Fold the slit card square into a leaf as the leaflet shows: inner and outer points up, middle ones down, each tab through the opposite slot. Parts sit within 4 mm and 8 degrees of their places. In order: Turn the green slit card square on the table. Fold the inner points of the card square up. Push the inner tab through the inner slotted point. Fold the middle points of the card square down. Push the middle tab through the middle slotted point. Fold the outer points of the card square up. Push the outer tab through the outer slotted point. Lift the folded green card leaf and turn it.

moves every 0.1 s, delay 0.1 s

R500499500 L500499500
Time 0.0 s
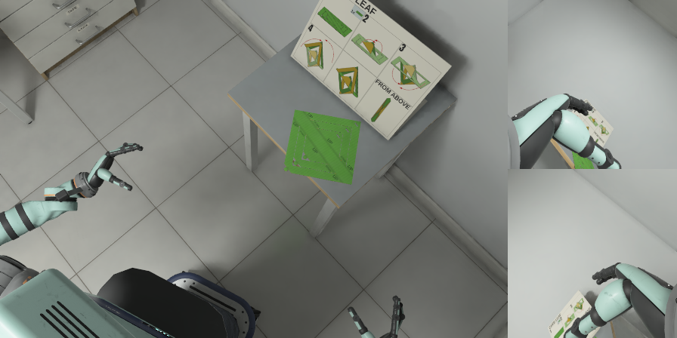C572 R559760260479483596598499521081t513490603i518589604m503590605e512755151 L422766339597484484486510402081t513510603i518411604m503411605e323759279

B500502498
B500507492
B501513483
B502520475
B503528467
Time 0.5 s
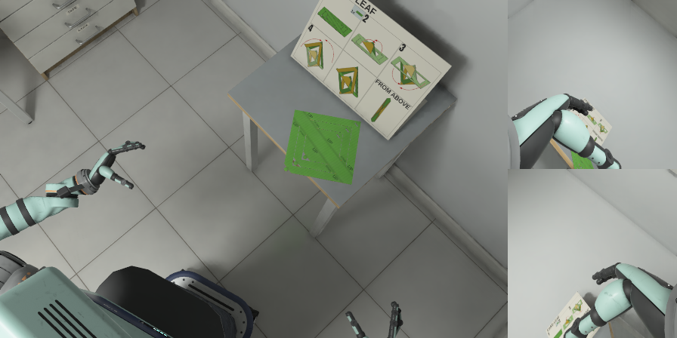C572 R556760256484482597599500516081t513490603i518589604m503590605e503755150 L423765341597484480481510402081t513510603i518411604m503411605e320758287

B503534460
B504539453
B505545446
B506550440
B507554434
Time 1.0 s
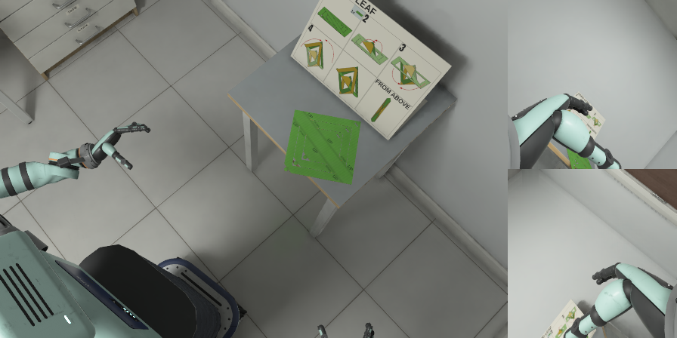C572 R539760246503482598600499497081t513490603i518589604m503590605e467755152 L424765355591484462463510408081t513510603i518411604m503411605e313759321

B508558429
B508561426
B508564423
B509566421
B509567419
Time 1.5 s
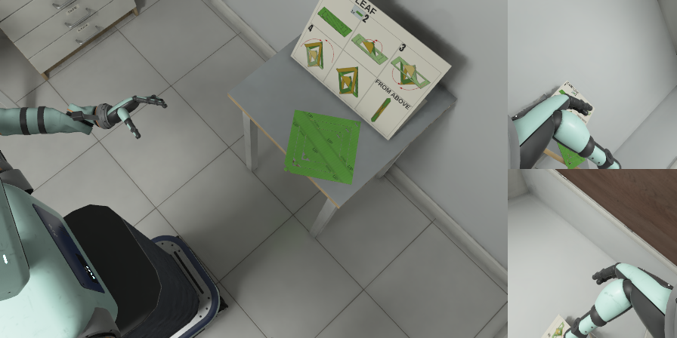C572 R511759237530482594595499469081t513490603i518589604m503590605e415755167 L432765374576484438438510422081t513510603i518411604m503411605e316759373

L502500502 B509567418
B509567419
B509566420
B509564422
B509562424
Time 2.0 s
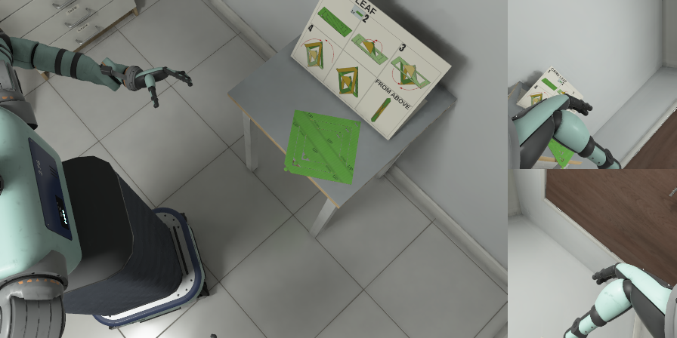C572 R479759237558483580581499441081t513490603i518589604m503590605e367755199 L445765391554484417418510444081t513510603i518411604m503411605e335759425

B508559428
B507555433
B506551439
B505547444
B505541450
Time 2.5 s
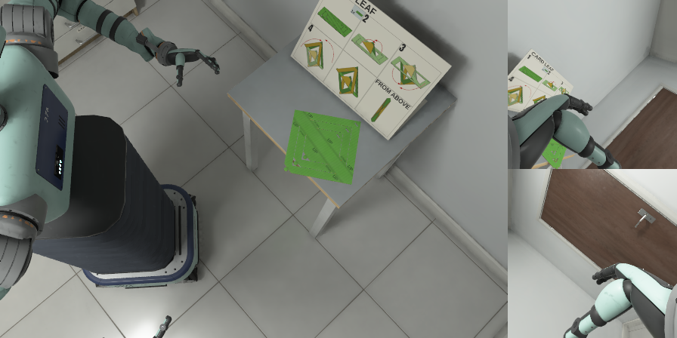C572 R454759244576483563564499423081t513490603i518589604m503590605e336755235 L460766402532484407406510467081t513510603i518411604m503411605e361759462

B504535457
B503529465
B502522473
B501516481
B501509489
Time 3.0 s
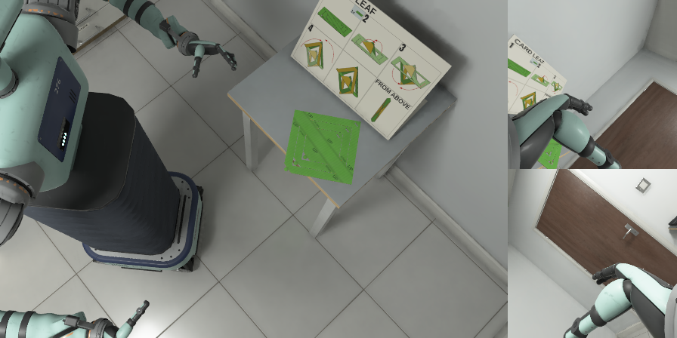C572 R443759250583483553554499416081t513490603i518589604m503590605e325755255 L469766405520484403403510479081t513510603i518411604m503411605e378759477

hold
hold
hold
hold
hold
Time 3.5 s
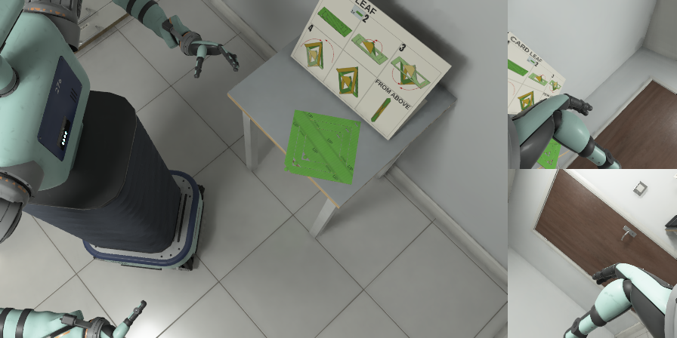C572 R443760249583482553553500415081t513490603i518589604m503590605e324755256 L469766405519484403403510479081t513510603i518411604m503411605e379759478

hold
hold
hold
hold
Lt502499500i500499500
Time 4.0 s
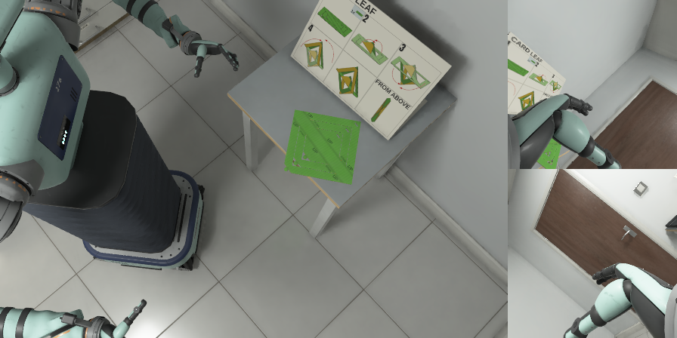C572 R443760249583483553553499415081t513490603i518589604m503590605e324755256 L469766405519484403403510479081t513510603i518411604m503411605e379759478

Lt523485502i501495498m500495499
Lt545460494i502481490m500484497
Lt547436477i504473482m500474491
Lt520425462i504477482m500470484
Lt492440466m500478485
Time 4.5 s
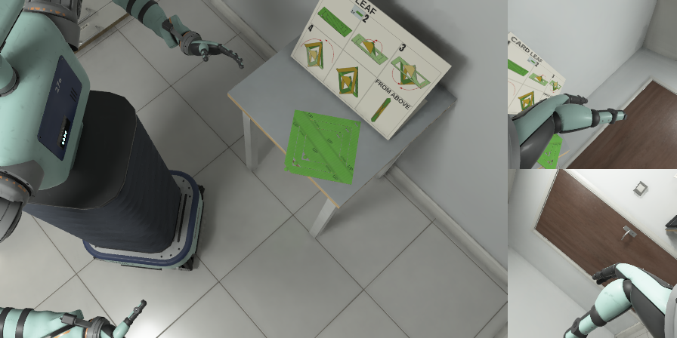C572 R443760249583483553553499415081t513490603i518589604m503590605e324755256 L469766405519484403403510479052t567450584i521386589m503384597e379759478

hold
Lt491488493i499501501
Lt495501502i496512511m500512509
Lt493514509i492538522m500548518
Lt485526510i493563520m501580497
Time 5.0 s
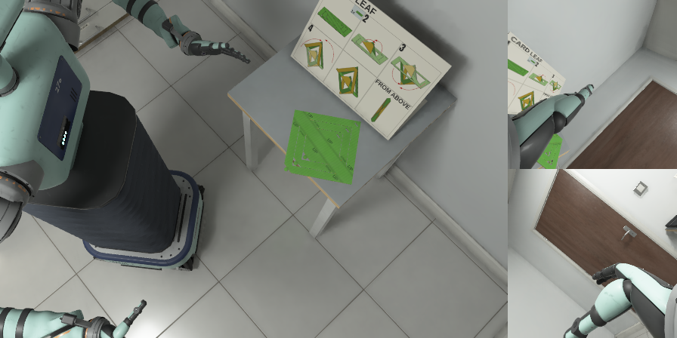C572 R443760249583483553553499415081t513490603i518589604m503590605e324755256 L469766405519484403403510479015t549421570i518396596m503391600e379759478

Lt476535502i497563508m502573469
Lt475532494i500541499m502540458
Lt483521494
Lt490512496
Li500503499
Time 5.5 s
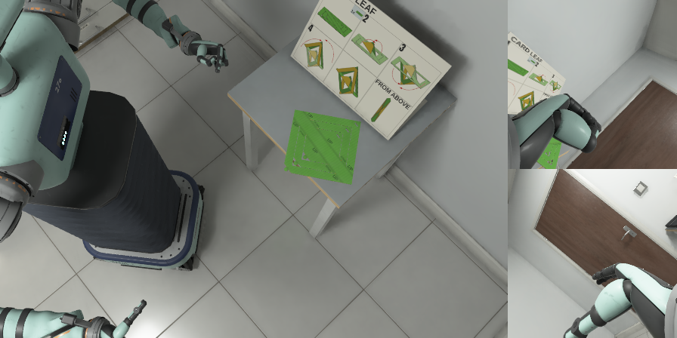C572 R443760249583483553553499415081t513490603i518589604m503590605e324755256 L469766405519484403403510479000t520460569i514458605m506463563e379759478

Rt502501500i500501500 Lt497503498
Rt523515502i501505498m500505499 Lt499501499
Rt545540494i502519490m500516497 Li500501500
Rt547564477i504527482m500526491 Li500501500
Rt520575462i504523482m500530484
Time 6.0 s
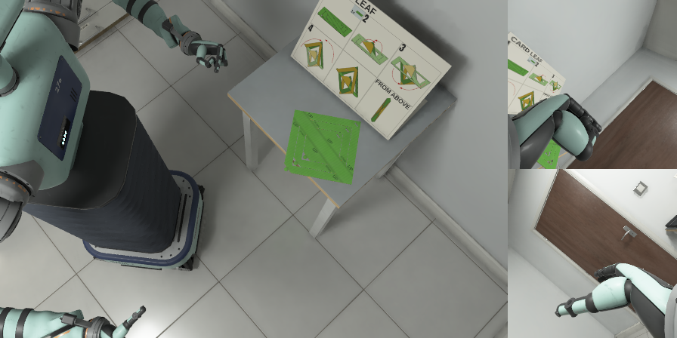C572 R443760249583483553553499415069t558525598i520606595m503606602e324755256 L469766405519484403403510479000t518463567i514459605m506463562e379759478

Rt492560466m500522485
Rt483535479m500511491
Rt492512492i499499501m500504496
Rt495499503i496488511m500488509
Rt493486510i492462522m500451518
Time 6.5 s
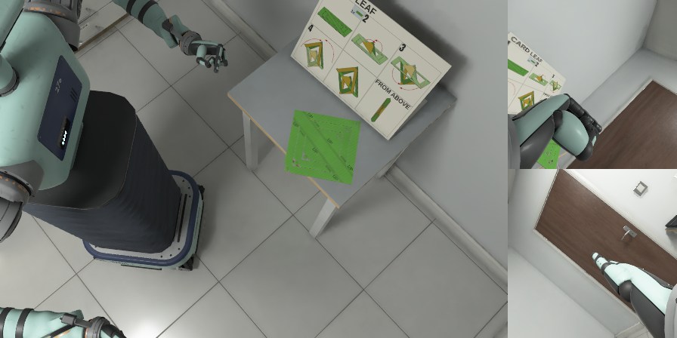C572 R443760249583483553553499415024t553583565i521615588m503625590e324755256 L469766405519484403403510479000t518463567i514460605m506463562e379759478

Rt484474510i493437520m501419497
Rt475465502i497437508m502428468
Rt476468494i500459499m502461458
Rt482477493
Rt491489497
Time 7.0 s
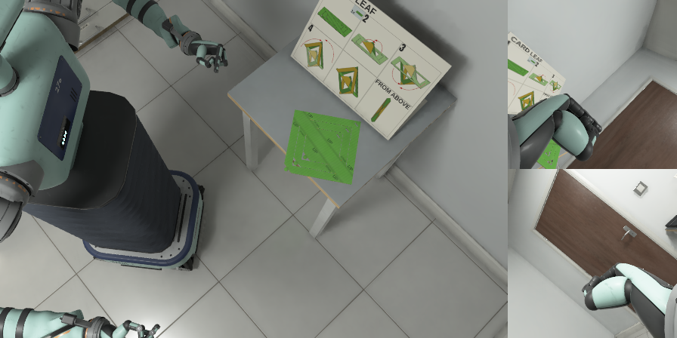C572 R443760249583483553553499415000t523542570i514543605m505537565e324755256 L469766405519484403403510479000t518463568i514460605m506463562e379759478

Rt497497499i500497499
R503503502499499502500t498498499 L503502500502499501500
R510512506498498506500 L509510499508498502500
R520524511497497510500i500499500 L516520498515497503500
R530535518495495514500i500499500 L523530498523496504500
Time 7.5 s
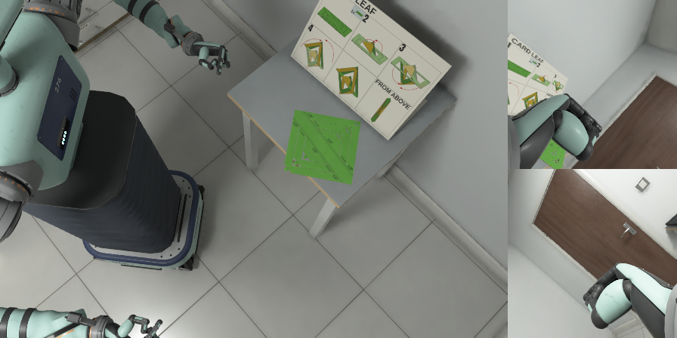C572 R447766252583491555556501417000t518538568i514541605m506537563e328758256 L473771404522496403403510478000t518463568i514460605m506463562e381759478

R537541525493492517500 L528536498528496505500
R539541531493490517500 L527537500530498505500
R539539535492488517500 L524536501530500505500
R539535539491487515500 L522534502530503505500
R539530543490486514500 L519530503530507505500
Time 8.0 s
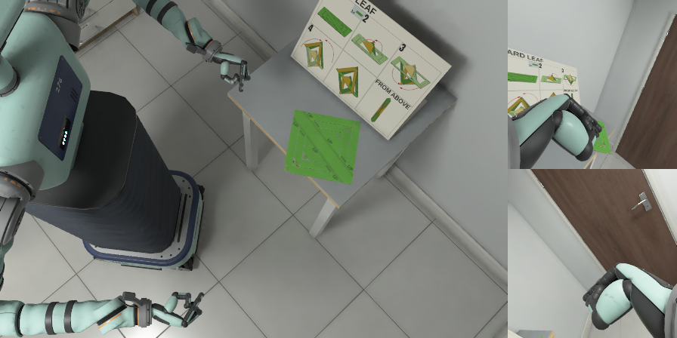C572 R468789270569521569569508428000t518537568i514540605m506537563e349770254 L487793404521548415402513483000t518463568i514460605m506463562e398756479

R539525547489485513500 L517526505529510504500
R539520549488483511500 L516521505528512504500
R539514551487482508500 L515516505526515504500
R538508553486481506500 L514509505525518503500
R538502555484481505500 L515501505523520502500
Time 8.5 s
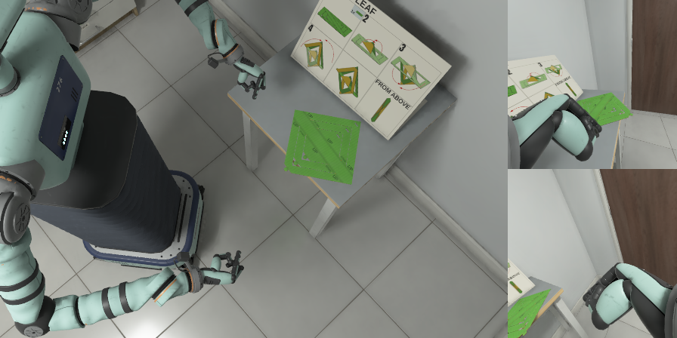C572 R488801298540548578587507451000t518537568i514540605m506537563e380776254 L495806408500585447401509515000t518463568i514460605m506463562e427734479

R536496554483481503500 L516494504520522502500
R533490551483482500500 L517485503515522500500
R532486547483482498500 L519477502512521498500
R533478548481482495500 L523468500510521495500
R536471549479482493500e563471523 L526459498507522493500e522455458
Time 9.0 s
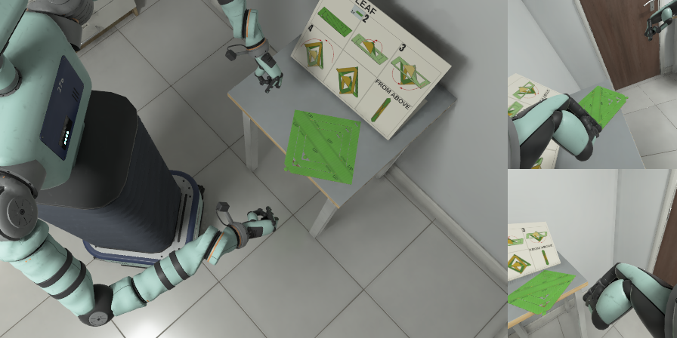C572 R507797326515572567598495483000t518537568i514540605m506537563e414769262 L506798411488596475415504553000t518463568i514460605m506463562e453700459

R537464546478483490500 L526454496503521492500e509469475
R538459541477484488500 L526452495501519491500e503483489
R537453535477487486500 L525451495499516489500e497490500
R536447528477489484500 L524450496498513488500e495495506
R534444521479491484500 L522450496497511487500e495499508
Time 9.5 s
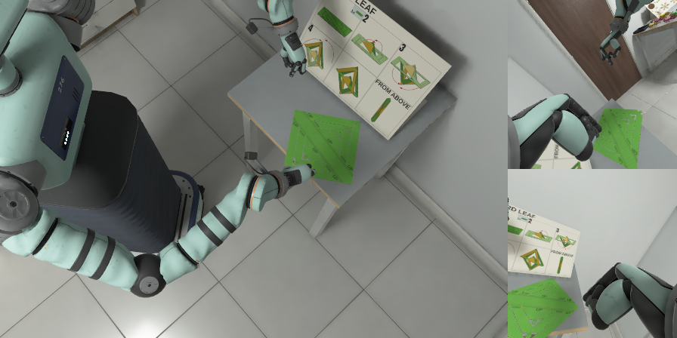C572 R528775346520591536595472518000t518537568i514540605m506537563e442749278 L522773410500598479439517577000t518463568i514460605m506463562e453690455

R531442514481494484500 L521449496496509487500e496497505
R524451508485496486500 L516458497497506489500e498497502
R516463504490498489500 L511469498498504491500
R508478501494499494500 L505481498498503495500
R502491499498500498500
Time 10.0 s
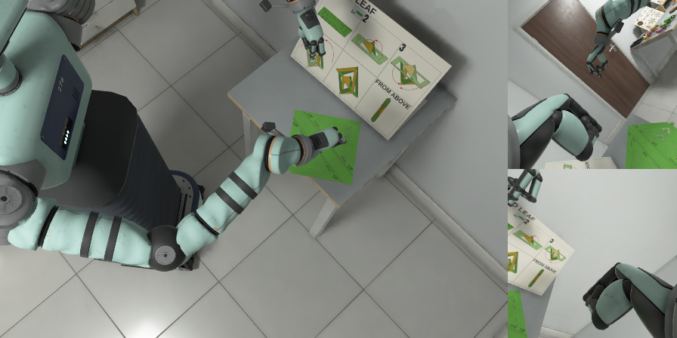C572 R541754351538592515585460533000t518537568i514540605m506537563e451733286 L531753409515595473453531583000t518463568i514460605m506463562e451688457

hold
hold
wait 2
R497498499 L498498498
R496497499 L497497498
R497497498
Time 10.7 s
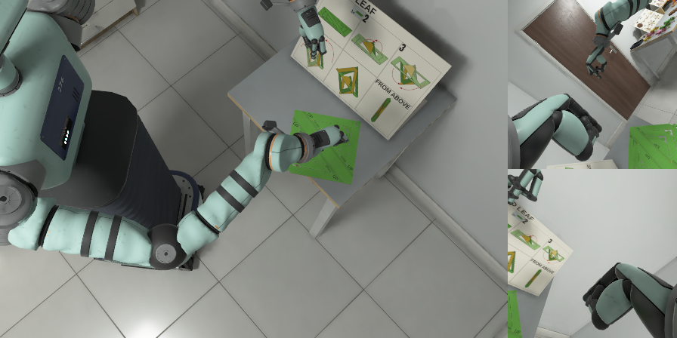C572 R541753350538591515585459533000t518537568i514540605m506537563e450733286 L531753408515595473453531582000t518463568i514460605m506463562e451688457

hold
hold
hold
R499500499 L499500499
R499504499e500509503 L499503499e502508500
R498509499e501517503 L499508498e502513501
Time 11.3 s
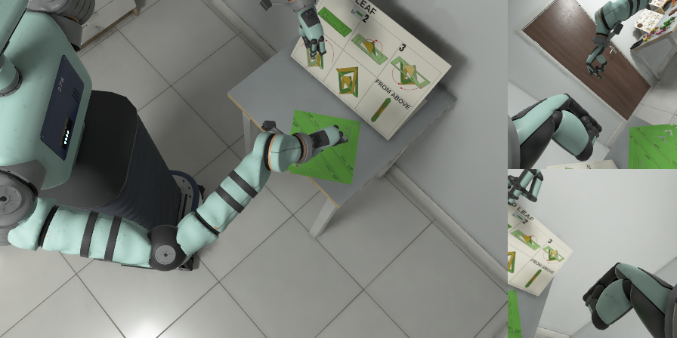C572 R541753350538591515585459533000t518537568i514540605m506537563e450735286 L531754408515595473453531583000t518463568i514460605m506463562e451689457

R498513499e501522502 L499513499e502518502
R499516500e502524502 L499516499e502521503
R500520499e502528502 L499521499e503524503
R499524499e502531502 L499524499e504526503
R499524499e502530501 L499523499e504526503
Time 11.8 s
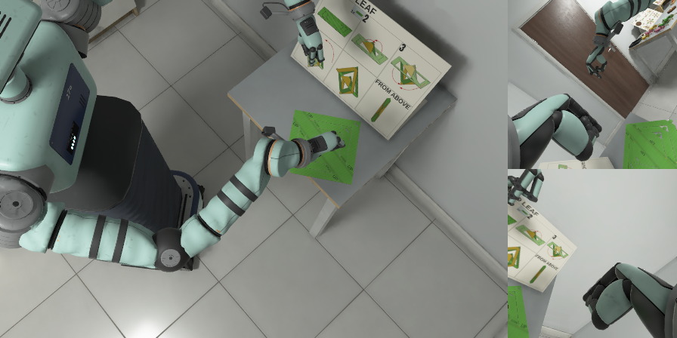C572 R541764350538591515585460533000t518537568i514540605m506537563e451750287 L531764408515595473453531582000t518463568i514460605m506463562e452700459

R499521499500500500500e503527501 L498520499e503523503
R498518499e504526500 L498518499e503521502
R498519499e504527500 L499519499e504523502
R499519499e504527500 L499519499500500501500e504523502
R499519499e504527501 L499518499e504522503
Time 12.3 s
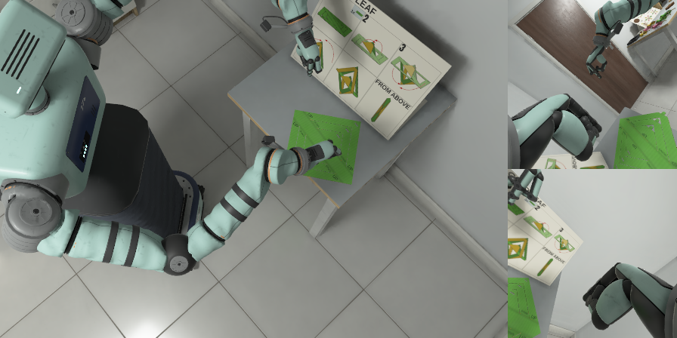C572 R541777350537592514586460533000t518537568i514540605m506537563e453765286 L531777408515595473453531582000t518463568i514460605m506463562e453712461

R499518499e504526500 L499518499e503521503
R498519499e504527500 L498519499e504522503
R498519499e505527500 L498518499e504522503
R499518499e506526500 L499517498e504521502
R499519499e506527500 L499519499e504522503
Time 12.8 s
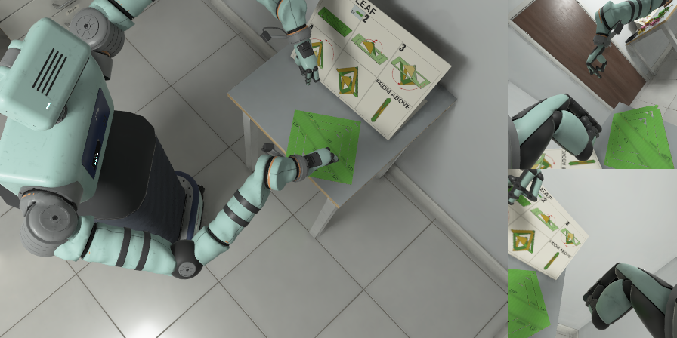C572 R541789350537592515586460533000t518537568i514540605m506537563e455781285 L531788408514595473452530582000t518463568i514460605m506463562e454724464

R499519499e506528501 L499519499e504523503
R499520499e506529501 L499519500e504523503
R499520500e506529501 L499519499e504523503
R498519499e506529501 L499520499e504524503
R498517499500500501500e506528501 L499517499e504523503
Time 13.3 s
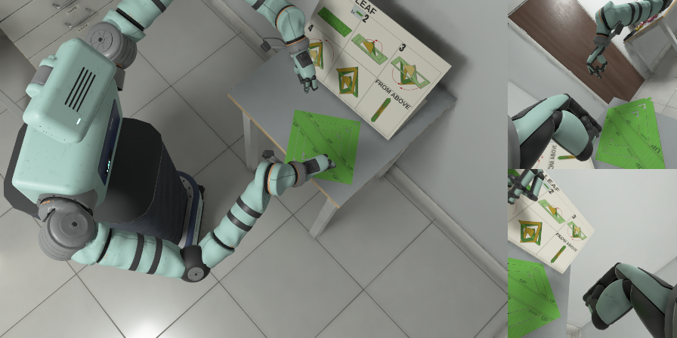C572 R541800350537592515586460533000t518537568i514540605m506537563e457797285 L531800408514595473452530582000t518463568i514460605m506463562e455736467

R499517499e507528501 L498517499e503522503
R499518500e507529501 L498518499e504524503
R499520500e506531501 L499519499e504525504
R499518499e506531501 L499518499e504525504
R498517499e507531501 L498517499e503525504
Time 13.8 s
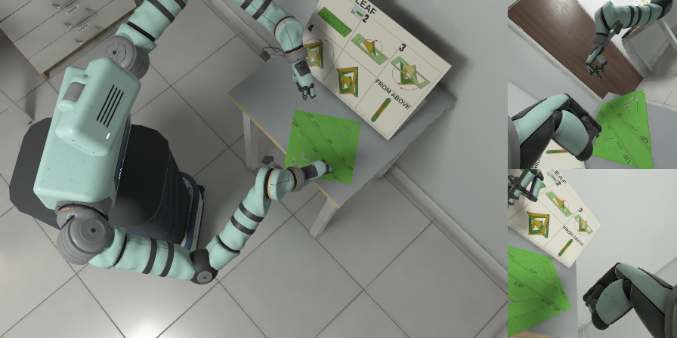C572 R541812350537592515586461533000t518537568i514540605m506537563e461814286 L531811408514595473452530582000t518463568i514460605m506463562e455748470

R498518500500500499500e507532502 L498517499e503526504
R499516500e507532504 L498516499e503526505
R498512499e509530505 L498512499500500500500e501525505
R498508499e509526505 L498508500e500523505
R498503499500500499500e506517505 L498503500500500499500e501517503
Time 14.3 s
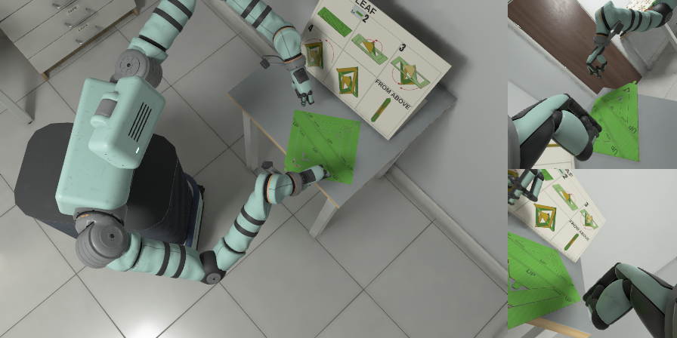C572 R541821350537592515586460533000t518537568i514540605m506537563e465830288 L531821408515595473452530582000t518463568i514460605m506463562e454761473

Re501506504 L498498499e502508501
R497497500 Le503502499
hold
hold
hold
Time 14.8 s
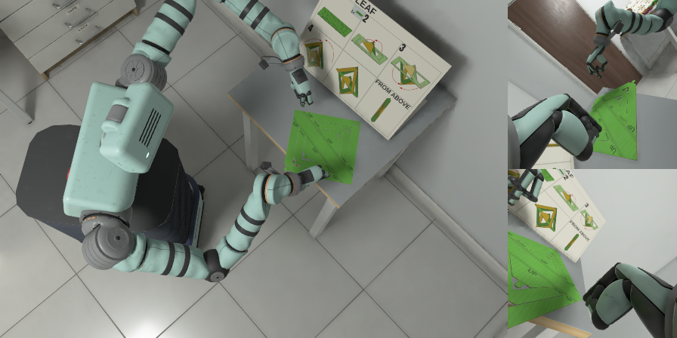C572 R540820350538591515585459533000t518537568i514540605m506537563e466832289 L530820408516595473453531582000t518463568i514460605m506463562e454763474

R511506502 L498507498
R522511505 L497515498
R535516509500501500500 L496522497
R544520511 L496525497
R539522510 L497521498
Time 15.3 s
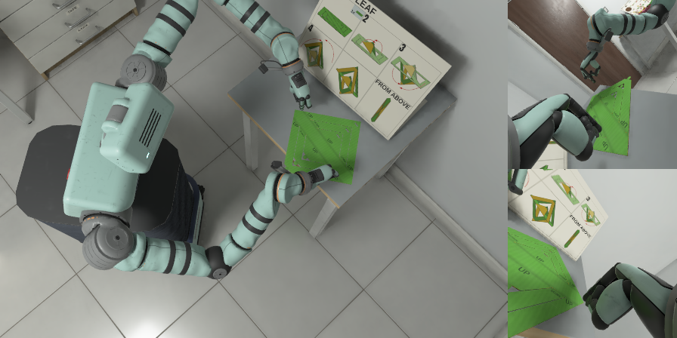C572 R553826354538592514586460532000t518537568i514540605m506537563e470826294 L530828408515595473452531582000t518463568i514460605m506463562e456766474

R527520507e509484510 L498514499501500500500
R514514503e506489502 L498508499
R504509500e502495498 L498504499
R499505499e500498499 L499502499
Re500499500
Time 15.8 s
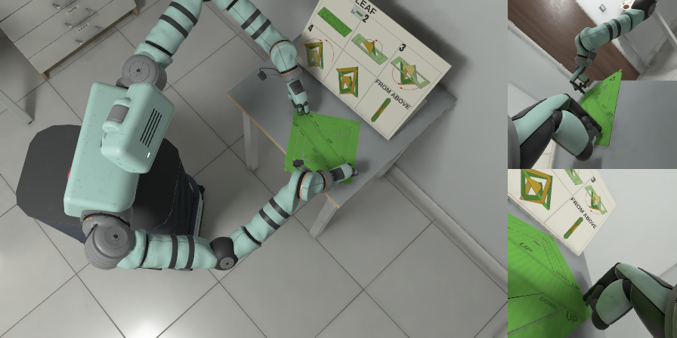C572 R564835356538591514586459532000t518537568i514540605m506537563e472822295 L529835407515595474452530583000t518463568i514460605m506463562e457768474

hold
hold
hold
hold
R499500499 L498499499
R499503499 L499500499
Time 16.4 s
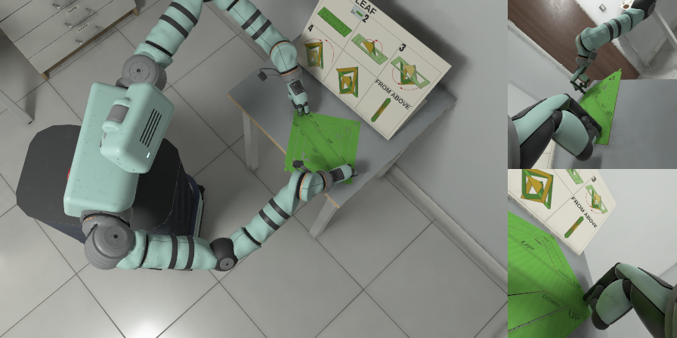C572 R564835356538591514585459532000t518537568i514540605m506537563e472822295 L529835407515595474452530583000t518463568i514460605m506463562e457768474

R499504499 L499501499
R499504499 L499502499
R499506499 L499503500
R500506499 L500503500
Ri500499500 L500504499
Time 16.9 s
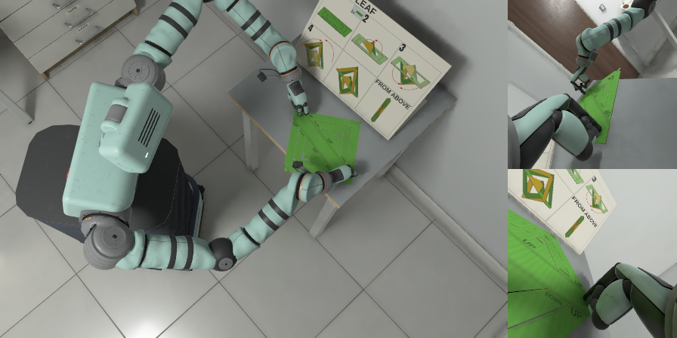C572 R563836356539591515585459532000t518537568i514541605m506537563e472823295 L529836407516595474453531583000t518463568i514459605m506463562e458769474

hold
hold
R499505497500501501500 L502503500500501501500
R495505495 L504503501
R490505491499501502500 L508503502500500500500
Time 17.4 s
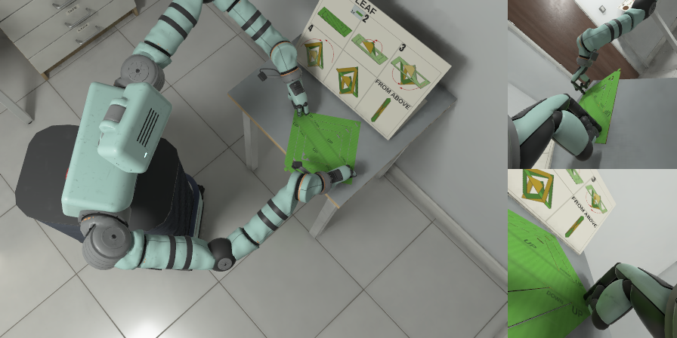C572 R562837356539591515585458531000t518537568i514544606m506537563e471824295 L530836408515595473453531583000t518463568i514460605m506463562e459770473

R485504487 L511502503
R482504486499501502500i501494498 L513501503500500500500
R480504487499501503500 L514501501
R479505489i501493498 L514501500500500499500
R479505490499500502500i501493498 L514501499
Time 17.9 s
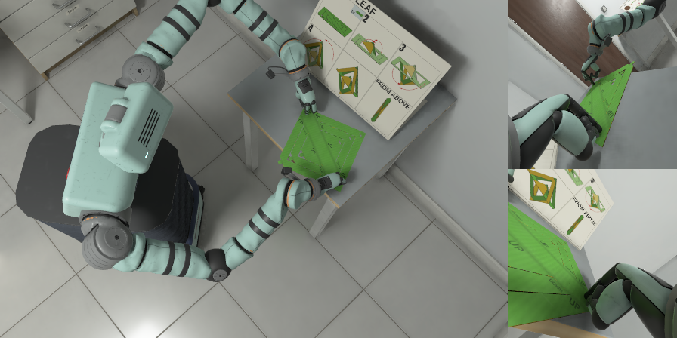C572 R553837350537592514587461530000t518537568i514545606m506537563e467831287 L537836409515595472454532583000t518463567i515462604m506463562e462772471

R479505491i501492498 L514501498i500497501
R478505492499500503500i502491497 L515501497499500500500
R478505493i502490497 L515501495
R478505495499500503500i503485495 L515501494500499499500i499497501
R478505497499499503500 L515501492500499499500
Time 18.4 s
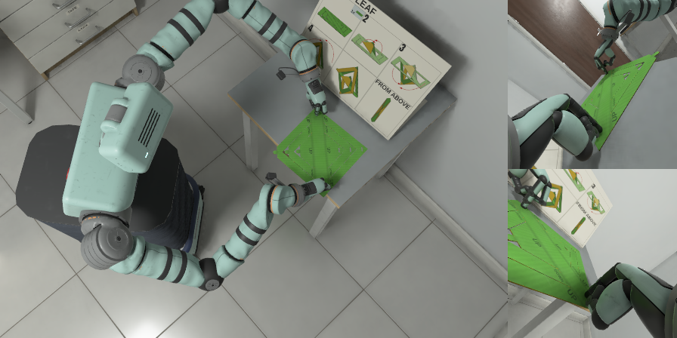C572 R541837346535593513588462530000t518537568i514546606m506537563e461837283 L545836407516594471454533582000t518463567i515462604m506463562e468774467

R478505498i502485494 L514501491i499496501
R479506499498498503500 L514502490499500499500i499495501
R479506500i501486494 L514501489
R479506501499498503500 L514501489
R479506502499498503500i501485494 L513501487
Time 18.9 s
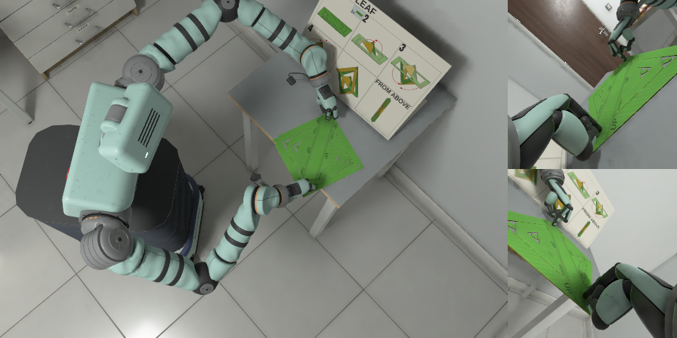C572 R530836345533593513588464533000t518537568i517543606m506537563e457841281 L553836403516594469454535582000t518463567i514460604m506463562e474777461

R480505503499497503500i500487495 L512502486499500499500i499496501
R480505503499497502500i501486494 L512502485
R481505504499497502500i502488495 L511502484
R482505506499497502500 L510502483
R484505506499497502500i501489495 L509502485
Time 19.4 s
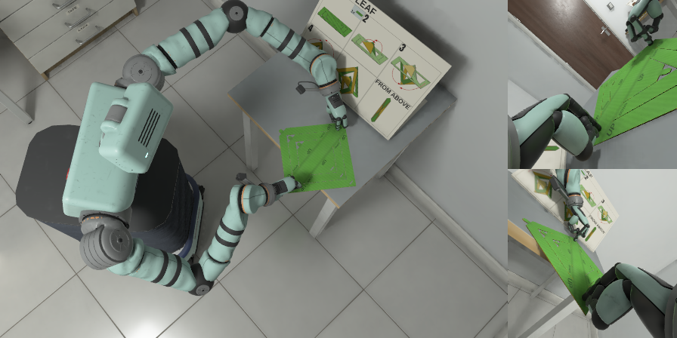C572 R520836348531594514586466537000t518537568i515538604m506537563e454844281 L559836395517593468454536581000t518463567i514458605m506463562e480779454

R487505505 L506502488i500499500
R492505504 L503502492
R496505502499499501500 L501502496
L500502499500500500500
hold
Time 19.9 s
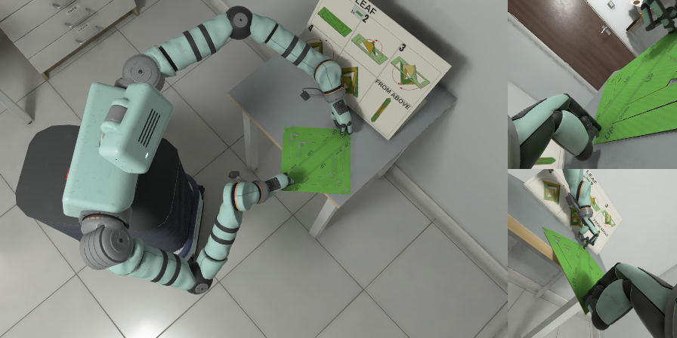C572 R517836349530594514586467539000t518537568i515537604m506537563e453845281 L562836391517593468454536581000t518463567i514458605m506463562e482780451

Ri502491496 Li500500499
R499502499
R498498498499499500500 L499503500
R495494488498495494500i502492496 L499503500
R490492472496489484500i500497498 Li500500499
R485494460495484477500i499505502 Li500500499
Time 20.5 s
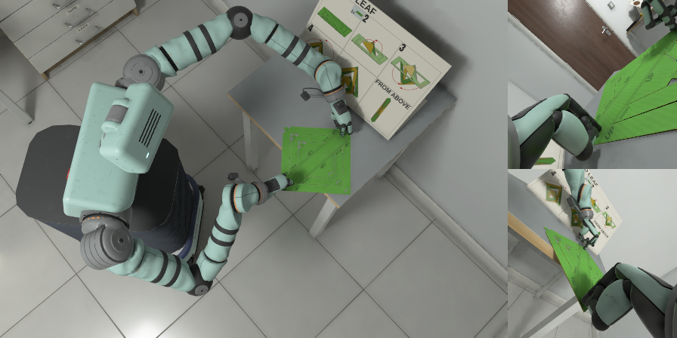C572 R516835345536592514581462544000t518537568i516532601m506537563e450845273 L562836391517593468455537581000t518463567i514459605m506463562e482780451

R483497452494481472500i499504502 Li500500499
R486501456491480470500i499505502 Li500499499
R491506468488481469500
R498510479486482469500i499504501 L499504501i500498500
R502512486485483470500 Li500498500
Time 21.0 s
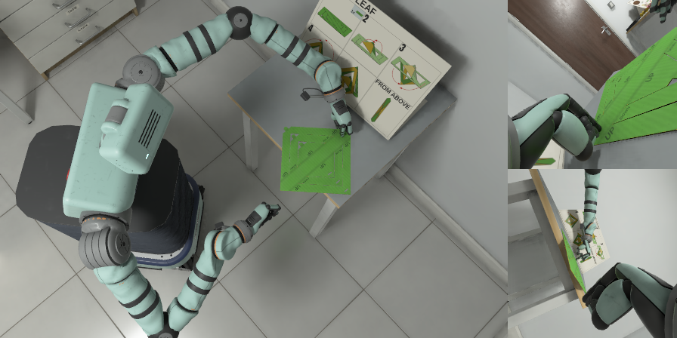C572 R510835325574565519533441574000t518537568i515538603m506537563e427837241 L562836391517593468455536581000t518463567i514459605m506463562e482780451

R504513490485484470500i500502501 Li499498500
R505514491485484469500 Li499498500
R503515494486484469500 Li499497500
R500516499488484468500 Li499497500
R498517503490483468500
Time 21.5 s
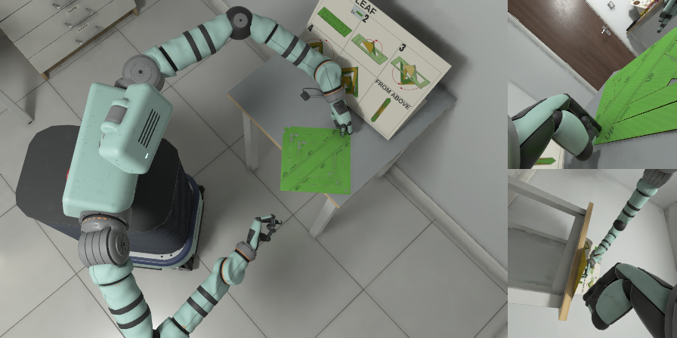C572 R513841320592521533477462590000t518537568i515540605m506537563e426831236 L562836391517593468455537581000t518463567i514459605m506463562e482780451

R497517505491483468500 L499504500i499496500
R496516509495485467500 Li499496500
R493515514501488468500 Li499496500
R490513521508491469500 Li499496500
R487511529516492470500 Li499495500
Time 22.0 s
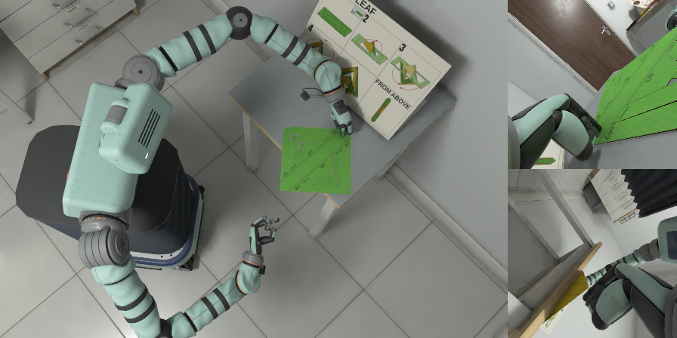C572 R510849326577469555441496581000t518537568i515540605m506537563e430843249 L562836391517593468454537581000t518463567i514459605m506463562e482780451

R488508530519494474500 Li499495500
R490505524516496480500 Li499495500
R493502515510498488500
R497500506504499495500
Li499495500
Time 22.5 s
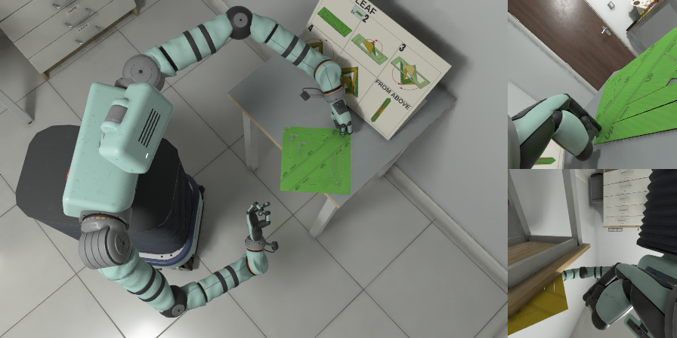C572 R504852338554431548434500575000t518537568i515540605m506537563e435852267 L562836391517593468455537581000t518463567i514458605m506463562e482780451

hold
Li499495501
hold
Li499494501
R501499500 Li499494501
Li499494501
Li499494501
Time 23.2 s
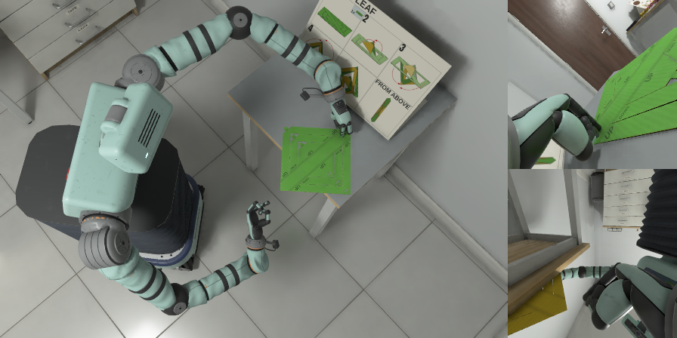C572 R504852338554430548433500575000t518537568i515540605m506537563e436852267 L562836391517593468455537581000t518463567i514458605m506463562e482780451

R500499500 Li499494501
Li499494500
Li499494500
Rt499500506i499507502m500500503 Li499494500
Rt498493524i499523504m499504518 Li499494500
Rt496472535i501538501m498522536 Li499494501
Rt496457528i503537498m498543537 Li499494501
Rt497461513i504527496m498546523 Li499494501
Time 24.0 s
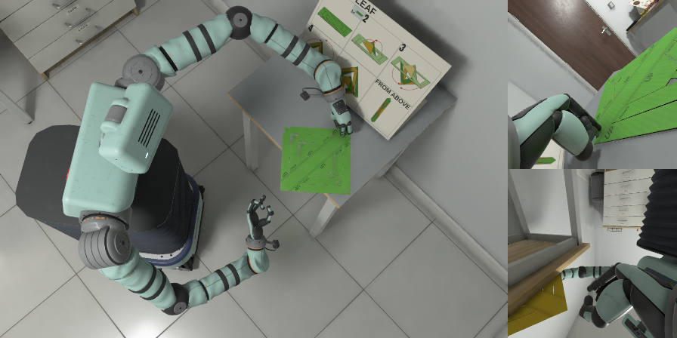C572 R504852338554430548433500575038t514514603i515573608m503556599e436852267 L562836391517593468455537581000t518463567i514457605m506463562e482780451

Rt499476500m501529506 Li499494501
Rt500490498m501515500 Li499494501
Rt500496499 Li499494501
Li499494501
Li499494501
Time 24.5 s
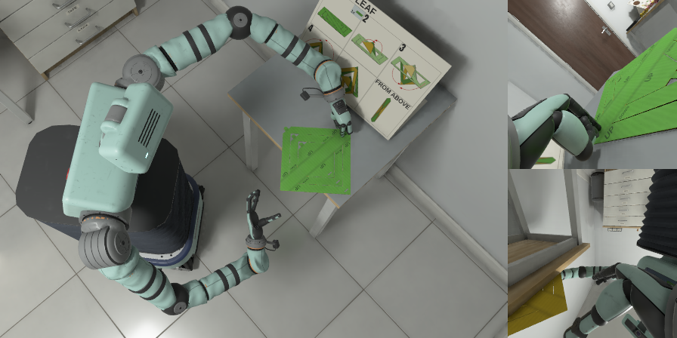C572 R504852338554430548433500575081t513490603i518589604m504589606e436852267 L562836391517593468455537581000t518463567i514457605m506463562e482780451

Li499494501
Li499494501
L499505499i499494501
L496505496i499494501
L491505491i499494500
L485505486i499495500
L481505483i499497500
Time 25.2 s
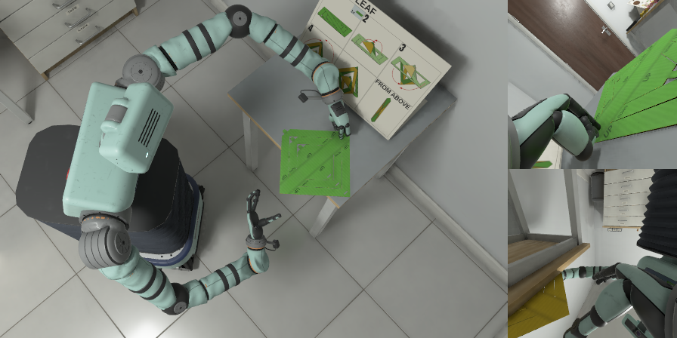C572 R504852338554431548433500575081t513489603i518589604m504589606e436852267 L559837388518593468454537581000t518463567i513454606m506463562e481779452

L479505481
L479505481
L479505481500500501500i500499499
L479506481i500499499
L478506481i500500499
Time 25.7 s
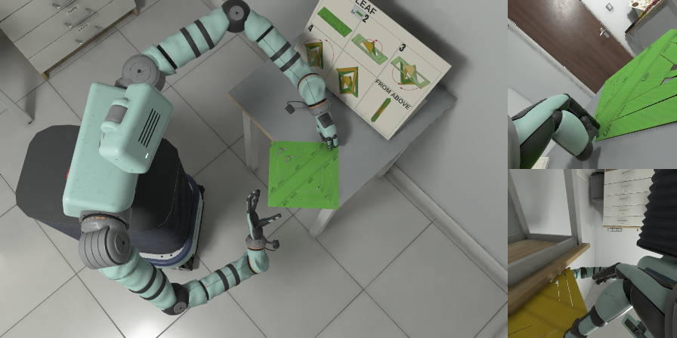C572 R504852338554430548433500575081t513489603i518589604m504589606e436852267 L549837379518593467454537580000t518463567i513453606m506463562e479775454

L478506481i500500499
L479506481i500501499
L479506482i500501499
L478506481i500502499
L479506482i500502499
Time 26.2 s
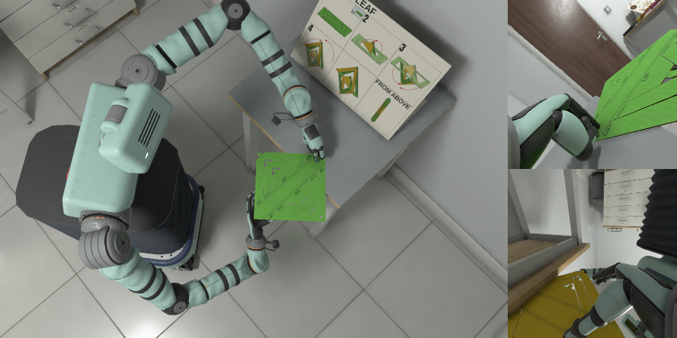C572 R504852338554430548433500575081t513489603i518589604m504589606e436852267 L538837369519593467454538580000t518463567i513453606m506463562e479771452

L482506485i500503498
L486506488i501503498
L491506493i501504498
Li501504498
Li501504498
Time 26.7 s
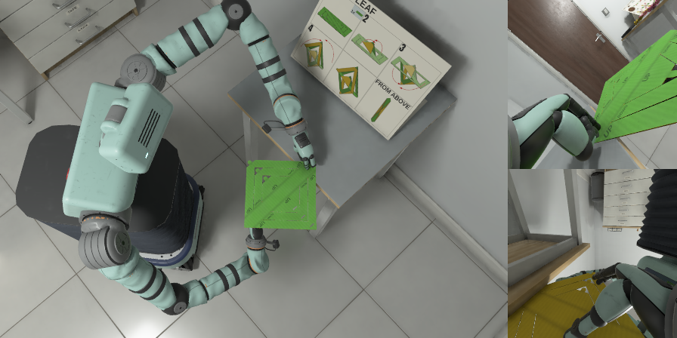C572 R504852338554430548433500575081t513489603i518589604m504589606e436852267 L533837365518593467454538580000t518463567i514456606m506463562e480769451

Li501504498
Li501504498
L498508499i501504498
L498509500i501504498
R500499500 L498510500i501503498
Li501504498
L498511500i501504498
Li501504498
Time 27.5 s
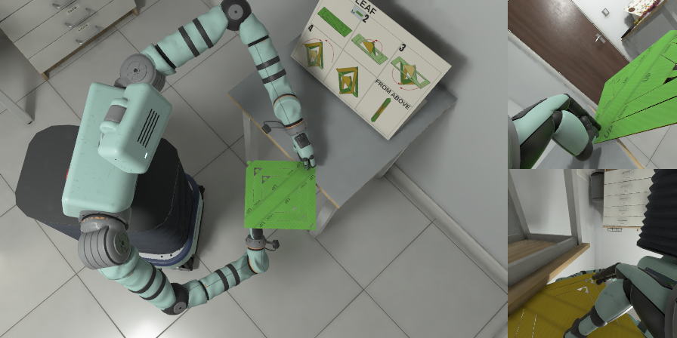C572 R504852338554430548433500575081t513489603i518589604m504589606e436852267 L533837364519592467454538580000t518463567i514457605m506463562e480769451

Li501504498
Li501504498
Li501504498
Li501504498
R502498500501500499500t500503501i500498501m500498500 Li501504498
R509492502503498495500t500504501m500499500 Li501504498
R518485506505496490500t500502501m500499500 Li501504498
R522479509507495488500t500502501i500497501m500499500 Li501504498
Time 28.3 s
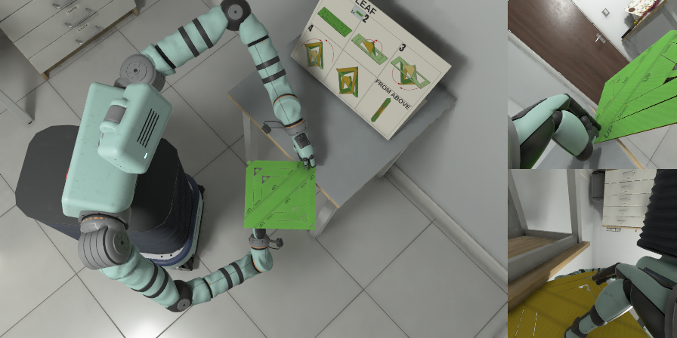C572 R508848339546424546431502572081t513492604i518587605m504588606e443850272 L533837364519592467454538580000t518463567i514457605m506463562e480769451

R522477511508496489500t500505501i500495501m500497500 Li501504498
R516480509505498493500t500502500i500499500m500499499 Li501504498
R508484505501499496500t499505500i500497500m500496500 Li501504498
R503486502500499498500i500497500m500495500 Li501505498
R502487501499499499500t500505500i500496500 Li501505498
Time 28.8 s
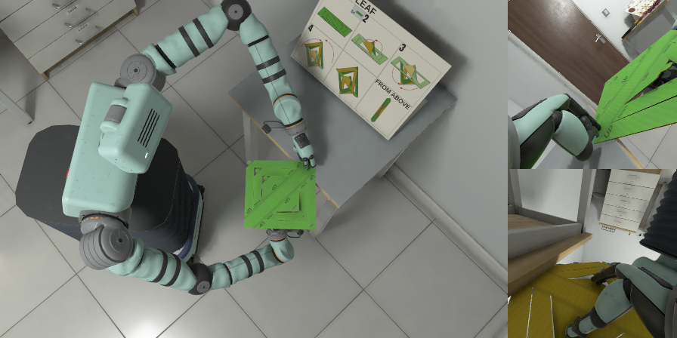C572 R515839343534416543428506569074t513497604i518581606m504585605e454844281 L533837364519592467454538580000t518463567i514457605m506463562e480769451

R502489501t500505500i500497499m499494500 L498512500
R501490501499499500500t500503500i500497499m499500500
R500492501499499501500t500499500i500496500
R500494501498500501500i500494500 Li501505498
R500495500t499504500i500497500m500497500 Li501505498
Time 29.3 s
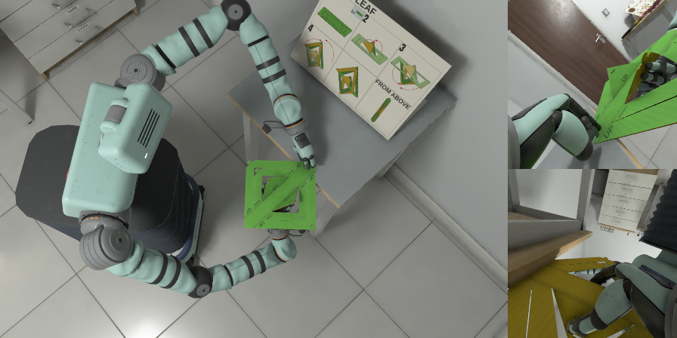C572 R515835343533417545427508568070t514498604i518576605m503584605e453844278 L533837364519592467454538580000t518463567i514457605m506463562e480769451

R501495499499500501500t499511501i500496501m500495501 Li501505498
R501495500499499501500 Li501505498
R500496500499499500500i499495500m500497500 Li501505498
R500496500498499501500i499494500m500497500 Li501505498
Rt500505500i499493500 Li501505498
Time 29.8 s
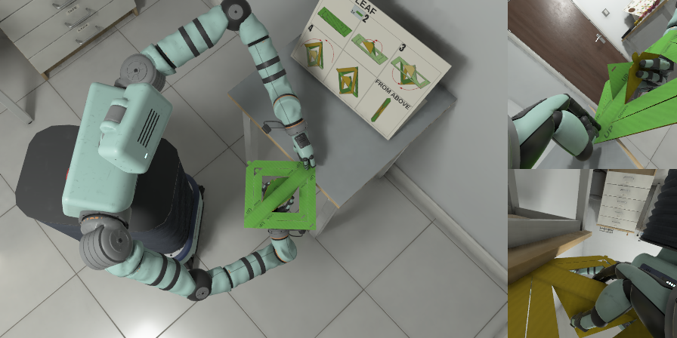C572 R515834343534419548426509567056t513507605i518573605m503579605e453843276 L533837364519592467454538580000t518463567i514457605m506463562e480769451

R500497500499500500500t500507499i500493500m500497500 Li501505498
R500497500498500500500t500508499i500493500m500497500 Li501505498
Rt500508499i500492500m500496500 Li501505498
R500498499t500508499i500491499m500494499 Li501505498
R500498500500500501500t499508499i500491499m500494499 Li501505498
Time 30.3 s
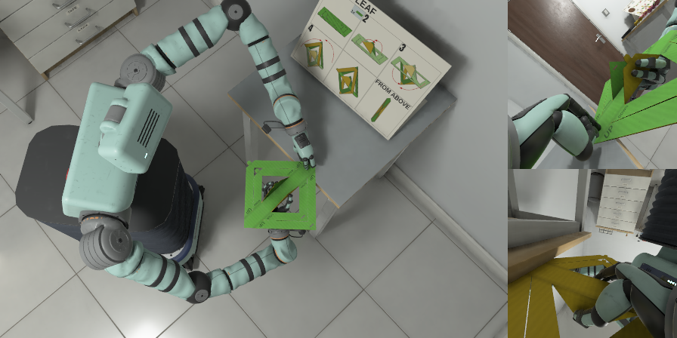C572 R515833343534420550426510567043t514514604i518566606m503573605e453843275 L533837364519592467454538580000t518463567i514457605m506463562e480769451

R500499500t499509499i499491499m500494500 Li501505498
Rt499508499i499492499m500495500 Li501505498
Rt500508499i500493499m500495500 Li501505498
Rt500507499i500493499m500496500 Li501505498
Rt500504500i500495500m500497500 Li501505497
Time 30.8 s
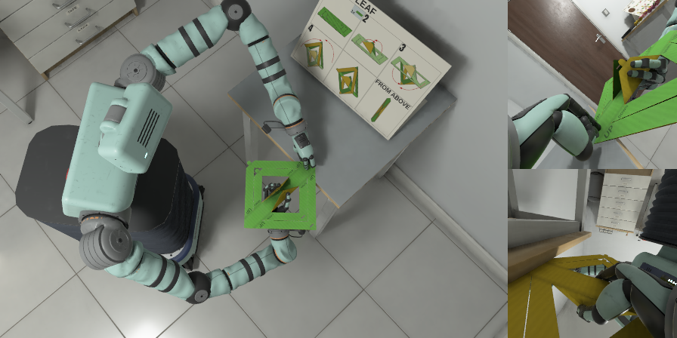C572 R515833343535420550426510567026t514523604i518558605m503565605e453843275 L533837364519592467454538580000t518463567i514457605m506463562e480769451

Rt499501500i500497500 Li501505497
Rt499499500 Li501505497
R500501499i500499500 Li501505497
R499502499t500501500i500500499m500501500 Li501505497
R499503498t501501500i500500499 Li501505497
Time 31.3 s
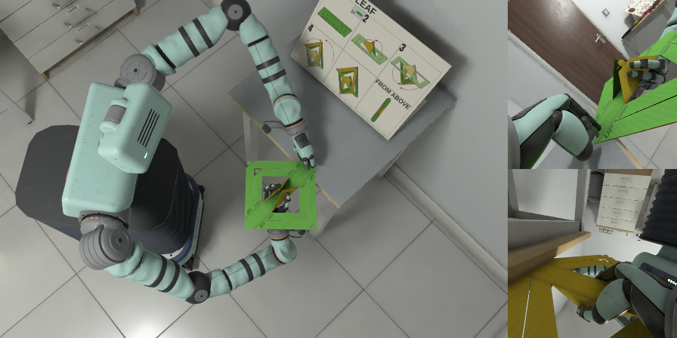C572 R515833343535420550426509567028t513521604i518559605m503563605e453843275 L533837364519592467454538580000t518463567i514457605m506463562e480769451

R498504497500501501500t501500500i500501500m500502500 Li501505497
R497505497t500501500i500499500m500501500 Li501505497
R497505497500501501500t500500499i500499500m500502500 Li501505497
R498505497500501502500t500496500i500504500m500505500 Li501505497
R498505497t500487500i500512500m500511500 Li501506497
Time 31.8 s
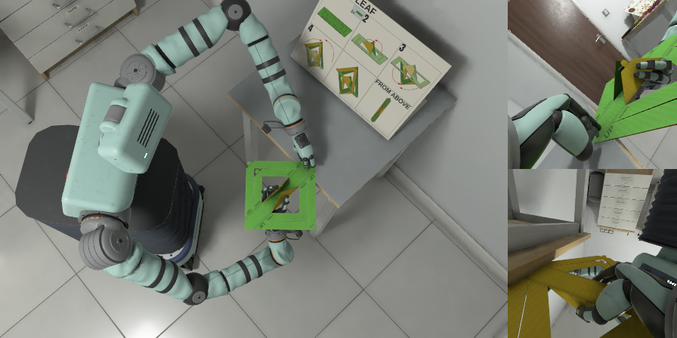C572 R514836342537421549427508568033t513518604i518563605m504566605e451844274 L533837364519592467454538580000t518463567i514457605m506463562e480769451

R497505497501500501500t500492500i500506500m500506500 Li501506497
R496505498501500501500t500488499i500508499m499511500 Li501505497
R496507497499501502500t499493499i500503499m500504500 Li501505497
R494513496497501504500t499494500i500503500m500504500 Li501505497
R490519494495500506500t500501500i500499500m500498500 Li501505497
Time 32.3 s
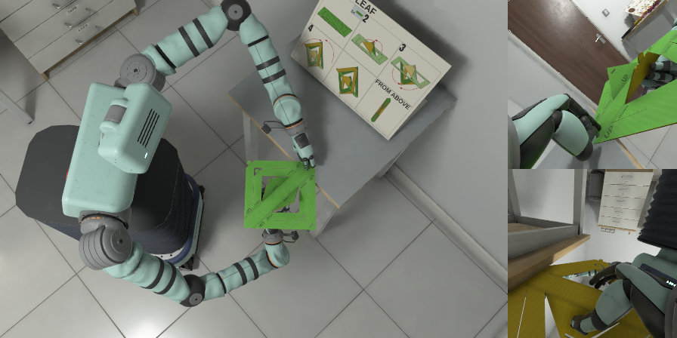C572 R512840340541423549428506569059t513504604i518574605m504577605e447846272 L533837364519592467454538580000t518463567i514457605m506463562e480769451

R486524492492498508500m500496500 Li501505497
R479522492486494508500t500505500i500496500m500495500e489495474 Li501505497
R470516492481487507500m500495500 Li501505497
R464509491477482506500t500505500i500496500m500495500 Li501505497
R461504492475481505500t500502500i500498500m500499500 Li501505497
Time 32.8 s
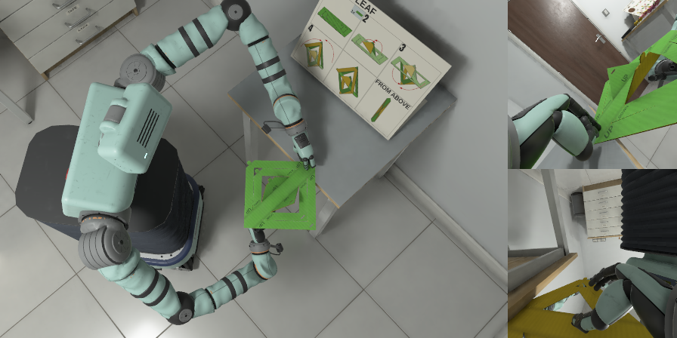C572 R498851336540447575416513553049t513509604i518569605m504571605e441842256 L533837364519592467454538580000t518463567i514457605m506463562e480769451

R460495491473483504500t500507500i500495500m500499500
R460484489470487502500t500502500i500498500m500498500
R462475489468491501500t500504500i500496500m500495500
R466471490468495500500m500495500
R480469494469500498500t500504500i500496500m500495500
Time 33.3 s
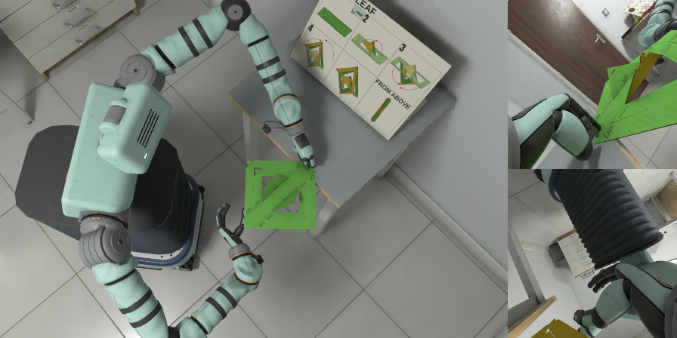C572 R476844331525499597408530524039t513514604i518565605m504566605e438817234 L533837364519592467454538580000t518463567i514457605m506463562e480769451

R500469499470506495500t500500501i500500501m500499500 Li501505498
R516469503472511492500t500506500i500497500m500499500
R523471506474514491500t500501500i500498500m500498500
R525477509479518493500t500505500i500494500m500495500 Li501504498
R525486513486524497500m500495500 Li501504498
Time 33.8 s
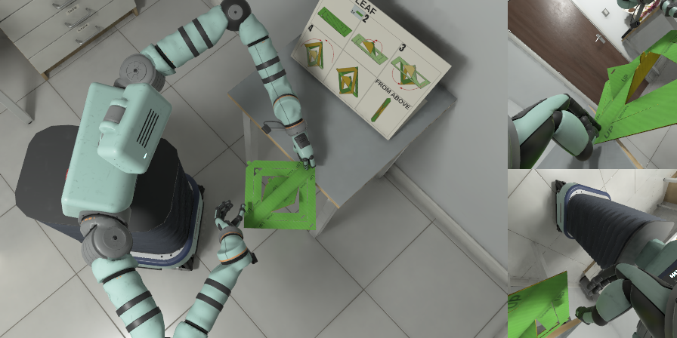C572 R484831332548540578419553523031t513518604i518561605m504562605e446791233 L533837364519592467454538580000t518463567i514457605m506463562e480769451

R525495517493529500500t500504500i500495500m500495500 Li501504498
R526500520497532502500t500502500i500499500m500498500 Li501504498
R522502519500529503500t500505499i500496499m500498500 Li501504498
R517502515501523502500t500501500i500499500m500498500 Li501504498
R511501509500515502500t500503499i500497499 Li501504498
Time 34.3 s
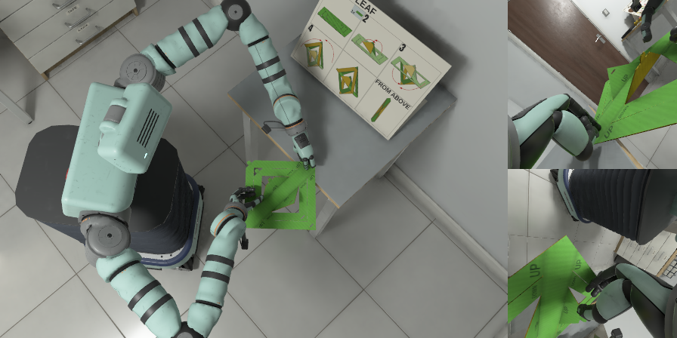C572 R498830341579545542438554557020t513523604i518555605m504557605e458788242 L533837364518592467454538580000t518463567i514457605m506463562e480769451

R505500504t501510498i500493499m500497499 Li501504498
Rt500501500i500499500m500499500 Li501504498
Rt500506499i500497499m500497499 Li501504498
Rt499495502i500504501m500501501 Li501504498
Rt499496501i500504501 Li501504498
Li501504498
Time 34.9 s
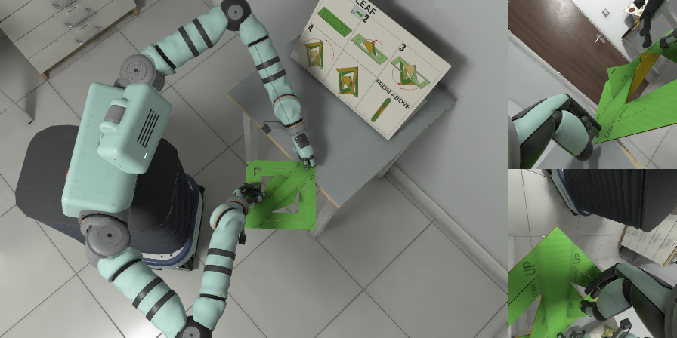C572 R499831341580546538441553561015t513527604i518553605m504555605e459789244 L533837364519592467454538580000t518463567i514457605m506463562e480769451

R500501501 Li501504498
Rt500499500 Li501504498
Li501504498
Li501504498
hold
R501500501i500499500m500499500
R505499504501501500500
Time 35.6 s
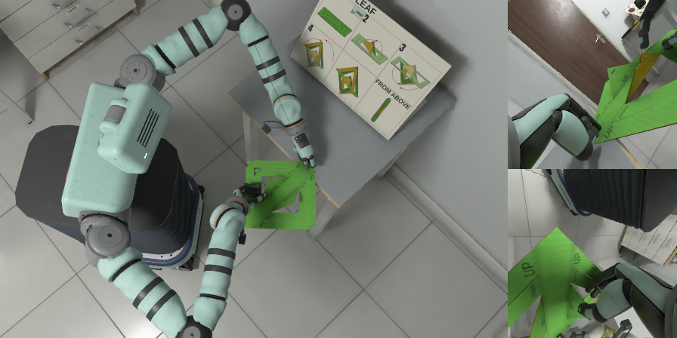C572 R499831342580546537441553561019t512524604i518555605m504556606e460789244 L533837364519592467454538580000t518463567i514457605m506463562e480769451

R509499508
R511499511501500501500t501505499i500497499m500498499e510500511 Li500504498
R512499512501500501500t500502500i500499500m500499500 Li500504498
R511499512501500501500t500504499i500497499m500498499 Li501503498
R510498510t500500501i500499500m500498500 Li501503498
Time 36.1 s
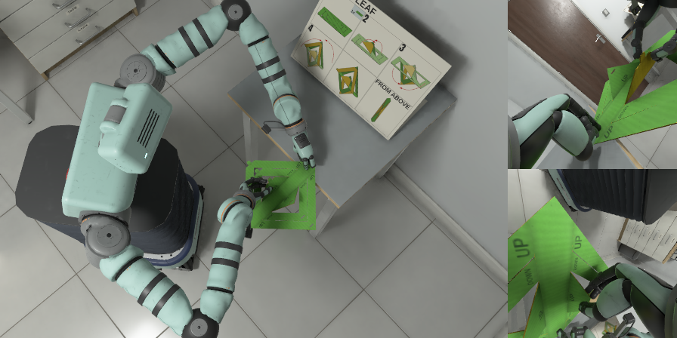C572 R504831347580547538441551562014t513526604i518553605m504554605e464790249 L533837364518592467454538580000t518463567i514457605m506463562e480769451

Rt500503500i500496500m500495500 Li501503498
R501500502 Li501504498
Rt500504500i500496500m500495500 Li500504498
R501500500t500504500i500496500m500495500
Ri500496500m500495500
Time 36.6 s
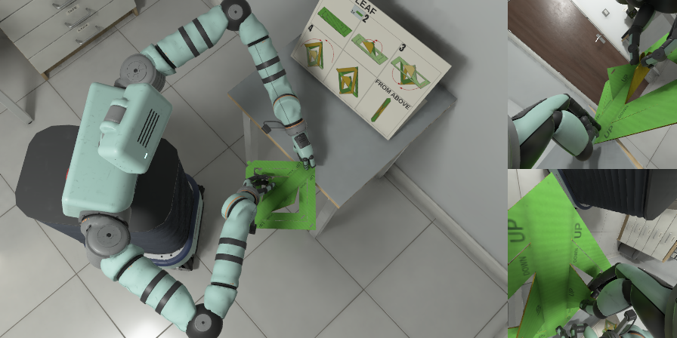C572 R506830349580547538441551562005t513530604i518548605m504547605e465790251 L533837364518592467454538580000t518463567i514457605m506463562e480769451

Rt500504500i500496500m500495500 Li501504498
Rt500504500i500496500m500496500 Li501504498
R500499500501500501500t500502500m500499500 Li501504498
R500499500505500505500t500506497i500496498m500498498 Li501504498
R501499500509500509500t501514494i499493496m500496497 Li501504498
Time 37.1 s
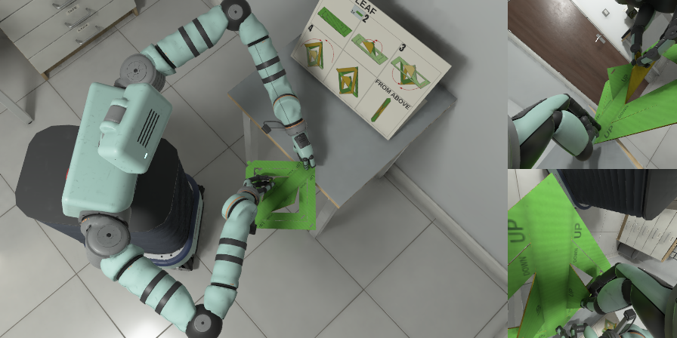C572 R506830349578548539439547564000t513533605i518544605m504544606e465791250 L533837364518592467454538580000t518463567i514457605m506463562e480769451

R502499499513500511500t502518492i499490495m500493496
R501499498514500513500
R501499498515500514500
R501499499515500513500
R501499499513500512500 Li500504498
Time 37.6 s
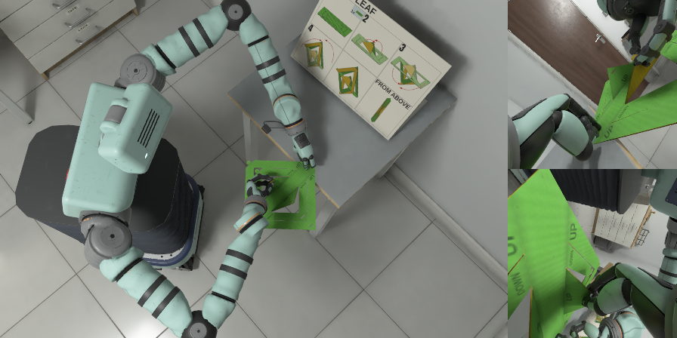C572 R506830349566554553432514572000t512535603i518542604m503543605e460800246 L533837364518592467454538580000t518463567i514457605m506463562e480769451

R501499499511500510500 Li500504498
R501499500507500506500
Li501503498
Rt503510496i499495498m501495497 Li501503498
Li500503498
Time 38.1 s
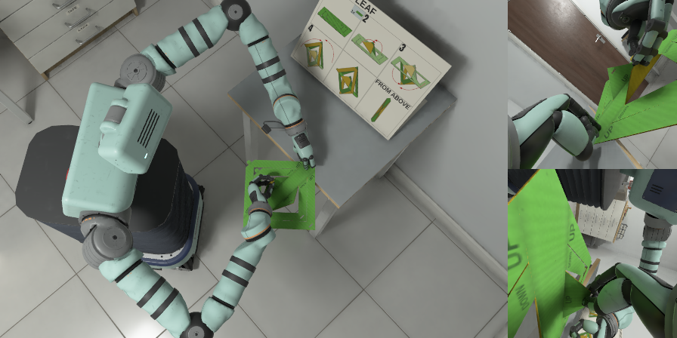C572 R506830349561554559431499572000t512535603i518542604m503543605e459806246 L533837364518592467454538580000t518463567i514457605m506463562e480769451

Rt502508497i499496498m501496498 Li500503498
Rt500503499i500498499m500498499 Li500503498
Rt499500500i500500499m499500500
Rt500499500i500501500m499501500
Rt500498500i500502500m500502500
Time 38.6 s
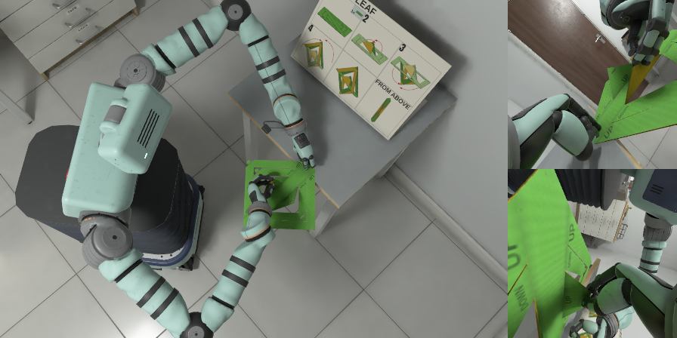C572 R506830349561554559431499572000t512533604i518544604m502545605e459806246 L533837364518592467454538580000t518463567i514457605m506463562e480769451

Rt500498500i500502500m500503500
R500500500t500496500i500504500m500504500
Rt500497500
Rt500499500
Rt501499500i500503501m500503500
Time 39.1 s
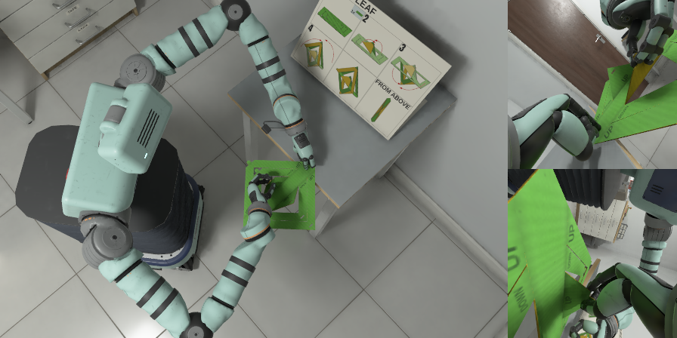C572 R506830349561554559431499572007t512529604i518548604m502549605e459806246 L533837364518592467454538580000t518463567i514457605m506463562e480769451

Rt501497501i500504501m501504500
R500500500t501493501i500508501m501507500
R499500499t500497500i499503500m501502500
R498499498t500493500i499507500m500506500
R497499498t500498500i500502500m500501500
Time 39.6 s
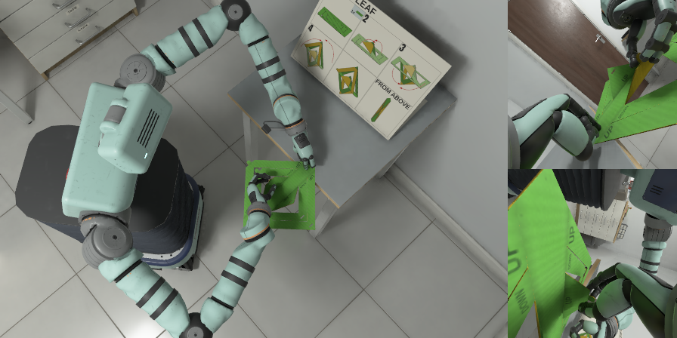C572 R505830348561554558431499572018t512524604i518555605m503555605e458806245 L533837364518592467454538580000t518463567i514457605m506463562e480769451

R497500498t500493500i500507500m500506500
R497500498t500498500i500502500m500502500
R497500498t500493500i500506500m500507500
R497500497t500498500i500501500m500502500
R498500497t500494500i500506500m500506500
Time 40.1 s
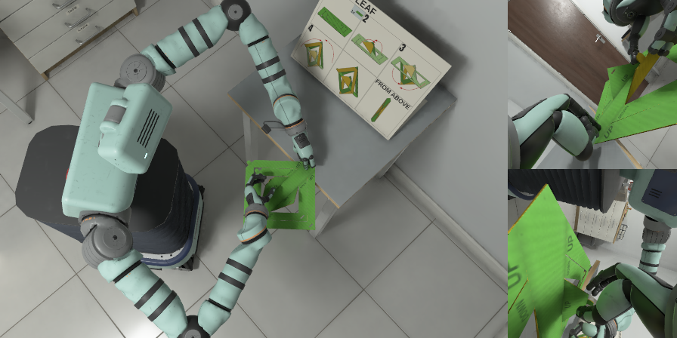C572 R503830347561554558431499572032t512517605i518562605m503562605e457805244 L533837364518592467454538580000t518463567i514457605m506463562e480769451

R498499498t500498500i500502500m500501500
R497499498t500494500i500506500m500506500
R497500498499501501500t500498500i500501500m500501500
R497500498t500494500i500506500m500506500 Li501503498
R497499497500500500500t501498500i500502500m500502500 Li501503498
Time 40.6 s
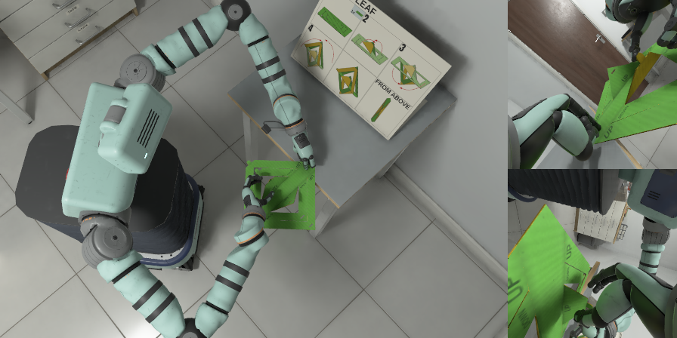C572 R502830345561555557432499573042t512512605i518567605m503567605e455805242 L533837364518592467454538580000t518463567i514457605m506463562e480769451

R497500497t501494500i500506500m500506500 Li500503498
R497500498t500498500i500502500m500502500 Li500503498
R497499498t500494500i500506500m500506500 Li500503498
R497499498t500498500i500502500m500502500 Li500502498
R498500497t500494500i500505500m500505500 Li500502498
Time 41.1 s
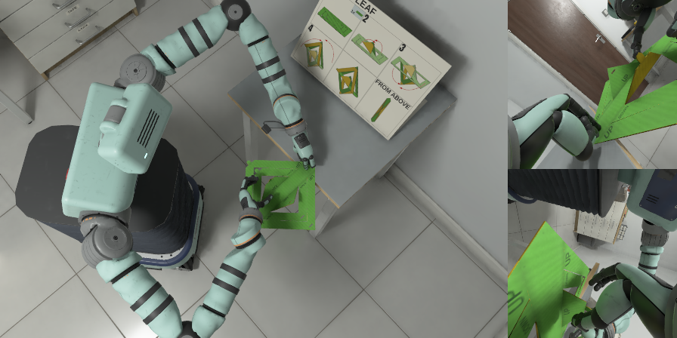C572 R500830344561554558431499573055t513506605i518574606m503574605e453804240 L533837364518592467454538580000t518463567i514457605m506463562e480769451

R498500497t500497500i500502500m500502500 Li500502498
R498499496500500501500t500494500i500505500m500506500 Li501503498
R498499495t500497500i500503500m500503500 Li501503498
R499498493500501502500t500494500i500505500m500505500 Li500502498
R501497491499501503500t500497500 Li500502498
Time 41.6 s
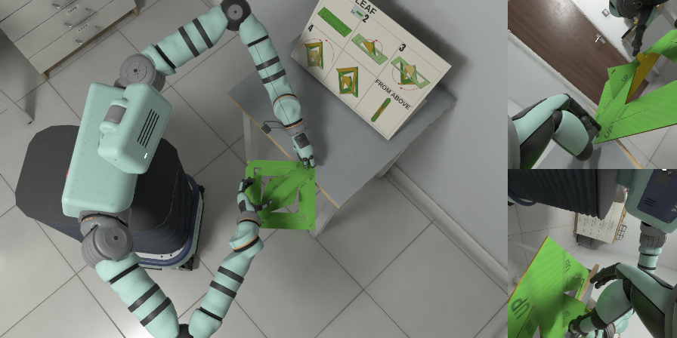C572 R498830341560555557432498573067t513499605i518579606m503579606e451804238 L533837364518592467454538580000t518463567i514457605m506463562e480769451

R502496490499501503500t500495500i500505500m500505500 Li500502498
R502496491500501502500 Li500502498
R502497491500501502500t500496500i500504500m500505500 Li500502498
R502499492t500497499i500503499 Li501502498
R503503494501500499500t500496499i500503499m500504500 Li501502498
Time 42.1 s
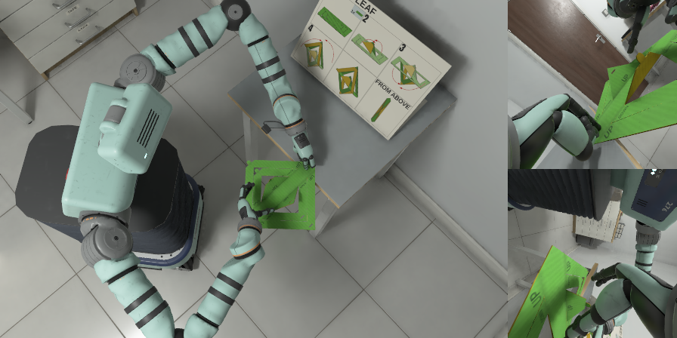C572 R499828335559558556433496574080t513493604i518586605m503586606e449802236 L533837364518592467454538580000t518463567i514457605m506463562e480769451

R505506497502500497500m500503500 Li500502498
R506508499501500495500i500504498 Li500502498
R507509499501499494500m500502500 Li500502498
R506509499502499495500 Li500502498
R506509500502499495500i500502500 Li501503498
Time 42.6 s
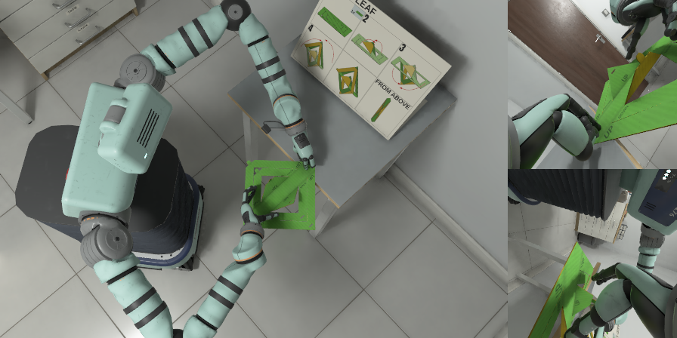C572 R502833334563551559432499573081t512490603i518586605m503590606e447807236 L533837364518592467454538580000t518463567i514457605m506463562e480769451

R508508503501499496500t500504501i500499500m501498500 Li501502498
R510506506501500497500t500501500i500499500 Li500502498
R512504508t500503501i500498501m500497500 Li500502498
R512502510t500503501i500498500 Li500502498
R510500508m500496500 Li501503498
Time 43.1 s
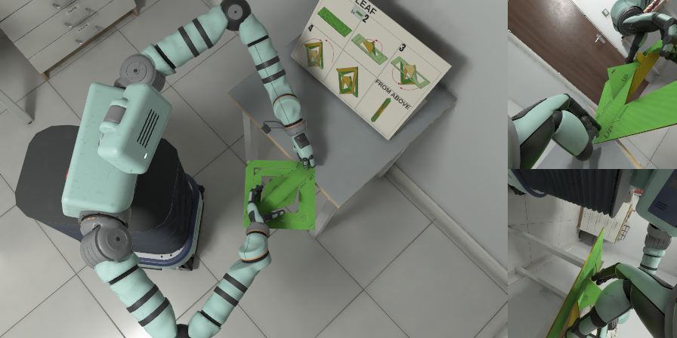C572 R508836338565547560432501573080t513493604i518584606m503587606e450811240 L533837364518592467454538580000t518463567i514457605m506463562e480769451

R506499506499500501500t500505500i500496500m500496500 Li501502498
R503499503499500502500t500499500m500496500 Li500502498
R501499501499500502500i500496500m500496500 Li500502498
R501499500499500502500m500496500 Li500502498
R501498501499500502500i500497500m500496500 Li500502498
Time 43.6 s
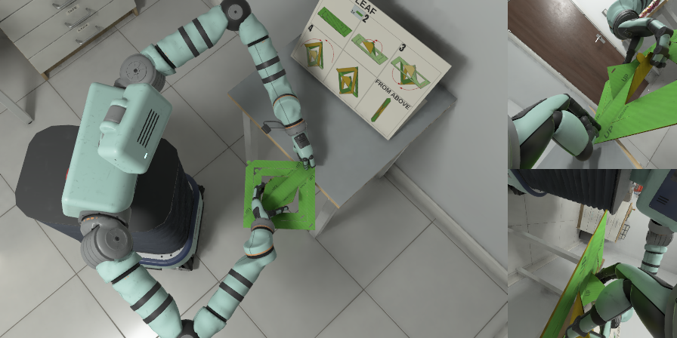C572 R509835339564550559432501573074t513493604i518578606m503581606e452810242 L533837364518592467454538580000t518463567i514457605m506463562e480769451

R501497501498500503500i500497500m500496500 Li501502498
R501497500497500504500i500496500m500496500 Li501502498
R500497500497500504500m500495500 Li500502498
R500497500497500504500i500496500m500501500 Li500503498
R501497500497500504500i500496500 Li500503498
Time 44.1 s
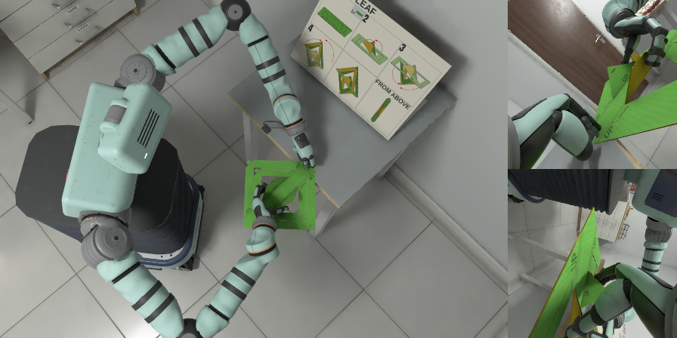C572 R509834339560556557432500573069t513493604i518573606m504576606e455807242 L533837364518592467454538580000t518463567i514457605m506463562e480769451

R501497500496500503500i500496500 Li500503498
R501497500496500504500i500496500 Li500502498
R501497499496500504500t500504501i500499500m500499500 Li501502498
R501497499497500504500t500509502i500497500m500497500 Li501502498
R500497499497500504500t500512502i500495499m500496499 Li500503498
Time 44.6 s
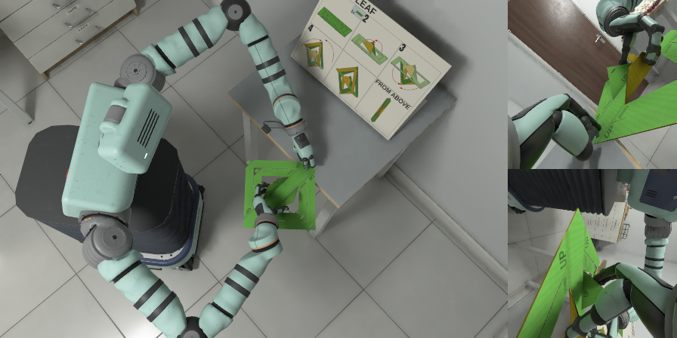C572 R509833338556564553432500573065t513496605i518570606m504577606e457803243 L533837364518592467454538580000t518463567i514457605m506463562e480769451

R500497500496500504500 Li500503498
R501497500496500504500t500507500i500493499m500497499 Li500503498
R501497500497500504500i500494500m500497500 Li500502498
R500498500498500503500i499494500 Li501503498
Rt500503499i499494499m500497500 Li501503498
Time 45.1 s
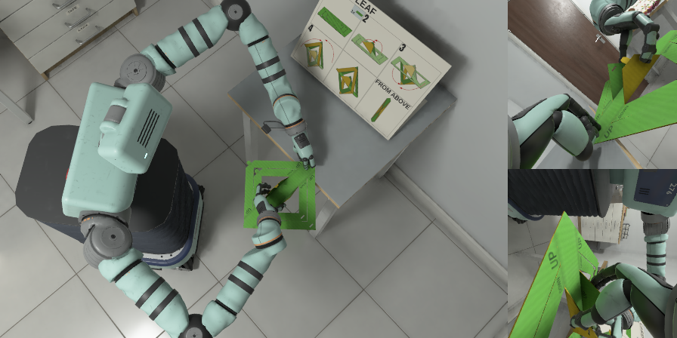C572 R509832338552571549432500573049t513506606i518564605m504572605e459799245 L533837364518592467454538580000t518463567i514457605m506463562e480769451

R501499500t500504499i500494499m500497500 Li500503498
Rt500504499m500496500 Li500503498
Rt500505499i500493499m500495500 Li501503498
Rt500506499i500492499m500494500 Li501503498
Rt500506499i500492499m500494500 Li500503498
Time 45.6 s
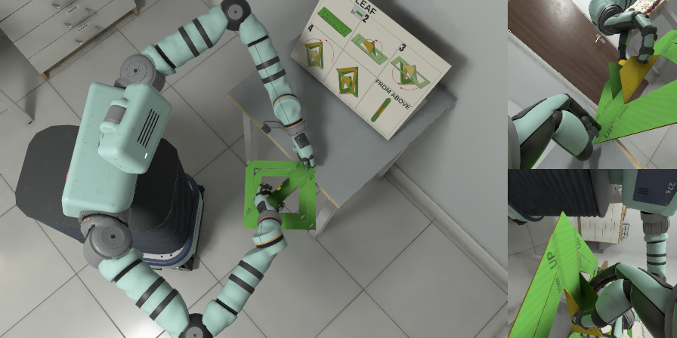C572 R509832338551571548432500573039t513511605i518560605m504566605e460799245 L533837364518592467454538580000t518463567i514457605m506463562e480769451

Ri500492500m500495500 Li500503498
R501498500t500502500m500496500 Li501503498
R502498500i500496500 Li501503498
R502498500t499502500i500495499m500497500 Li500503498
R502498500t499503500 Li500503498
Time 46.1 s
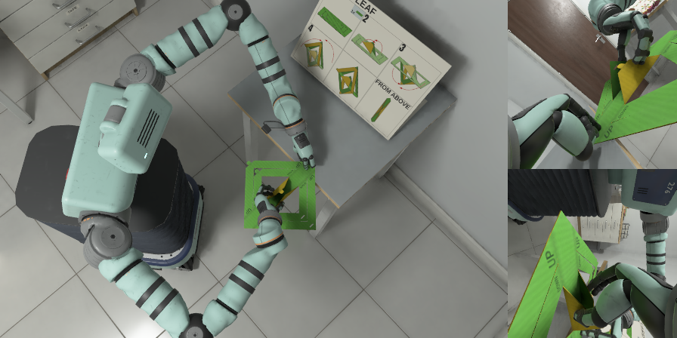C572 R510832338551571548432500573031t513513604i518555605m504560605e460799245 L533837364518592467454538580000t518463567i514457605m506463562e480769451

R503497501m500498500 Li501503498
Ri499495499m500498500 Li501503498
R502498501t500503499 Li501503498
R503498501t500504499 Li500503498
R503498501i500497500m500499500 Li500503498
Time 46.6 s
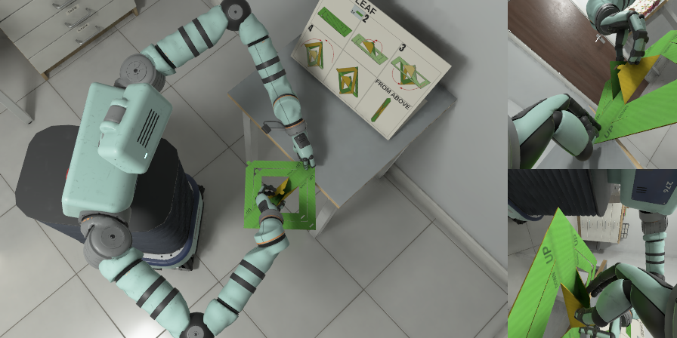C572 R511830339551571548432500573026t513516604i517552605m504557605e461798246 L533837364518592467454538580000t518463567i514457605m506463562e480769451

R502498500m500499500 Li500503498
R502498500i500497500m500499500 Li500503498
R502498500499500499500t499502500i500496499m500498500 Li501503498
Rt499502500 Li501503498
Rt499502500 Li500503498
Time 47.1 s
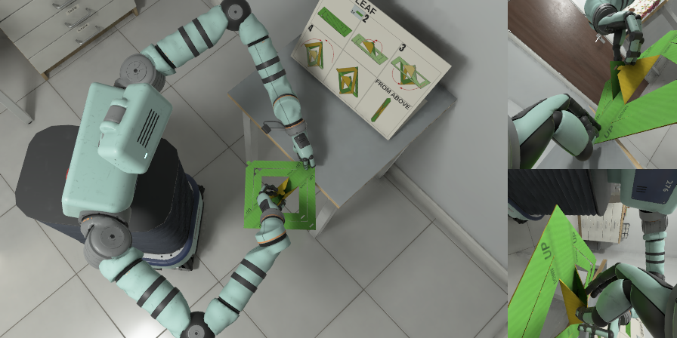C572 R511830339552571548432501573022t513518604i518550605m504555605e461798246 L533837364518592467454538580000t518463567i514457605m506463562e480769451

Rt500503500m500499500 Li500503498
Li501503498
Ri500497500m500499500 Li501503498
Ri500496500 Li500503498
Rt499502500m500499500 Li500503498
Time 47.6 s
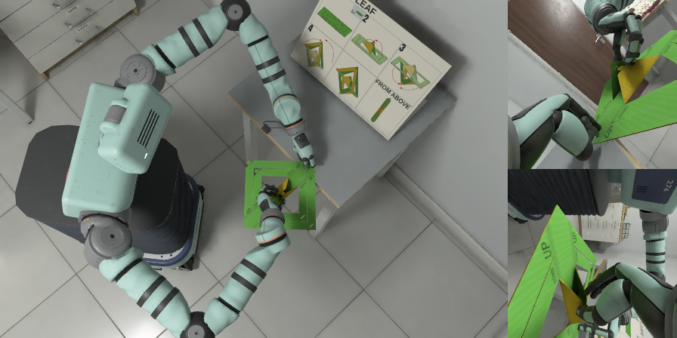C572 R511830339552571548432501573019t513519604i518549605m504554605e461798246 L533837364518592467454538580000t518463567i514457605m506463562e480769451

Rm500499500 Li500503498
Li501503498
Rm500499500 Li501503498
R501500501t500501500i500499500 Li500503498
R500500502500499501500 Li500503498
Rt500499500i500501500m500501500 Li501503498
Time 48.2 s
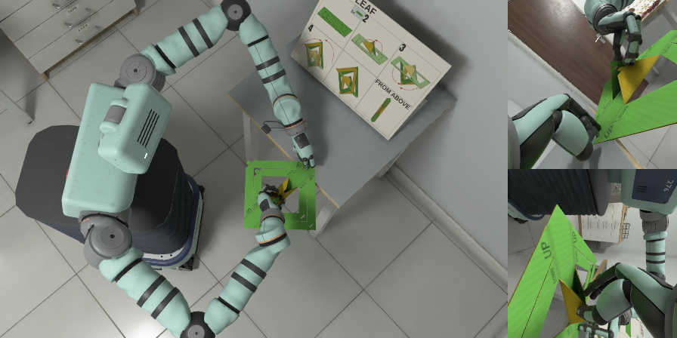C572 R511830339551571548431500573017t513520604i518547606m504552605e461798246 L533837364518592467454538580000t518463567i514457605m506463562e480769451

R500500502t500499500m500502500 Li501502498
R500500502501499500500t500501500i500500499m500501500 Li500502498
R500500502t500500499i500501500m500501500 Li500503498
R500500502t500498500i500503500m500502500 Li500503498
R500500502 Li501503498
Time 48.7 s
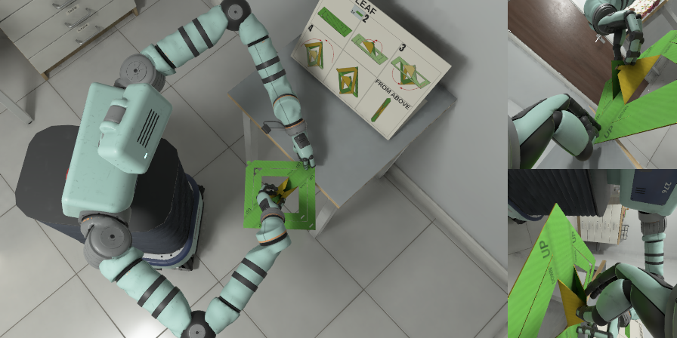C572 R511830340551571549430500572021t513518604i518549605m504554605e461798247 L533837364518592467454538580000t518463567i514457605m506463562e480769451

Li501502498
Ri500501500 Li500503498
Li500503498
Li501503498
Li501503498
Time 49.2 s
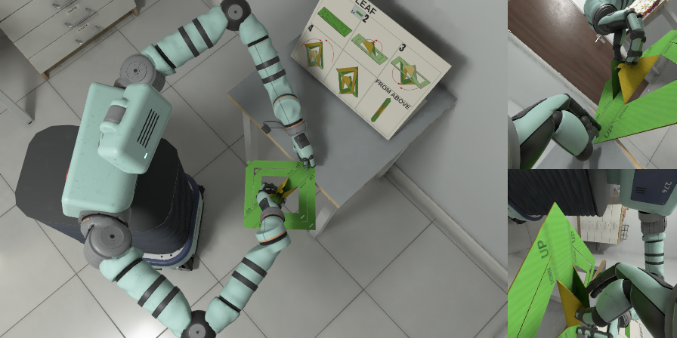C572 R511830340551571549430500572025t513516604i518552605m504555605e461798247 L533837364518592467454538580000t518463567i514457605m506463562e480769451

Rt500502499i500499500 Li500503498
R499501500 Li500503498
R498502499 Li500503498
R498502499t500502500i500499500 Li501503498
R498502499i500498500 Li501503498
R499502499 Li500503498
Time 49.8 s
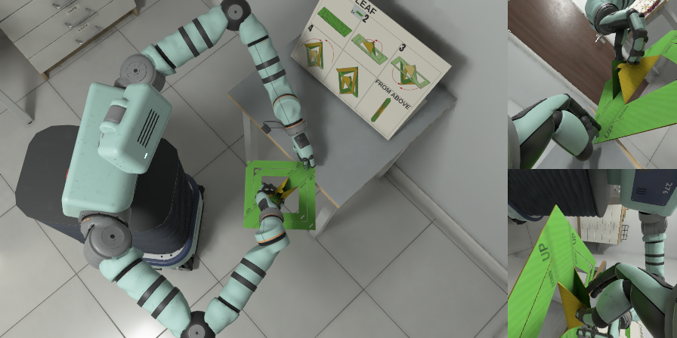C572 R510830340551571549430500572025t512516604i518551606m504555605e461799246 L533837364518592467454538580000t518463567i514457605m506463562e480769451

Li500503498
Rt501502500 Li501503498
Li501503498
Rt501502500 Li500503498
R500500500499501500500 Li500503498
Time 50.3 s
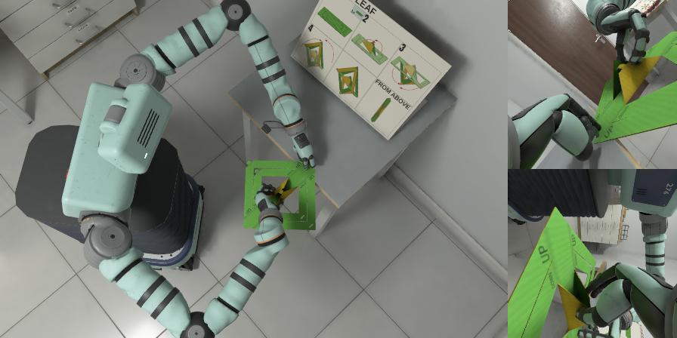C572 R510831339551571549430500572024t512517604i518551606m504555605e461799246 L533837364518592467454538580000t518463567i514457605m506463562e480769451

Ri500498499 Li501503498
R499500500 Li501503498
R499501499 Li501503498
R499501499t502502500 Li500503498
R498501500 Li500503498
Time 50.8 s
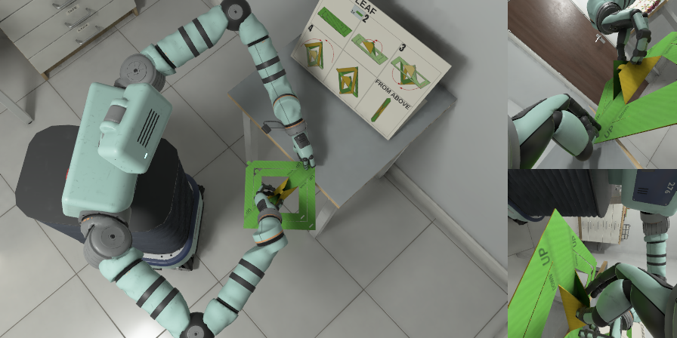C572 R509831339551571548431500572023t512517604i518550605m504555605e460799246 L533837364518592467454538580000t518463567i514457605m506463562e480769451

Li500503498
Li500503498
Li500503498
Li501503498
Rt501502500i500500501 Li501503498
R501499501 Li500503498
R501499502501500501500 Li500503498
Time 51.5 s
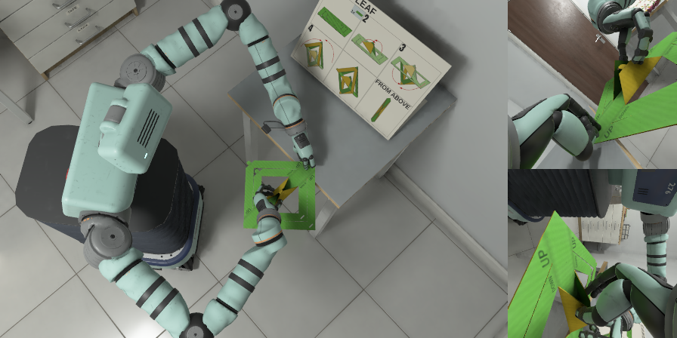C572 R509831339551571548431500572023t513517604i518550606m504555605e460799246 L533837364518592467454538580000t518463567i514457605m506463562e480769451

Ri500500499 Li500503498
R500501500 Li501503498
Li501503498
R500501500t500501500 Li500503498
Ri500499500 Li500503498
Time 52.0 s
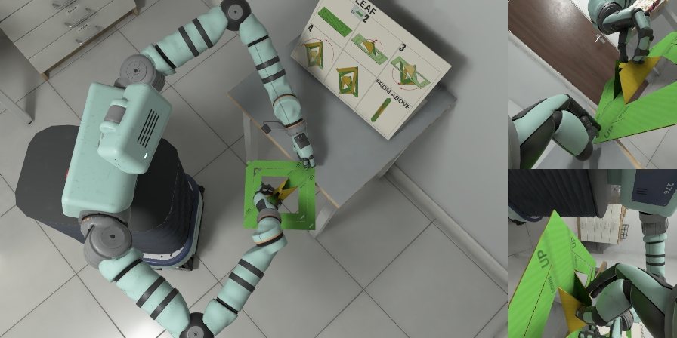C572 R509831339551571549431499572023t513517604i518551605m504555605e460799246 L533837364518592467454538580000t518463567i514457605m506463562e480769451

Li501503498
Ri500498500 Li501503498
Li500503498
R501499500499500499500 Li500503498
Rt500502499 Li500503498
Li501503498
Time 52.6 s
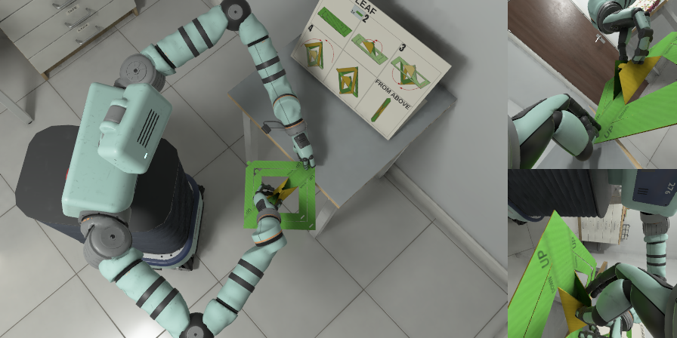C572 R509831339552571548431501572023t513517604i518551606m504555605e460799246 L533837364518592467454538580000t518463567i514457605m506463562e480769451

Li501503498
Li500503498
Ri500498499 Li500503498
Rt501501500 Li501503498
Li501503498
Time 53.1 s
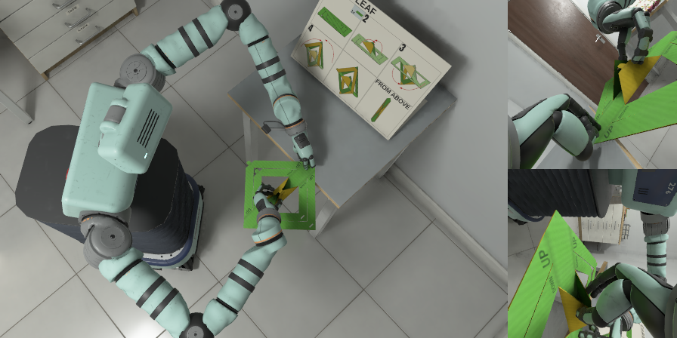C572 R509831339551571548431501572023t512517604i518550605m504555605e460799246 L533837364518592467454538580000t518463567i514457605m506463562e480769451

R500501500501499501500 Li500503498
Li500503498
Ri500499500 Li501503498
Li501503498
Li500503498
Li500503498
Li500503498
R500500501499501500500 Li501503498
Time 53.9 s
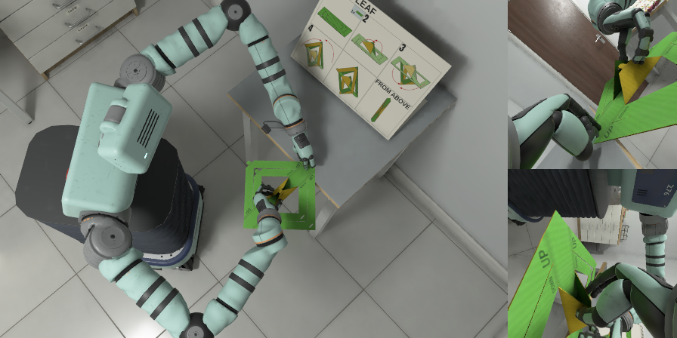C572 R509831339551571550430499572023t513517604i518550605m504555605e460799246 L533837364518592467454538580000t518463567i514457605m506463562e480769451

Rt501502501i500499500 Li501503498
R500500501500500500500 Li500502498
Li500503498
Rt501502500i500500499 Li500503498
Li501503498
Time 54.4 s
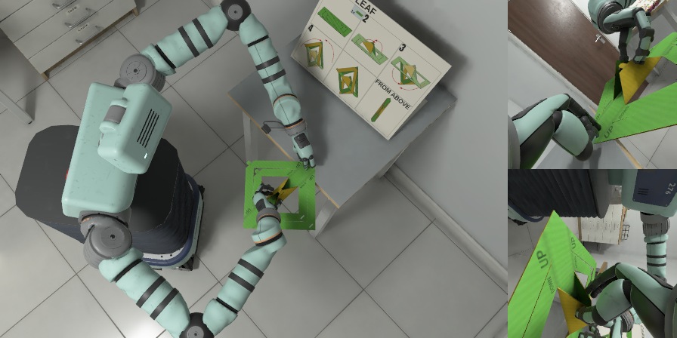C572 R509831340551571549431500572023t513517605i518550606m504555605e460799246 L533837364518592467454538580000t518463567i514457605m506463562e480769451

Li501502498
Rt500502499 Li500503498
Li500503498
Ri500499500 Li501503498
Li501503498
R501500500 Li500503498
Li500503498
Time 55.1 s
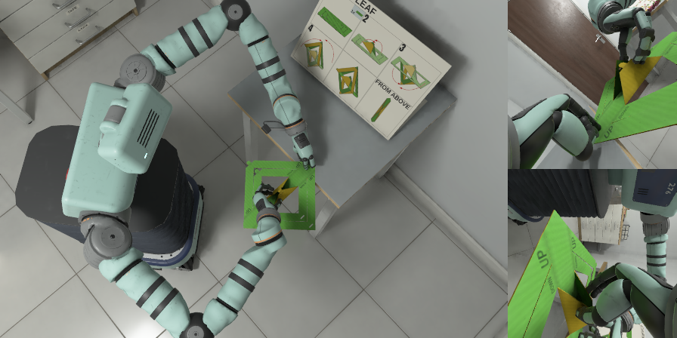C572 R509831340551571549431500572023t513517604i518551605m504555605e460799246 L533837364518592467454538580000t518463567i514457605m506463562e480769451

Ri500498500 Li500503498
Li501503498
Rt500501499 Li501503498
Li500503498
Rt501501500 Li500503498
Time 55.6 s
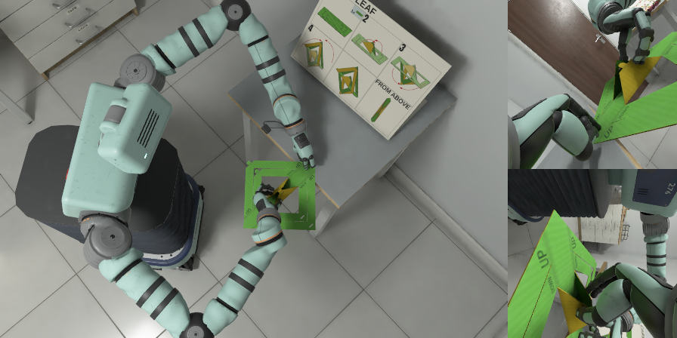C572 R509831340551571549431500572023t513517604i518550605m504555605e460799246 L533837364518592467454538580000t518463567i514457605m506463562e480769451

Ri500499500 Li501503498
Li501503498
R501500500 Li500503498
R502499500 Li500503498
R503498500 Li500503498
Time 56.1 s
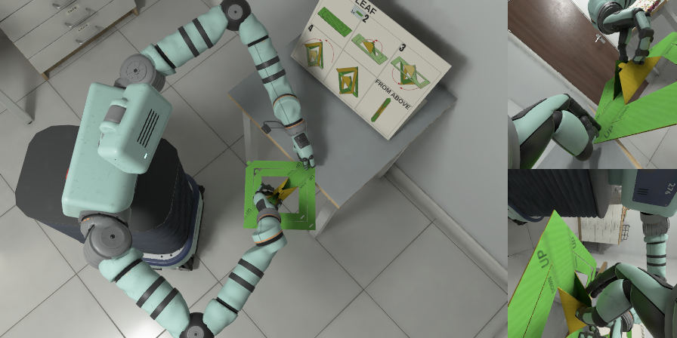C572 R509831339551571549431500572023t513517604i518550606m504555605e460799246 L533837364518592467454538580000t518463567i514457605m506463562e480769451

R504498500t500501500 Li501503498
R504498500 Li501503498
R504498501 Li501503498
R503498501 Li500502498
Li500503498
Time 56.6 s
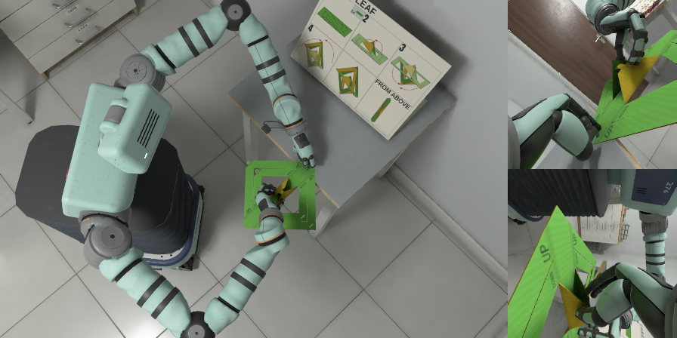C572 R510830340551571549431500572023t513517604i518551606m504555605e461798246 L533837364518592467454538580000t518463567i514457605m506463562e480769451

Li500503498
Li500503498
Li500502498
R500500499 Li501502498
R500501499 Li501503498
R499501499 Li500503498
R498501500 Li500503498
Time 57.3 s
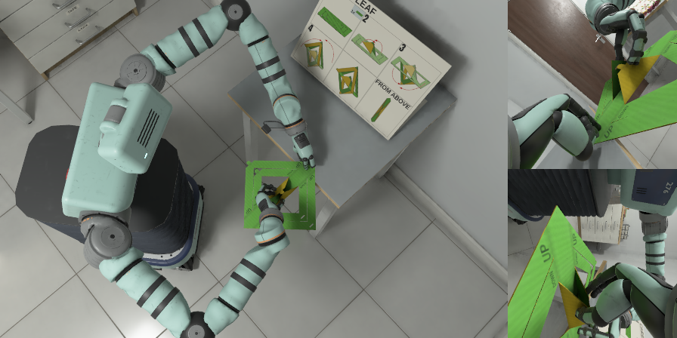C572 R510830339551571549431500572024t513517604i518551606m504555605e461798246 L533837364518592467454538580000t518463567i514457605m506463562e480769451

R498502500 Li500503498
R498502500 Li500503498
R498502500i500499499 Li501503498
R498502500t500502500 Li501503498
Li500503498
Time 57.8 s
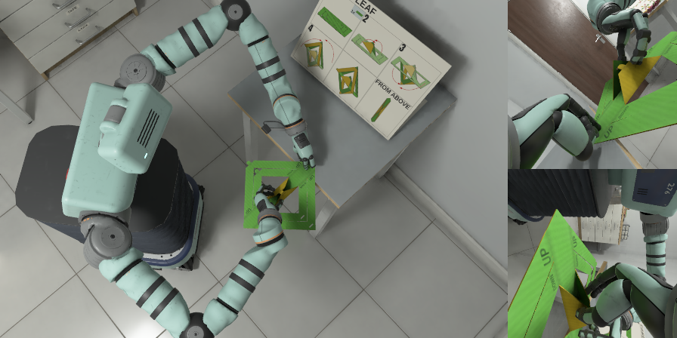C572 R509831339551571549431500572023t512517604i518550605m504555605e460799245 L533837364518592467454538580000t518463567i514457605m506463562e480769451

Li500503498
Li501503498
Rt501502500 Li501503498
Li500503498
R500500501 Li500503498
R499500501t502501500 Li501503498
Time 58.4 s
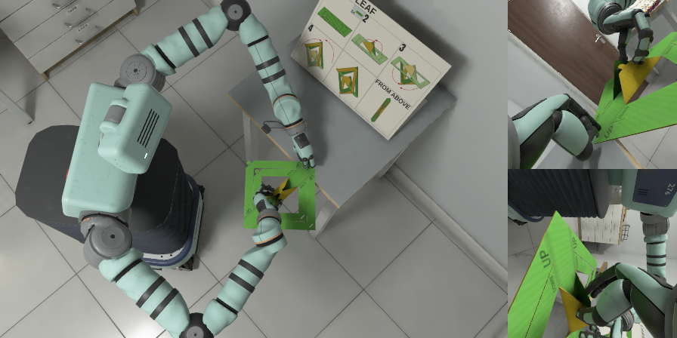C572 R509832339551571549431500572023t512517604i518550605m504555605e460799245 L533837364518592467454538580000t518463567i514457605m506463562e480769451

Ri500500501 Li501503498
Li500503498
Li500503498
Rt501502500 Li500503498
Li500502498
R502499501i500499499 Li501503498
R503497502 Li501503498
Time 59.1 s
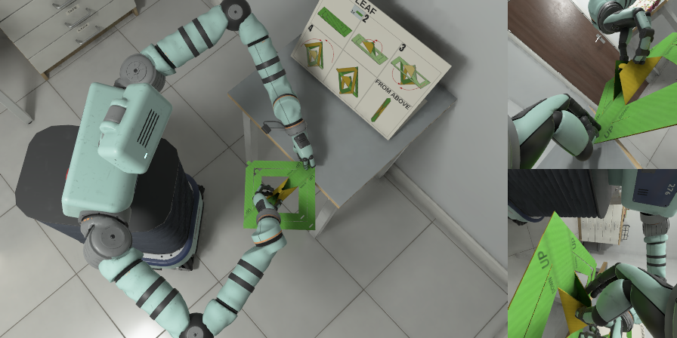C572 R509831339551571549431500572024t513517605i518551606m504555605e460799246 L533837364518592467454538580000t518463567i514457605m506463562e480769451

R503497502 Li500503498
R504497501t501502499 Li500502498
R504497501 Li500502498
R504497502t500501499 Li501503498
R503498501t499501500 Li501503498
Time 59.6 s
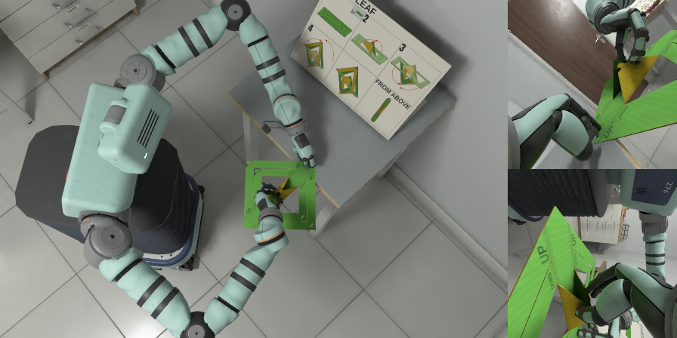C572 R510830340551571549431500572023t514518604i518551605m504555605e461798247 L533837364518592467454538580000t518463567i514457605m506463562e480769451

Li501503498
Rt499500500 Li500503498
Li500503498
Rt499500500i500498500 Li500502498
Li500503498
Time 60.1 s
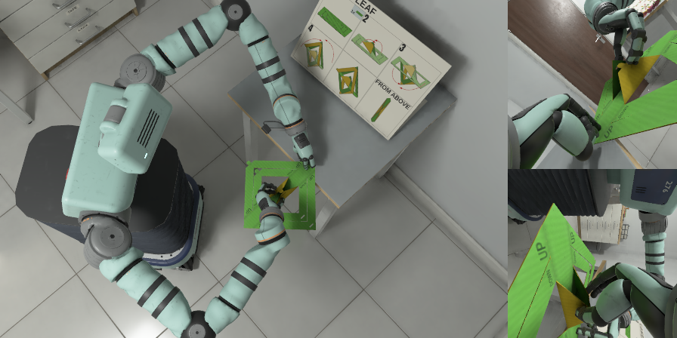C572 R511830340551571549431500572024t513517604i518551605m504555605e461798247 L533837364518592467454538580000t518463567i514457605m506463562e480769451

R500501499501501500500t499501500 Li500503498
R500502499t499501500 Li501503498
R499502499500500500500 Li501503498
R498502499 Li500503498
R498502500 Li500503498
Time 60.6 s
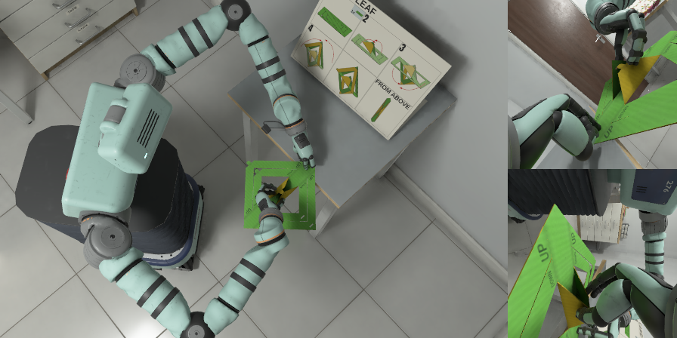C572 R510830340552570549431500573023t512517604i518550606m504555605e460799246 L533837364518592467454538580000t518463567i514457605m506463562e480769451

R498502500 Li501503498
R498502500 Li501503498
R499502500t501502500 Li500503498
Li500503498
R500500500t502502500i499500499 Li500503498
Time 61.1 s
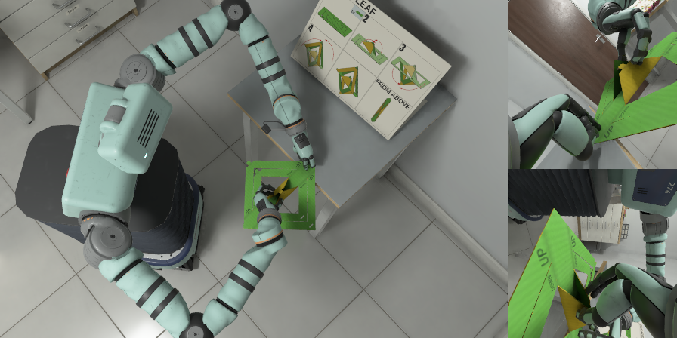C572 R509831339552570549431500573023t512517604i518550606m504555605e460799246 L533837364518592467454538580000t518463567i514457605m506463562e480769451

Li501503498
Li501503498
Li500503498
Ri501499500 Li500503498
R501499500 Li500503498
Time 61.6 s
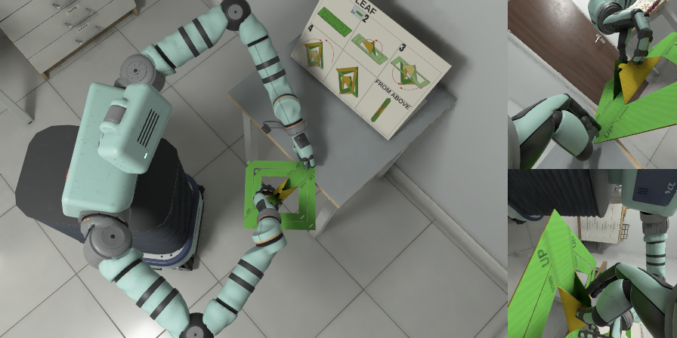C572 R509831339551570549431500573024t512517604i517551605m504555605e460799245 L533837364518592467454538580000t518463567i514457605m506463562e480769451

R502498500 Li501503498
R503498500i500499500 Li501503498
R503498500 Li500503498
R503498500t501501500 Li500503498
R504497501500499501500 Li501502498
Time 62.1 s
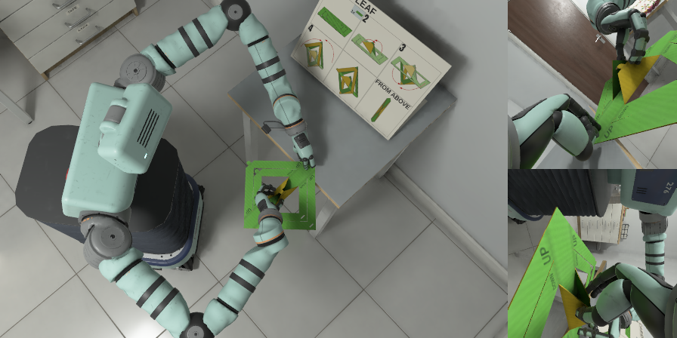C572 R510830339551570549431500573023t513517604i518551605m504555605e460799246 L533837364518592467454538580000t518463567i514457605m506463562e480769451

R504497501 Li501502498
R502499500499500500500i500498500 Li500503498
Li500503498
Li500503498
Li500503498
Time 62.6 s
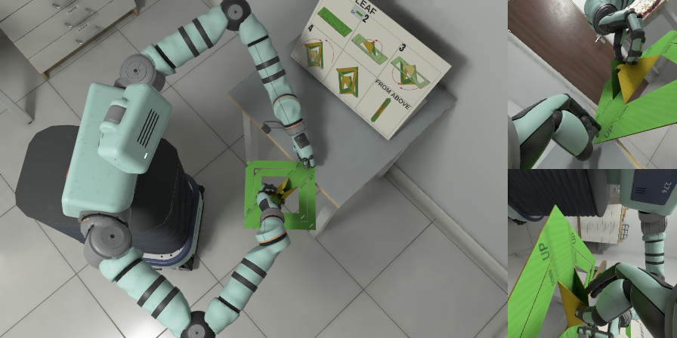C572 R511830339551571549431500572023t514517604i518551606m504555605e461798247 L533837364518592467454538580000t518463567i514457605m506463562e480769451

Rt499501499 Li501503498
R500501500 Li501503498
R500502500501500500500 Li500503498
Li500503498
R500501500500500500500 Li500503498
Li501503498
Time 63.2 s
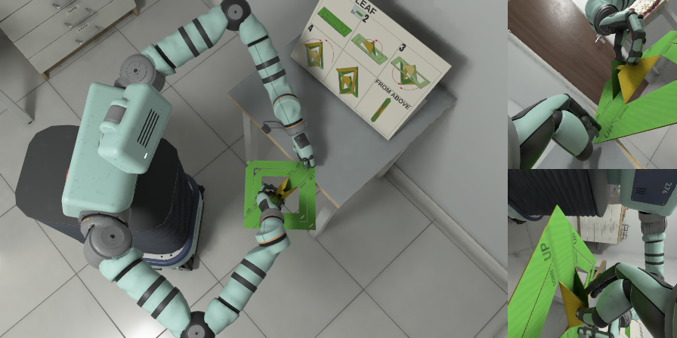C572 R511830339551570549431499572023t513517604i518550606m504555605e461799246 L533837364518592467454538580000t518463567i514457605m506463562e480769451

R500500500t500501500 Li501502498
Li500503498
Rt500501501 Li500503498
R499500500i500500499 Li500503498
R499500500499500500500 Li501503498
R499501500 Li501503498
R499501500t501501500 Li500503498
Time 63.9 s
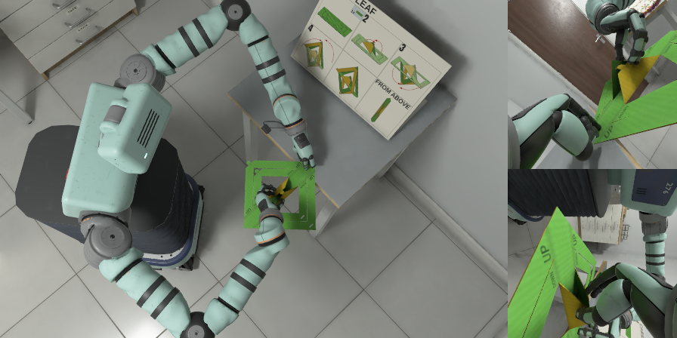C572 R510830339551571549431500572024t512517605i518550605m504555605e461798246 L533837364518592467454538580000t518463567i514457605m506463562e480769451

R498501501 Li500503498
R498502501 Li501503498
R498502501 Li501502498
Li500503498
R499500500t501502499i500500501 Li500503498
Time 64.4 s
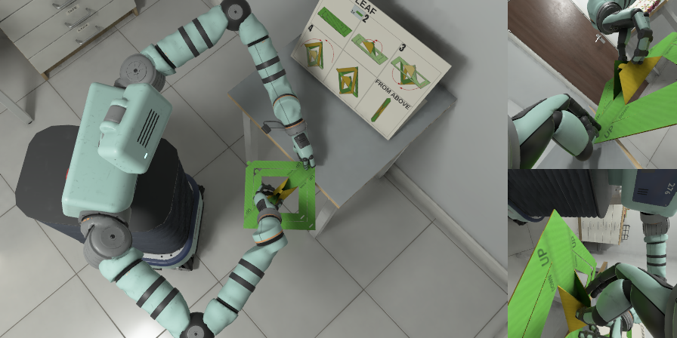C572 R509831339551571549431500572024t512517605i518550605m504555605e460799246 L533837364518592467454538580000t518463567i514457605m506463562e480769451

Rt502502499 Li500503498
Li500503498
Ri500499500 Li501503498
Li501503498
R502499501 Li500503498
R503498501 Li500503498
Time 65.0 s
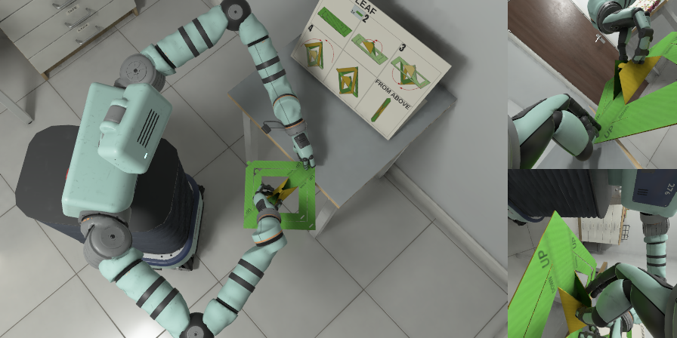C572 R509831339551571549431500572024t513517604i518551606m504555605e460799246 L533837364518592467454538580000t518463567i514457605m506463562e480769451

R503498501i500499499 Li500502498
R504498502i500498499 Li501502498
R504497502t500501500 Li501503498
R503497501 Li500503498
R503498501t499501500 Li500503498
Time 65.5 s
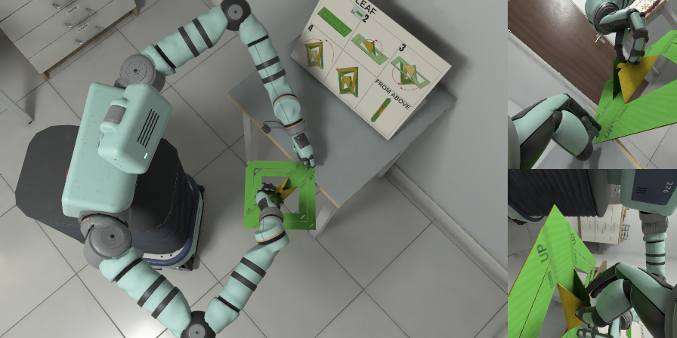C572 R510830340551571549431500572023t514517604i518551605m504555605e461798247 L533837364518592467454538580000t518463567i514457605m506463562e480769451

Li500503498
R501499500 Li500502498
Li501502498
Rt499501501 Li501503498
R500500500501500500500i499498500 Li500503498
R499501500t499501500 Li500503498
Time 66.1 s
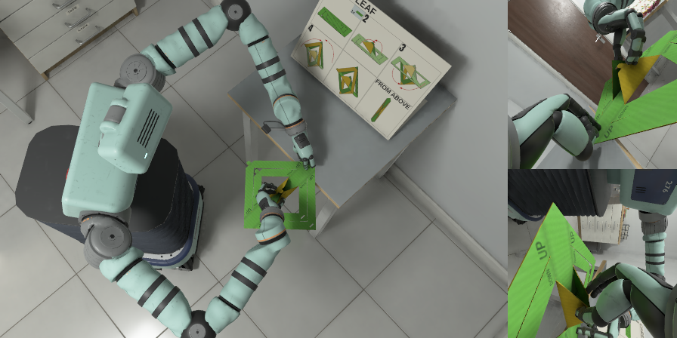C572 R511830340551571549431500572023t513517604i518550605m504555605e461798247 L533837364518592467454538580000t518463567i514457605m506463562e480769451

R498502499t499501500 Li500502498
R498503499 Li501502498
Li501503498
R498502499i501500499 Li500503498
R498503499t501502499 Li500503498
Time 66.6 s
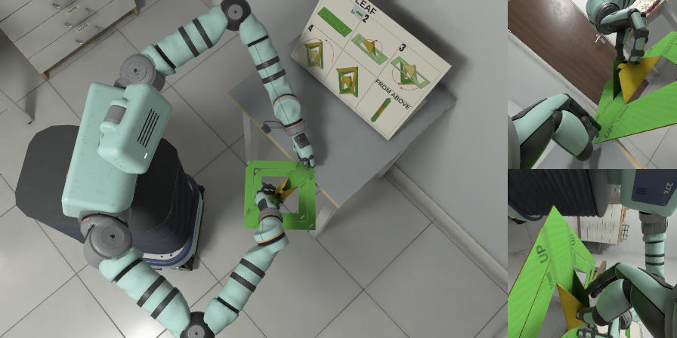C572 R510830340551570549431500572023t511517605i517550606m504555605e460799246 L533837364518592467454538580000t518463567i514457605m506463562e480769451

R498503499 Li500503498
Li501503498
Rt502501499 Li501503498
R500500500i500500501 Li500503498
Li500503498
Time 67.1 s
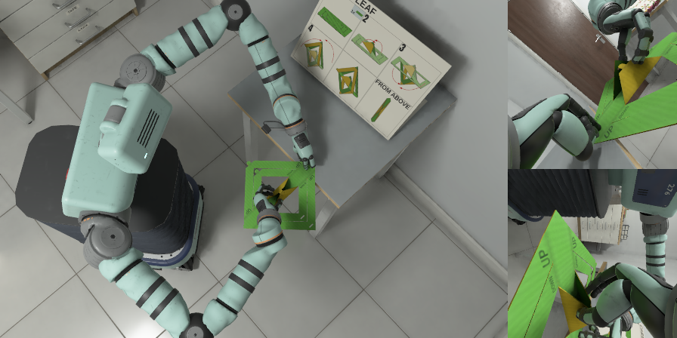C572 R509831339551570549431500572023t512517604i518550605m504555605e460799245 L533837364518592467454538580000t518463567i514457605m506463562e480769451

Li500503498
Rt501502501 Li500503498
Li501503498
R501499501 Li501503498
Rt501502500i500499499 Li500503498
Li500502498
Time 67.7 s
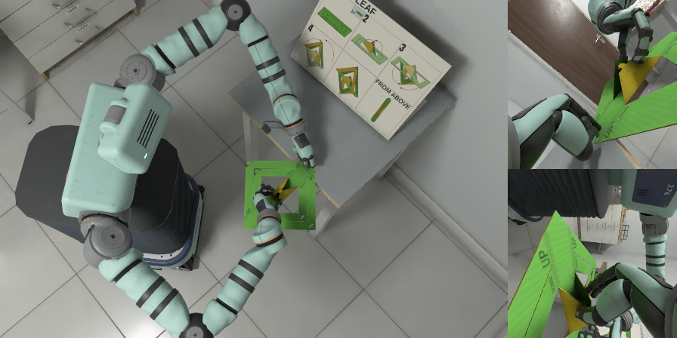C572 R509831339551570549431500572023t513517604i518551606m504555605e460799245 L533837364518592467454538580000t518463567i514457605m506463562e480769451

Li500502498
Li501503498
Li501503498
R500501501499500500500 Li500503498
Rt501501500 Li500503498
Ri499498500 Li500502498
R500501501500500501500 Li501502498
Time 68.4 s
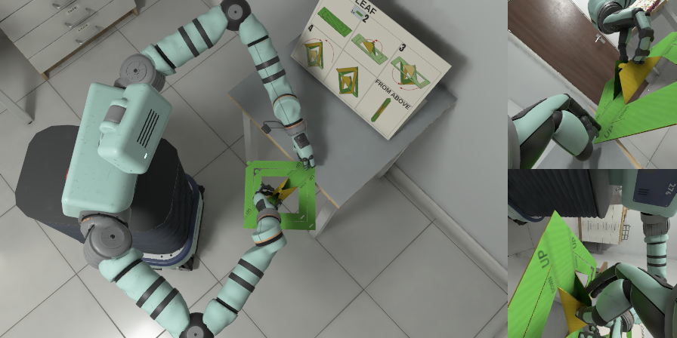C572 R509831339551571549431501572023t513517604i518551605m504555605e460799246 L533837364518592467454538580000t518463567i514457605m506463562e480769451

Rt500501499 Li501503498
R501500500 Li501503498
Li500503498
Ri501498500 Li500503498
R501499501t500501500m500501500 Li500502498
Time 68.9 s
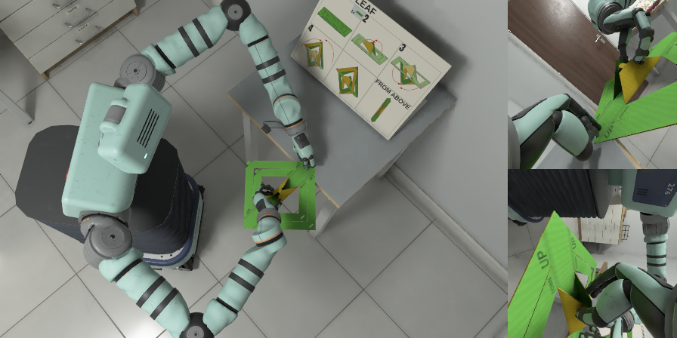C572 R509832339551571549431500572023t513517604i517550606m504555605e460799246 L533837364518592467454538580000t518463567i514457605m506463562e480769451

R502499501t500504501i500503500m500501501 Li500503498
R502499501t500505501i500504500 Li500503498
R502499501t500504500i500496499 Li500503498
R502499501i500492498m500499499 Li500502498
R501499501t500503499i500492499m500498499 Li501502498
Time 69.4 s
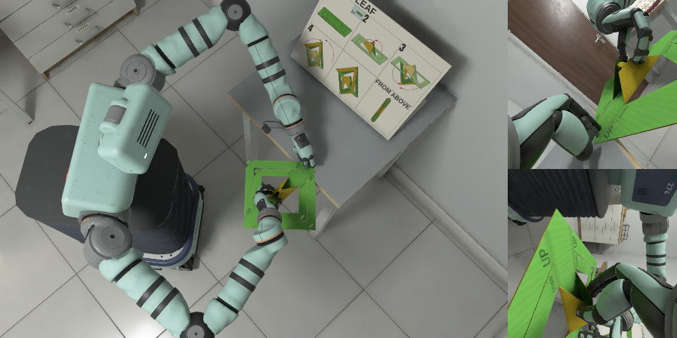C572 R509831340551571549431500572023t513519605i518551606m504556606e461799246 L533837364518592467454538580000t518463567i514457605m506463562e480769451

R501499501t500502499 Li501502498
Ri500497499 Li500502498
L499511500i500503498
Li500503498
Li500502498
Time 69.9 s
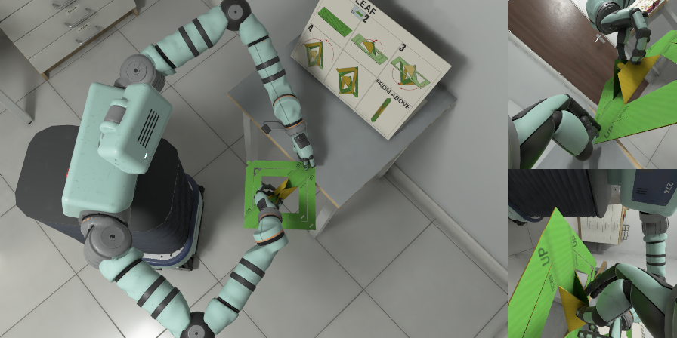C572 R509831340551571549431500572020t513518604i518548605m504555605e461799246 L533837364518593467454538580000t518463567i514457605m506463562e480769451

R500499501t500503500 Li500502499
R500499502501500499500 Li500502499
Li500502499
Li500502499
Rt499502500 Li500502499
Ri499499500 Li500502499
Rt499501500 Li500502499
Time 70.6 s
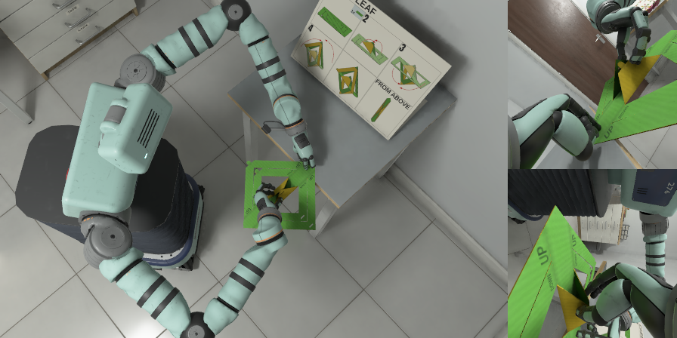C572 R509830340551570549431500572020t513518604i518547605m504555605e461799246 L533837364518593467454538580000t518463567i514457605m506463562e480769451

hold
R500500501499501501500t500501500
hold
R499501500
R499502499m500501501
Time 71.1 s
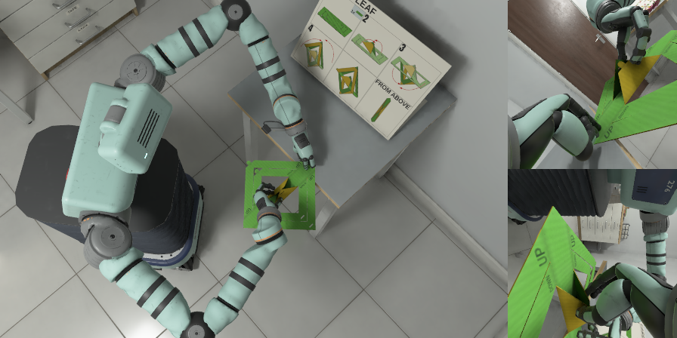C572 R509831340551571548431500573021t513518605i517547605m504555605e461798246 L533837364518593467454538580000t518463567i514457605m506463562e480769451

R498503499 Li500501499
Li500501499
Li500501499
R500500500 Li500501499
Li500501499
Li500501499
Rt500501500 Li500501499
R501499501t501503500i501500500m500499500 Li500501499
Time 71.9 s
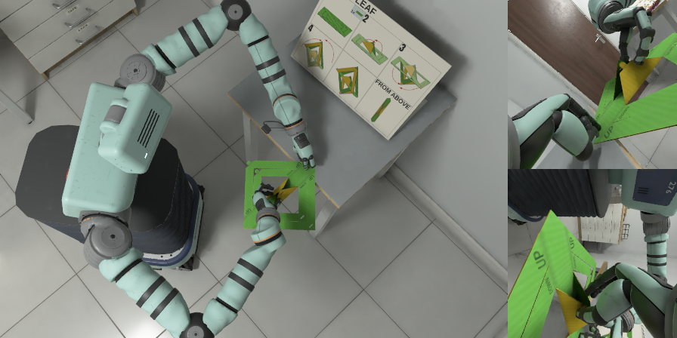C572 R508832340551571548431500573022t512517605i517547605m504556606e460799246 L533837364518593467454538580000t518463567i514457605m506463562e480769451

R501498501t501506500i500506500 Li500501499
Rt501505500i500503500 Li500501499
R501499501t501505499i500497499m500499499 Li500501499
R501499501t500504499i500493499m500498499 Li500501499
Rt500504499i500493499 Li500501499
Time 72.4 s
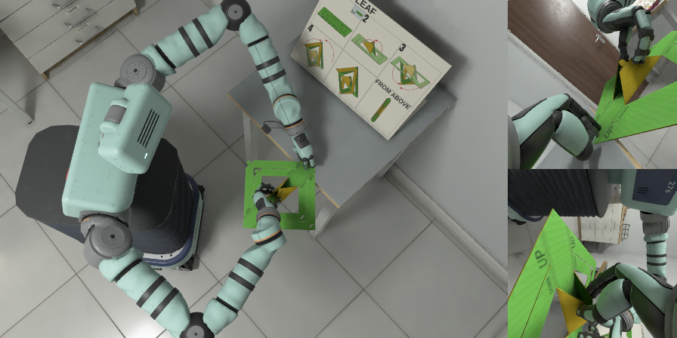C572 R509831340551571548431500573019t512520605i518550605m504554605e460799246 L533837364518593467454538580000t518463567i514457605m506463562e480769451

R500499500500499500500 Li500501499
Rt500504499 Li500501499
Rm500499500 Li500501499
Li500501499
Li500501499
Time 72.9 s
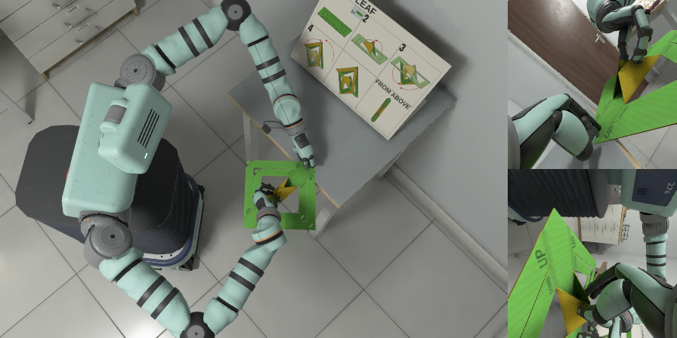C572 R509831340551571549431500572016t512521604i518547605m504553605e461799246 L533837364518593467454538580000t518463567i514457605m506463562e480769451

Ri500498499 Li500501499
Rt500502500 Li500501499
Ri500498500 Li500501499
R501500500t500501500i500499500 Li500501499
R502499500t500501500i500499500 Li500501499
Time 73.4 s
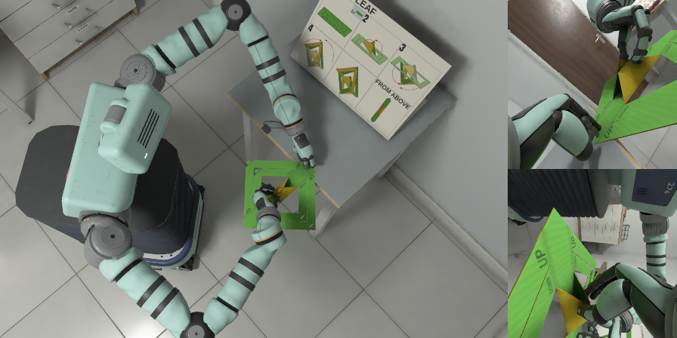C572 R509831340551571549431500572016t512521604i518547606m504552605e461799246 L533837364518593467454538580000t518463567i514457605m506463562e480769451

R503499500t500499500i500501500m500501500 Li500501499
R504499499t500501500i500499500m500499500 Li500501499
R504498499t500500499i500499499m500501500 Li500501499
R504498499500501500500t500498500i500501499m500503500 Li500501499
R504499499t500492500i500510499m500508500 Li500501499
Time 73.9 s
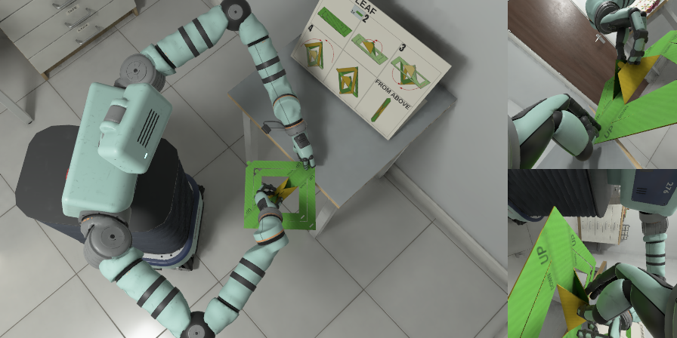C572 R510830340551571549431500572018t512520604i518548606m504553605e461798246 L533837364518593467454538580000t518463567i514457605m506463562e480769451

R503499499t500492500i500516499m500508501 Li500501499
R502499500t501493500i499515499 Li500501499
Rt501496500i499511499 Li500501499
Rt500501500i499504500 Li500501499
Rt500506500i500498501 Li500501499
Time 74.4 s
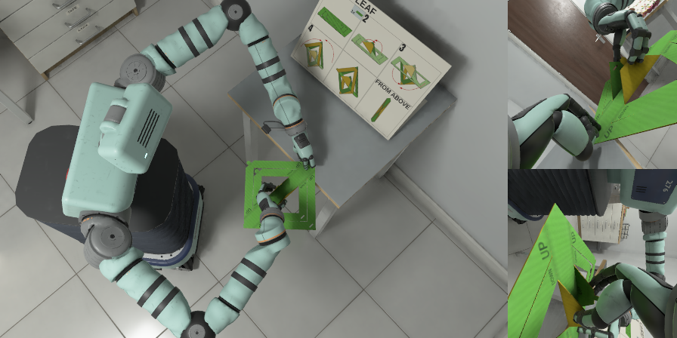C572 R511830339551571548431500573041t513511604i517567604m504561606e461798247 L533837364518593467454538580000t518463567i514457605m506463562e480769451

Ri500496501 Li500501499
R499500499t500501500i500496501 Li500501499
R497499497t500503500i500499500m500498499 Li500501499
R494498495501499500500t500507499i500498499m500497499 Li500501499
R492497493t501511498i500496499m500495499 Li500501499
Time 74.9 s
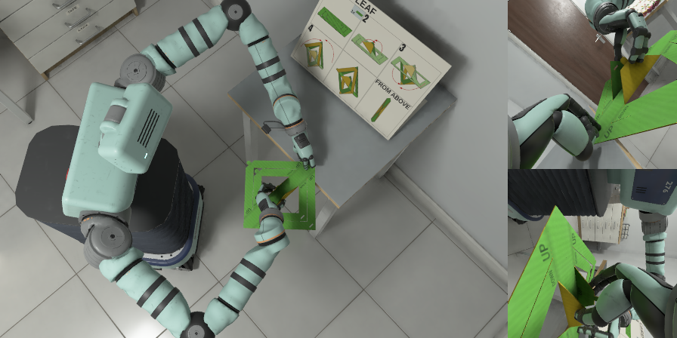C572 R510829339551571549431500573034t513515605i517563605m504561605e460798245 L533837364518593467454538580000t518463567i514457605m506463562e480769451

R490497493501499498500i500496499 Li500501499
R488498494502500495500t501507499i500495500m500495499 Li500501499
R488500499500499491500t500502500i500498500m500498500 Li500501499
R488501505496498486500t500501500i500498500m500497500 Li500501499
R489503509493499483500t499497502i500499501m500500501e500486499 Li500501499
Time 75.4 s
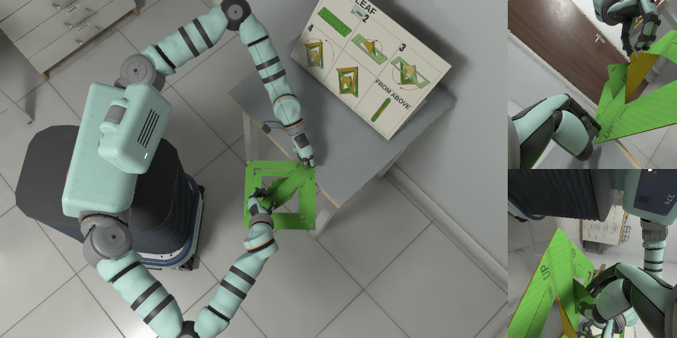C572 R504829336558564550430508571019t514525603i517558605m504555604e455797240 L533837364518593467454538580000t518463567i514457605m506463562e480769451

R490504511491499481500t499497501i500501500e504485502 Li500501499
R492502510492498484500t499497501i500501500e505490503 Li500501499
R494501508495499488500t500499500i500499500m500501500 Li500501499
R497501505497500493500t500501500i500498500 Li501502499
Rt500501500
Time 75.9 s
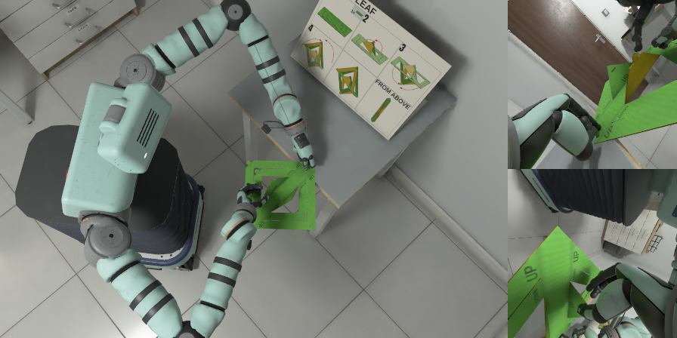C572 R500830341574551544436536567021t513522604i517557605m504556605e457792241 L533837364518593467454538580000t518463567i514457605m506463562e480769451

hold
R500499500 Li500501499
Rm500499500 Li500501499
R503499502t500501500 Li500501499
R507500506502499501500t500506498i500497499m500498499 Li500501499
R511500509503499502500t500501500i500498500m500499500 Li500501499
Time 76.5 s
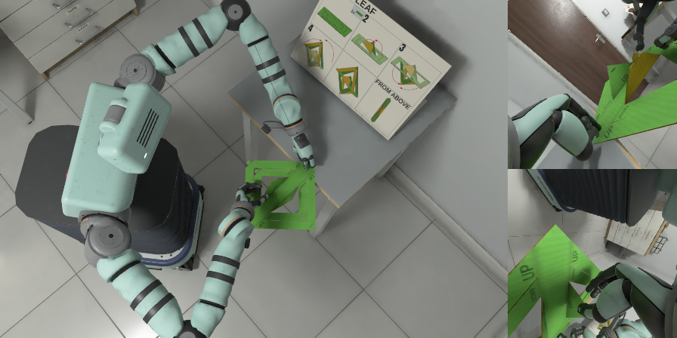C572 R501830342574550544435537567019t513524604i517556605m504555605e458792242 L533837364518593467454538580000t518463567i514457605m506463562e480769451

R512499510502500503500t500503500m500499500 Li500501499
R512499509502500503500t500497501i500503501m500501501 Li500501499
R511499508503500502500t500499500i500501500m499500500 Li500501499
R507499506t500505499i500496499m500498499 Li500501499
Rt500502500i500497500m500497500 Li500501499
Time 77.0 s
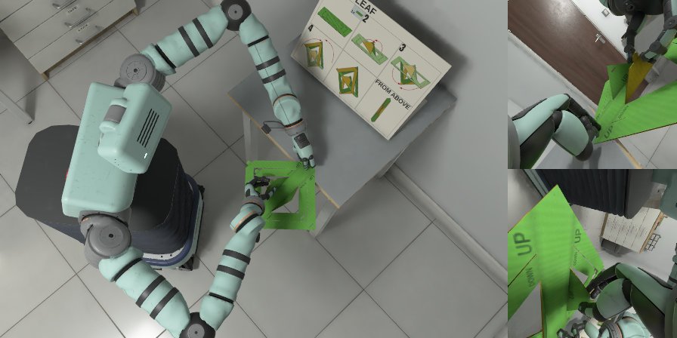C572 R506830347572552547433530568017t513525604i517555605m503554605e462795247 L533837364518593467454538580000t518463567i514457605m506463562e480769451

Rt500503501i500497501m500496501 Li500501499
R500499500500500501500t500502501i500498501m500496501 Li500502499
Rt500503500i500496500m500495500
Rt500505500i500494500m500494500
Rt500505500i500494500m500494500
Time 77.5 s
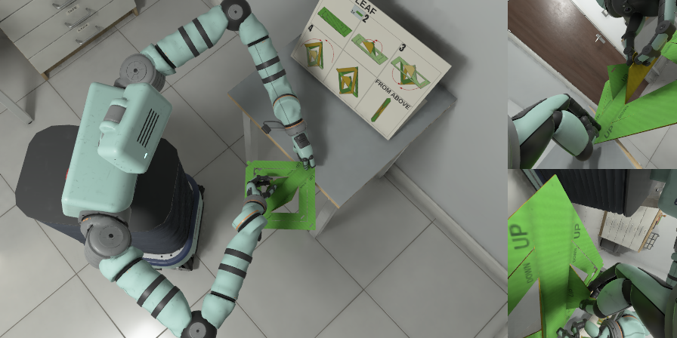C572 R507829347571552547433530568007t513530604i517550605m503548606e462795247 L533837364518593467454538580000t518463567i514457605m506463562e480769451

Rt500504500i500494500m500494500
Rt500504500i500495500m500498499
Rt500508497i500495498m500497498
Rt501515494i500492496m500496497
Rt502518491i499489494m501494496
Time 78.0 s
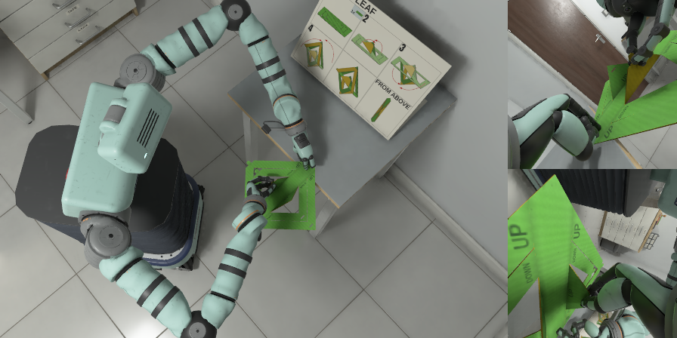C572 R507829347571552547433530568000t513534605i518544606m503544605e462795247 L533837364518593467454538580000t518463567i514457605m506463562e480769451

R501500499504500504500
R501500499509500509500t502517492i499487494m500493497
R501499498513500512500t502517493
R501499498516500515500i499488495
R502499498517501516500
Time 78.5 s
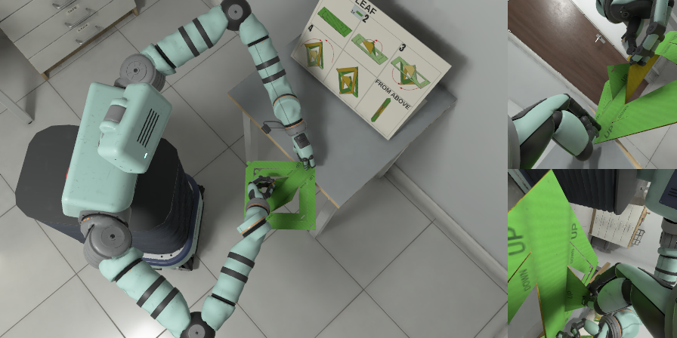C572 R507829347564554555430510571000t513535604i520543605m502543605e459803246 L533837364518592467454538580000t518463567i514457605m506463562e480769451

R502499498517501516500
R501499499516500515500
R501500499514500513500
R501500499509500508500
R500499500504500504500
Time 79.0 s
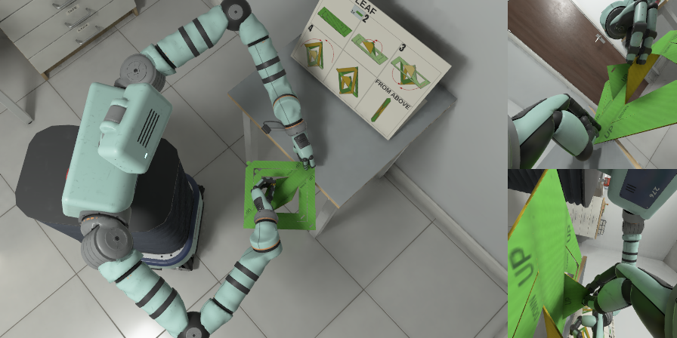C572 R507829347549552570434470569000t513536604i520542605m502542605e455816247 L533837364518593467454538580000t518463567i514457605m506463562e480769451

R500499500501500501500 Li500501499
Li500501499
Li500501499
Li500501499
Rt501509497i498494498m501497499 Li500501499
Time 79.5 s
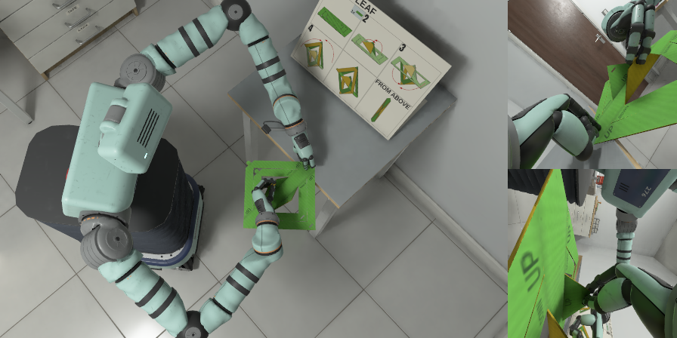C572 R507829347548551571434468568000t513536604i520542605m502542605e455817247 L533837364518593467454538580000t518463567i514457605m506463562e480769451

Rt500499500i500499500m500499500 Li500501499
Ri500501500m500501500 Li500501499
Rt500499499i500502499m500502499 L500511501
Rt500499499i500502499m500502499
Rt500498500i501503500m500503500
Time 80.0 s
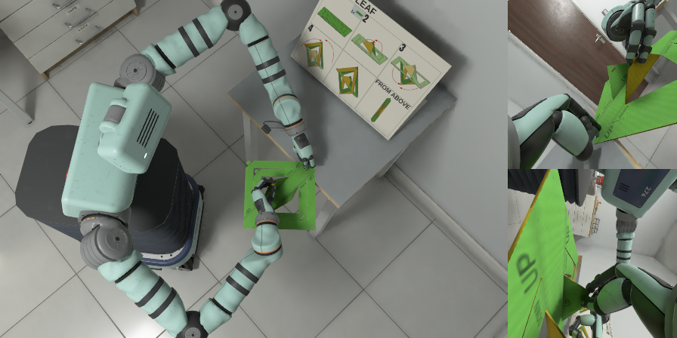C572 R507829347548551571434468568000t512533604i520545605m502545605e455817247 L533837364518593467454538581000t518463567i514457605m506463562e480769451

Rt500494500i500507500m500508500
Ri499506500m501507500
Ri498504500m501504500 Li500501499
Rt500499501 Li500501499
R498500499 Li500501499
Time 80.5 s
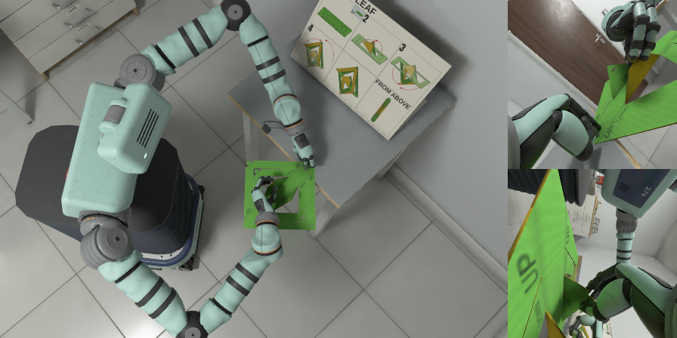C572 R507829347548551571434468568011t512527604i518551605m503552605e455817247 L533837364518593467454538581000t518463567i514457605m506463562e480769451

R495500496 Li500500499
R491500492 Li500500499
R488500488 Li500500499
R487500488t500499500 Li500500499
R490500491 Li500501499
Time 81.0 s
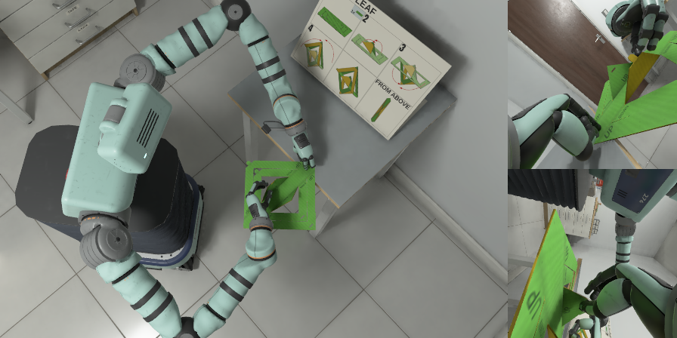C572 R502829342549551571434468568011t512528605i518551605m503552605e450816242 L533837364518593467454538581000t518463567i514457605m506463562e480769451

R494499494 Li500500499
Li500500499
R500500500 Li500500499
Li500501499
Li500500499
R501499501497500498500 Li500500499
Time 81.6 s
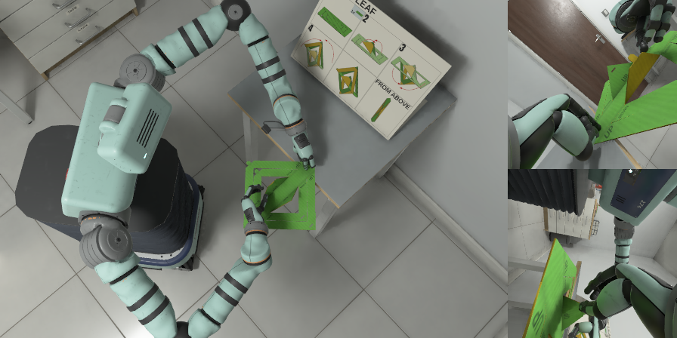C572 R500829340548551571434468568012t512527605i518551605m503552605e448816240 L533837364518593467454538581000t518463567i514457605m506463562e480769451

R502498503492500493500 Li500500499
R502497505487500488500 Li500500499
R502496506484500485500 Li500500499
R503495506485501486500 Li500500499
R505496507487501489500 Li500500499
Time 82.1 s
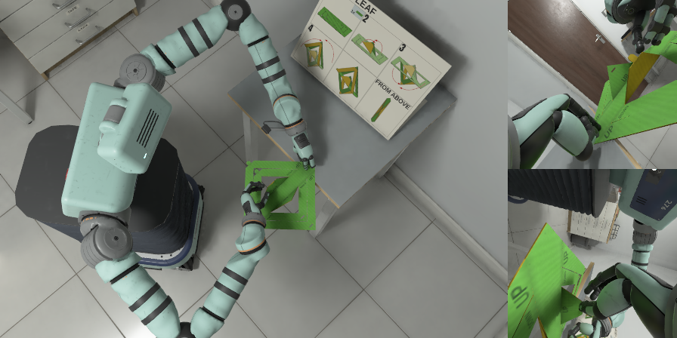C572 R501828342560554558431499572012t512527605i518551605m503552605e453804240 L533837364518593467454538581000t518463567i514457605m506463562e480769451

R507498508491500492500 Li500500499
R509499510 Li500500499
R510499510 Li500500499
R509499509 Li500501499
R506500506t500506500i500497501m500496501
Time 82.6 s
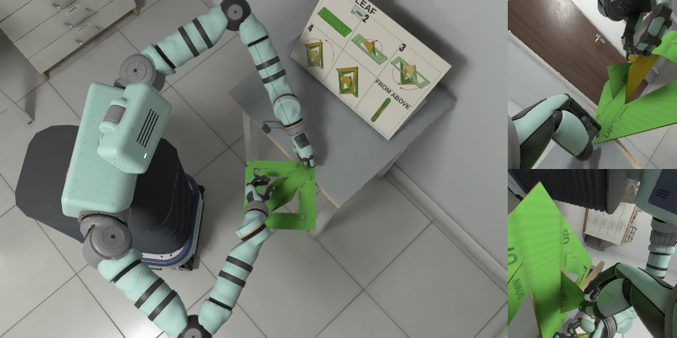C572 R506827347564554554431510572012t512527605i518551605m503552605e459800245 L533837364518593467454538581000t518463567i514457605m506463562e480769451

R503500503
Rt500506500i500495500m500495500
Rt500506500i500494500m500494500
Ri500494500m500494500
Rt501503499i499498499m501499499
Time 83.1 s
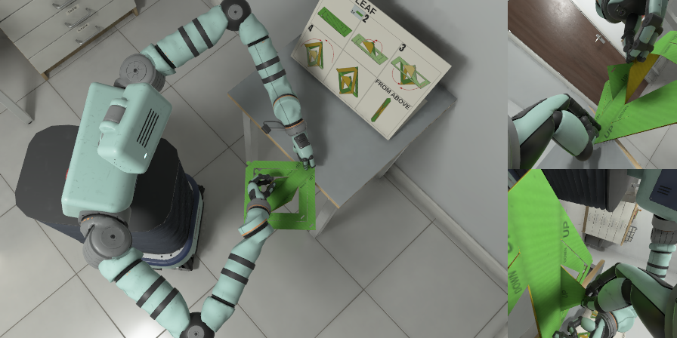C572 R506827348564554554431510572000t512534605i518546606m503544606e460800246 L533837364518593467454538581000t518463567i514457605m506463562e480769451

Rt501507497i499496497m501499498
Rt501511495i499494496m501498498
Rt501511495m500497498
Rt501511496i499494497m500495498
hold
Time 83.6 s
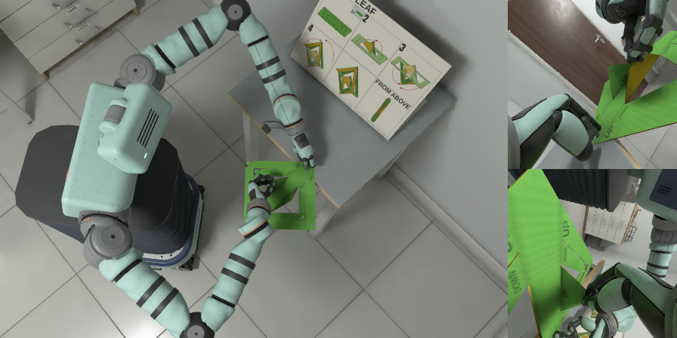C572 R507828348564554554431510572000t512536604i518545605m504545605e460800246 L533837364518593467454538581000t518463567i514457605m506463562e480769451

hold
Rt501508497i500495498m500497498
Rt500503499i500498499m500499499
Rt500499500i500501500m500501500
Rt500499500i500501500m500501500
Rt500498500i500502500m500502500
Rt500498500i500503500m500503500
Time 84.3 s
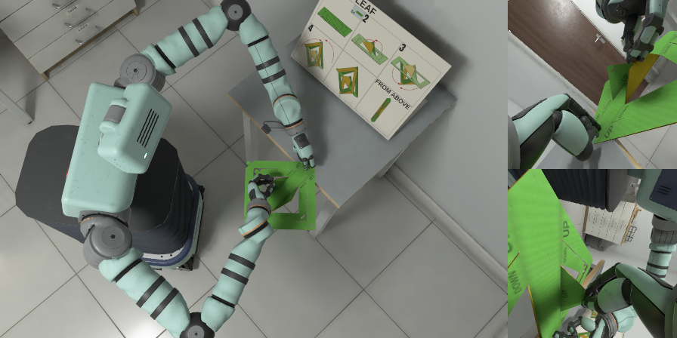C572 R506827348564554554431510572000t512533604i517547605m503546605e460800246 L533837364518593467454538581000t518463567i514457605m506463562e480769451

Rt500495500i500505500m500505500
Ri500503500
Rt501496500
hold
hold
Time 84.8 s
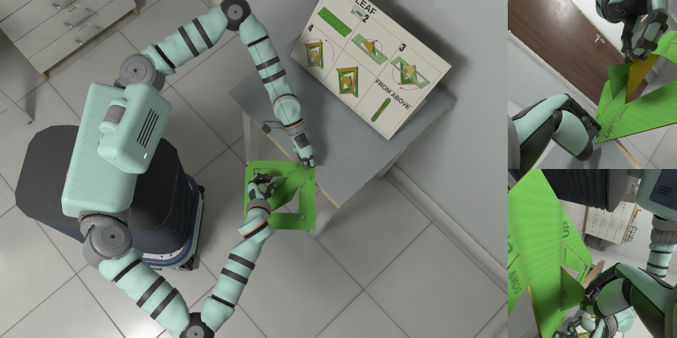C572 R506827348564554554431510572010t512528604i517551605m503551605e460800246 L533837364518593467454538581000t518463567i514457605m506463562e480769451

R497499497
R494499493
R490500490
R487500487
R488500489
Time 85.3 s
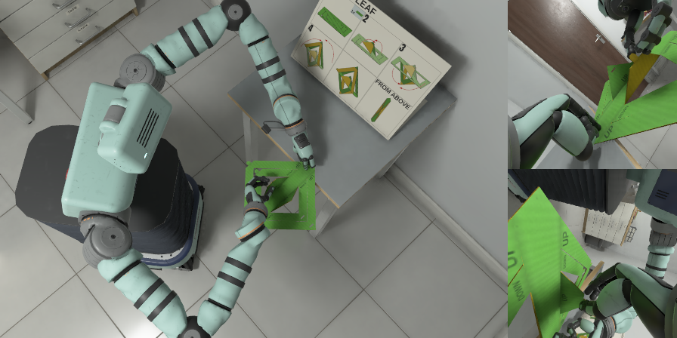C572 R503827344564554554431510572011t513528604i517551605m503552605e456799241 L533837364518593467454538581000t518463567i514457605m506463562e480769451

R492500492
R497499496
hold
hold
R500500500t500497500i501503500m500502500
R501500499
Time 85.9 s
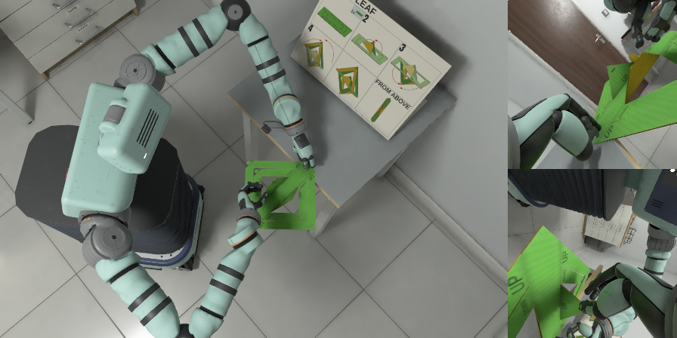C572 R500827341564554554431510572011t513527604i517551605m503552605e453799239 L533837364518593467454538581000t518463567i514457605m506463562e480769451

R501500498500500502500t500492500i500508500m500507500
R501500497t500498500i500503500m500503500
R501501497500500502500t500494500i500506500m500507500
R501501497t500498500i500502500m500502500
R502500497501500502500t500493500i500506500m500506500
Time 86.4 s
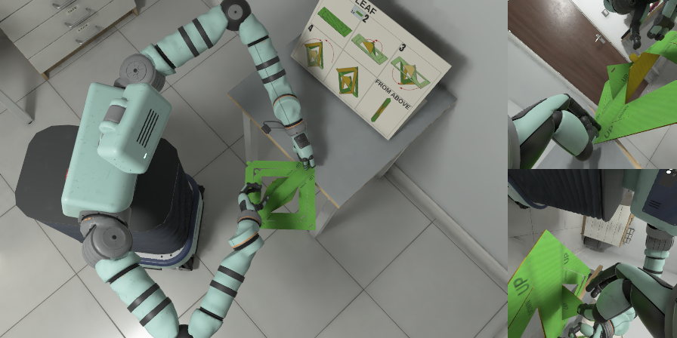C572 R500828340563556554431508572025t513521604i518558605m503559605e452799238 L533837364518593467454538581000t518463567i514457605m506463562e480769451

R502500497t500498500i500502500m500501500
R501500497501500502500t500493500i500506500m500506500
R501500497t500498500i500502500m500502500 Li500500499
R501500497500500502500t500494500i500506500m500506500 Li500500499
R501500497500500502500t500498500i500502500m500502500 Li500500499
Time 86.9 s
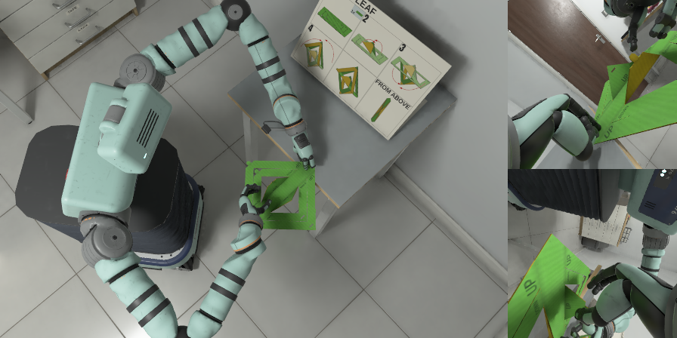C572 R500828338561557555431505572037t512515605i518564605m503564605e451800238 L533837364518593467454538581000t518463567i514457605m506463562e480769451

R501500497500500502500t500494500i500506500m500506500 Li500500499
R501500497501500502500t500498500i500501500m500502500 Li500500499
R502500497t500494500i500506500m500506500 Li500500499
R502500497500500502500t500498500i500502500m500502500 Li500500499
R501501497t500494500i500506500m500506500 Li500500499
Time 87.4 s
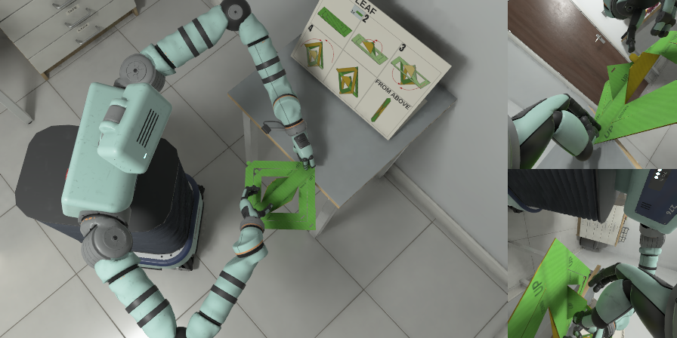C572 R501828336559558556431502572049t512509605i518571605m503571606e451800237 L533837364518593467454538581000t518463567i514457605m506463562e480769451

R502501498500500501500t500498500i500502500m500501500 Li500500499
R503501499t500494500i500505500m500505500 Li500500499
R503502500500500501500t500497500i500502500m500502500 Li500500499
R503502500t500494500i500505500m500506500 Li500500499
R503502499t500497500i500503500m500503500 Li501500499
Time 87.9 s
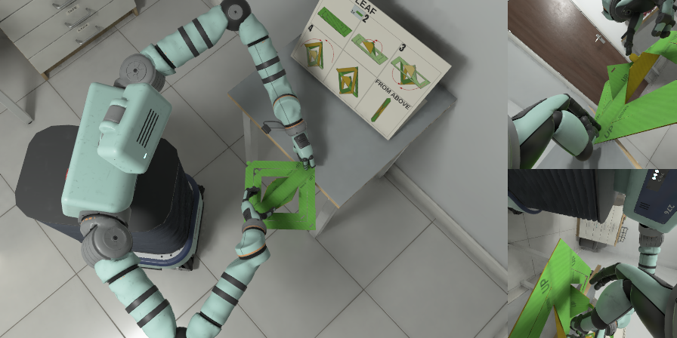C572 R502829335558560556430500572060t512503605i518576605m503576606e451801237 L533837364518593467454538581000t518463567i514457605m506463562e480769451

R503502499499500501500t500495500i500505500m500505500 Li501500499
R503502500 Li500500499
R503502500t501495500i500505500m500505500 Li500500499
R503501499i500503500 Li500501499
R503501499499500501500t500497500i500503500m500504500 Li500501499
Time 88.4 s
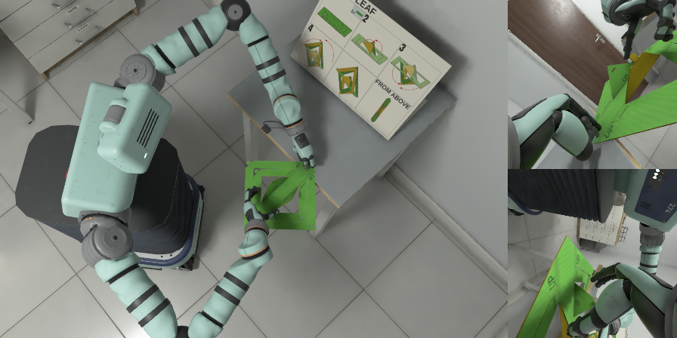C572 R503830334557560555430500572075t513496605i518583605m503583606e451801238 L533837364518593467454538580000t518463567i514457605m506463562e480769451

R503502500t500498500
R503502500
R503502500t500501500i500499500m500499500 Li500500499
R505501502t500504501i499496501 Li500500499
R507501505t500502500i500498500 Li500500499
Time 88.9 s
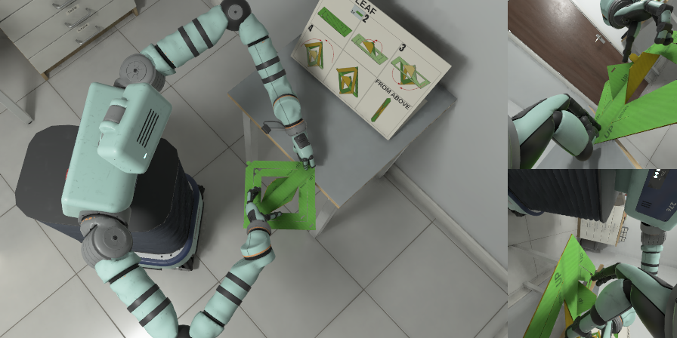C572 R504832334557561555430500572078t513494605i518584605m503585606e452802239 L533837364518593467454538581000t518463567i514457605m506463562e480769451

R510501509499500501500m500501500 Li500500499
R512501511t500504501i500498501m500499500 Li500500499
R510500509t500501500i500499500 Li500500499
R506499506t500503500i500496500m500496500 Li500500499
R503499503499500501500i500498499m500496499 Li500500499
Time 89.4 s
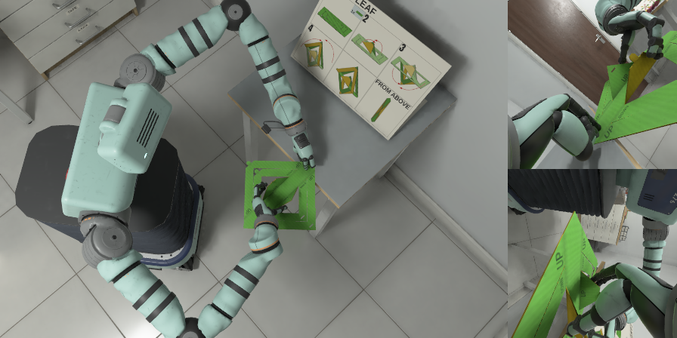C572 R509832338556562554430500572072t513498605i518581606m503584606e457803244 L533837364518593467454538581000t518463567i514457605m506463562e480769451

R501498501t500502499i500498499m500494499 Li500500499
R501498501499500501500t500502500i500497500m500495500 Li500500499
R501499501498500502500t500505500i500495500m500495501 Li500501499
R501499500i500495500m500495500 Li500501499
R500498500499500501500t499506500i500496500m500495500
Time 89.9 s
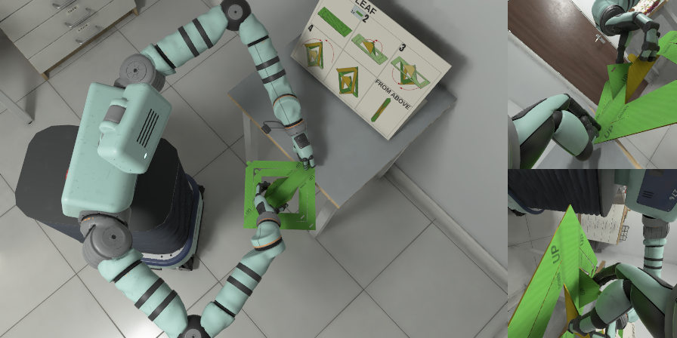C572 R510832339555565553430500571061t513502605i518575605m503576605e458801244 L533837364518593467454538581000t518463567i514457605m506463562e480769451

R500498500499500501500t500503500i500495500m500495500
R501498500499500502500t500505500i500495500m500495500
R501498500499500502500t500503500i500495500m500495500
R501498501499500501500t500506500i500495500m500495500
R501498501498500501500t500498500i500495500m500495500 Li500500499
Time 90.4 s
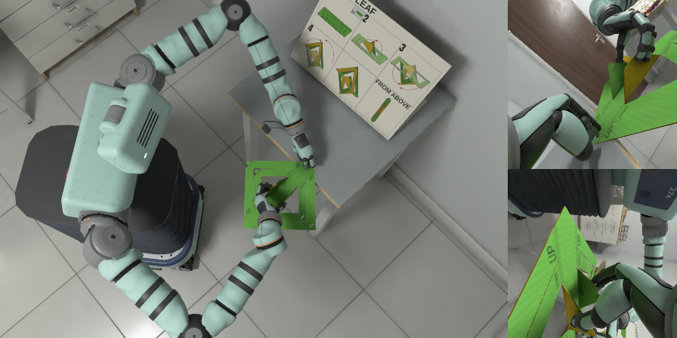C572 R510831339553567552430500571049t513507605i518568605m503569605e459800245 L533837364518593467454538581000t518463567i514457605m506463562e480769451

Ri500495500m500495500 Li500500499
R500498500499500501500t499499500i499500500m500497500 Li500500499
R500498500499500502500t500505500i500498500m500500499 Li500501499
R501498500499500502500t500510499i500496499m500500499 Li500501499
R501499500499500501500
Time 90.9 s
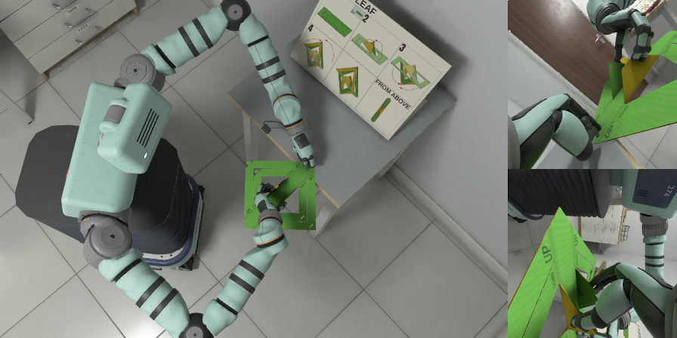C572 R510830339551570550430500572044t513508605i518564605m503565605e460798246 L533837364518593467454538581000t518463567i514457605m506463562e480769451

R501499500499500501500t500508499i500494499m500497500
Rt500506499i500493499m500496500
Rm500496500
Rt500505500i500494500m500496500
Rt500503500i500496500
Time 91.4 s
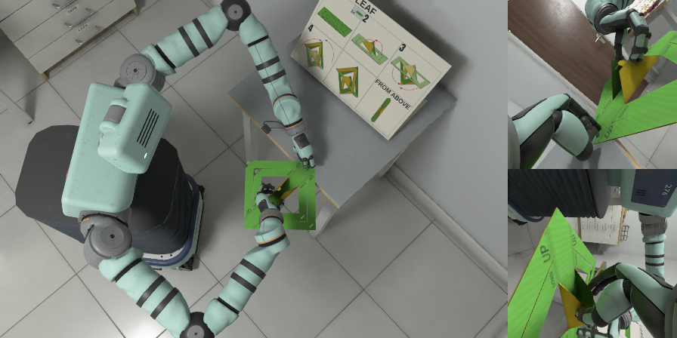C572 R510830339551571549430500571029t513517604i518558604m503560605e461798246 L533837364518593467454538581000t518463567i514457605m506463562e480769451

Rt500501500i500498500
Rt500501500m500498500
hold
Rt500501500m500499500
R501499500t499500500i500501500m500501500
R501499499t499502501i500503501m500502501
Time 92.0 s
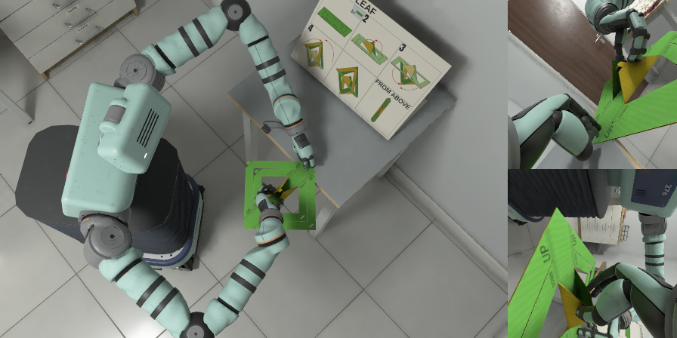C572 R510830339551571549430500572026t513518604i518557605m503557605e461798246 L533837364518593467454538581000t518463567i514457605m506463562e480769451

R502499498t499500501m500500501 Li500501499
R502499498t500504500i500497500m500499500 Li500501499
R502499499t500504499i500496499 Li500501499
R502499499500501500500t500505499i500495499m500497500 Li500501499
Rt500503499m500498500
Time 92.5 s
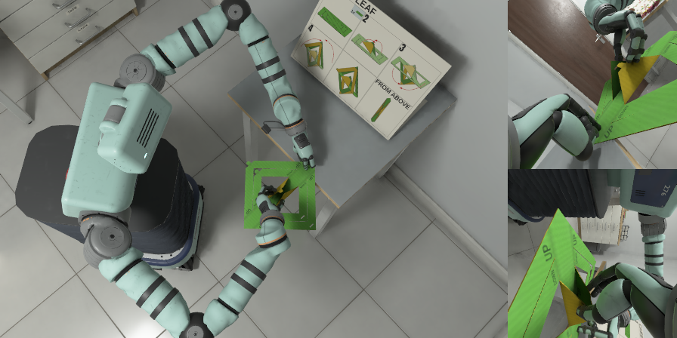C572 R511829338551571549431500572023t513521604i518557605m503557605e460798246 L533837364518593467454538581000t518463567i514457605m506463562e480769451

R501500499 Li500501499
Rt500501500 Li500501499
hold
Ri500499500
Rt500499500
hold
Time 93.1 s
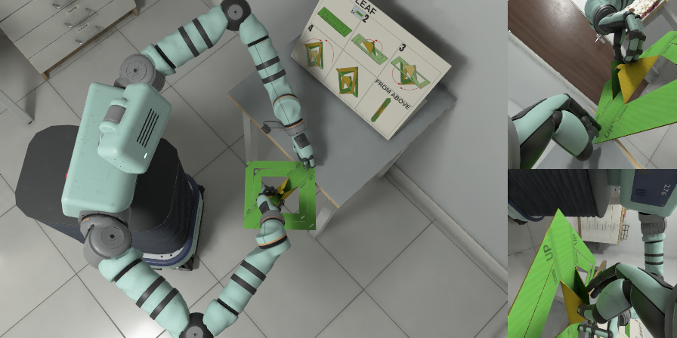C572 R511829337551571549431500572021t513522604i518556605m503555605e460798245 L533837364518593467454538581000t518463567i514457605m506463562e480769451

hold
hold
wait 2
R501500501t500501500i500499500m500501500
Ri499500500
R501500501500499501500i500499500m500499500
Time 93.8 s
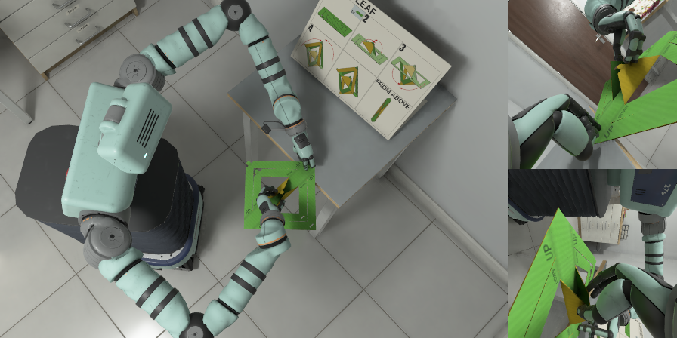C572 R511829338551571549431500572023t513521604i518556605m503556605e460798246 L533837364518593467454538581000t518463567i514457605m506463562e480769451

Rt500502500m501500500
R502500501t500503500i500499500m501500500
Rm500501500
hold
Rt500502500
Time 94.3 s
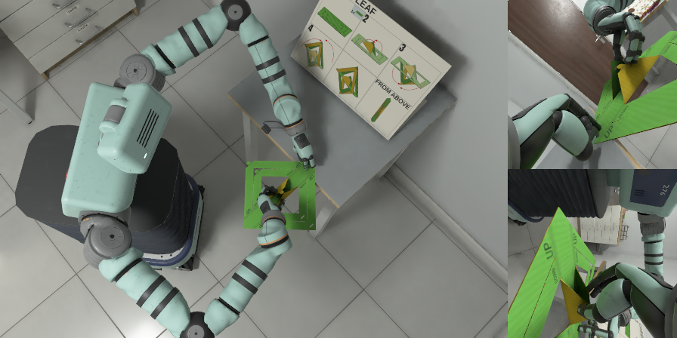C572 R511829338550571550430500571021t513523605i518556606m504556605e461798246 L533837364518593467454538581000t518463567i514457605m506463562e480769451

hold
hold
R501501501
R502502502i500499499
R503503503
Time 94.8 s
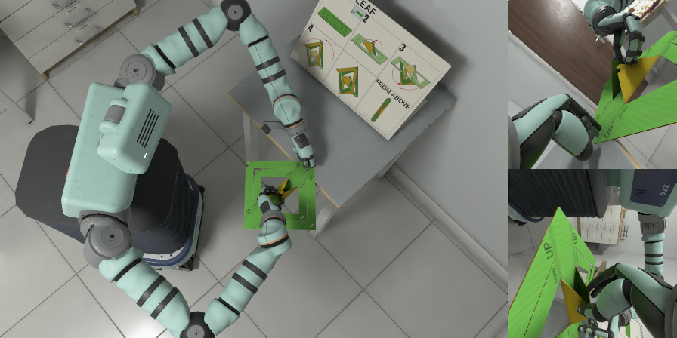C572 R512830338550571549430500571020t513523605i518556605m504556605e461798246 L533837364518593467454538581000t518463567i514457605m506463562e480769451

R503503503499501499500
hold
R501500501500500500500t499500500
hold
Ri500499501
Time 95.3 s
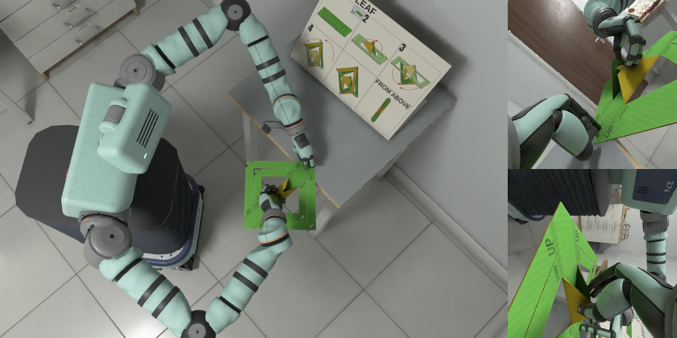C572 R512831339551571549430500572020t512523605i518556605m504556605e461798247 L533837364518593467454538581000t518463567i514457605m506463562e480769451

hold
R501500501
R502501503
R502502504t500500499
R502502504
R501502504i501500499
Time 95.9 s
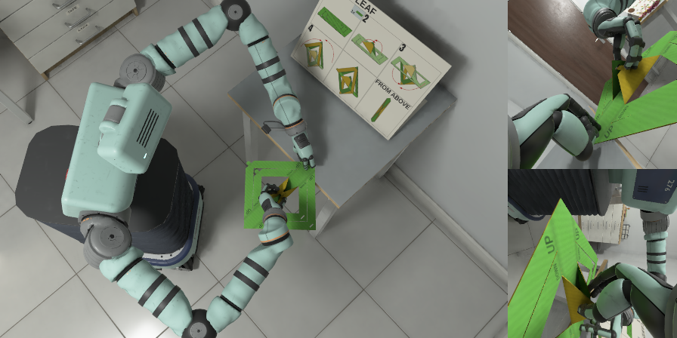C572 R513831340551571549431500572021t512522604i518556606m504556605e462799248 L533837364518593467454538581000t518463567i514457605m506463562e480769451

hold
R501500501t501502500
Ri500498500m500499500
hold
R500500500501500500500i499498500
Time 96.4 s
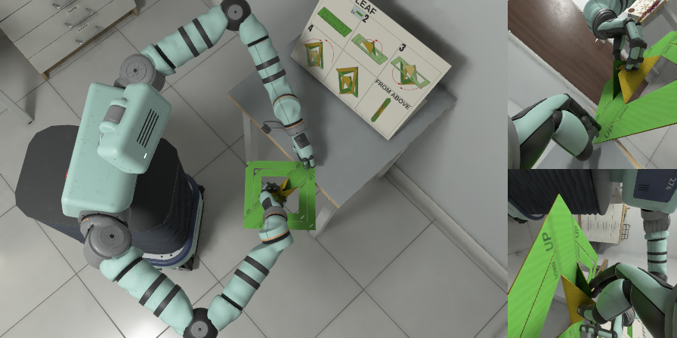C572 R513831341551571549431500572021t513522604i518556605m504556605e462799248 L533837364518593467454538581000t518463567i514457605m506463562e480769451

R500499498t500502500
R499498497
R498498497i500498500
R499498498t500502500i500497500m500499500
R500499499
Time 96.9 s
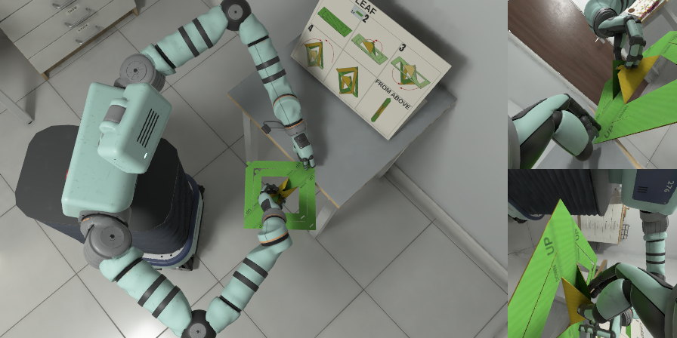C572 R512831339551570549431500572020t513522604i517555606m504555605e461799247 L533837364518593467454538581000t518463567i514457605m506463562e480769451

hold
hold
R499499499i500498499
R499498498
R499498498t500501500
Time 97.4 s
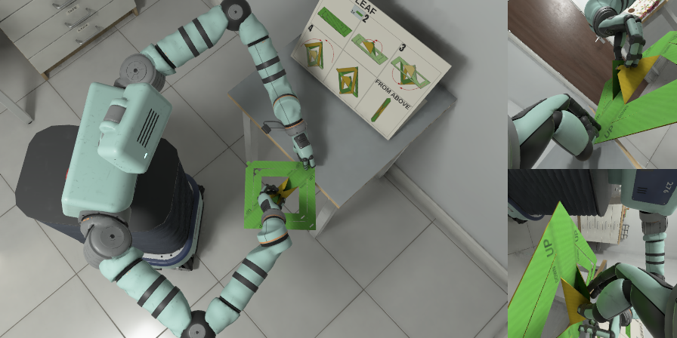C572 R512830339551570549431500572019t513523605i517554605m504555605e461798247 L533837364518593467454538581000t518463567i514457605m506463562e480769451

Ri500499500
hold
hold
R500499500499499501500
R499499499
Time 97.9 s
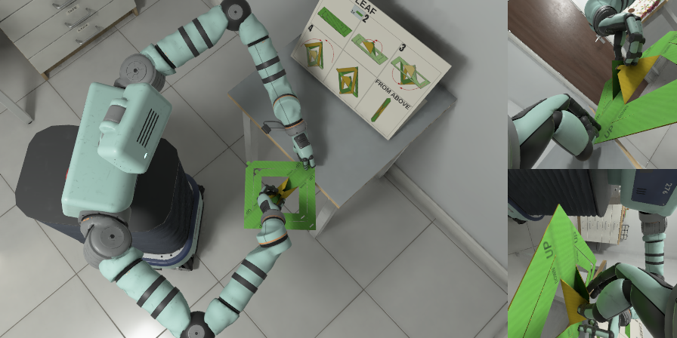C572 R511830338550571549430500571019t513522605i517554605m504555605e461798246 L533837364518593467454538581000t518463567i514457605m506463562e480769451

hold
R500499500
hold
hold
R501501501
R502502503
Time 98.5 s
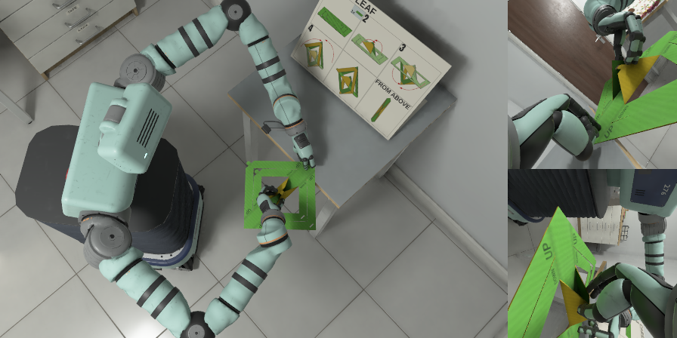C572 R511830338550571549430500571020t512522605i517554606m504555605e461798246 L533837364518593467454538581000t518463567i514457605m506463562e480769451

R503502504500501500500
R503502504
R503503504
R502503504
hold
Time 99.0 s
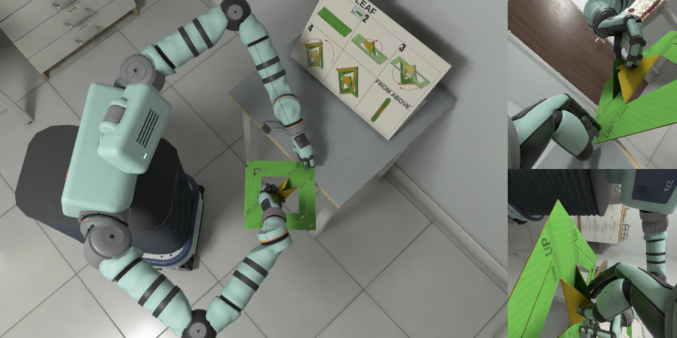C572 R512831340550571549431500572019t512522605i517554605m504555605e462799248 L533837364518593467454538581000t518463567i514457605m506463562e480769451

R501500501
R501500501
Li501501499
Li501501499
R501501502501500499500 Li500501499
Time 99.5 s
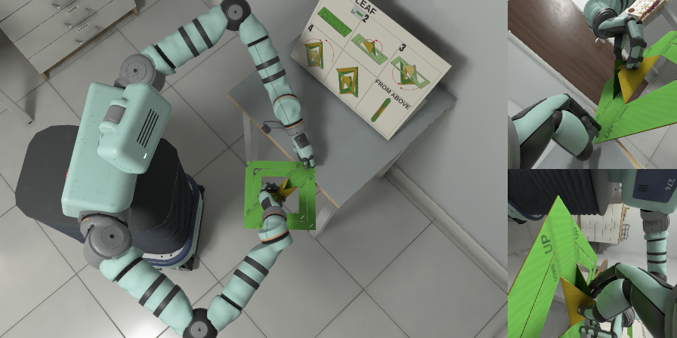C572 R512831341551571549431500572019t512522605i517554605m504555605e462799248 L533837364518593467454538580000t518463567i514457605m506463562e480769451

R502502504 Li500501499
R502502504 Li500501499
R502502503 Li500501499
Li500501499
R501501502 Li500501499
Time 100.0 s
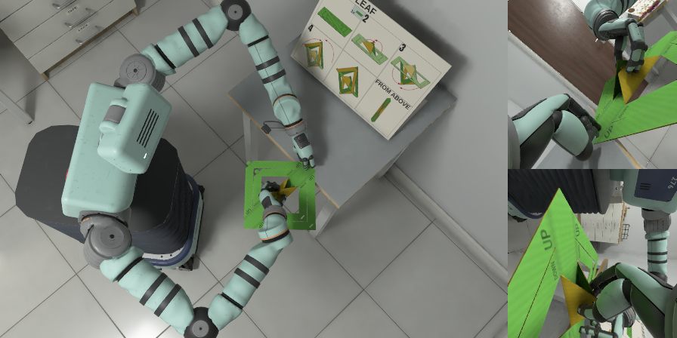C572 R513832342551570550431500572019t512522605i517554605m504555605e463800249 L533837364518593467454538580000t518463567i514457605m506463562e480769451

Li500501499
R501500501 Li500501499
Rt500503499 Li500501499
Rt500509497i500495498m500498499 Li500501499
Rt501516495i500490497m500496498 Li500501499
Rt502520494i500487496m500494498 Li500501499
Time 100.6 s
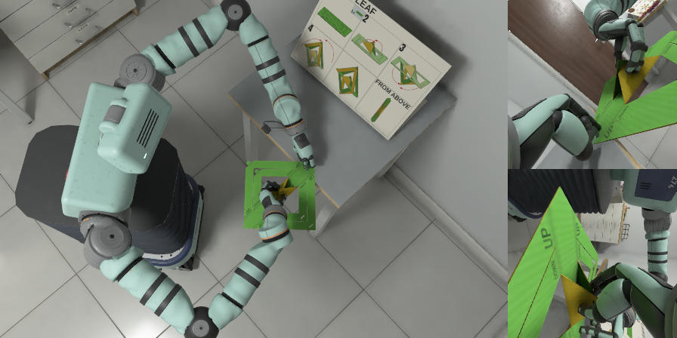C572 R513832342551570550431500572015t512526604i518553605m504553604e463800249 L533837364518593467454538581000t518463567i514457605m506463562e480769451

Rt502517494 Li500501499
Rt502516494i499486495m500497499 Li500501499
Rt501517494m500498500 Li500501499
Ri499485495m500497499 Li500501499
Rt502517494 Li500501499
Rt501513496i500489497 Li500501499
Rt500505499i500496499m500499500 Li500501499
Rt500499500i500501500m500501500 Li500501499
Ri499502499m500502500 Li500501499
Rt500499499i499502499m500503500 Li500501499
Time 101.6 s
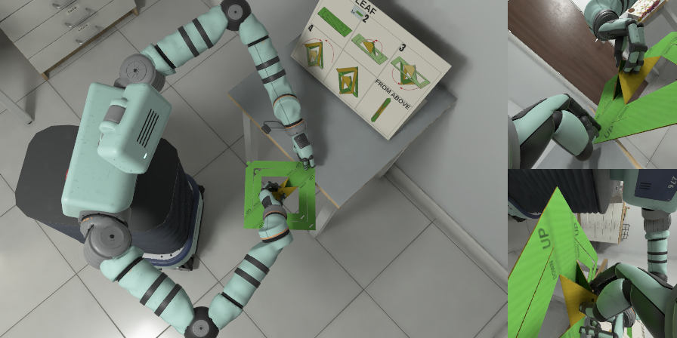C572 R513832342551570550431500572013t512525604i518554606m503548603e463800249 L533837364518593467454538581000t518463567i514457605m506463562e480769451

Rt500498500i500502500m500504501 Li500501499
Rt500495500i500505500m500507501 Li500501499
Rt501494500m500507501 Li500501499
Rt501496500i500503500m500506501 Li500501499
Li500501499
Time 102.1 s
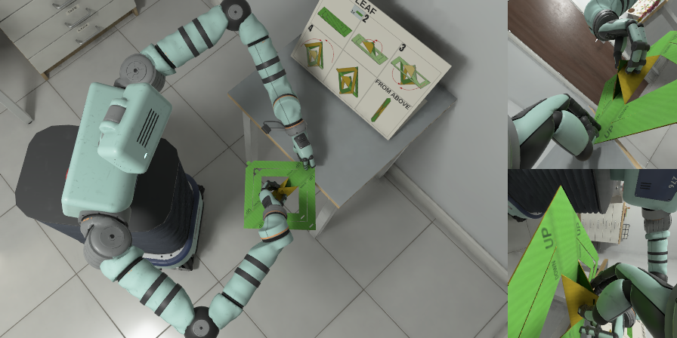C572 R513832342551570550431500572025t512520604i517559605m503557604e463800249 L533837364518593467454538581000t518463567i514457605m506463562e480769451

Rt500497501i500503501m500505501 Li500501499
R500500499499500501500t500495501i500505501m500506501 Li500501499
R499500499t500497500i500503500m500503500
R499500498499500502500t500495500i500505500m500505500
R498500498499500502500t500499500i500501500m500501500
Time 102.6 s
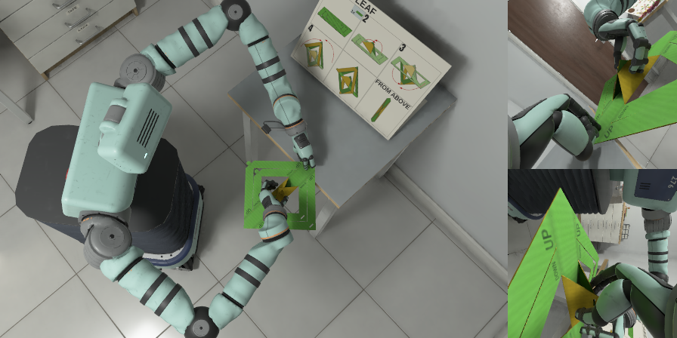C572 R512832342551571549430500572035t512515604i517563606m503563605e463799249 L533837364518593467454538581000t518463567i514457605m506463562e480769451

R498500498498500502500t500495500i500505500m500505500
R498500498498500503500t500498500i500502500m500502500
R498500497498500503500t500494500i500506500m500506500
R498500497498500502500t501498500i500502500m500502500
R498500498499500502500t501494500i500505500m500505500
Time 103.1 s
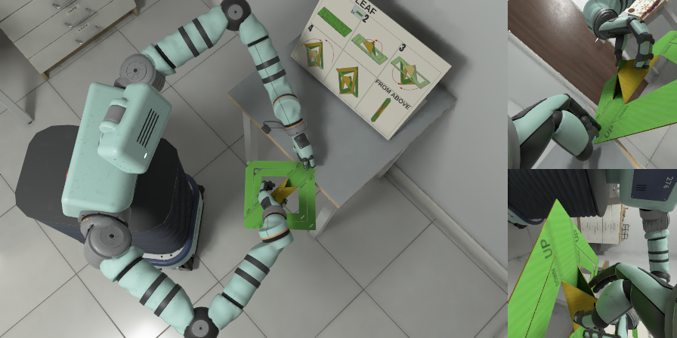C572 R511833340547575546431499572047t512510604i517569606m503569605e463798249 L533837364518593467454538581000t518463567i514457605m506463562e480769451

R498500498499500502500t500498500i500502500m500502500
R498500498498500502500t500494500i500506500m500506500
R498500498498500503500t500497500i500502500m500503500
R498500497498500503500t500494500i500505500m500506500
R498500497498499502500t500497500i500503500m500503500 Li501501499
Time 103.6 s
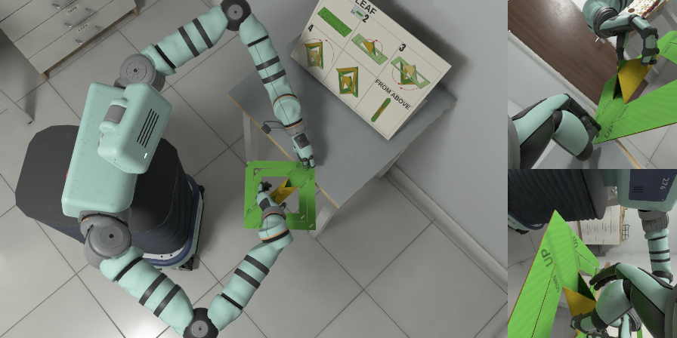C572 R510833339544578544431498572058t513504605i517574606m503575605e463796248 L533837364518593467454538580000t518463567i514457605m506463562e480769451

R498500498498499502500t500495500i500505500m500505500 Li501501499
R498500498498500502500m500503500 Li500501499
R498500498499500503500t500495500i500505500m500505500 Li500501499
R497500498499500503500m500503500 Li500501499
R498500498498500502500t500496500i500504500m500505500 Li500501499
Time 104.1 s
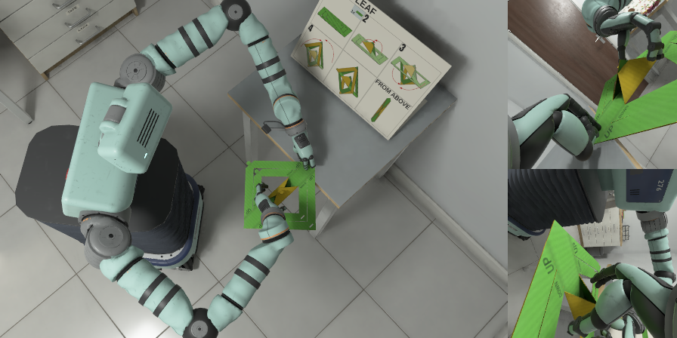C572 R508833337540581542430498572072t513497605i518582606m503581605e463795248 L533837364518593467454538580000t518463567i514457605m506463562e480769451

R498500498498500502500t500497500i500503500 Li500501499
R498500498498500502500t500496499i500504499m500504500 Li500501499
R498500497498500502500t500497499m500503500 Li500501499
R498500497498500503500t500496499i500504499m500504500 Li500501499
R498500498 Li500501499
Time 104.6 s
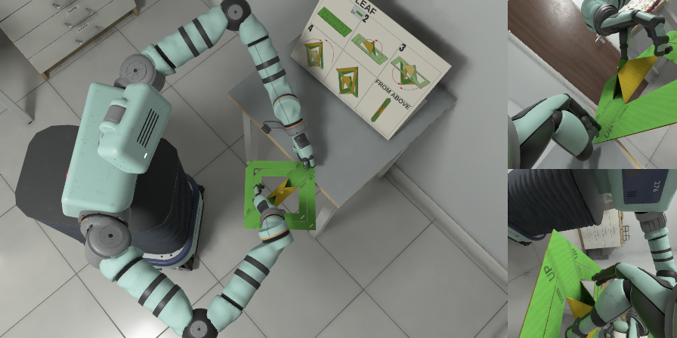C572 R506833336538584539430498572081t512492604i518587605m503587606e463794248 L533837364518593467454538581000t518463567i514457605m506463562e480769451

R498500498499500502500 Li500501499
R498501497498500503500 Li500501499
Li500501499
R499500499499500501500 Li500501499
Li500501499
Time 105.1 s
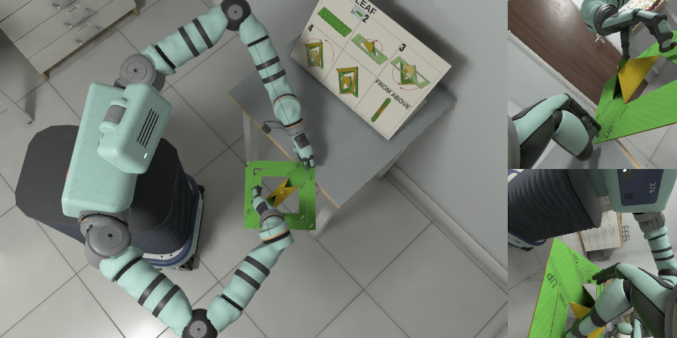C572 R505834335534586537431497572081t512489603i518588605m503589606e463793248 L533837364518593467454538581000t518463567i514457605m506463562e480769451

Li500501499
Li500501499
Li500501499
Li500501499
L499509501i500501499
L499507501i500501499
L499506501i500502499
L499505501
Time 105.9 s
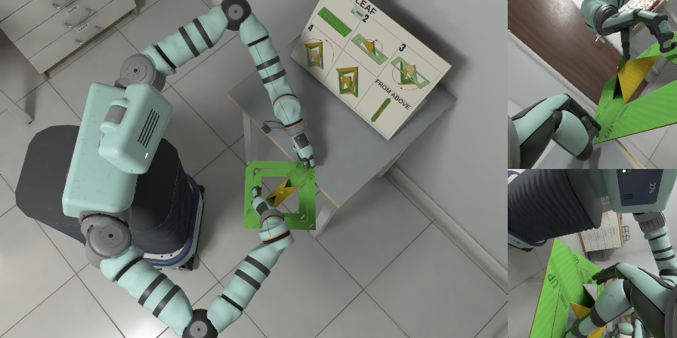C572 R505834334534587537431497572081t512489603i518588605m503589606e463793248 L533837364518593467454538581000t518463567i514457605m506463562e480769451

L500504502
L501504502
L502504503
L502504504i500501499
Li500500499
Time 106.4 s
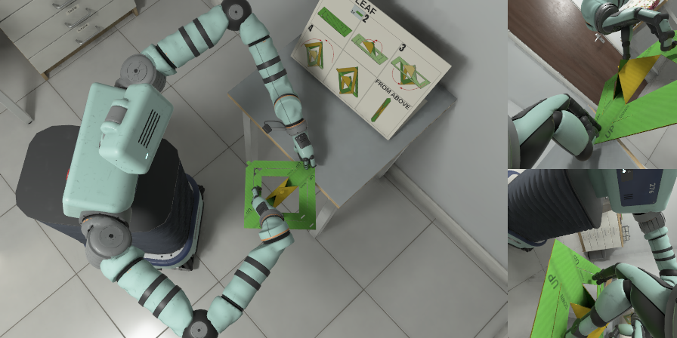C572 R505834334534587537431497572081t512489603i518588605m503589606e463793247 L534836365517593467454537581000t518463567i514458605m506463562e480768451

Li500500499
Li500499499
Li500499499
L500505502
L501507502i500499500
L501509501i500499500
L501510501i500498500
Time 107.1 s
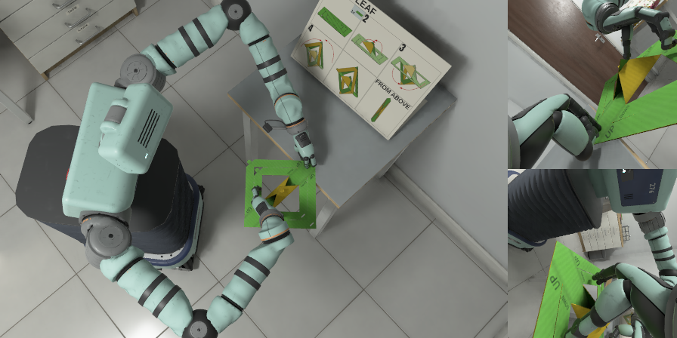C572 R505834334534587537431497572081t512489603i518588605m503589606e463793248 L534837365518593467454537581000t518463567i514458605m506463562e480769451

L501511501i500498500
L501512501i500498500
Li499498500
Li499498500
L501512501i499498500
Li499497500
Li499497500
Rt500503501i500497501m500498500 Li499497500
R502503502499500502500t500505502i500496501m500495500 Li499497500
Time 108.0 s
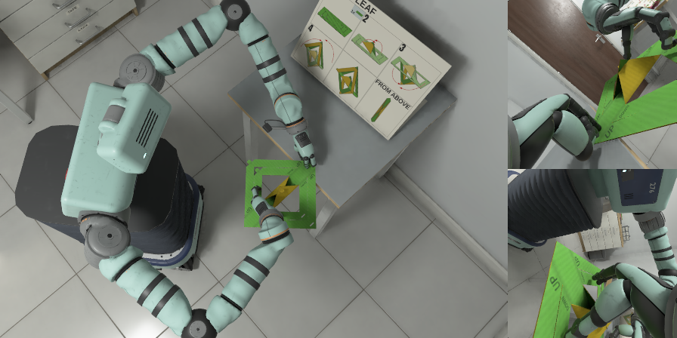C572 R505834334534587537431497572081t512490603i518588605m503589606e463793248 L534837365518593467455538581000t518463567i514458605m506463562e480770451

R503507503499500503500i500495500 Li499497500
R503510502t500505501i500498500m500496500 Li499497500
R502512501500499502500t500505500i500501499m500496500 Li499497500
R501512501501499502500i500502499m500496500
R501510500501499502500t500504500i501507498m500496500 Li499497500
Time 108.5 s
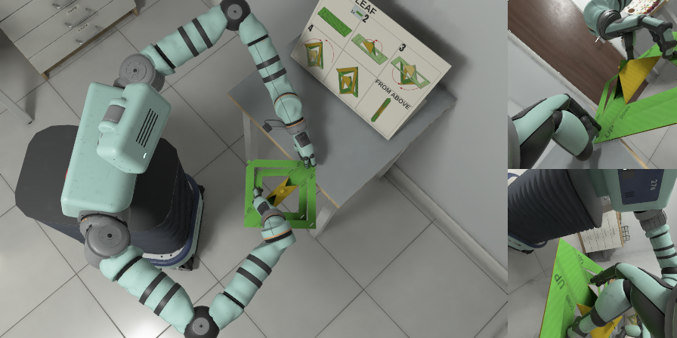C572 R505839335530588536430495571073t512496605i517580607m503582605e464796250 L534836365518593467455538581000t518463567i514458605m506463562e480770451

R501507500t501505500m500496500 Li499497500
R501505501500499501500t501506500m500495499 Li499497500
R501504501t501506500m500495500 Li499496500
R501504501t501507500m500495500 Li499496500
R501503501501499501500t501502500m500495500 Li499496500
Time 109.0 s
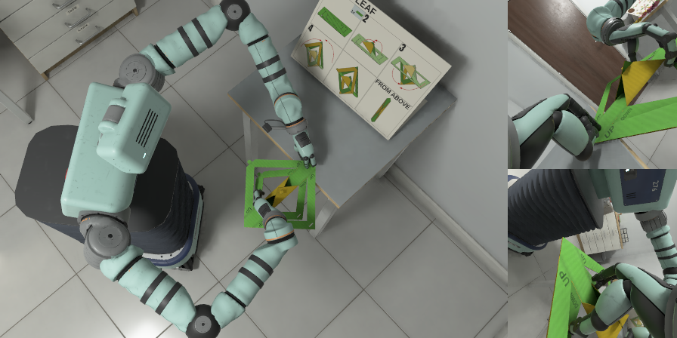C572 R506842335528588538429493570067t512501604i517585605m503575605e464798251 L534836365518593467455538581000t518463567i514458605m506463562e480770451

R502503501t501505501i500499501m500499500 Li499496500
R502503500t500507501i500496501 Li499496500
R501503500m500501500 Li499496500
R501502501500499500500t500506500i500495501m500498500 Li499496500
R502502501 Li499496500
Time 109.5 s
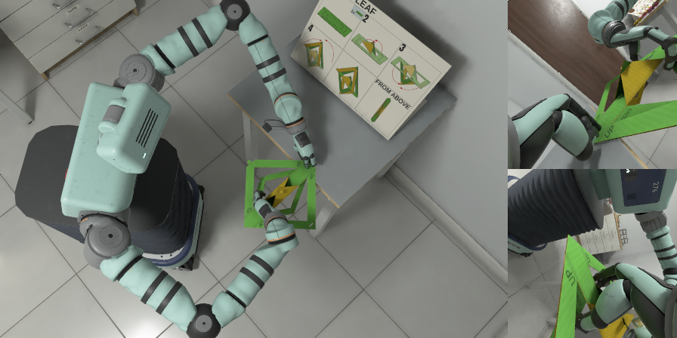C572 R506843335527588539428492569059t512507605i518583606m503573605e465799251 L534836365518593467455538581000t518463567i514457605m506463562e480770451

R502503500t501504500i500496501 Li499496500
R501503500501500501500t500504500i500496500m500498500 Li499496500
R501502501t500504500i500496500m500497500 Li499496500
R501501501500499500500t501504500i500496500 Li499496500
Rt501506500i500496500m500497500 Li499496500
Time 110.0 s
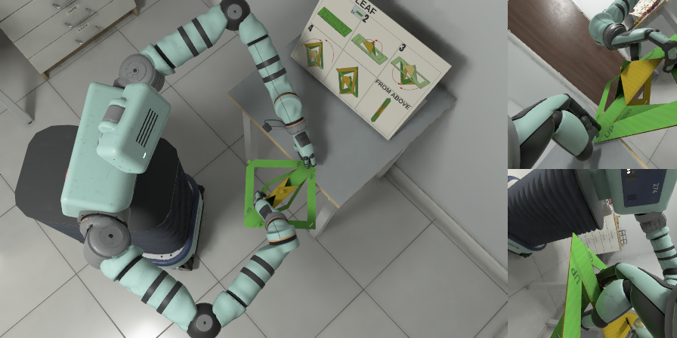C572 R506844336526588540428491569050t512511605i517578606m503569605e465800251 L534836365518593467455538581000t518463567i514457605m506463562e480770451

Rt501507499i500495500m500497500 Li499496500
Rt500508499i500494500m500496500 Li499496500
Rt500508499i500493500m501495500 Li499496500
R501501500t500507499i500493499m501495499 Li499496500
Rt500506499i500494499m500495499 Li499496500
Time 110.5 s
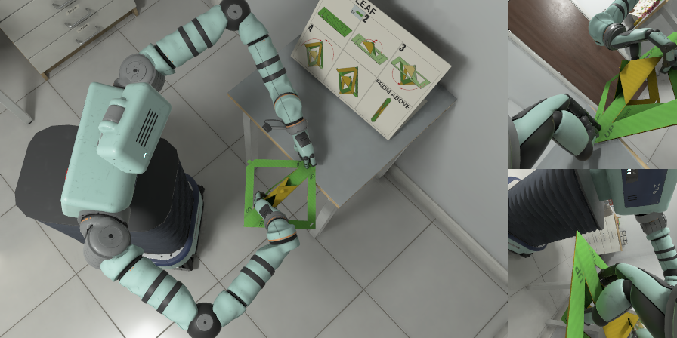C572 R506844336526588540427491568036t512519604i518572606m503563605e465800252 L534837365518593467455538581000t518463567i514457605m506463562e480770451

Rt501507499i500494499m500495499 Li499496500
Rt501507499i500495499m500495500 Li499496500
Rt500505500 Li499496500
Rt500502500i500499500m500498501 Li499496500
Rt500501500m500500501 Li499496500
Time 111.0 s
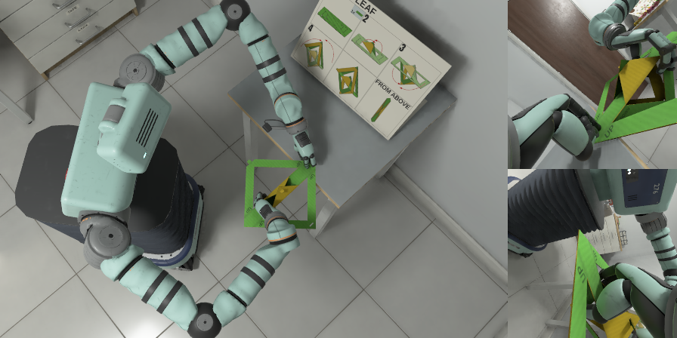C572 R506844336526588540427491568024t513525604i518566605m503557604e465800252 L534837365518593467455538581000t518463567i514457605m506463562e480770451

R500500500t500500499m500501500 Li499496500
R500499499t500501500m500500499 Li499496500
R500497499500501499500t500500499i500499500m500501500 Li499496500
R499496498501501498500t500501500 Li499496500
R499496498501501498500t500499500i500501500m500502500 Li499496500
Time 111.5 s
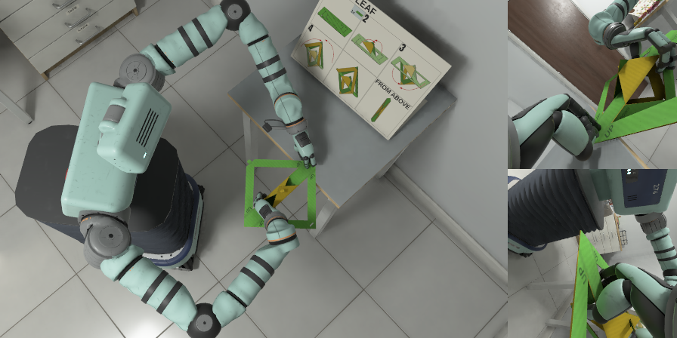C572 R506843335528587540428492569025t512524603i518567605m503557604e464799250 L534837365518593467455538581000t518463567i514457605m506463562e480770451

R498496498500501498500t500498500i500502500m500503500 Li499496500
R498496498500500498500t500489501i500508500m500510500 Li499496500
R499495499501500498500t500492501i500503500m501504501 Li499496500
R499495498501501498500t500487500i500507499m501508500 Li499496500
R499495498501501498500i500503500m500503501 Li499496500
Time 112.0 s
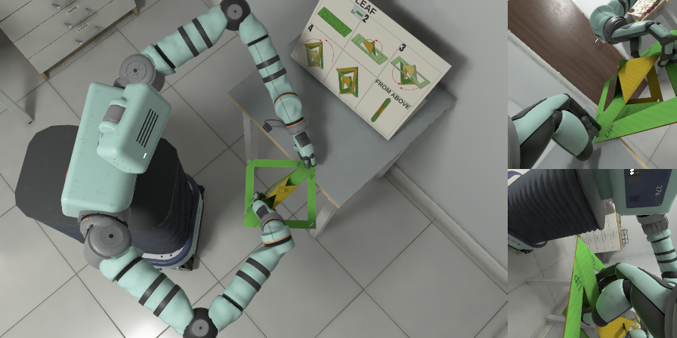C572 R505841334532586540428494570042t513514604i518573605m503564605e462798248 L534837365518593467455538581000t518463567i514457605m506463562e480770451

R498489498503500496500t501487499i500507500m500508500 Li499496500
R497482497505500494500t500498500i500501500m500503500 Li499496500
R494476496509500491500t500502500i500497500m500502500 Li499496500
R490474496514500489500m500497500 Li499496500
R482480499520499487500t500505500i500494500 Li499496500
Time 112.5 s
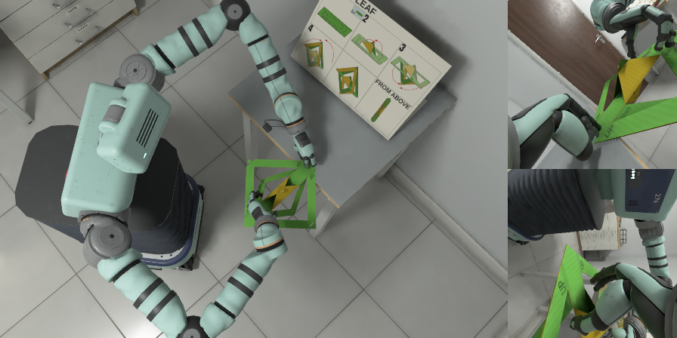C572 R502831333543576549428495570054t513506604i518576605m503571605e455797240 L534837365518593467455538581000t518463567i514457605m506463562e480770451

R474488502525498485500t500506500i500494500m500496500 Li499497500
R469498503528498485500i500494500m500497500
R467506503530500487500t500504500i500494500m500495500
R465516503532503490500t500504500i500495500
R466525503532506493500t500504500i500495500m500495500
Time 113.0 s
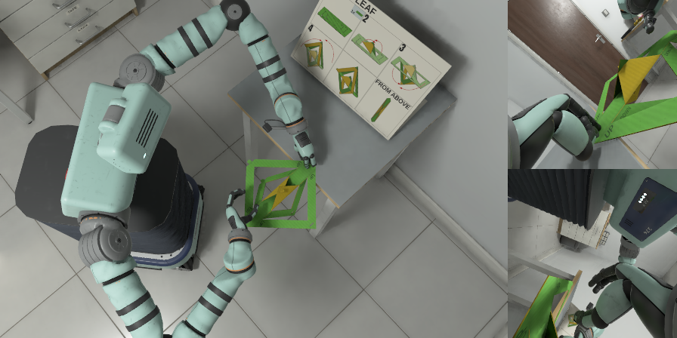C572 R486827335556532576425481563040t513513604i518567605m503564605e430822233 L534837365518593467455538581000t518463567i514457605m506463562e480770451

R476531505531509496500t500504500i500495500
R489533510530510499500t500503500i500496500m500496500
R508535517527512503500t500503500i500496500m500497500
R525536521524514505500t500503500i500496500m500495500
R531531521519514502500t500503500i500496500
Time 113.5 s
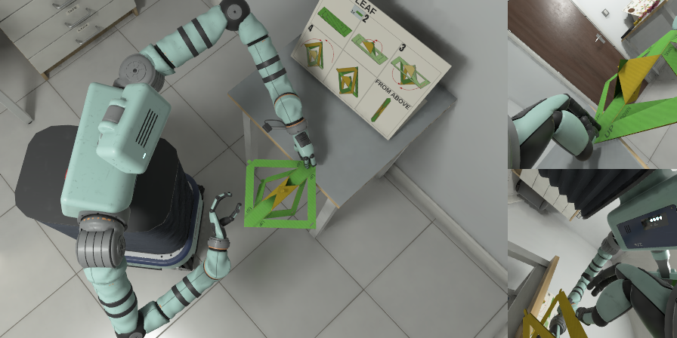C572 R481843340571488569436449557029t513518604i518560605m503559605e406857259 L534837365518593467454538581000t518463567i514457605m506463562e480770451

R530525520514514497500t500504500i500496500
R525518516510512495500
R518512511506509496500t500499500i500500501
R510506505503505498500t500504499i500497499m500498499
Rt500501500i500499500m500501500
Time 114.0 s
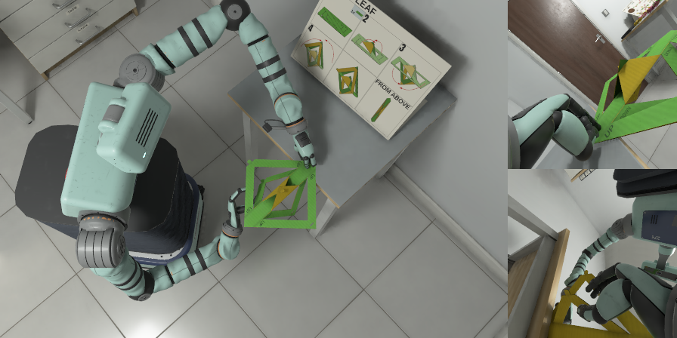C572 R494854347582470548444440557023t513521604i518557606m503555605e409864280 L534837365518593467455538581000t518463567i514457605m506463562e480770451

R501500500t500503500i500496499m500499500
Rt501509498i500493498m500497499
Rt500500501i500501500m500501500
Rm500502501
Rm500502501 Li500497500
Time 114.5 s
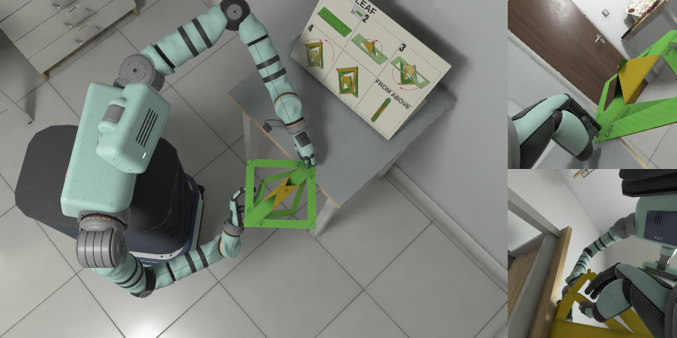C572 R495854348582470548445439557015t513526604i518552604m503554604e409864280 L534837365518593467455538581000t518463567i514457605m506463562e480770451

R502500499 Li500497500
Li500497500
Li499497500
Li499497500
Li499497500
R503499503501500501500t500501500i500499501m500499500 Li499497500
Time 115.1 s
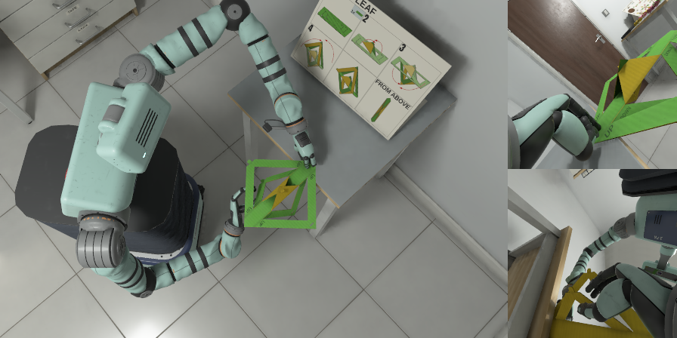C572 R495854347582470548445439557020t513523605i518555605m503556605e409864280 L534837365518593467455538581000t518463567i514457605m506463562e480770451

R505498507502501503500 Li499497500
R508497511503501504500m500499500 Li499497500
R509497513504500504500t500501500m500499500 Li499497500
R509497513505500505500t500501500i500499500m500499500 Li499497500
R509497513505500505500 Li499497500
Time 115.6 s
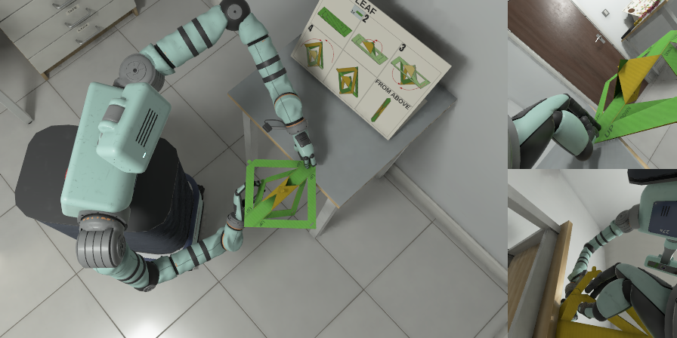C572 R499852353585472546449432553017t513524605i518554606m503554605e411865286 L534837365518593467455538581000t518463567i514457605m506463562e480770451

R507498509503500503500t500506500i500493500m500495500 Li499497500
Li499497500
Rt500506500i500492499m500495500 Li499498500
Rt500506500i500492499m500495500
Rt500506500m500495500
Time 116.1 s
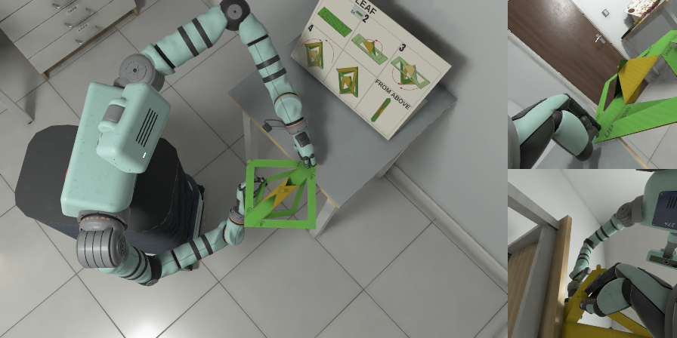C572 R500852355585473545451430551003t513531605i518545606m503548605e413865289 L534837365518593467455538581000t518463567i514457605m506463562e480770451

Rt500506500m500495500
R501500500497500498500t500505498i500496498m500499499
R501500500492500493500t501512495i499492497m500498498
R501501500487500488500t502518491i499488494m500496497
R502501499484500485500t502519491i498486494
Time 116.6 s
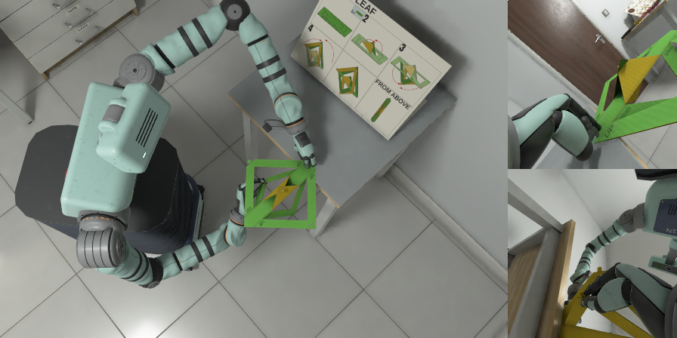C572 R500852355582470548444441559000t513535604i519543606m503544604e415864285 L534837365518593467455538581000t518463567i514457605m506463562e480770451

R502501499482500484500t502516494i498487495 Li500498500
R501501499482500483500t502513495i496491496 Li500498500
R501501499482500483500 Li500498500
R501501498482500484500t503513495i495492496 Li499498500
R501500498482500484500t504512495m501498499 Li499498500
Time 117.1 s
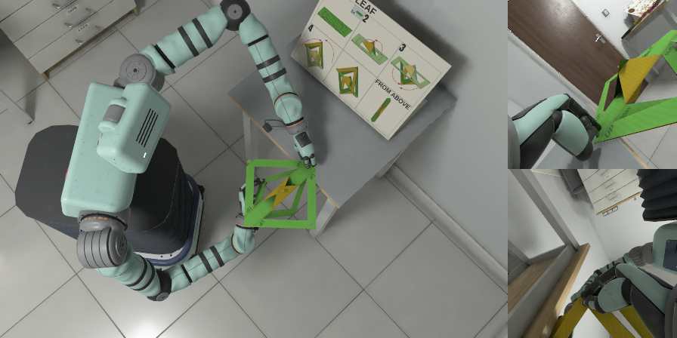C572 R501853355572463559432484572000t511536604i519542605m503543604e423860275 L534837365518593467455538581000t518463567i514457605m506463562e480770451

R501500498483500484500t505514494i497489495 Li499498500
R501500498483500484500t505516493i498488494 Li499498500
R502500498482499484500t506519492i499486494m500498499
R502499498482499483500i501487494
R502499498482500483500t505516494i501487495
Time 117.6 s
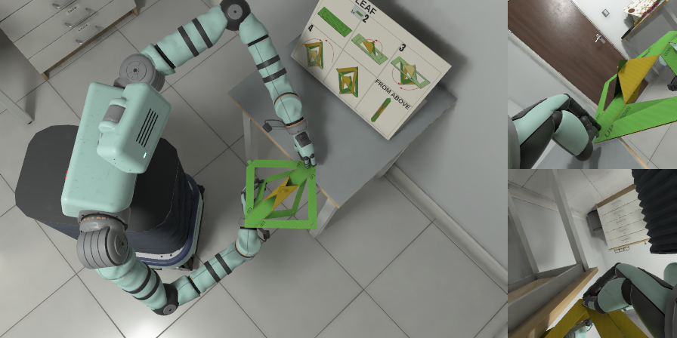C572 R501853355560464572434530569000t512535604i516544606m504543604e431853265 L534837365518593467455538581000t518463567i514457605m506463562e480770451

R502499498483500485500t504513495i500488495m500499500
R502499499485500486500t503515494i501486495
R502499499490500490500t501507497i503492497
Rt498500500i499499500m500501500
R501499500499499499500t497498500i497500499
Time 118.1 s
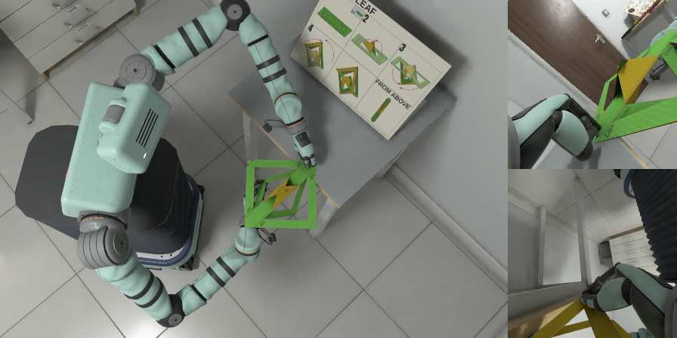C572 R501853354553469579444557560000t516536604i517546607m503543604e435848259 L534837365518593467454538581000t518463567i514457605m506463562e480770451

Rt498497500i498500499m500502499
Rt498496500i499503500m500503500
Rt498496500i499503500m500504500 Li500498500
R501500500t498491500i500511498m500510500 Li500498500
Rt498491500m500511500 Li500498500
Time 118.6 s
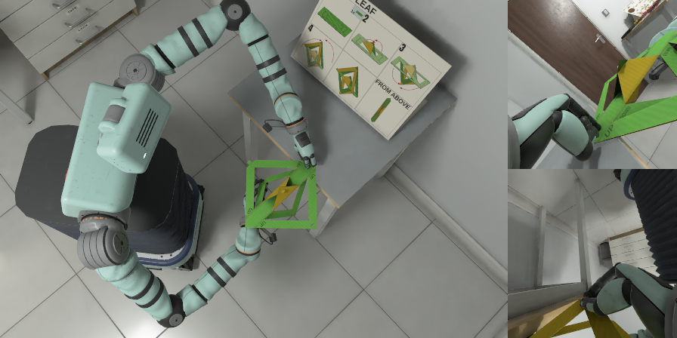C572 R501852354552469580444557559006t513530604i515548607m503549604e436847259 L534837365518593467454538581000t518463567i514457605m506463562e480770451

Rt499495500i503510498m500506501 Li499498500
Ri502503500m500500501 Li499499500
R500501501501502500500i502498501
R499502501502504500500
R499503501503505500500
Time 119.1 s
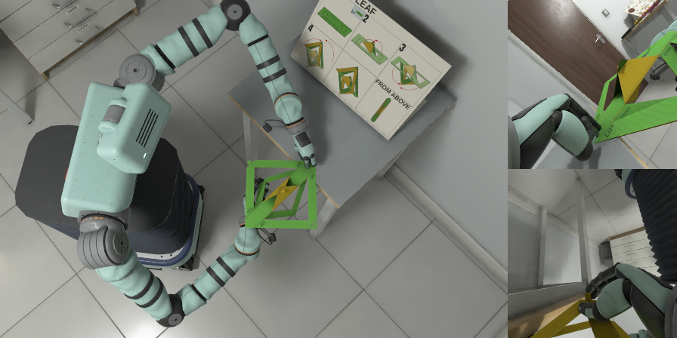C572 R501853355554468578445557562017t513525604i517554606m503554605e434849259 L534837365518593467454538581000t518463567i514457605m506463562e480770451

R499504501504505499500
R500503501504504499500
hold
hold
Li500499499
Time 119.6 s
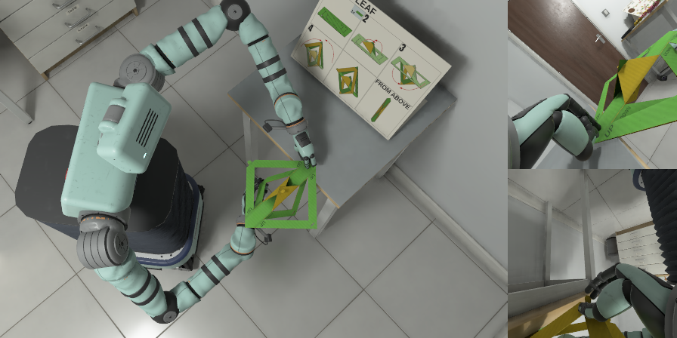C572 R501854355558464573450554567016t513525604i518553606m503554605e430852261 L534837365518593467454538581000t518463567i514457605m506463562e480770451

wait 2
R500499501 Li500499499
R500499502 Li500499499
Li500499499
Li500499499
Li500499499
R500500500 Li500499499
Li500499499
R501498498502499502500 Li500499499
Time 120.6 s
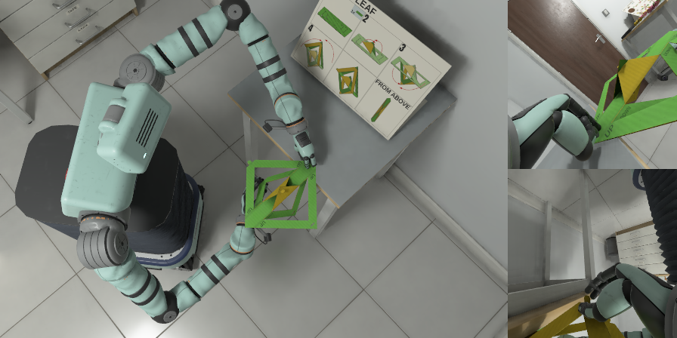C572 R501854355558464573449554567016t513525604i518553606m503554605e430852261 L534837365518593467454538581000t518463567i514457605m506463562e480770451

R502496496503498503500 Li500499499
R503495496 Li500499499
R504495496 Li500499499
R504495497 Li500499499
R503496498 Li500499499
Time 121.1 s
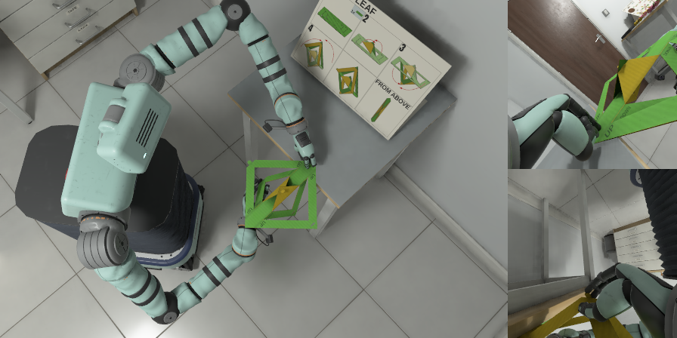C572 R502852353558463573447551568017t513525604i518554606m503554605e431851261 L534837365518593467454538581000t518463567i514457605m506463562e480770451

R502497499 Li500499499
Li499499499
Rm500498499 Li499499499
Rm500497499 Li500499499
Li500499499
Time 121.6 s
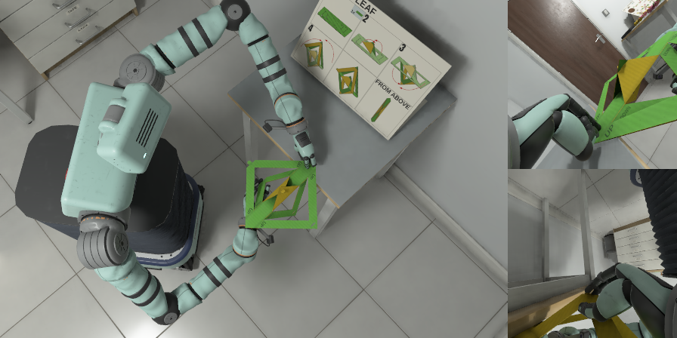C572 R502851353558463573447551568017t513525604i518554606m503555605e431851260 L534837365518593467454538581000t518463567i514457605m506463562e480770451

Li500499499
Li500499499
R500502501i500500499m501498499 Li500499499
R498505503501500501500 Li500499499
R495506502 Li500499499
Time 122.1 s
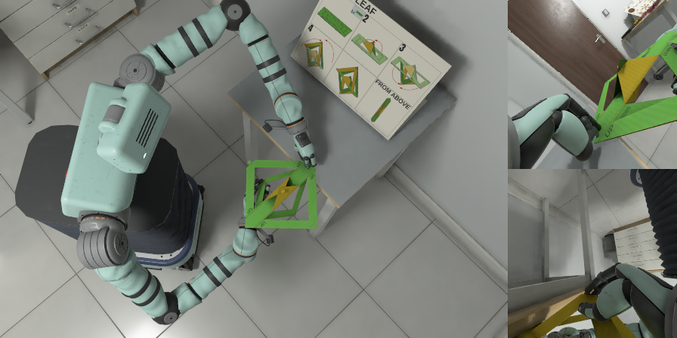C572 R502852354558463573447550568016t513525604i518553605m504552605e431851261 L534837365518593467454538581000t518463567i514457605m506463562e480770451

R492506500m500501500 Li500499499
R490504496i500500501m499501501 Li500500499
R489501491 Li500500499
R488501488 Li500500499
R489500489 Li500499499
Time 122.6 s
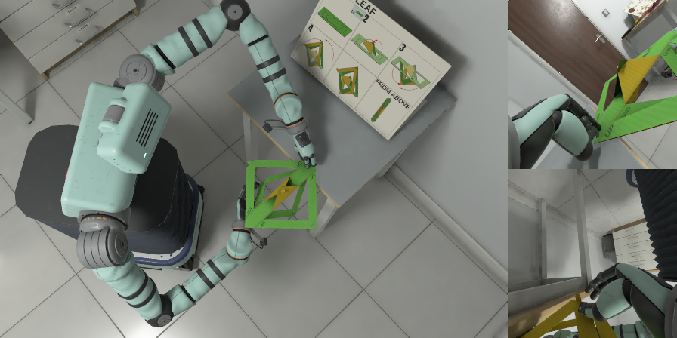C572 R496854350558463572447550568016t513525604i518554606m503553605e425852258 L534837365518593467454538581000t518463567i514457605m506463562e480770451

R492500492 Li500499499
Li500499499
Li500499499
R501499500 Li500499499
Li500499499
R504500503 Li500499499
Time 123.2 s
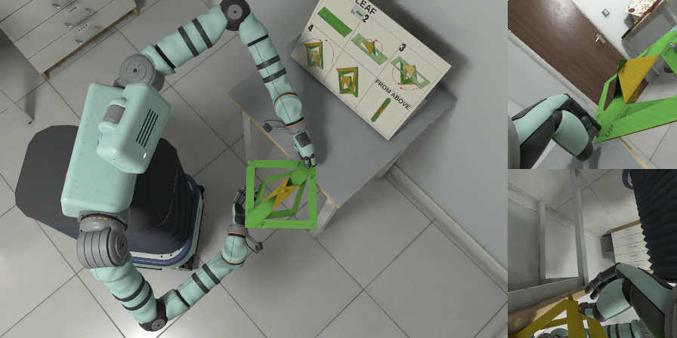C572 R494854348558463573447550568016t513525604i518553606m503553605e422852256 L534837365518593467454538581000t518463567i514457605m506463562e480770451

R509500508 Li500499499
R513500512499500499500 Li500499499
R515500514 Li500499499
R515499511499501499500 Li500499499
R511496504 Li500499499
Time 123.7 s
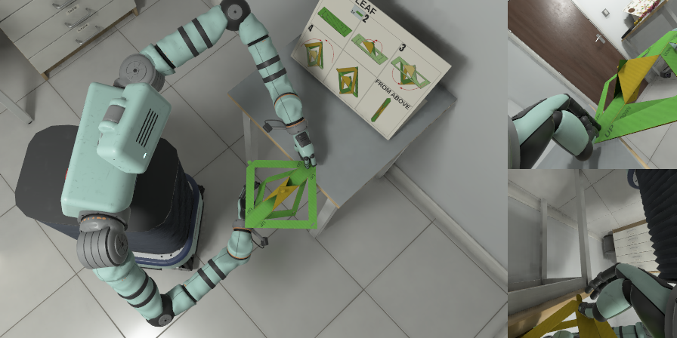C572 R499854353557463573447551568016t513525604i518553606m503553605e429852261 L534837365518593467454538581000t518463567i514457605m506463562e480770451

R507495499 Li499499499
R505495497 Li499499499
R504495497 Li500499499
R503495498 Li500499499
R502497498 Li500499499
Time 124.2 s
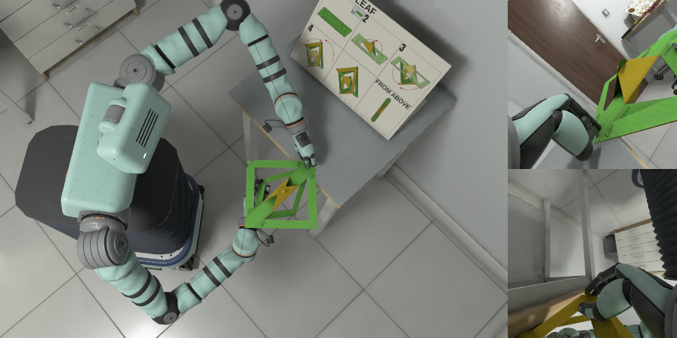C572 R502851353558463573448552568016t513525604i518554606m503554606e431851260 L534837365518593467454538581000t518463567i514457605m506463562e480770451

Li500499499
R501499500m501500499 Li500499499
Ri500499499 Li500499499
Li500500499
Li500500499
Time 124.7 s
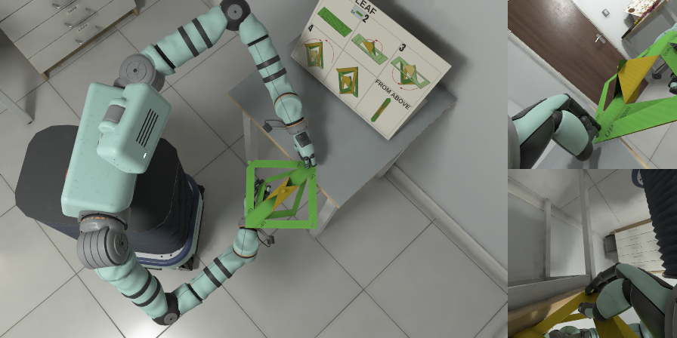C572 R503851352558463573448552568017t513525604i518554605m504554605e431851260 L534837365518593467454538581000t518463567i514457605m506463562e480770451

R499503502m500499500 Li500500499
R496506504500499501500 Li500499499
R493507503 Li500499499
R492506500 Li500499499
R489504495 Li500499499
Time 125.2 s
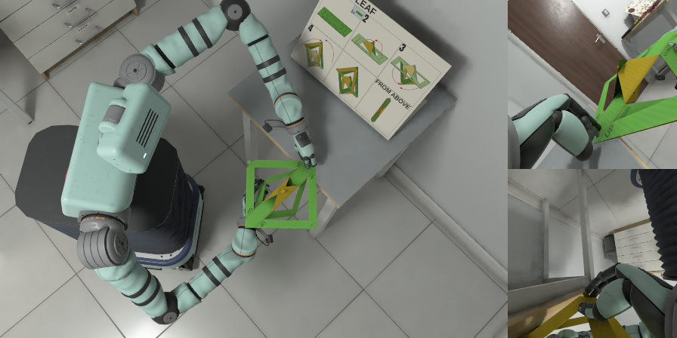C572 R500853353557463573447552568016t513525604i518553605m504553605e429852261 L534837365518593467454538581000t518463567i514457605m506463562e480770451

R487502489 Li500499499
R488500487 Li500499499
R490499489 Li500499499
R494500494 Li500500499
Li500499499
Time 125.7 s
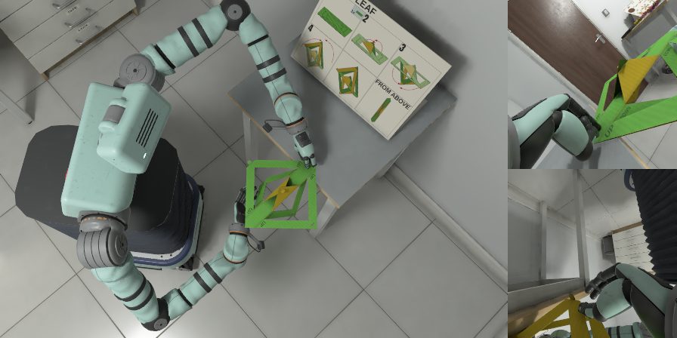C572 R494854348558463573447552567016t513525604i518553605m504553605e423851256 L534837365518593467454538581000t518463567i514457605m506463562e480770451

Li500500499
Li500499499
Li500500499
R501500501504498505500 Li500499499
R502500502510496512500 Li500499499
R503500502514496516500 Li500499499
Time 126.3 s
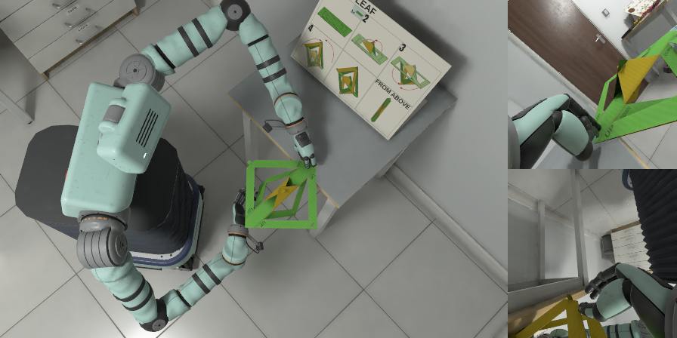C572 R494854348558463573443545568016t513525604i518553605m504553605e423852258 L534837365518593467454538581000t518463567i514457605m506463562e480770451

R504500503515495517500 Li500499499
R505500505512496514500 Li500500499
R507500507508497510500 Li500500499
R510500509504499505500 Li500500499
R512500511 Li500500499
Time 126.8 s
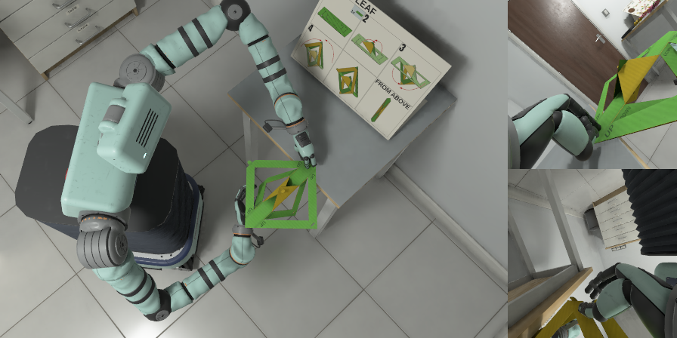C572 R497854351562463569430514570016t513525604i518553605m504553605e426855265 L534837365518593467454538581000t518463567i514457605m506463562e480770451

R511500511 Li500499499
R509500509t500502500m500499500 Li500499499
R506499505t500505500i500497500m500496500 Li500499499
Li500500499
Rt500505500i500497500m500496500 Li500500499
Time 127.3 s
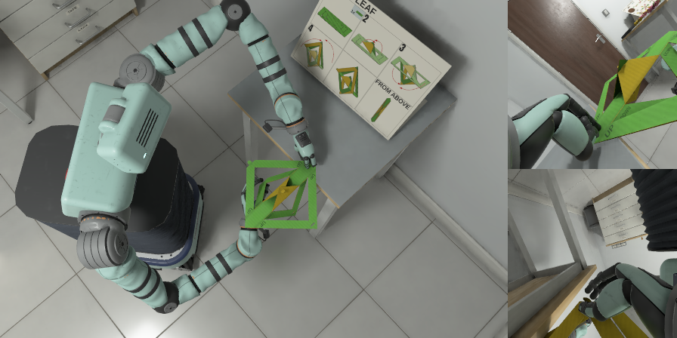C572 R501854355562463569431514571011t513528604i518552605m504551605e430855268 L534837365518593467454538581000t518463567i514457605m506463562e480770451

R500500500t500504500i500497500m500496500 Li500500499
Rt500504500i500497500m500496500 Li500499499
Rt500504500i500496500m500496500 Li500500499
Rt500504500i500496500m500496500 Li500500499
Rt500504500i500496500m499500500 Li500500499
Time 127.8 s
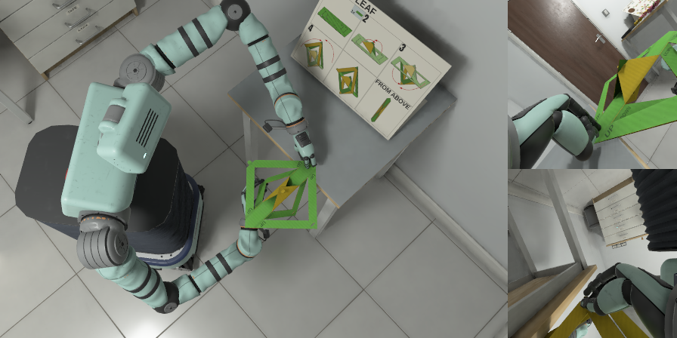C572 R501854355562463569431514571000t513533605i518547605m504545605e429855268 L534837365518593467454538581000t518463567i514457605m506463562e480770451

Rt500500499i500496500m500501500 Li500500499
Rt500504498i500499499m500498499 Li500500499
Rt501508497i499497498m500496498 Li500500499
Rt501512496i499496498m500495498 Li500500499
Ri499495498 Li500500499
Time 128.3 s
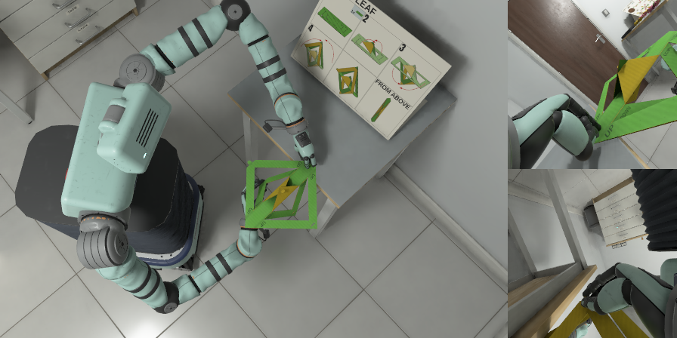C572 R501854355562463569431514571000t513535604i518545605m503545605e429855268 L534837365518593467454538581000t518463567i514457605m506463562e480770451

Ri500494498 Li500500499
Li500500499
Li500500499
Li500500499
Li500500499
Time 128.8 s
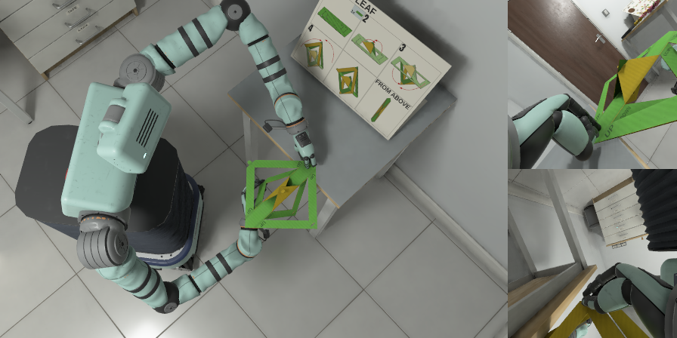C572 R501854355562463569431514571000t513535604i518545605m503545605e429855268 L534837365518593467454538581000t518463567i514457605m506463562e480770451

Li500500499
R501500499 Li500500499
Li500500499
Li500500499
Li500500499
Li500500499
Rt500505498i499497498m500498499 Li500500499
Rt500501500i500499500m500499500 Li500500499
Rt500499500i500501500m500501500 Li500500499
Rt500499500i500502500m500502500 Li500500499
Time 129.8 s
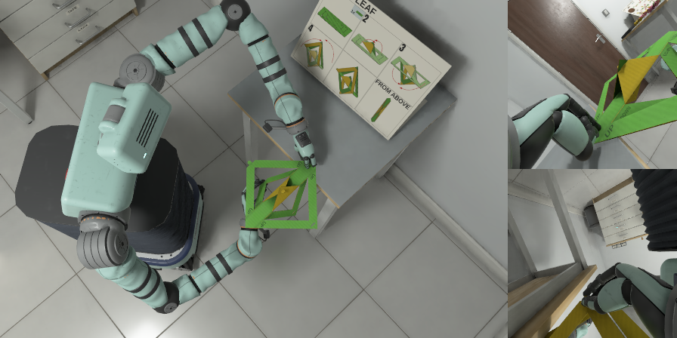C572 R501854355562463569431514571000t513534604i518546605m503545606e429855268 L534837365518593467454538581000t518463567i514457605m506463562e480770451

Rt500498500i500502500m500502500 Li500500499
Rt500497500i500503500m500503500 Li500500499
Rt500495500i500504500m500505500 Li500500499
Rt500495500i500503500 Li500500499
Li500500499
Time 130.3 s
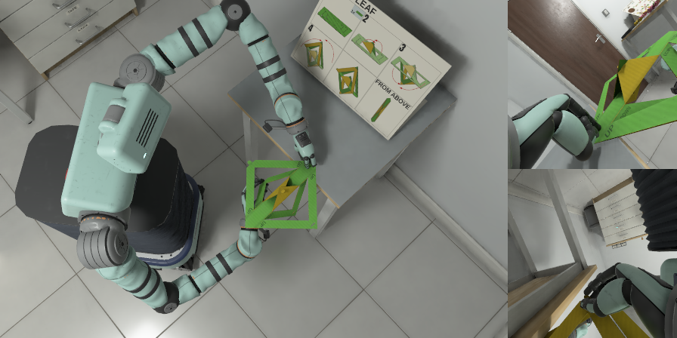C572 R501854355562463569431514571009t513530604i518551605m503551605e429855268 L534837365518593467454538581000t518463567i514457605m506463562e480770451

Li500500499
R499500499 Li500500499
R496500496 Li500500499
R491500491501499501500 Li500500499
R487500487 Li500500499
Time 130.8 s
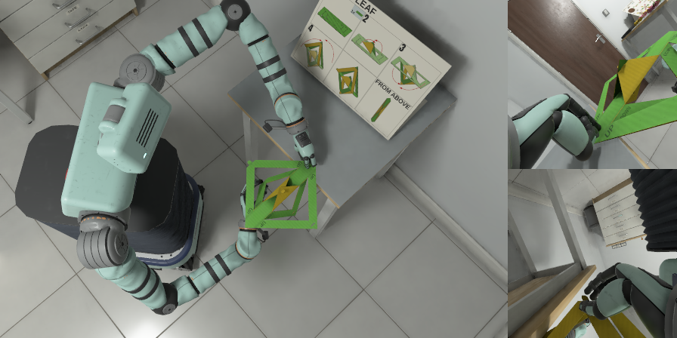C572 R499854353562463569430514570011t513528604i518551605m503552606e427855266 L534837365518593467454538581000t518463567i514457605m506463562e480770451

R486499486 Li500500499
R489499489 Li500500499
R493500493 Li500500499
Li500500499
Li500500499
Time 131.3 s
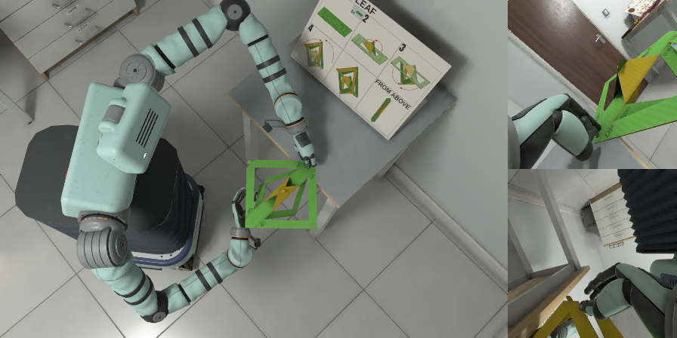C572 R494854348562463569430513570011t513528604i518551605m503552606e422855262 L534837365518593467454538581000t518463567i514457605m506463562e480770451

Li500500499
Li500500499
R501499500497501497500t500498500i500501500m500501500 Li500500499
R502499500490504489500 Li500500499
R503500501484506482500t500498500i500502500m500502500 Li500500499
R504500502482506479500 Li500499499
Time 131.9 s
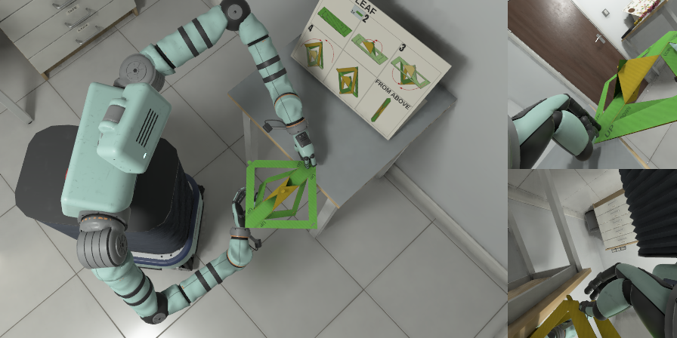C572 R494854348561463570435528571014t512526604i518552605m503553606e423853259 L534837365518593467454538581000t518463567i514457605m506463562e480770451

R506499504484505482500 Li500499499
R510499508491503491500 Li500499499
R512499512 Li500500499
R513500513500500500500 Li500500499
R512499510 Li500500499
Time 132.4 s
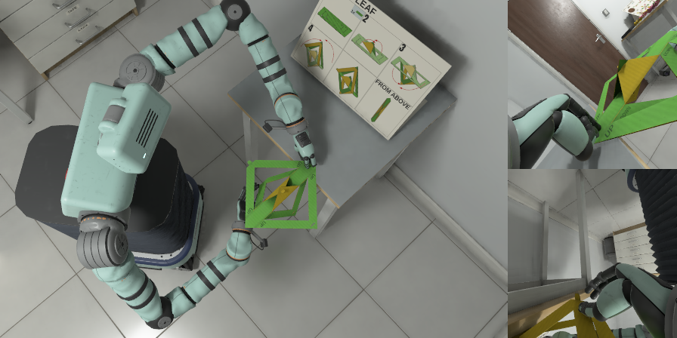C572 R499854352557463573448553567016t512525604i518553605m503554606e429851260 L534837365518593467454538581000t518463567i514457605m506463562e480770451

R509497504 Li500500499
R505497500 Li500499499
R503497498 Li500499499
R503497498 Li500499499
Li500500499
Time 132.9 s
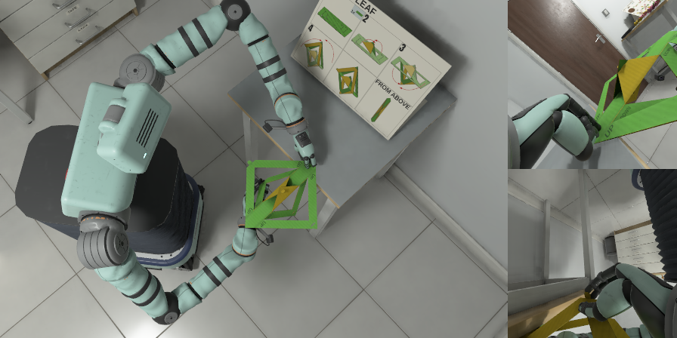C572 R502852353557463573448553567016t512525604i518553605m503554606e431851260 L534837365518593467454538581000t518463567i514457605m506463562e480770451

Li500500499
Li500500499
Li500500499
R499501501 Li500500499
R496504502499500500500 Li500500499
R492505499 Li500500499
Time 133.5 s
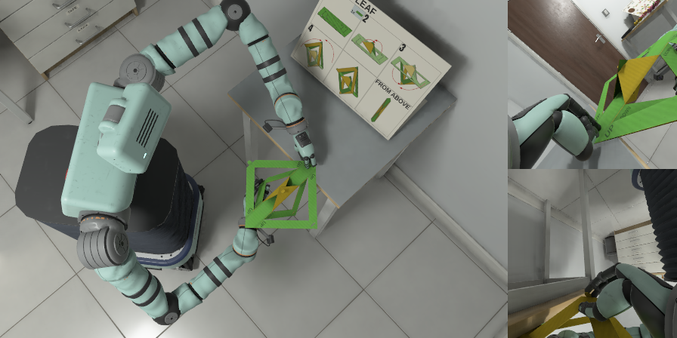C572 R502853354557463573448553567016t512525604i518553605m503554606e431851260 L534837365518593467454538581000t518463567i514457605m506463562e480770451

R488503492 Li500500499
R486500487 Li500500499
R487499487 Li500500499
R490500491 Li500500499
R496500495 Li500500499
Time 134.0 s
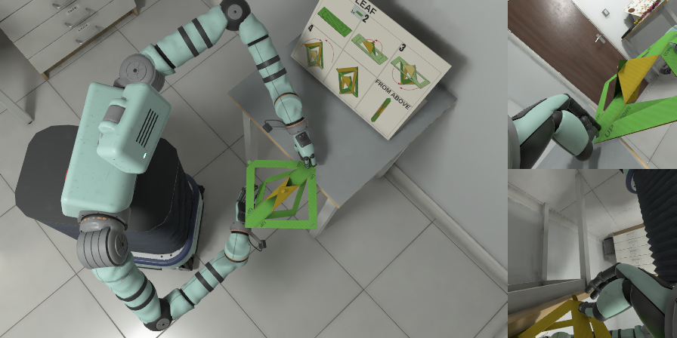C572 R495854349557464574448554566016t512525604i518553605m503554606e424850255 L534837365518593467454538581000t518463567i514457605m506463562e480770451

Li500500499
Li500500499
R500500501 Li500500499
R500500500t500495500i500505500m500504500 Li500500499
R501500498501499501500t500494500i500506500m500505500 Li500500499
R501500496503499502500t500496500i500504500 Li500500499
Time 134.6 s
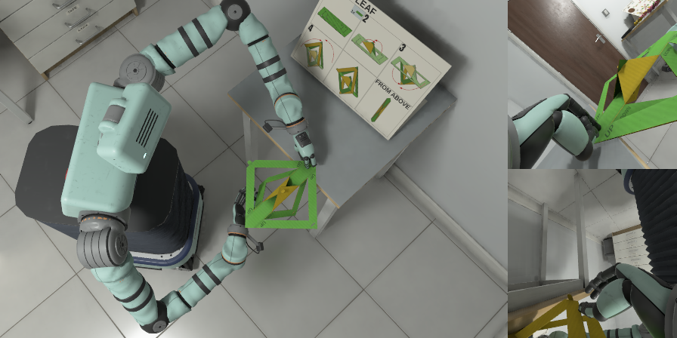C572 R494854348557464574448554567020t512523604i518556605m503556606e424850255 L534837365518593467454538581000t518463567i514457605m506463562e480770451

R501500495504498502500t500495500i500504500m500504500 Li500500499
R500501494504498503500i500503500m500504500 Li500499499
R500501493504498503500t500495500i500504500m500505500 Li500500499
R501500493505498503500i500503500 Li500499499
R501500493505498503500t500496500i500504500m501504500 Li500500499
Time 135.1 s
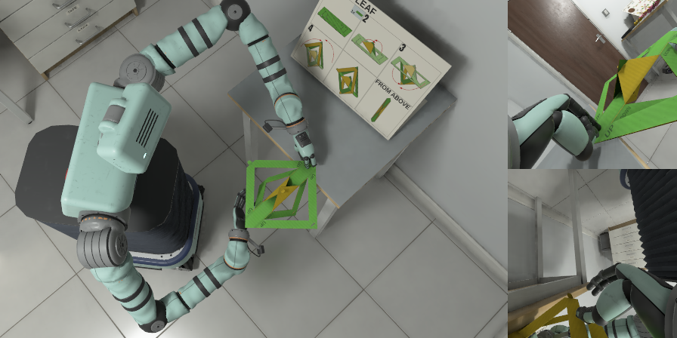C572 R494854344556461573443546568033t512517604i518562605m503563606e422851255 L534837365518593467454538581000t518463567i514457605m506463562e480770451

R501500493505499502500t501496500i500504500 Li500499499
R501501492505499502500t501495500i500504500m500504500 Li500500499
R500500493505498503500i500503500 Li500499499
R500500493504498503500t500496500i500504500m500504500 Li500500499
R501500493504498503500t500497500i500504500m500503500 Li500499499
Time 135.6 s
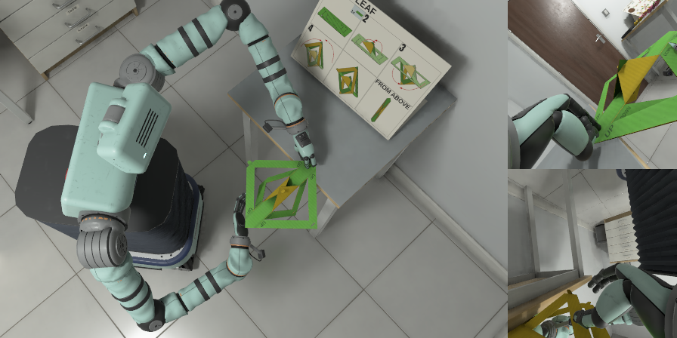C572 R494854340556457571439536570044t513511604i518567605m503568606e421852256 L534837365518593467454538581000t518463567i514457605m506463562e480770451

R501501493505498503500t500496500i500504500m500504500 Li500500499
R501501493505498503500i500503500m500503500 Li500499499
R501501493504498503500t500496500i500504500m500504500 Li500499499
R501500494504498502500t500496500i500504500m500504500 Li500500499
R501500494505499502500t500495500i500504500m500504500 Li500500499
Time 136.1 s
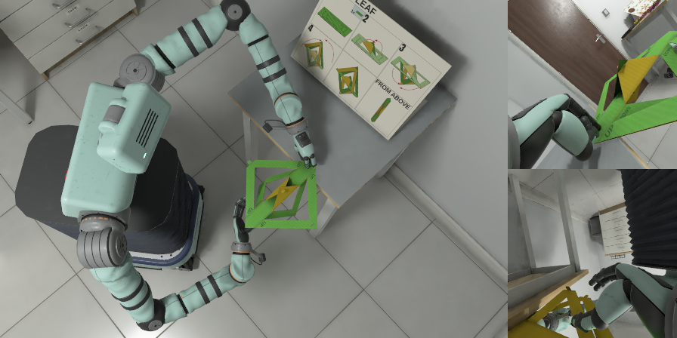C572 R494855336555454569434527570055t513506605i518573605m503573606e421852256 L534837365518593467454538581000t518463567i514457605m506463562e480770451

R500500493505499503500i500503500m500503500 Li500499499
R500500493505498503500t500496500i500504500m500504500 Li500499499
R501500494504498503500t500496500i500504500m500504500 Li500500499
R502498495504499502500t500496500i500504500m500504500 Li500500499
R502496496505499502500t500496500i500504500m500504500 Li500500499
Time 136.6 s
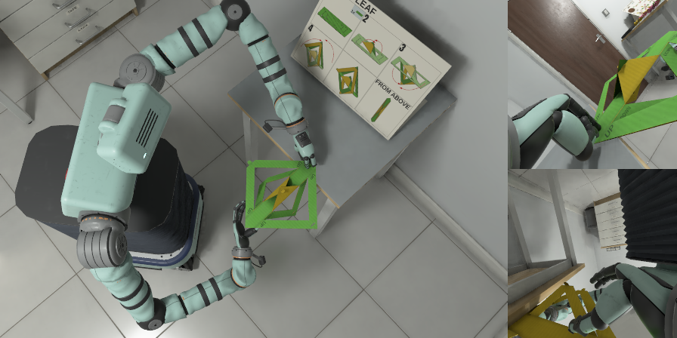C572 R494855332556451567431518570068t513499605i518580605m503579606e421853257 L534837365518593467454538581000t518463567i514457605m506463562e480770451

R502494497506499502500t500496500i500504500m500504500 Li500499499
R502494498506500502500t500496500i500504500m500505500 Li500499499
R502494498505500502500t500497500 Li500499499
R502493498505500502500t500496499i500503499m500504499 Li500500499
R503493498505500502500 Li500500499
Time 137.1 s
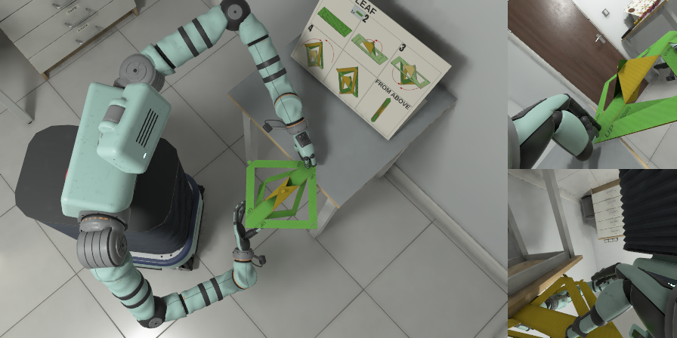C572 R495851330557446562430508571080t513493604i518586605m503586606e421854259 L534837365518593467454538581000t518463567i514457605m506463562e480770451

R503494498506500502500t500497499i500503499m500504500 Li500500499
R503493497506500502500 Li500500499
R502493497505500502500 Li500500499
R502494498505500501500 Li500500499
R503494499505500501500 Li500499499
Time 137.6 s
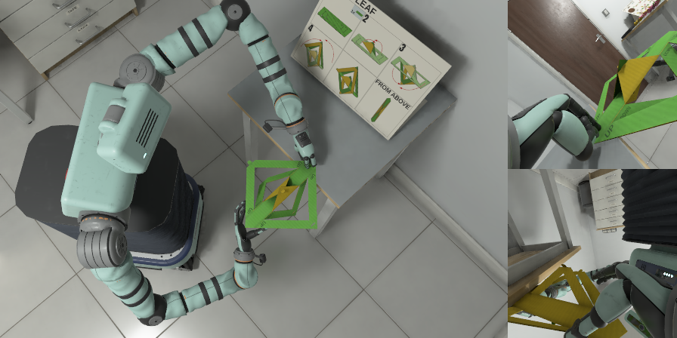C572 R496848329559442556430498571081t512490603i518589604m503590605e421855260 L534837365518593467454538581000t518463567i514457605m506463562e480770451

R505493501504500502500 Li500499499
R507493505503500501500t500502501i499498501m500497500 Li500500499
R510494509 Li500500499
R512496511t500504501i500496501m500495500 Li500500499
R512498511t500505501m500501500 Li500500499
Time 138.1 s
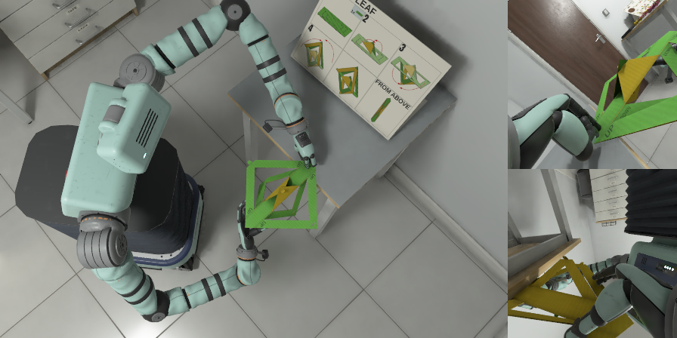C572 R500844331559440553430493571081t512491604i518587605m503588605e424855264 L534837365518593467454538581000t518463567i514457605m506463562e480770451

R511501510t500501500i500499500m500499500 Li500500499
R510503508499500500500t501499500i500499500 Li500499499
R509505505497500500500t501503501i500497501m500498500 Li500499499
R508505503496500500500t501506502i500495501m500497500 Li500500499
R507506502497500500500m500498500 Li500500499
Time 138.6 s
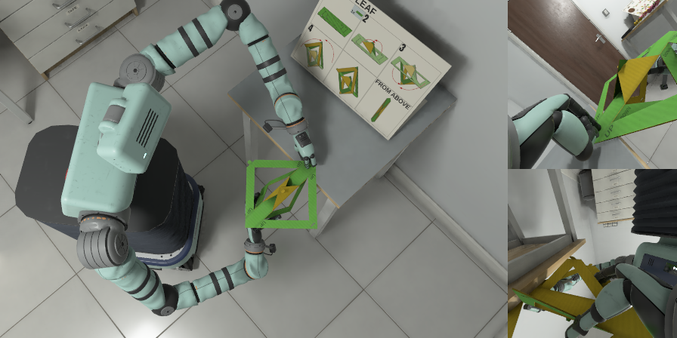C572 R505846335559441555430496571077t513495605i518584606m503586605e430855267 L534837365518593467454538581000t518463567i514457605m506463562e480770451

R507506502497500499500t500505501i500496500m500497500 Li500500499
R506505503497500499500t500505501i500496500 Li500500499
R505505503t500506501i500496500m500497500 Li500500499
R504505503499500500500t500506500i500496500m500497500 Li500500499
R504505503t500505500i500496500m500497500 Li500500499
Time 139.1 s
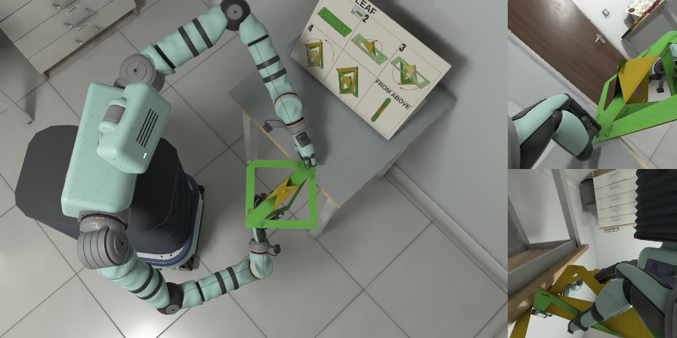C572 R508849336558442557430500571064t513503606i517577606m503582605e433854268 L534837365518593467454538581000t518463567i514457605m506463562e480770451

R504504502t500504500m500497500 Li500500499
R504504502t500504499i500497500m500497500 Li500500499
R504504502i500497500m500497500 Li500500499
R504504503t500503499i500496500 Li500500499
R504504503t500504500i500495500m500496500 Li500500499
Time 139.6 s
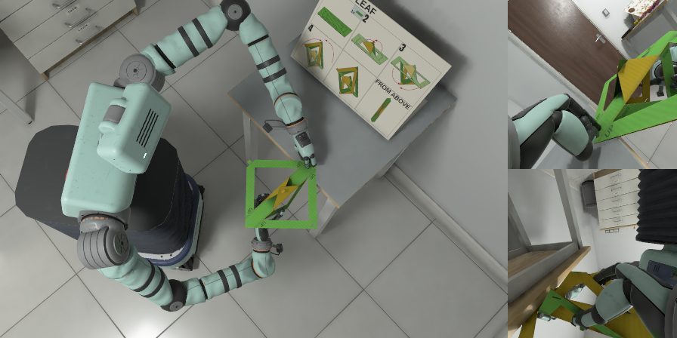C572 R510851338558442558429500571053t513509606i517573606m503577605e435853271 L534837365518593467454538581000t518463567i514457605m506463562e480770451

R504504502t501505499i500494499m500495499 Li500500499
R503504502t501505499i500494499m500495499 Li500500499
R504504503t501507498i500493499m500493499 Li500500499
R504503503t500508498i500492499m500492500 Li500500499
R503503502t500508499i500492499m500492500 Li500500499
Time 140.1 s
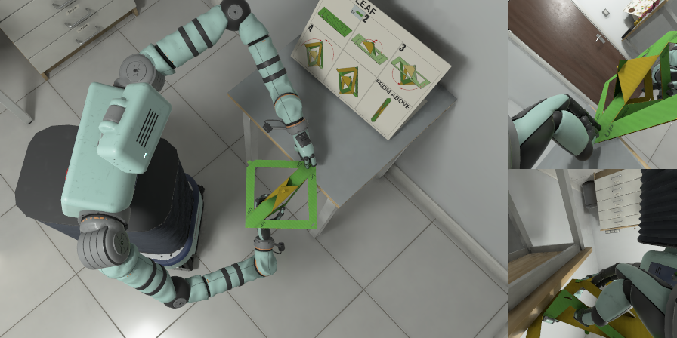C572 R512854339558442558430500571037t513517604i517564605m503569604e438853273 L534837365518593467454538581000t518463567i514457605m506463562e480770451

Rm500494500 Li500500499
R501501500t500501500i500497500 Li500500499
Rm500497500 Li500500499
Li500500499
Rt500498501 Li500500499
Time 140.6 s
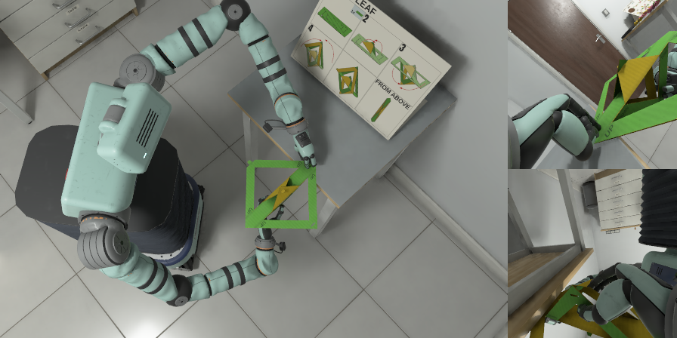C572 R512854339558442558430500571026t513521603i517558604m504561604e438853273 L534837365518593467454538581000t518463567i514457605m506463562e480770451

Rm500500501 Li500500499
Rt500498501i501501501 Li500500499
Rt500497500i501504501m500502501 Li500500499
Rt500496500i500505501m500503500 Li500500499
Rt500496500i500504500 Li500500499
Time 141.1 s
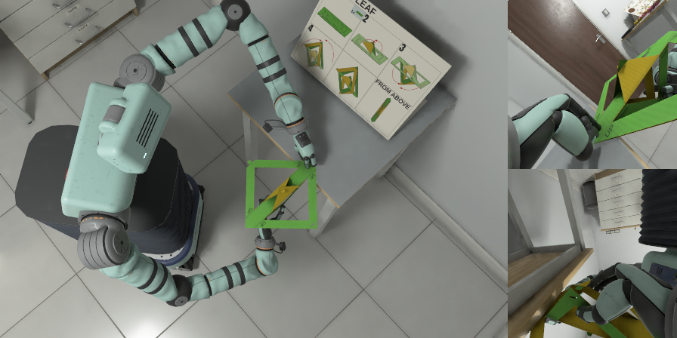C572 R512854339558442558430500571031t513518604i518560605m503562606e438853273 L534837365518593467454538581000t518463567i514457605m506463562e480770451

Ri500503500m500502500 Li500500499
Rm500501500 Li500500499
Li500500499
Rt500502500i500498500m500498500 Li500500499
Rt500505499i500497499 Li500500499
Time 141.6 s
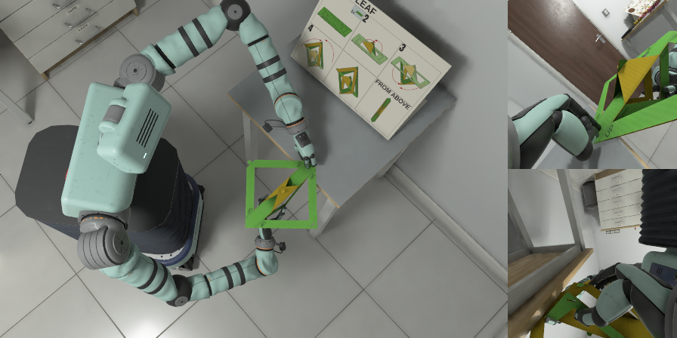C572 R512854339558442558430500571037t513515605i518564605m503565605e438853273 L534837365518593467454538581000t518463567i514457605m506463562e480770451

R501499500 Li500500499
Rt500504500i500498500 Li500500499
R501500499 Li500500499
R501500499t500502500i500498500m500499499 Li500500499
Rt500503500i500498500m500498500 Li500500499
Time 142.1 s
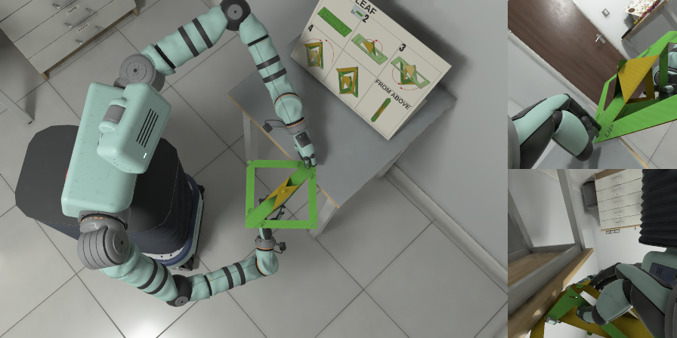C572 R512854339558442558430500571030t513519604i518561605m503563605e438853273 L534837365518593467454538581000t518463567i514457605m506463562e480770451

R501500500500501501500i500498500m500498500 Li500500499
Ri500498500m500498500 Li500500499
R500499500500500500500t500502500i500498500m500498500 Li500500499
Rt500502500i500498500m500498500 Li500500499
R501500500t500502500i500498500m500498500 Li500500499
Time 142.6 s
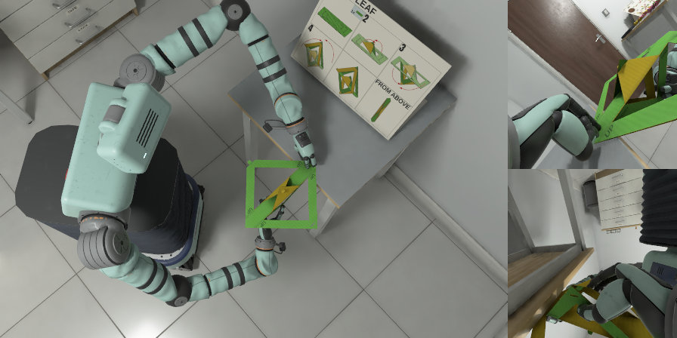C572 R512854339559443557430500571024t513522604i518558605m504560605e438853273 L534837365518593467454538581000t518463567i514457605m506463562e480770451

Rm500498500 Li500500499
Li500500499
Ri500499500m500498500 Li500500499
Li500500499
Li500500499
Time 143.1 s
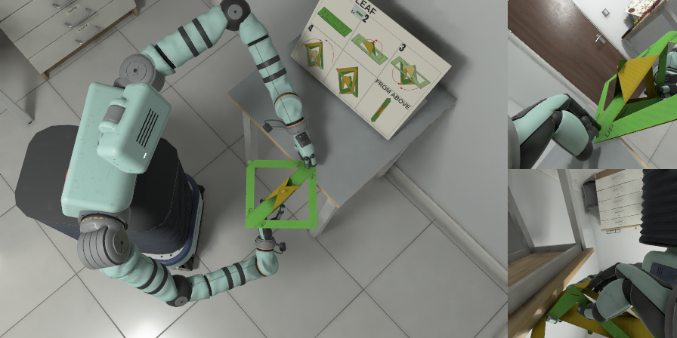C572 R512854339559443557430500571021t513523604i518556605m504558605e438853273 L534837365518593467454538581000t518463567i514457605m506463562e480770451

Li500500499
R500499499 Li500500499
R499498498 Li500500499
R498497498 Li500500499
R498496498t499500500 Li500500499
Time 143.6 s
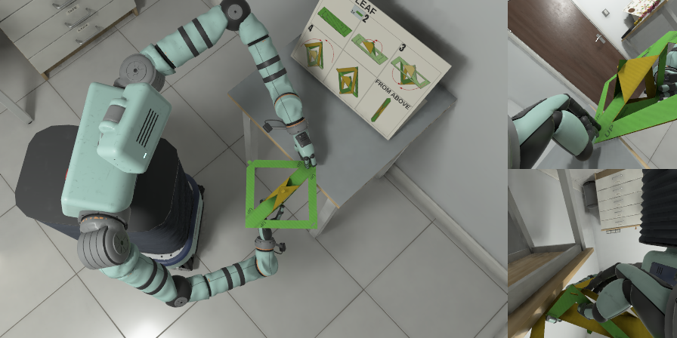C572 R512854338559443557430500571021t513523604i518556605m504558605e437853272 L534837365518593467454538581000t518463567i514457605m506463562e480770451

R498496498 Li500500499
Li500500499
Li500500499
Li500500499
Li500500499
Li500500499
R499499499500499500500 Li500500499
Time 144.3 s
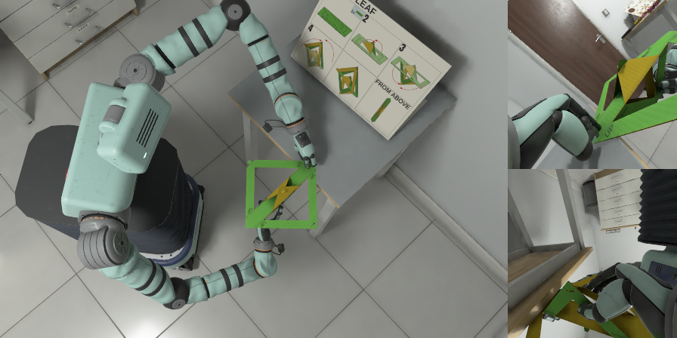C572 R511853338559443557430500571021t513523604i518556605m504558606e436853271 L534837365518593467454538581000t518463567i514457605m506463562e480770451

R498497499 Li500500499
R498497499 Li500500499
R498497498 Li500500499
R497496498t500501500 Li500500499
R497496499 Li500500499
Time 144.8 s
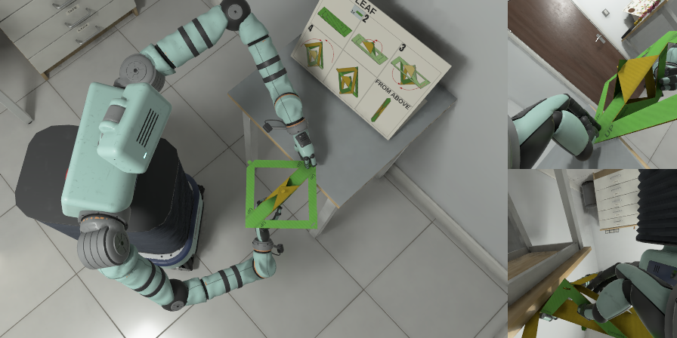C572 R510851337558443558429500571022t513522605i518556605m504558606e435853270 L534837365518593467454538581000t518463567i514457605m506463562e480770451

Li500500499
Li500500499
Li500500499
Li500500499
R501500500t500501500 Li500500499
R503501500t500501500m500499500 Li500500499
R504503501t500499500i500501500m500501500 Li500500499
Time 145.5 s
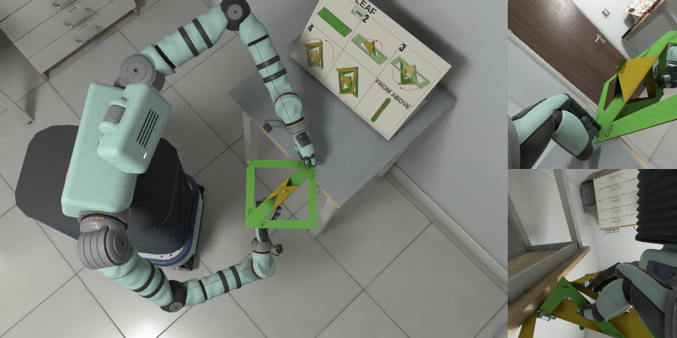C572 R509851337558443558429500571023t513522605i518556605m504558606e435853270 L534837365518593467454538581000t518463567i514457605m506463562e480770451

R504504502 Li500500499
R504504503t500501500i500501500m500499500 Li500500499
R504503502t500501500i500499500m500499500 Li500500499
R504502501499501500500i500499500 Li500500499
Li500500499
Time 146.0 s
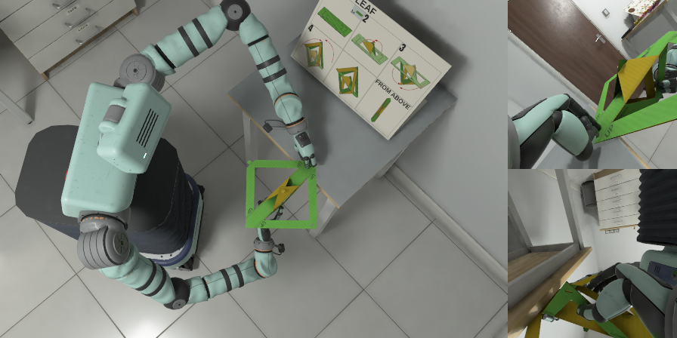C572 R511853338558442558429500571024t513521605i518556605m504559606e437853271 L534837365518593467454538581000t518463567i514457605m506463562e480770451

Li500500499
Li500500499
Li500500499
Li500500499
Rm500499499 Li500500499
R499499500 Li500500499
R498498500501499501500 Li500500499
R497497500m500499500 Li500500499
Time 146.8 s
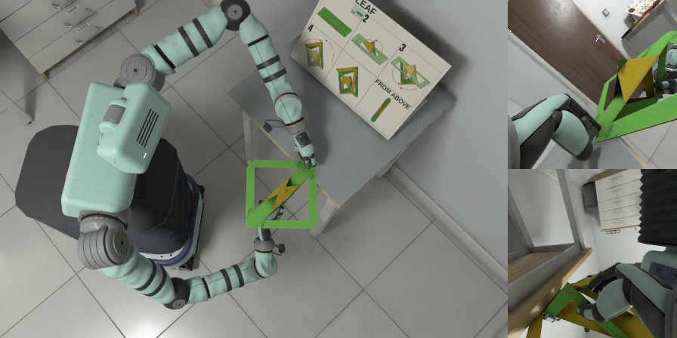C572 R511853338558443558430500571023t513521605i518556605m504558605e437853271 L534837365518593467454538581000t518463567i514457605m506463562e480770451

R498498500 Li500500499
Li500500499
Li500500499
Li500500499
Li500500499
Li500500499
R500499500500501500500 Li500500499
R498497499 Li500500499
R497496498m500500501 Li500500499
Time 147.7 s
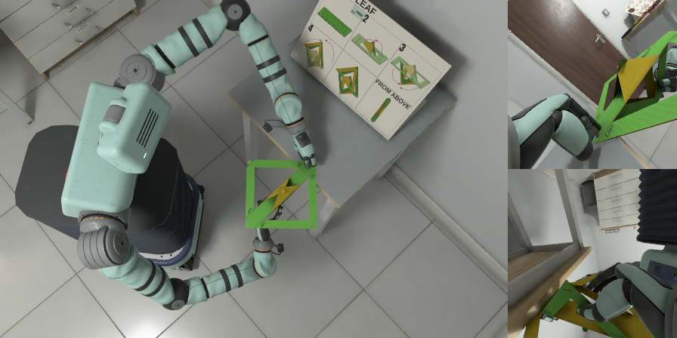C572 R510852338559443557430500571023t513521605i518556605m504558605e435854270 L534837365518593467454538581000t518463567i514457605m506463562e480770451

R497496498 Li500500499
R498496498 Li500500499
Li500500499
Rm500500499 Li500500499
Li500500499
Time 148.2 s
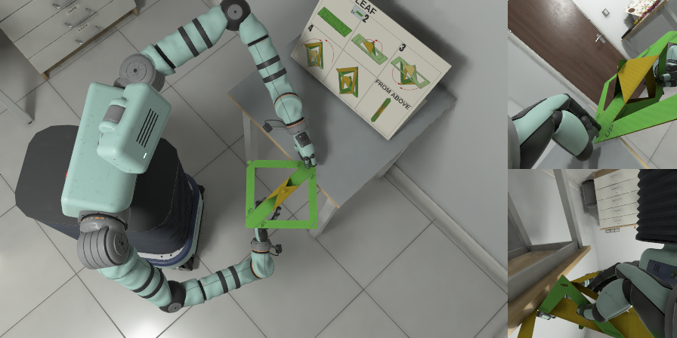C572 R509850337559443557430500571023t513521605i518556605m504559606e434854269 L534837365518593467454538581000t518463567i514457605m506463562e480770451

Li500500499
R500499500 Li500500499
R498497499500499499500 Li500500499
R496496498 Li500500499
R496495498 Li500500499
R498496498 Li500500499
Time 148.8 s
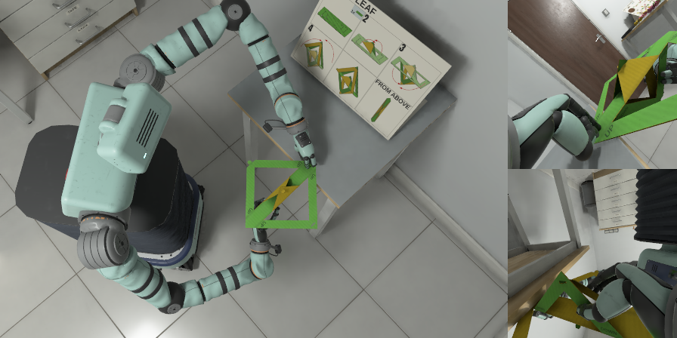C572 R507849336558442558429500571024t513521605i518556605m504559606e433854268 L534837365518593467454538581000t518463567i514457605m506463562e480770451

R499498499 Li500500499
R500499500 Li500500499
Li500500499
Li500500499
Rt499501499i500496500m500495500 Li500500499
Ri500495500 Li500500499
Ri500499500m500499500 Li500501499
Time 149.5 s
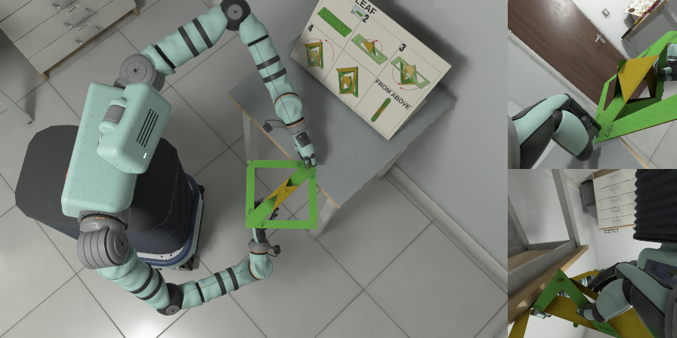C572 R507848336557442558429500571022t513521605i518554606m504557606e432854267 L534837365518593467454538581000t518463567i514457605m506463562e480770451

Rt500509498i500498499m500499499 Li500501499
Rt501517496i499494497m500497498 Li500501499
Rt502521494i499489496m500494497
Rt501518494m500493497
Ri500488496
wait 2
Rt501510497i499493498m500496499
Rt500502500i500499500m500499500
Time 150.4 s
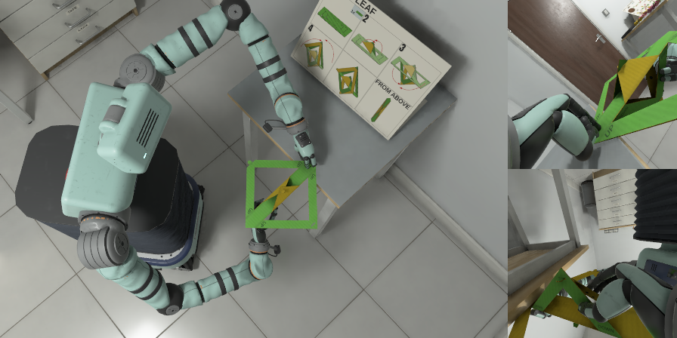C572 R507848336558442558429500571021t513523604i518555605m503558605e432854267 L534837365518593467454538581000t518463567i514457605m506463562e480770451

Rt500499500i500501500m500501500
Rt500499500i500502500m500502500
Rt500499500i500502500m500502500
Rt500498500i500502500m500503500
Ri500502500m500502500
Rm500500499
Rt500498500i500502500m500499500
hold
Rt499495500i500505500m500503500
R500500499499500501500t499494500i500506500m500504500
R499499498t500496500i500504500
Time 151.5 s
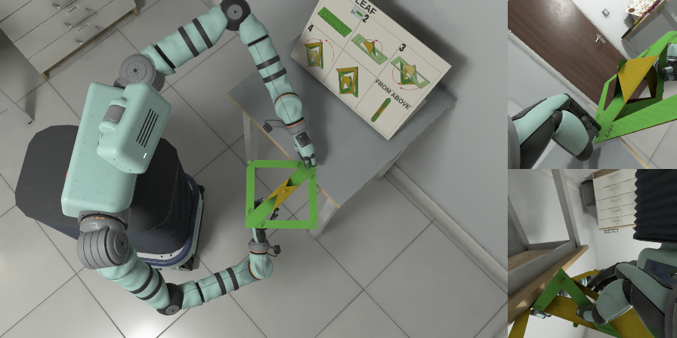C572 R507848336558442558429500571031t513518604i518561605m503562605e432854267 L534837365518593467454538581000t518463567i514457605m506463562e480770451

R498498498499500501500t500495500i500504500m500504500
R497498497499500502500i500503500
R497499497499500502500t500495500i500505500m500505500
R497499497499500501500i500503500m500503500
R498499497498500502500t500495500i500504500m500505500
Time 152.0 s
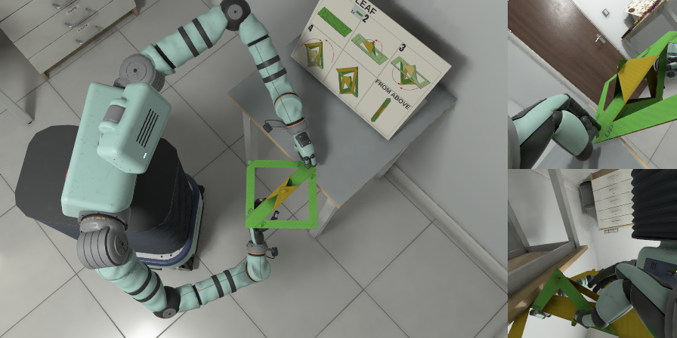C572 R505848334559445559429500571044t513511604i518568605m503568605e430853264 L534837365518593467454538581000t518463567i514457605m506463562e480770451

R498498497m500503500
R497498497499500501500t500495500i500505500m500505500
R497498497499500502500t500497500i500503500m500503500
R498499497499500502500t500495500i500505500m500504500
R498499497499500501500t500497500m500503500
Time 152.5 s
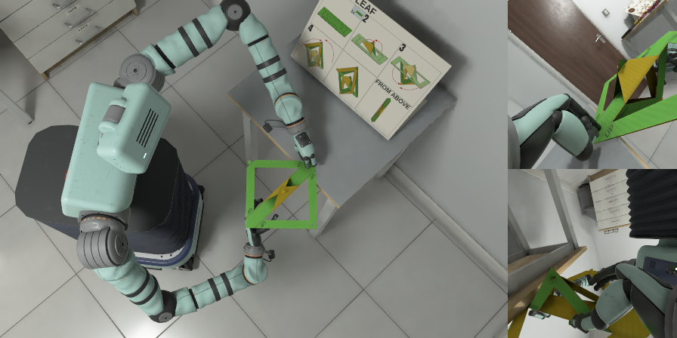C572 R504847333561449560430500571055t512506604i518573605m503573605e427853261 L534837365518593467454538581000t518463567i514457605m506463562e480770451

R497498497498500501500t500495500i500504500m500504500
R497498497498500502500m500503500
R497498497t500495500i500504500m500504500
R498499497499500501500m500504500
R498499497498500502500t500496500i500505500m500505500
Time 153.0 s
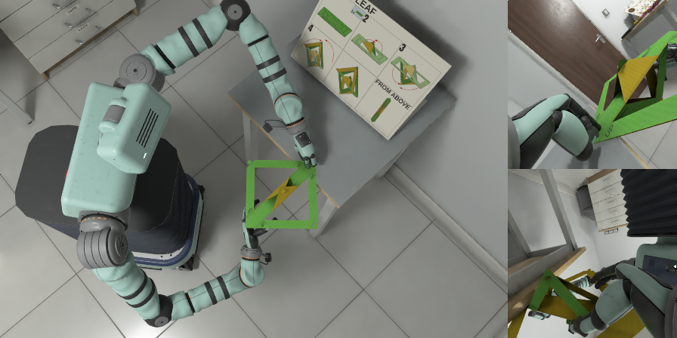C572 R502847331562452561430500571067t512499604i518579605m503579605e425852258 L534837365518593467454538581000t518463567i514457605m506463562e480770451

R497498497t500497500
R497498497499500501500t500496500i500504500m500504500
R498498497499500502500t500497500i500503500m500504500
R498499497499500502500t500497500i500503500m500504500
R497499497499500501500t501497499i499503499m500504500
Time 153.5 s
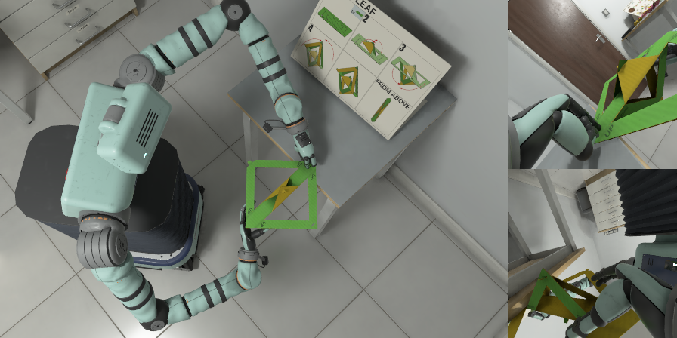C572 R500846329564455563430500571080t512493604i518586605m503585605e423851256 L534837365518593467454538581000t518463567i514457605m506463562e480770451

R497498497498500501500t501496499i499503499m500504500
R498498497498500502500
R498498498
R498499498499499501500
R498499498499499501500
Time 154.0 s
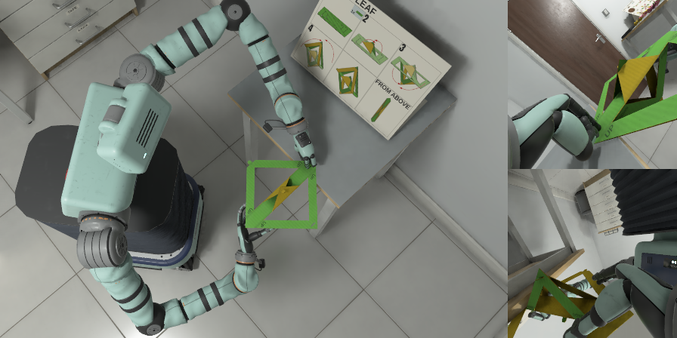C572 R499845327565458564430500571081t513489603i517588605m503590605e421850253 L534837365518593467454538581000t518463567i514457605m506463562e480770451

R499499499499500501500
hold
Li500500499
Li500500499
Li500500499
R500498500499500501500t500504501i500497501m500495500 Li500500499
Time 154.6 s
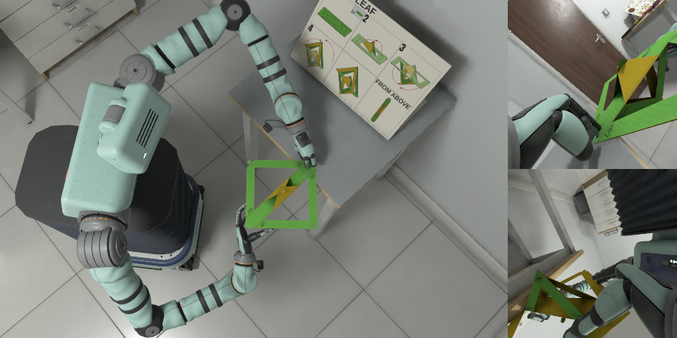C572 R498845327565460564430500571081t513489603i517588605m503590605e421850252 L534837365518593467454538581000t518463567i514457605m506463562e480770451

R500493499497500504500m500499500 Li500500499
R499489499495500506500t499500500i500499500m500499500 Li500500499
R499486499492500508500t499504501i500497500m500495500 Li500500499
R500484499490500510500t500506501i501500500m500498500 Li500500499
R500484499490500511500t500510502i500499500m500498500 Li500500499
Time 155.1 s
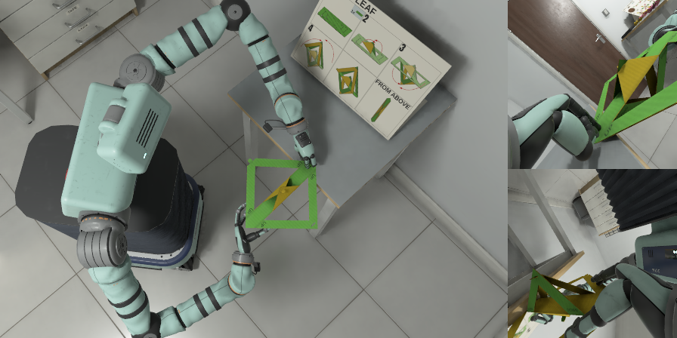C572 R498840326569476568430500571076t513495605i517581607m503585605e421843244 L534837365518593467454538581000t518463567i514457605m506463562e480770451

R501485500491500510500t500513502i500498501m500497501 Li500500499
R502486502491500510500 Li500500499
R503487503491499510500i500499500 Li500500499
R504488504491499509500m500498500 Li500500499
R504489504491500509500i500499500m500497500 Li500500499
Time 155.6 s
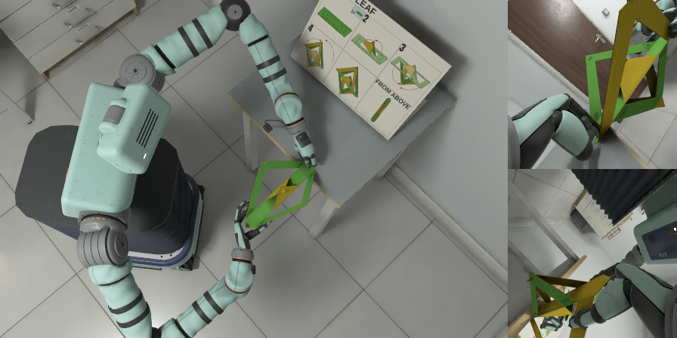C572 R499834327571502570430500571063t514506607i517579607m504583606e427829236 L534837365518593467454538581000t518463567i514457605m506463562e480770451

R505489504491500509500i500498501 Li500500499
R505490505492499508500m500499500 Li500500499
R506491506494499506500t500502499i500497500 Li500500499
R506491506495500505500i500498500 Li500500499
R506491506495500505500 Li500500499
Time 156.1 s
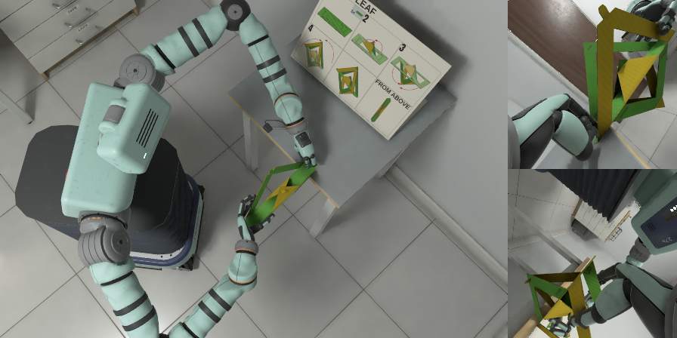C572 R501829330570520569430500571059t514507606i518576607m504581606e436817233 L534837365518593467454538581000t518463567i514457605m506463562e480770451

R506491506495500505500t500503500i500498500m500498500 Li500500499
R506491505495500505500t500503500i500497500m500497500 Li500500499
R506491505495500505500 Li500500499
R507491506495499505500t499503499i500498499 Li500500499
R507491506496499505500t499504499i500498499m500498499 Li500500499
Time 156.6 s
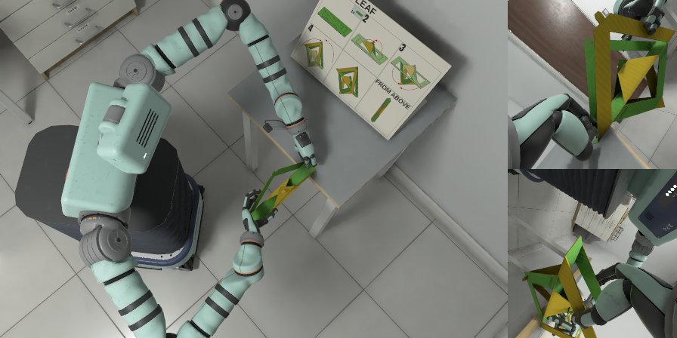C572 R504825332567533567429500571053t514510606i518574607m504578606e444807234 L534837365518593467454538581000t518463567i514457605m506463562e480770451

R506491506496500505500t500504499i500497499m500497499 Li500500499
R505492505495501505500t500506499i500494499m500494499 Li500500499
R505493504496500503500t500507499i500494499m500493500 Li500500499
R504495503498500502500t499508499i500494499m500493500 Li500500499
Rt499508499i500493500m500493500 Li500500499
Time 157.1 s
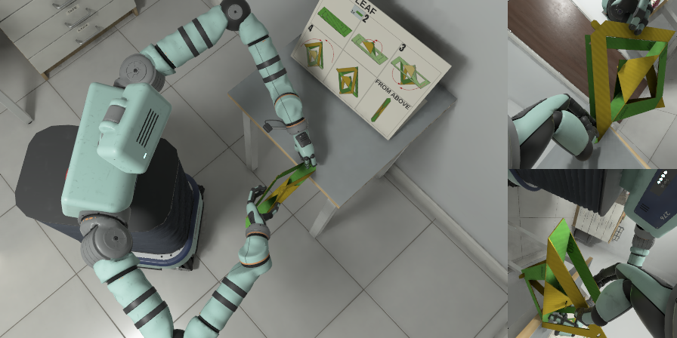C572 R506821335565542564430500571038t514518604i518567605m504570605e449801236 L534837365518593467454538581000t518463567i514457605m506463562e480770451

Rt500508499i500493500m500494500 Li500500499
Rt500505499m500495499 Li500500499
Rt500501500m500496500 Li500500499
Li500500499
Rm499498500 Li500500499
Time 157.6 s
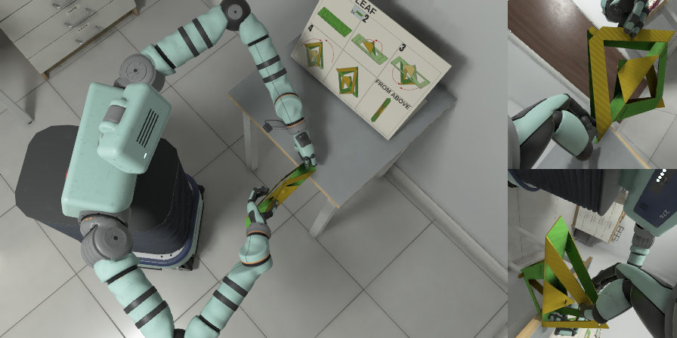C572 R506821335565542564430500571026t513524603i518561605m504563605e449801236 L534837365518593467454538581000t518463567i514457605m506463562e480770451

Rt500501500i500498499m499498500 Li500500499
Rm500498500 Li500500499
Ri500499500 Li500500499
Li500500499
R500498501499499501500 Li500500499
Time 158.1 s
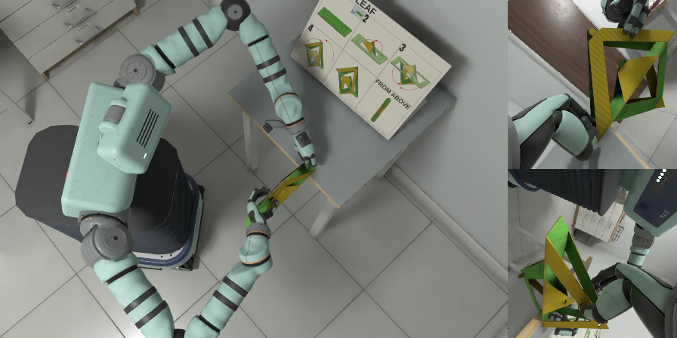C572 R506821335565542564430500571024t513524604i518560605m504560605e449801236 L534837365518593467454538581000t518463567i514457605m506463562e480770451

R500495500496498501500t499498500i500501500m500501500 Li500500499
R499491500492496501500t499494501i500502500m500502500 L500512501i500500499
R497487501489495501500t499493501i500502500 Li500500499
R493486506486496498500t500497500i500499500m500499500 Li500500499
R484489514483499493500 Li500500499
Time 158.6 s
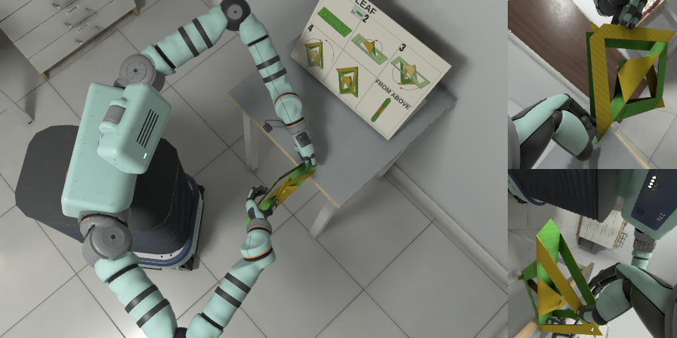C572 R504816335561552560425511566031t512518604i518562605m504562605e453791238 L534837365518593467454538581000t518463567i514457605m506463562e480770451

R476493520482501488500t500503500i500496500m500497500e510468509 Li500500499
R474496523482503485500t500506500i500498500m500499500 Li500500499
R477501525481504485500t500500501 Li500501499
R483506525480505487500t500501500i500499500m500498500 Li500501499
R489509523482506488500t500505499i500495499 Li500501499
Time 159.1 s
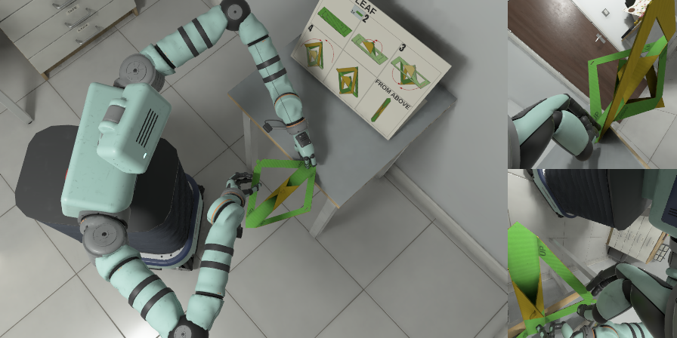C572 R492816347577551537437552558026t513521605i518559605m504559605e462773248 L534837365518593467454538581000t518463567i514457605m506463562e480770451

R493508518486506490500t500501500i500499500m500500501 Li500501499
R496505512490504494500t500501500m500501500 Li500501499
Rt501507498i500497499m500498499 Li500501499
Rt500499500i500501500m500499500 Li500501499
R501500499500500500500t500505499i500497500m500498500 Li500501499
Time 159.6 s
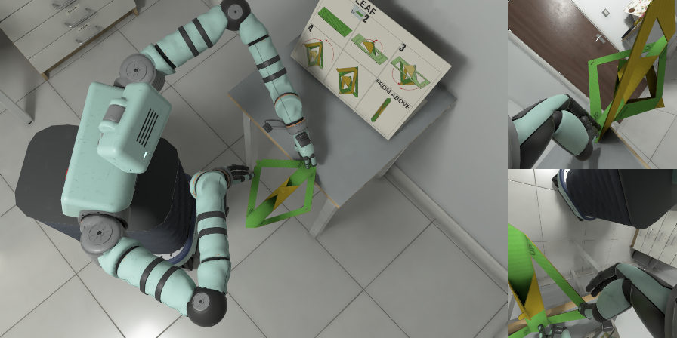C572 R490818352584548525447566553017t513526603i518555604m504557605e469769260 L534837365518592467454538580000t518463567i514457605m506463562e480770451

R501500500t501510497i500493498m500496499 Li500501499
Rt501516495i499489497m500494498 Li500501499
Rt499494502i500502501m500499501 Li500501499
Rt499489503 Li500502499
R503500503t499489503
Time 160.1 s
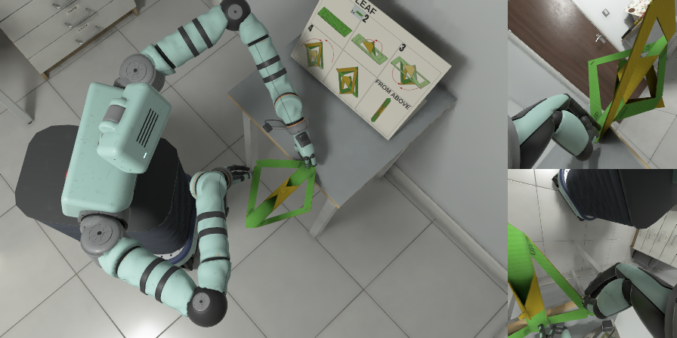C572 R490818352584547525447567552013t513528604i518553605m504554605e469769260 L534837365518592467454538580000t518463567i514457605m506463562e480770451

R507500508499500499500t500496501i500501501m500499500
R510501511499500498500m500499500
R511501512499501498500t500501500 Li500502499
R510501512499501498500t500501500
R509501510499500499500t500502500i500497500m500498500
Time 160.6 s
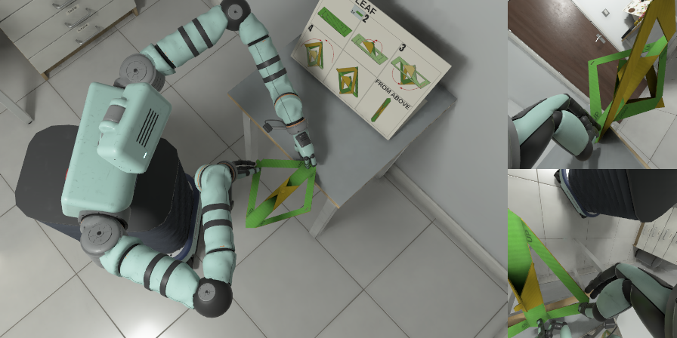C572 R495819358586545523449569552016t513525604i518554606m504554605e473769267 L534837365518592467454538580000t518463567i514457605m506463562e480770451

R506500506t500505500i500494500m500495500
Ri500493500m500495500
R501500500500500499500t500505500i500493500m500495500
R501500500t500504500i500493500m500494500
Rt500504500m500494500 Li500502499
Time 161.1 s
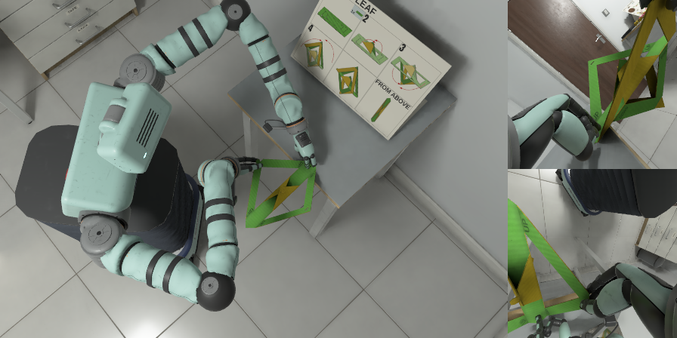C572 R496819359586545523450570551003t513531605i518545606m504547606e473770268 L534837365518592467454538580000t518463567i514457605m506463562e480770451

R501500500500500501500t500504500i500496499m500495500 Li501502499
R501499499504500505500t500502499i500496498m500499499 Li501502499
R502499499510500510500t501509496i499493497m500498498 Li501502498
R502498499514500513500t502516493i499489495m500496497e494517481 Li500503498
R502498499516500515500t503521491i499489495m500495497 Li500503498
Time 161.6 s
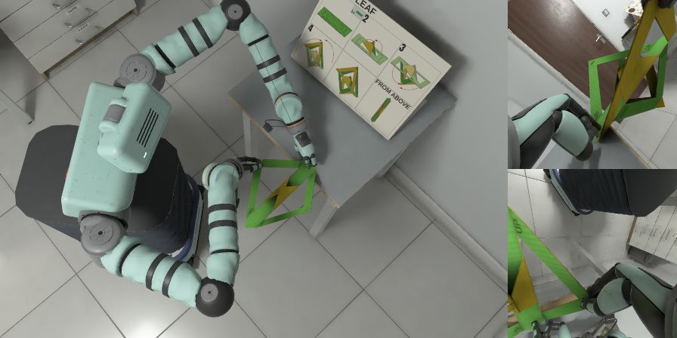C572 R497819359580552529442556559000t512532604i518540605m504543604e472774263 L534837365518592467454538580000t518463567i514457605m506463562e480770451

R502498499517500516500
R501499498517499516500
R502499499517499516500t504519492
R502499499517500517500
R502499498517500517500
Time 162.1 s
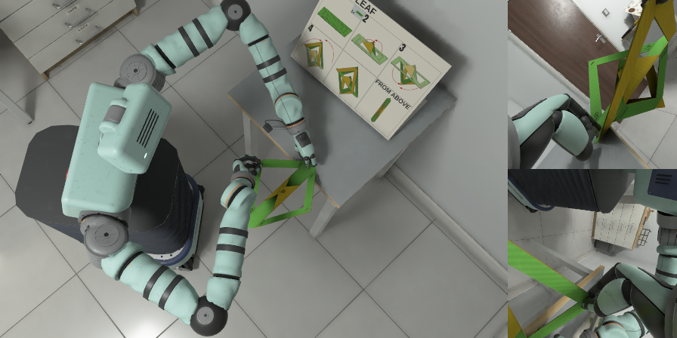C572 R497818359562562548431515571000t511532604i515539604m503542604e467788254 L534837365518592467454538580000t518463567i514457605m506463562e480770451

R503500499517500516500
R503500499517500516500
R503501499517499516500
R503502499517499517500
R503502499517499517500t508520492
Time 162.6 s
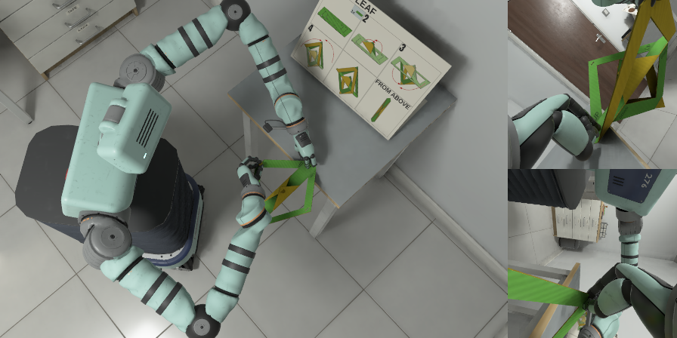C572 R497818358543560568433471568000t508532604i515540605m503542604e462807251 L534837365518592467454538580000t518463567i514457605m506463562e480770451

R503502500516499515500 Li500502499
R503503500513500513500t509517494m500497499 Li500502499
R503503500508500509500t504507498i501495498m500498499 Li500502499
Rt501499500i499500500m500500499 Li500502499
R502503502501499501500t501498500i499500500m500501499 Li500502498
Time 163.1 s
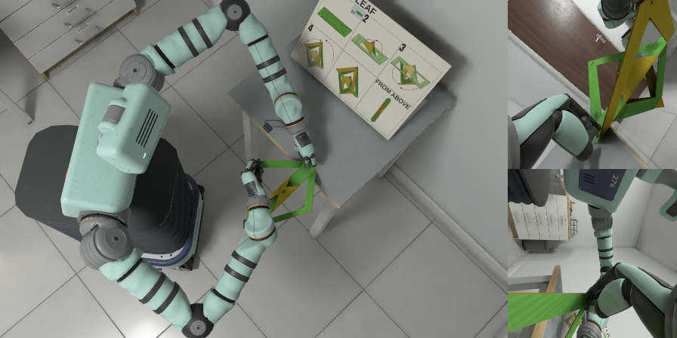C572 R497818358532553578441446560000t506533603i514543605m503544605e458818252 L534837365518592467454538580000t518463567i514457605m506463562e480770451

R501502502t501496501i499500500m500501500 Li500502498
Rt502496501i500501500m500501500 Li500502498
Rt503494501i500504500m500504500 Li500502498
Rt505490501i500513500m500508500 Li500502498
Rt507490501i502515499m501509500 Li500502498
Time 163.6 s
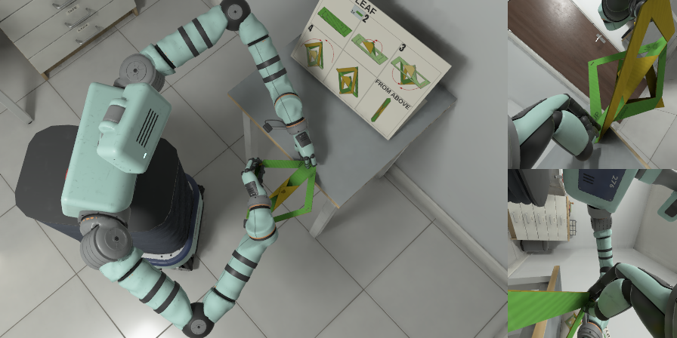C572 R497818358532553579441446560010t508526604i514548607m503549605e458819252 L534837365518592467454538580000t518463567i514457605m506463562e480770451

Rt506494501i503509498m501505501 Li500502498
Rt503500500i503502499m500501500 Li500502498
R499499501502504498500t501504500i502500500
R498499501504509496500t500507499
R497498501505512494500t500512497i500495499m500497499
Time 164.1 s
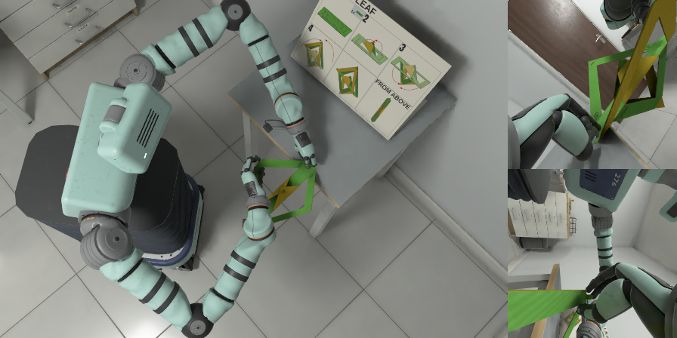C572 R497818358539549578443446562018t513524604i517556605m503554605e456820251 L534837365518592467454538580000t518463567i514457605m506463562e480770451

R496498501505512494500t499501500i500500501m500500501
R498499501504508496500t500499500i501500500m500500501
Rt501505499i500496499m500498500
Rt500498501i500499500m501500500
Rm500501500
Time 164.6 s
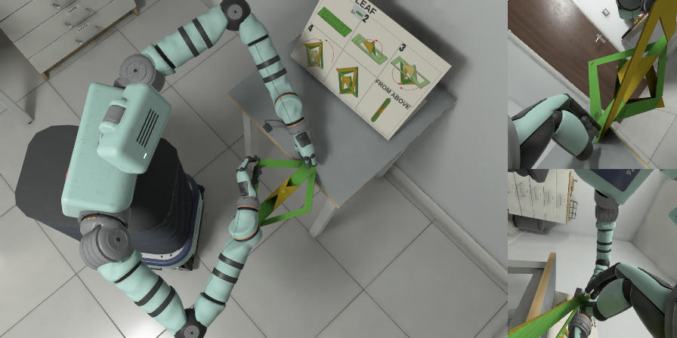C572 R497817358551542575448446566010t513530603i518552605m503552605e453822249 L534837365518592467454538580000t518463567i514457605m506463562e480770451

Rt499494501m500502500
R500500501
R500500501499500500500t500498500i500501500m500501500
R500501500
R500501500499500500500t500499500i500501500m500501500
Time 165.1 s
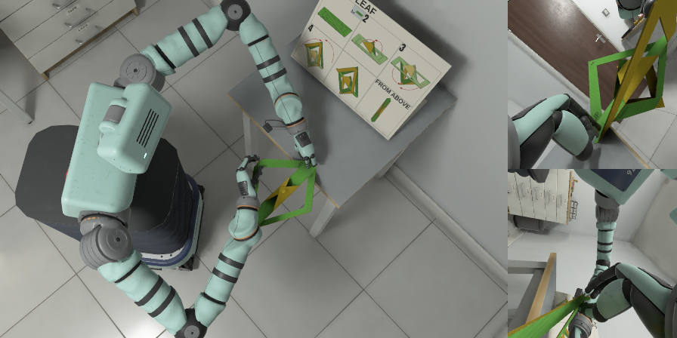C572 R496818359551543575448446566017t512524604i518554605m503554605e453822249 L534837365518592467454538580000t518463567i514457605m506463562e480770451

R500501501499499500500
R500501501499499500500
hold
hold
R503501499500500499500
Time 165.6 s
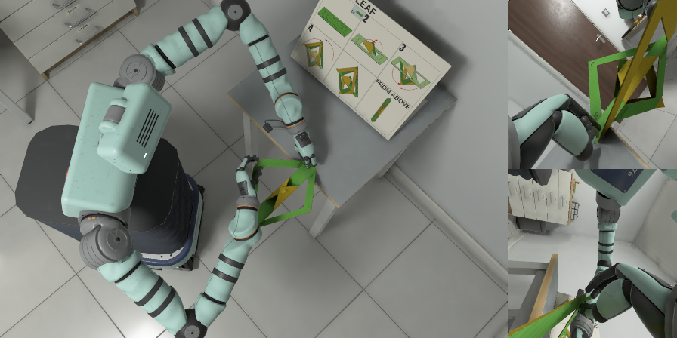C572 R496818359550544575447447566019t512524604i518555605m503555605e453821249 L534837365518592467454538580000t518463567i514457605m506463562e480770451

R505503497
R505504496
R504504496
R503504497
R503504499
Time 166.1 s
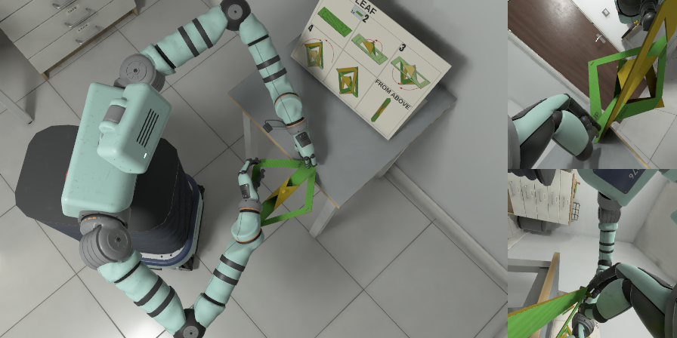C572 R498820357551543575446448566020t512524604i518557606m503555605e452824249 L534837365518592467454538580000t518463567i514457605m506463562e480770451

Li501502498
Ri500496499 Li501502498
Li501502498
Ri500495499 Li500502498
Ri500494499 Li500502498
R500498501 Li500502498
R498496503498501499500i500493499 Li500502498
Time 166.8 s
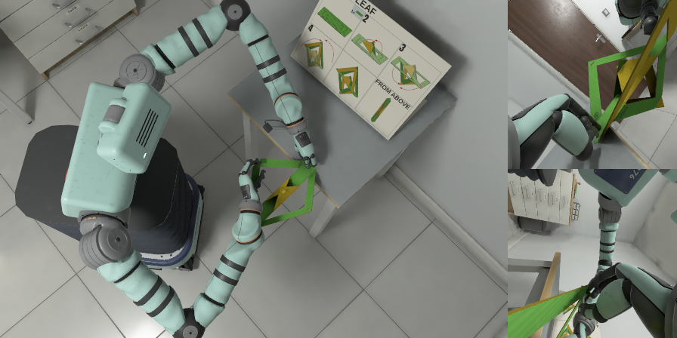C572 R498821357550543575446448566020t512524604i518558606m503555605e452824249 L534837365518592467454538580000t518463567i514457605m506463562e480770451

R497496505494500495500 Li500502498
R497495505491500491500 Li500502498
R497496503488500488500i499498499 Li500502498
R498498502487500488500i500501500 Li500502498
R499499502491500493500i500503501
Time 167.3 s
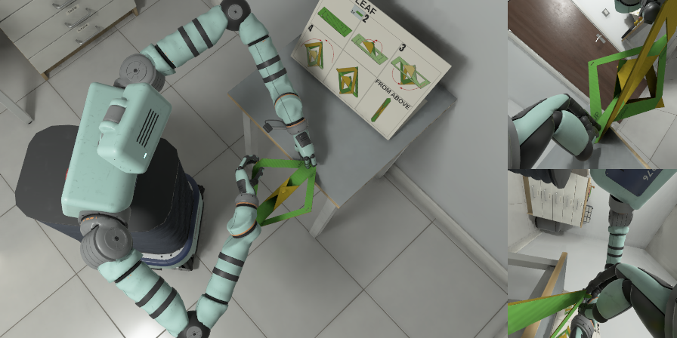C572 R496819359558545568440467573017t512524604i518551604m503555605e458808246 L534837365518592467454538580000t518463567i514457605m506463562e480770451

Ri500503501
R500499500i500502500
hold
R500500501502500501500i500501500
R500501501509501504500
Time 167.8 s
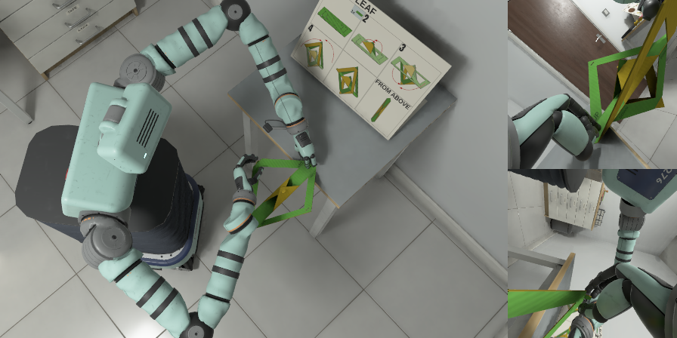C572 R496819359560546565439473575019t512524604i518555605m503555605e459806246 L534837365518592467454538580000t518463567i514457605m506463562e480770451

R500502501516502507500
R500504500514502506500
R502505498509502504500
R504505498505501502500
R504505497
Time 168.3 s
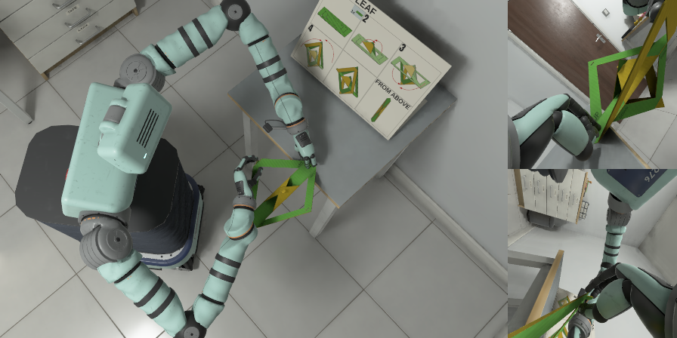C572 R496820358558538572445453569019t512524604i518555605m503555605e451823248 L534837365518592467454538580000t518463567i514457605m506463562e480770451

R504504497
R503503498
R503501499
Ri500498500
Li501502499
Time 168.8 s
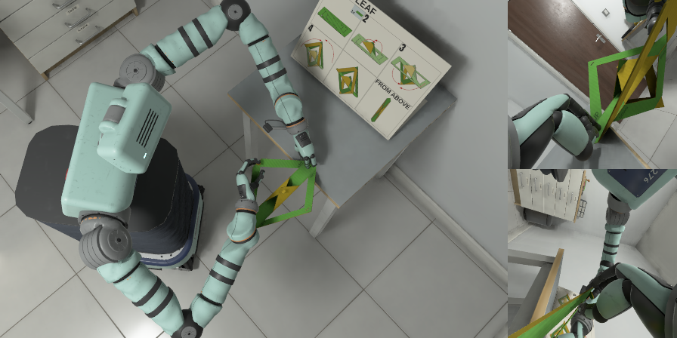C572 R498822357558537573444453568020t512524604i518556606m503555605e450825248 L534837365518592467454538580000t518463567i514457605m506463562e480770451

Li501502499
Ri500498499 Li501502499
R501500500 Li500502498
R501501499 Li500502498
Li500502498
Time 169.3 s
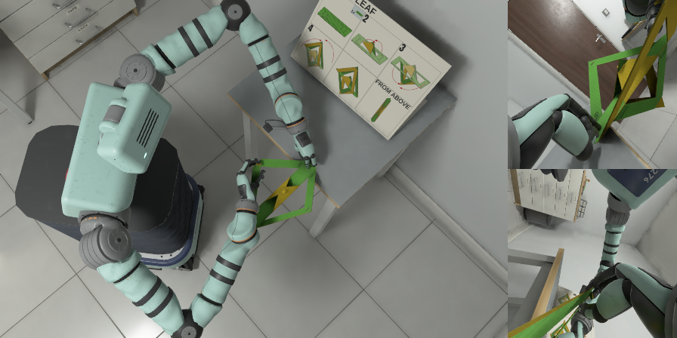C572 R498822357558537573444453568019t512524604i518555605m503555605e450826248 L534837365518592467454538580000t518463567i514457605m506463562e480770451

hold
R501500500
Rm500499500
Ri499499500
hold
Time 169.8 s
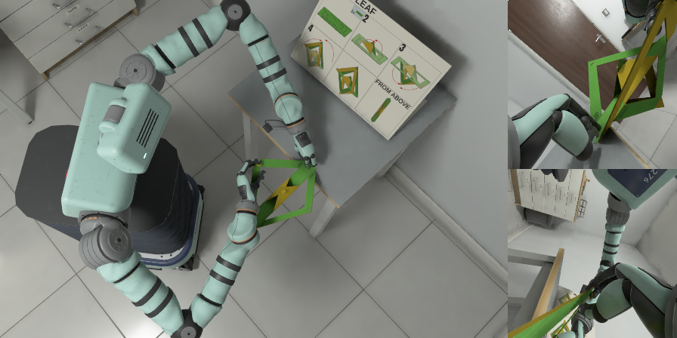C572 R498822357558537573444453568019t512524604i518555605m503556605e450826248 L534837365518592467454538580000t518463567i514457605m506463562e480770451

R499498502m501499500
R497495504
R495493504 Li500502499
R493494502i500501500 Li500502499
R490496496m499500500 Li500502499
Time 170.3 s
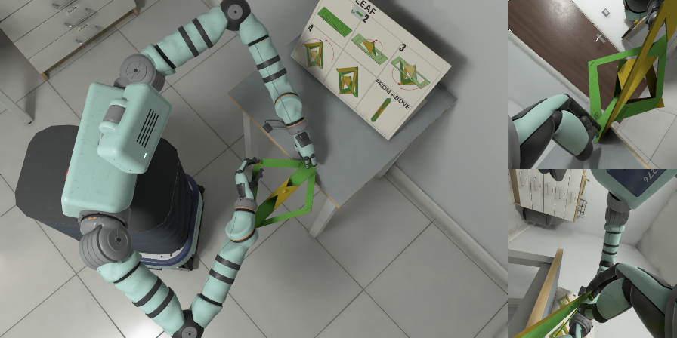C572 R496820358558537572445453569018t512523604i517554605m504555605e451823247 L534837365518592467454538580000t518463567i514457605m506463562e480770451

R487498490i501501500 Li500502499
R487499487 Li500502499
R489499488 Li500502499
R493500493 Li500502499
Li500502499
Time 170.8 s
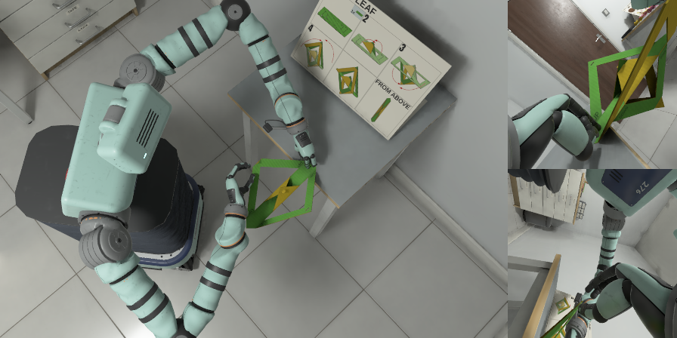C572 R489819352558537572445453569019t512523604i518555605m503555605e445822241 L534837365518592467454538580000t518463567i514457605m506463562e480770451

Li500502499
Li500502499
Li500502499
Li500502499
Li500502499
R501499501 Li500502499
Li500502499
Li500502499
Li500502499
Li500502499
R501499499t500496500i500504500m500505500 Li500502499
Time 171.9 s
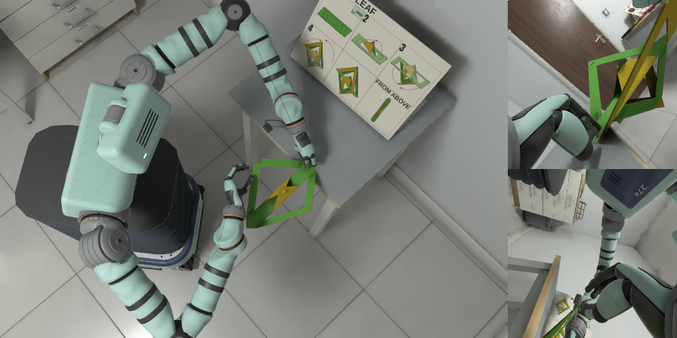C572 R489819352558537573444453568019t512523604i518555605m503555605e445822241 L534837365518592467454538580000t518463567i514457605m506463562e480770451

R502499496502501498500t500494500i500506500m500506500 Li500502499
R503500492504503497500t500497500i500503500m500504500 Li500502499
R504501487505504496500t501495500i500505500m500505500 Li500502499
R506500484507504494500i500503500m500503500 Li500502499
R507500483507505493500t500495500i500505500m500505500 Li500502499
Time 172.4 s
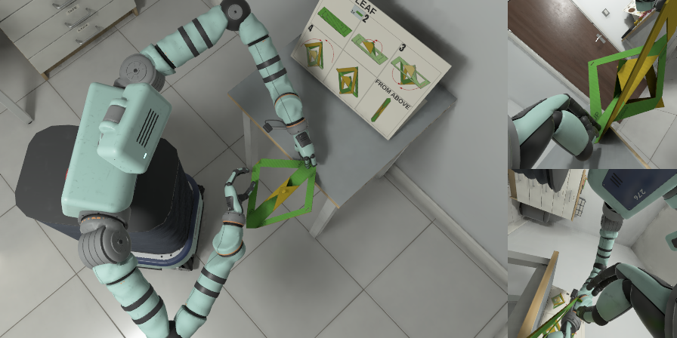C572 R491819347563527572444451567032t513517604i518562605m503562605e437831241 L534837365518592467454538580000t518463567i514457605m506463562e480770451

R507501483507506494500t500497500i500502500m500502500 Li500502499
R506501483508505494500t500495500i500504500m500504500 Li500502499
R506500483508505494500t500497500 Li500502499
R507500483507506494500t500495500i500505500m500505500 Li500502499
R507501483507505494500t500497500i500503500m500503500 Li500502499
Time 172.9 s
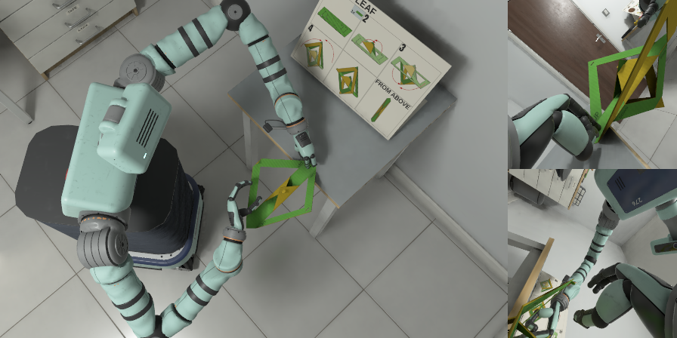C572 R494819337573510568445449566043t513511604i518567605m503567605e424843246 L534837365518592467454538580000t518463567i514457605m506463562e480770451

R506501483507505493500t500495500i500505500m500505500 Li500502499
R506501485506505493500t500497500i500503500m500502500
R504502488503503493500t500495500i500505500m500504500
R502504492500501492500t500497500i500502500
R500506495497500490500t500495500i500504500m500505500
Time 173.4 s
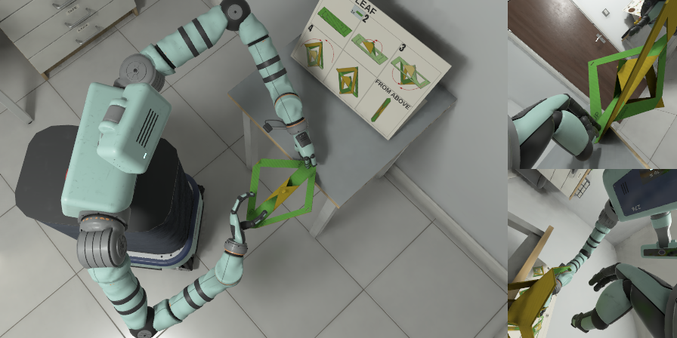C572 R496820329577494564442451565055t512506604i518573605m503573605e417850251 L534837365518592467454538580000t518463567i514457605m506463562e480770451

R499507496495499490500t500497500
R500506496495499490500t500495500i500505500m501505500
R500506496495499490500t500497500
R499507496495499490500t500496500i499504500m500504500
R499506496495499490500t500497500i499503500m500503500
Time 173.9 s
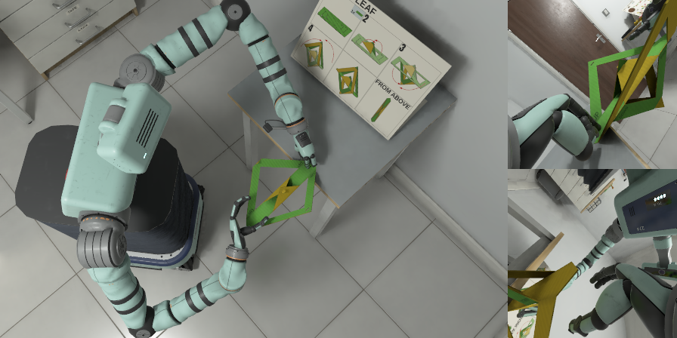C572 R495823327573485566433470568066t512500605i518579605m504579606e416850251 L534837365518592467454538580000t518463567i514457605m506463562e480770451

R499506496495499490500t500496500i500504500m500504500
R499506496495499490500t500497500i500503500
R499506496495499490500t500496500i500504500m500504500
R500506496495499490500t500496500i500503500m500504500
R500507496495498490500t500496500i500503500m500504500
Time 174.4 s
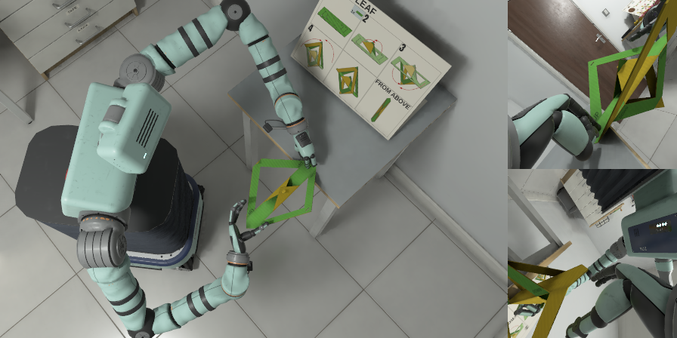C572 R495826324568477569428491568079t512494604i518585605m504585606e416849249 L534837365518592467454538580000t518463567i514457605m506463562e480770451

R499507496495498490500t501497499i500503499m500504499
R499507496495499491500t501497499i500503499m500504500
R500508497496500494500
R501511499497501500500t500499500
R501513502497503505500t500501501i500498501m500498500
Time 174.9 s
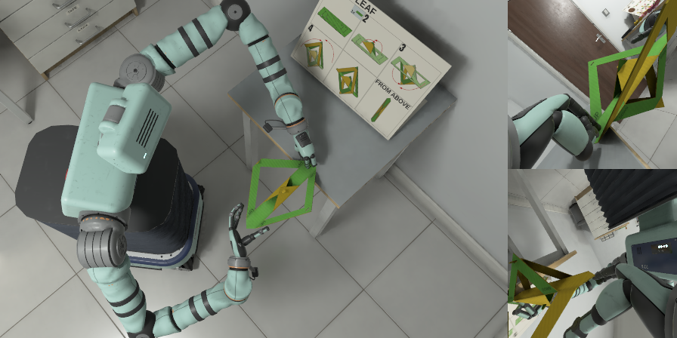C572 R494831322564474572426505567081t513490603i518589604m504590606e416847248 L534837365518592467454538580000t518463567i514457605m506463562e480770451

R502514504497503507500
R505513505497503508500t500504501i500496501m500496500
R508508508497502507500t500506502i500497501m499500500
R509503509498501504500t499503501i500499500m500500499
R507501507498500503500t499503500i500497500m500496500
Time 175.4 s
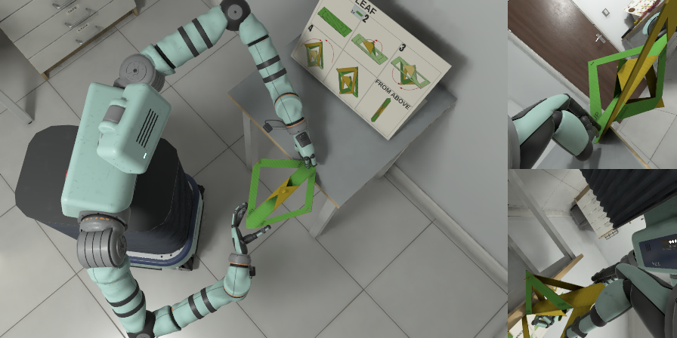C572 R497837326570485570429500570079t513495605i518585606m503587605e418848248 L534837365518592467454538580000t518463567i514457605m506463562e480770451

R505499504498500502500t500503500i500498500m500499500
R503497502498500502500t500499500i500501500m500499501
R501497501498500502500t500503500i500496500m500495500
R501497500498500502500m500495500
R502497500m500493500e502500500
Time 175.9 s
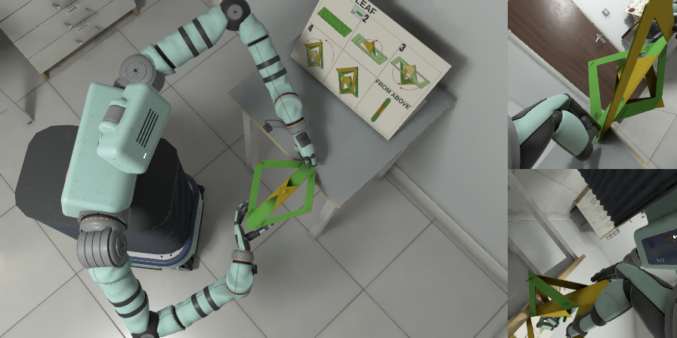C572 R498836326570490571429500571069t513499605i518580606m503582605e420846247 L534837365518592467454538580000t518463567i514457605m506463562e480770451

R502497501499500502500t500502500i500497500e503500501
R502496501497500503500t500502500i500496500m500495500
R503492502495500505500m500495500
R504488504493500507500t500506500i500497500m500495500
R505485505492500508500t499508500i500496500m500501500
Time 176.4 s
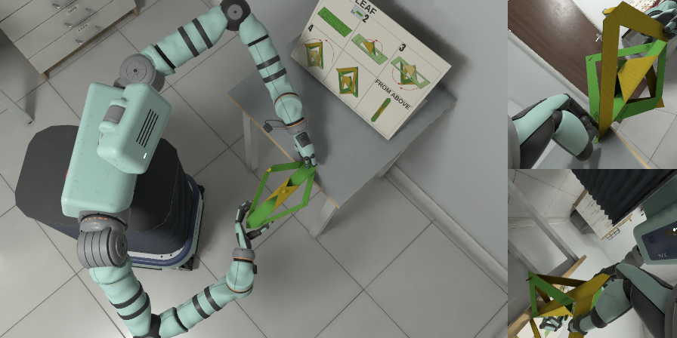C572 R499833327571501571429500571060t513502605i517575606m503575605e424842244 L534837365518592467454538580000t518463567i514457605m506463562e480770451

R507483506491500509500t499496500
R510483508492500508500i500496500
R512482510493500507500t500497500i500501500
R513483511493500507500t500506500i500499500m500498500 Li500501499
R513483511494500506500t500511500i500497500m500496500 Li500501499
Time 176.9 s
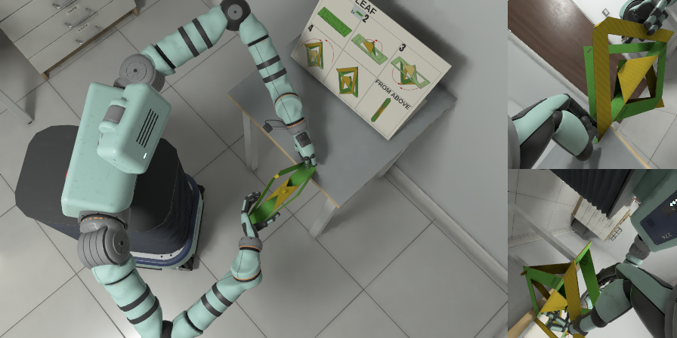C572 R504825332569521569429500571060t513502605i518572606m503577605e438829241 L534837365518593467454538580000t518463567i514457605m506463562e480770451

R513484511495500505500t500512500i500494500 Li500501499
R513485512496500504500 Li500501499
R513485512496500504500t500508499i500494499m500496499 Li501501499
R513486511497500503500t500508498i500493499m500493499 Li501501499
R511489508498500503500t500508498i500492499m500492499 Li500501499
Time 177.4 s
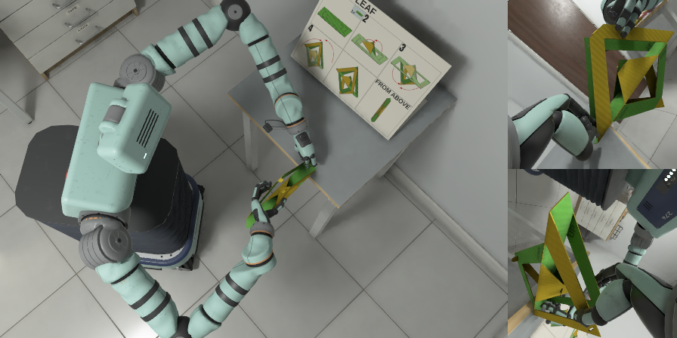C572 R511817338567532567429500571039t513516604i518564605m503570605e450821245 L534837365518592467454538580000t518463567i514457605m506463562e480770451

R507492506498500502500t500507499m500493500 Li500502499
Rt500504500i500498500m500495500
R501499501t500499500i500502500m500498500
Rt500496500
Rt500495500i500503500m500501500
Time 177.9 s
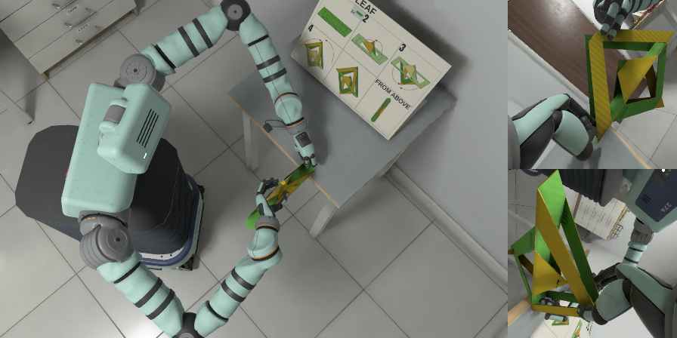C572 R513815339566534567429500571030t513520604i518561605m504563604e453818246 L534837365518592467454538580000t518463567i514457605m506463562e480770451

hold
Rt500498501
R501500500m500501501
Ri500501501
R502500500t500504499i500498500m500499500
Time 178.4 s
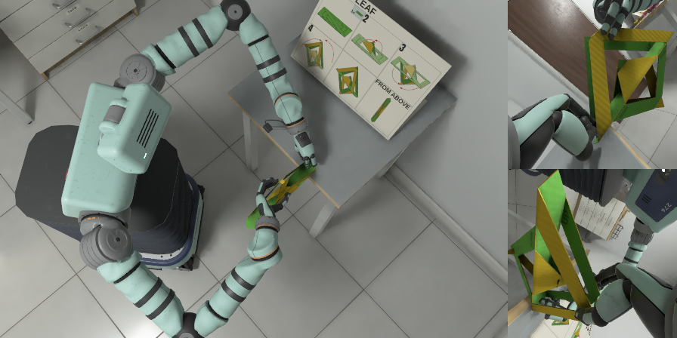C572 R513815339566534567429500571036t513516605i518564605m503565605e453819246 L534837365518592467454538580000t518463567i514457605m506463562e480770451

R502500500
R502500500
R502500499t500502500m500499500
Ri500499500
hold
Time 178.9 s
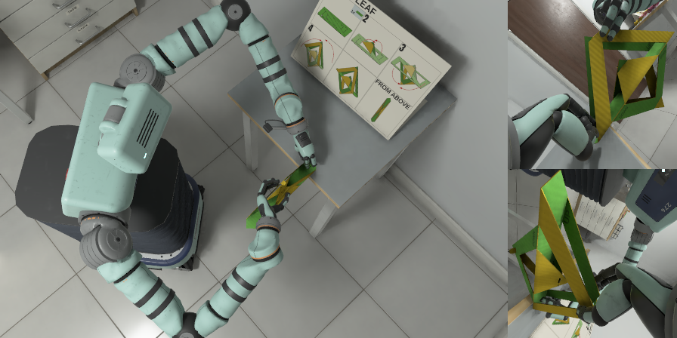C572 R514815339566534567429500571030t513520604i518562605m504563605e453818246 L534837365518592467454538580000t518463567i514457605m506463562e480770451

R502500500t500501500i500498500m500499500
Rt500502500
R501500500
Ri500499500m500499500
Ri500499500
Rt500501500m500499500
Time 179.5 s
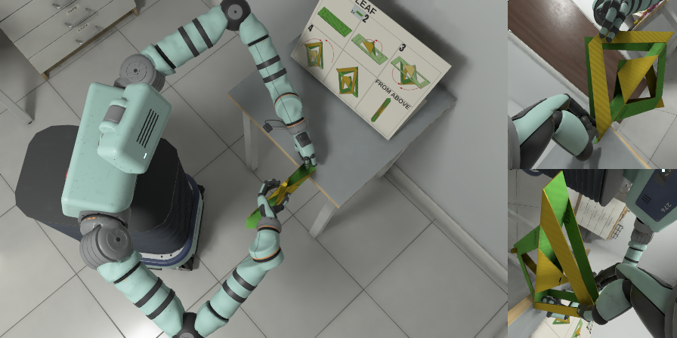C572 R514815339566534567429500571027t513521604i518560605m504561605e453818246 L534837365518592467454538580000t518463567i514457605m506463562e480770451

Rt500502500i500498500m500499500
hold
Rm500499500
Rm500499500
R500500499i500499500m500499500
R497503498m500499500
R495507496
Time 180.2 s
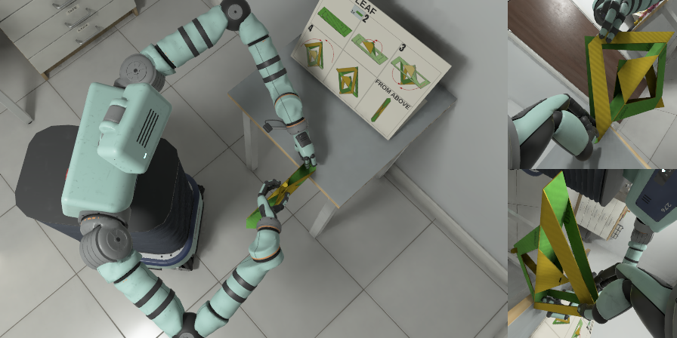C572 R514815338566534567429500571024t513523604i518558605m504560605e452819245 L534837365518592467454538580000t518463567i514457605m506463562e480770451

R495508495
R494507495
R494508495500500501500
R496507496
R498504498
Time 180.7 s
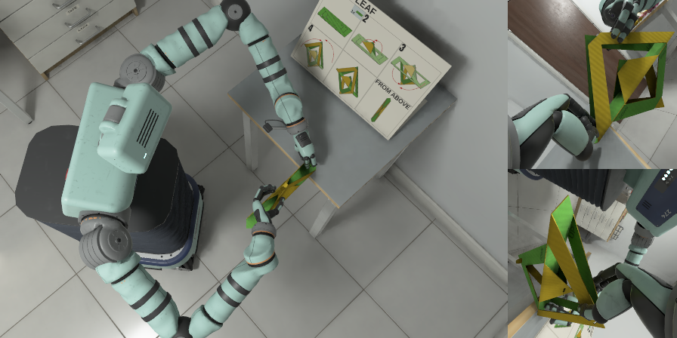C572 R510820336566534566429500571023t513523604i518558605m504559605e448821243 L534837365518592467454538580000t518463567i514457605m506463562e480770451

hold
hold
R503496503
R505493506500499500500
hold
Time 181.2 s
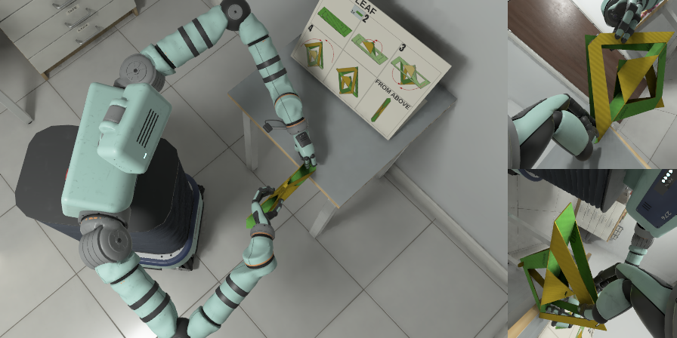C572 R510819336566534567429500570023t513523604i518558605m504559605e449820244 L534837365518592467454538580000t518463567i514457605m506463562e480770451

hold
R501499500
hold
hold
R499502499500501500500
R498504498
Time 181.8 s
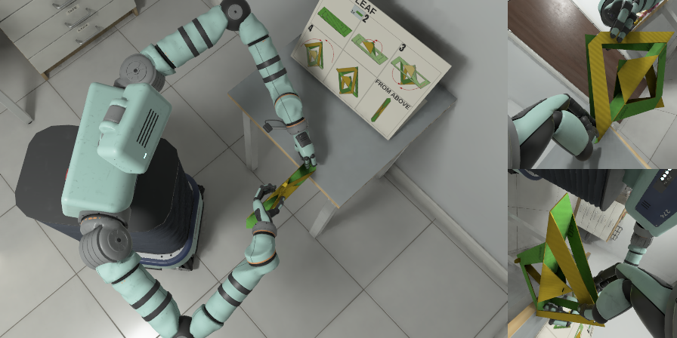C572 R511819337566534567429500570023t513523604i518558605m504559605e449820244 L534837365518592467454538580000t518463567i514457605m506463562e480770451

R497505498
R496505498
R496505498
R497505498
R498503498500500500500
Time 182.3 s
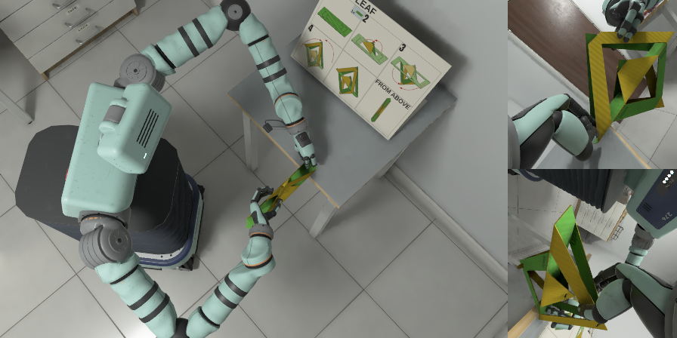C572 R508821335566534567429500571023t513523604i518558605m504559605e446822242 L534837365518592467454538580000t518463567i514457605m506463562e480770451

hold
hold
hold
R499502500
R497504498
R496505498
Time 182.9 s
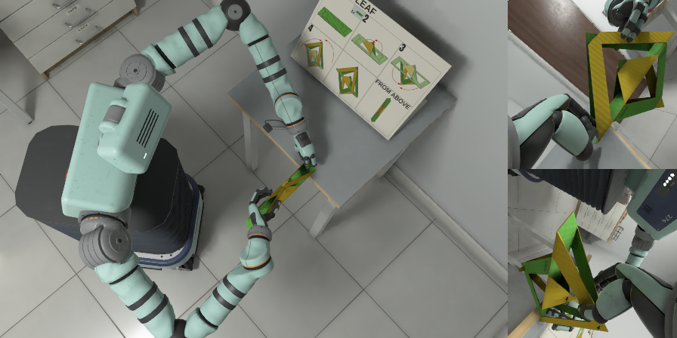C572 R508822334567534567429500571023t513523604i518558605m504559605e445822241 L534837365518592467454538580000t518463567i514457605m506463562e480770451

R496505498
R497505498
R498504498
R499502499
hold
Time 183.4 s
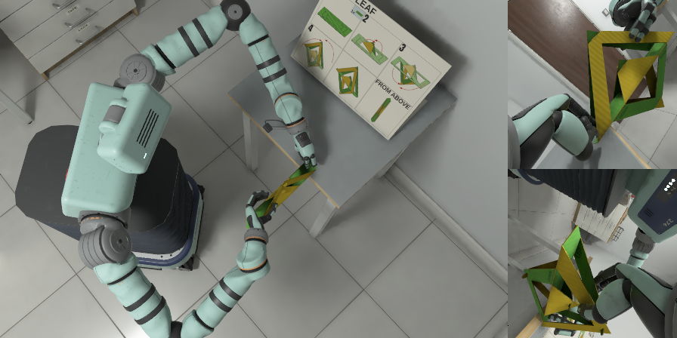C572 R505825333567534567429500571024t513523604i518558605m504559605e443823240 L534837365518592467454538580000t518463567i514457605m506463562e480770451

hold
Rt500505499i500497499m500498500
Rt501507499i500496500
hold
Rt501506499i500495499m500498500
Rt501506498i500493498m500497499
Rt501507498
Rt501508498 Li501502499
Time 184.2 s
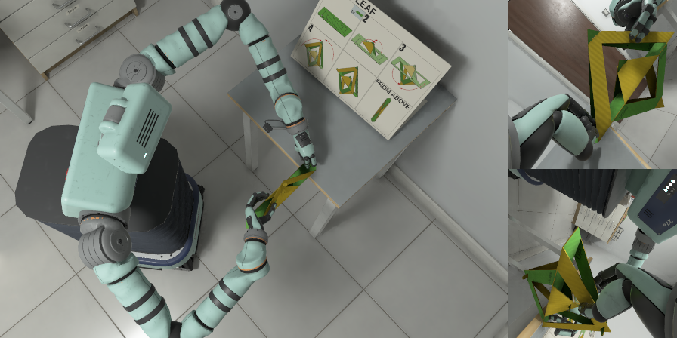C572 R505825333566534567429500571019t513525604i518557605m504556604e443823240 L534837365518592467454538580000t518463567i514457605m506463562e480770451

Rt500504499i500497499 Li501502499
Rt500500501i500501500m500501500 Li500502499
Rt500499500i500501500m500502500 Li500502499
Rt500498500i500502500m500502500 Li500502499
R501500500i500502500m500503500 Li500502499
Rt500498500i500502500 Li500502499
Rt500497500i500501500
Rt500497500m500501501
R498498498501499503500t500494500i500503500m500503501
R495494493504498510500
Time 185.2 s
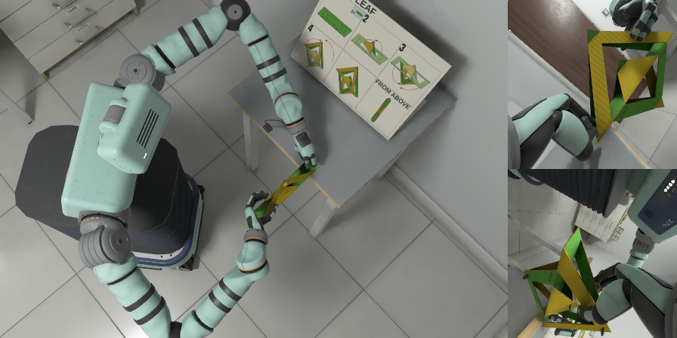C572 R505825333566534567429499570028t512520604i518560605m504560605e442823240 L534837365518592467454538580000t518463567i514457605m506463562e480770451

R492492485507496518500t500498500i500501500m500501500
R489493478511494525500
R489497474515493530500i500501500e488512500
R490505471518492532500t501506500i500497500m500498500
R492512470519492533500t500502500i500498500
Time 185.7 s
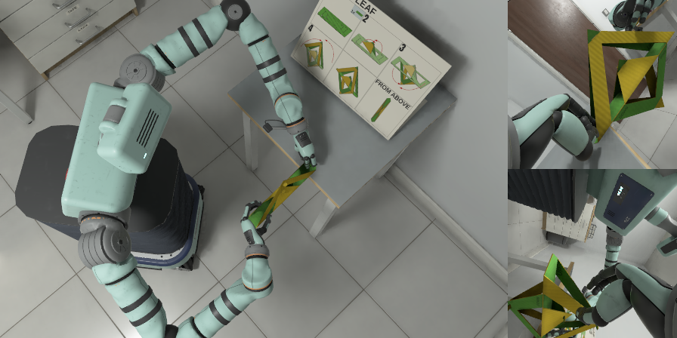C572 R499823322542543580432456559032t512517604i518563605m504562605e437827239 L534837365518592467454538580000t518463567i514457605m506463562e480770451

R493514472520492534500t500503500i500496500m500496500
R494517478520491533500t500503500i500496500m500495500
R496520486520490532500i500496500
R497522493520489531500t500503500i500496500m500496500
R497523498520489530500t499500500i500499500m500499500
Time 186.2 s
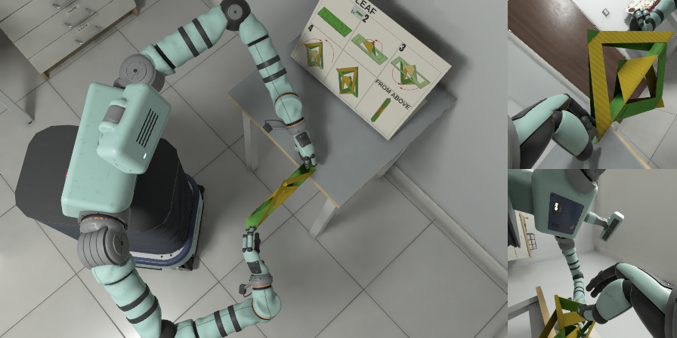C572 R494831310504524597469408524021t513522604i518557605m504556605e434837245 L534837365518592467454538580000t518463567i514457605m506463562e480770451

R497520503517491525500t500505499i500497499m500498499
R497515508511493517500t500501500i500499500m500499500
R498509513505496509500t500502500i500499500
R499504517t501508498i500495499m500497499
R499502517500500501500t500499500i500501500m499500500
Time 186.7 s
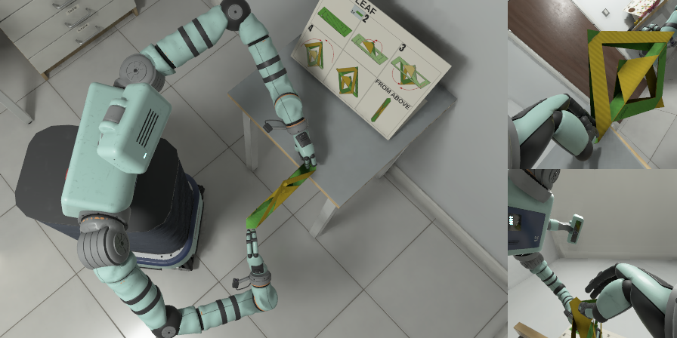C572 R492838314487500599500400500016t513525604i518554605m504554605e434844253 L534837365518592467454538580000t518463567i514457605m506463562e480770451

R499501513t500505499i500497500m500498500
R500501508t499497501i500501501m500501501
R500500503t500503500i500498500m500499500
Rt500497501i500501500m500501500
Rt500497501
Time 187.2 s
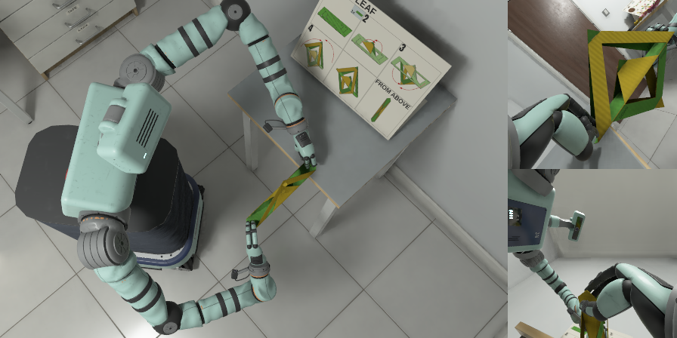C572 R491839319488500599500400500011t513529604i518552605m503552605e433845254 L534837365518592467454538580000t518463567i514457605m506463562e480770451

hold
R501499501
hold
Rt500505500i500496500m500496500
hold
Rt500506500i500496500m500495500
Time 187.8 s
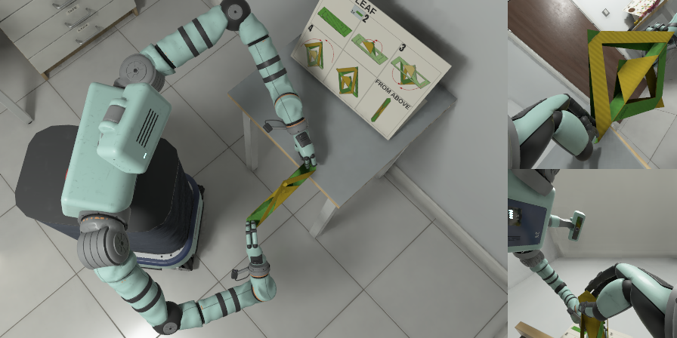C572 R491839319488501599500400501011t513528605i518551605m503551605e434845254 L534837365518592467454538580000t518463567i514457605m506463562e480770451

Rt500505500i500496500m500495500
Rt500505500i500496500m500495500
Rt500505500i500496500m500495500
Rt500504500i500495500m501500500
Rt500502499i500498500m500499499 Li501502499
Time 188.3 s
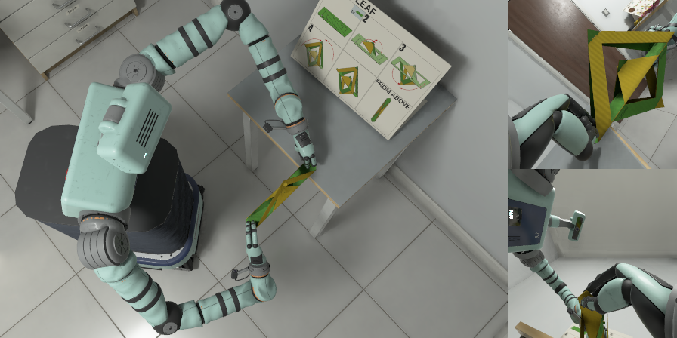C572 R491839319488501599500400501000t513534605i518546605m503546606e434845254 L534837365518592467454538580000t518463567i514457605m506463562e480770451

Rt501515494i499492496m500494497 Li501502499
Rt503527486i498483491m500489495 Li501502499
Rt505534479i498478487m501487493 Li500502499
Rt505533479 L499509502i500502499
Rt505533479m502487493 L500502504i500502499
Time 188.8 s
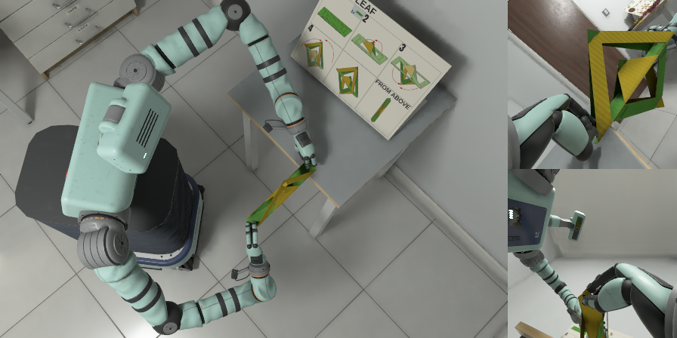C572 R491839319488500599500400500000t512537604i518544605m502545605e434845254 L534837365518593467454538581000t518463567i514457605m506463562e480770451

Ri498478487 L501491507i500503498
L500477511i500502499
L494465517499502499500
L487460526496504498500i500499500
R498497501498500498500 L482460532495506498500i500499500
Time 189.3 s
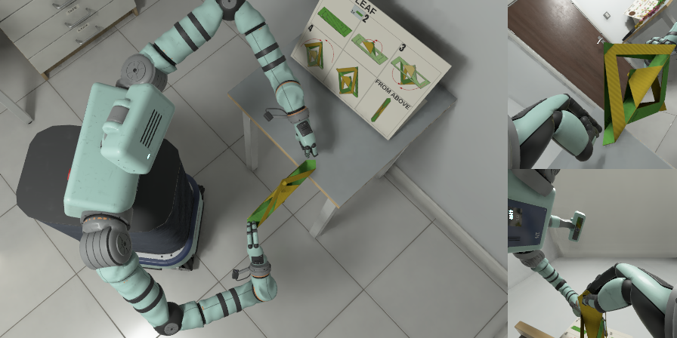C572 R492839319488500599500400501000t513537604i518544605m504545605e433845254 L532824373518592465457540581000t518463567i515461604m506463562e472762459

R499496501495500494500 L481460535494507498500i500499500
R499494501490500490500 L480460536493507498500i500499500
R499491500486500486500 L480460537493507498500i500499500
R499490500483500483500 L481464533494506498500i499500500
R498489501482500482500 L485473525496505499500i499500500
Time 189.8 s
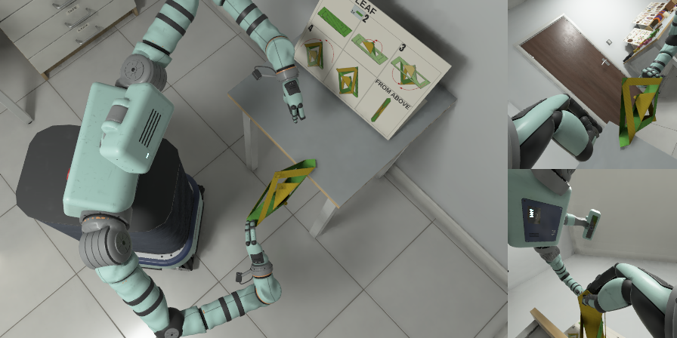C572 R492836319490524597479405521000t513537604i518544605m504545605e436838248 L522802392518586452468551580000t518463567i515462604m506463562e451762475

R499489501482500483500 L491483515497504500500i500499501
R499489500482500483500 L496492506499502500500i500498501
R499489500483500482500
R498489501483500482500 L499499500
R498489502482500483500
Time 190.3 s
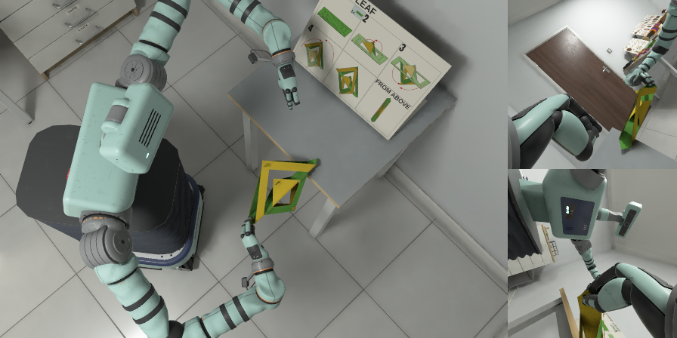C572 R492832319505555583450429550000t513537604i518544605m504545605e440825239 L520798396517585450471553580000t518463567i515460605m506463562e448762477

R499489504482500483500
R501490506482500483500e510480496
R503491508483500483500
R506492511484500484500
R509493515486500486500
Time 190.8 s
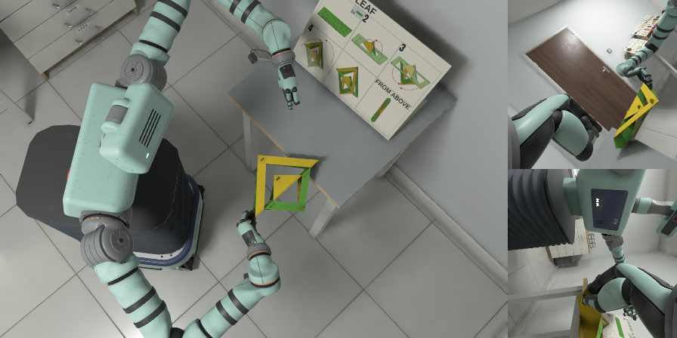C572 R494828323526575561433468567000t513537604i518544605m504545605e445813237 L520798396517585450471553580000t518463567i515460605m506463562e448762477

R514496522490500490500
R520499529494500494500t506532480m500486492
R525501533497500497500
R526502535498500498500 L499499500
R526502536499500498500
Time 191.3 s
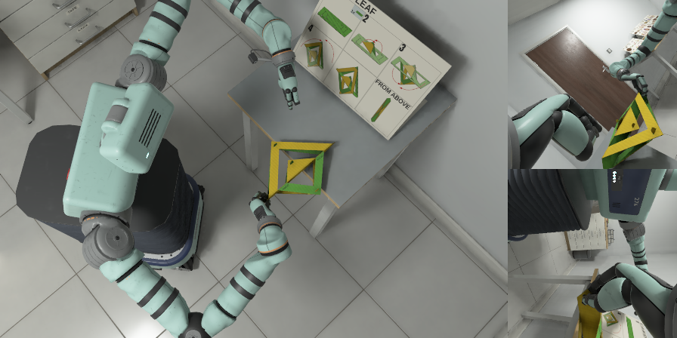C572 R507828338534578552430484570000t513537604i518544605m505545605e460810250 L520798396517585450471553580000t518463567i515460605m506463562e448762477

R526502536499501498500
R523502531499501498500
R517501524
R510500515500500499500
R503500506
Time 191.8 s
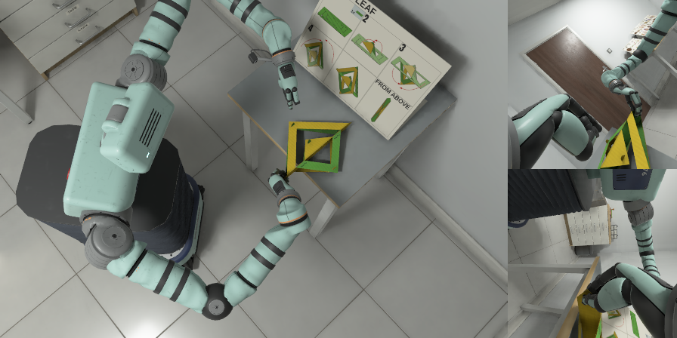C572 R518829353536578551429487570000t513537604i518544605m505545605e471808265 L520798396517585450471553580000t518463567i515460605m506463562e448762477

hold
hold
R499499499500501500500
hold
hold
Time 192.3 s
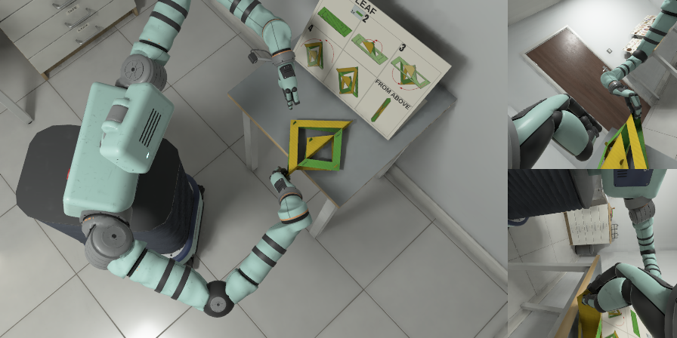C572 R518830354537578550430488570000t513537604i518544605m505545605e471808265 L520798396517585450471553580000t518463567i515460605m506463562e448762477

R499502500499500496500
R499505500498500493500
R499507500497500493500
R499507501497500493500i498479488m499485491
hold
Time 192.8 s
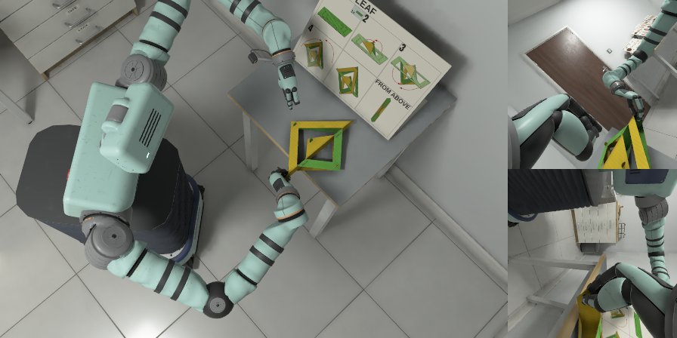C572 R519833354545576547429498571000t513537604i518544605m505545605e470809265 L520798396517585450471553580000t518463567i515460605m506463562e448762477

hold
hold
hold
hold
R498498498
hold
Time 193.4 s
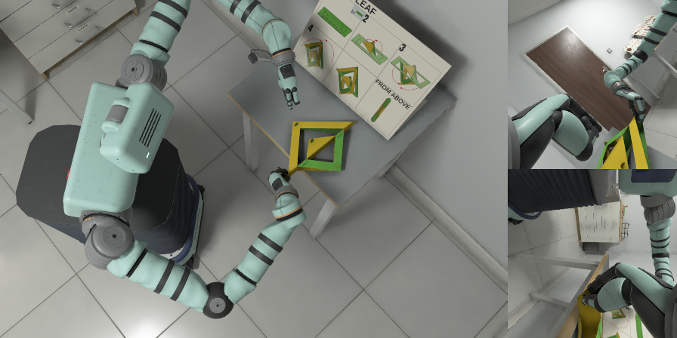C572 R519833354545576547429498571000t513537604i518544605m504544605e470809264 L520798396517585450471553580000t518463567i515460605m506463562e448762477

hold
hold
Rt503521490i499486493m500491495
Rt500504499i500498499m500498499
Rt500499500i501501500m500501500
Rt500499500m500502500
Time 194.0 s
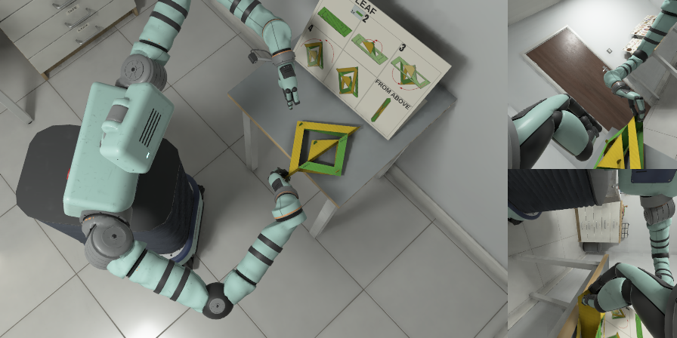C572 R519833354545576547429498571000t513536605i516546605m504544605e470809264 L520798396517585450471553580000t518463567i515460605m506463562e448762477

Rt500499500i501501500m500502500
Rt500498500i500502500m500503500
Rt500493500i500506500m500506500
Ri500505500m500504500
Ri500502500m499502500
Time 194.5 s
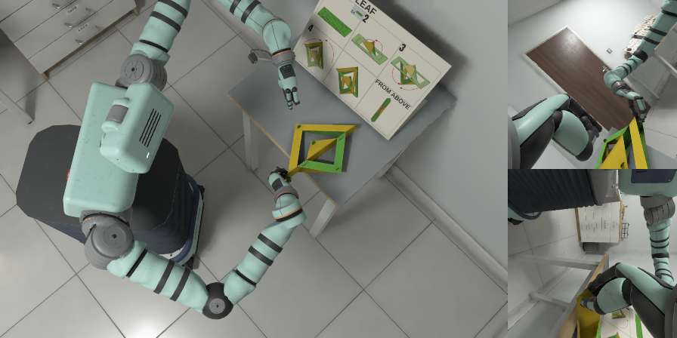C572 R518833354545576547429498571007t513531605i518550605m504550605e470809264 L520798396517585450471553580000t518463567i515460605m506463562e448762477

Rt499498500
R498497498t499497500i500502500m499503500
R496494497
R493491494t500496500i500503500m500504500
R491486491i500502500
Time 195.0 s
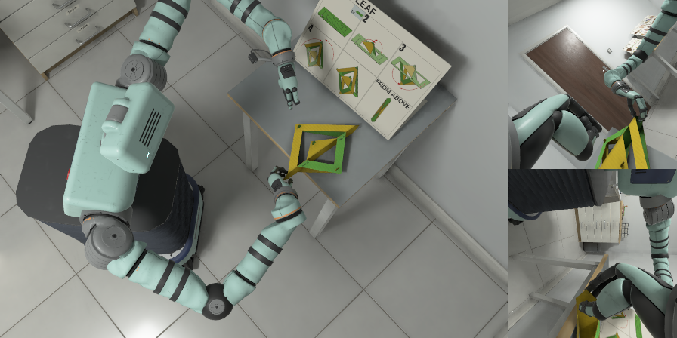C572 R518832353545576547429499571015t512526605i518553605m503554605e469808262 L520798396517585450471553580000t518463567i515460605m506463562e448762477

R488480488
R483473484i500501500
R481470482
R483473484
R488481488
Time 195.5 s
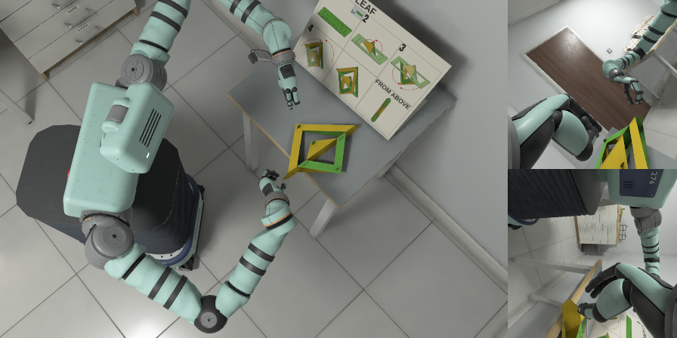C572 R510819346546575547430499571019t513523605i518555605m503556605e465802253 L520798396517585450471553580000t518463567i515460605m506463562e448762477

R494490494
hold
hold
hold
hold
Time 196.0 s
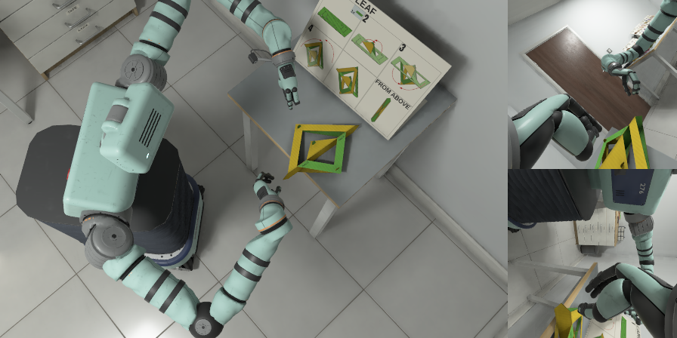C572 R508816343545576547429498571020t513523605i518555605m503556605e465801252 L520798396516585450471553580000t518463567i515460605m506463562e448762477

hold
hold
hold
hold
hold
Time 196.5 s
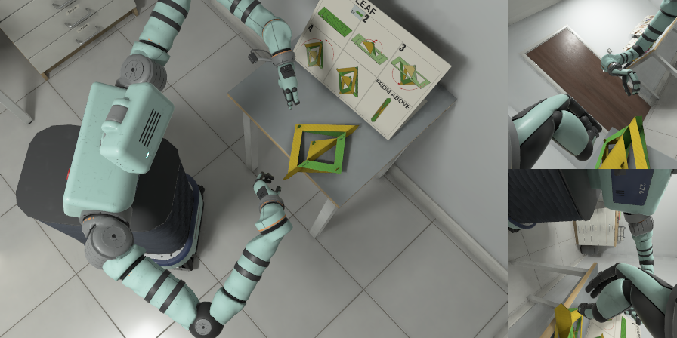C572 R508816343545576547429498571020t513523605i518555605m503556605e465801252 L520798396517585450471553580000t518463567i515460605m506463562e448762477

hold
hold
hold
hold
hold
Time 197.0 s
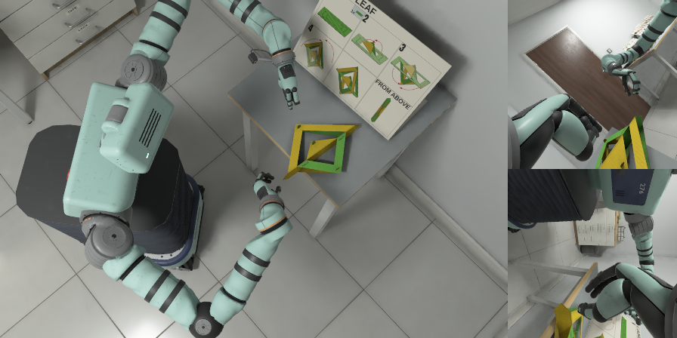C572 R508816343545576547429498571020t513523605i518555605m503556605e465801252 L520798396517585450471553580000t518463567i515460605m506463562e448762477

done
